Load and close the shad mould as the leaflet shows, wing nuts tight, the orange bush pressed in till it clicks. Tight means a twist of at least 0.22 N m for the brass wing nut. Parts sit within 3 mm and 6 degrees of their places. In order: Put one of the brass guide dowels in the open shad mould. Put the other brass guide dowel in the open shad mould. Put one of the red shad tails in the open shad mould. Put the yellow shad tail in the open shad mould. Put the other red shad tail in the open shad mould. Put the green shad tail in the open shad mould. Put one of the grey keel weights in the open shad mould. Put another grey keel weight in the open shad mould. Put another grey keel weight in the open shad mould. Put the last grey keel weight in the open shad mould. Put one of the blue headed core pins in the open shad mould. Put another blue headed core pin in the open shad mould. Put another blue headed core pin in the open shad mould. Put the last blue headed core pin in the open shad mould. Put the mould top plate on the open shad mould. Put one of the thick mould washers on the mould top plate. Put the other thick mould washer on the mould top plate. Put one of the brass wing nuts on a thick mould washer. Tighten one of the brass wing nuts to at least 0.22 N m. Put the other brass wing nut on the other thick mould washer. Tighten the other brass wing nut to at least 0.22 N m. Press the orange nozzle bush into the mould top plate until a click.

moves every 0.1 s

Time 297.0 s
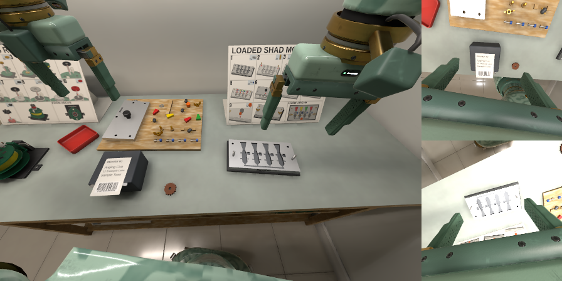C552 R540550295500600500401500512110e607505272 L433546317501600501599499488110e377512275 E507552

hold
R500500499 L500500499 B499501497
B498502491
R500499499 L500499499 B497504481
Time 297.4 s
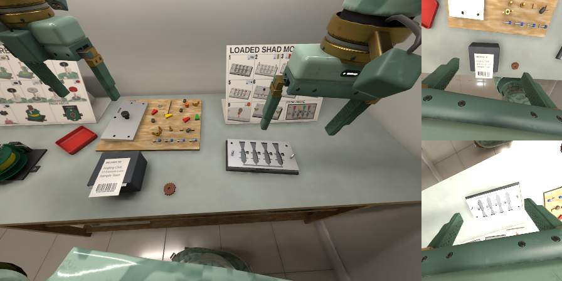C552 R540550295500600500401500512110e607505273 L433546317501600500599499488110e377512274 E507552

B495506471
B493509462
B491511454
B490512446
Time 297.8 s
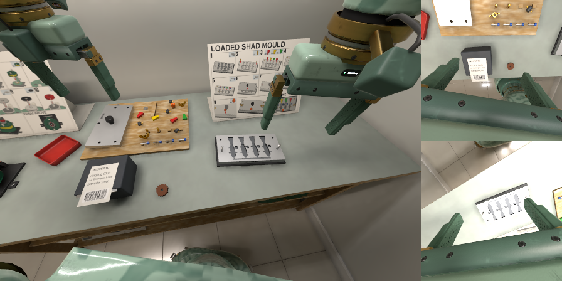C552 R540550295500600500401500512110e607505275 L434546317501600500599499488110e376512273 E507552

B488514438
B487516432
B487517428
B487518425
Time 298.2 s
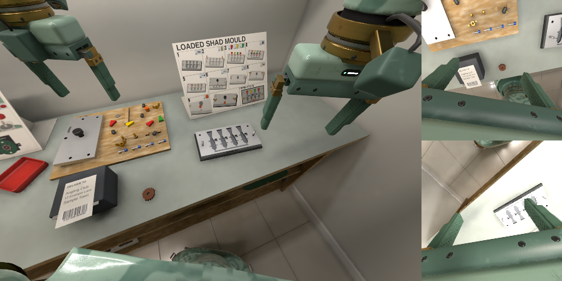C552 R540550295500600500401500512110e606505276 L433546317501600500599499488110e376512272 E507552

B486519421
B485519420
B485519418
B485518419
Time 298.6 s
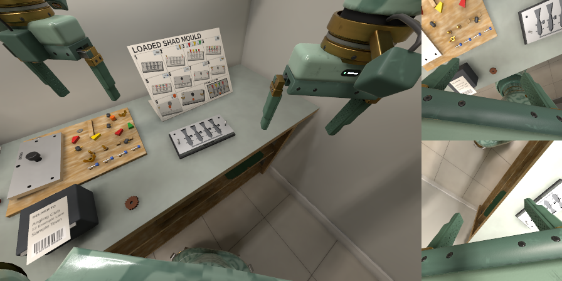C552 R540550295500600500401500512110e606505276 L433546317501600500599500488110e376512272 E507552

B486518421
B486518425
B487517428
B488515434
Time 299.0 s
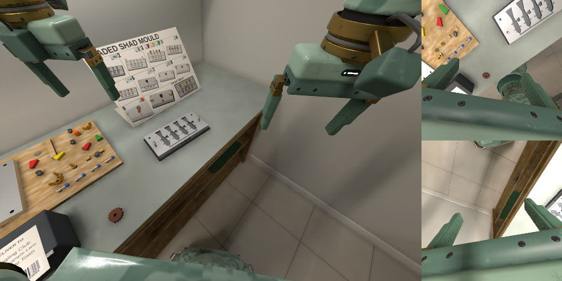C552 R540550295500600500401500512110e606505275 L434546317501600500599500488110e376512273 E507552

B489514440
B490512446
B492510455
B493509463
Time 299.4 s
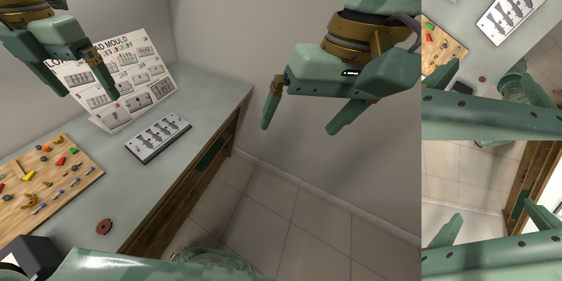C552 R540550295500600500401500512110e607505274 L433546317500600500599500488110e377512274 E507552

B494507472
B496504481
B498502491
hold
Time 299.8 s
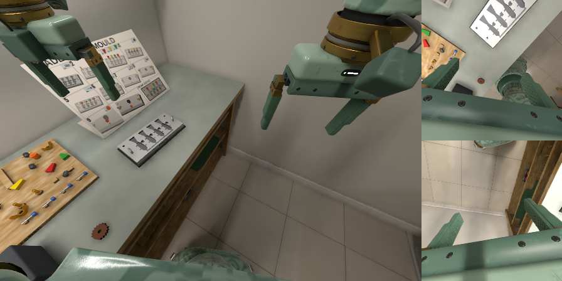C552 R540550295500600500401500512110e607505272 L433546317500600500599500488110e377512275 E507552

hold
hold
hold
hold
R500500500
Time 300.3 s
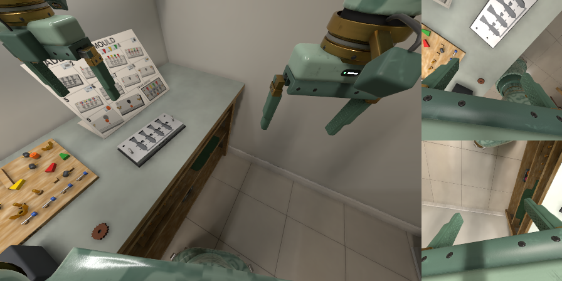C552 R540550295500600500401500512110e607505272 L433546317501600500599499488110e377512275 E507552

R499502501500500501500
R497505503499500503500
R495508506499500504500e501515508
R494511509498500505500e502521510
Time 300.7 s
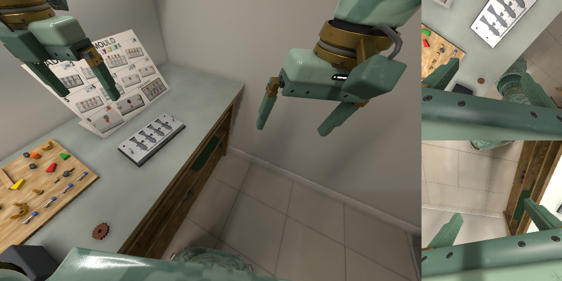C552 R538553298496600499401496512110e608509274 L434546317501600501599499488110e377512275 E507552

R493515511498500507500e503525510
R492519513498501508500e503530510
R492522514497502510500e503537510
R492525514496503511500e503540508
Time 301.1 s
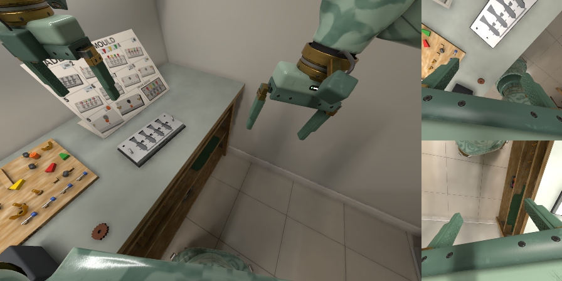C552 R535561303482598494402483514110e609522278 L434546317501600501599499488110e377512275 E507552

R493529515496504511500e504543505
R493534516496505511500e503547503
R495537515496507511500e502550499
R498540513495508510500e503551494
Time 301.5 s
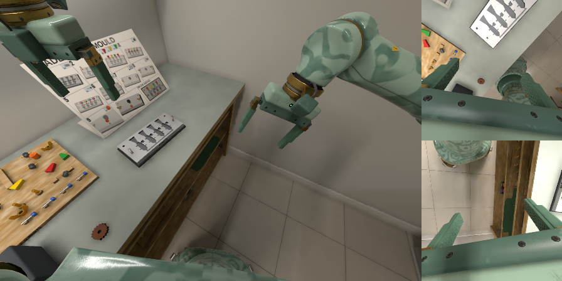C552 R532576310466593490408469524110e610542279 L433546317501600500599499488110e377512275 E507552

R500543511494510510500e502551489
R503546509494511509500e502550485
R506549506494511507500e502548480
R509552503494512506500e501546477
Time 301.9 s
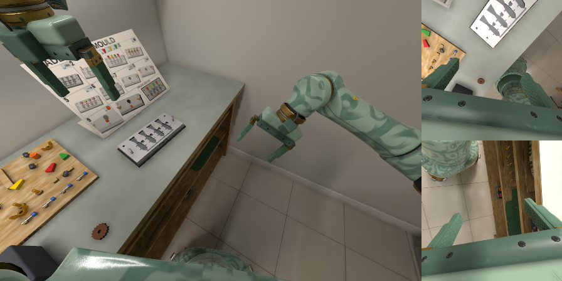C552 R534597314453587488418461542110e611563273 L433546317501600500599499488110e377512275 E507552

R511552499494512505500e501543473
R513552494494512503500e500539471
R514550491494511501500e500533471
R514547489494510501500e500527472
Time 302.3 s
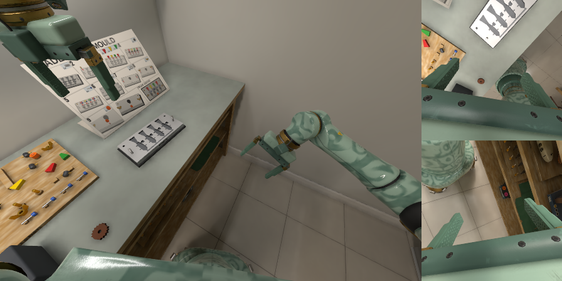C552 R540619312447584488428463559110e611580261 L433546317501600500599499488110e377512275 E507552

R515543487494510500500e500523473
R515539485494509499500e499519474
R513533485495507499500e499515478
R510526488497505498500e500511483
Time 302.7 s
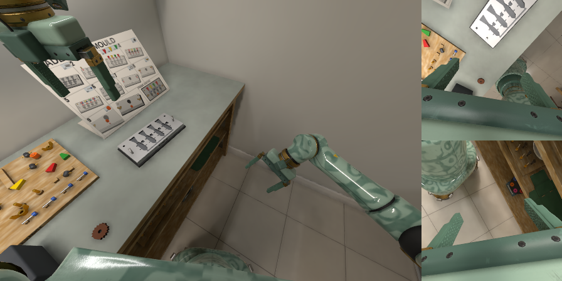C552 R546636306446583488436469570110e610589250 L433546317501600500599499488110e377512275 E507552

R508519490498504498500e500508487
R505512493498503499500e500505491
R503505496e500502496
hold
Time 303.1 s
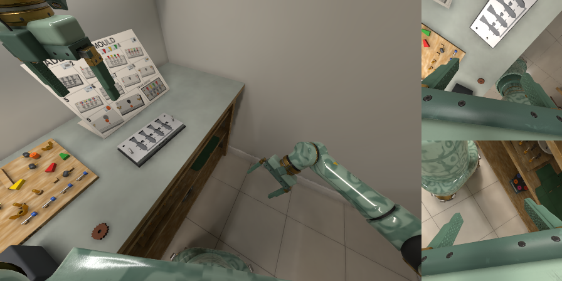C552 R548640304446584488438471573110e610591246 L433546317501600500599499488110e377512275 E507552

hold
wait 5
R499500500
R498506504501503502500
R496517509501508504500e488515492
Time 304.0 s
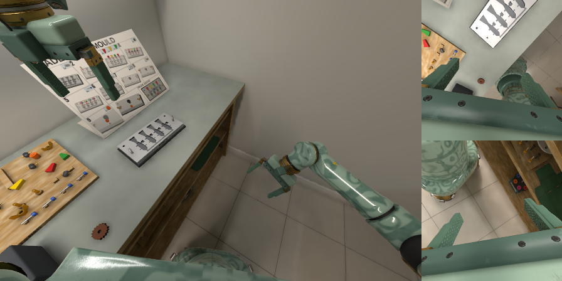C552 R548641304446583489439470573110e610592246 L433546317501600500599499488110e377512275 E507552

R495532512501514506500e479524485
R496548511501519507500e472530477
R500563503499524507500e465534468
R505578487496529505500e459534459
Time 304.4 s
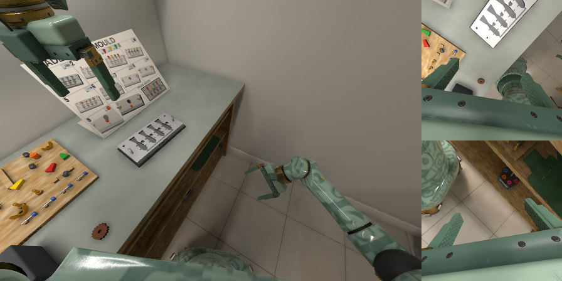C552 R546660308436577504464465586110e598604237 L433546317501600500599499488110e377512275 E507552

R509590465492531503500e455529452
R511592442488530500500e455522450
R508587423486528497500e458515450
R504576413485524496500e462509453
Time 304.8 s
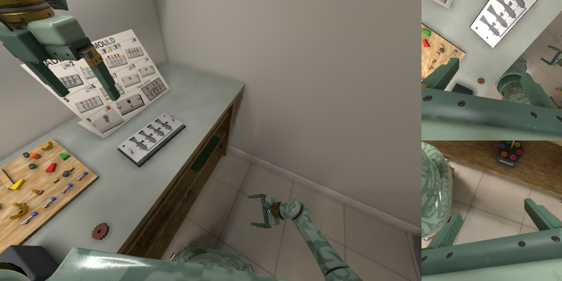C552 R550699286440578519505480598110e580614217 L433546317501600500599499488110e377512275 E507552

R500556420486518496500e469504462
R498536439490512496500e479501474
R498518467494506497500e489499486
R500505489e496500496
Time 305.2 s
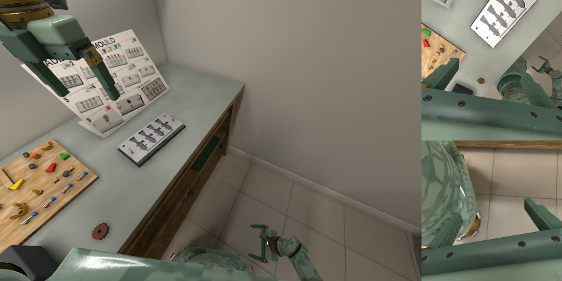C552 R550716261447583518524494597110e571614206 L433546317501600501599499488110e377512275 E507552

hold
hold
hold
hold
L498503500499500499500
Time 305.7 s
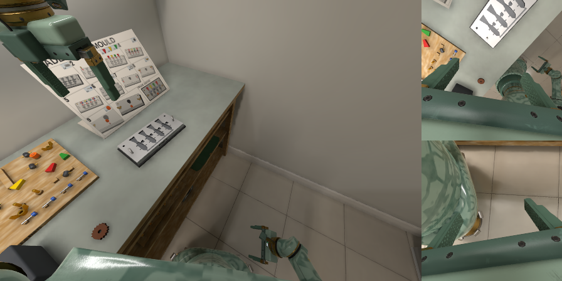C552 R550716260447583517524495597110e570614205 L433546317501600500599499488110e377512275 E507552

L494509500499499496500
L488516499498498493500
L482523498497497491500
L477529497497495490500
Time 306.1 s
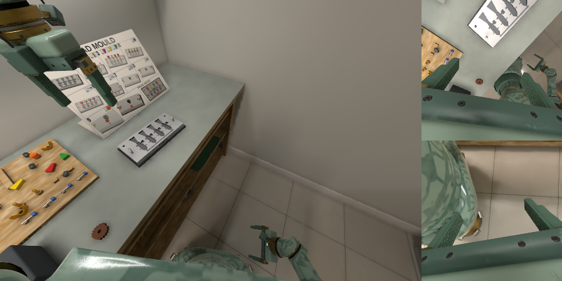C552 R550716260447583517524495597110e570614205 L429553317510599497599490491110e372519271 E507552

L472534494497493490500e479536473
L465538490497491490500
L458539485498489492500
L452538478499488494500e484526445
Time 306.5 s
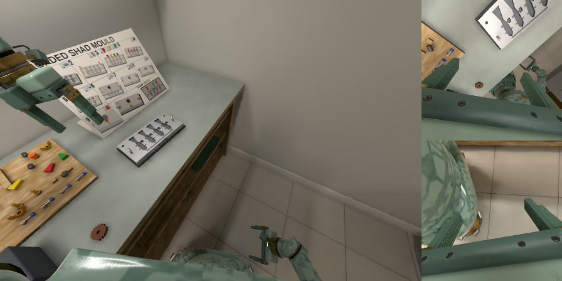C552 R550715260447583517524495597110e570614204 L413568312525597496597476505110e363534255 E507552

Re499498504 L448536472499487497500e489515439
L444532466500486501500e495505435
L440526460500486506500e500494433
L443516457500488509500e506484440
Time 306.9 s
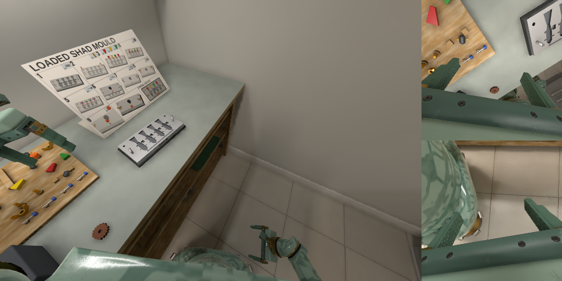C552 R550717260447583517524495597110e570614206 L389583299525597501594475524110e361538228 E507552

L448508457499491511500e510478449
R500500500 L453502459498492512500e513474457
L460497464498494512500e513474466
L467494469498496511500e513476474
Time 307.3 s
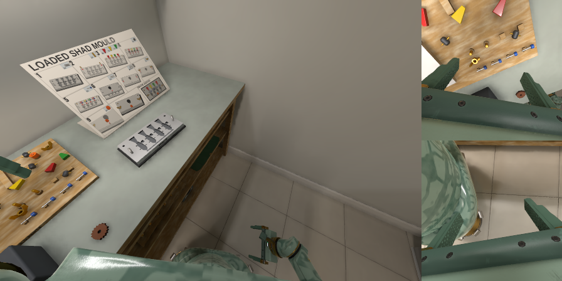C552 R550716260447583517524495597110e570614205 L368585281508600502593492536110e366527208 E507552

L477493477498498508500e510482483
L487495486498498505500e507488490
L494497494e503494496
L498500498500500501500
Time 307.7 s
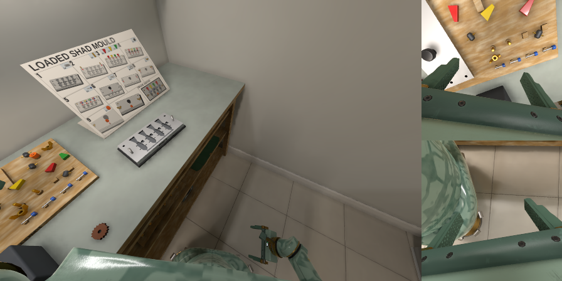C552 R550716260447583517524495597110e570614205 L362583275500600500592500539110e369522203 E507552

L500500500
hold
hold
hold
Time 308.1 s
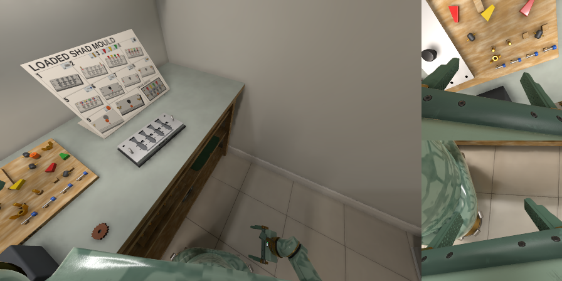C552 R550716260447583517524495597110e570614205 L362583275500600500592500538110e369522203 E507552

E504499
E521496
E551491
E585486
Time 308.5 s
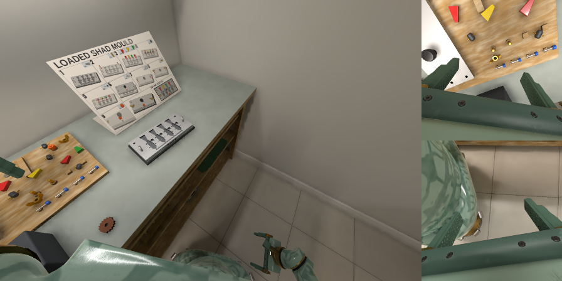C551 R553717254450583523535495593110e567615197 L368583291500600500596500527110e366522218 E514550

E614481
E632477
E637476
E628478
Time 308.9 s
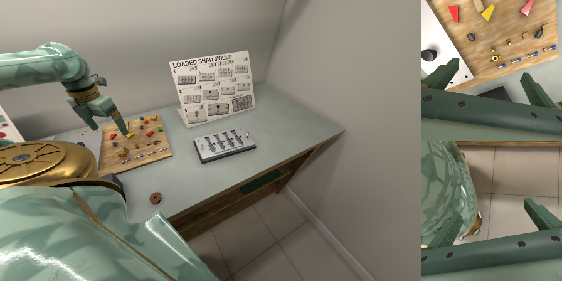C546 R557718221470583546579495561110e539617165 L419585350500600500596500472110e380524289 E545545

E604482
E570488
hold
hold
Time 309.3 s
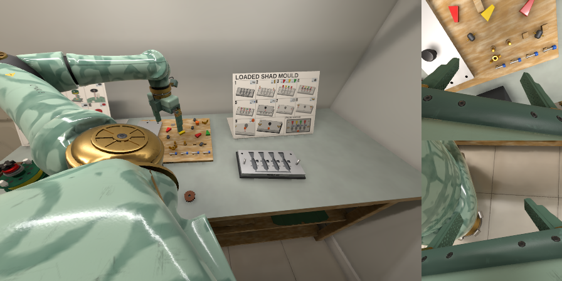C543 R552720203485583553594495535110e518618156 L458586367500600500583500445110e403525321 E562542

hold
hold
hold
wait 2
L500502500500497500500
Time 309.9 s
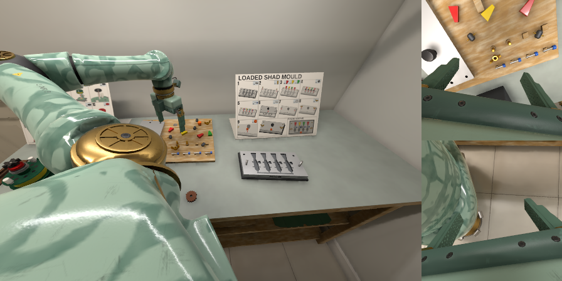C542 R552720203485583553594495534110e517618155 L460586368500600500583500444110e404525322 E563542

L500506500500493500460
L501512500500487500460
L501518501500482500460
L501524501500481500460
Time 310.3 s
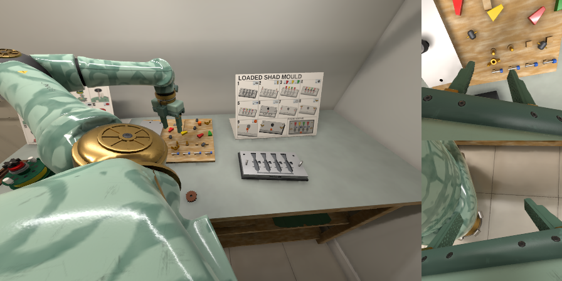C542 R552720203485583553594495534110e517618156 L460593368500600500593500463044e404525323 E563542

L501528500500483500460e502507506
L501526500500489499487
L500522500500495499500
L500515499500498500500
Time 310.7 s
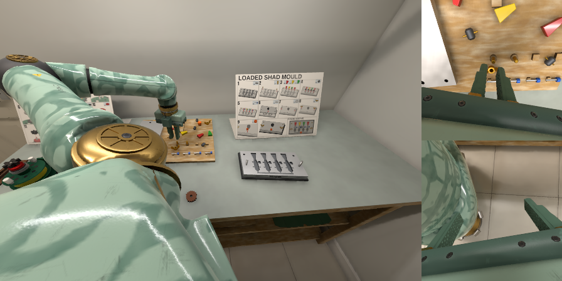C542 R552720203485583553594495534110e517618156 L460604368500600499597500477018e405527325 E563542

L500509500
hold
hold
hold
hold
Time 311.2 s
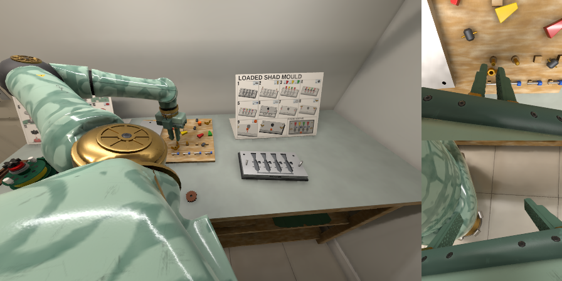C542 R552720203485583553594495534110e517618156 L460605368500600499597500477018e406528326 E563542

L501501501501500500500
L503503503501500499500
L502505502
L501506501
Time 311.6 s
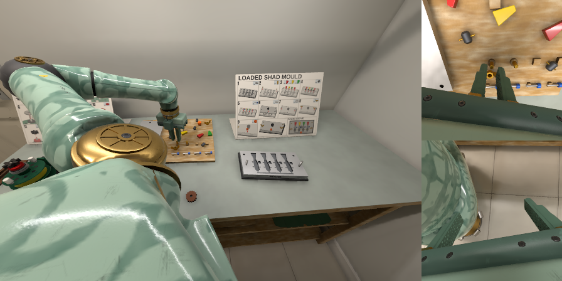C542 R552720203485583553594495534110e517618156 L461607369501600500597499477018e406528327 E563542

L500508500
L500510499
L500508499
L500505500e500505501
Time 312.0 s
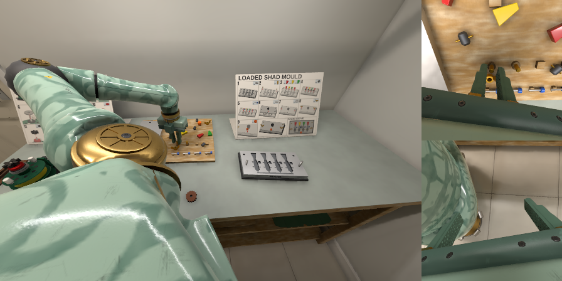C542 R552720203485583553594495534110e517618156 L461611369501600500597499477018e407529328 E563542

L500503500
hold
hold
L500500500500500500490
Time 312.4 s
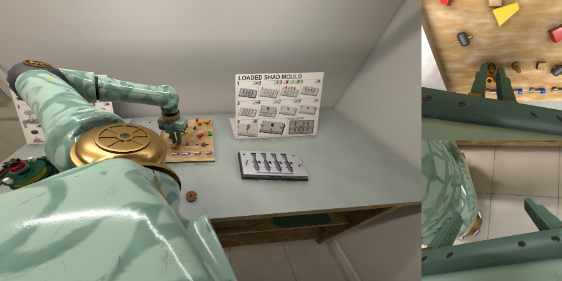C542 R552720203485583553594495534110e517618155 L461611369501600500597499477016e407530328 E563542

hold
hold
L500500500500500500497
hold
hold
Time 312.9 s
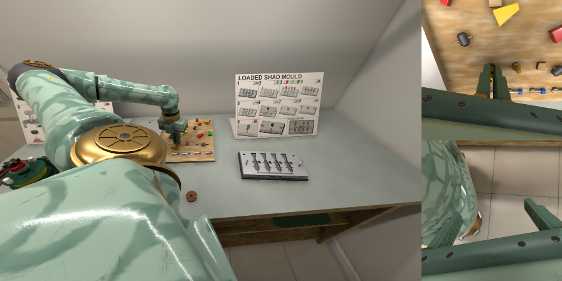C542 R552720203485583553594495534110e517618155 L461611369501600500597499477007e407530328 E563542

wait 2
L500496500
L500491500
L501482499
L505475498500502500500
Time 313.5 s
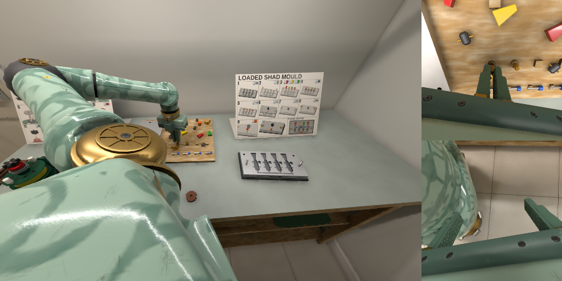C542 R552720203485583553594495534110e517618155 L462607369501600500597499477007e406529327 E563542

L514471496500508500500e501497501
L525470494500514500500
L538476491500521500500
L549484488500527500500
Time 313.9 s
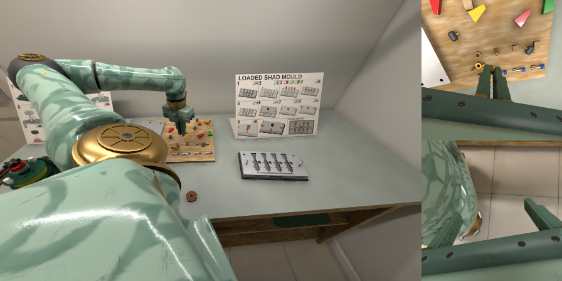C542 R552720203485583553594495534110e517618156 L472596366501600500591499458007e409528331 E563542

L557492486500531500500
L559497486500532500500e539520538
L560500485500532500500
L561500485500533500500
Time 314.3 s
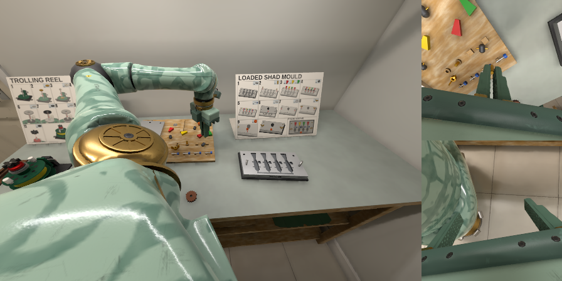C542 R552720203485583553594495534110e517618155 L497593360500600500562500421007e426535346 E563542

L560500485500533500500
L559500485500532500500
L555500486500530500500
L548500488500526499500
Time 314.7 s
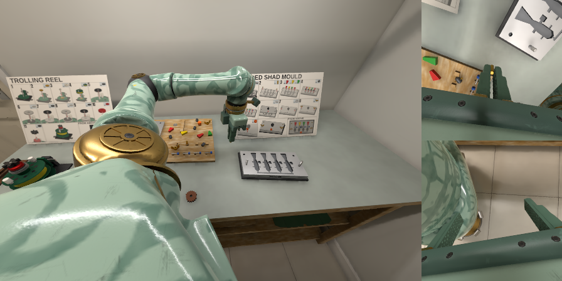C542 R551720203485583553594495534110e517618155 L522593353499600500518500402007e450546357 E563542

L536503490500519499500
L524508493500513500500e526508502
L512513497500507500500e511503501
L504516499e502504500
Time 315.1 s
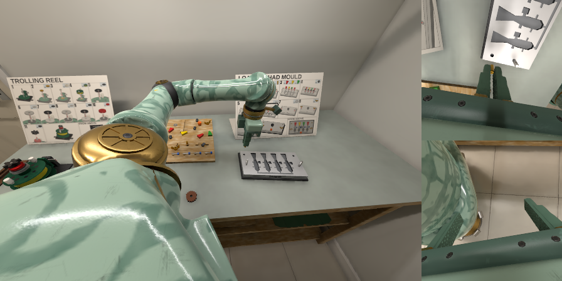C542 R552720203485583553594495534110e517618156 L534597350499600500496500400007e463550359 E563542

L500514500
L500508500500500499500
hold
L499501500
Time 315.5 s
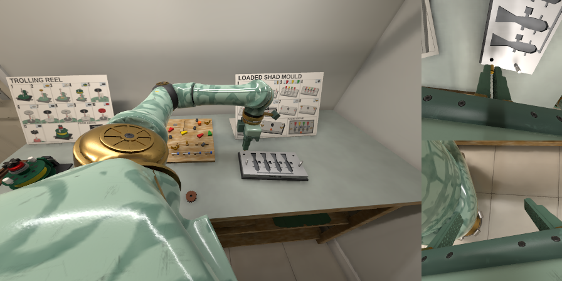C542 R552720203485583553594495534110e517618155 L534601350500600500496500400007e462552359 E563542

hold
hold
L500499499
hold
L501504500
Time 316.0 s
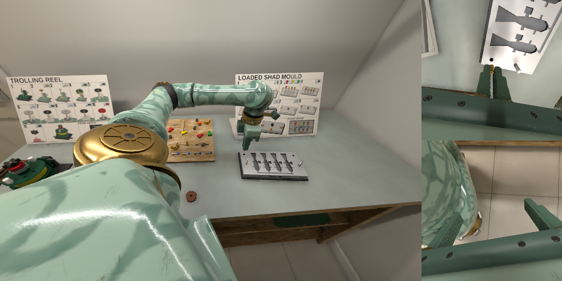C542 R552720203485583553594495534110e517618155 L534601350500600500496500400007e462552359 E563542

L502514501500500499500
L502516501
hold
L500501499
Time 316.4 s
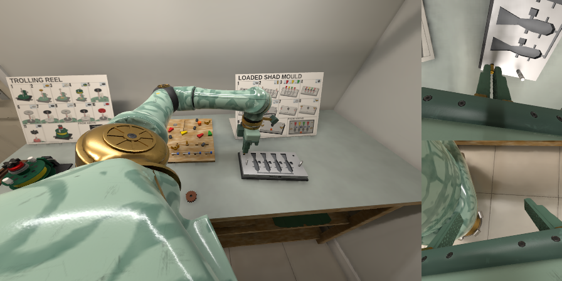C542 R552720203485583553594495534110e517618155 L535606351501600500496500400007e462554358 E563542

hold
hold
hold
L499501499
L499503499
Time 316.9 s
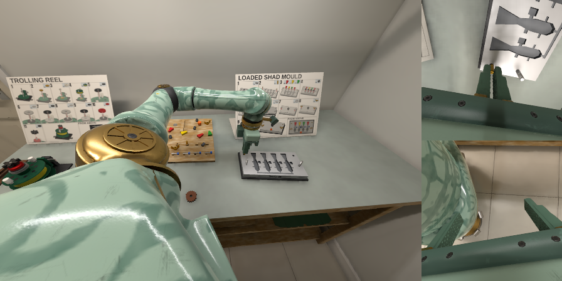C542 R552720203485583553594495534110e517618155 L535607350501600500496500400007e462554358 E563542

L500505500
L500506500
L500506500
L500506500
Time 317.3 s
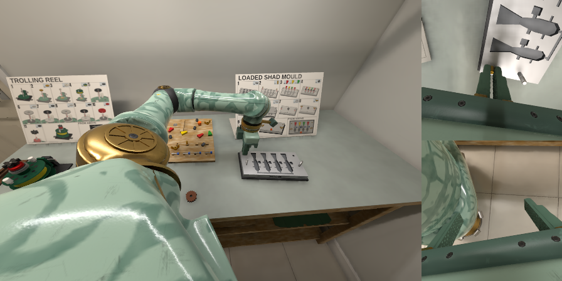C542 R552720203485583553594495534110e517618155 L535609351501600500496500400007e462554358 E563542

L500505499
L500503499
hold
hold
L500500499499500500507
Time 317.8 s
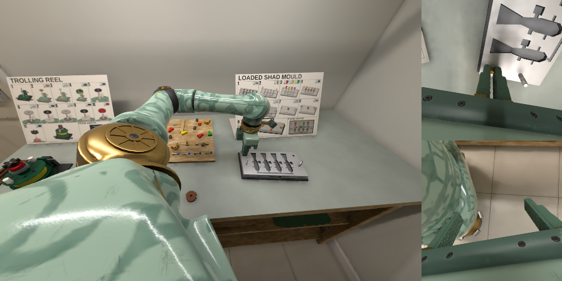C542 R552720203485583553594495534110e517618155 L535610351501600500496500400007e462555358 E563542

hold
L500500500
hold
L500497500
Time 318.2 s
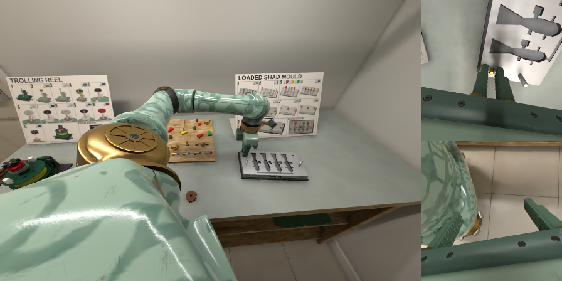C542 R552720203485583553594495534110e517618155 L535610350501600499496499400014e462555358 E563542

L500494500
L499487500
L498480500
L493474502
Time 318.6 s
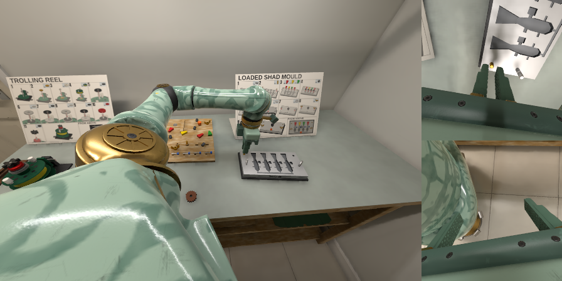C542 R551720203485583553594495534110e517618155 L535604351501600499496499400014e462553358 E563542

L484470505500499500500
L472473508
L460480512500499500500
L450488515500498500504
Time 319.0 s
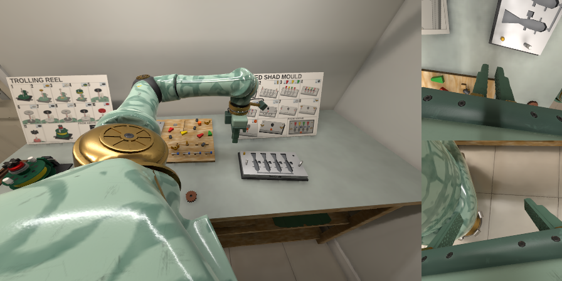C542 R551720203485583553594495534110e517618155 L521594355502600499498500400015e450546357 E563542

L442495517500498501500
L439498517500498501500
L439500517500498501500
L440502517500498501500
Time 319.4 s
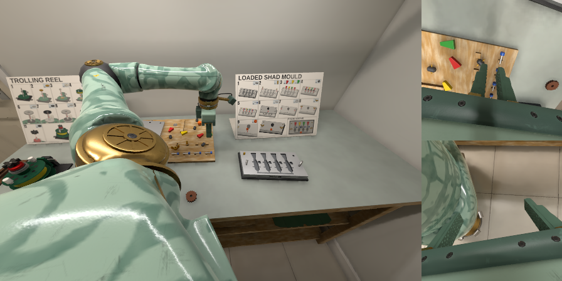C542 R552720203485583553594495534110e517618155 L495593363501600500501500400018e426534347 E563542

L442506517500498500500e460484467
L450512515500498500500e469492472
L460518512e480496480
L473522508500499501500e489500489
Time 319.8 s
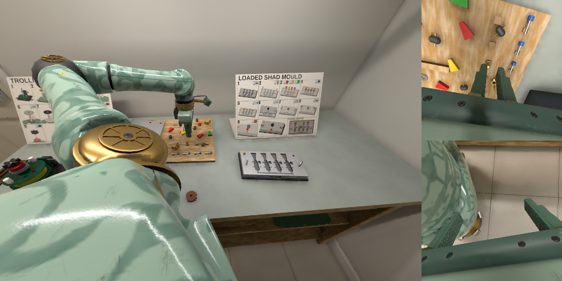C542 R552720203485583553594495534110e517618156 L475600369501600500503500400018e413529335 E563542

L485521504e496503496
L494517502e499503500
L499511500
L500506500
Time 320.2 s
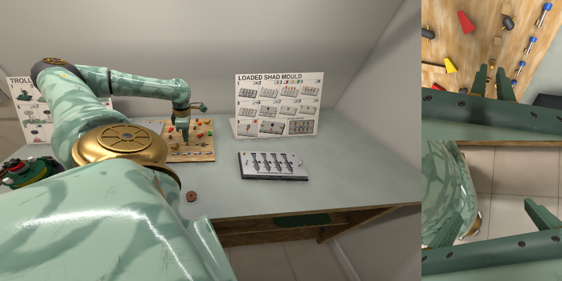C542 R552720203485583553594495534110e517618155 L472607370501600500503500400018e412531334 E563542

hold
hold
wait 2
L500501499
L500503499
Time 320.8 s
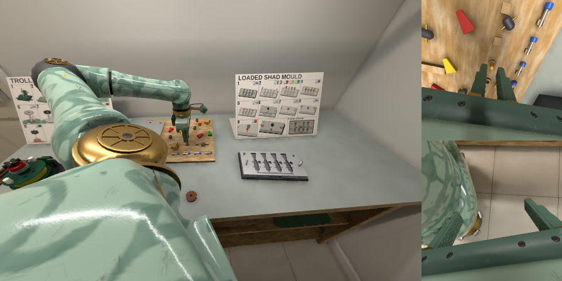C542 R552720203485583553594495534110e517618155 L472607370501600500503500400018e412531334 E563542

L500506499
L500509500
L500508500
L500505500
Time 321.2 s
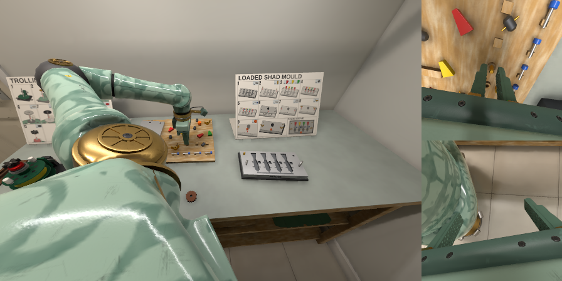C542 R552720203485583553594495534110e517618155 L472611370501600500503500400018e413531335 E563542

L500503500500500499500
hold
hold
hold
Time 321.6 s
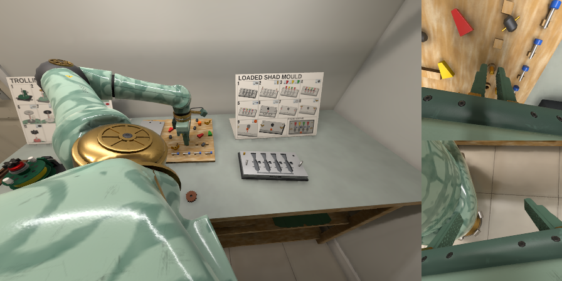C542 R552720203485583553594495534110e517618155 L473611370501600500503500400018e413531335 E563542

L499500499500500500489
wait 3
L500500500
hold
hold
L500496500
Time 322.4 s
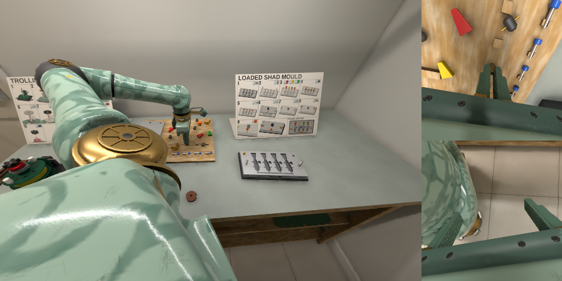C542 R552720203485583553594495534110e517618155 L472611370501600500503500400007e413531335 E563542

L500490500
L502481499
L507473499e498498498
L518469497
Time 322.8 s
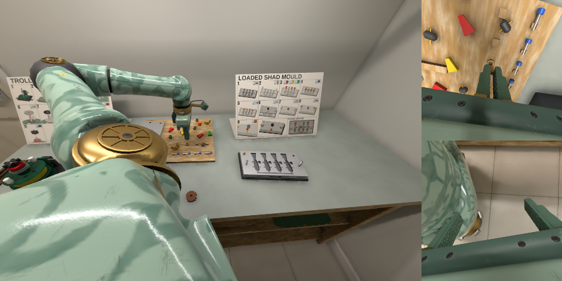C542 R552720203485583553594495534110e517618156 L475602369502600500504500400007e412530334 E563542

L531471495
L545478492500501501500
L557486490
L564494489500501500500
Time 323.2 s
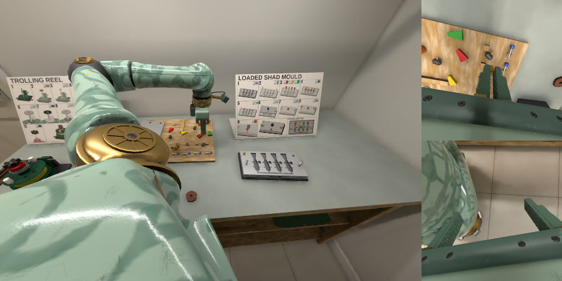C542 R552720203485583553594495534110e517618156 L496593365501600500502500400007e423532344 E563542

L566499488500501499500
L567500488500502499500
L568500488e564533523
L569500487e569526516
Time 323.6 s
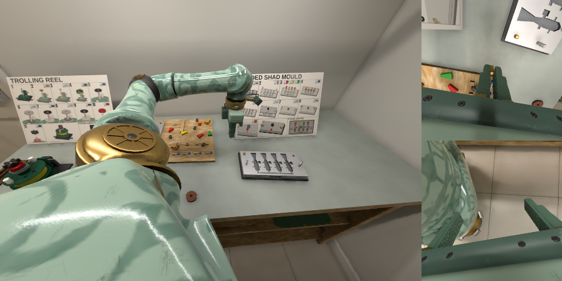C542 R552720203485583553594495534110e517618155 L525594360501600499500499400007e448546357 E563542

L568499487501501500500e570518509
L567500488501502500500
L567500488500502499500
L566500488
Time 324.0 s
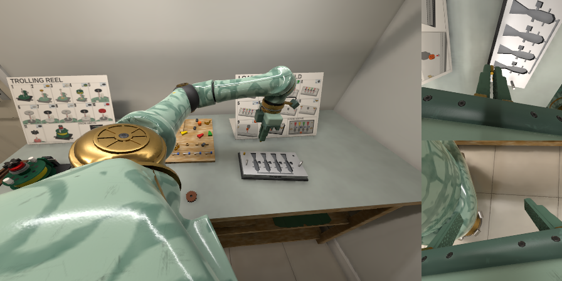C542 R552720203485583553594495534110e517618156 L554594354500600499498499400007e479552358 E563542

L566500488501501499500
L563502489501501499500
L557505490501501499500
L545512493
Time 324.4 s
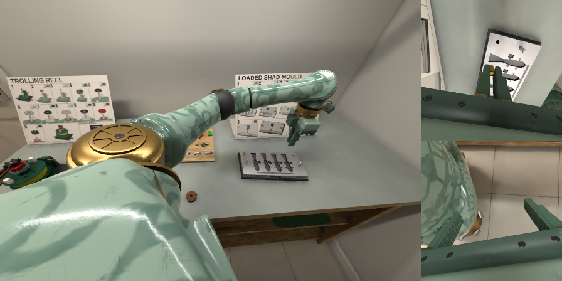C542 R552720203485583553594495534110e517618156 L580595349500600499497499400007e506553349 E563542

L533518495501501499500
L517522498
L506522500
L501517502
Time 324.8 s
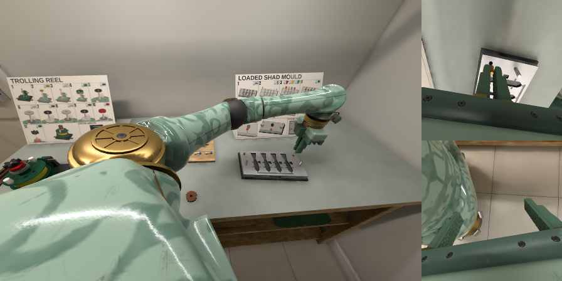C542 R552720203485583553594495534110e517618156 L587605348500600499496499400007e515557342 E563542

L500510502
L499504501500500499500
hold
hold
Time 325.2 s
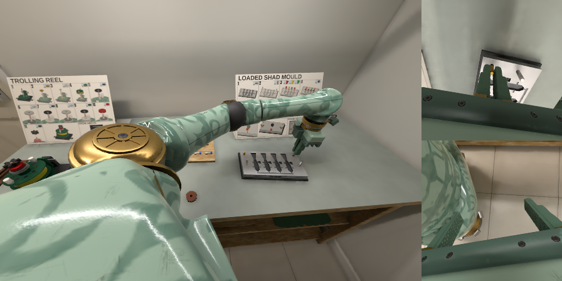C542 R552720203485583553594495534110e517618156 L587606348501600499496499400007e514559342 E563542

hold
L500501499
L499502499
L499503499
L499504500
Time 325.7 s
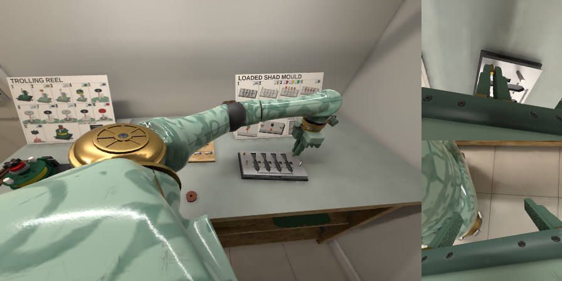C542 R552720203485583553594495534110e517618156 L587607348501600499496499400007e514560343 E563542

L499505500
L500505500
L500506500
L500505499
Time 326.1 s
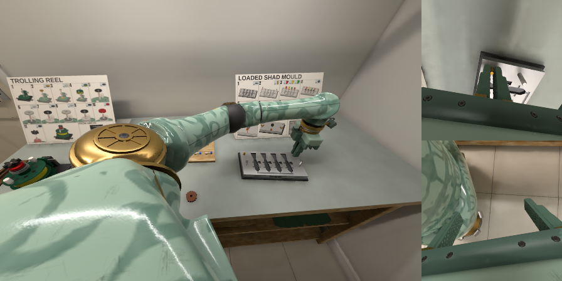C542 R552720203485583553594495534110e517618156 L587610348501600499496499400007e514561342 E563542

L499503499
hold
L500500500
hold
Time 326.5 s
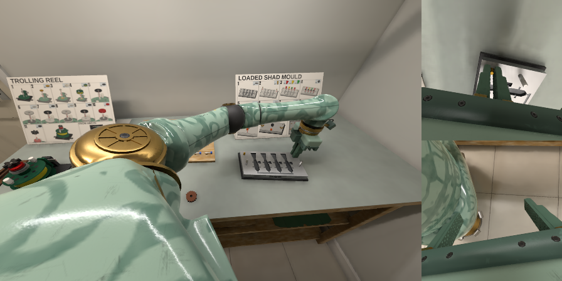C542 R552720203485583553594495534110e517618156 L587611348501600499496499400007e514561342 E563542

hold
L500499500500500500507
hold
hold
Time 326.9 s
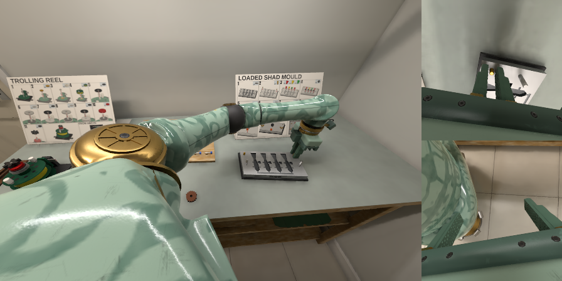C542 R552720203485583553594495534110e517618156 L587611348501600499496499400014e514561342 E563542

hold
L499499500
L499495500
L499490500
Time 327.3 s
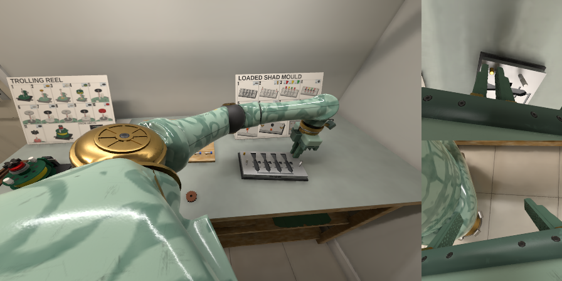C542 R552720203485583553594495534110e517618156 L587610348501600499496499400014e514561342 E563542

L498481500
L495474501
L486470504500501501500
L474472509500502501500
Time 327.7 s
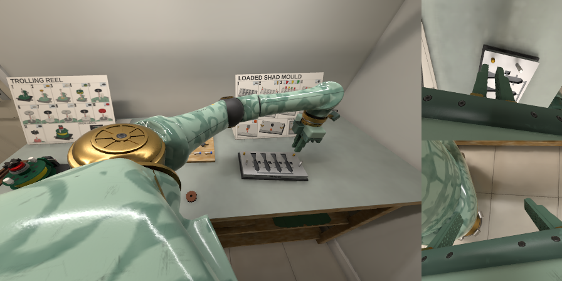C542 R552720203485583553594495534110e517618156 L584600349501600500496500400014e511556345 E563542

L460479514500503500500
L448487518500503500500
L439494520500503501500
L436498521499504501528
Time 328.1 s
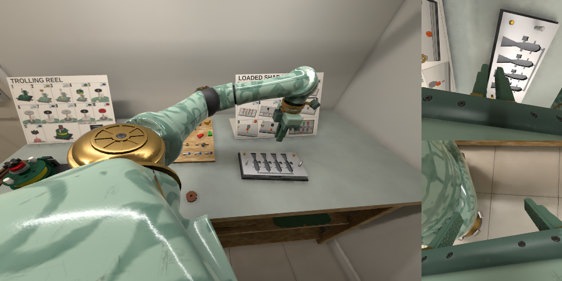C542 R552720203485583553594495534110e517618156 L564594356501600500491501400014e492553355 E563542

L434500522499504501500
L434500522500504501500
L433500522500504501500
L433500522499504500500
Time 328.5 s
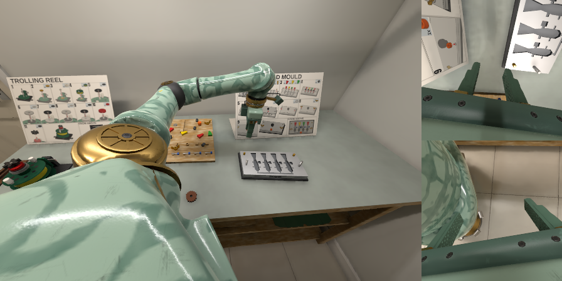C542 R552720203485583553594495534110e517618156 L536594366501600501485501401042e463550359 E563542

L434500522499504500500
L434499522500504501500
L435499521500504501500
L435500521499504501500
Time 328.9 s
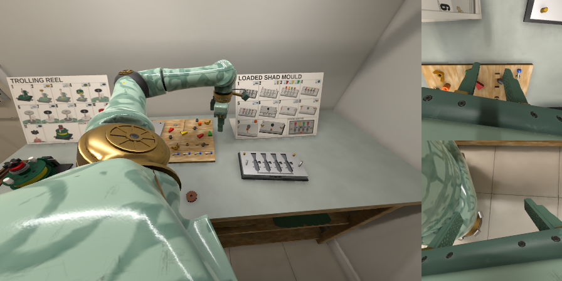C542 R552720203485583553594495534110e517618156 L508594376502600500479501402042e438540353 E563542

L435499522499504501500
L435499522500504500500
L435499522500504500500
L436500521500504501500e474489477
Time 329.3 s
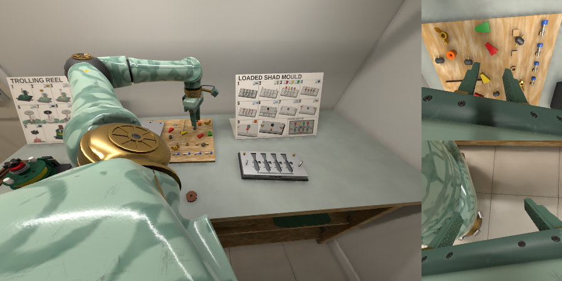C542 R552720203485583553594495534110e517618156 L480594386502600500474500404042e421529342 E563542

L437503521500504501500e478496480
L441508520500504500500
L450515517500503500500
L462521512500502501500
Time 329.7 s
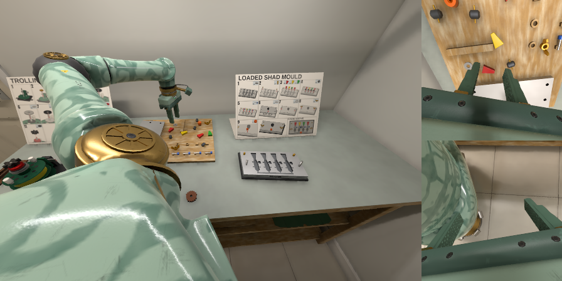C542 R552720203485583553594495534110e517618156 L455597394502600499469500405042e414528335 E563542

L477523508501502501500
L488522504
L495516501
L499509500
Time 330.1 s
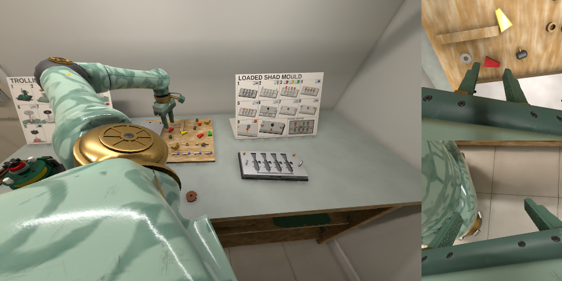C542 R552720203485583553594495534110e517618155 L447606396501600500467501406042e413530335 E563542

L500504500
hold
hold
hold
L501503499
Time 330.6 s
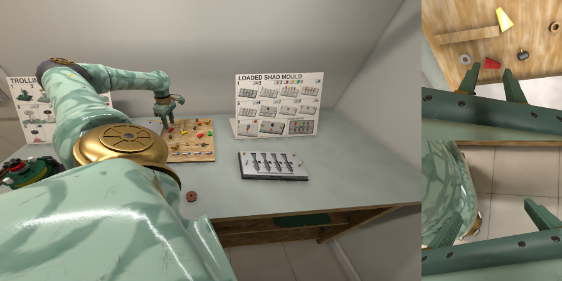C542 R552720203485583553594495534110e517618156 L448608397501600500467501406042e413531336 E563542

L501508499
L500510499
L500510499
L500508499
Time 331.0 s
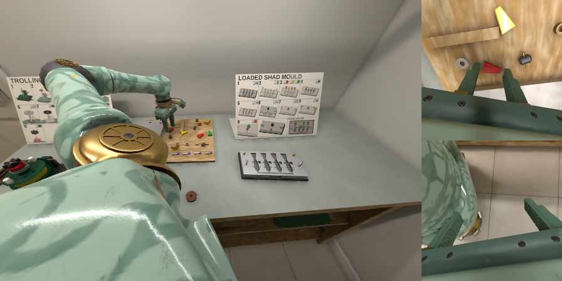C542 R552720203485583553594495534110e517618156 L448612396501600500467501406042e414532336 E563542

L500505500
L499503500
hold
hold
L500500500500500500487
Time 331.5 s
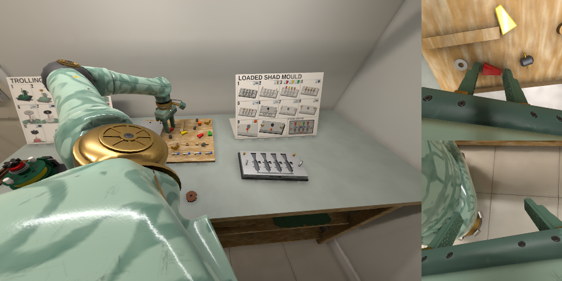C542 R552720203485583553594495534110e517618156 L448613396501600500467501406042e414532337 E563542

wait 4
L500500500500500500497
hold
hold
L500496499
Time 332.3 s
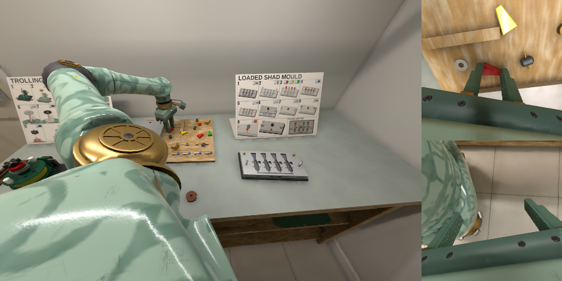C542 R552720203485583553594495534110e517618156 L448613396501600500467501406031e414532337 E563542

L500490499
L501482499e496499496
L505475498
L514469493500499500500
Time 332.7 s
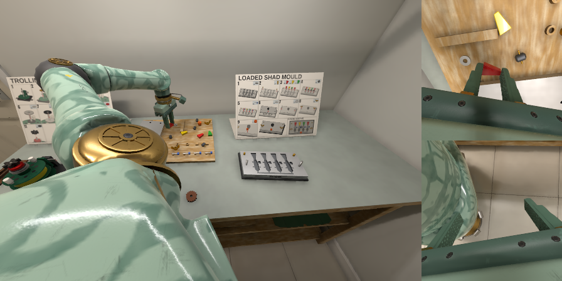C542 R552720203485583553594495534110e517618156 L449605395501600500467501406031e413531335 E563542

L524467488500498500500
L537472482500497500500
L548480477500496500500
L555489473500495500500e513499512
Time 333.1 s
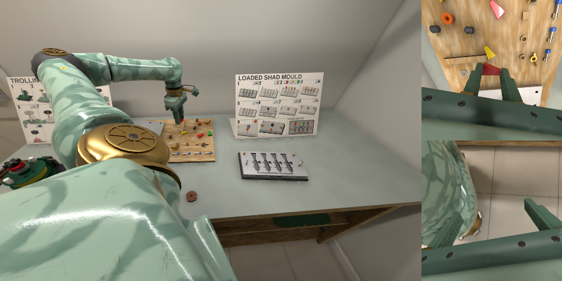C542 R552720203485583553594495534110e517618156 L467594387501600501472501404031e414526336 E563542

L558496471499495500500e517506517
L559499471499495500500e521511521
L560500471499494499500
L559500471500494499500
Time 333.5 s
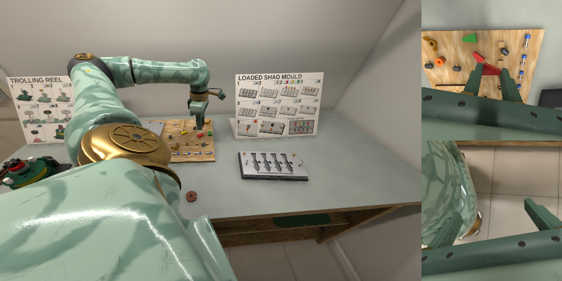C542 R552720203485583553594495534110e517618155 L492593374501600500480500402031e424530344 E563542

L558500471500495500500
L559500471500495500500
L559500471500495499500
L560500471500494499500
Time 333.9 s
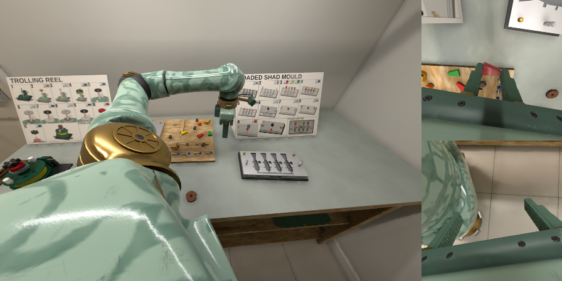C542 R552720203485583553594495534110e517618155 L518593361500600500487500401031e442543355 E563542

L558501472500494499500e559531512
L554506474500495499500e556522507
L547511476500496500500
L536518481500497500500
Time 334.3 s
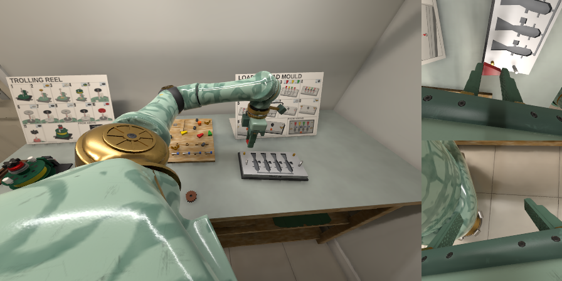C542 R551719203485583553594495534110e517618155 L540597350500600500494500400031e467554359 E563542

L524522487500497499500
L512524493
L504522498
L501516500
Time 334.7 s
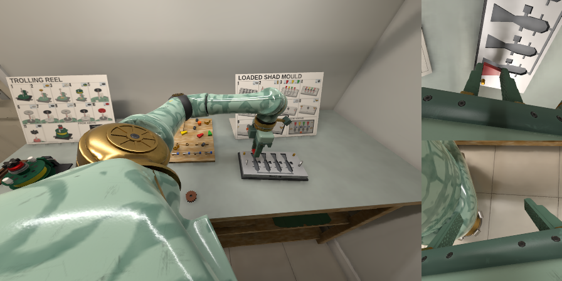C542 R551719203485583553594495534110e517618155 L545606348501600500496500400031e473560357 E563542

L500509500
hold
hold
hold
hold
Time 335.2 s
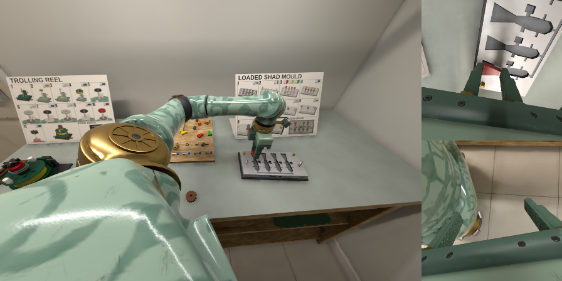C542 R551719203485583553594495534110e517618155 L545608348501600500496500400031e473561357 E563542

L499501500
L499502501
L500503501499500500500
L500504500
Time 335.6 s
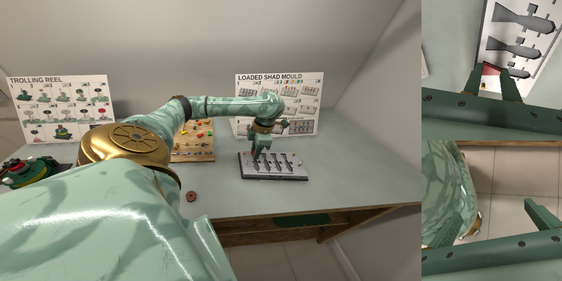C542 R551719203485583553594495534110e517618155 L545609348501600499496499400031e473562357 E563542

L500505500
L500505500
L500504500
hold
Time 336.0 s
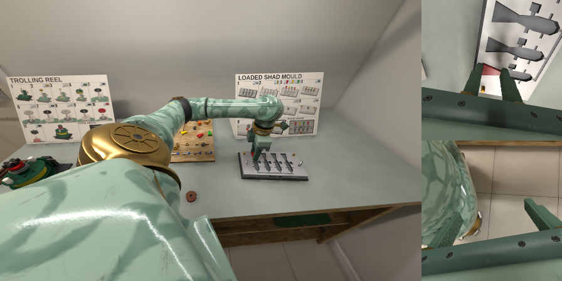C542 R552719203485583553594495534110e517618155 L545611348501600499496499400031e473563357 E563542

hold
L500499500500500500506
hold
hold
L499500499
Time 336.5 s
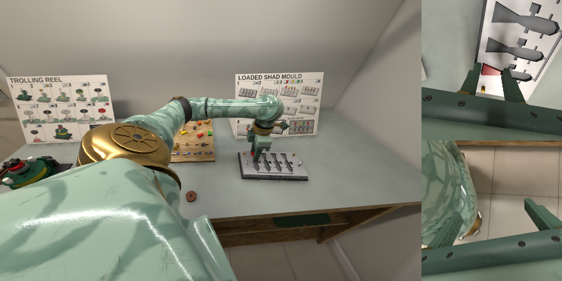C542 R551719203485583553594495534110e517618155 L545611348501600499496499400037e473563357 E563542

L499499499
L500495500
L500490500
L499482501500499500500
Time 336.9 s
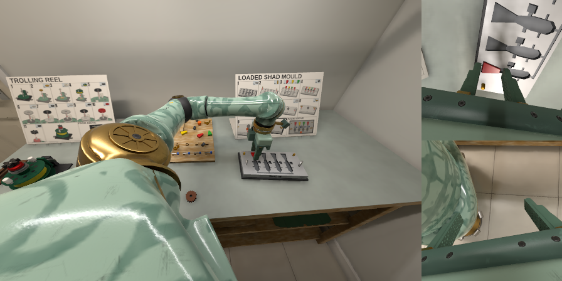C542 R551719203485583553594495534110e517618155 L545608348501600499496499400037e473562357 E563542

L496473502500498500500
L489469505500493500500
L482471509500486500500
L472477515500478500500
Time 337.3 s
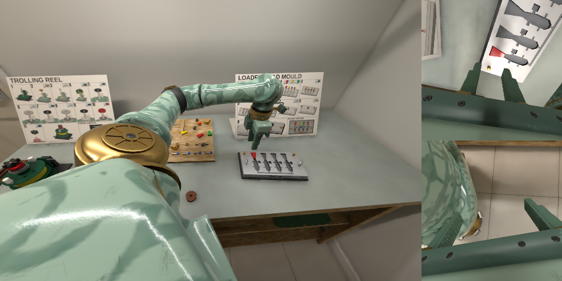C542 R551719203485583553594495534110e517618155 L539596351501600499512499401037e469555359 E563542

L463486519500473500500
L457493522500469500500
L455497523500466500504
L455499523500466500500
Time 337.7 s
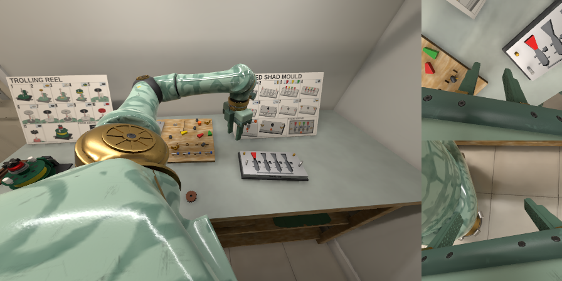C542 R552719203485583553594495534110e517618155 L521593361502600500556499417041e450547357 E563542

L455499523500467500500
L454500524500466501500
L454500524500466501500
L454499524500465500500
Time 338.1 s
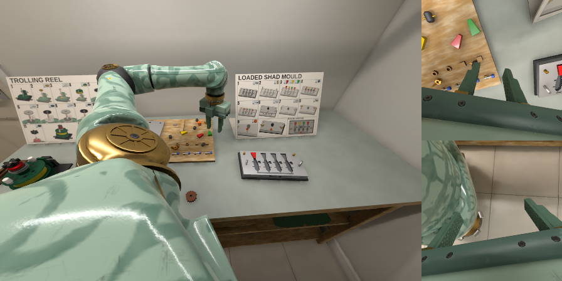C542 R551719203485583553594495534110e517618155 L501593372501600500590499456041e433537351 E563542

L454499523500466500500
L454499524500466500500
L455500523500467500500
L456503523500467500500
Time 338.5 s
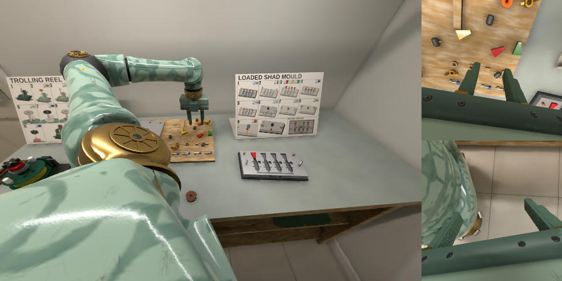C542 R552719203485583553594495534110e517618155 L482593382502600501600498506041e422529343 E563542

L458507522500469500500e487492488
L464515518500474501500
L473521513500480501500
L483523509500487500500
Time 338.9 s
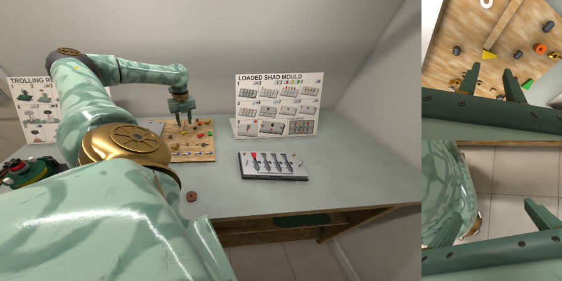C542 R552720203485583553594495534110e517618156 L468601390501600500591499541041e418527339 E563542

L491521504500494500500
L496516501
L499510500
L501504500501500500500
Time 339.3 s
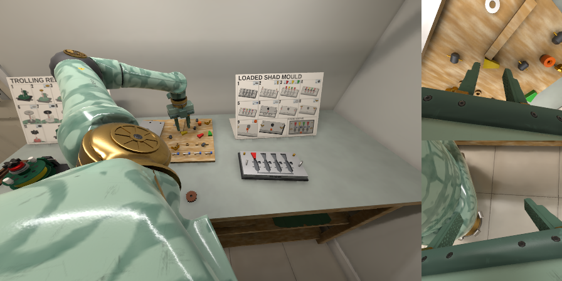C542 R552720203485583553594495534110e517618156 L466607390501600500590499544041e419528340 E563542

hold
hold
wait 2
L500504499
L499509499499499500500
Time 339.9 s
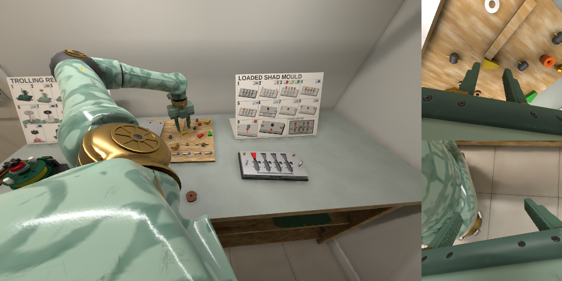C542 R552720203485583553594495534110e517618156 L466608390501600501590499544041e419528340 E563542

L499512500
L500511500
L500507499
L500505499
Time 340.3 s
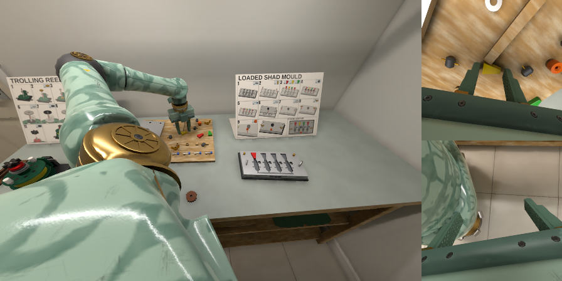C542 R552720203485583553594495534110e517618156 L466613390501600500589499545041e420529341 E563542

L500503500
hold
L500500500
L500500500500500500487
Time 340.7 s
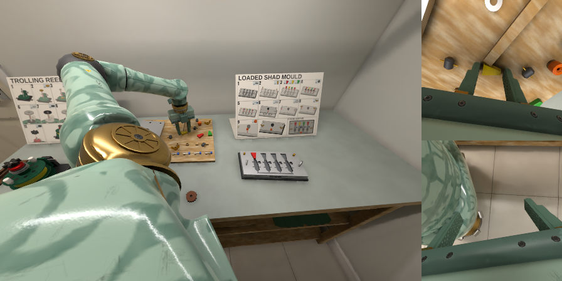C542 R552720203485583553594495534110e517618156 L466614390501600500589499545041e420529342 E563542

hold
hold
hold
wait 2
L500495499
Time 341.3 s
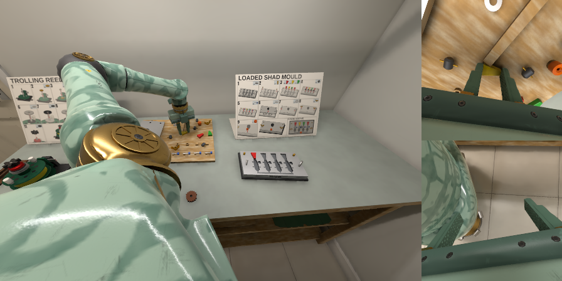C542 R552720203485583553594495534110e517618156 L466614390501600500589499545031e420529342 E563542

L500490499
L502481499500502500500e495498495
L505472498500504500500e495497495
L514466494500509500500e497497497
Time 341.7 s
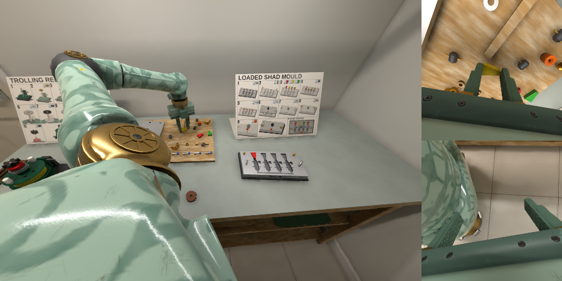C542 R552719203485583553594495534110e517618155 L467606390501600500590499543031e419528340 E563542

L524467488500516500500
L537474483500524500500
L545483479500530500500
L550491477499533500500
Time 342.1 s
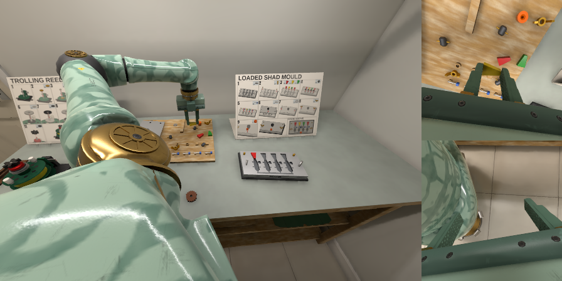C542 R552720203485583553594495534110e517618156 L482594383501600500599499511031e422529343 E563542

L552496476499535499500
L552500476500534499500
L552500475500535500500
L551500476500534500500
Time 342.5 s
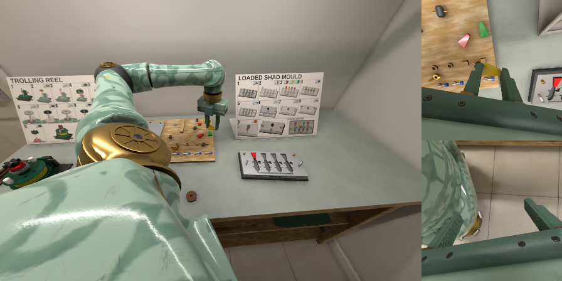C542 R552720203485583553594495534110e517618156 L504593372501600500591499459031e434538352 E563542

L552500476500535499500
L552500476500534499500
L552500475500534500500e551523511
L552500476500534500500
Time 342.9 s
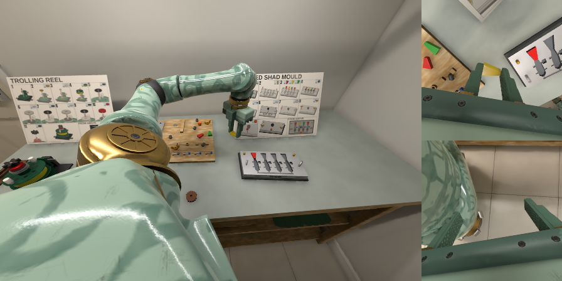C542 R552720203485583553594495534110e517618156 L527594361501600499559499419031e455550358 E563542

L552500476500534499500
L549505476500533500500
L544509479501530500500
L535516483500524499500
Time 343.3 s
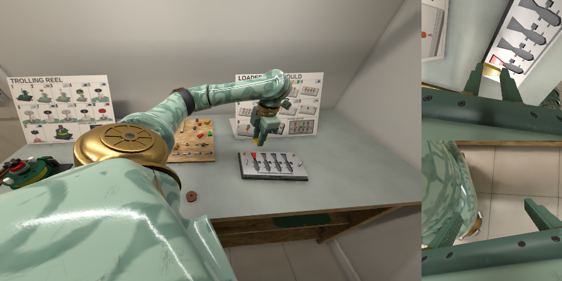C542 R552720203485583553594495534110e517618156 L548596351500600499513499401031e477557358 E563542

L525522488500517499500
L513525494500509499500
L505523497500503499500
L501516499
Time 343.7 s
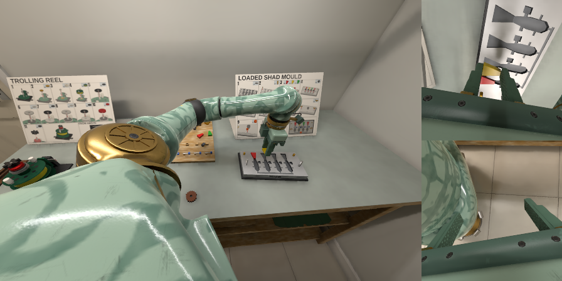C542 R552720203485583553594495534110e517618156 L556606348501600499496499400031e484564355 E563542

L500510500501500500500
L499505500
L499501500500500500500
hold
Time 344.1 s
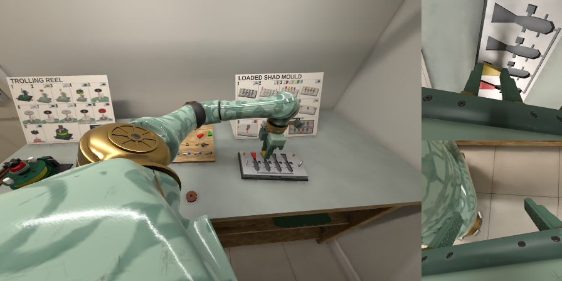C542 R552720203485583553594495534110e517618156 L556609348501600500496500400031e484566354 E563542

hold
L499501499
L499502499
L499503500
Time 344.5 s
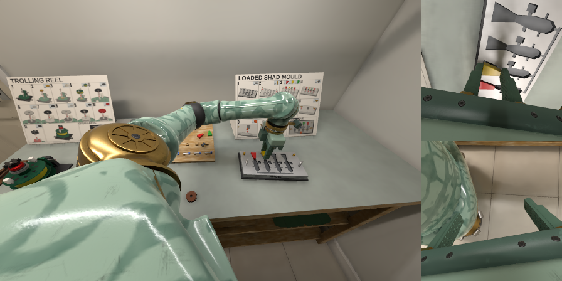C542 R552720203485583553594495534110e517618156 L556609348501600500496500400031e484566354 E563542

L500504500
L500505500
L500504500
L500502500
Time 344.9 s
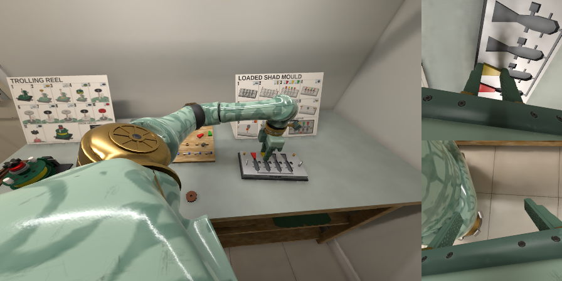C542 R552720203485583553594495534110e517618156 L556611348501600499496499400031e483567354 E563542

hold
hold
L499500500500500500506
hold
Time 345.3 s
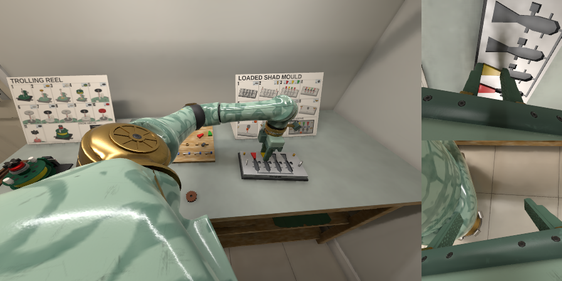C542 R552720203485583553594495534110e517618156 L556611348501600499496499400037e483567354 E563542

hold
hold
L500498499
L500495499
L500490500
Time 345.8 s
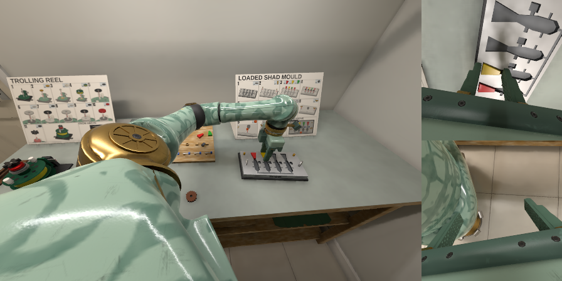C542 R552720203485583553594495534110e517618156 L556611348501600499496499400037e484567354 E563542

L499482501500499500500
L497474501500497500500
L492469504500493500500
L486470507500487500500
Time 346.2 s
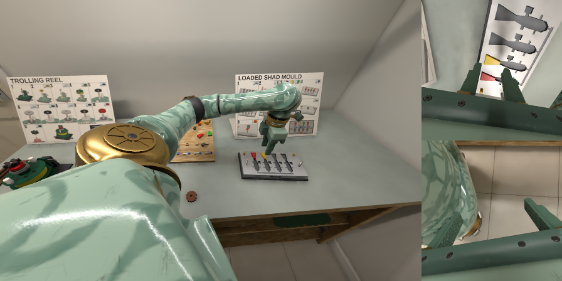C542 R552720203485583553594495534110e517618156 L554601349501600500501500400037e483560356 E563542

L478478511500479500500
L472486515500473500500
L468493517499469500500e466491504
L466497518499467500504
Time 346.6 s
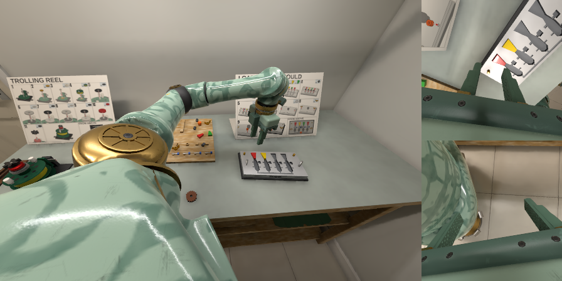C542 R552720203485583553594495534110e517618156 L543594355501600500538499407037e471554359 E563542

L464499519500466500500
L465500518500466500500
L465500518500466500500
L465500519500466500500
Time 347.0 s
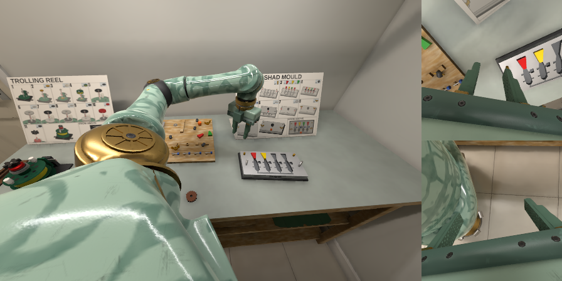C542 R552720203485583553594495534110e517618156 L528594363502600500579499439041e455549358 E563542

L465499519500466500500
L465499518499467500500
L464499518499466500500
L465499519500466501500
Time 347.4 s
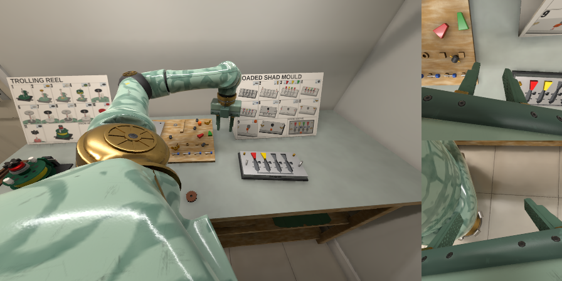C542 R552720203485583553594495534110e517618156 L513594371502600500599498486041e441542355 E563542

L465500519500467501500
L465500518500467500500
L465503518500467500500
L467507517500468501500
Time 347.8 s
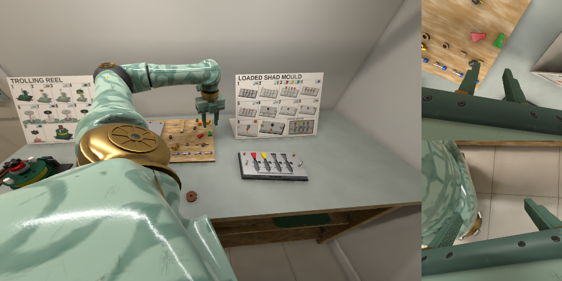C542 R552720203485583553594495534110e517618156 L498594380502600500593499536041e431536350 E563542

L473514514500474500500e488494492
L479520511500480500500e491498494
L487522507500488500500
L493521503500494500500
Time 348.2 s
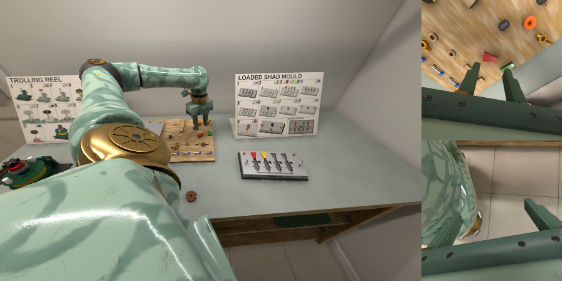C542 R552719203485583553594495534110e517618155 L488602385501600500578499563041e427534347 E563542

L497516500
L499510500
L500504500
hold
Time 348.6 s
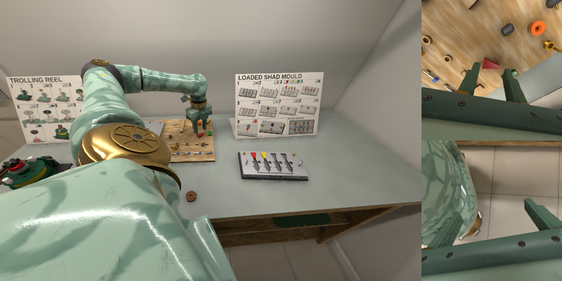C542 R551719203485583553594495534110e517618155 L487607385501600500577499564041e427534347 E563542

L500500499
hold
hold
L500504499
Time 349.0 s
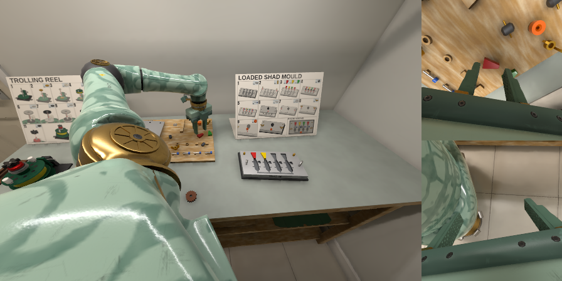C542 R551719203485583553594495534110e517618155 L488607385501600500577499564041e427534347 E563542

L500508499500499500500
L500510499
L499510500
L500508500
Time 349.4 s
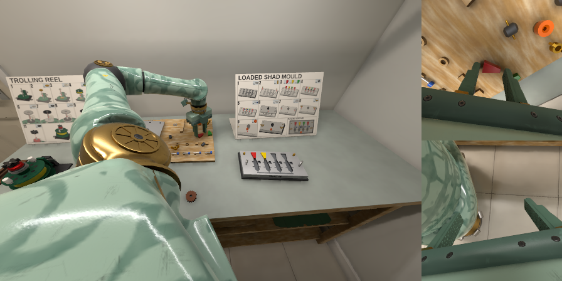C542 R551719203485583553594495534110e517618155 L487612385501600500576499565041e428535348 E563542

L500505499
L500503499
hold
L500501500
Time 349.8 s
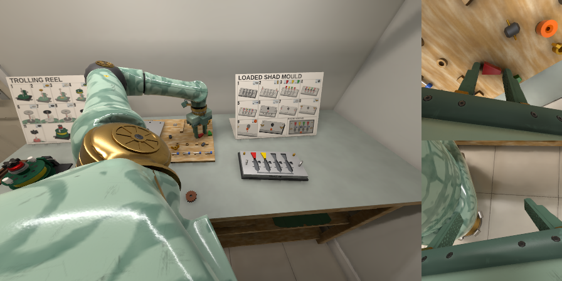C542 R551719203485583553594495534110e517618155 L488613384501600500576499565041e428535348 E563542

L500500500500500500487
hold
hold
hold
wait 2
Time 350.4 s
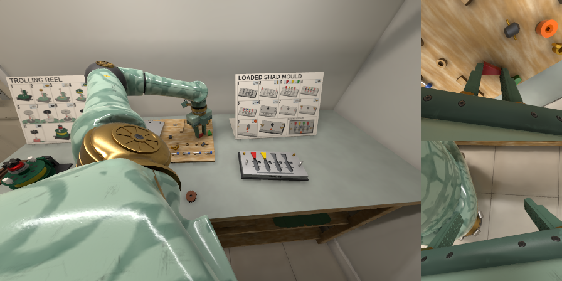C542 R551719203485583553594495534110e517618155 L488613385501600500576499565031e428535348 E563542

L499495500
L500490500
L502481498500502500500
L504473496500504500500
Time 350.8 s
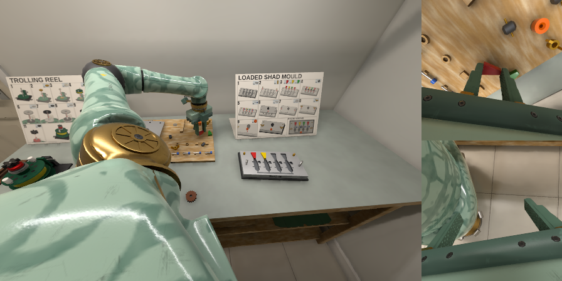C542 R551719203485583553594495534110e517618155 L488607384501600500577499563031e427534348 E563542

L510467490500509500500
L518467483500516500500
L527474476500523500500
L534483471500529500500
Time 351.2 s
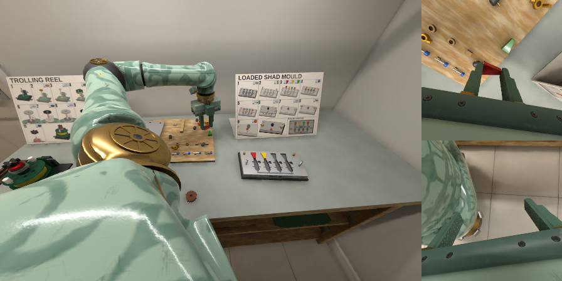C542 R552719203485583553594495534110e517618155 L497595376501600500592499540031e428534348 E563542

L539491470499533500500
L541497470499534500500
L543500472500535500500
L544500474500535499500e538520515
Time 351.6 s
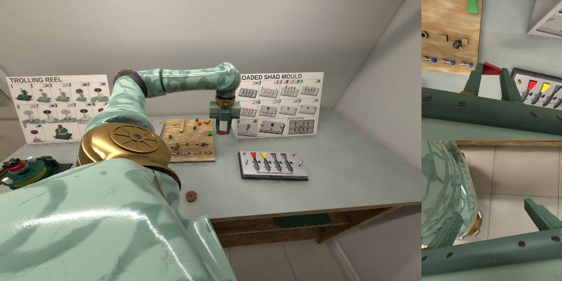C542 R551719203485583553594495534110e517618155 L515594363501600499599499489031e440542354 E563542

L545500476499535499500e542521512
L546499478500534500500e546519510
L545501480500534500500e548518507
L547499483500535499500e550517503
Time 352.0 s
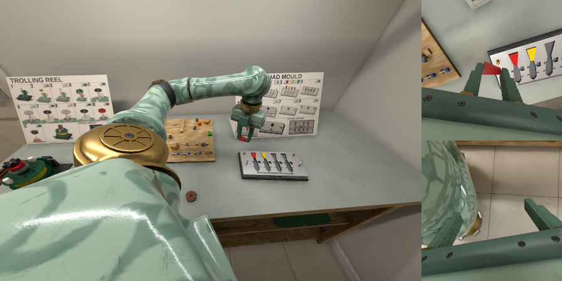C542 R551719203485583553594495534110e517618155 L535593354501600499580499441031e460550359 E563542

L547500485500534499500
L548500487501534499500
L550500489501534500500
L551501492501534500500
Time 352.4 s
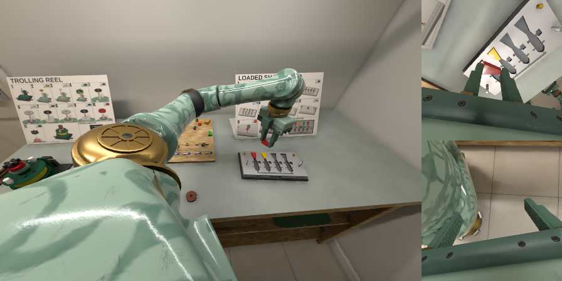C542 R552720203485583553594495534110e517618156 L556594349500600499540499409031e483556357 E563542

L548504494501532499500
L544508496500529499500
L535516499500523499500e534519480
L526523500501516499500e524522481
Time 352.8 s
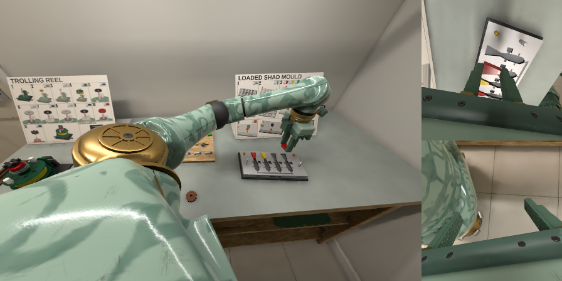C542 R551720203485583553594495534110e517618156 L574599347500600498501498400031e502562349 E563542

L513525501501508499500e511520487
L505524501501504499500e503517492
L500518501e499512497
L499510501e498507499
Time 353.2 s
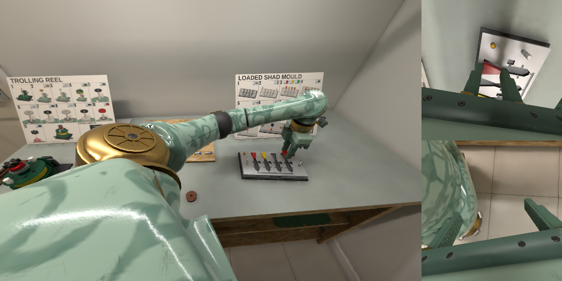C542 R552720203485583553594495534110e517618156 L576608347501600499495499400031e505569345 E563542

L499504500
hold
hold
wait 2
L499500500500499501500
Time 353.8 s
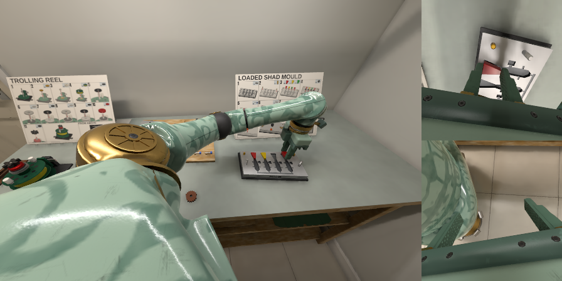C542 R552720203485583553594495534110e517618156 L576608347501600499496499400031e505570345 E563542

L499502500
L500504500500500500500
L500505499
L500504499
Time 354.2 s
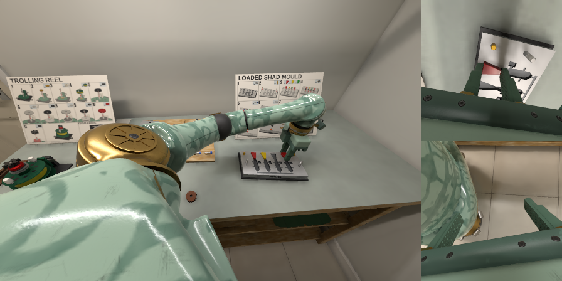C542 R552720203485583553594495534110e517618155 L576610347500600499496499400031e505571344 E563542

L500502500
hold
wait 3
L499499499
hold
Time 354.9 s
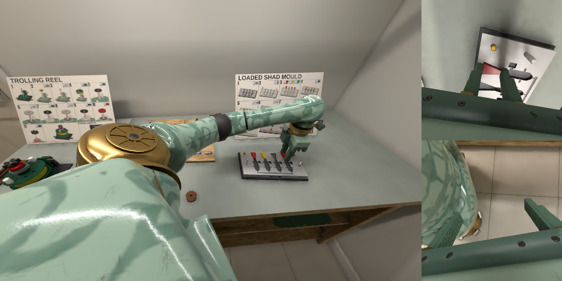C542 R552720203485583553594495534110e517618155 L576611347501600499496499400031e505571344 E563542

hold
hold
L500499500500500500506
hold
hold
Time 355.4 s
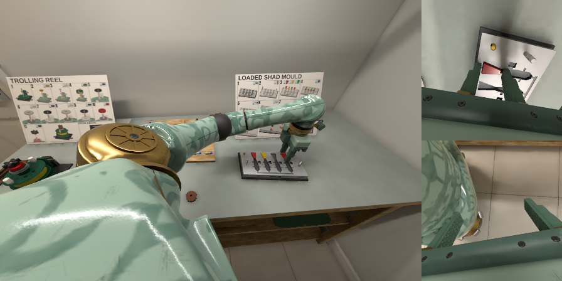C542 R552720203485583553594495534110e517618156 L576611347501600499496499400037e505571344 E563542

hold
L499498500
L499494500
L499487500
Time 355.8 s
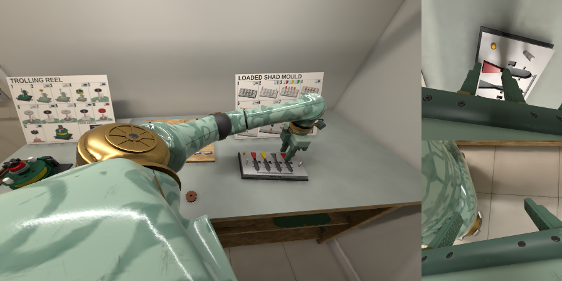C542 R552720203485583553594495534110e517618155 L576609347501600499496499400037e505570344 E563542

L498478500
L492473501
L483470501500499500500
L470474503500498500500
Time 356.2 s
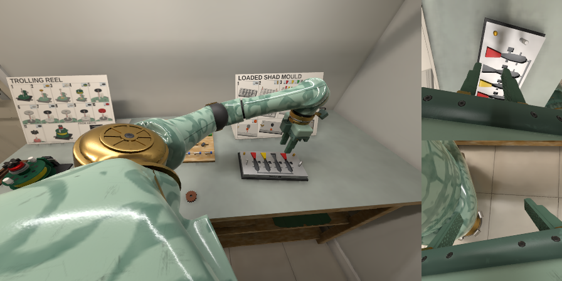C542 R551720203485583553594495534110e517618156 L571597347501600500497500400037e502564348 E563542

L457481506500497500500
L448489510499497500504e450492519
L442496514499497501500e444495515
L442499517499496501500e442493511
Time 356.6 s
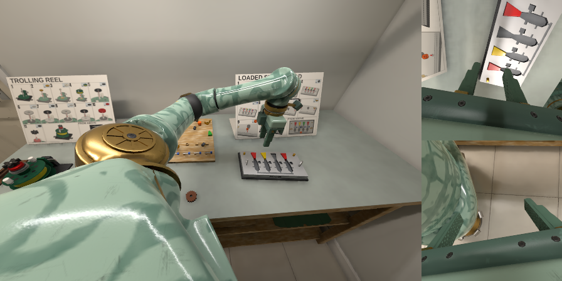C542 R552720203485583553594495534110e517618155 L549593353501600500501500400041e481560356 E563542

L443499521500496501500e441489507
L444500524500497501500e442487502
L445500528499497501500
L448500532499496500500
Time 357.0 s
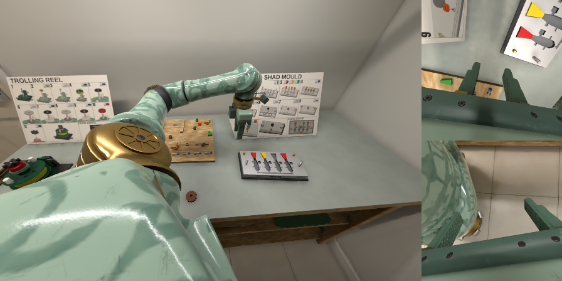C542 R552720203485583553594495534110e517618155 L525594364501600499507499400041e456554358 E563542

L451500535500496500500
L453501538500496501500
L457505539500497501500
L464511537500497500500
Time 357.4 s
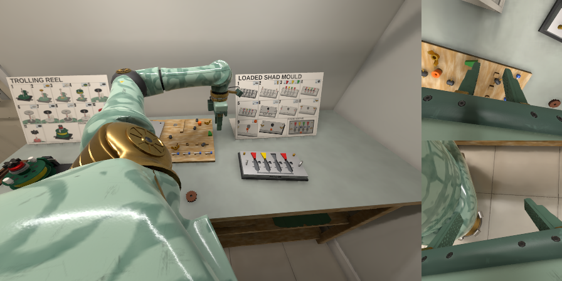C542 R552720203485583553594495534110e517618156 L506595380501600499512499401041e439541354 E563542

L471517532
L480521522501499500500
L489522512501499500500
L495518505
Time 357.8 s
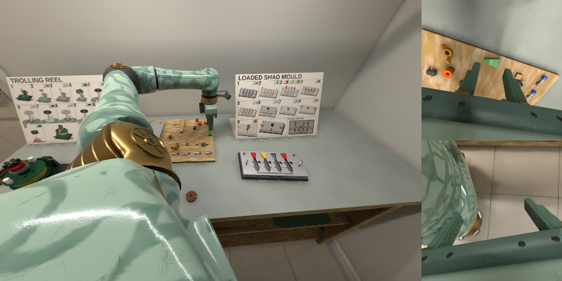C542 R552720203485583553594495534110e517618155 L499604389502600500514499401041e436538352 E563542

L499512501
L500506500
hold
L500500499
hold
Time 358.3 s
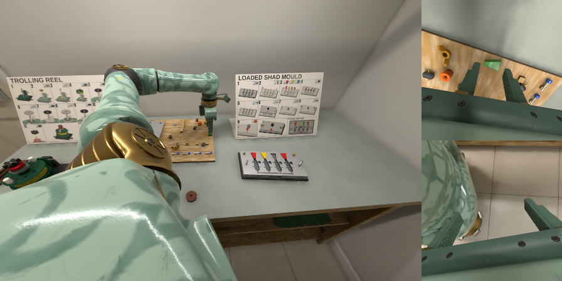C542 R552720203485583553594495534110e517618155 L499607389502600500514500401041e436538353 E563542

hold
L500504499
L500509499
L500512499
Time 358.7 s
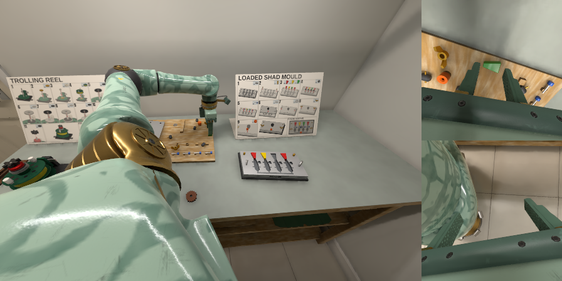C542 R552720203485583553594495534110e517618155 L499610389502600500514500401041e437539353 E563542

L500511500
L500508500
L500505499
L500503499
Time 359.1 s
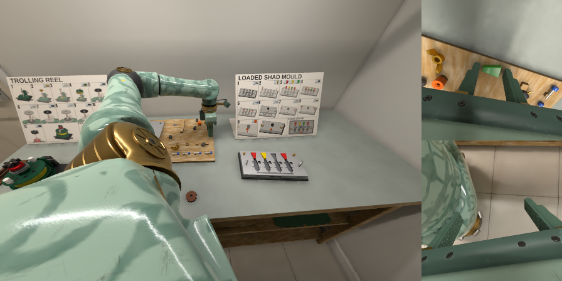C542 R552720203485583553594495534110e517618155 L499613388502600500514500401041e437540353 E563542

L499501500
hold
hold
L500500500500499500487
hold
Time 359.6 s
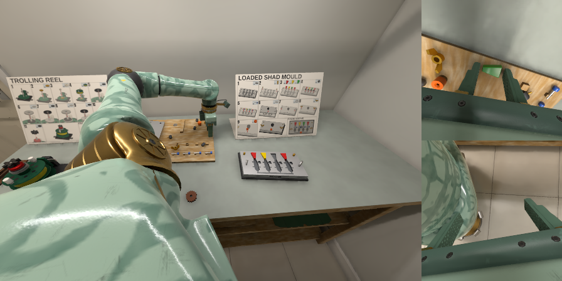C542 R552720203485583553594495534110e517618156 L499613389502600500515500401036e437540353 E563542

hold
hold
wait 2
L500495499
L500490499500501500500
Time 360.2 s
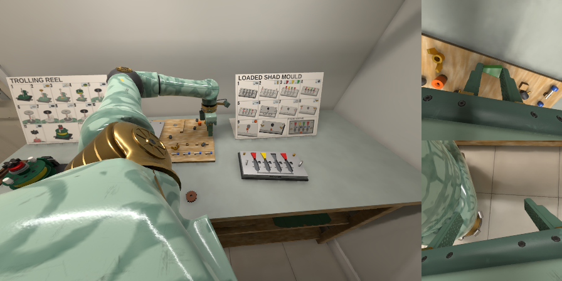C542 R552720203485583553594495534110e517618155 L499612388502600500515500401031e437540353 E563542

L500481499500502500500
L502473497500503500500
L505468493500509500500
L508467488499516500500
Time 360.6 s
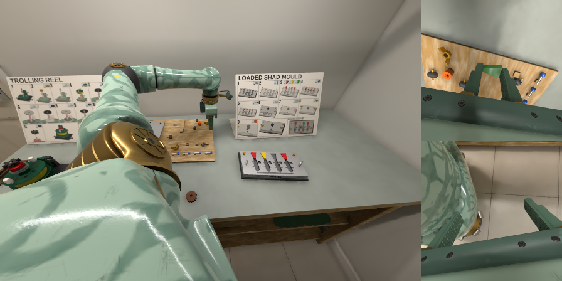C542 R552720203485583553594495534110e517618155 L500600386502600500505500400031e436537352 E563542

L512474483499523500500
L515483479499528500500
L517491477500532500500
L518496476500534500500
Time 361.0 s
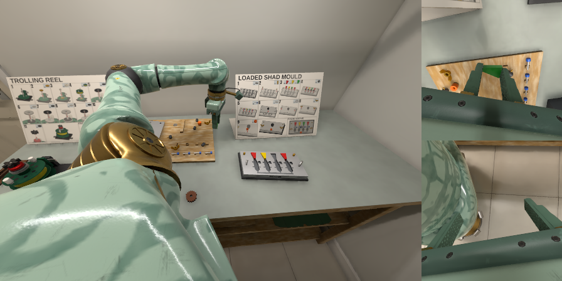C542 R552720203485583553594495534110e517618156 L507594377501600499462500407031e437538353 E563542

L520499477499534500500
L521500478499534500500
L521500479500534500500
L520500480500534500500
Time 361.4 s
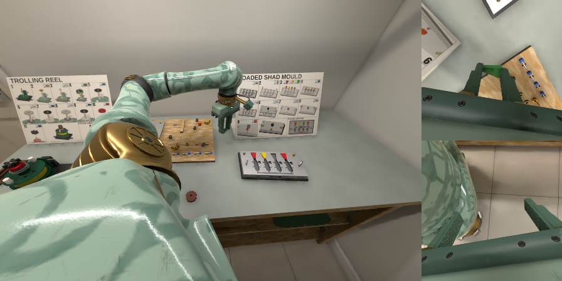C542 R552720203485583553594495534110e517618155 L516594368501600499421500439031e443546355 E563542

L522500481499535499500e520516505
L523500483499534499500
L523500484500533499500
L523499484500534499500
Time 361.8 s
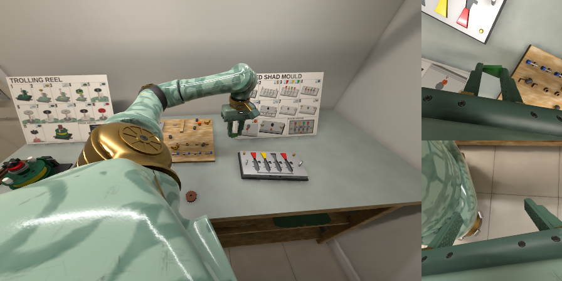C542 R551719203485583553594495534110e517618155 L525594361501600498401501486031e452553357 E563542

L524499485500534500500
L525500486500534500500
L526500487501534499500
L525500488500534499500
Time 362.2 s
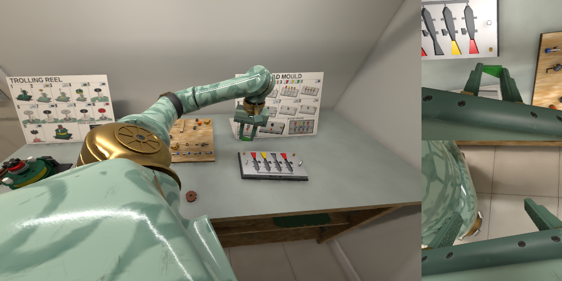C542 R551719203485583553594495534110e517618155 L536593355500600498407501537031e465559357 E563542

L526500489500534499500
L527500490500534499500e529504497
L527499491501533499500e528500497
L527499491501534499500e528499497
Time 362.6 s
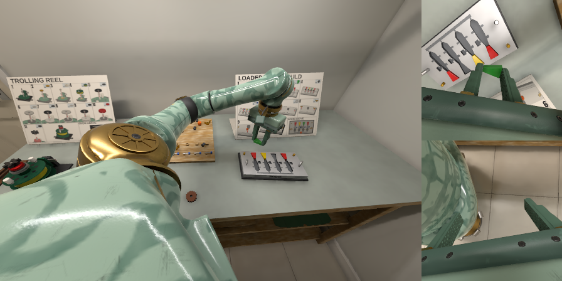C542 R552720203485583553594495534110e517618156 L548594350500600499437501578031e478562356 E563542

L529500492500535499500e529499496
L529500494500534499500e528500494
L528503495500532499500e527502492
L525508496501529499500e524507491
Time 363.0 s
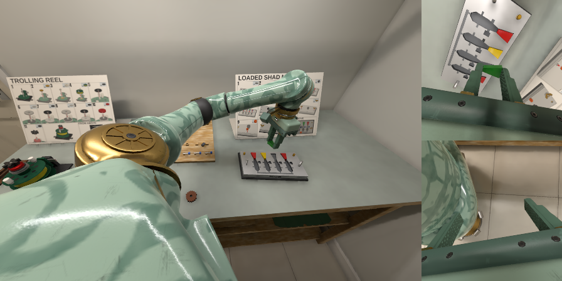C542 R552720203485583553594495534110e517618156 L560595348500600499482501598031e490562354 E563542

L520515498501523499500
L515522499500517499500
L508524499500509500500
L502522499501503500500
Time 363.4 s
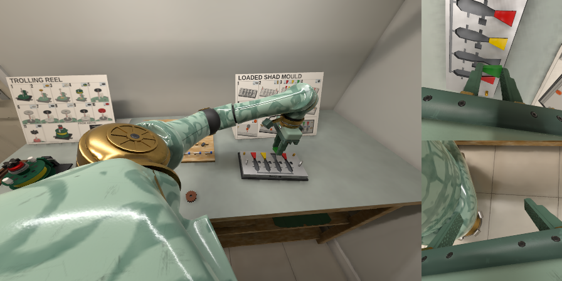C542 R551720203485583553594495534110e517618155 L566604347500600499503501600031e496569349 E563542

L500517499
L500510500
L499504500500501500500
hold
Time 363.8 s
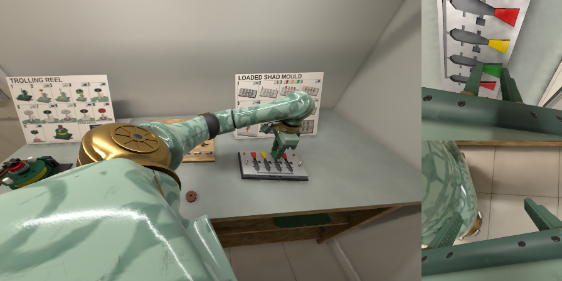C542 R551720203485583553594495534110e517618155 L566608347500600500504500600031e496573348 E563542

hold
L500499500
hold
L500500500500499500500
L499502500
L499504500
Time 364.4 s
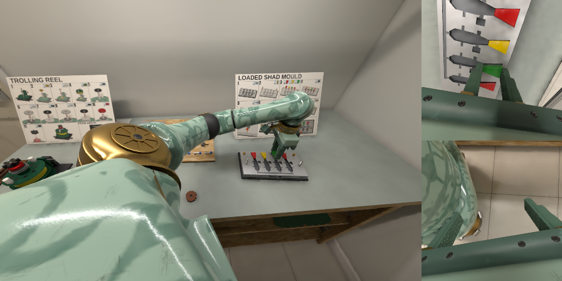C542 R552720203485583553594495534110e517618155 L566609347500600499503500600031e496573348 E563542

L499505500
L500505499
L500504500
L500503500
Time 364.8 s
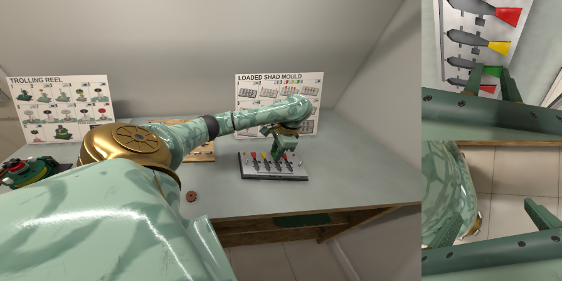C542 R551720203485583553594495534110e517618155 L566611347500600499503501600031e495574347 E563542

hold
hold
hold
L499499500500500500510
L499499500500500500506
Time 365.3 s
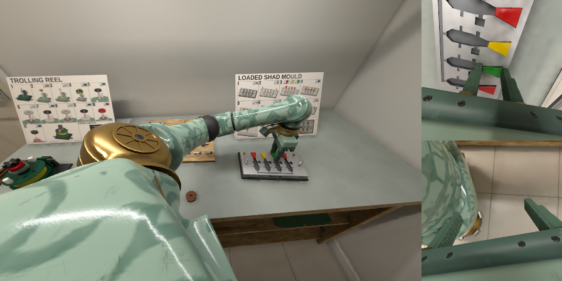C542 R551720203485583553594495534110e517618155 L566611347500600499503501600040e495575347 E563542

hold
hold
L500498500
L500493500
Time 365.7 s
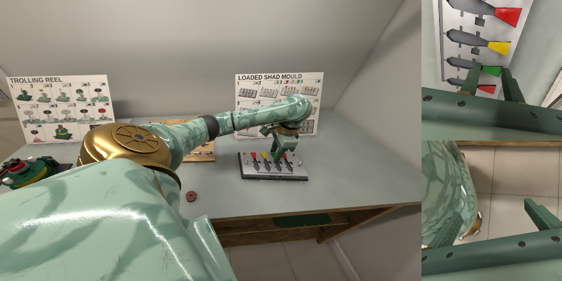C542 R551720203485583553594495534110e517618155 L566610347500600499503501600037e495574347 E563542

L499485500
L498476500500499500500
L494470501500494500500
L487470503500488500500
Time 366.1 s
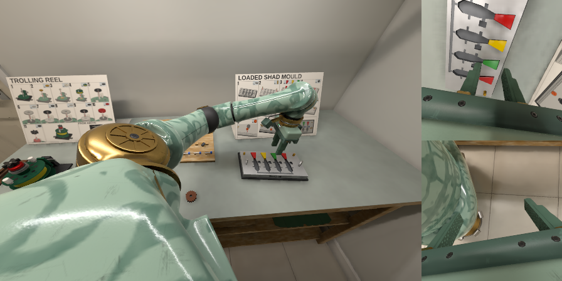C542 R551720203485583553594495534110e517618155 L564600348501600500497500600037e495568350 E563542

L478475506499481500500
L469483509499475500500
L463491510500470500500
L460496511500466500500
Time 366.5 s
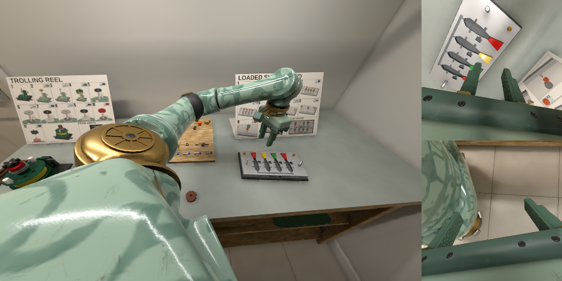C542 R552720203485583553594495534110e517618155 L551594352501600500459501591037e482559356 E563542

L459499511499465500500
L459500512499464500500
L459500512500465500493
L458500511500465500500
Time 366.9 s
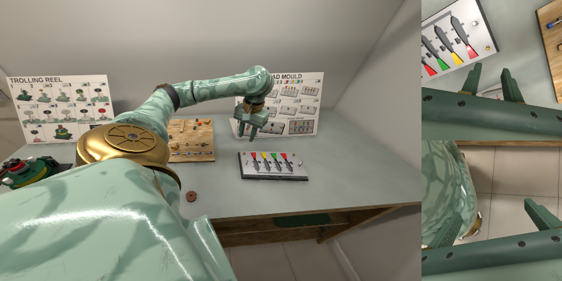C542 R551720203485583553594495534110e517618155 L533594357502600500418502558030e463553359 E563542

L458499511500465500500
L459499511499466500500
L459500512499465500500
L459500512500465501500
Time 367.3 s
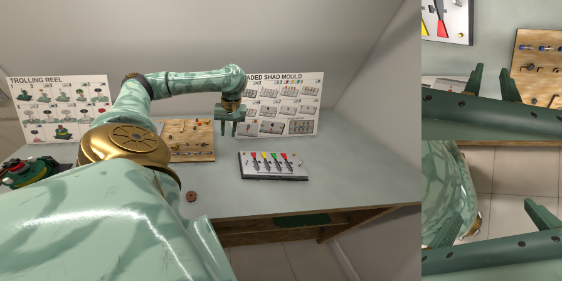C542 R552720203485583553594495534110e517618155 L515594362502600500400502508030e444544356 E563542

L459499512500465501500
L459499511499465500500
L459500511499466500500
L460499511500466500500
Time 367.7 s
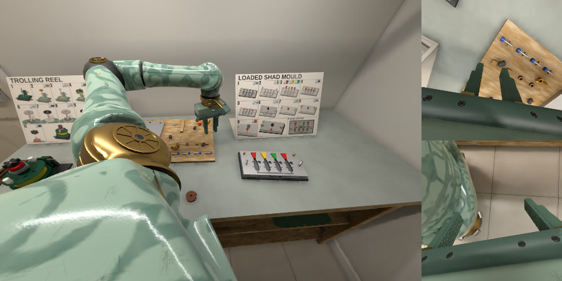C542 R552720203485583553594495534110e517618155 L498594367502600500410502457030e429533348 E563542

L459499511500465501500
L459499511499466501500
L459500511499466500500
L460500511500466500500
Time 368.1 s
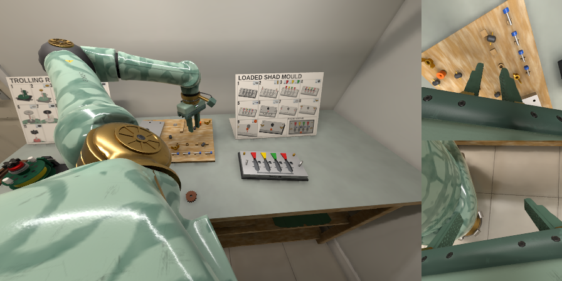C542 R552720203485583553594495534110e517618155 L480594372502600500444501417030e419523338 E563542

L459499511500465501500
L459499511500465501500e487486481
L459501511500466500500
L460504511500466500500
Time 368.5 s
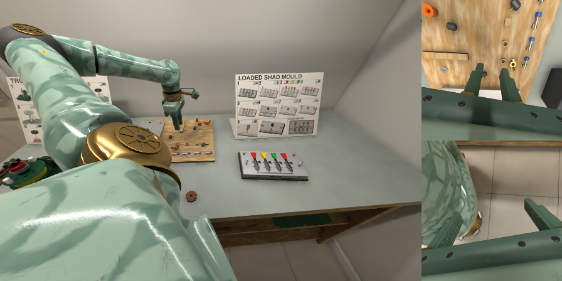C542 R552720203485583553594495534110e517618155 L462594378502600500493500400030e413516330 E563542

L464510510499469500500
L472517508499476501500
L480522506500483501500
L488524503500490500500
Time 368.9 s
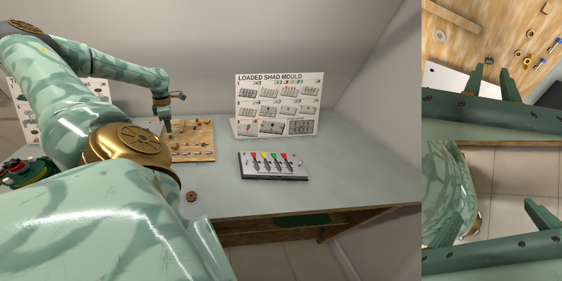C542 R552720203485583553594495534110e517618155 L451602381501600500526499403030e412515328 E563542

L494520501500496500500
L498513500
L500507500
Le498504500
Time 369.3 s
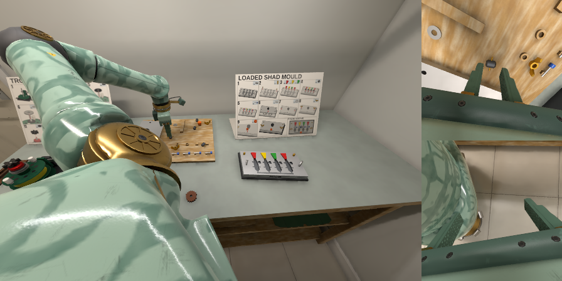C542 R552720203485583553594495534110e517618155 L450608381501600499528499404030e412517330 E563542

hold
hold
hold
L501502500
L501506501501499500500
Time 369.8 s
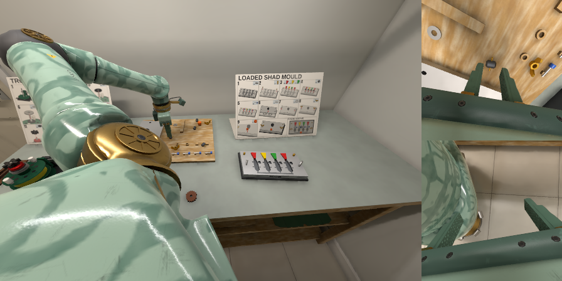C542 R552720203485583553594495534110e517618156 L451608381501600500528499404030e412518330 E563542

L500509501
L500510500
L500508500
L500505500
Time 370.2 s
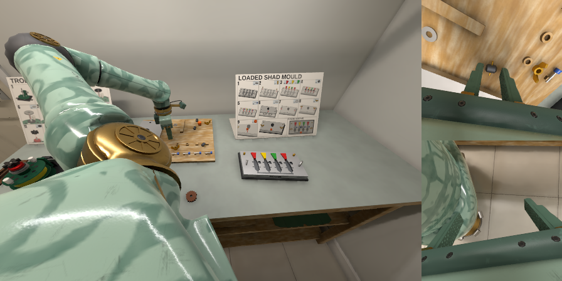C542 R552720203485583553594495534110e517618156 L451612381501600500529500404030e413519332 E563542

L500502500
L500501500
hold
L499500500500500500486
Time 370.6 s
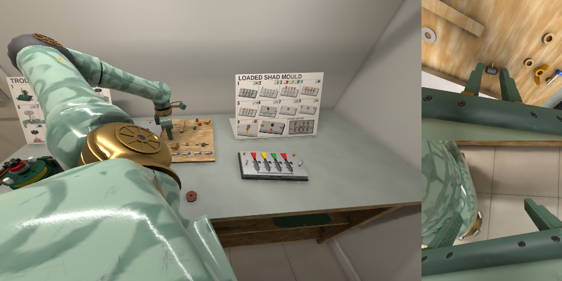C542 R552720203485583553594495534110e517618155 L451613382501600500529500404030e413520332 E563542

hold
hold
L500500499
hold
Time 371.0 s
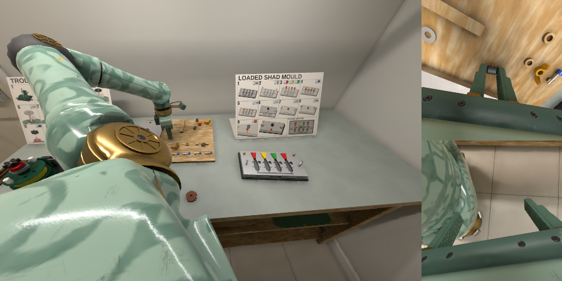C542 R552720203485583553594495534110e517618156 L451613382501600500529500404019e413520332 E563542

hold
hold
L500495500
L500490500
L502480499
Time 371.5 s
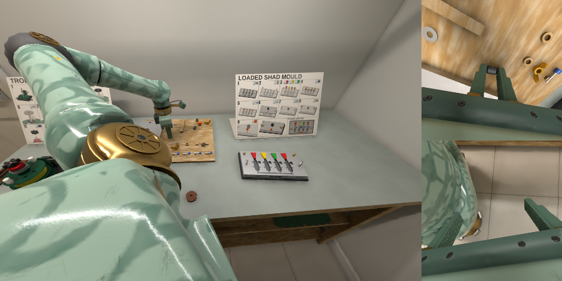C542 R552720203485583553594495534110e517618155 L451611382501600500529500404019e413519331 E563542

L507472496500501500500
L518467491500502500500
L530467485500504500500e503489497
L543474479499505500500e507493504
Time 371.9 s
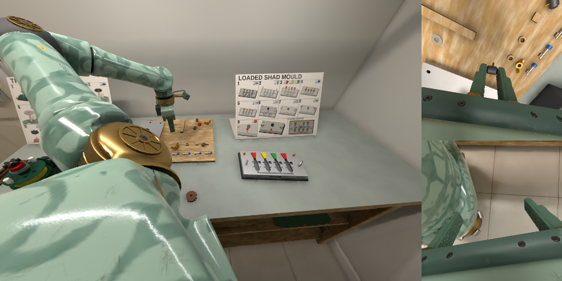C542 R552720203485583553594495534110e517618156 L458598378501600501525500403019e413513328 E563542

L553483474499506500500e513497512
L560492470500507500500e520502521
L562498469500507500500e523509527
L563500468499507500500e528519533
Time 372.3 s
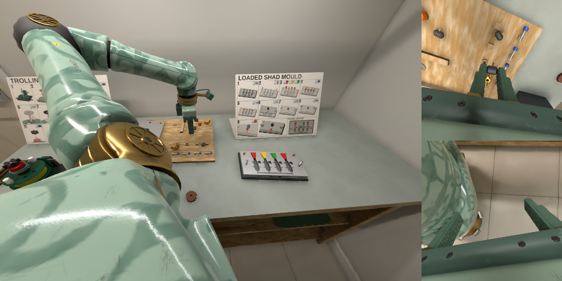C542 R552720203485583553594495534110e517618156 L483593365500600500516500401019e420514336 E563542

L562501469499507499500e531529535
L558501471500507499500e533541535
L551500474500506500500
L548500475499505500500
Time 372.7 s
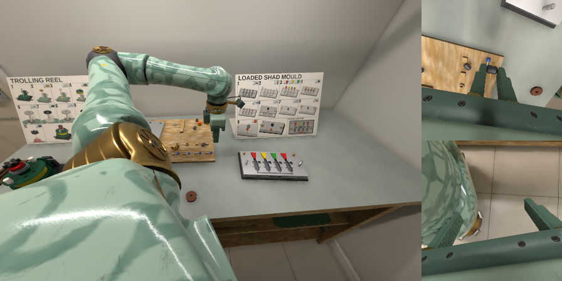C542 R552720203485583553594495534110e517618156 L507593353500600500506500400019e435531351 E563542

L548501476499504499500e553587519
L549501478500505498500
L553501475501506499500
L554507472501506500500
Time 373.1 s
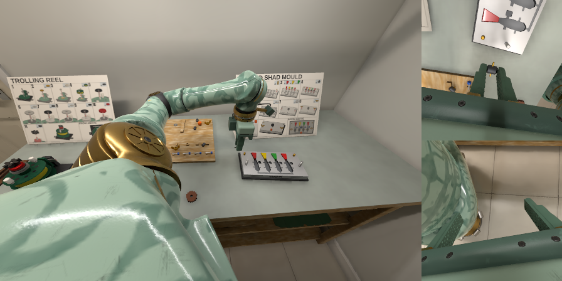C542 R552720203485583553594495534110e517618156 L529594342500600499498499400019e461560357 E563542

L545514477500505500500e550517497
L533520483500504499500e534516494
L519524490500503499500
L508525495
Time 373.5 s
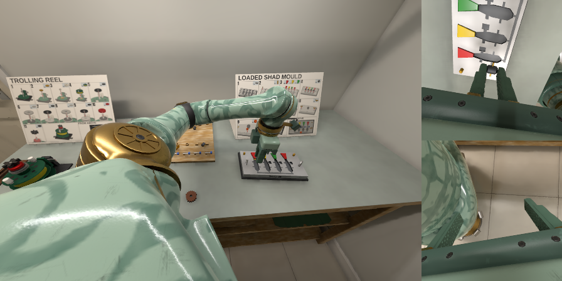C542 R551720203485583553594495534110e517618155 L544601334500600499492499400019e477568355 E563542

L501519499
L499512500
L499506500
hold
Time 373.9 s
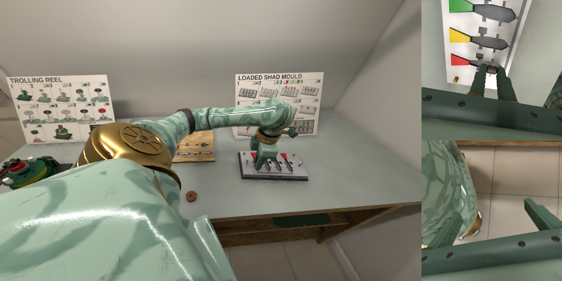C542 R552720203485583553594495534110e517618155 L544608334500600499492499400019e476572353 E563542

hold
L500500500
L500502500500499500500
L500503500
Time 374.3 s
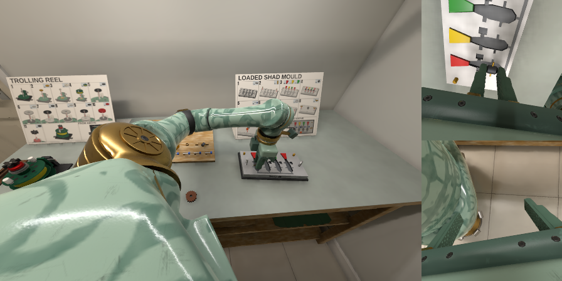C542 R552720203485583553594495534110e517618155 L544608334501600499493499400019e476572353 E563542

L500503500
L500503500
L499504500
L499504500
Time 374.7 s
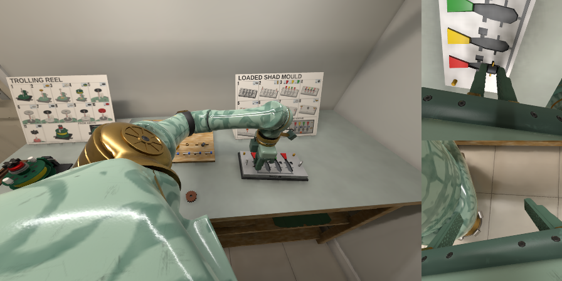C542 R552720203485583553594495534110e517618155 L544610334501600499493499400019e476573353 E563542

L500504500
hold
hold
hold
L499500499500500500507
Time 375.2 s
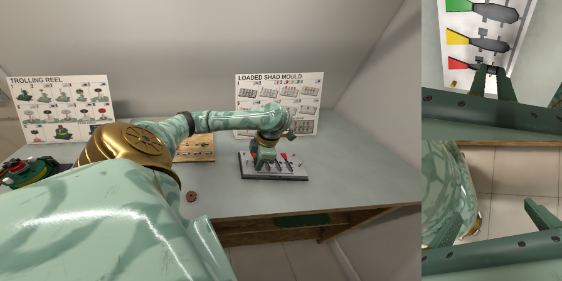C542 R552720203485583553594495534110e517618155 L544611334501600499493499400019e476574352 E563542

hold
hold
hold
L500497500
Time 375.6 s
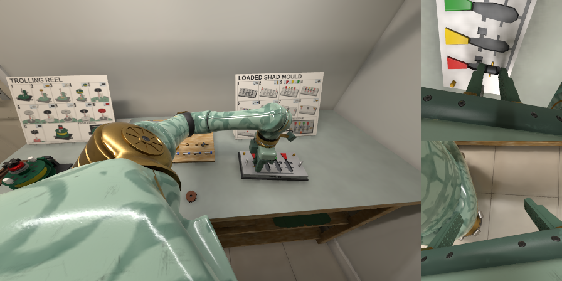C542 R552720203485583553594495534110e517618155 L544611334500600499493499400026e476574352 E563542

L500493500
L499485501
L498477502e502487505
L494470508
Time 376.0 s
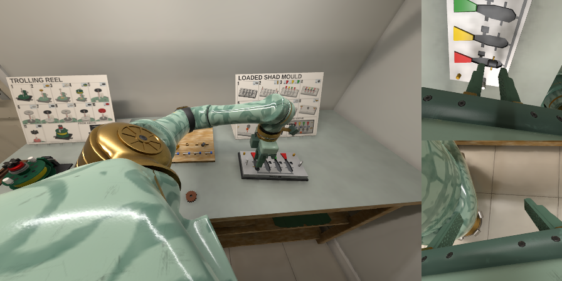C542 R552720203485583553594495534110e517618155 L544603335501600499492499400026e476570354 E563542

L487469517500499500500
L478474528
L469482540500499500500
L463490548500498500504e456485502
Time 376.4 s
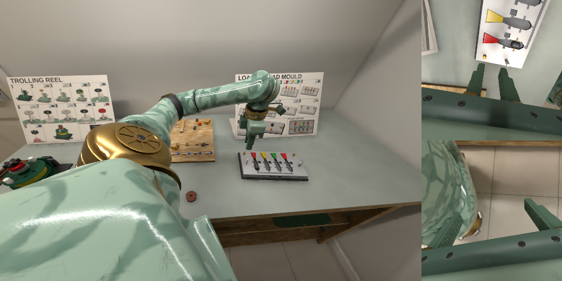C542 R552720203485583553594495534110e517618155 L533594349501600499494499400028e466561357 E563542

L459496552500498500500e455486498
L458499555500498501500
L458499555501498501500
L458500554501498500500
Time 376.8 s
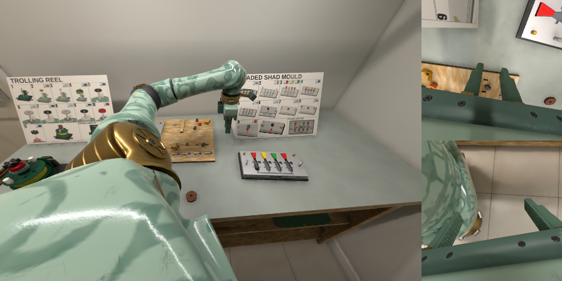C542 R552720203485583553594495534110e517618155 L515593372501600499497499400030e447552356 E563542

L458500554501498500500
L458499555501498500500
L458498555501498500500
L459501554501498500500
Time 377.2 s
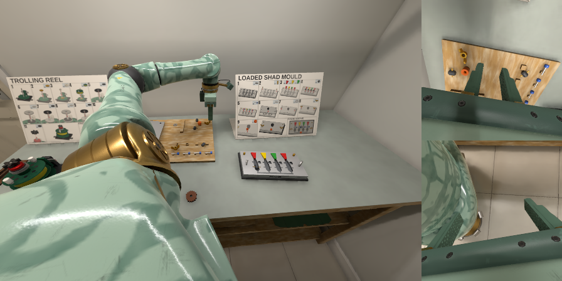C542 R552720203485583553594495534110e517618156 L497593397501600500501500400030e438538354 E563542

L460504553501498501500
L464511547
L471518538500499500500
L479523527501499500500
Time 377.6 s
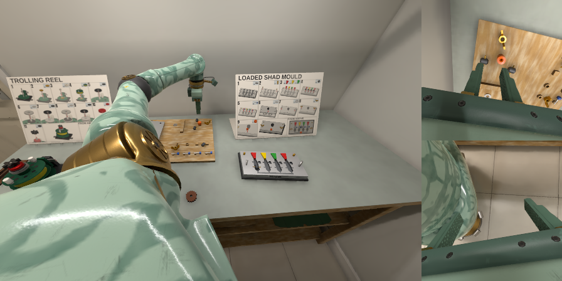C542 R552720203485583553594495534110e517618155 L483599415502600499503499400030e441545355 E563542

L488525515501499501500
L495521506
L500515502
L501508500
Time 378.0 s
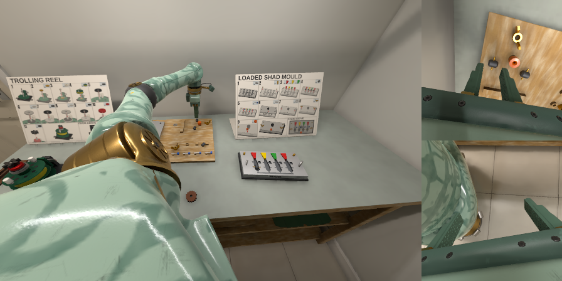C542 R552720203485583553594495534110e517618155 L480607418501600500504500400030e444551355 E563542

L501503499
hold
hold
hold
L499501499
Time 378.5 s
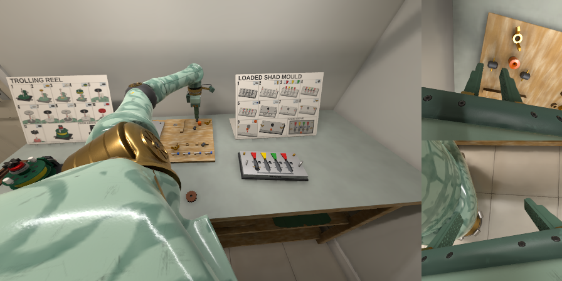C542 R552720203485583553594495534110e517618155 L481607418501600500504500400030e444551355 E563542

L499503498499499500500
L499505498
L500507499
L500509499
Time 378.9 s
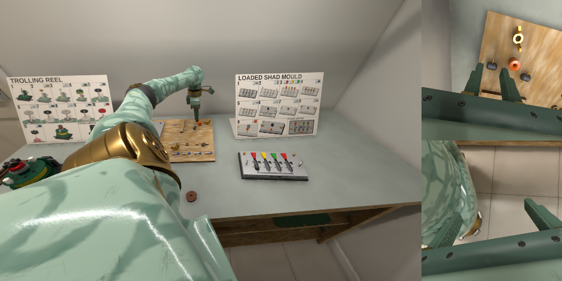C542 R552720203485583553594495534110e517618155 L480610418501600500504499400030e444552355 E563542

L500510499
L500508500
L500505500
L500503500
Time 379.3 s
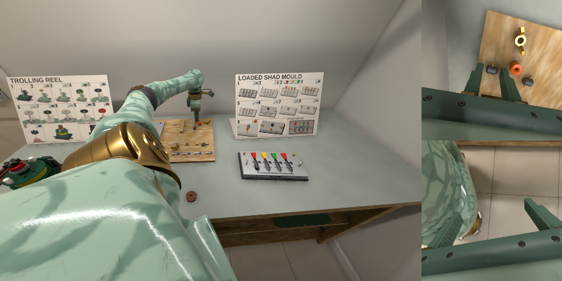C542 R552720203485583553594495534110e517618155 L480613418501600499504499400030e444553355 E563542

L499502499
hold
hold
hold
L500499500500500500486
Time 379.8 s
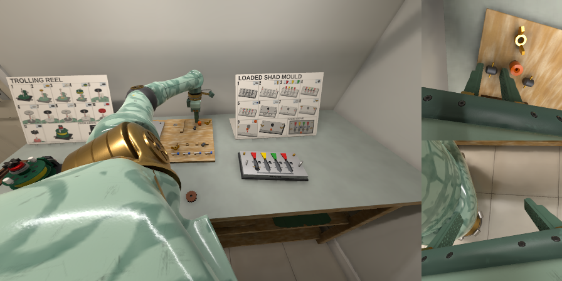C542 R552720203485583553594495534110e517618155 L480613418501600500504500400030e444553355 E563542

hold
L500500500
hold
hold
hold
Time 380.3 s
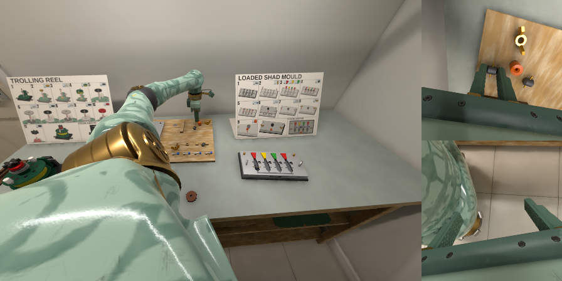C542 R552720203485583553594495534110e517618156 L480613418501600499504499400019e444553355 E563542

L500496500
L500491500
L501481498
L504474495
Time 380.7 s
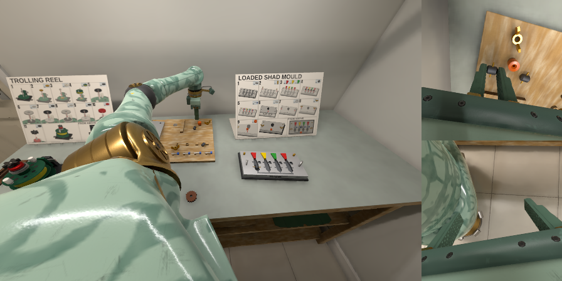C542 R552720203485583553594495534110e517618155 L481608417501600500504500400019e444551355 E563542

L511468487500501500500
L519467478
L529472466500501500500
L536482458
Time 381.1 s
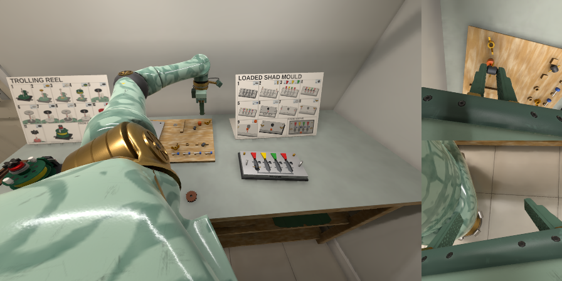C542 R552720203485583553594495534110e517618156 L491595406500600501503501400019e440542354 E563542

L541491452499501499500
L544497449499502499500
L546499448
L546500449499501500500
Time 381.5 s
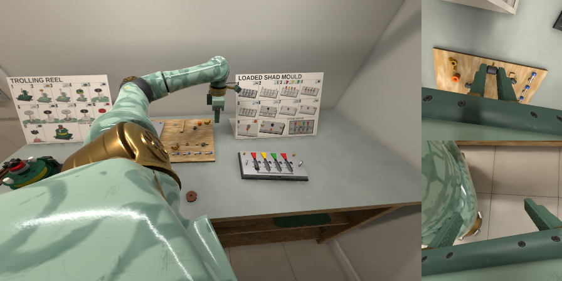C542 R552720203485583553594495534110e517618156 L509594385501600500501500400019e442546355 E563542

L546500449499502500500
L545500450
L545500449
L546500449499501499500
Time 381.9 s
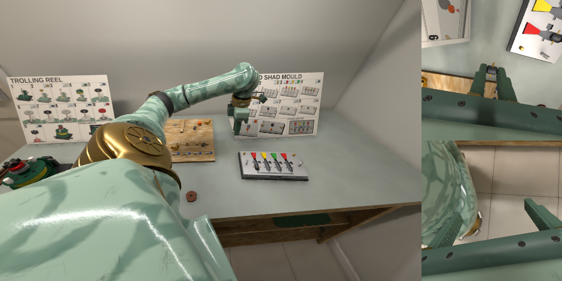C542 R552720203485583553594495534110e517618155 L529594363500600500499500400019e457558357 E563542

L546500450499502499500
L544500451
L541503453500501499500e547511495
L537508457500501499500e543513491
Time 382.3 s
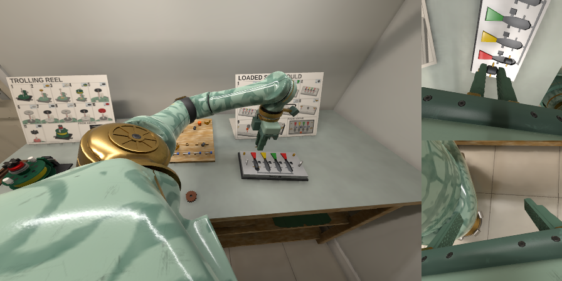C542 R551720203485583553594495534110e517618155 L547595342501600500497500400019e477562356 E563542

L529516467e533516489
L520521478499501500500
L510524487
L503522495
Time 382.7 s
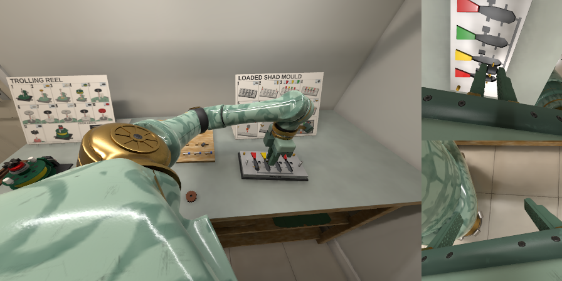C542 R552720203485583553594495534110e517618155 L555604334500600499496499400019e487570352 E563542

L500516499
L500510500
L500504500
hold
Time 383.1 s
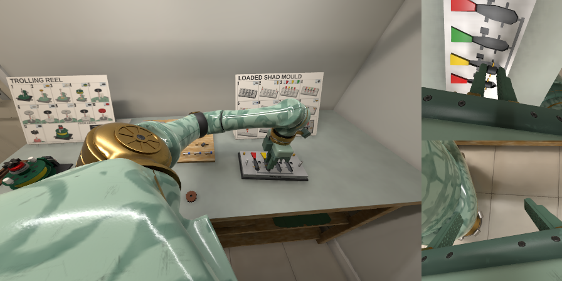C542 R552720203485583553594495534110e517618156 L555608334500600499496499400019e487573351 E563542

hold
L499500500
L499502500
L500503500
L500503500
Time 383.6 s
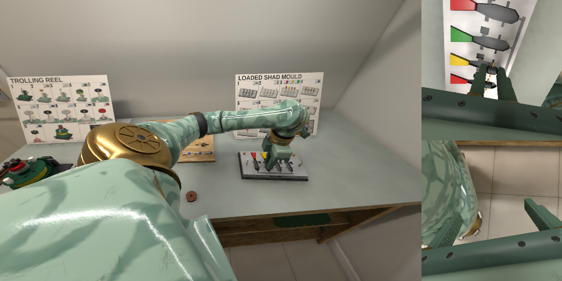C542 R552720203485583553594495534110e517618156 L555609334500600499496499400019e487574350 E563542

L500504499
L499504499
L499504500
L500503500
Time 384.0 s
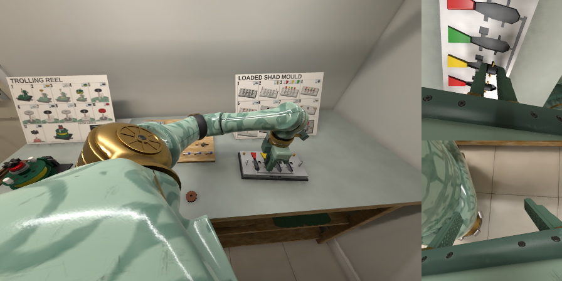C542 R552720203485583553594495534110e517618156 L555611334500600499496499400019e486575350 E563542

L500502500
hold
hold
hold
L500499500500500499510
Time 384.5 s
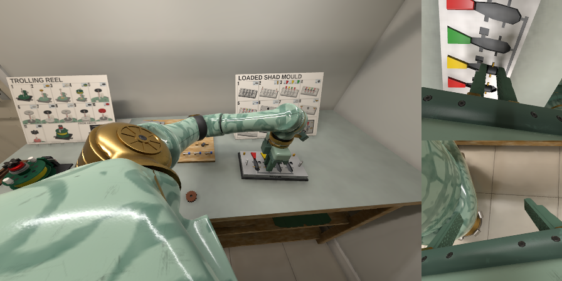C542 R552720203485583553594495534110e517618156 L555611334500600499496499400019e486576350 E563542

L500499500500500499507
hold
hold
L499498499
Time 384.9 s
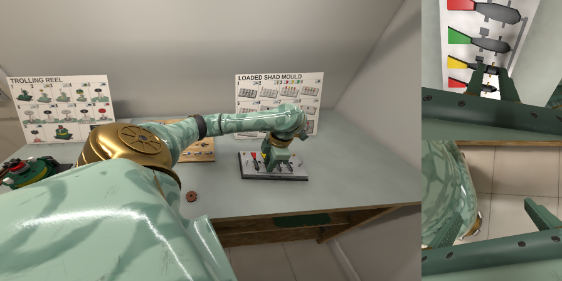C542 R552720203485583553594495534110e517618156 L555611334501600499496499400026e486576350 E563542

L499494499e502498500
L499486500e503493503
L499477501e503485507
L494472506e498479510
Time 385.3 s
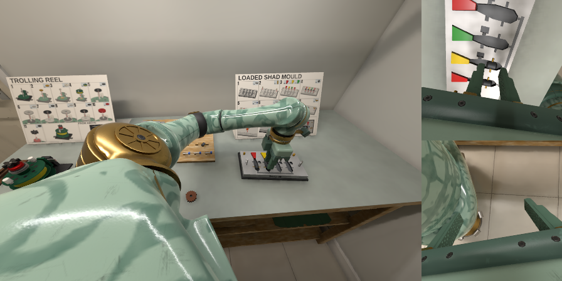C542 R551719203485583553594495534110e517618155 L554605334501600499496499400026e486572351 E563542

L485469513e488475512
L474474521e474473514
L464482530500501501500e460476513
L456490537500501501504
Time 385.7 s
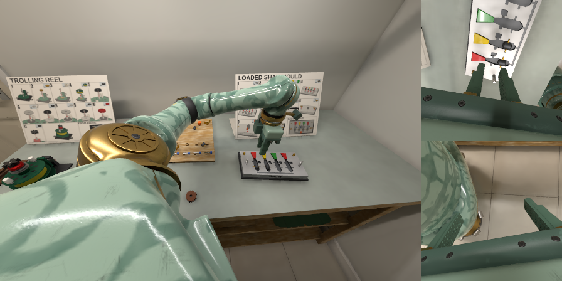C542 R551719203485583553594495534110e517618155 L544595343501600499495499400026e475562357 E563542

L452495541
L449498543500501500500
L448500544
L448500543500501501500
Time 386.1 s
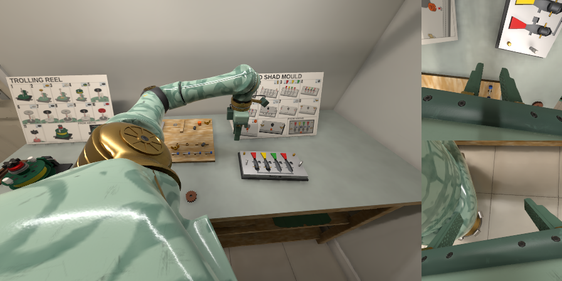C542 R552719203485583553594495534110e517618155 L523594361502600499494499400030e451553357 E563542

L449499543
L449499543
L448499543501502500500
L450501542
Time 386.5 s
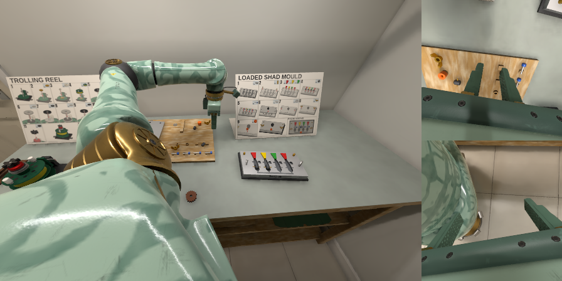C542 R552719203485583553594495534110e517618155 L501594380501600499493499400030e434532351 E563542

L451505541500501500500
L457511537
L465518529
L476522520
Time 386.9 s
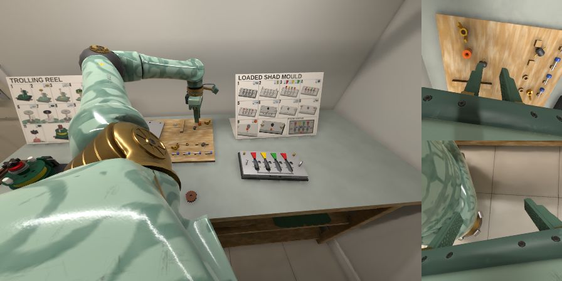C542 R552719203485583553594495534110e517618155 L482599396501600499492499400030e430527348 E563542

L487523511
L495519504
L498512501
L500506499
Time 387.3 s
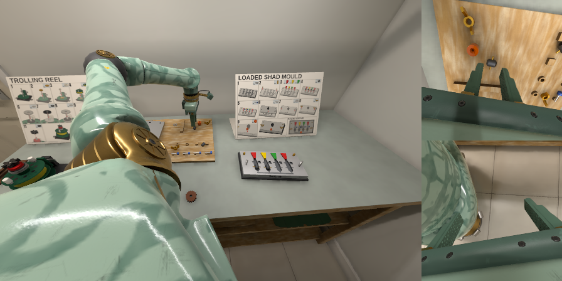C542 R551719203485583553594495534110e517618155 L478607399501600500492500400030e431529349 E563542

L500503499500501500500
hold
hold
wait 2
L501502500500499500500
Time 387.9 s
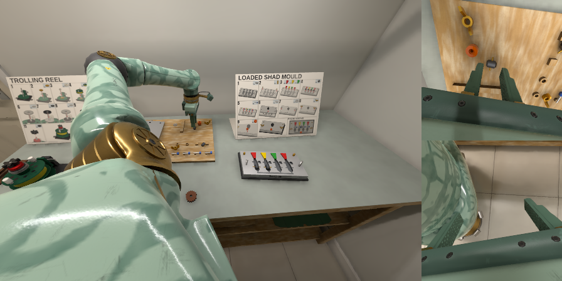C542 R552719203485583553594495534110e517618155 L478607399501600500491500400030e431530349 E563542

L501506500501498500500
L501509500
L500510500
L499508500
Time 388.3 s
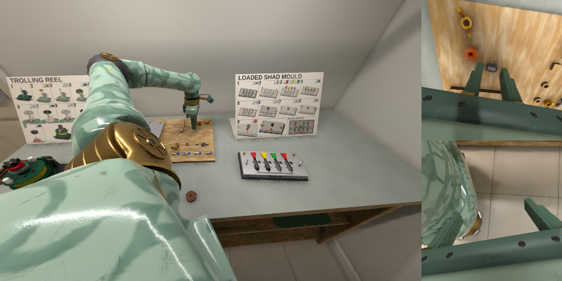C542 R552719203485583553594495534110e517618155 L479611399501600500493500400030e431531349 E563542

L500505500
L500503500
hold
L500501499
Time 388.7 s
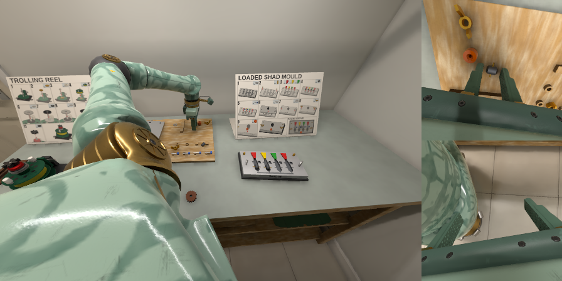C542 R552719203485583553594495534110e517618155 L479613400501600500493500400030e432532350 E563542

L500500499500500500486
hold
hold
hold
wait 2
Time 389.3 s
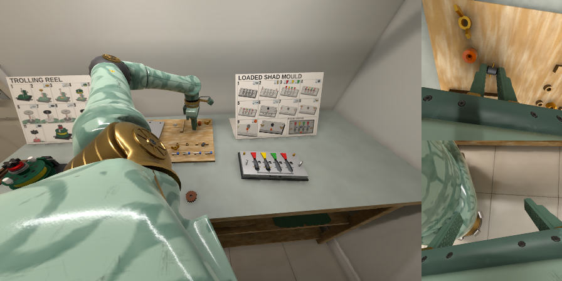C542 R552719203485583553594495534110e517618155 L479613399501600500493500400019e432532350 E563542

L500495500
L500489500
L500480498500501500500
L502473496500504500500
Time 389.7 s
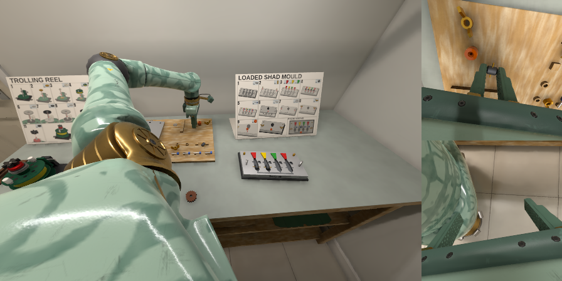C542 R552719203485583553594495534110e517618155 L479609399501600500492500400019e431530349 E563542

L507468490499510500500
L511468482499516500500
L517474475500523500500
L522482469500529500500
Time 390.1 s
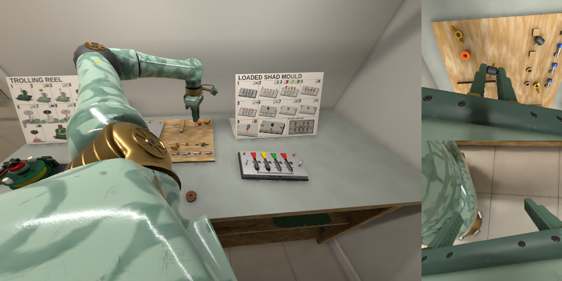C542 R552719203485583553594495534110e517618155 L484596392501600500470501405019e429525347 E563542

L526491467499533500500
L527497466499535499500e503509504
L528500467499535499500e504514506
L529500468499535500500
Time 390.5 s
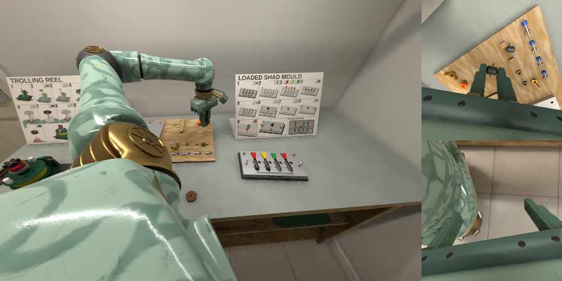C542 R552720203485583553594495534110e517618156 L495594378501600500427501432019e429528348 E563542

L530500469499534500500
L530500470499534499500
L531500471499534499500
L532500472500535500500
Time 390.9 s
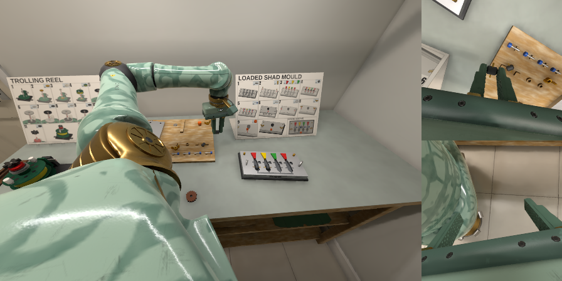C542 R552720203485583553594495534110e517618156 L509594365501600498403501477019e436537353 E563542

L533500474500534500500
L533500475500534499500
L535500475500535499500
L535500476500534500500
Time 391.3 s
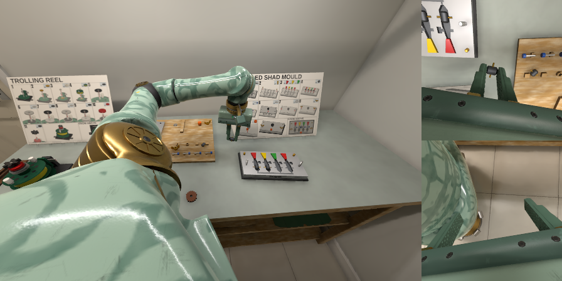C542 R552720203485583553594495534110e517618156 L523594354501600498404501529019e451553357 E563542

L536500477500534500500
L537499478500535499500
L537499480500535499500
L538500481500534499500e543507497
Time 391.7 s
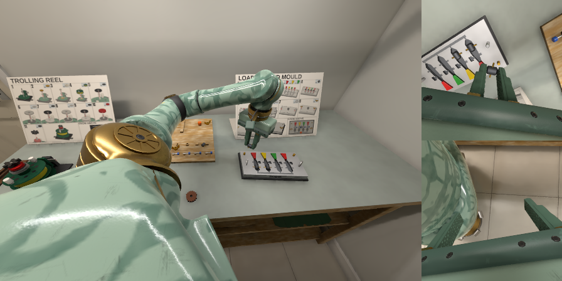C542 R552720203485583553594495534110e517618156 L539594344500600498432501574019e471562357 E563542

L539500482500534499500e541500496
L539500482500534499500e540499494
L538503484500532499500e539503490
L535508487500529499500e533508489
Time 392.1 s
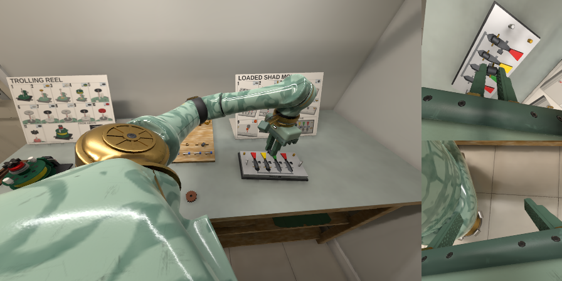C542 R552720203485583553594495534110e517618156 L556594337500600499476501597019e489562354 E563542

L528516490500524499500e525512488
L520522493501517499500e516517488
L511524497501509499500
L504523499500503499500
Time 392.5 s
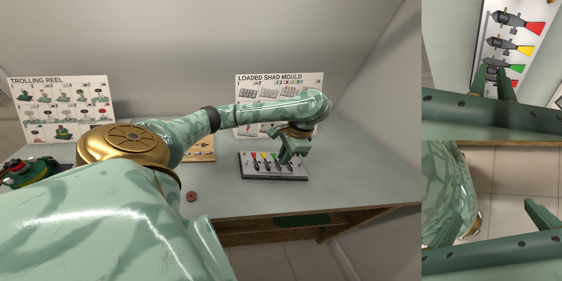C542 R552720203485583553594495534110e517618156 L565603333500600500504500600019e497569349 E563542

L500517500
L499511500
L499505500
hold
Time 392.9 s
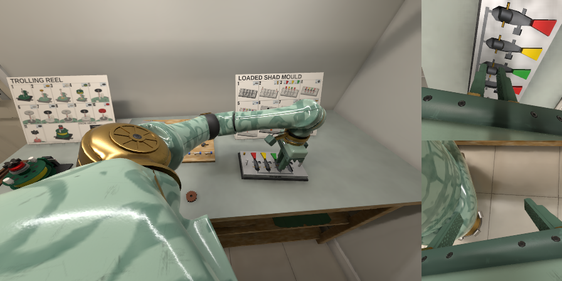C542 R552720203485583553594495534110e517618156 L565608333501600499504501600019e496573348 E563542

hold
L499500500
L499501500
L499503500
L500504500
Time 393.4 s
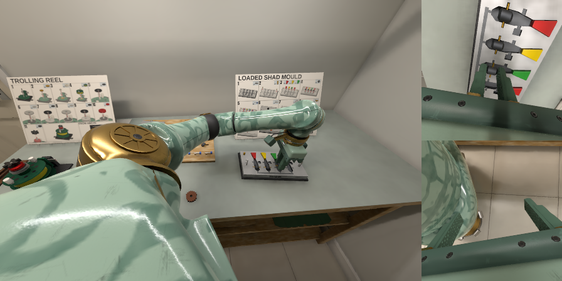C542 R552720203485583553594495534110e517618156 L565609333501600499504501600019e496573347 E563542

L500504500
L500503500
L499503500
L499503499
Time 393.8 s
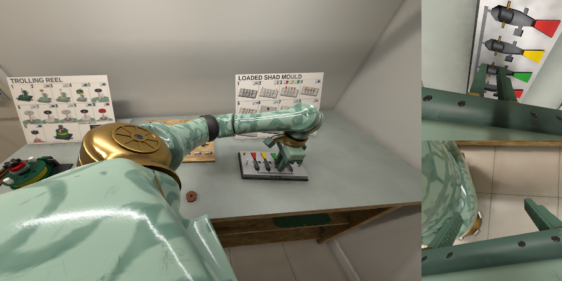C542 R552720203485583553594495534110e517618156 L565611333501600499504501600019e496574347 E563542

L500502499
hold
hold
hold
L499500500500500501510
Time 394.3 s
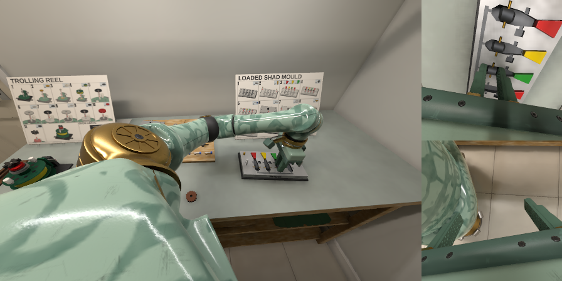C542 R552720203485583553594495534110e517618156 L565611333501600499504501600019e496575347 E563542

L499500500500500501507
L500499500500500500500
hold
L500497500
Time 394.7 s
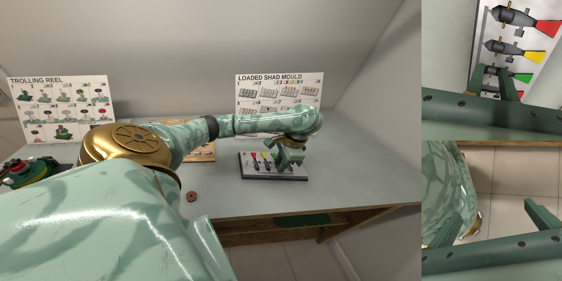C542 R552720203485583553594495534110e517618156 L565611333500600499504501600026e496575347 E563542

L500494500
L499486500
L498477500500499500500
L495472502500495500500
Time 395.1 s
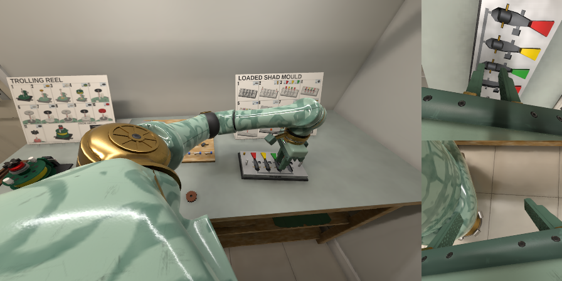C542 R552720203485583553594495534110e517618156 L565606333500600499503501600026e496571349 E563542

L490469505500490500500
L483474508500483500500
L475481511500476500500
L470489513500471500500
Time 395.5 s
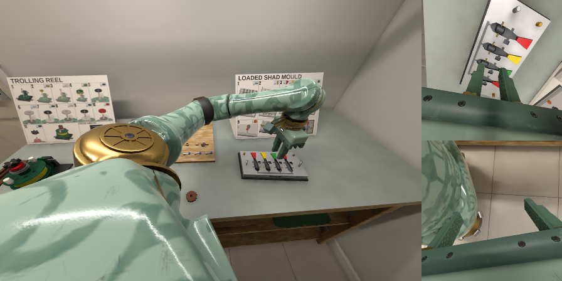C542 R552720203485583553594495534110e517618156 L558595337501600500479500598026e490561354 E563542

L467495515500468500500
L466499515499467500504
L465500516499466500500
L465500516500466500500
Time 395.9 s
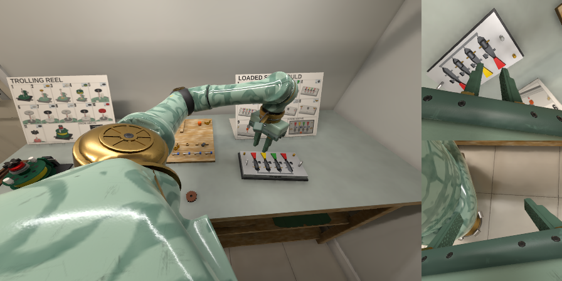C542 R552720203485583553594495534110e517618156 L544594343502600500435501576030e474555358 E563542

L465500516500466500500
L466499515500467500500
L466499515500467501500
L466500515499466501500
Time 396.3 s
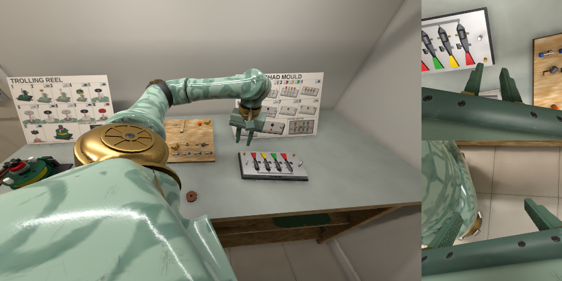C542 R552720203485583553594495534110e517618156 L529594350502600500406501535030e457549358 E563542

L465500516499466500500
L465499516500466500500
L466499515500467501500
L465500515500467501500
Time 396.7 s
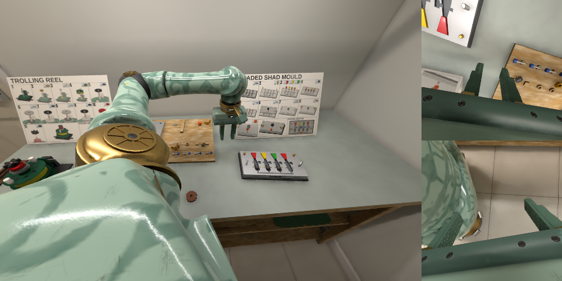C542 R552720203485583553594495534110e517618156 L514594357501600500401501484030e441542355 E563542

L465500516500466500500
L466501516500467500500
L467504515500468500500
L471510513499472500500
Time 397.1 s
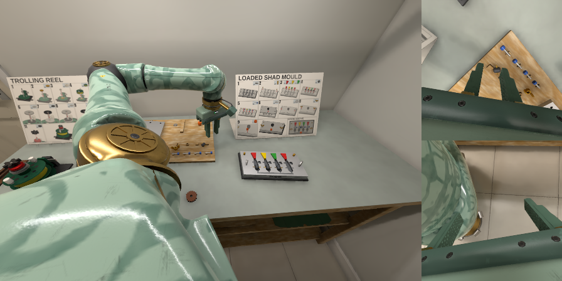C542 R552720203485583553594495534110e517618156 L500595364502600500421501439030e428534348 E563542

L476517510499477500500
L483522507500484501500
L490523504500491501500
L496518502500496500500
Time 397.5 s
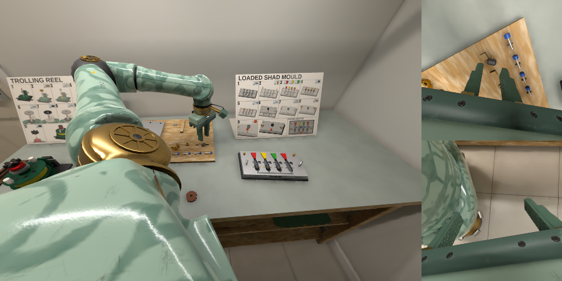C542 R552720203485583553594495534110e517618156 L492604368501600500440500420030e424532345 E563542

L498512500
L499507500
hold
hold
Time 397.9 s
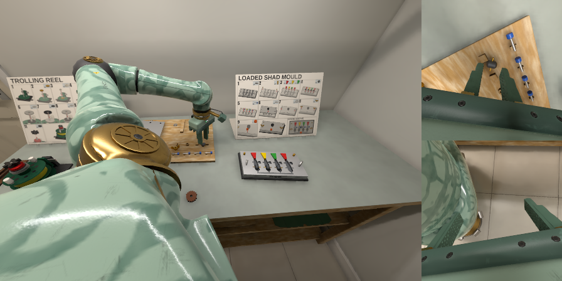C542 R552720203485583553594495534110e517618156 L491608368501600500440500420030e425532346 E563542

hold
L501502499
L500506499
L500510500500499500500
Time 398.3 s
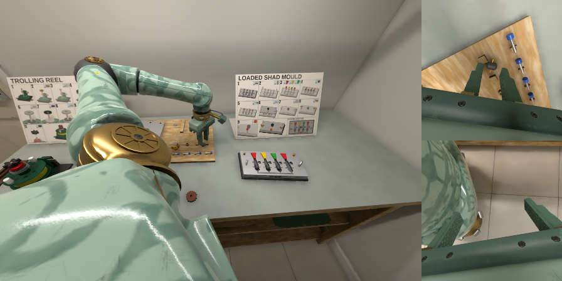C542 R552720203485583553594495534110e517618156 L492609368501600500441500420030e425532346 E563542

L500510500
L500508499
L500505499
L500503500
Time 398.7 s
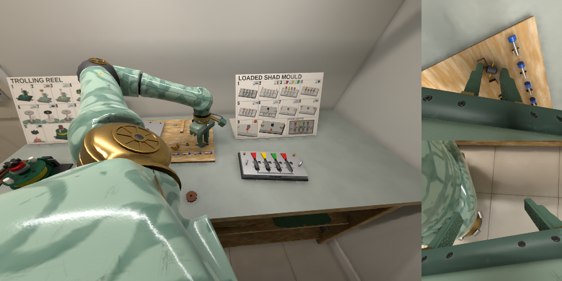C542 R552720203485583553594495534110e517618156 L492613368501600500441500419030e426533346 E563542

L500502500
hold
hold
L499499500500500500486
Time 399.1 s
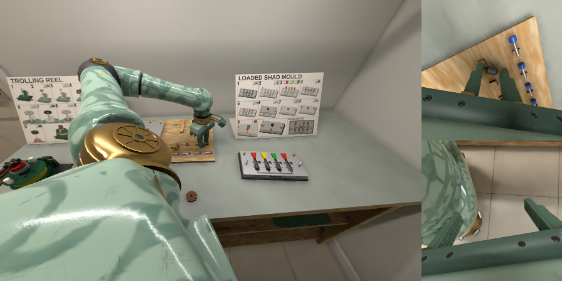C542 R552720203485583553594495534110e517618156 L492613368501600500441500419029e426533347 E563542

hold
hold
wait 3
L500496500
L500491500
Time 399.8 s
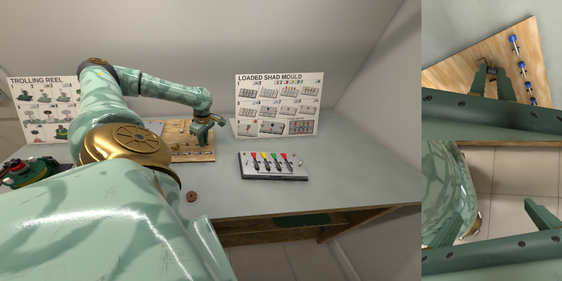C542 R552720203485583553594495534110e517618156 L492612368501600500441500419019e426533346 E563542

L502483499
L505476497500499500500
L513470494500497500500e503503502
L523468491500495500500
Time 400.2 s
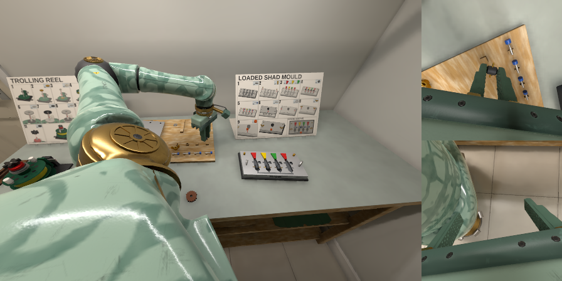C542 R552720203485583553594495534110e517618156 L496601366501600500444501417019e426532346 E563542

L537473485500493500500
L548481481500491500500
L555490478500489500500
L559496476500488500500
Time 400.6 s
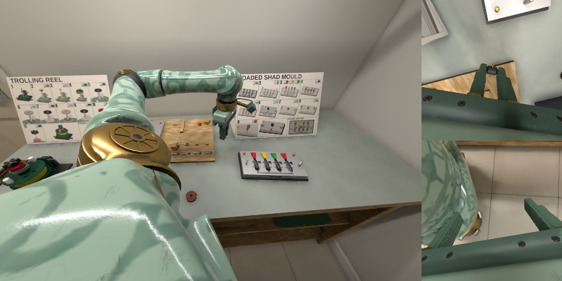C542 R552720203485583553594495534110e517618155 L516594357501600500456500410019e440542354 E563542

L561499475500488500500e565532516
L560500475500488500500e566523509
L559500476500488500500e565515503
L560500475500487500500
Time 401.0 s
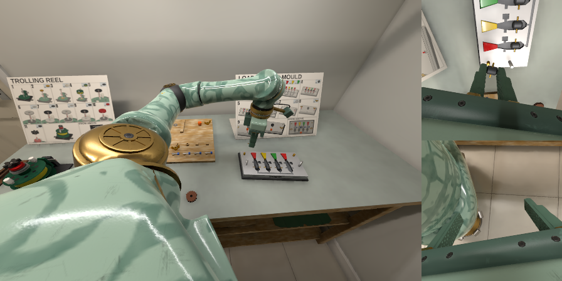C542 R552720203485583553594495534110e517618156 L543594347500600499472499404019e469553359 E563542

L560500475500487499500
L559501475500488499500
L554505477500489499500
L546510481500490499500
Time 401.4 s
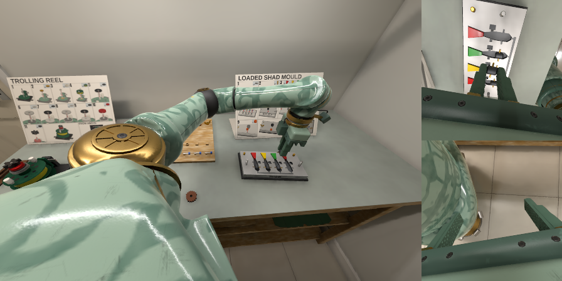C542 R552720203485583553594495534110e517618156 L567595336500600499489499401019e495555354 E563542

L535517486500492499500
L525522490500495499500
L512524495500497499500
L504522499
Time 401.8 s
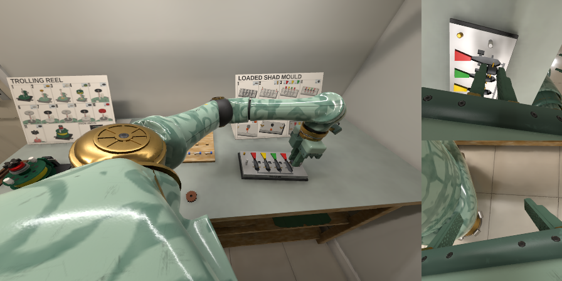C542 R552720203485583553594495534110e517618156 L576604333500600499496499400019e505559348 E563542

L500516501
L499509500
L499504500
hold
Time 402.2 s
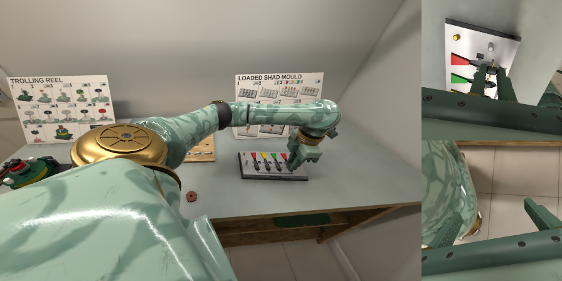C542 R552720203485583553594495534110e517618156 L576608333501600499496499400019e505562348 E563542

hold
hold
L499501500
hold
L500502500
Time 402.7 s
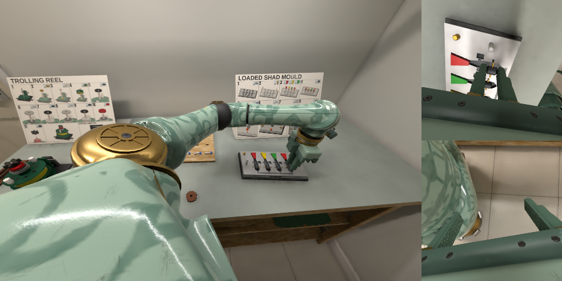C542 R552720203485583553594495534110e517618156 L576608333501600499496499400019e505562348 E563542

L500503500
L500504500
L500504500
L499504499
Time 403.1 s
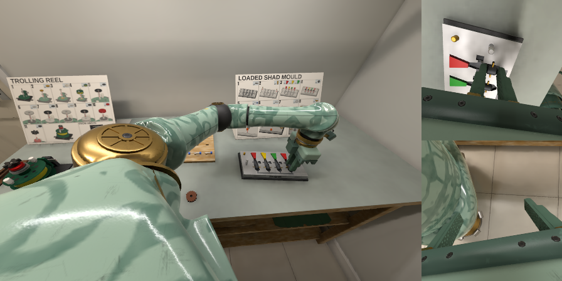C542 R552720203485583553594495534110e517618156 L576610333501600499496499400019e505563347 E563542

L499504499
hold
L500500500
hold
hold
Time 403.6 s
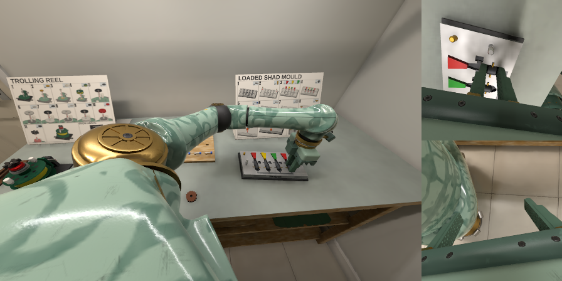C542 R552720203485583553594495534110e517618156 L576611333501600499496499400019e505564347 E563542

L500500500500500500507
hold
hold
L499499500
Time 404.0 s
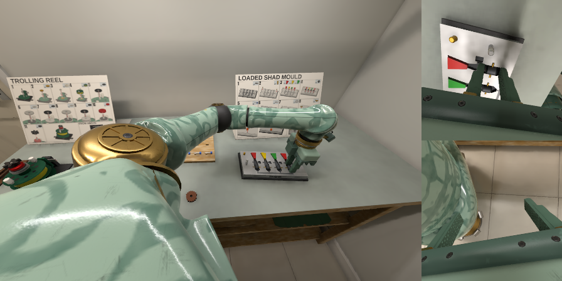C542 R552720203485583553594495534110e517618156 L576611333501600499496499400026e505564347 E563542

L499497500
L500493500e501500500
L499485500
L498476501
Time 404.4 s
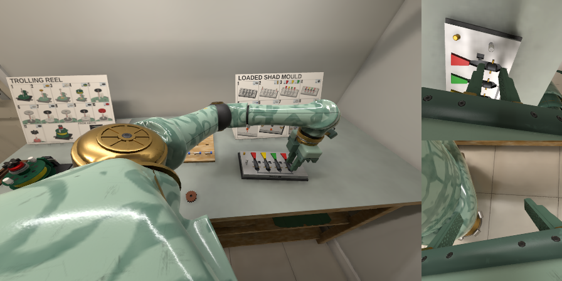C542 R552720203485583553594495534110e517618155 L576606333501600499496499400026e505563347 E563542

L492470507
L483470515
L471476525
L460483532500499500500
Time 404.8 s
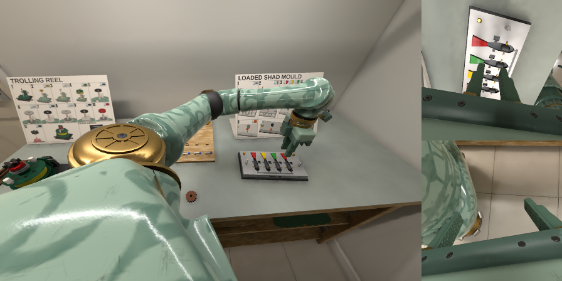C542 R551720203485583553594495534110e517618156 L567595341501600499496499400026e498555352 E563542

L452491535
L447497535500499501500
L446500531500499501495
L445500528
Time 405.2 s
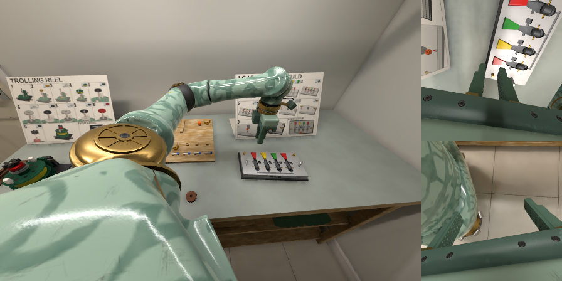C542 R552720203485583553594495534110e517618155 L544594355501600500498500400021e475552359 E563542

L443499524500499501500
L443499519
L444500514500499500500
L443500510
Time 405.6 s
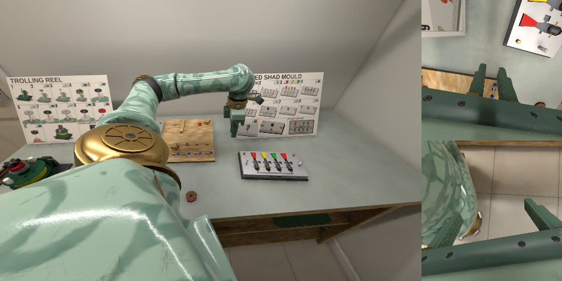C542 R552720203485583553594495534110e517618155 L520594363502600500499500400021e450546357 E563542

L443499506500499501500
L443499502499499501500
L444500497
L442500492500499500500
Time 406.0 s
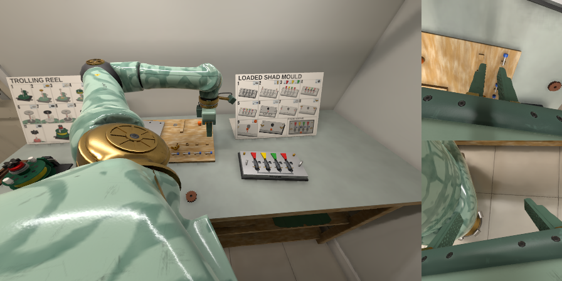C542 R552720203485583553594495534110e517618155 L495594363501600500500500400021e427534347 E563542

L443501488
L444504484500499501500e459480458
L449510483499499501500e465488459
L458517484499499500500e473495465
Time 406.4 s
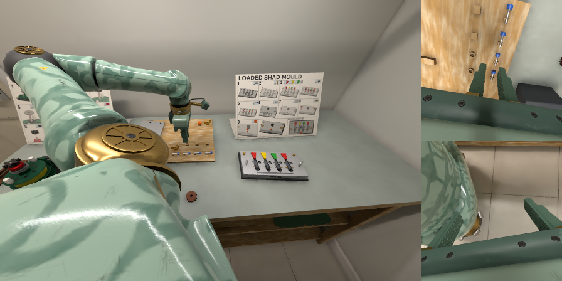C542 R552720203485583553594495534110e517618156 L472597357501600500501500400021e409524329 E563542

L471522487e483500477
L483523492e492504490
L492520496e498505499
L497513498e500504502
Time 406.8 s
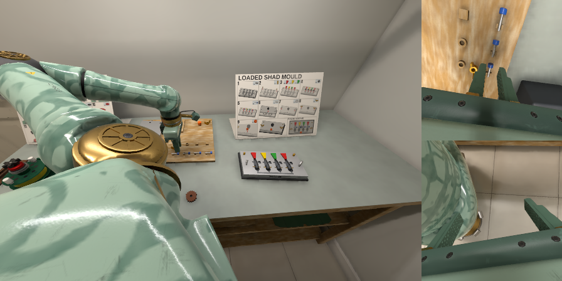C542 R552720203485583553594495534110e517618155 L466607354501600500502500400021e404526323 E563542

L499507499
L500502500
hold
hold
hold
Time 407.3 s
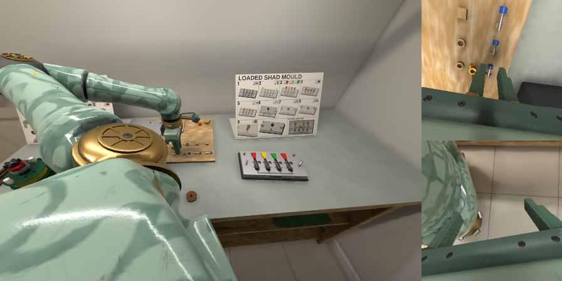C542 R552720203485583553594495534110e517618156 L466608354501600500502500400021e405526324 E563542

L499504501500499500500
L499508501
L499510500500499500500
L499510500
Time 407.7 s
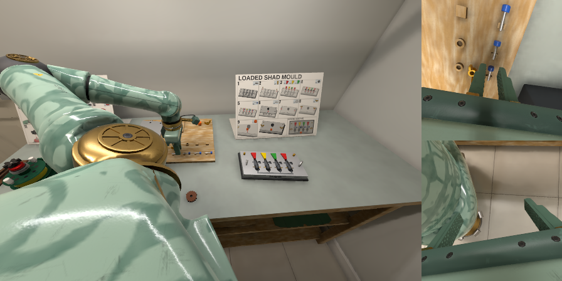C542 R552720203485583553594495534110e517618156 L466611354501600500503500400021e405527325 E563542

L500508500
L500505500
L500503500
hold
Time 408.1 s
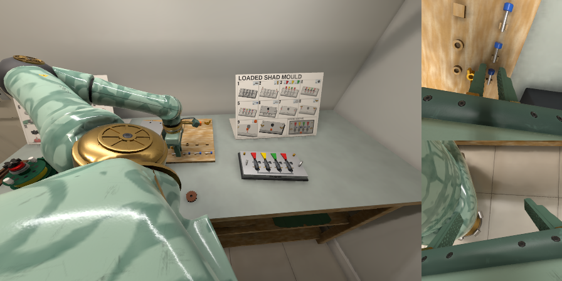C542 R552720203485583553594495534110e517618156 L466614355501600500503500400021e406528326 E563542

hold
L500500499500500500488
hold
hold
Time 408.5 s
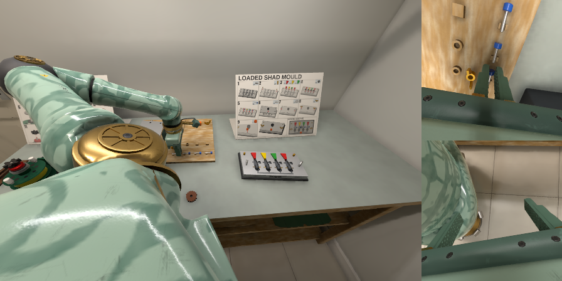C542 R552720203485583553594495534110e517618156 L466614354501600500503500400011e406528326 E563542

hold
L499500500500500500497
L499500500500500500506
hold
L500500500
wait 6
L500501500
hold
hold
L500497500
L501492500
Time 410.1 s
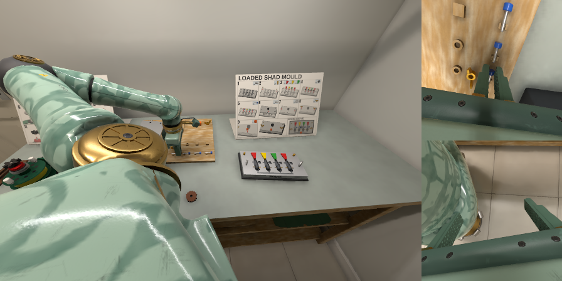C542 R552720203485583553594495534110e517618156 L466613354501600500503500400011e406528326 E563542

L502483500e498497495
L505474501e499496496
L515469504e504495504
L526467507e513495516
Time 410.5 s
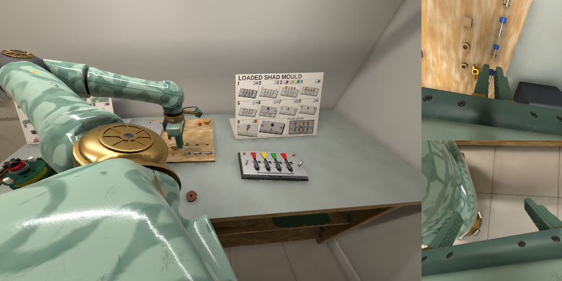C542 R552720203485583553594495534110e517618155 L470601356501600500503500400011e406525325 E563542

L539473508500501501500e522500529
L550480508500502500500e533507539
L557489506e540516543
L560496503500501500500e546524543
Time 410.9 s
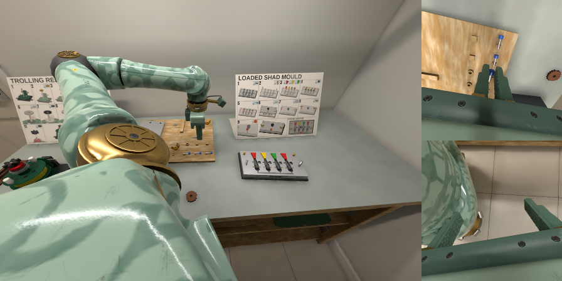C542 R552720203485583553594495534110e517618155 L492594358500600500501500400011e419528340 E563542

L560499498500502500500e548530538
L561500494
L559500490501501499500
L557500486501501499500e558534519
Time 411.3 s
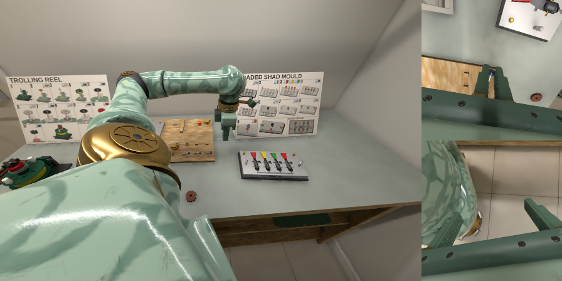C542 R551719203485583553594495534110e517618155 L517593355500600499499499400011e441543355 E563542

L558500481500502499500e561528514
L556501478
L552505476
L545510475501501500500
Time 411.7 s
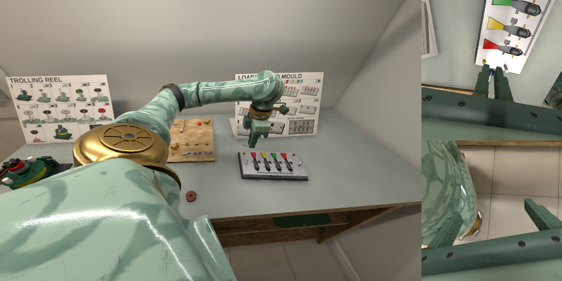C542 R551719203485583553594495534110e517618155 L541595345500600499498499400011e468553359 E563542

L533517479
L523523485500501499500
L512525492
L503522497
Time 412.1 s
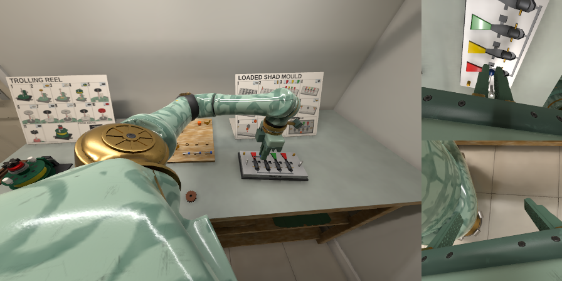C542 R551719203485583553594495534110e517618155 L550604340500600499496499400011e479560357 E563542

L500515499
L499509500
L499504500
hold
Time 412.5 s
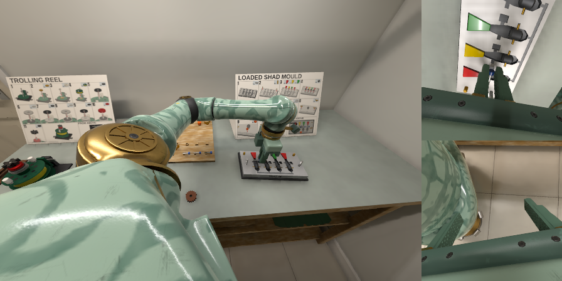C542 R551719203485583553594495534110e517618155 L550608340501600499496499400011e479562356 E563542

hold
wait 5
L499501500
L499503500500501500500
L500505500
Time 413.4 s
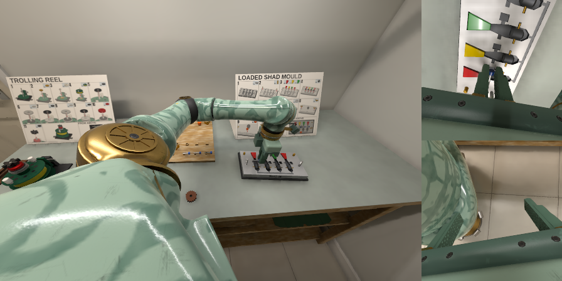C542 R551719203485583553594495534110e517618155 L549609340501600499495499400011e479562356 E563542

L500505500
L500505500
hold
hold
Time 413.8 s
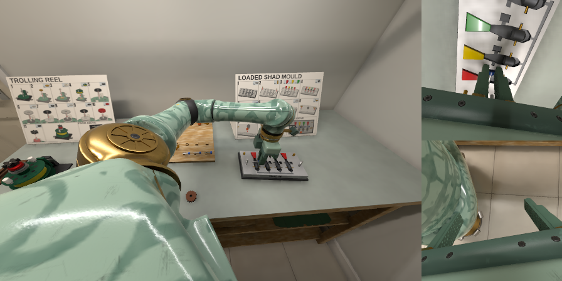C542 R551719203485583553594495534110e517618155 L550611340501600499495499400011e478563356 E563542

hold
L499500500501500500510
L499500500500500500505
L500499499
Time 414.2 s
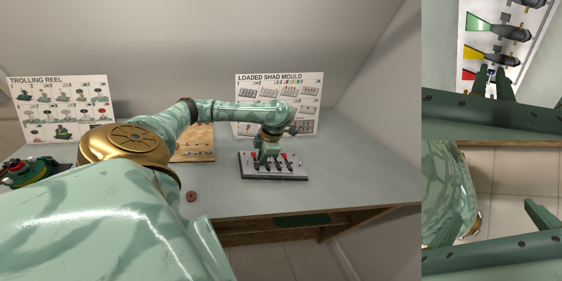C542 R551719203485583553594495534110e517618155 L549611340501600499496499400016e478563356 E563542

L500495500
L500491500
L498483500
L496475502
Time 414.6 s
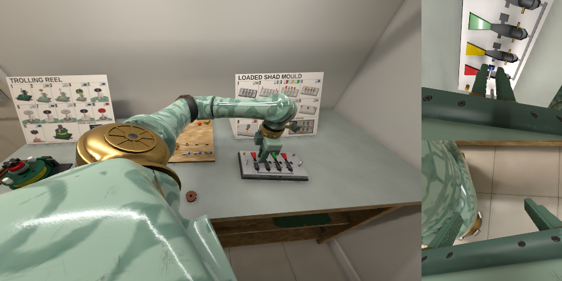C542 R551719203485583553594495534110e517618155 L549605340501600499495499400016e478561356 E563542

L489471508
L479470514500499500500
L466476520500498500500
L455484525500498500506
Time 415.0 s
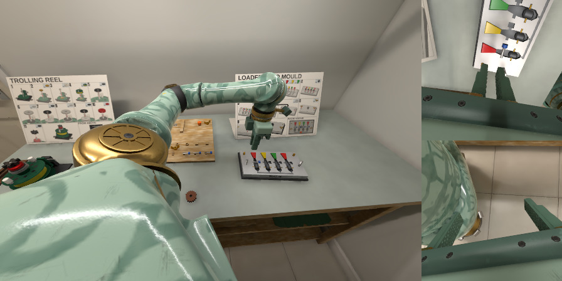C542 R551719203485583553594495534110e517618155 L538594347501600499497500400018e469553359 E563542

L448492525
L444497523500499501500
L443499519500498501500
L442499514
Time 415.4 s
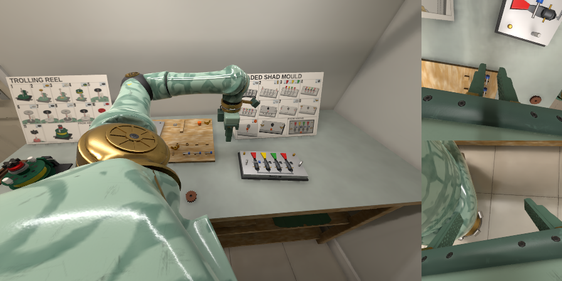C542 R552719203485583553594495534110e517618155 L514593357501600500500500400022e444544356 E563542

L443500508500498500500
L443501503
L445503498500498501500
L448508494500498501500
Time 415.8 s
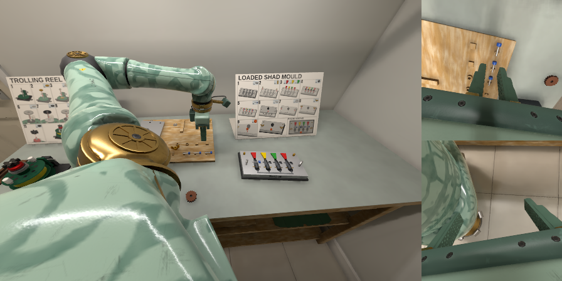C542 R552719203485583553594495534110e517618155 L490594358501600500502500400022e422529343 E563542

L457515492
L467521492500499500500
L480522495
L490520497
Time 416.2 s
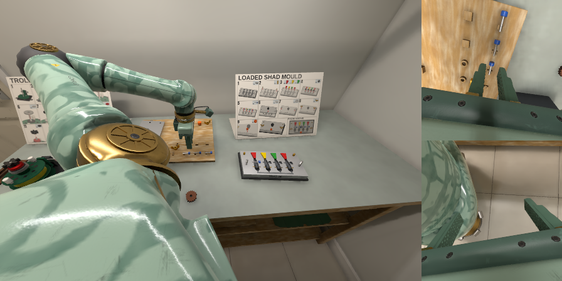C542 R552719203485583553594495534110e517618155 L478603355501600501503501400022e412524333 E563542

L496515499e500506502
L499509499
L500504500
hold
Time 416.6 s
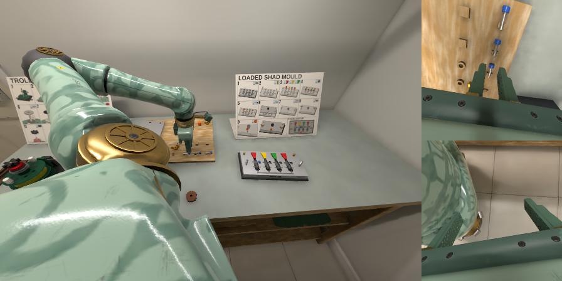C542 R552720203485583553594495534110e517618155 L477607355501600501503501400022e412526334 E563542

hold
hold
L500504499
L500509499
L500511500
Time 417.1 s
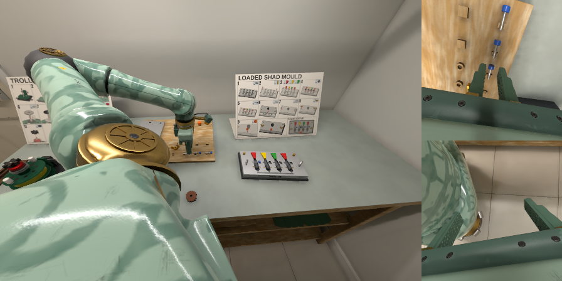C542 R552720203485583553594495534110e517618155 L477609355501600501503501400022e413526334 E563542

L500511500
L500508499
L500505499
L500503500
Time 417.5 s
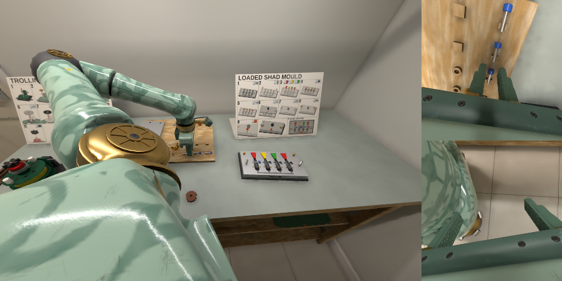C542 R552720203485583553594495534110e517618155 L478613355501600501503501400022e414527336 E563542

hold
L499501500
L499500500500500500487
hold
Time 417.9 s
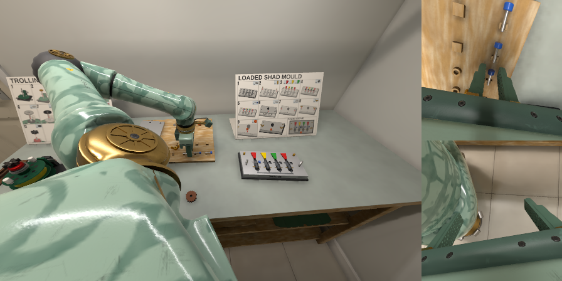C542 R552720203485583553594495534110e517618155 L477614355501600500503500400011e414527336 E563542

hold
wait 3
L500496499
L500491499
L502483500
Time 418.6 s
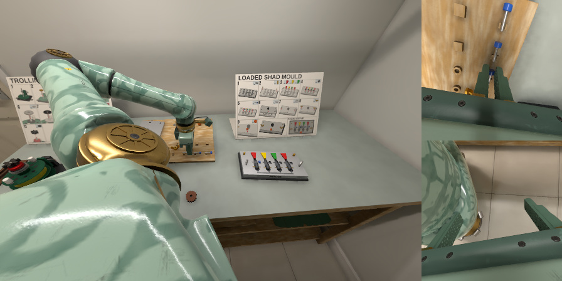C542 R552720203485583553594495534110e517618155 L477612355501600501503500400011e414526335 E563542

L505475502e498498497
L514469504e503500503
L525468506e513503513
L539473507500501500500e525510525
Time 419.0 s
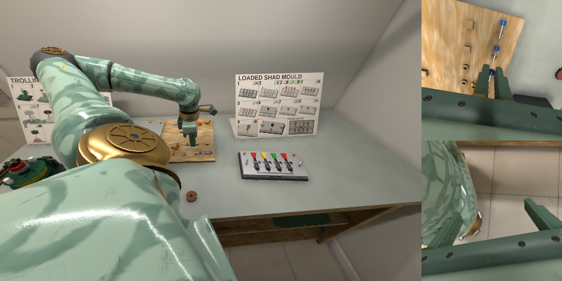C542 R552720203485583553594495534110e517618156 L484599356501600501503501400011e415526337 E563542

L550480507e537520534
L556489505500501500500
L560495502500502500500
L561498498500502500500
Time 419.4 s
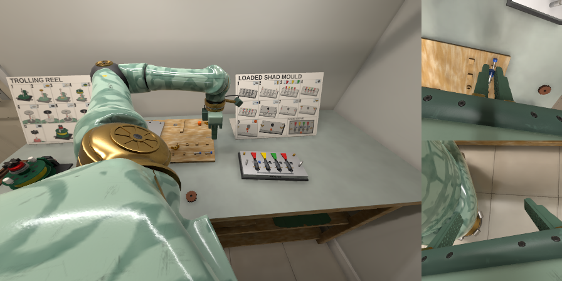C542 R552720203485583553594495534110e517618155 L507593358501600500501500400011e434537351 E563542

L559500494
L559500489500502499500
L558500485e561523509
L556500481
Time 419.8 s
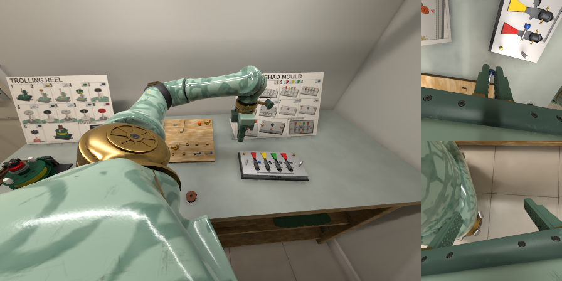C542 R552719203485583553594495534110e517618155 L532593354500600499499499400011e460552358 E563542

L555501478501502499500
L550506475
L544511475
L534518480500501500500
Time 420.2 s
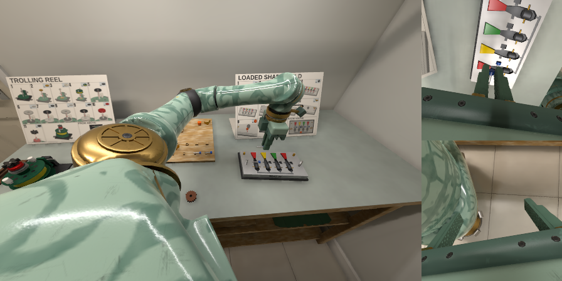C542 R551719203485583553594495534110e517618155 L554596344500600499497499400011e483557357 E563542

L522523485
L511524491500501499500
L503521497
L500515500e498513496
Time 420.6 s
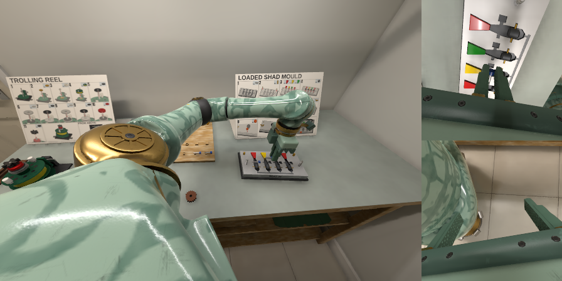C542 R551719203485583553594495534110e517618155 L560605339500600499495499400011e489563354 E563542

L500509500
L500504500
hold
L499500500
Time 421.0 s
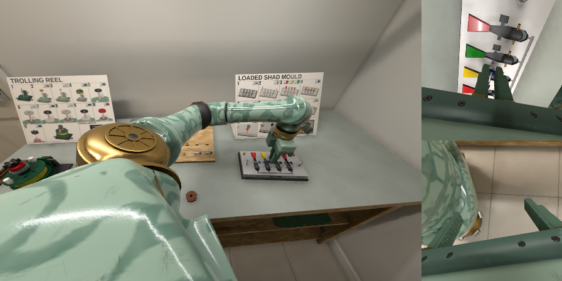C542 R552720203485583553594495534110e517618156 L560608340501600499496499400011e489565353 E563542

hold
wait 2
L500500499
L499501499
L499503500
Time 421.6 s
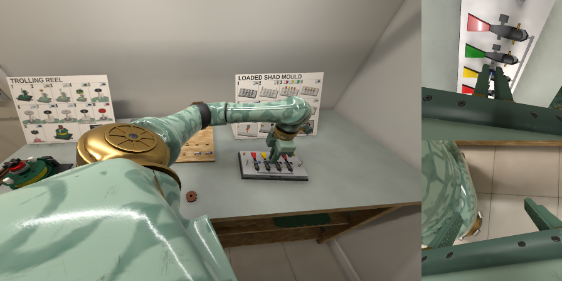C542 R552720203485583553594495534110e517618156 L560609339501600499496499400011e489566353 E563542

L500504500
L500505500
L500505500
hold
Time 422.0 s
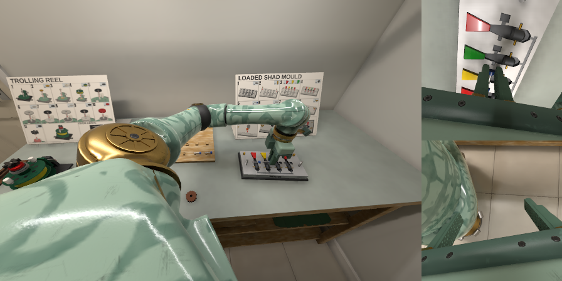C542 R552720203485583553594495534110e517618156 L560611340501600499495499400011e489567353 E563542

hold
hold
L499500500500500500505
hold
hold
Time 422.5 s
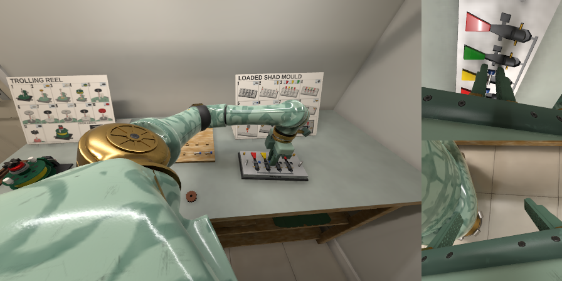C542 R552720203485583553594495534110e517618155 L560611340501600499496499400016e489567353 E563542

hold
L500497499
L500493500
L499486500
L497477500
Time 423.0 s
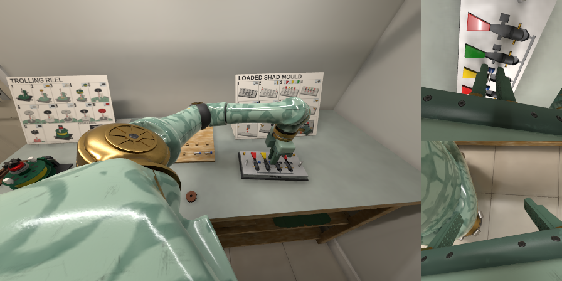C542 R552720203485583553594495534110e517618155 L560608339501600499496499400016e489565353 E563542

L490472502
L479469504500499500500
L464473507500498500500
L449481510
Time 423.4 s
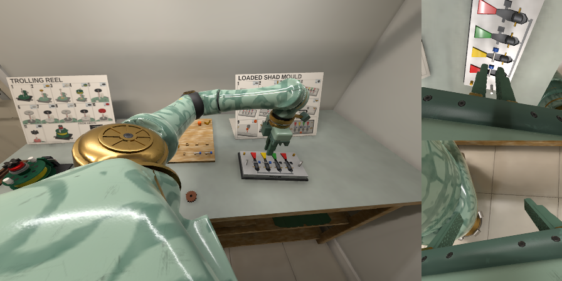C542 R551720203485583553594495534110e517618156 L551596341501600500497500400016e481557357 E563542

L439489512500498501506
L433495513500498501500
L431499514500498501500
L433500514499498501500
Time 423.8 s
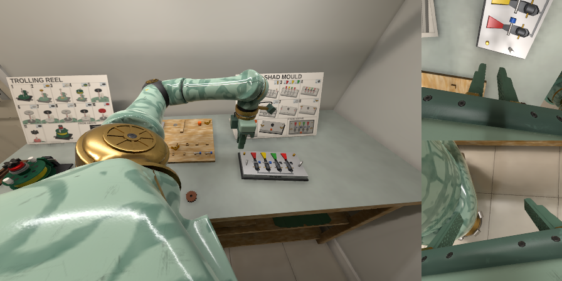C542 R552720203485583553594495534110e517618155 L524593347501600500500500400022e452548358 E563542

L435502514499498501500
L439505513500498501500
L445511512
L457518510500499500500
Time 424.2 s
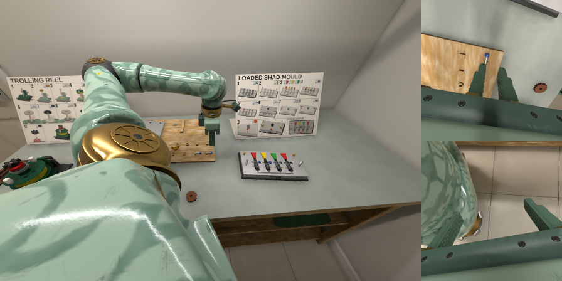C542 R552720203485583553594495534110e517618156 L498596353501600500502500400022e426532346 E563542

L471522507
L484522504500499501500
L492518501
L497513500
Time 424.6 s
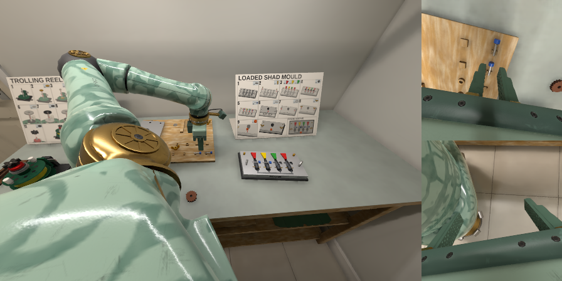C542 R552720203485583553594495534110e517618155 L490605355501600500504500400022e421528342 E563542

L499507500
hold
hold
hold
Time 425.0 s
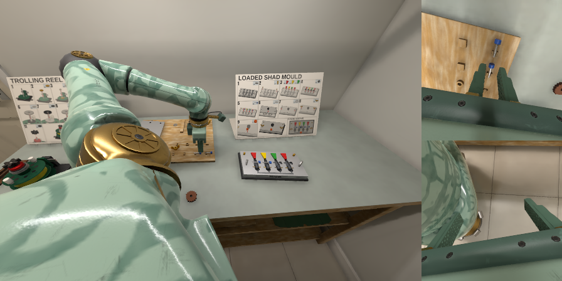C542 R552720203485583553594495534110e517618156 L489607355500600500504500400022e422529343 E563542

L500504500
L501509499
L500511499
L500511500
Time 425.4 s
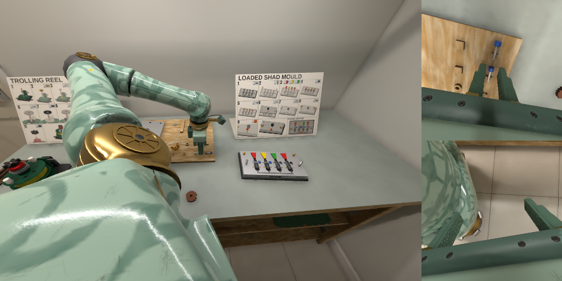C542 R552720203485583553594495534110e517618155 L489611355500600500504500400022e422529343 E563542

L500508500
L500505500
L500503500
hold
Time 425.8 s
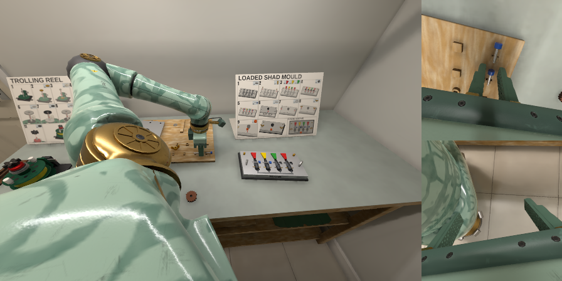C542 R552720203485583553594495534110e517618156 L490614355500600500504500400022e423530344 E563542

L499500500
L499500500500500500487
hold
hold
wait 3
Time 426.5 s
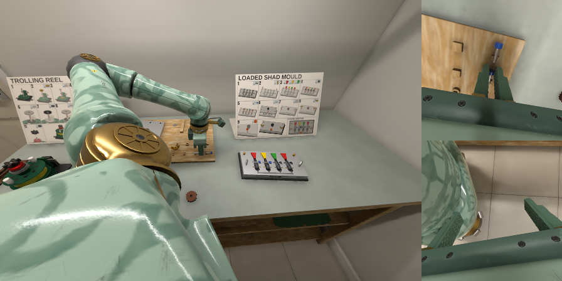C542 R552720203485583553594495534110e517618156 L490614355500600500504500400011e423530344 E563542

L500496500
L501490499e497501498
L502482499
L506474499
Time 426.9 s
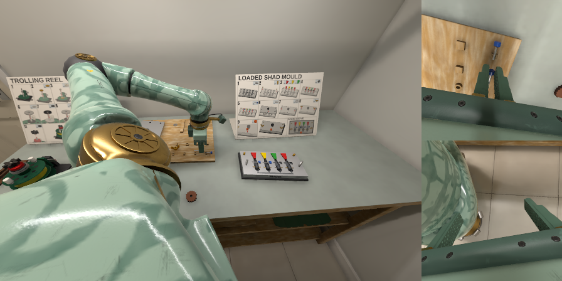C542 R552720203485583553594495534110e517618155 L490608355500600500504500400011e422530343 E563542

L516469497
L528467494500501500500
L542473492
L555481490500502500500
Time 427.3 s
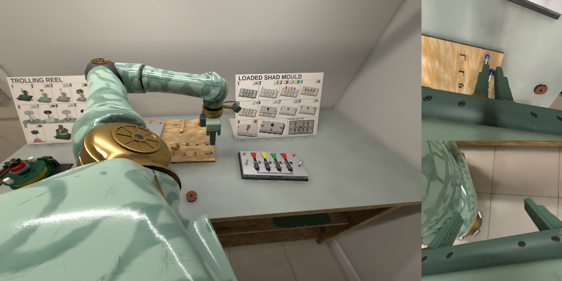C542 R552720203485583553594495534110e517618156 L504595352500600501503500400011e429534349 E563542

L562490489
L567496487500502499500e571545523
L567499487e573534514
L567499486500502500500
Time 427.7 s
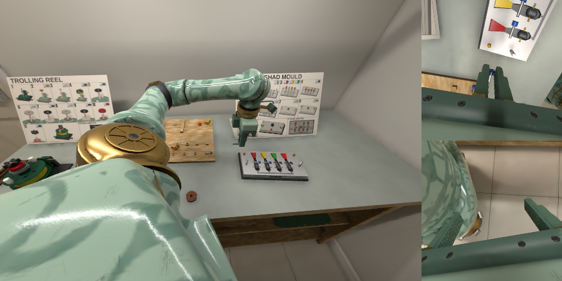C542 R552720203485583553594495534110e517618155 L532593347500600500500500400011e458551358 E563542

L566500486500502500500
L567502486500502499500
L561506488
L554510489501501499500
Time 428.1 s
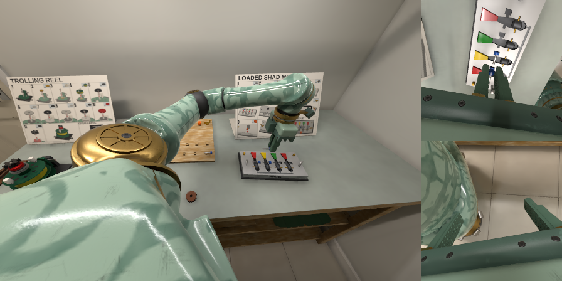C542 R552720203485583553594495534110e517618156 L559595341500600499497499400011e487557356 E563542

L542517491
L530523493500501499500
L516525497500501499500
L507523499e504519493
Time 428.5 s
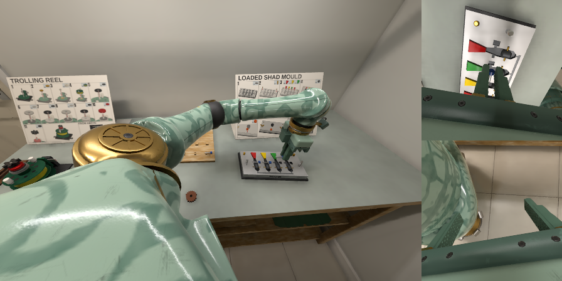C542 R552720203485583553594495534110e517618155 L570604339500600499496499400011e499563350 E563542

L502517500
L500511499
hold
L499501500
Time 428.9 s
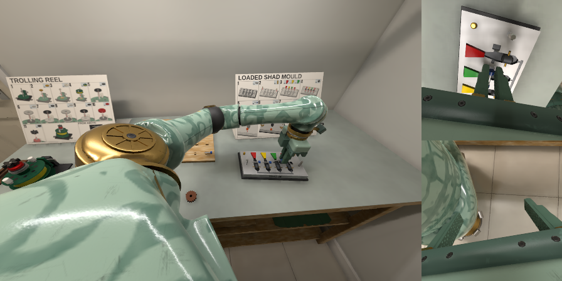C542 R551719203485583553594495534110e517618155 L571608339501600499496499400011e499567349 E563542

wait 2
L500500500
L500502500
L499504499
L499505499
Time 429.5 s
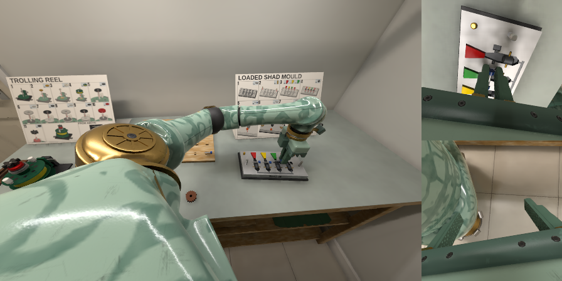C542 R551719203485583553594495534110e517618155 L571609339501600499496499400011e499567349 E563542

L500505500
L500504500
L500502500
hold
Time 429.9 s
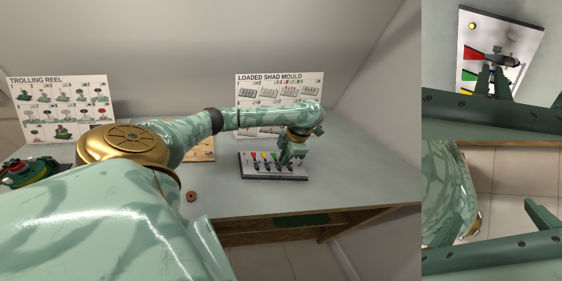C542 R551719203485583553594495534110e517618155 L571611339501600499496499400011e499568348 E563542

L499500500
hold
L500500500500500500505
hold
L500498500
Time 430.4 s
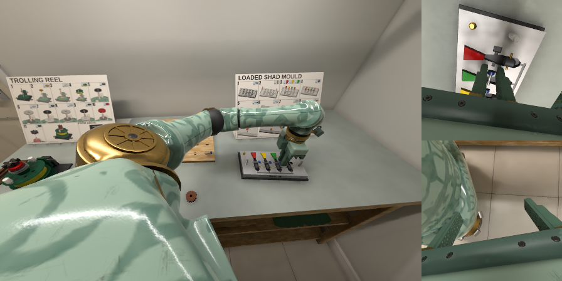C542 R551719203485583553594495534110e517618155 L571611339501600499496499400016e499568348 E563542

L499495500
L499491500
L498482500
L495474500
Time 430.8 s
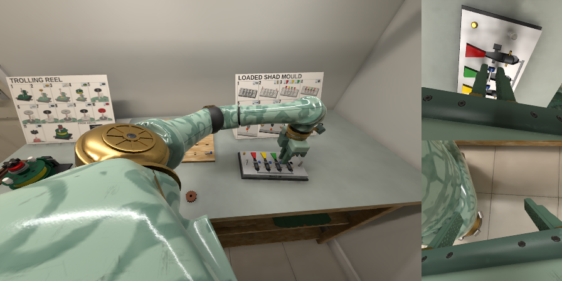C542 R551719203485583553594495534110e517618155 L570607339501600499496499400016e499566349 E563542

L485470503
L473471506500499500500
L457477509
L445484511500498501506
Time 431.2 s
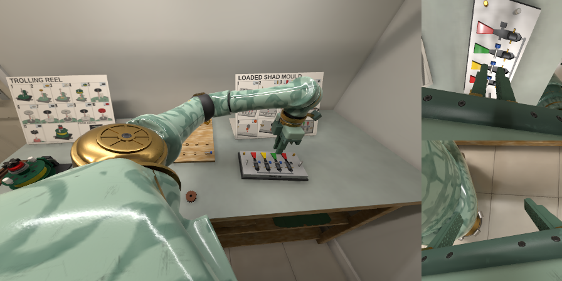C542 R551720203485583553594495534110e517618155 L559595342501600500497500400016e489558355 E563542

L437492513
L434497514499498501500
L433500515499498501500
L435500515500498501500
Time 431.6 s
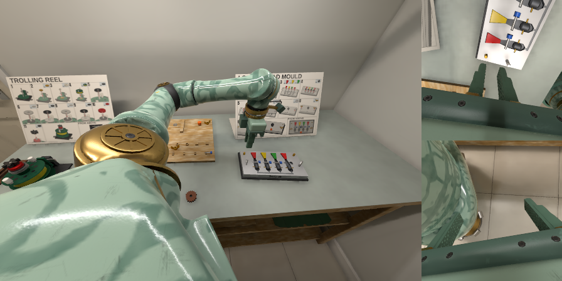C542 R552719203485583553594495534110e517618155 L532593348501600500500500400022e460551358 E563542

L437503515500498501500
L442508514500498501500
L452515511500498501500
L464520508
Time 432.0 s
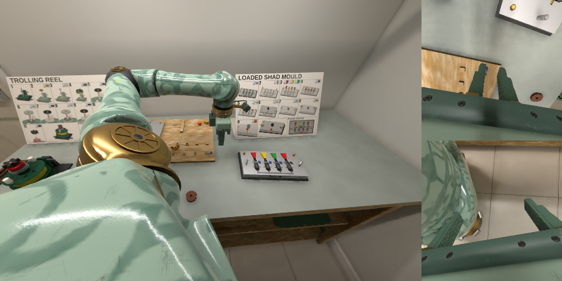C542 R552719203485583553594495534110e517618155 L508597354501600501503501400022e435538352 E563542

L479522506499499500500
L489521503
L495516501
L499509500
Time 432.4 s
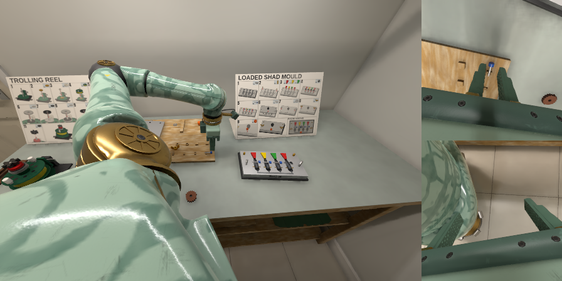C542 R552719203485583553594495534110e517618155 L501606355501600500504500400022e430535349 E563542

L500504500
hold
hold
hold
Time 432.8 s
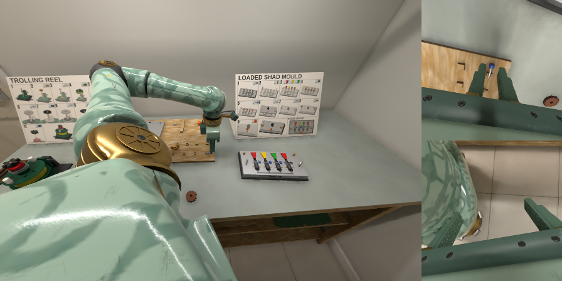C542 R552719203485583553594495534110e517618155 L501607356501600500504500400022e431535349 E563542

L500504499
L500509499
L500511499
L500510500
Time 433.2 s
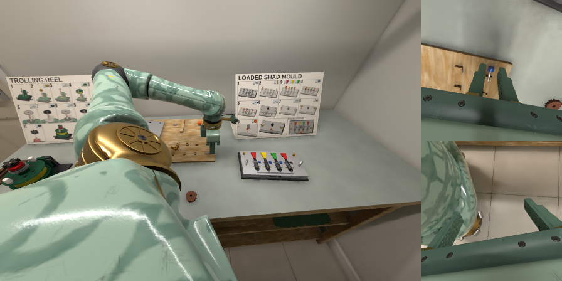C542 R551719203485583553594495534110e517618155 L501611355501600500504500400022e431536350 E563542

L500508500
L500505500
L500503500
hold
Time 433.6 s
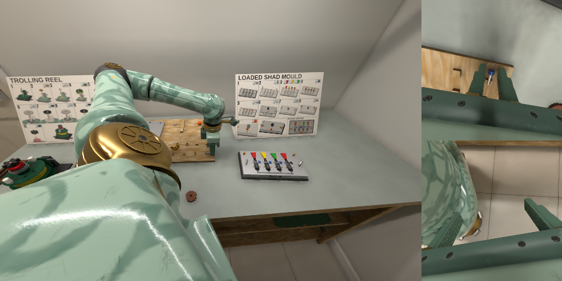C542 R552719203485583553594495534110e517618155 L502613355501600500504500400022e432537350 E563542

hold
L500500499500500500487
hold
hold
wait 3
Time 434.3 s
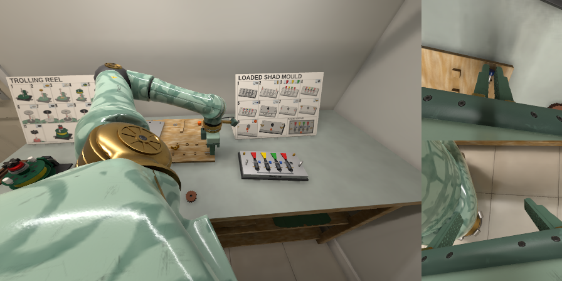C542 R552719203485583553594495534110e517618155 L502613355501600500504500400011e432537350 E563542

L499496500
L500491500
L502482500
L505474499
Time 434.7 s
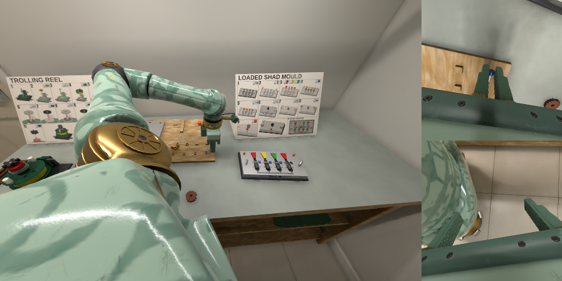C542 R552719203485583553594495534110e517618155 L502608355501600500504500400011e431536350 E563542

L515469497500501500500
L528468494
L542473492500501500500
L554480490500501500500
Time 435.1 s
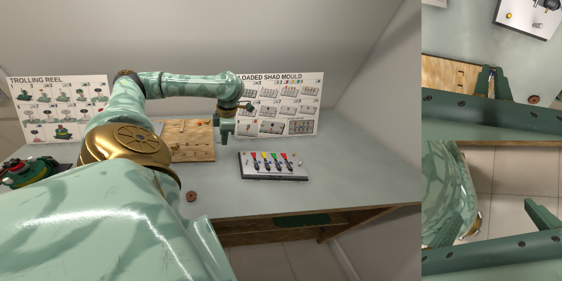C542 R552719203485583553594495534110e517618155 L516595352501600500502500400011e440542354 E563542

L561489488500501500500
L565496486500502500500
L566499486501502500500
L566500486501502500500
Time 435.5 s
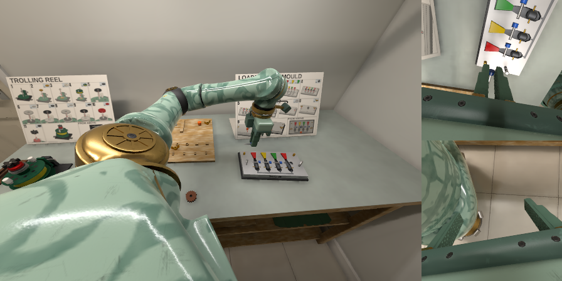C542 R551719203485583553594495534110e517618155 L544593347500600499500499400011e470556358 E563542

L565501486
L565502486500502499500
L561505487
L554510488
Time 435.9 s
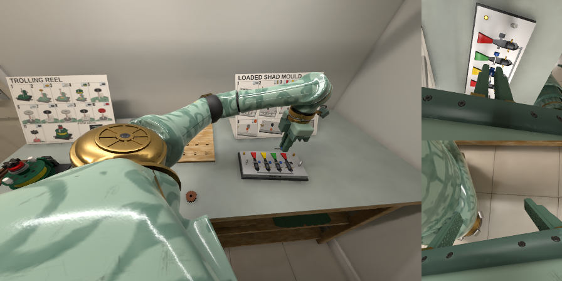C542 R551719203485583553594495534110e517618155 L570595341500600499498499400011e498558352 E563542

L542518490501501499500
L528523494
L515524497
L506523499
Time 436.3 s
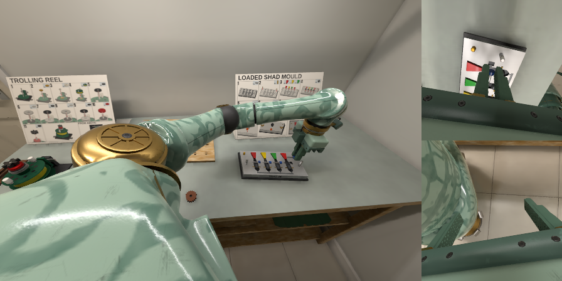C542 R551719203485583553594495534110e517618155 L581604338500600499497499400011e510563344 E563542

L501517500
L500510500
L500504500
hold
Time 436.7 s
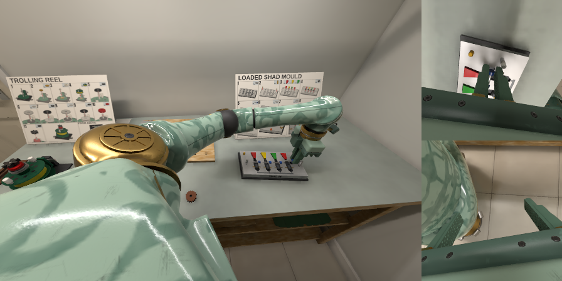C542 R551719203485583553594495534110e517618155 L581608339500600500497500400011e510566343 E563542

hold
hold
L499501500
L499502500
L499503500
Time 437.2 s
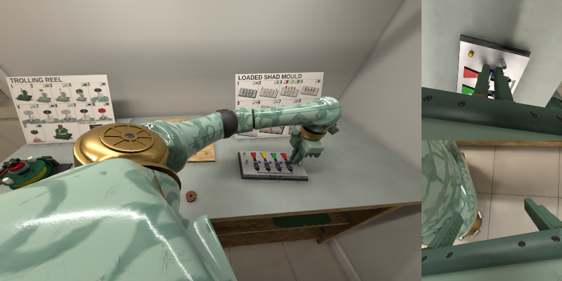C542 R551719203485583553594495534110e517618155 L581609339501600499497499400011e509567343 E563542

L500504499
L500505500
L500505500
L499503500
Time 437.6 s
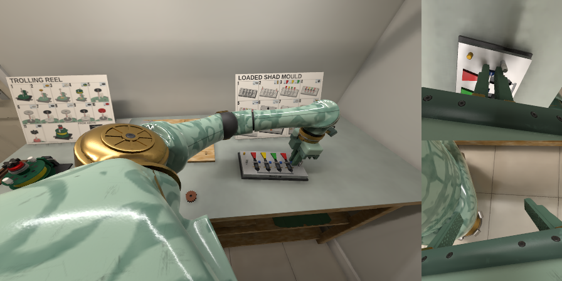C542 R551719203485583553594495534110e517618155 L581611339500600500497500400011e509568343 E563542

hold
hold
hold
L500500499500500500505
hold
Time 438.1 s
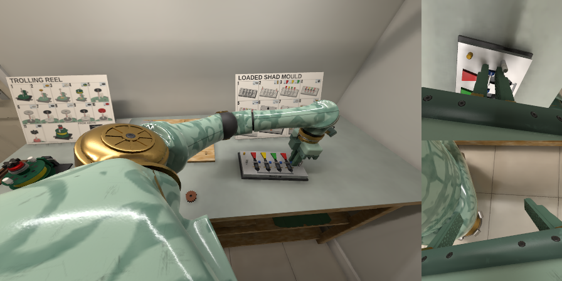C542 R551719203485583553594495534110e517618155 L581611339500600500497500400016e509568343 E563542

hold
hold
L500497500
L500493500
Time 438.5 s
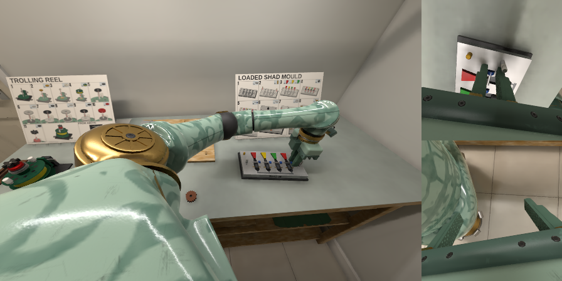C542 R551719203485583553594495534110e517618155 L581611338500600499497500400016e509568343 E563542

L499485500
L497477500
L489474500
L478476501
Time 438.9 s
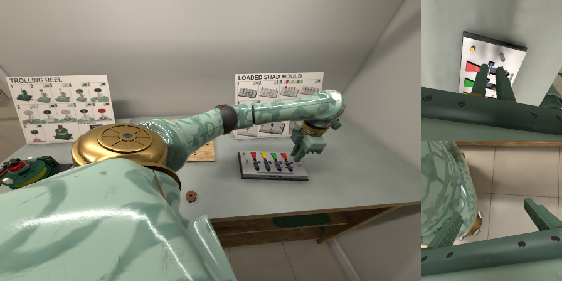C542 R551720203485583553594495534110e517618155 L579602338501600500497500400016e508563345 E563542

L467483502500501500530
L459491501e464496518
L462497501499500501500e467500514
L473499501
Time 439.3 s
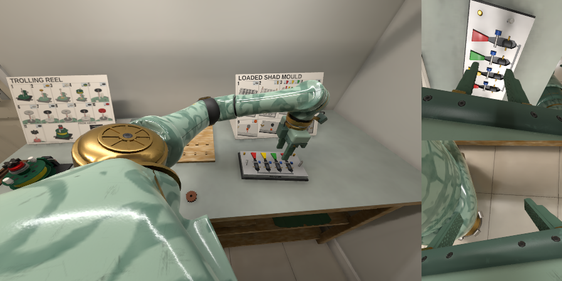C542 R552720203485583553594495534110e517618155 L564597339501600500496500400046e495561353 E563542

L485500500
hold
L498500499
hold
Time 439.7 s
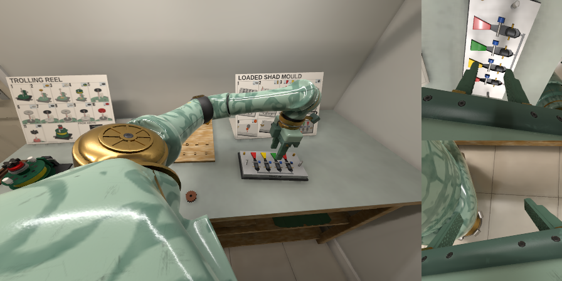C542 R551719203485583553594495534110e517618155 L560597339500600499496499400046e491560354 E563542

hold
L493495502500502500500
L485491505500505500500
L471489509500509500500
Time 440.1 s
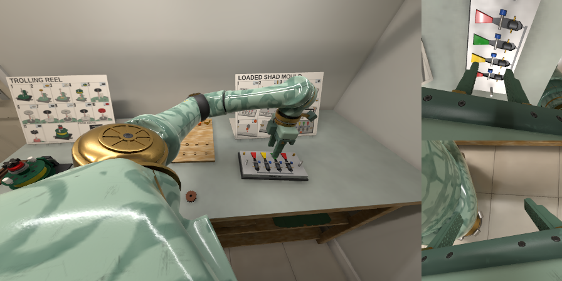C542 R551719203485583553594495534110e517618155 L556595341501600499491499400046e488559355 E563542

L458491512500513501500
L444495516500517502500
L435498519499520502500
L431499520499521502500
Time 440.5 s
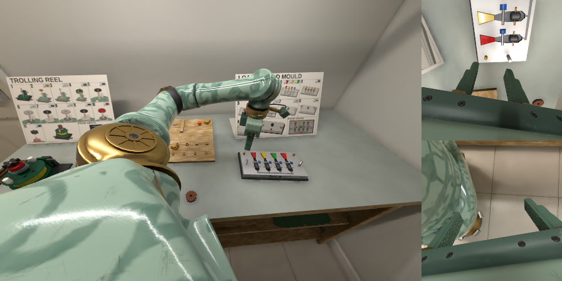C542 R551719203485583553594495534110e517618155 L532593348499600499466499406046e466555358 E563542

L431500520499521502500
L431500520499521502500
L431499520499521502500
L432498520499521502500
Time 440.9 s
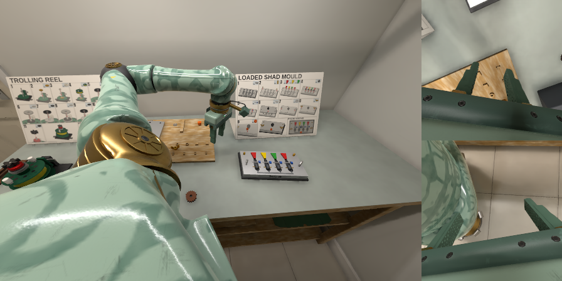C542 R552719203485583553594495534110e517618155 L502593357497600499438498421046e435537352 E563542

L432498520499521502500
L433499520499521501500
L433499520499521501500
L433499520499521502500e467491464
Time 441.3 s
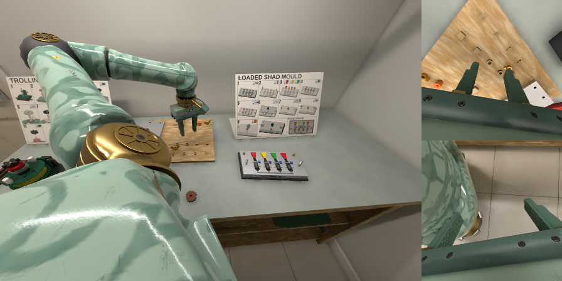C542 R552719203485583553594495534110e517618155 L473593366496600500418496444046e416520335 E563542

L434499519499521502500e471500467
L433500520499522502500e474504469
L433500520499522502500e479508473
L436499519498521502500e483511478
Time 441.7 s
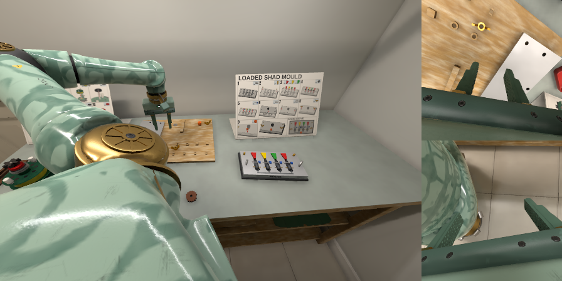C542 R552720203485583553594495534110e517618155 L444594375494600500404494472046e404521321 E563542

L439499519498520502500e487513483
L450501516499516502500e491513489
L461504512500513502500
L477509508500508501500
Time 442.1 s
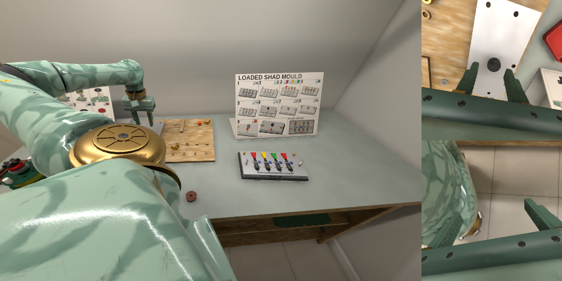C542 R552719203485583553594495534110e517618155 L425595381492600500400493494046e400527315 E563542

L489513504500504501500
L497512502
L500508501
L500504500
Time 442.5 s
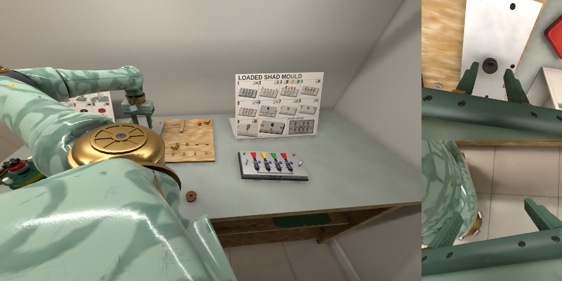C542 R551719203485583553594495534110e517618155 L423600381492600500400492496046e399530316 E563542

hold
hold
hold
L500503501
L500507502
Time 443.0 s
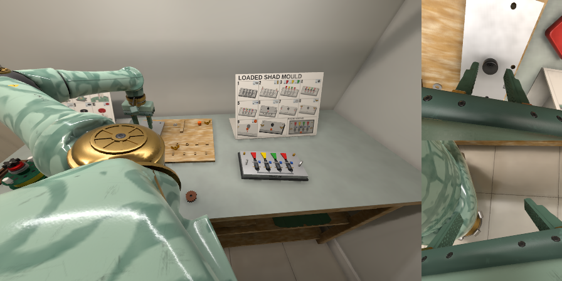C542 R552719203485583553594495534110e517618155 L423601382492600500400492496046e399530316 E563542

L501510501500501500500
L500512500
L500511500
L500509500
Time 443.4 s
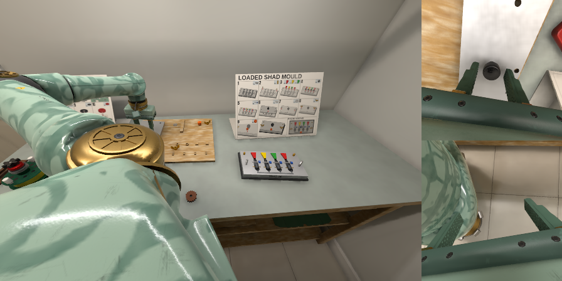C542 R552719203485583553594495534110e517618155 L423606382492600500400492497046e400532317 E563542

L500506500
L500504499
hold
hold
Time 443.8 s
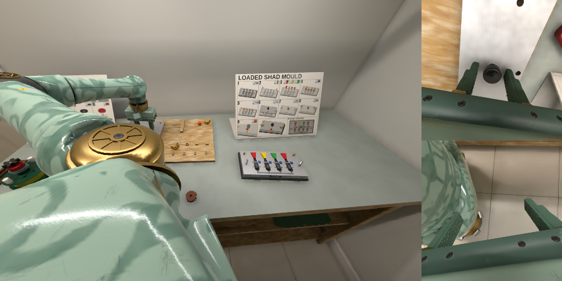C542 R552719203485583553594495534110e517618155 L423607382492600500400492497046e400533317 E563542

L500499500501500500474
hold
hold
L500500500
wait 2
L500496500
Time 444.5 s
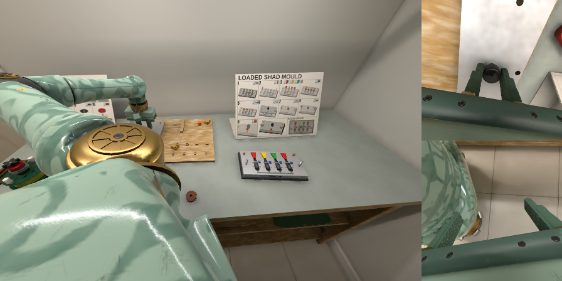C542 R552719203485583553594495534110e517618155 L423607382492600501400492496029e399533317 E563542

L500490500e499499499
L501479500e499495498
L502471499
L510467499
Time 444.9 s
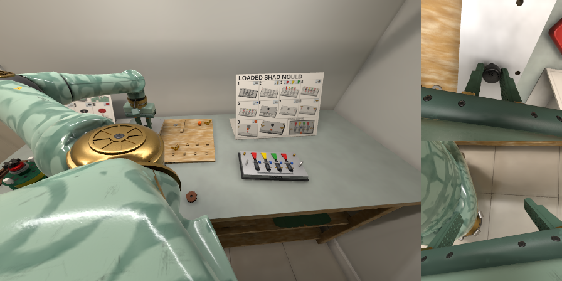C542 R552720203485583553594495534110e517618155 L424601382492600501400492497029e399531316 E563542

L518469499
L530479497
L541488496501500500500
L549494495e511498518
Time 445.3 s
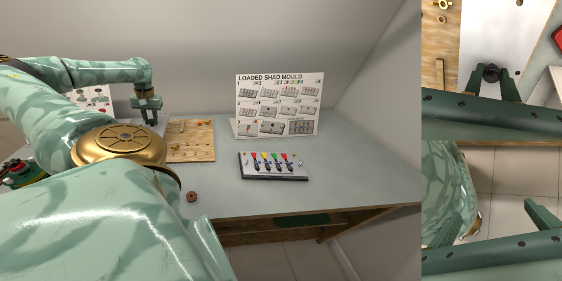C542 R552720203485583553594495534110e517618155 L436593381492600501400492496029e402525320 E563542

L553496493501500499500
L555497492
L554497491
L553497490501501500500
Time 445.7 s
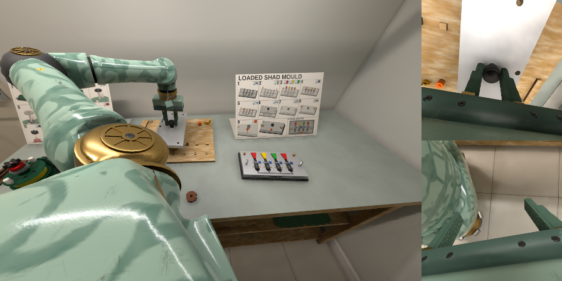C542 R552720203485583553594495534110e517618155 L459593378492600502400492496029e409525330 E563542

L554497488501499500500e523507527
L553496487501490499500
L553497487501481499500
L553497485501477499500
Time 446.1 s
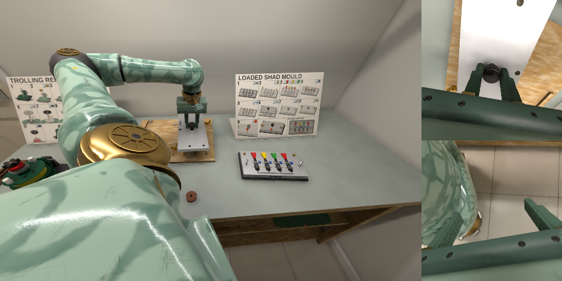C543 R552720203485583553594495534110e517618155 L482592372492600502402493480029e421528342 E563542

L553497484501476498500
L553497483501476498500
L553497482501475498500
L551497481501475498500
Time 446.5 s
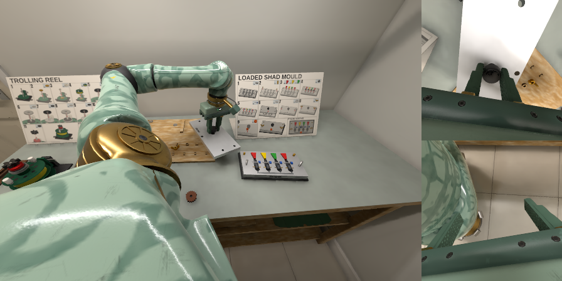C543 R552720203485583553594495534110e517618155 L505593365493600500416494446029e437539353 E563542

R500500500501500500500 L552496480501475498500e548534516
L551496479501476498500
L551496478502476498500
L550497476501475498500
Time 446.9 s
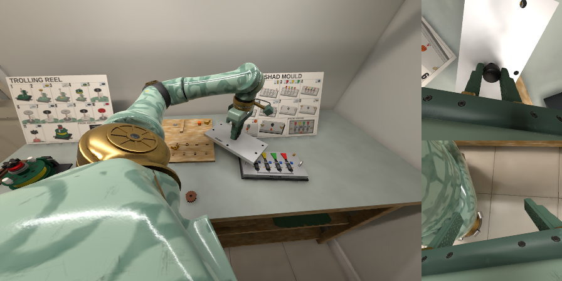C543 R551720203485583554594495534110e517618155 L527592356495600500442497419029e459552358 E563542

L550497475501475498500
L549497475501476497500
L547497474501476497500
L541498476500479498500
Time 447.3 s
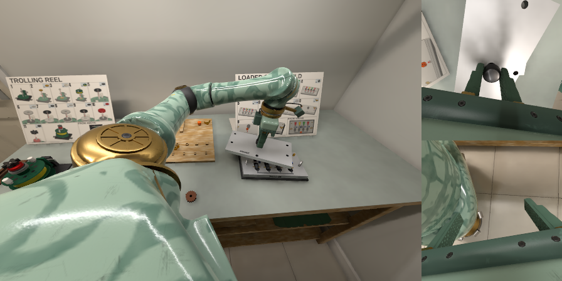C543 R551720203485583554594495534110e517618155 L549593346498600500476499403029e480554357 E563542

L534499480500483498500
L523501486500488498500
L512503492500493499500
L504501497
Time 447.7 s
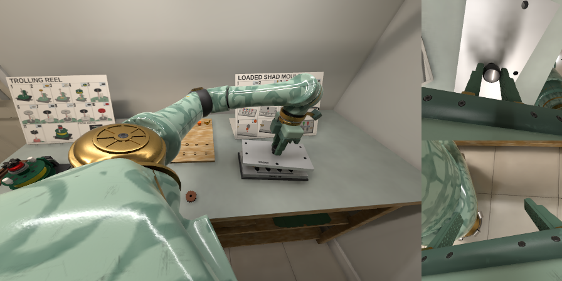C542 R551720203485583554594495534110e517618155 L560594339500600500495500400029e490555355 E563542

L501498499500499500500
hold
hold
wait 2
L498496499
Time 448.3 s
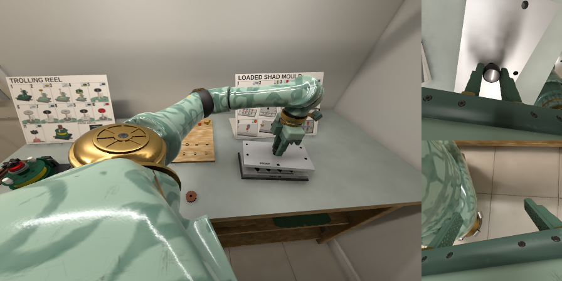C542 R551720203485583554594495534110e517618155 L560595339500600499496499400029e491555355 E563542

hold
hold
hold
L500497499499498501500
L500498499497495501500
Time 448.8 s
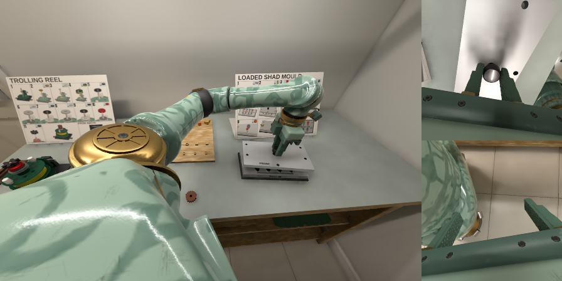C542 R551720203485583554594495534110e517618155 L560595339499600499497499400029e491555355 E563542

L499498500497494502500
L499498500497495502500
L500498499
L500500499
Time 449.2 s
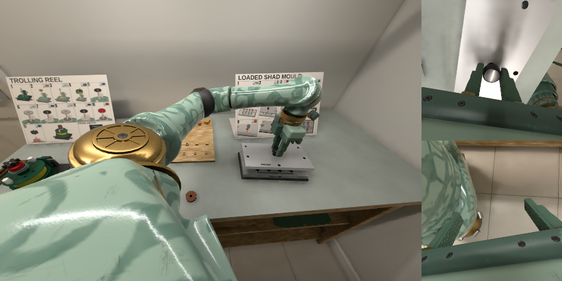C542 R551720203485583554594495534110e517618155 L560596339497600494504494400029e491555355 E563542

L499500500
L499499500
L499499499
L499500499
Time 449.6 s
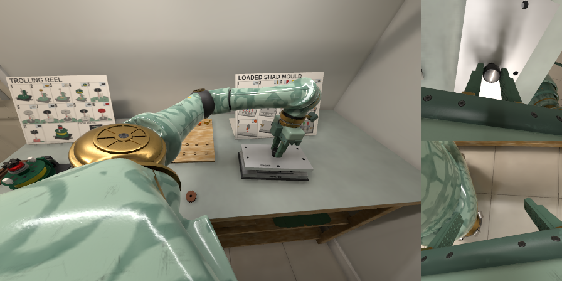C542 R551720203485583554594495534110e517618155 L560597339497600494504494400029e491556355 E563542

hold
hold
hold
L499499499
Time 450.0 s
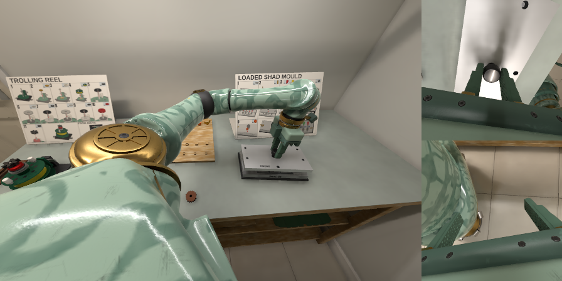C542 R551720203485583554594495534110e517618155 L560598339497600494504495400029e491556355 E563542

L499502499
L499503499
L500502500
L500501500
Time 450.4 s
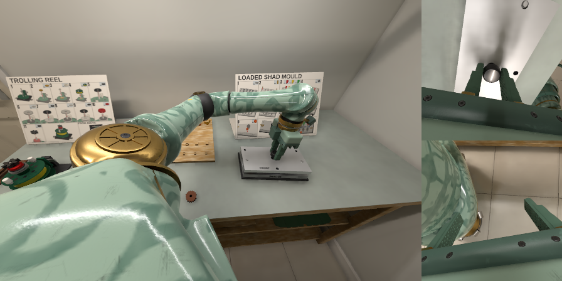C542 R551720203485583554594495534110e517618155 L560601339497600494504495400029e491558354 E563542

L499501499
L499501499
L499501499
L499500499
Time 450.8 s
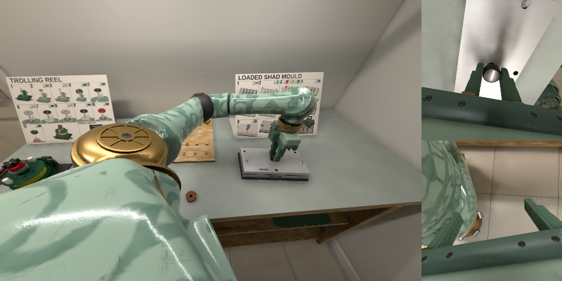C542 R551720203485583554594495534110e517618155 L560603339497600494504494400029e491559354 E563542

L499499499
L499499500
L499502500500500500510
L499500499500500500509
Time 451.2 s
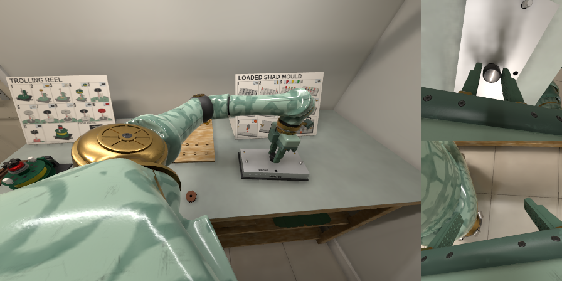C542 R552720203485583554594495534110e517618155 L560604339497600494504494400039e491560354 E563542

hold
R500499500
L500501500
hold
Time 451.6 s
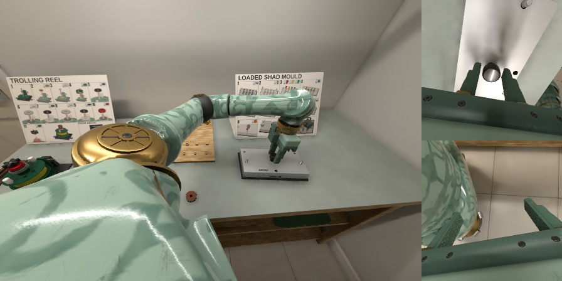C542 R552719203485583554594495534110e517618155 L560604339497600494504494400038e491560354 E563542

hold
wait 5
L500495500
L500490500
L500483500
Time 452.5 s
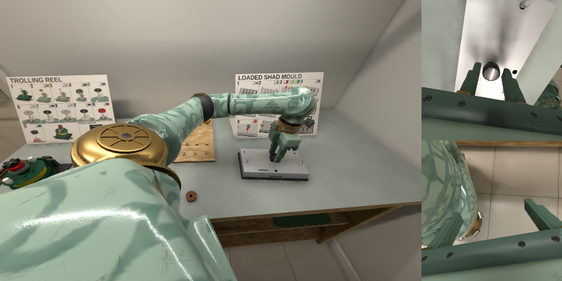C542 R552719203485583554594495534110e517618155 L560602339497600494504494400038e491558354 E563542

L499478501e502490501
L493479503500499500500e495491503
L485484507500498500500
L473492514500497501500
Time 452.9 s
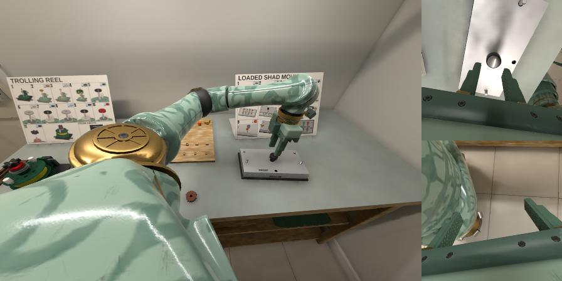C542 R552720203485583554594495534110e517618155 L557594341497600494505495400038e489555356 E563542

L462496520500496500500
L451498525500495500500
L444499528501494500500
L442499530501494501500
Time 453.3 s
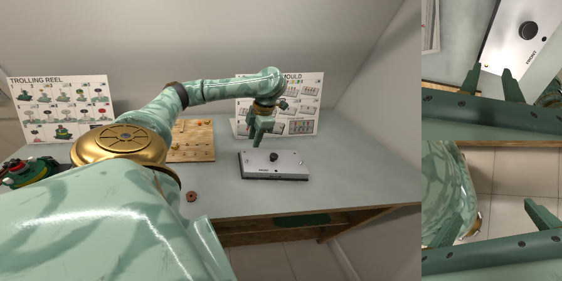C542 R552720203485583554594495534110e517618155 L538593351498600495513495401038e467551359 E563542

L441500531500494501494
L441500531500494500500
L441499531501494500500
L442499530501495501500
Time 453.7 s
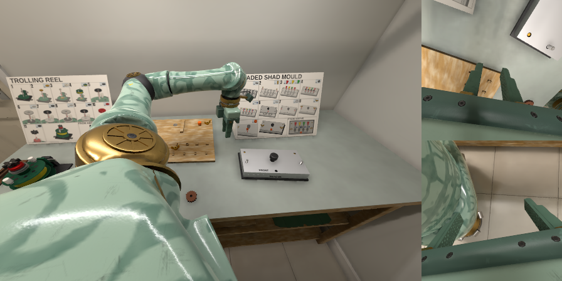C542 R552720203485583554594495534110e517618155 L513594365499600496521496402032e442543355 E563542

L441499531501494501500
L441499531500494500500
L441499531500494500500
L442500530501494500500
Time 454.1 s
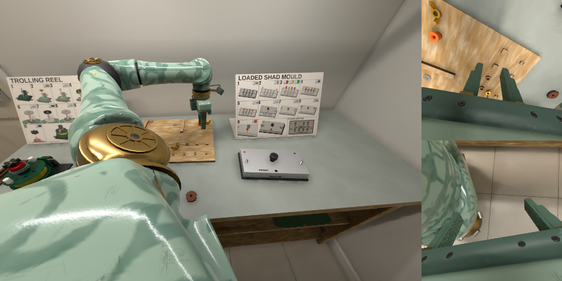C542 R552720203485583554594495534110e517618155 L487594379499600496530497405032e425532345 E563542

L442500530501494500500e476491480
L442499530501494500500e481497484
L442499531501494500500
L442499531501494501500
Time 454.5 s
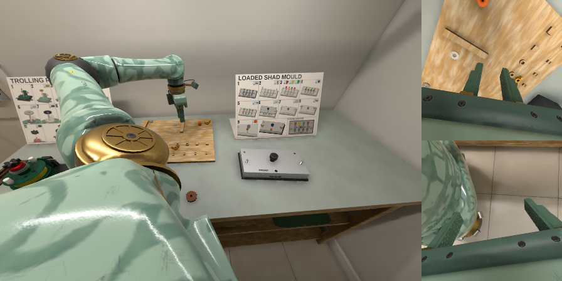C542 R552720203485583554594495534110e518618155 L462594392500600497538497408032e416529338 E563542

L442499531501494501500
L442500531501494500500
L442501531502494500500e501510503
L445504530502494500500
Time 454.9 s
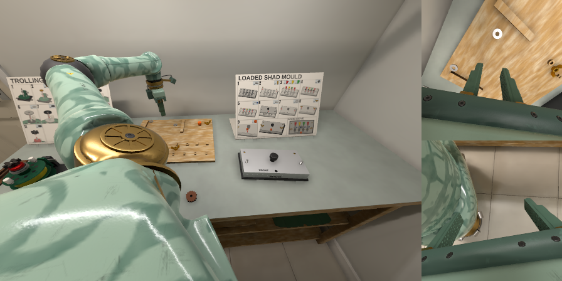C542 R552720203485583554594495534110e517618155 L436594406501600499547498412032e415531337 E563542

L449509528501495501500
L457517524501496501500
L468523518501497500500
L481524511
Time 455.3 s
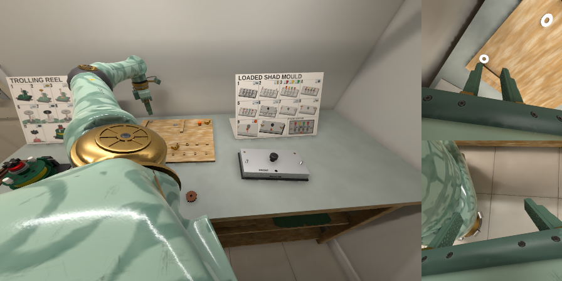C542 R552719203485583554594495534110e517618155 L417600415502600499552499415032e422537344 E563542

L491521506500499501500
L498515503
L500509502
L501504501
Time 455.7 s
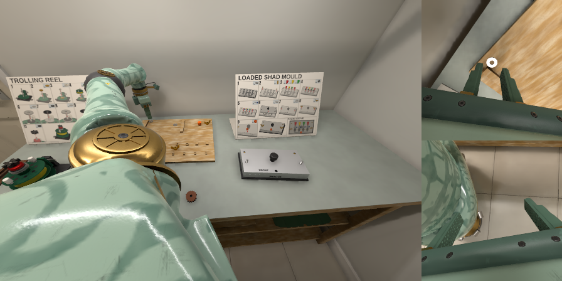C542 R552719203485583554594495534110e517618155 L415607417501600499553499415032e426540347 E563542

L501501500
hold
hold
L501500500501500500500
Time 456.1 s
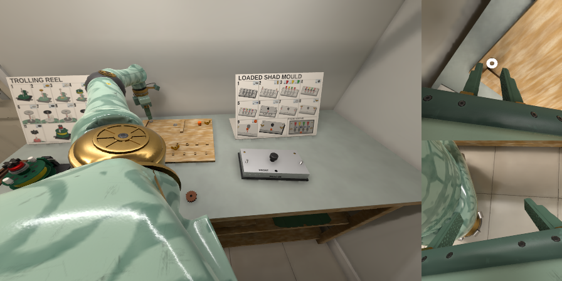C542 R552720203485583554594495534110e517618155 L415608417501600500553499415032e426540347 E563542

L501502500
L501507499
L500511499
L500512500
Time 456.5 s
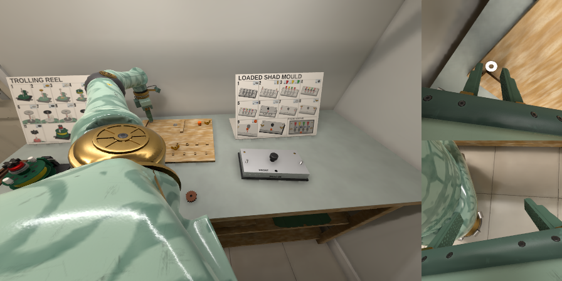C542 R552720203485583554594495534110e517618155 L415611417501600500553500415032e426541347 E563542

L500511500
L500508500
L499505500
L500503500
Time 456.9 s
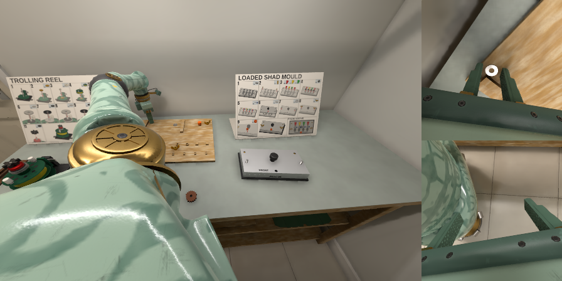C542 R552719203485583554594495534110e517618155 L415615417501600500553500415032e427542348 E563542

hold
L500500500
L500500500500500500486
hold
hold
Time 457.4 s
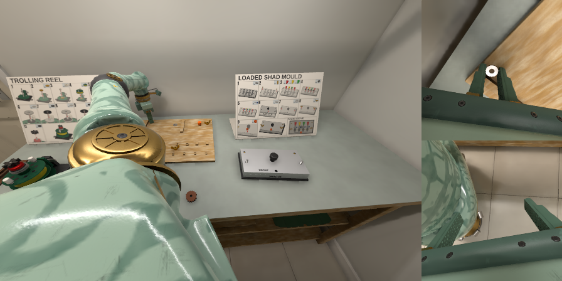C542 R552720203485583554594495534110e517618155 L415615418501600500553500415021e427542348 E563542

hold
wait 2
L500496499
L500491499
L501481498
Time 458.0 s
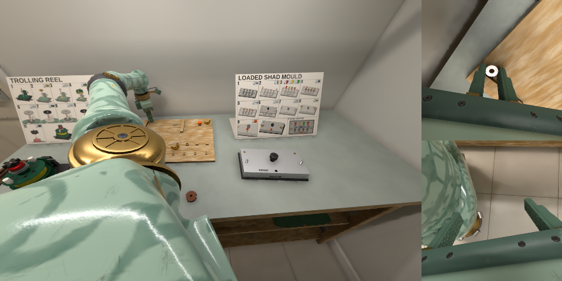C542 R552719203485583554594495534110e517618155 L415612417501600500553500415021e427542347 E563542

L505473496500501500500
L515467490500503499500
L526464483500504499500
L538468474500505500500
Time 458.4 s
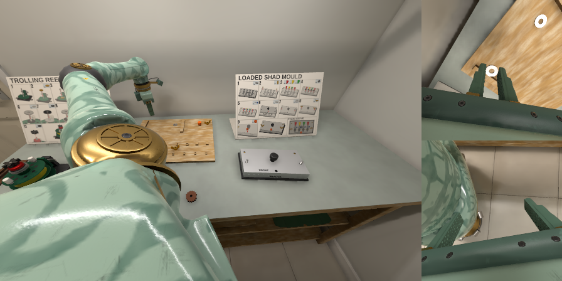C542 R552719203485583554594495534110e517618155 L424598412501600501549500413021e418535341 E563542

L548477467500507500500e479483478
L555487463499508499500e485488483
L557495462499508499500e492491489
L558499460499508499500e497493495
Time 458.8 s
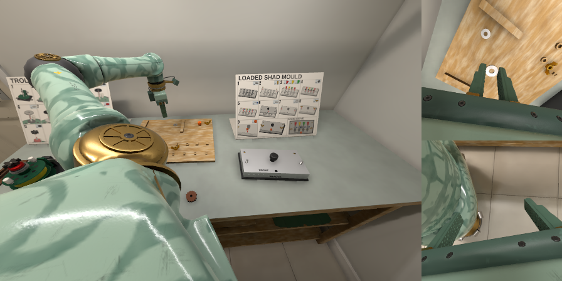C542 R552719203485583554594495534110e517618155 L447593396500600502539501408021e411528333 E563542

L559500459498508499500e501495500
L558500460498508499500e505497505
L558501461499509499500e510500510
L558501461499509499500e515502515
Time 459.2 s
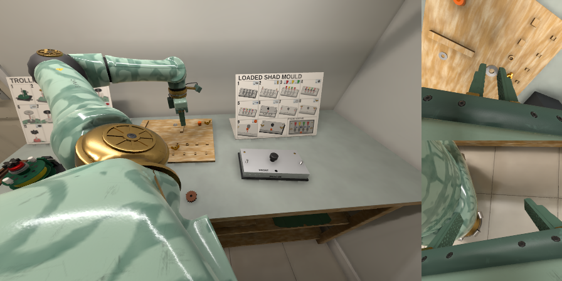C542 R552719203485583554594495534110e517618155 L472593380500600501527501404021e413527335 E563542

L558501461499508499500e518506519
L557501461499508499500e524511523
L557501461499508500500e530516527
L559500460499509500500e538523530
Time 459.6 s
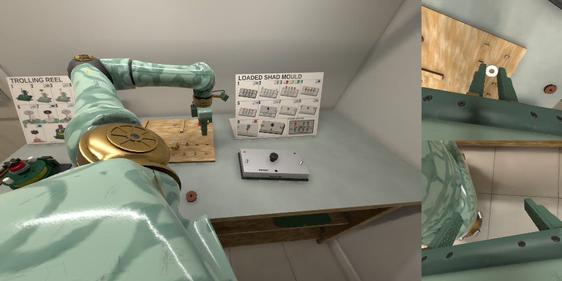C542 R552720203485583554594495534110e517618155 L496593363500600500516500401021e423531344 E563542

L558500460499509499500
L557501461499508499500
L556500463500508500500
L553500465500508500500
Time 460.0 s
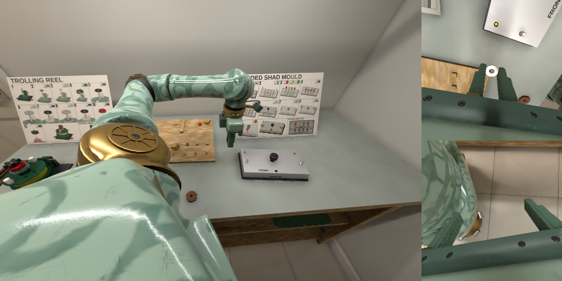C542 R552720203485583554594495534110e517618156 L521593346500600500503500400021e446545356 E563542

L546501469500506499500
L534505476500504499500
L523509484500503499500
L512515492
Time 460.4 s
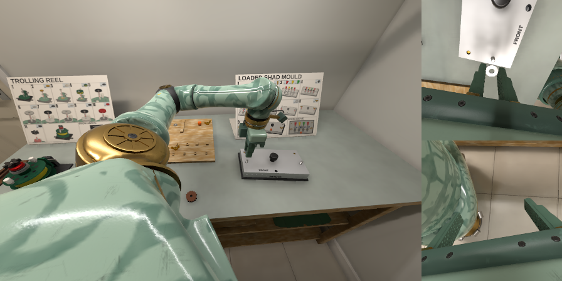C542 R552720203485583554594495534110e517618156 L534596337501600500497500400021e465554359 E563542

L504519496500501500500
L500515499
L499509500
L499504500
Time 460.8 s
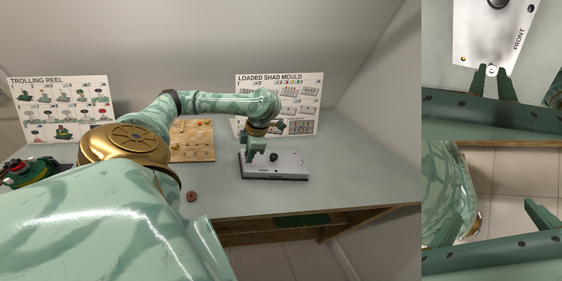C542 R552720203485583554594495534110e517618156 L535602337500600500496500400021e466557358 E563542

hold
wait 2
L499500501
L499502501
L499503501
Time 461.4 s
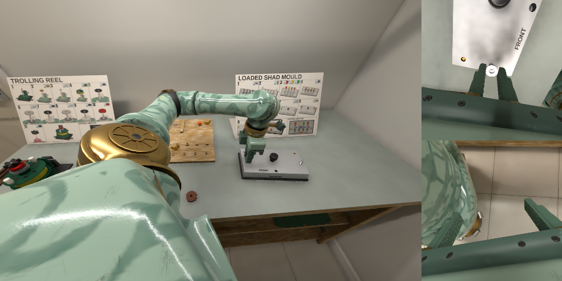C542 R552720203485583554594495534110e518618156 L535603337501600500496500400021e465557358 E563542

L500504500
L500505500
L500505500
L499505500
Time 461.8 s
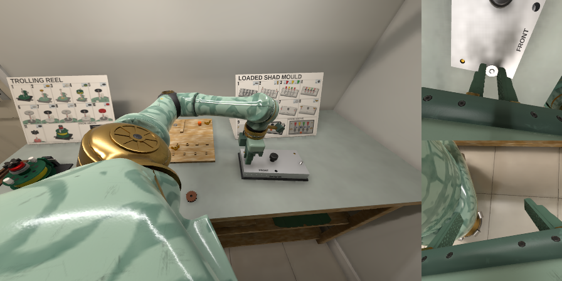C542 R552720203485583554594495534110e518618156 L535605337501600500496500400021e465558358 E563542

L499505499
L500505499
L500505500
hold
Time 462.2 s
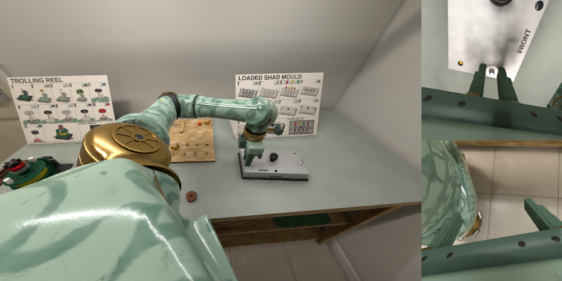C542 R552720203485583554594495534110e517618156 L535608337500600500496500400021e465559358 E563542

hold
hold
L500500499500500500510
L500500499500500500507
hold
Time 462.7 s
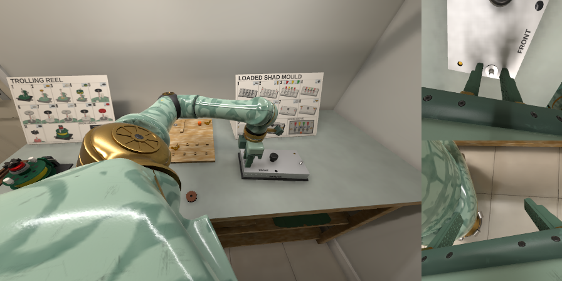C542 R552720203485583554594495534110e517618156 L535608337501600500496500400029e465559357 E563542

L499499500
L499497500
L500494500
L500487500
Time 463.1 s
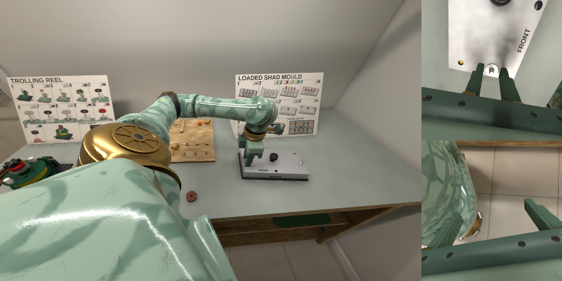C542 R552720203485583554594495534110e518618156 L535607337501600500496500400028e465559358 E563542

L499479501
L494475505
L486475511
L476480520500499500500
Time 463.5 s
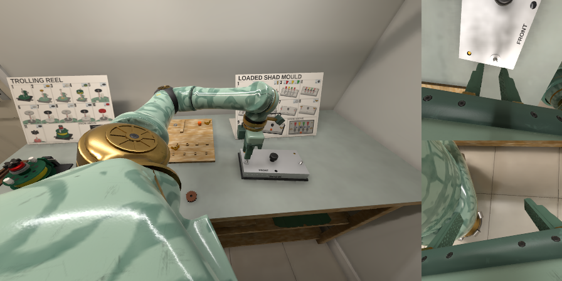C542 R552720203485583554594495534110e517618156 L532597339501600500496500400028e462554358 E563542

L466487528
L458494535500499501500
L454497539500499501500
L452499541500499500504
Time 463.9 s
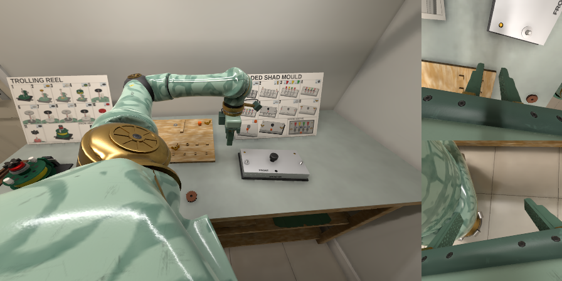C542 R552720203485583554594495534110e518618156 L515593354500600500498500400028e442543355 E563542

L450499542500499500500
L450499542500499500500e464475479
L451499542501499500500
L450500543501498500500
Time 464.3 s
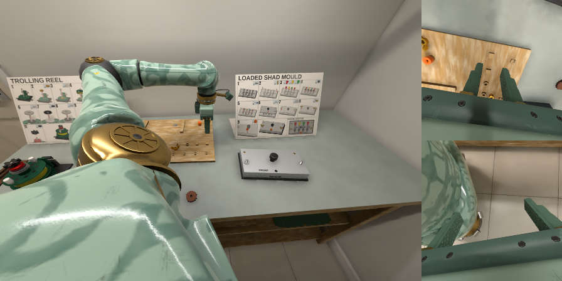C542 R552720203485583554594495534110e518618156 L494593373501600500499500400032e426532346 E563542

L450500542
L451499542500499501500e487496489
L451499542e492502494
L452502541500499500500
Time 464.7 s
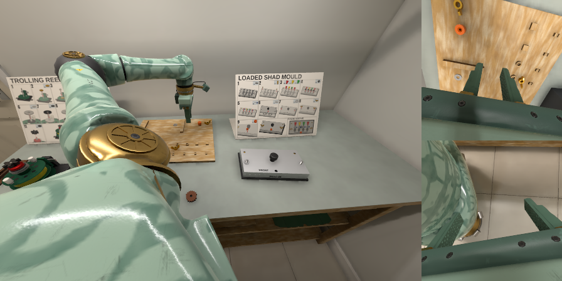C542 R552720203485583554594495534110e517618155 L472593391501600500502500400032e420529341 E563542

L454507539501499500500
L460513534
L468519528501499501500
L479522519
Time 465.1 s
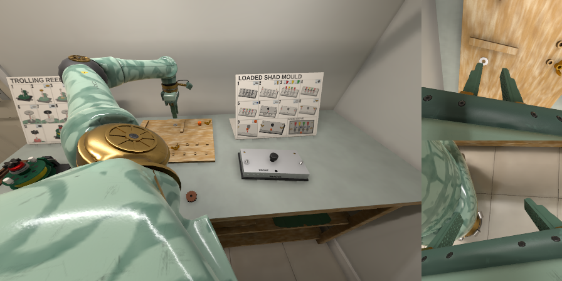C542 R552720203485583554594495534110e517618155 L454599406501600500503500400032e421531342 E563542

L490522510
L497519504
L499513501
L500506500
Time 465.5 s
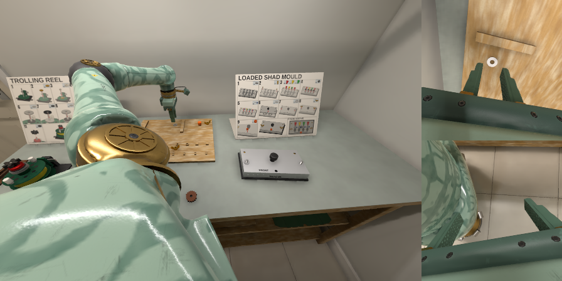C542 R552720203485583554594495534110e517618155 L451607409501600501504501400032e422533344 E563542

L501502499
hold
hold
hold
L500502500
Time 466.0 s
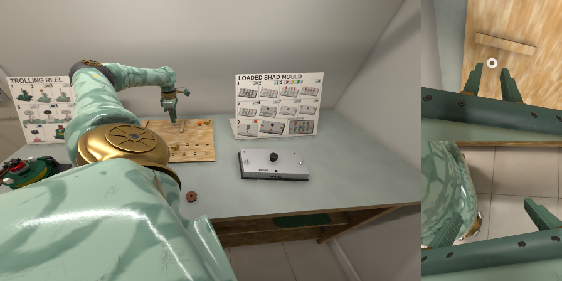C542 R552720203485583554594495534110e517618155 L451607409501600501504501400032e423534344 E563542

L500504500
L500508499499500500500
L500511499
L500512500
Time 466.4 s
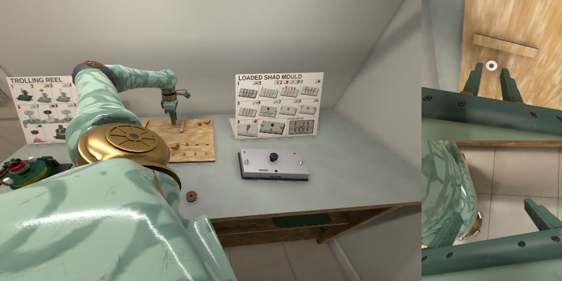C542 R552720203485583554594495534110e517618155 L451611409501600500504500400032e423534345 E563542

L500511500
L500508500
L500506500
L500503499
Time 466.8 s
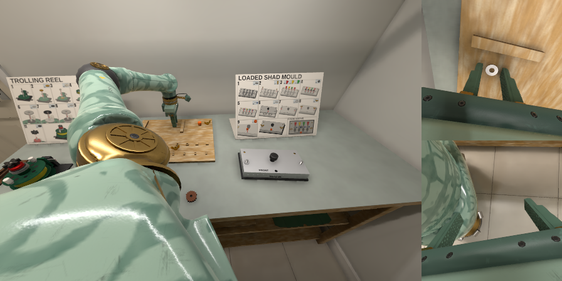C542 R552720203485583554594495534110e517618155 L451615409501600500504500400032e425535346 E563542

L500501499
hold
L500500500
L500500500500500500486
hold
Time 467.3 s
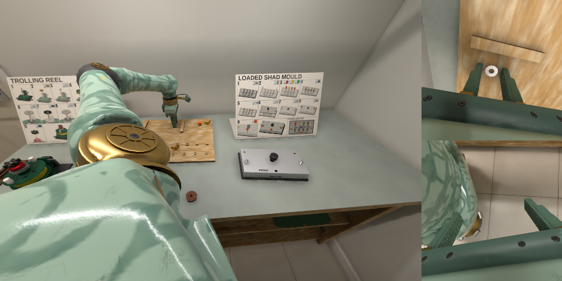C542 R552720203485583554594495534110e517618155 L451615409501600500504500400027e425535346 E563542

hold
hold
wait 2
L500496500
L500491500
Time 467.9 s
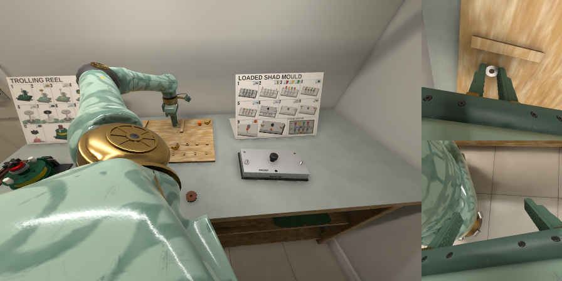C542 R552720203485583554594495534110e517618155 L451614409501600500504500400021e424535346 E563542

L502482499
L505474496
L514467492e493495494
L525464486
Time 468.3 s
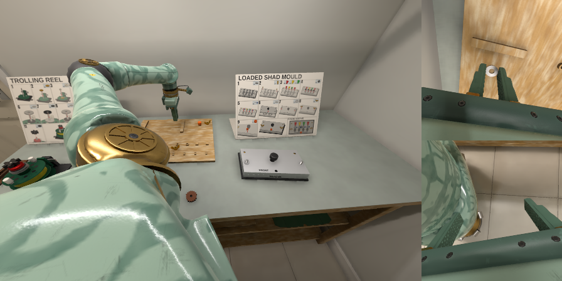C542 R552720203485583554594495534110e517618155 L456602407501600500504500400021e422533344 E563542

L539469479500501500500
L549478473
L556487470500501500500
L558494469
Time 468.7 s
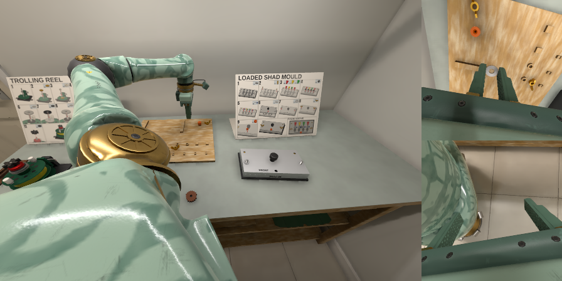C542 R552720203485583554594495534110e517618155 L477593395500600501502501400021e423531344 E563542

L560498467499501499500
L560500467499501499500
L559501468500501500500
L559500468500501500500
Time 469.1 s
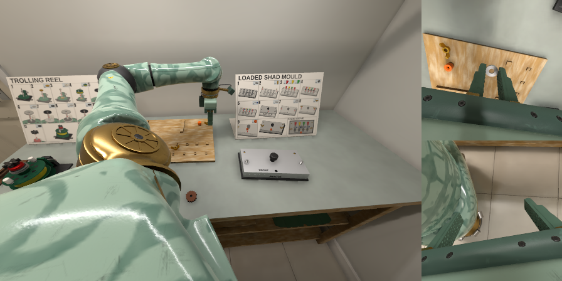C542 R552720203485583554594495534110e517618155 L503593381500600501501501400021e434537351 E563542

L560500467
L559500468500501499500e546527515
L558500469500501499500e551520512
L559499468
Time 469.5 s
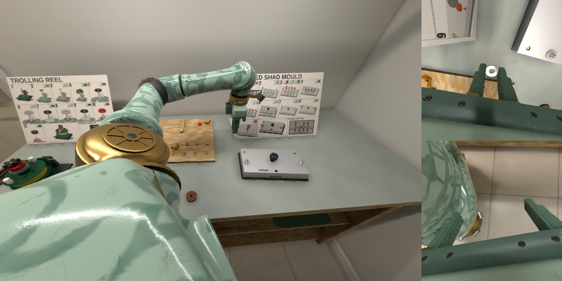C542 R552720203485583554594495534110e517618155 L528593367500600500499500400021e454548358 E563542

L559500467500501500500
L559500467
L558500468500501499500
L559500468
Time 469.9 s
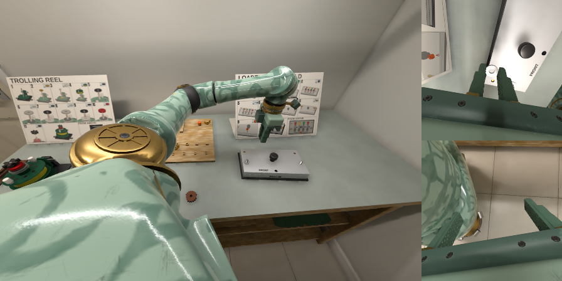C542 R552720203485583554594495534110e517618155 L554593353500600500498500400021e479553358 E563542

L559500468500501499500
L558500468
L553500471500501499500
L546501475
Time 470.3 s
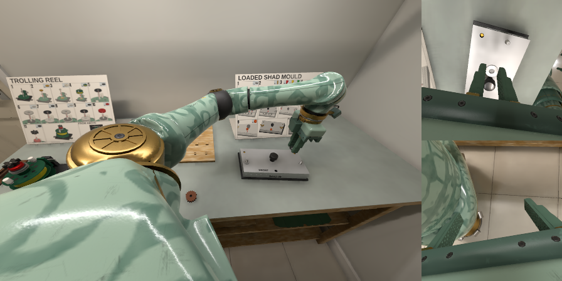C542 R551720203485583554594495534110e517618155 L578593339500600500497500400021e504554350 E563542

L533505482
L522510488
L511516495e508513491
L503518499e502515495
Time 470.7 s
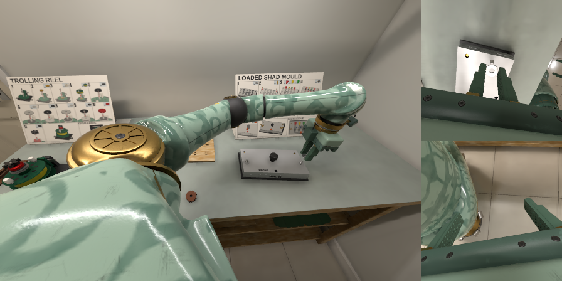C542 R552720203485583554594495534110e517618155 L586599335500600500497500400021e515556343 E563542

L500515500500501500500
L499509500
L499504500
L499501501
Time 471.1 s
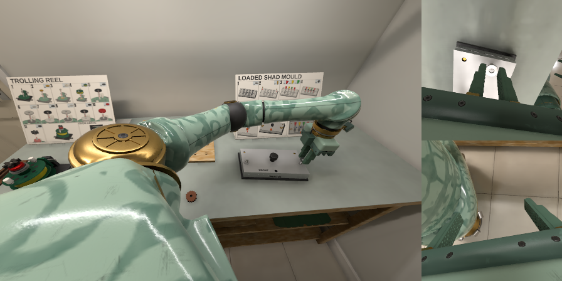C542 R552720203485583554594495534110e517618155 L586602335500600500496500400021e515559342 E563542

hold
hold
L500500499
L499501498
L499503499
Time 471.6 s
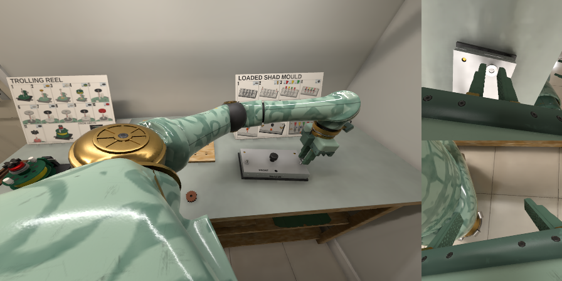C542 R552720203485583554594495534110e517618155 L586603335500600500496500400021e514560342 E563542

L500505500
L500505500
L500505499
L499505500
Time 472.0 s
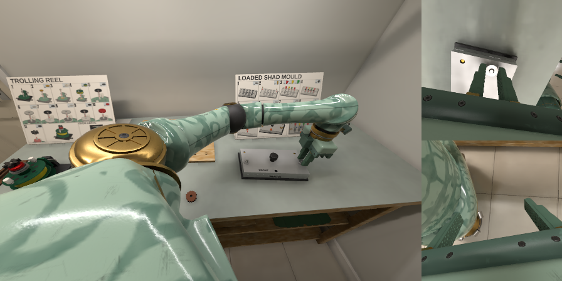C542 R552720203485583554594495534110e517618155 L586605335500600500496500400021e514561342 E563542

L499506500
L499505500
L500504500
L500502500
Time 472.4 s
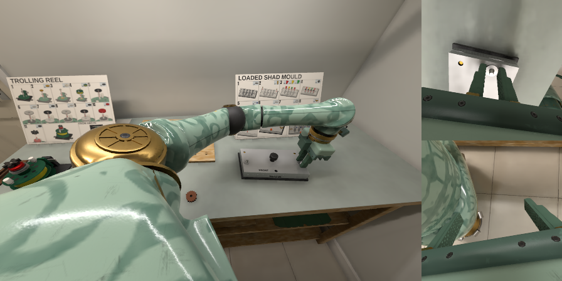C542 R552720203485583554594495534110e517618155 L586607335500600500496500400021e514562342 E563542

L500501499
hold
hold
L499501499499500500507
hold
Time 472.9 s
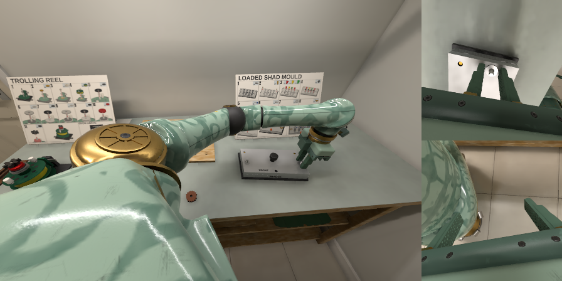C542 R552720203485583554594495534110e517618156 L586608335500600500496500400028e514562341 E563542

L500500500
hold
L500497500
L500494500
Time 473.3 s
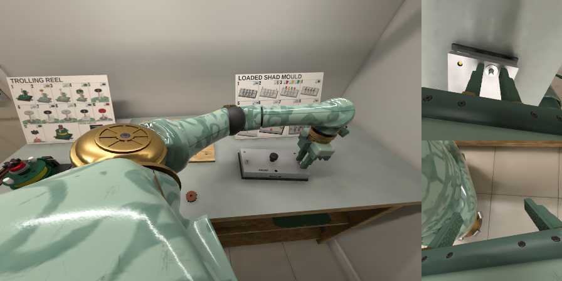C542 R552720203485583554594495534110e517618155 L586607335500600499496499400028e514562341 E563542

L499486500
L498478500
L491474502501502500500
L481475504500505500500
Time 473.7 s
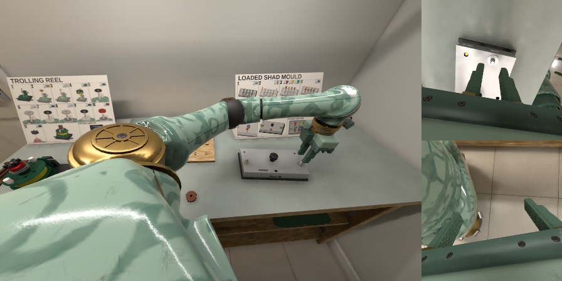C542 R552720203485583554594495534110e517618156 L583598335500600500494500400028e513558344 E563542

L468480507500509500500
L454487510500513500500
L444495512499516500500
L437498513499518501500
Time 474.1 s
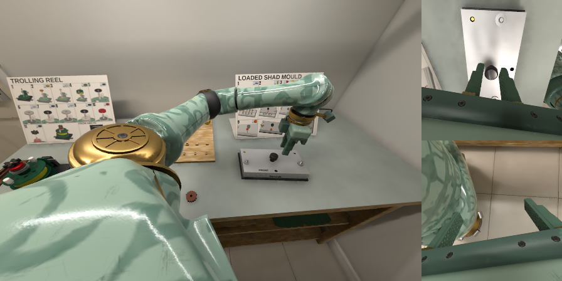C542 R552720203485583554594495534110e517618155 L563593340502600500474500403028e496555353 E563542

L433500514500519501520e437502517
L433500514500519501500e435501511
L434500514500519501500
L433499514500519501500
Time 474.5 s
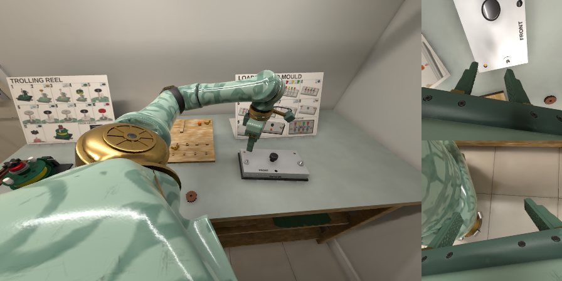C542 R552720203485583554594495534110e517618155 L535593346502600501448501415048e468555358 E563542

L433500513499519502500
L432500514499519502500
L433499514500519501500
L434499514500519500500e435446467
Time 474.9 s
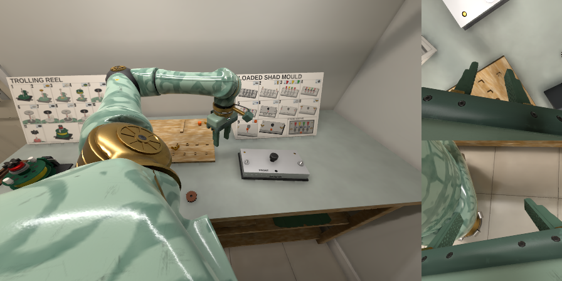C542 R552720203485583554594495534110e517618155 L507594352501600501426501432048e437539353 E563542

L433499514500519501500e442452460
L434499514499519501500e448465456
L435501513500519500500e456477455
L436506513500518500500e462489456
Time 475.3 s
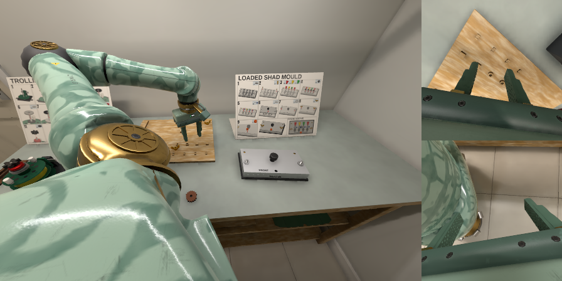C542 R552720203485583554594495534110e518618155 L478594358502600501411502455048e414523334 E563542

L445512511500516501500e471499465
L456519510500513501500
L469522506500510501500
L483522503
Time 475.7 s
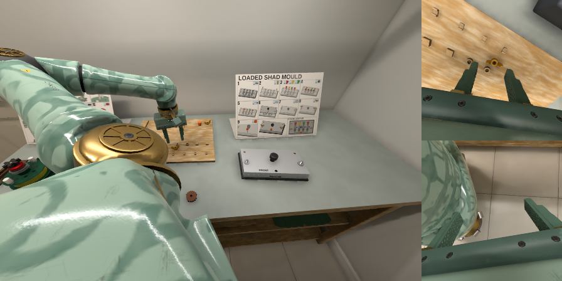C542 R552720203485583554594495534110e517618155 L461603362501600500404501471048e404524323 E563542

L492518501500502500500
L498512501500501500500
L500506500
L500502500
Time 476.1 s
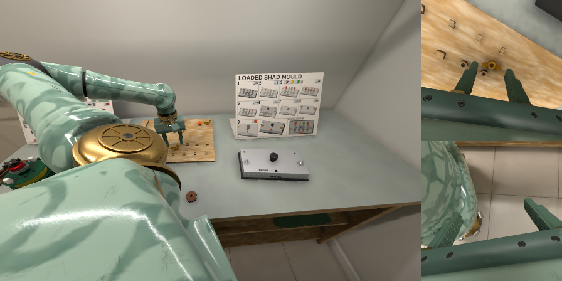C542 R552720203485583554594495534110e517618155 L460607362501600500404501472048e404526323 E563542

hold
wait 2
L500502500
L500504500
L500507500
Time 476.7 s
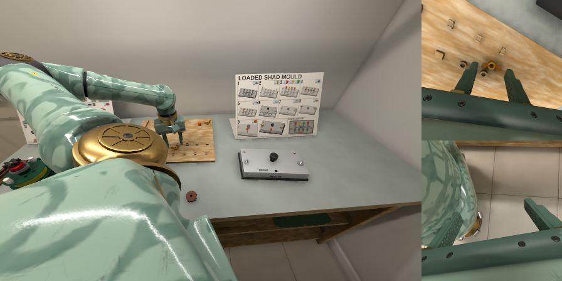C542 R552720203485583554594495534110e517618155 L460608363501600500404501472048e404526324 E563542

L500510500
L500508500e500506502
L500505500
L500503500
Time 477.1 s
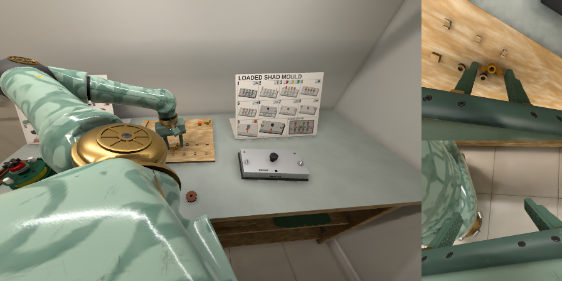C542 R552720203485583554594495534110e517618155 L460612363501600500404501472048e405528325 E563542

hold
hold
L500500499500500500485
hold
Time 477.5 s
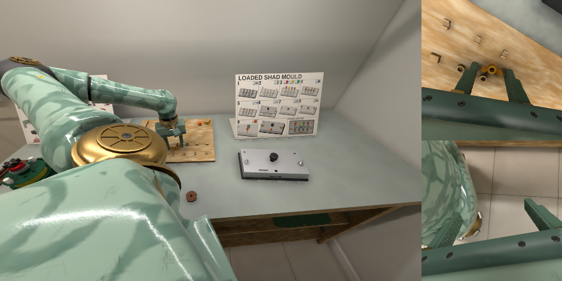C542 R552720203485583554594495534110e517618155 L460612363501600500404501472046e405528325 E563542

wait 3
L500500500500500500495
hold
hold
L500496500
L500490500
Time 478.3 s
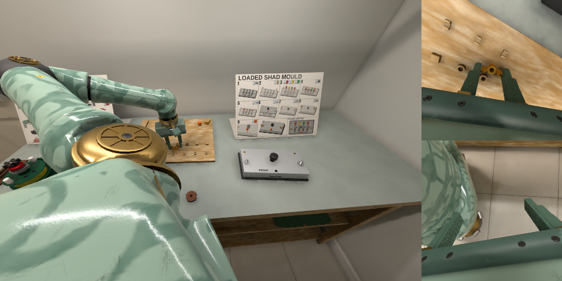C542 R552720203485583554594495534110e517618155 L460611363501600500404501472037e405528325 E563542

L502481500
L506473501
L517469502500502500500e505494505
L529468502500504500500e512497515
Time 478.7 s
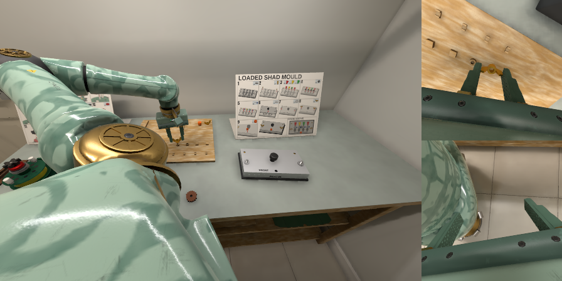C542 R552720203485583554594495534110e517618155 L465600363501600501403501474037e405525324 E563542

L543474502500505501500e521501528
L554483500500506500500
R500500500 L560492496500507500500
L561497491500507500500
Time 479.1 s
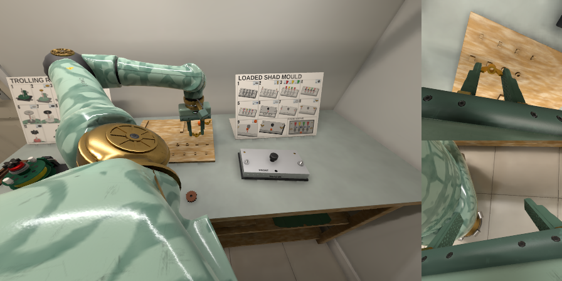C542 R552720203485583554594495534110e517618155 L489593362500600500401500483037e417527339 E563542

L560500485500507499500
L557500481500507499500
L555499477500507500500
L553500473500507500500
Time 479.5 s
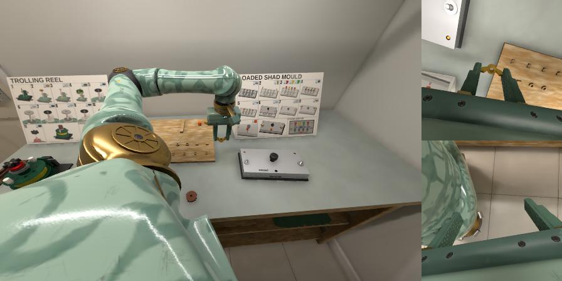C542 R552720203485583554594495534110e517618155 L513593353500600500400500494037e438540353 E563542

L551500467500507499500e555531517
L547500465500507499500
L537501469500505499500
L526504476500504500500
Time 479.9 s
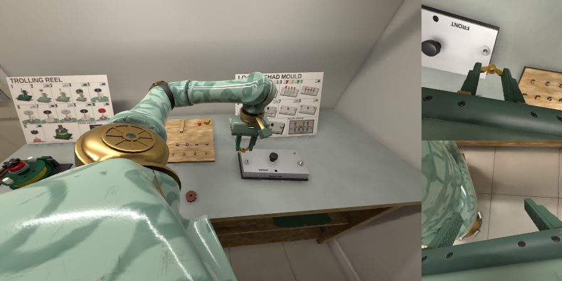C542 R551719203485583554594495534110e517618155 L531594339500600500400500502037e460551359 E563542

L515509486
L507513493
L502513497
L500508499
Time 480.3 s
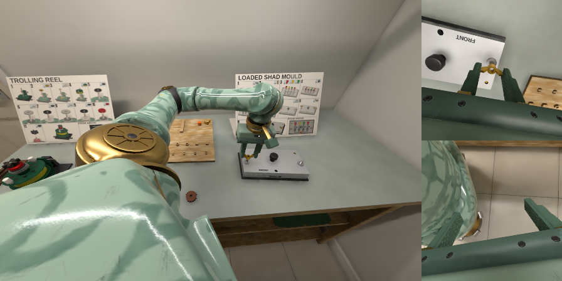C542 R552719203485583554594495534110e517618155 L534599336500600500400500504037e466555358 E563542

L499504500
hold
hold
hold
L500500500500501500500
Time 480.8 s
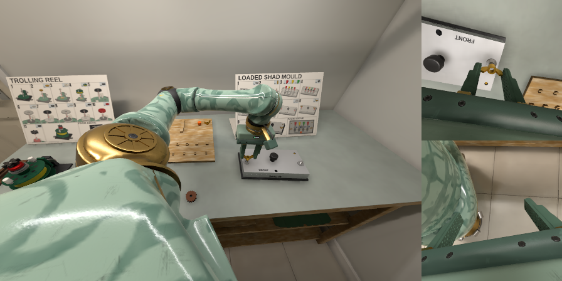C542 R551719203485583554594495534110e517618155 L534599336500600500400500504037e466555358 E563542

L500501501
L500503501
L499503501
L499503500
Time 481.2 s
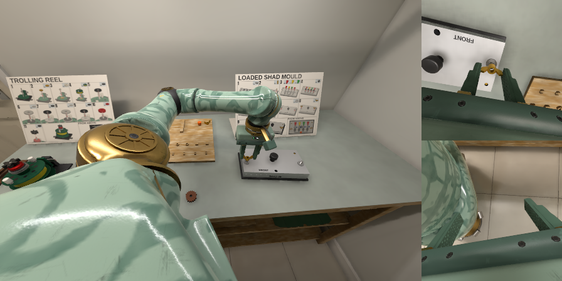C542 R551719203485583554594495534110e517618155 L534601337500600500400500504037e466556358 E563542

L500503500
L500503500
L500504499
L499504499
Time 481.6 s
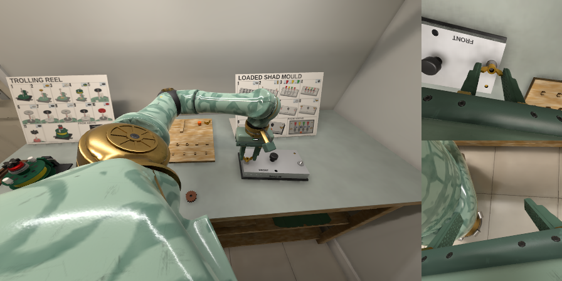C542 R551719203485583554594495534110e517618155 L534602337500600500400500504037e465556358 E563542

L499503500
hold
hold
L499500500500525500500
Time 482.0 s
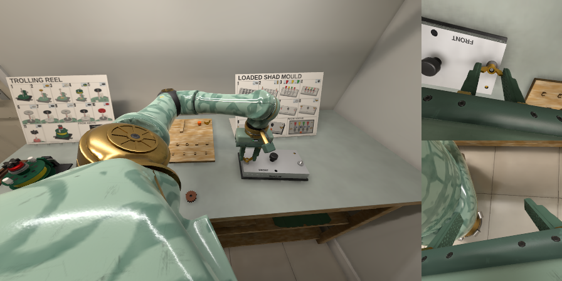C542 R551720203485583554594495534110e517618155 L534603337500600500400500509037e465557358 E563542

L499500500500550500500
L499500500500559500500
L499500500500559500500
L499500500500560500500
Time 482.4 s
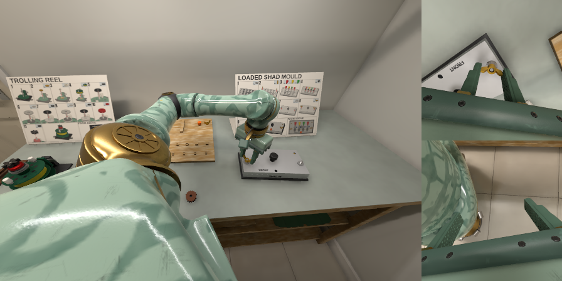C542 R551719203485583554594495534110e517618155 L534603337501600500442500582037e465559357 E563542

L499500500500560501500e502513497
L499500500500560501500
L500500500500556500510
L500500500500535500508
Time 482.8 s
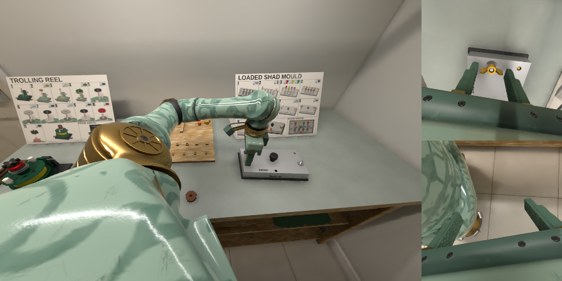C542 R552719203485583554594495534110e517618155 L534603337501600500521500598047e466564356 E563542

L500500500500509500500
L500500500500481500500
L499500500500459500500
L499499500500450499500
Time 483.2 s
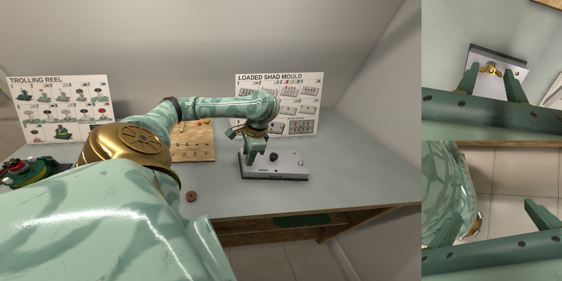C542 R551719203485583554594495534110e517618155 L534603337500600500485500599045e466563357 E563542

L500499499500450499500
L500499499500450500500
L500500500500453500500
L500500500500470500500
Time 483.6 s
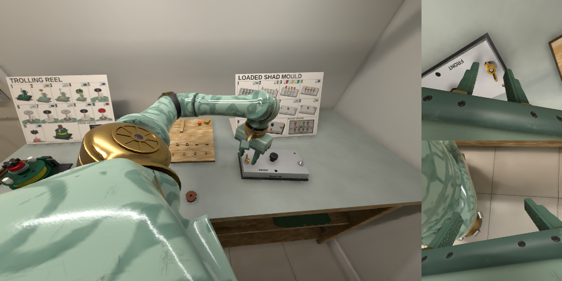C542 R551719203485583554594495534110e517618155 L534603337500600500425500567045e465559358 E563542

hold
hold
hold
L497497502
L494496503500499500500
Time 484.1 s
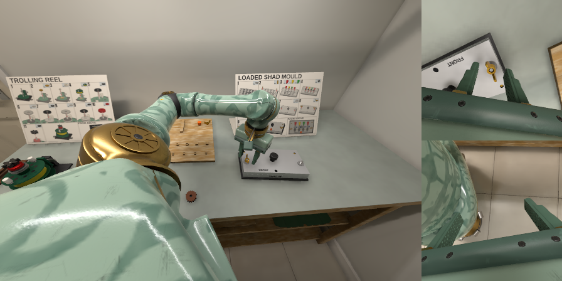C542 R551719203485583554594495534110e517618155 L534603337500600500423500564045e465559358 E563542

L491497497500496500500
L488499490500493500500
L485500491500491500500
L483500496500490500500
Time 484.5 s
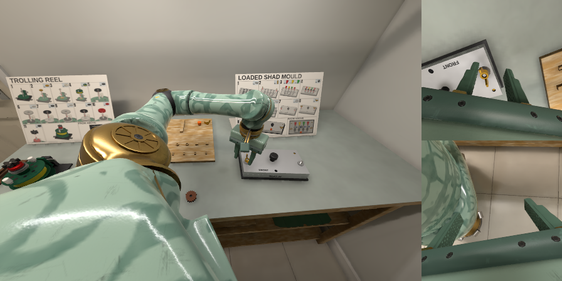C542 R551719203485583554594495534110e517618155 L529602335500600500417500556045e460556358 E563542

L483500502500490500500
L484500507500491500500
L489500511500491500500
L496500514500491500500
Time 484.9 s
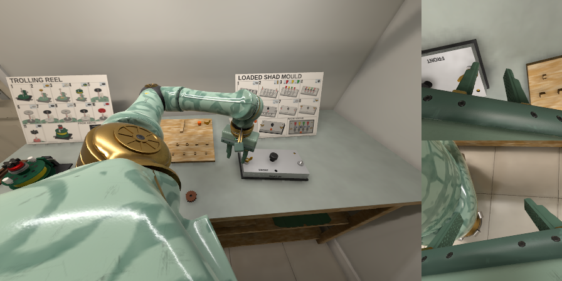C542 R552719203485583554594495534110e517618155 L523603337501600500410501544045e453552357 E563542

L501499515500490500500
L505499514500490500500
L507499514501490500500
L510500511500491500500
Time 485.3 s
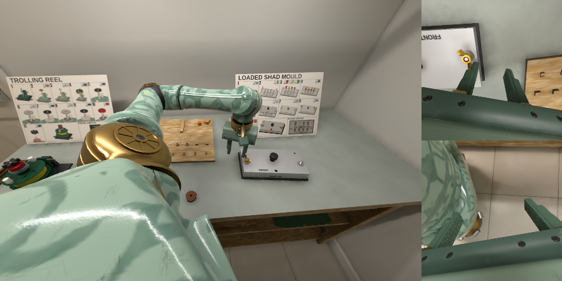C542 R552719203485583554594495534110e517618155 L525602343501600500405501530045e453552357 E563542

L513500504500491500500
L515500498501490500500
L515500492501490500500
L514500488500490500500
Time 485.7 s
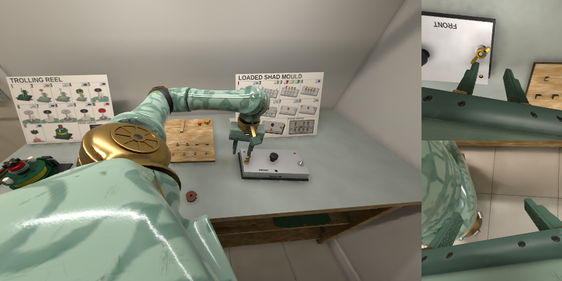C542 R552719203485583554594495534110e517618155 L531603343500600500401500516045e460555358 E563542

L509500484500491499500
L502500481500491499500
L499499479500491500500
L498499479499491500500
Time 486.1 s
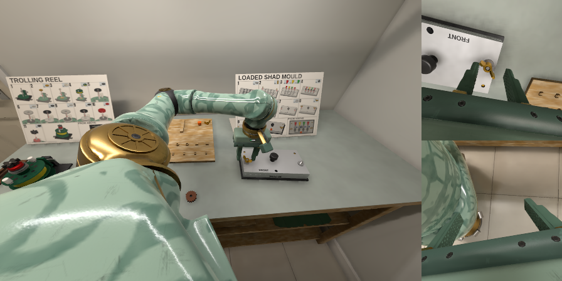C542 R552719203485583554594495534110e517618155 L533603336501600501400501502045e464556358 E563542

L493500483499490500500
L488500487500490500500
L484500492500491500500
L483499496500491500500
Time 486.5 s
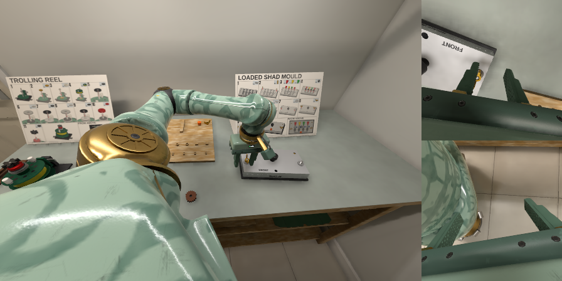C542 R551719203485583554594495534110e517618155 L528603330501600500401501487045e461555358 E563542

L485499502500491500500
L488500508500491500500
L492500513499490501500
L495500515499490501500
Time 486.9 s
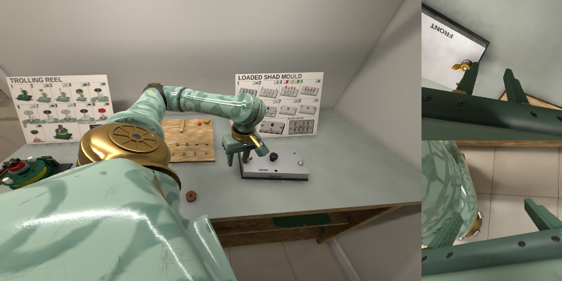C542 R551719203485583554594495534110e517618155 L524603333501600500404501473045e455552358 E563542

L497500516500490500500
L501500515501490500500
L508500511501490500500
L514499508500491500500
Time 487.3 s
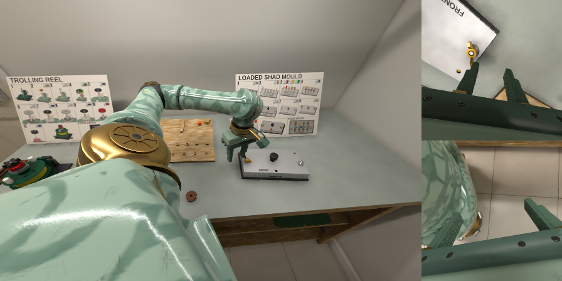C542 R552719203485583554594495534110e517618155 L524603339500600500409500459045e454551358 E563542

L516499504500491500500
L517500499501490500500
L516500492501490500500
L514500486500491499500
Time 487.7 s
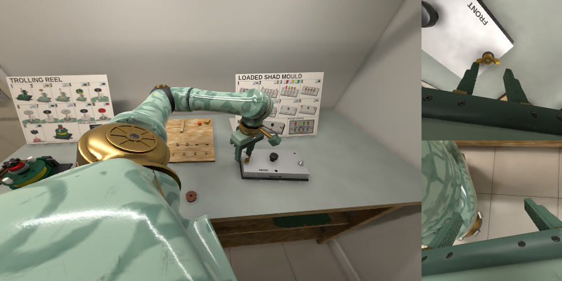C542 R552719203485583554594495534110e517618155 L531603338500600500416500446045e462554358 E563542

L512499483500491499500
L510499482500491500500
L505500483500491500500
L498500483500491500500
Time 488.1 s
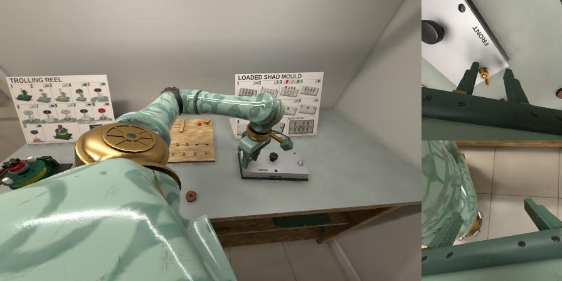C542 R551719203485583554594495534110e517618155 L535603331500600501424500435045e468556358 E563542

L492500483499490499500
L489500486499490500500
L486500493500491500500
L486499500500491500500
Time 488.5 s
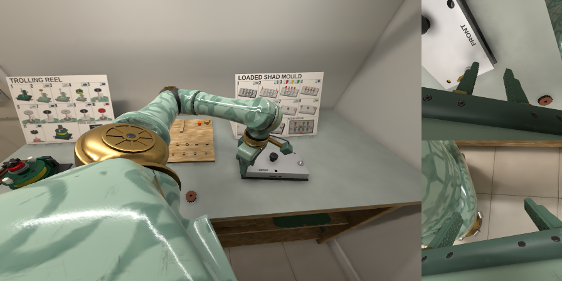C542 R551719203485583554594495534110e517618155 L531603326501600500434501425045e466555359 E563542

L486499505500491500500
L487500508500490500500
L488500511500490500500
L491500513500490501500
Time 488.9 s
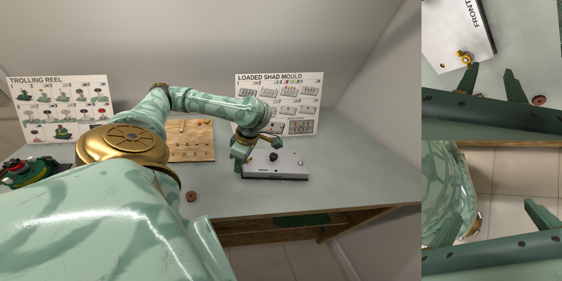C542 R551719203485583554594495534110e517618155 L526603329501600500446501416045e459552358 E563542

L499500514500491501500
L506500514500491500500
L511499513500490500500
L514499511500490500500
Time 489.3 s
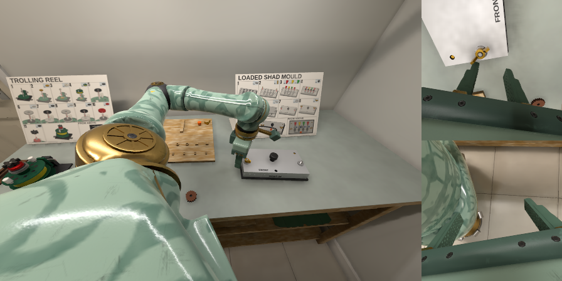C542 R552719203485583554594495534110e517618155 L528603335500600500458500409045e459552358 E563542

L517500504501491500500
L519500497501491500500
L520500494500491499500
L519500492500490499500
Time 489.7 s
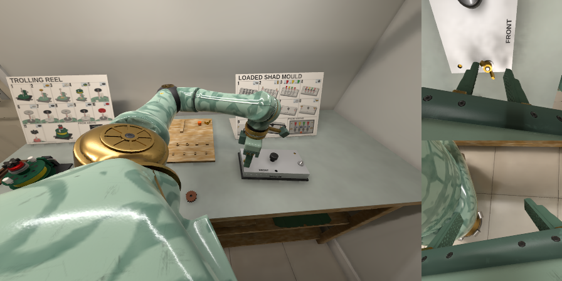C542 R551719203485583554594495534110e517618155 L535603335500600500471500404045e467554359 E563542

L514500489500490499500
L509499485500491500500
L503499483500491500500
L499499483500491499500
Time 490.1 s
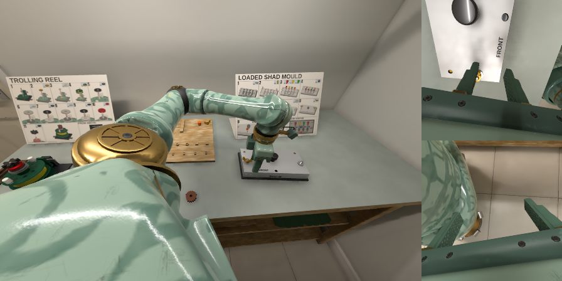C542 R551719203485583554594495534110e517618155 L539603329500600500486500401045e473555358 E563542

L493500486500491499500
L488500490500491500500
L486500495500490500500
L485500499500490500500
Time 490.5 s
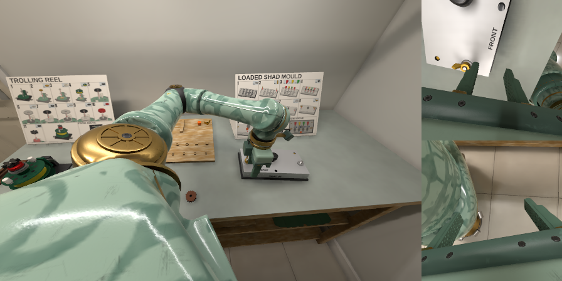C542 R551719203485583554594495534110e517618155 L536603325501600501500501400045e471554359 E563542

L484499502499490501500
L485499506499491501500
L491500511500491500500
L496500515500490500500
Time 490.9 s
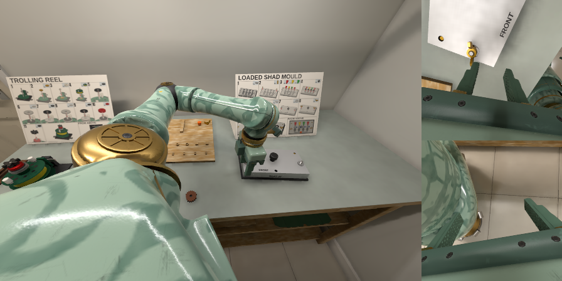C542 R551719203485583554594495534110e517618155 L530603328501600500514500401045e464552359 E563542

L501500516500490500500
L505500517500490500500
L511500514501491500500
L515499509501492500500
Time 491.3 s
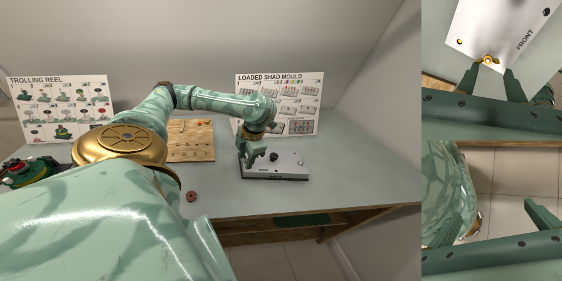C542 R552719203485583554594495534110e517618155 L532604334501600500528500404045e464551359 E563542

L510499508500494500500
L502499509500498500500
L498500506
hold
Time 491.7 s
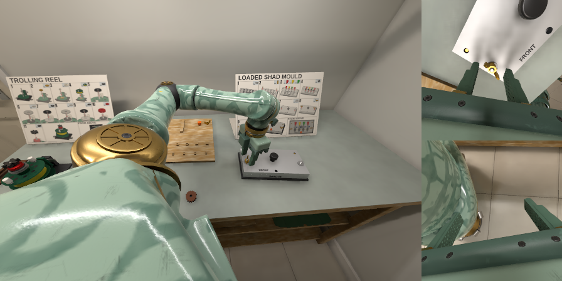C542 R552719203485583554594495534110e517618155 L535603337500600500533500406045e465552359 E563542

hold
hold
hold
L499500500500497500500
L500503499500480500500
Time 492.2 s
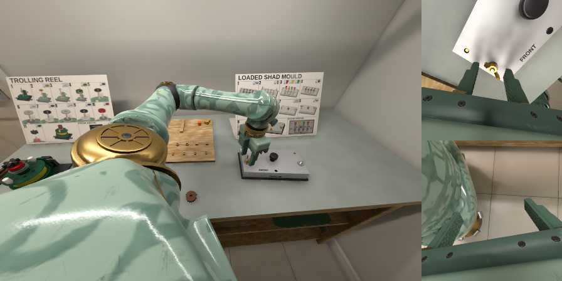C542 R551719203485583554594495534110e517618155 L534604337500600500535500406045e465552359 E563542

L500505499500463500500
L500505499500465500500
L500503499501477499463
L500502499500488500500
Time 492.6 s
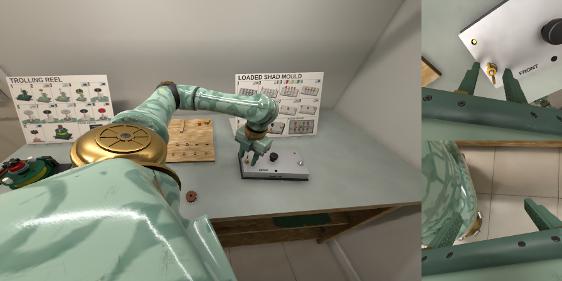C542 R551719203485583554594495534110e517618155 L535606337501600500572500431027e465551359 E563542

L499500500500496500500
hold
L500500500500504500500
L500500500500523500500
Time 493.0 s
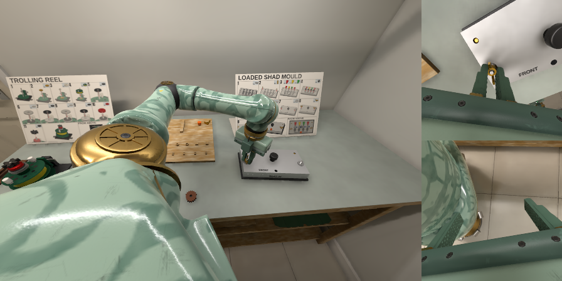C542 R551719203485583554594495534110e517618155 L535606337500600500574500432015e465551359 E563542

L500500500500543500500
L500500500500552500500
L500500500500552500500
L500500500500554500500
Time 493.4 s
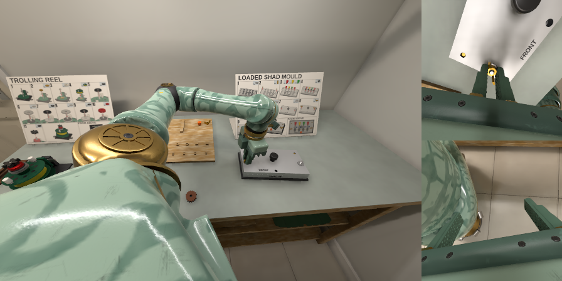C542 R551719203485583554594495534110e517618155 L535606337501600500512500401015e465553359 E563542

L500500500500554500500
L500500500500554500500
L500500499500551501500
L500500499500541501500
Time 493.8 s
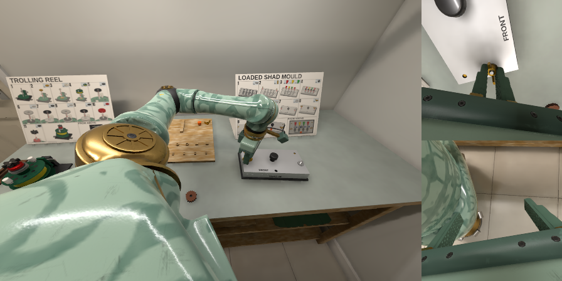C542 R551719203485583554594495534110e517618155 L535606337500600500439500421015e465555358 E563542

L500500499500529500500
L500500500500516500500
hold
hold
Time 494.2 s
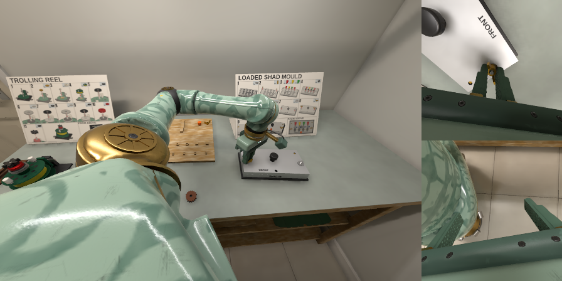C542 R552719203485583554594495534110e517618155 L535606337500600500421500439015e465556358 E563542

L500500500500502500515
hold
hold
hold
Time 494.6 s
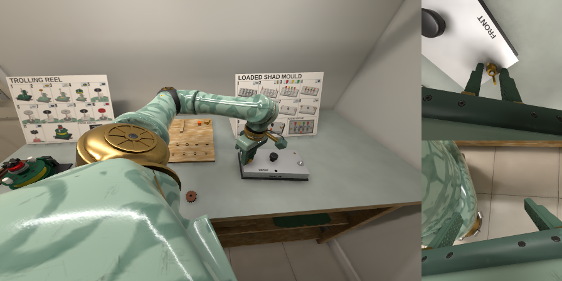C542 R551719203485583554594495534110e517618155 L535606337500600500420500440030e465556358 E563542

L500499499
L500495499
L499490500
L498481501500499500500
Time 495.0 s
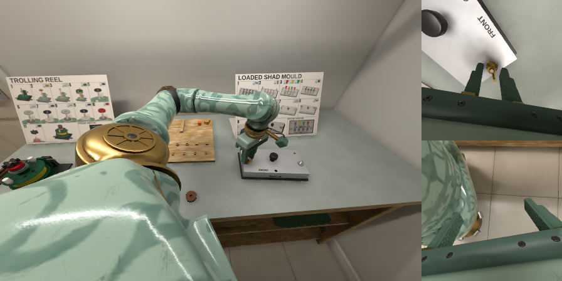C542 R551719203485583554594495534110e517618155 L534603337500600500420500441030e465555358 E563542

L496474503500497500500
L487475510500493500500
L477480519500487500500
L467489529500480500500
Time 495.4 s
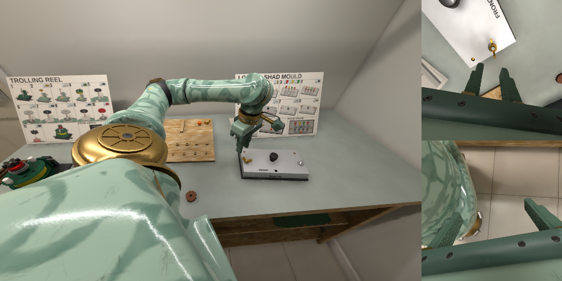C542 R551719203485583554594495534110e517618155 L527593343501600500429501429030e459549359 E563542

L461495537500475500496
L459498545500472500500
L460499549500471500500
L464500552501471500500
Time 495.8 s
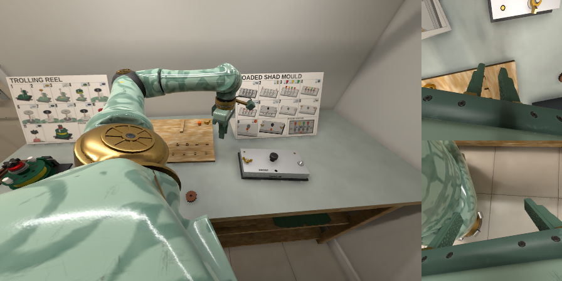C542 R551719203485583554594495534110e517618155 L510593363501600500465500406026e439541354 E563542

L468500554501470500500
L473500556500470500500
L477500559500470500500
L482502561501471501500
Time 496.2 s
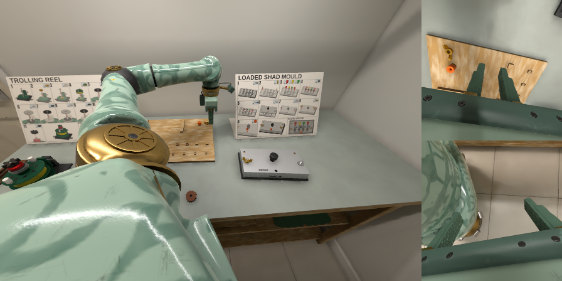C542 R552719203485583554594495534110e517618155 L499593388501600500509500400026e435539352 E563542

L486506560501472501500
L492514552501476500500
L496520542501481500500
L498523527501488500500
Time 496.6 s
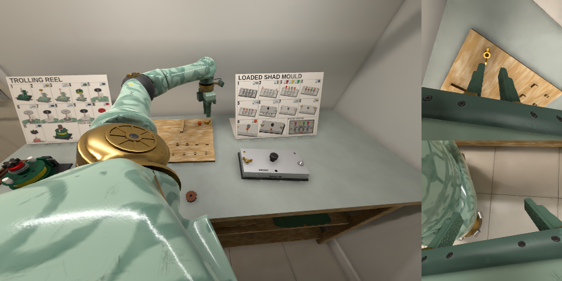C542 R551719203485583554594495534110e517618155 L495600409501600499541499409026e444544356 E563542

L500523514502494500500
L501518505
L502512501
L501505499500500500500
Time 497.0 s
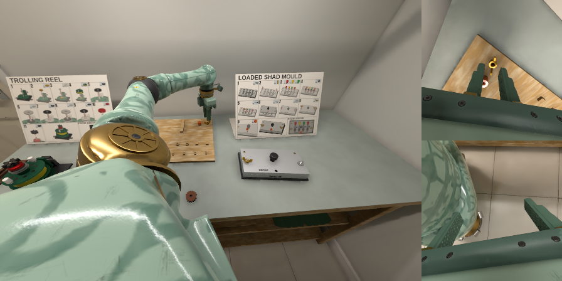C542 R551719203485583554594495534110e517618155 L495607411501600501544500410026e447547356 E563542

hold
hold
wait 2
L500501499
L500503499
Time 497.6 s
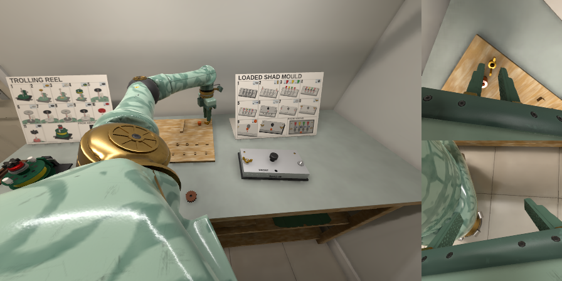C542 R551719203485583554594495534110e517618155 L495607411501600501544500410026e447547356 E563542

L500507499
L500511499
L500512499
L500511500
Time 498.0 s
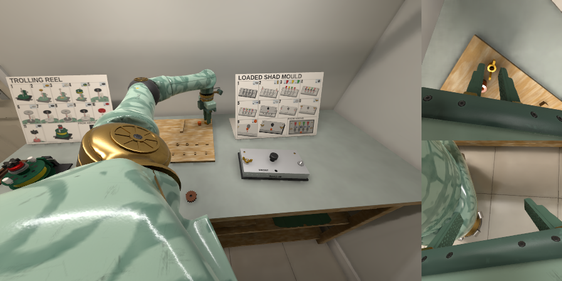C542 R551719203485583554594495534110e517618155 L495611411501600501544500410026e447548356 E563542

L500508500
L500505500
L500503499
hold
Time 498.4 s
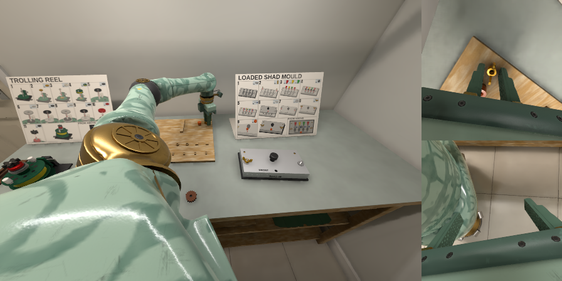C542 R551719203485583554594495534110e517618155 L496614411501600501544500410026e447549356 E563542

hold
hold
L500500500500500500485
hold
hold
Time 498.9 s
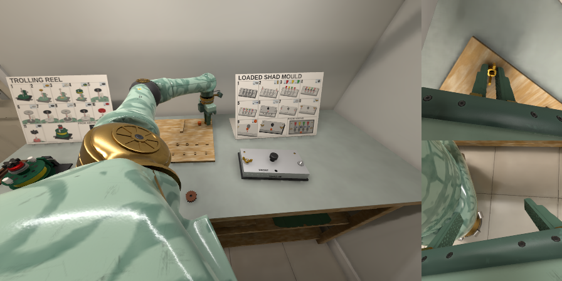C542 R551719203485583554594495534110e517618155 L496614411501600501544500410015e448549356 E563542

hold
hold
L500499500500500500495
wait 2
L499496500
L499491499
L500482497
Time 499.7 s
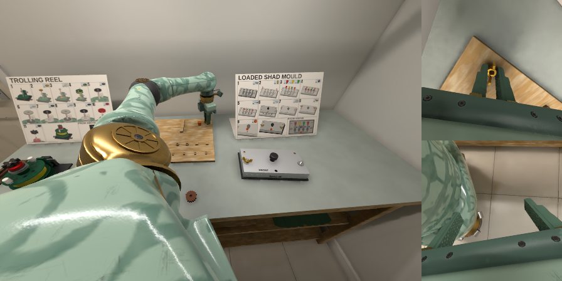C542 R551719203485583554594495534110e517618155 L495612411501600501544500410015e447548356 E563542

L501474494500501500500
L502467484499504500500
L503466473499507500500
L505471460500512500500
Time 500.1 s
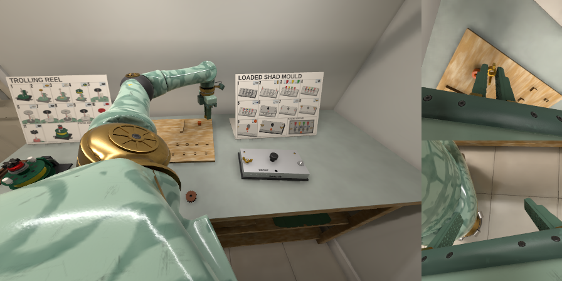C542 R551719203485583554594495534110e517618155 L496600404501600501539500408015e442543355 E563542

L508479450499515500500
L512488445499516500500
L514496446499517500500
L517499448498518500500
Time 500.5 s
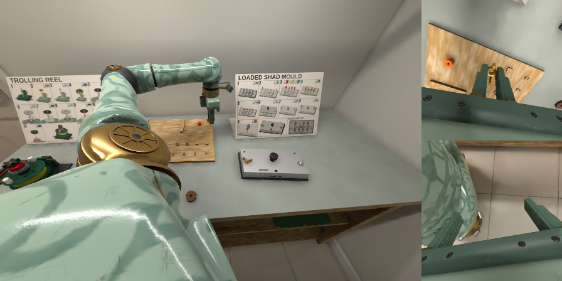C542 R551719203485583554594495534110e517618155 L501594383501600501517501401015e434538352 E563542

L520500449498518500500
L524500452499518500500
L526500456499518500500
L528500461499518500500
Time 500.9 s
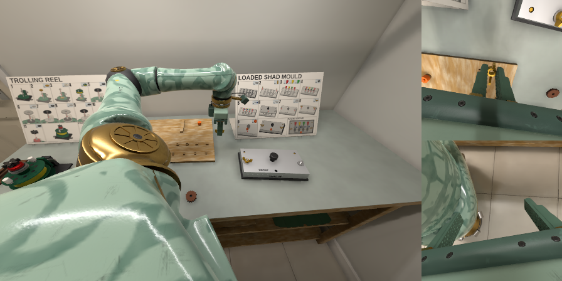C542 R551719203485583554594495534110e517618155 L511593362501600500490500401015e438540353 E563542

L530501464500518500500e529515511
L533500467500517500500
L536499469500517500500
L539501472499518500500
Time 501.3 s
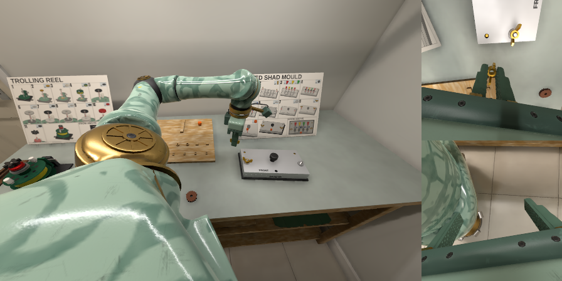C542 R552720203485583554594495534110e518618156 L525594348500600500464500407015e453548358 E563542

L542500476500518500500
L543500479500517499500
L546499482500518499500
L548499486500518500500
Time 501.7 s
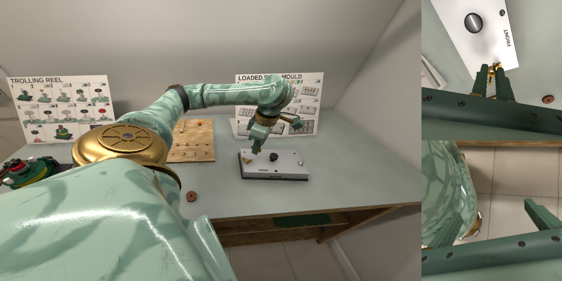C542 R552720203485583554594495534110e517618156 L544594338500600500441500420015e475554358 E563542

L551500489500517500500
L554500492500517499500
L555500495501517499500
L555499498501516499500
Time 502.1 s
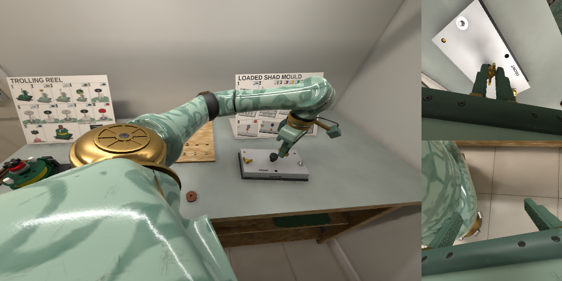C542 R552720203485583554594495534110e517618155 L567594334500600499422499438015e499557352 E563542

L550500501501514499500
L540503502500511499500
L528507503500508499500
L516512503
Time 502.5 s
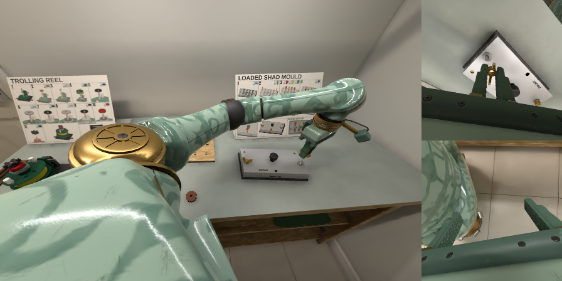C542 R552720203485583554594495534110e517618156 L584595334499600499412499453015e515559342 E563542

L506515502501502499500
L501514501
L499510501500500499500
hold
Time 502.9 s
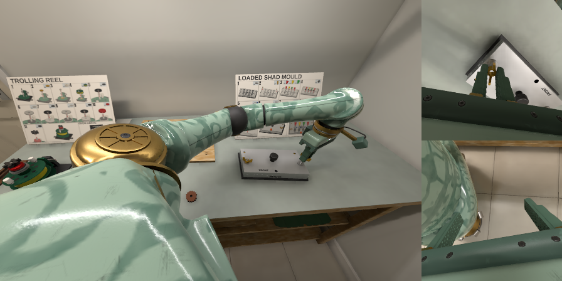C542 R552720203485583554594495534110e517618155 L586601335500600500411500454015e515562340 E563542

hold
hold
L499501499
L498502499
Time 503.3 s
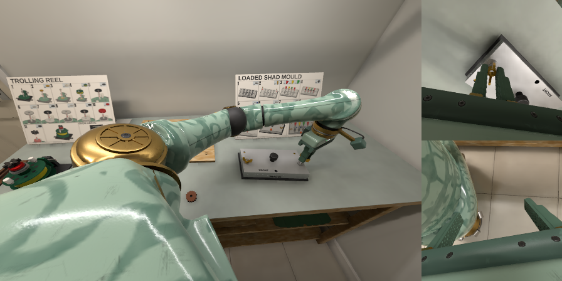C542 R552720203485583554594495534110e517618156 L586602335501600500411501454015e515563341 E563542

L499503499
L499503500
L500503500
L500503500
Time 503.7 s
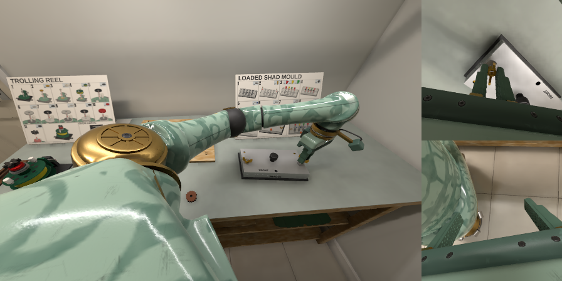C542 R552720203485583554594495534110e517618155 L586603335501600500411501454015e515564341 E563542

L500504499
L499504499
L499504500
L499504500
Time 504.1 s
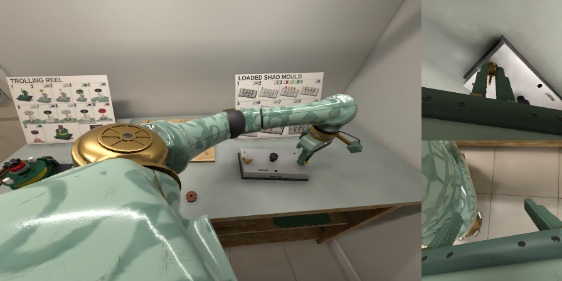C542 R552720203485583554594495534110e517618155 L586605335501600500411501454015e514565340 E563542

hold
hold
L499501499500524500500e501508497
L499501499500549500500
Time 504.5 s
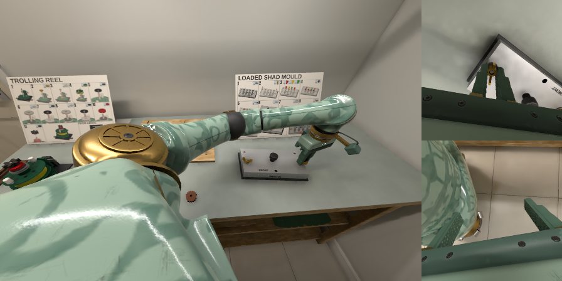C542 R551720203485583554594495534110e517618155 L586605335501600500403501477015e514566340 E563542

L499501499500559501500
L499501499500560501500
L499501499500559500500e502512492
L499500499500560500500
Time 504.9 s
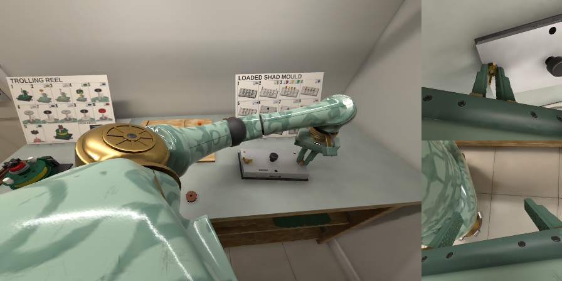C542 R552720203485583554594495534110e517618155 L586605335501600500420501560015e515570337 E563542

L499501499500560501500e501506496
L499501499500557501530
L499500500500536500500
L499500500500513500500
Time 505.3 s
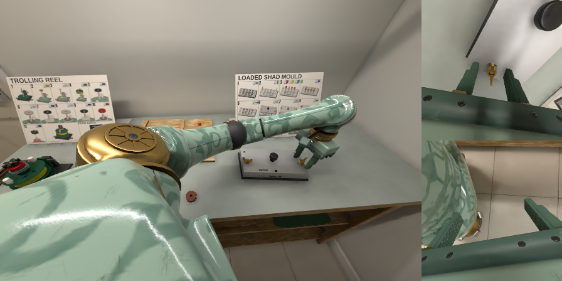C542 R551720203485583554594495534110e517618155 L586605335501600500472500596045e516573336 E563542

hold
hold
hold
L499494503e499492505
L498489506e497485510
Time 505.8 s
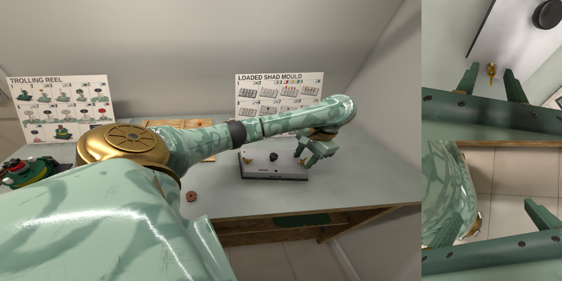C542 R551720203485583554594495534110e517618155 L585605335501600500473500596045e515571336 E563542

L491492504500497500500
L484498499500494500500
L483500502500492500500
L484499507500492500500
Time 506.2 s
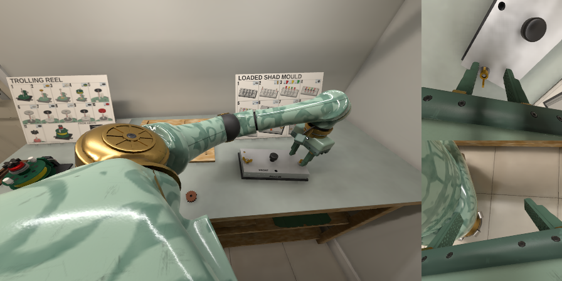C542 R552720203485583554594495534110e517618155 L580603336501600500466500594045e510569342 E563542

L488500512500492500500
L492500515500492500500
L498500516500492500500
L504500515500492500500
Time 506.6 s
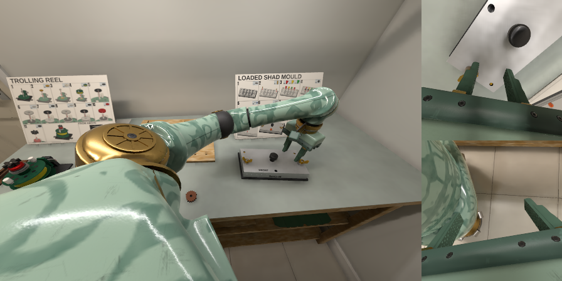C542 R552720203485583554594495534110e517618155 L577603342501600500455500589045e507568344 E563542

L510499511500492500500
L514499509500492500500
L515499506500491500500
L515500501500492500500
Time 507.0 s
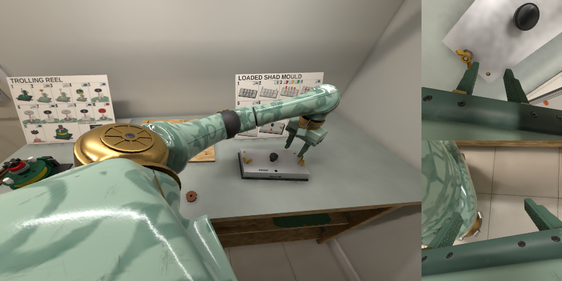C542 R552720203485583554594495534110e517618155 L582603346501600499444501583045e512567341 E563542

L513499494501492500500
L511499489501492499500
L507499485500492499500
L503500482500492499500
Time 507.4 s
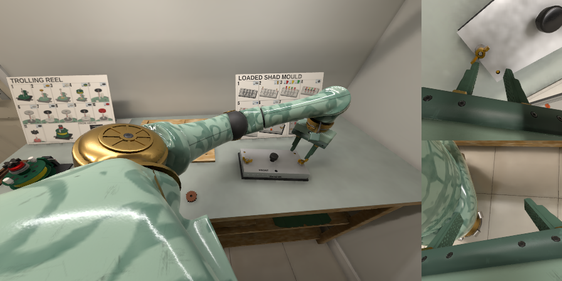C542 R552720203485583554594495534110e517618155 L587603342501600500434500576045e516566339 E563542

L496500482500492500500
L489500484500492500500
L486500485500493500500
L485500486499493500500
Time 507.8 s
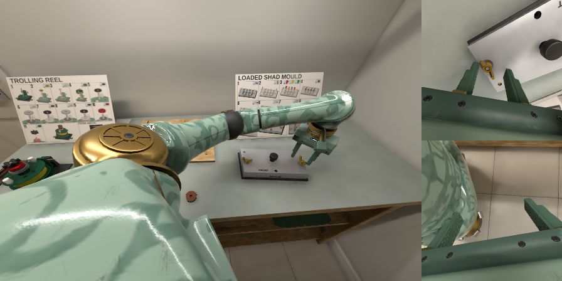C542 R552720203485583554594495534110e517618155 L584603335501600501426500567045e513566341 E563542

L484500491499492500500
L483500499500492500500
L483500505500492501500
L485499509499492501500
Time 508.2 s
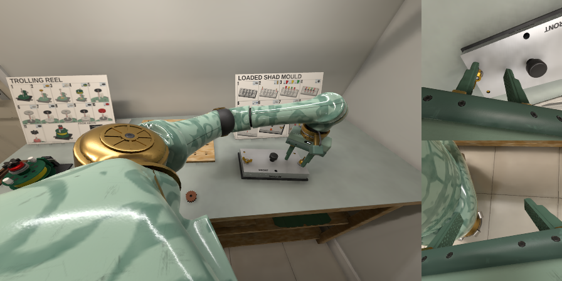C542 R552720203485583554594495534110e517618155 L577603334501600501418501558045e507566345 E563542

L491499512499492500500
L497500515500492500500
L503500516500492500500
L506500515500492500500
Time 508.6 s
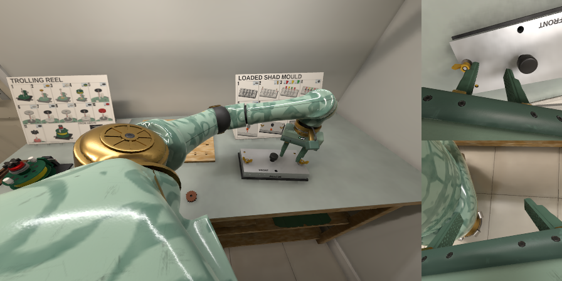C542 R552720203485583554594495534110e517618155 L575603339501600499412501548045e504565347 E563542

L509499513501492500500
L512499510501492500500
L514499502500492500500
L515499496500492500500
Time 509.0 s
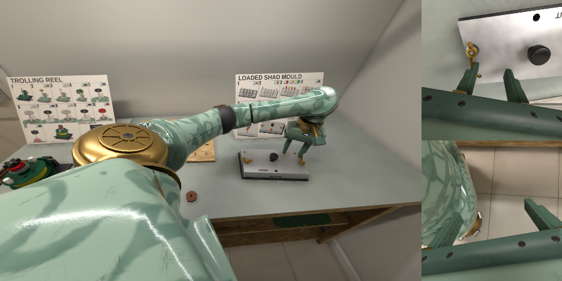C542 R552720203485583554594495534110e517618155 L580603343500600500407501537045e509564345 E563542

L514499491501492499500
L512500487500492499500
L505500483500492500500
L499500481500493500500
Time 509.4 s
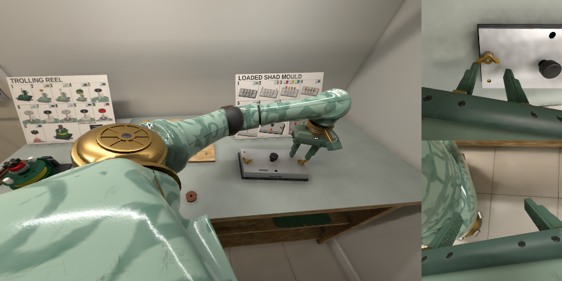C542 R551720203485583554594495534110e517618155 L584603338500600500403500525045e513563342 E563542

L496500479500493499500e498504500
L494499480500492500500
L490499485500492500500
L486500490499492500500
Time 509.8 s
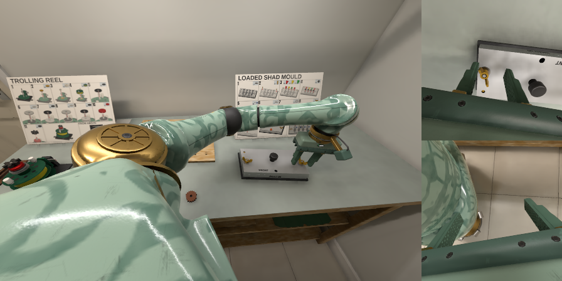C542 R551720203485583554594495534110e517618156 L582603331501600501401501514045e511564343 E563542

L483500495499492500500
L482500500500492500500
L485500506500492501500
L490500511499492501500
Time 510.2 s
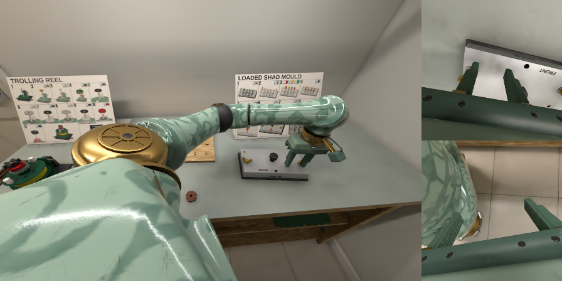C542 R552720203485583554594495534110e517618156 L575603330501600500400501501045e505563347 E563542

L495500515500492500500
L498500517500492500500
L501500517500492500500
L505499515500492500500
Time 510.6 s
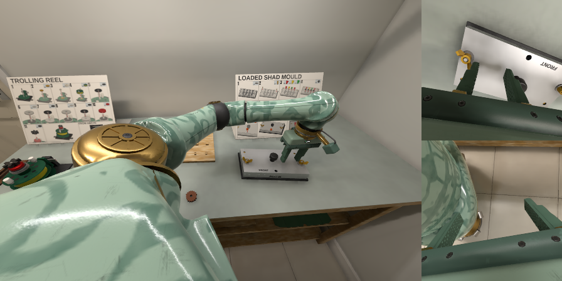C542 R552720203485583554594495534110e517618155 L575604337501600500401501490045e503563348 E563542

L510499509500492500500
L515499504501492500500
L517499499501492500500
L517499495500492499500
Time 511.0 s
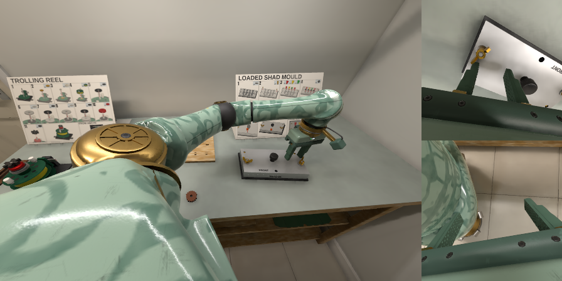C542 R552720203485583554594495534110e517618155 L580604339500600500403500478045e509561346 E563542

L513500489500492499500
L509500483500492500500
L507499480500493500500
L505499480500493499500
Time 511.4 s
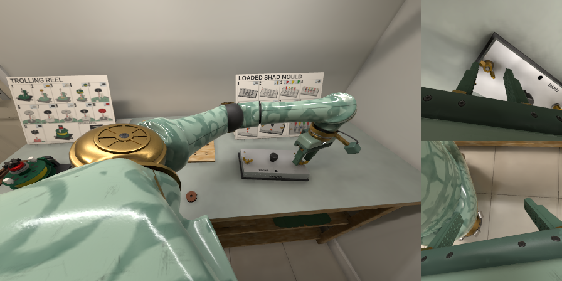C542 R552720203485583554594495534110e517618155 L585604333500600500406500466045e513561343 E563542

L499500481500492499500
L492500484500492500500
L487500487500492500500
L485500491500492500500
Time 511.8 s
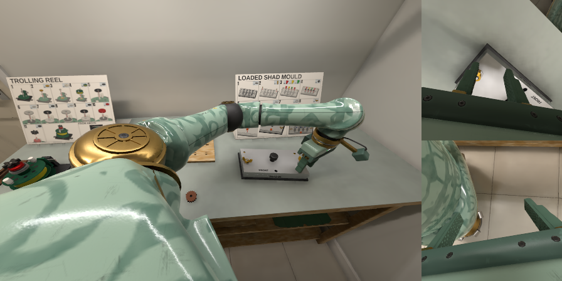C542 R551720203485583554594495534110e517618155 L582604326501600501411501455045e512560344 E563542

L485500498499492500500
L486500505499493501500
L487500510500492501500
L489500513500492500500
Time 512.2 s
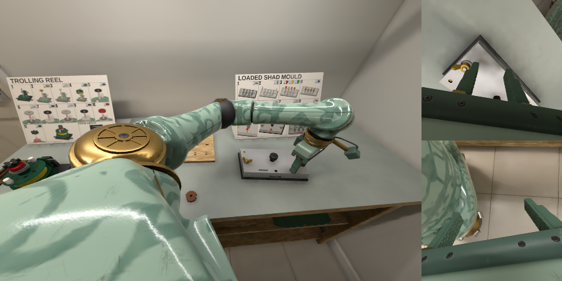C542 R551720203485583554594495534110e517618155 L577604327501600500416501445045e507560347 E563542

L492499515500492500500
L497499516500492500500
L504500514500492500500e502502499
L510500512500492500500
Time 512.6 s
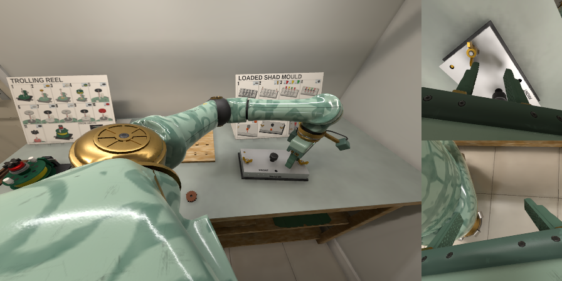C542 R552720203485583554594495534110e517618155 L576604334501600500424501435045e505559349 E563542

L515500509500492500500
L517499505501492500500
L517499497501492500500
L516499491500492500500
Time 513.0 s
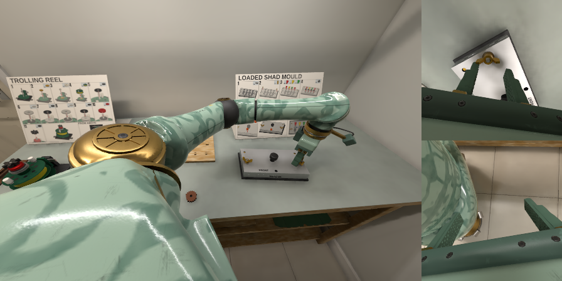C542 R552720203485583554594495534110e517618155 L582604335500600500432500427045e510559345 E563542

L513499495
L508500502
L503500504
hold
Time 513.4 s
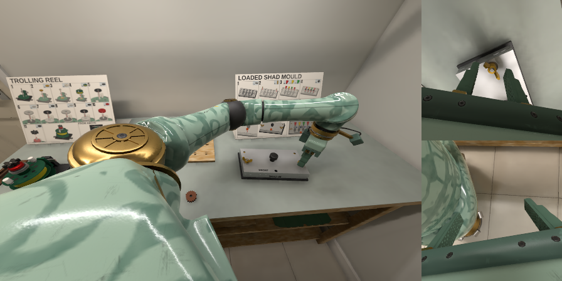C542 R551720203485583554594495534110e517618155 L586604335500600500435500424045e514558343 E563542

L500499500
hold
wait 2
L499500500500496499500
L499503499500477499500
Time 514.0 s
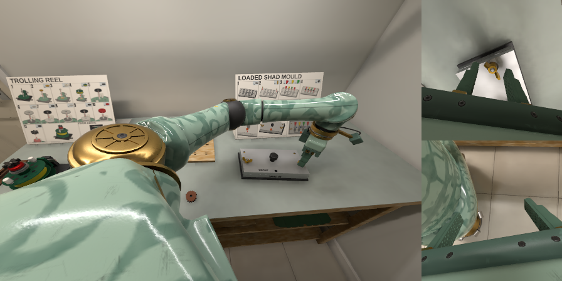C542 R552720203485583554594495534110e517618155 L586604335501600500440500420045e514558343 E563542

L499506499500459500500
L499505500500463500500
L499503500500476500463
L499501500500488500500
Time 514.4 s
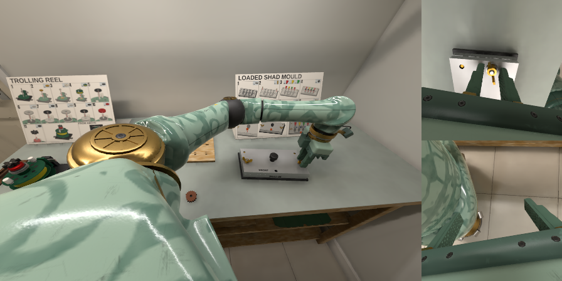C542 R552720203485583554594495534110e517618155 L586606335501600500483500401015e513557344 E563542

hold
hold
L500500500500504500500
L500500500500523500500
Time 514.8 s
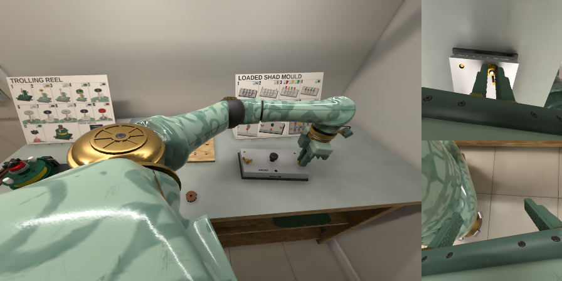C542 R552720203485583554594495534110e517618155 L586606335501600500478500402015e513557344 E563542

L500500500500544500500
L500499500500554500500
L500499500500554500500
L500499499501555500500
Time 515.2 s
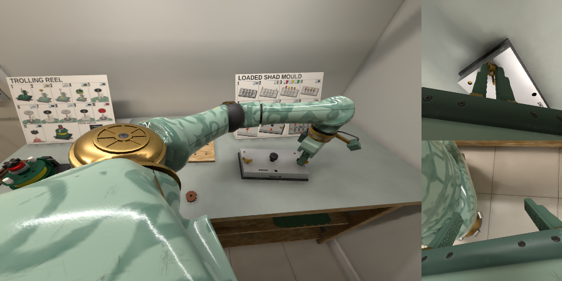C542 R551720203485583554594495534110e517618155 L586606335501600500416501446015e513560343 E563542

L500499499501555500500
L500499499500554501500
L500499499500553501500
L500499499500543500500
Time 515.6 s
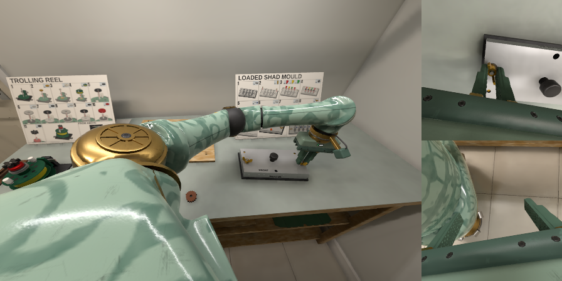C542 R551720203485583554594495534110e517618155 L586606335500600500402500521015e514563341 E563542

L500499500500528499500e500508497
L500499500500516500500
hold
hold
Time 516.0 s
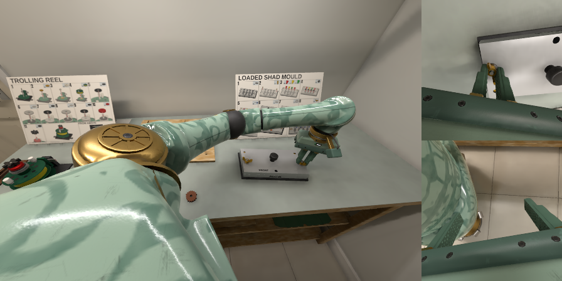C542 R552720203485583554594495534110e517618155 L586606335500600500408501538015e514565340 E563542

L500499500500502500515
hold
hold
hold
hold
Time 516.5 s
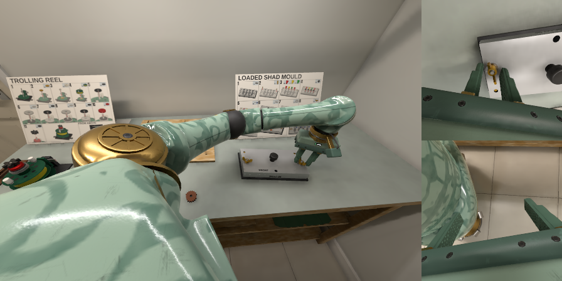C542 R552720203485583554594495534110e517618155 L586606335500600500408501540030e514565340 E563542

L499496500
L499490500
L498482500
L495476500
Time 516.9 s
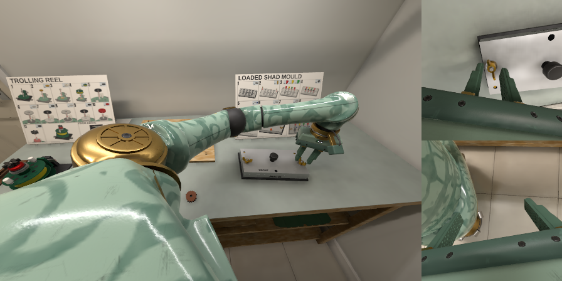C542 R552720203485583554594495534110e517618155 L586602335500600500408501540030e514563341 E563542

L486476500500499500500
L473481502
L459489505500498500500
L448495508
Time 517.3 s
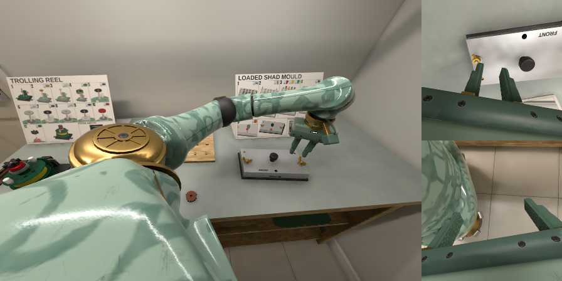C542 R551720203485583554594495534110e517618155 L575594336501600500408501538030e505558348 E563542

L441499511499498500500
L439500514499497501500
L441500517
L442500520500498501500
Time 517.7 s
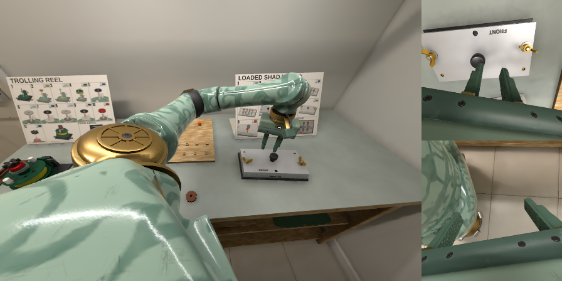C542 R552720203485583554594495534110e517618155 L550594342502600500406501535030e480556357 E563542

L444500523500497501500
L446500526499497501500
L448500530499497501500
L451500532
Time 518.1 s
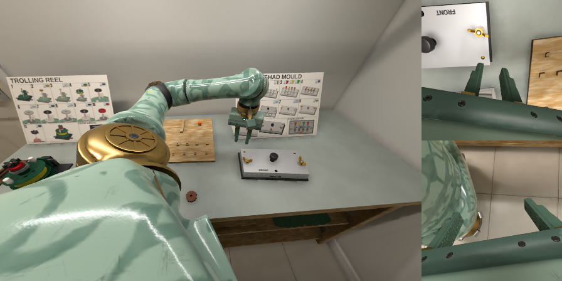C542 R552720203485583554594495534110e517618155 L527594353501600500405501531030e455550358 E563542

L453499535500498501500
L456499537500497501500
L459499542500497500500
L461500544500498500500
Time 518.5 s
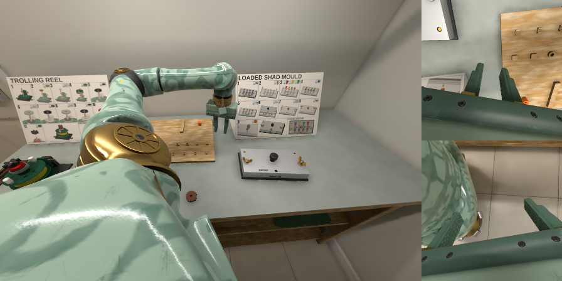C542 R552720203485583554594495534110e517618155 L508594370501600500404501528030e437539353 E563542

L462500547500498500500
L464500550501497500500
L468502553
L471507552500498501500
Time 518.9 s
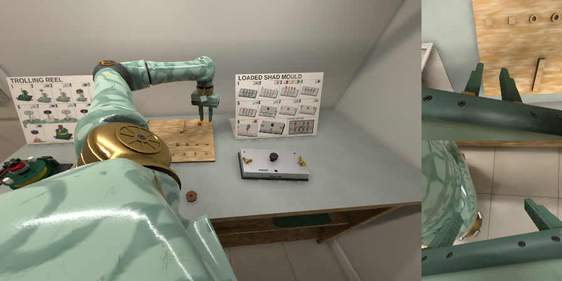C542 R552720203485583554594495534110e517618155 L493594392502600500403502525030e432535350 E563542

L478515544500498501500
L484521536
L490523523501499500500
L496522512
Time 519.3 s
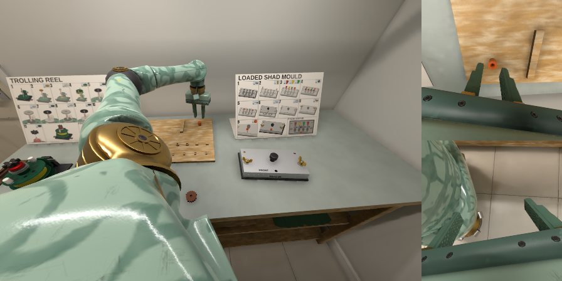C542 R552720203485583554594495534110e517618155 L485602407502600499403502522030e437540353 E563542

L499516504
L500510500
L501505499
hold
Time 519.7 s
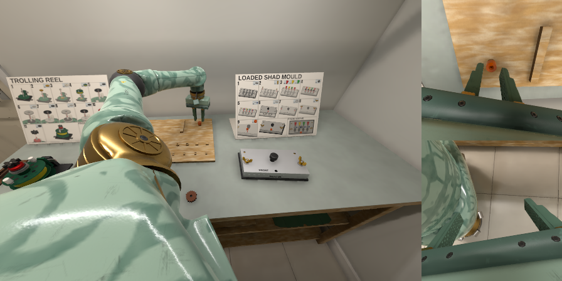C542 R552720203485583554594495534110e517618155 L485607409501600500402501522030e438541353 E563542

hold
hold
L500501500
L500503500
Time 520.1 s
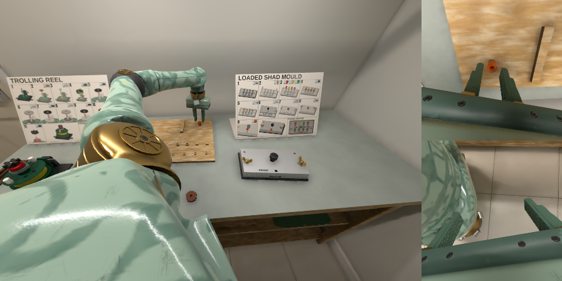C542 R552720203485583554594495534110e517618155 L485608409501600500402501522030e438542353 E563542

L500506499
L499509499
L500508500
L500505500
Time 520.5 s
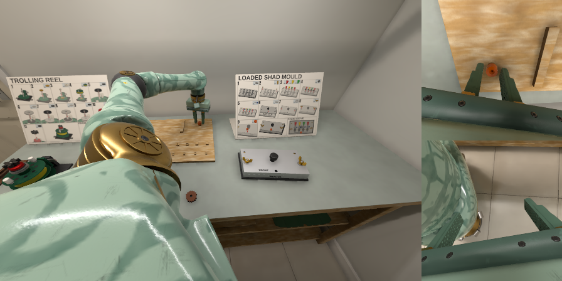C542 R552720203485583554594495534110e517618155 L485612408501600500402501522030e439542354 E563542

L500503500
hold
hold
L500500500500500500480
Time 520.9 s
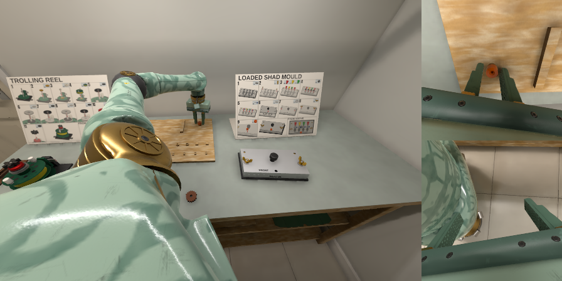C542 R552720203485583554594495534110e517618155 L485612409501600500402501522030e439543354 E563542

hold
hold
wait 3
L500495500
L500489499
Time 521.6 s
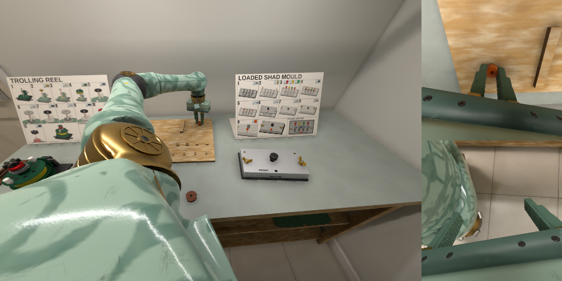C542 R552720203485583554594495534110e517618155 L485612409501600500402501522019e439543354 E563542

L500480497
L500473492
L503469481
L505469469500499500500
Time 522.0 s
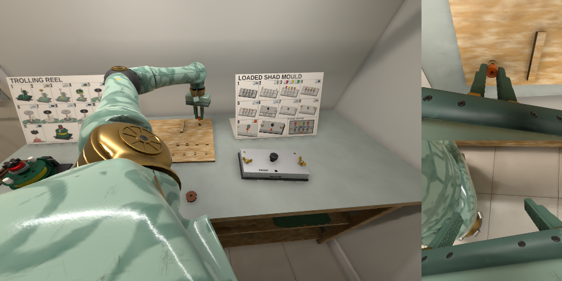C542 R552720203485583554594495534110e517618155 L486601405501600500402501522019e435538352 E563542

L509476456500498500500
L513486446499498500500e482483488
L517494441499497500500e486489490
L520498442499497500500
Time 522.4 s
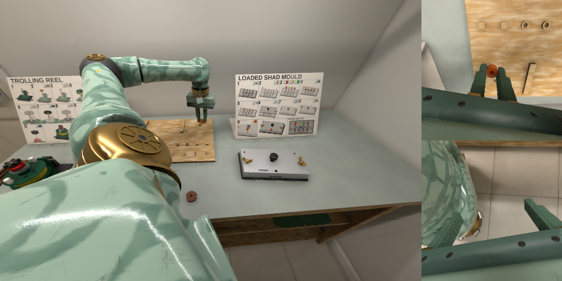C542 R552720203485583554594495534110e518618155 L491594383501600502402501519019e427531347 E563542

L524500445498497500500
L528500447498497500500
L531501450499498500500
L535501454499498499500
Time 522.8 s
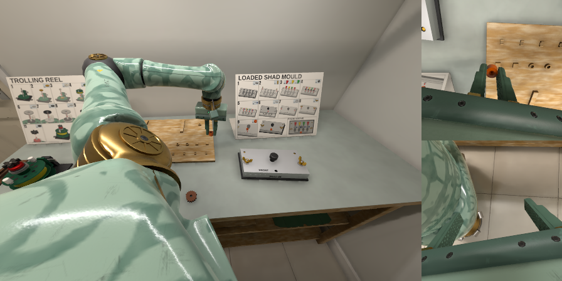C542 R552720203485583554594495534110e517618155 L502594361501600501401500515019e430532349 E563542

L538501458499497499500
L541500460500497500500
L544500464500497500500e555546516
L548500467500497500500e561539512
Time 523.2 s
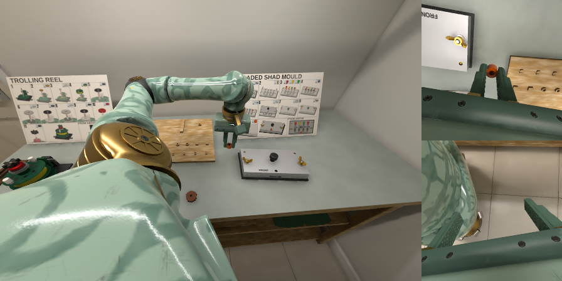C542 R552720203485583554594495534110e517618155 L520594343501600500401501511019e449549357 E563542

L551500470500497499500
L554500472500497499500
L556500476500497500500
L554500480500497500500
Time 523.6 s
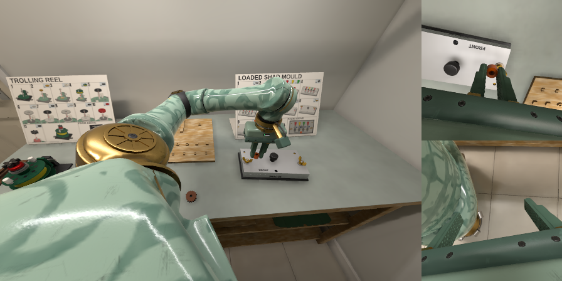C542 R551720203485583554594495534110e517618155 L543594331500600500400500507019e477558357 E563542

L546501485
L536503490500498499500
L521509495
L510514498
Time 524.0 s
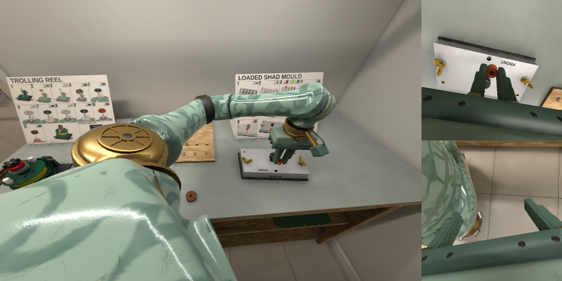C542 R551720203485583554594495534110e517618155 L558596326500600500400500504019e494561353 E563542

L503514500
L500510501
hold
L499501500
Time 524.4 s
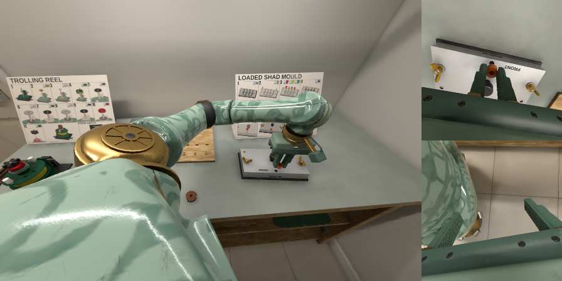C542 R552720203485583554594495534110e517618155 L560600327500600500400500504019e494564352 E563542

hold
hold
L499504500
L500509501499500500500
L500509501
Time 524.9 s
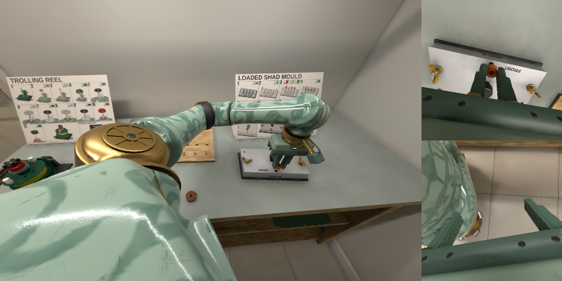C542 R552720203485583554594495534110e517618155 L560602327500600500400500504019e493565352 E563542

L500507500
L500505500
L499504500
L499504499
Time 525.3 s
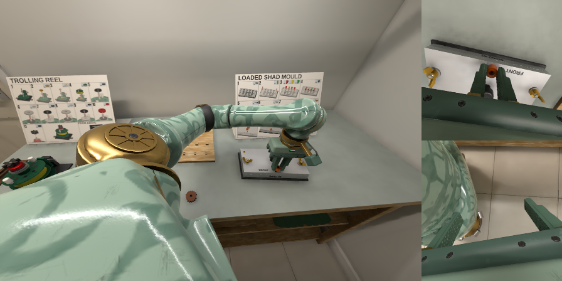C542 R551720203485583554594495534110e517618155 L560605327500600499400500504019e493567351 E563542

L500503499
L500503500
L500503500
hold
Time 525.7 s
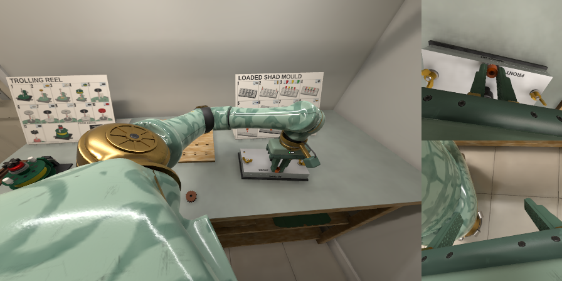C542 R551720203485583554594495534110e517618155 L560606327500600499400501504019e493568351 E563542

hold
L499501500
L499502500e499506498
L499505500
L499507500
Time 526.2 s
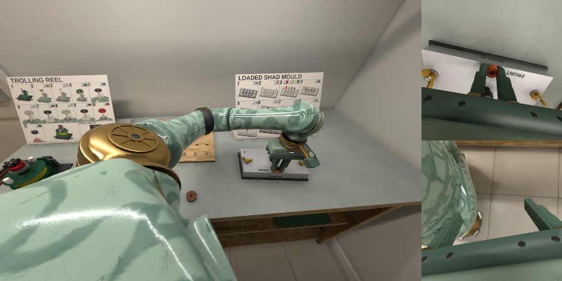C542 R552720203485583554594495534110e517618155 L560607327501600499400501504019e493570351 E563542

L499510500
L499512500
L499514500
L499514500
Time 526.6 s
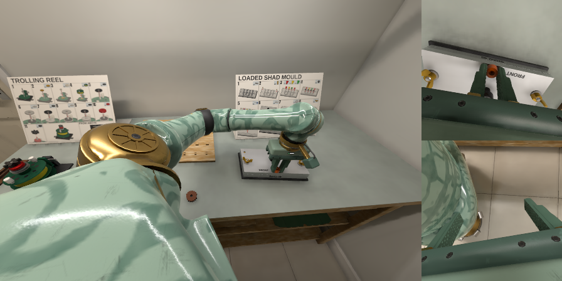C542 R552720203485583554594495534110e518618156 L560607327501600500400501504019e493570351 E563542

hold
hold
hold
L499509500
L499506500
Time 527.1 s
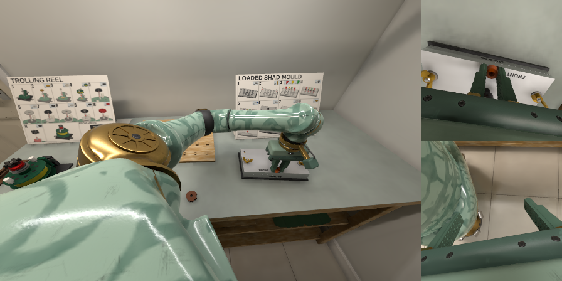C542 R552720203485583554594495534110e518618156 L560607327501600500400501504019e493570351 E563542

L499503500
L499500500
L499499500
L499498500
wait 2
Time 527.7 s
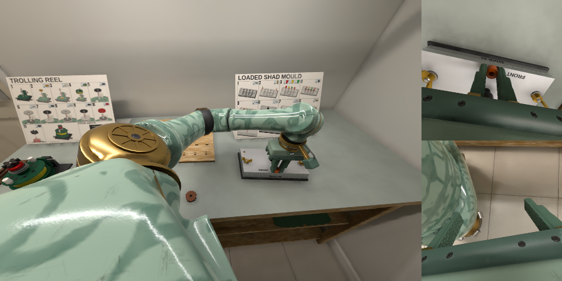C542 R551719203485583554594495534110e517618155 L559607327501600499400501504019e492570350 E563542

L499497500500500500515
hold
hold
L500500499
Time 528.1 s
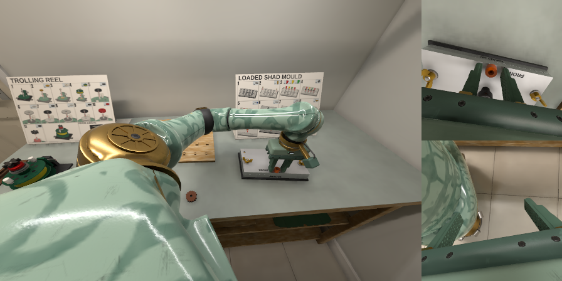C542 R552720203485583554594495534110e517618155 L559607327501600499400501504034e492569351 E563542

L500499500
L500495500
L500488500
L500480500
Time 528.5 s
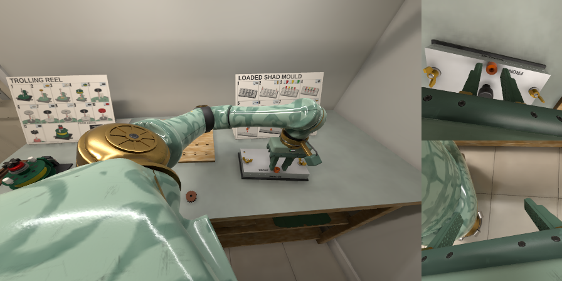C542 R552719203485583554594495534110e517618155 L560603327501600499400501504034e493568351 E563542

L499473498
L497467495
L494466492
L491469488
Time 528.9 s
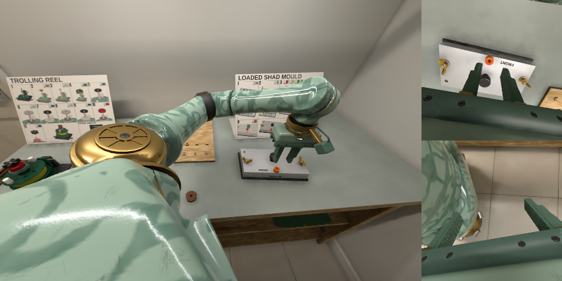C542 R552720203485583554594495534110e517618155 L558590324501600500400501504034e494557354 E563542

L491477487
L493485490
L496492494
hold
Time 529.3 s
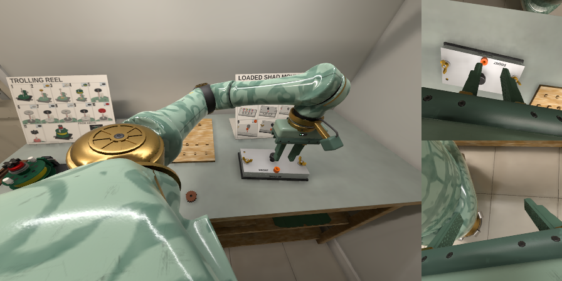C542 R552720203485583554594495534110e517618155 L555584321501600500400501504034e494551355 E563542

hold
hold
hold
hold
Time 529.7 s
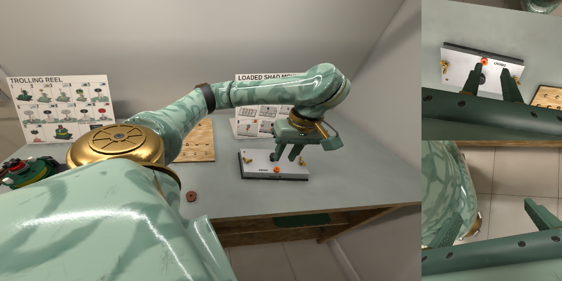C542 R552720203485583554594495534110e517618155 L555584321501600499400501504034e494551355 E563542

hold
hold
hold
hold
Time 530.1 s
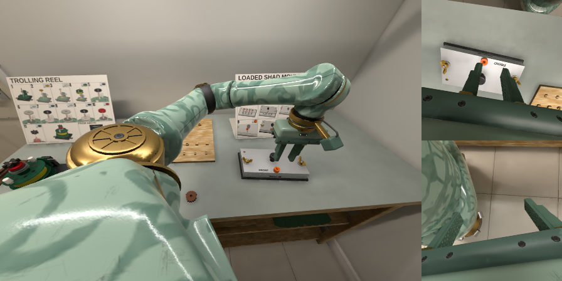C542 R552720203485583554594495534110e517618155 L555584321501600499400501504034e494551355 E563542

done
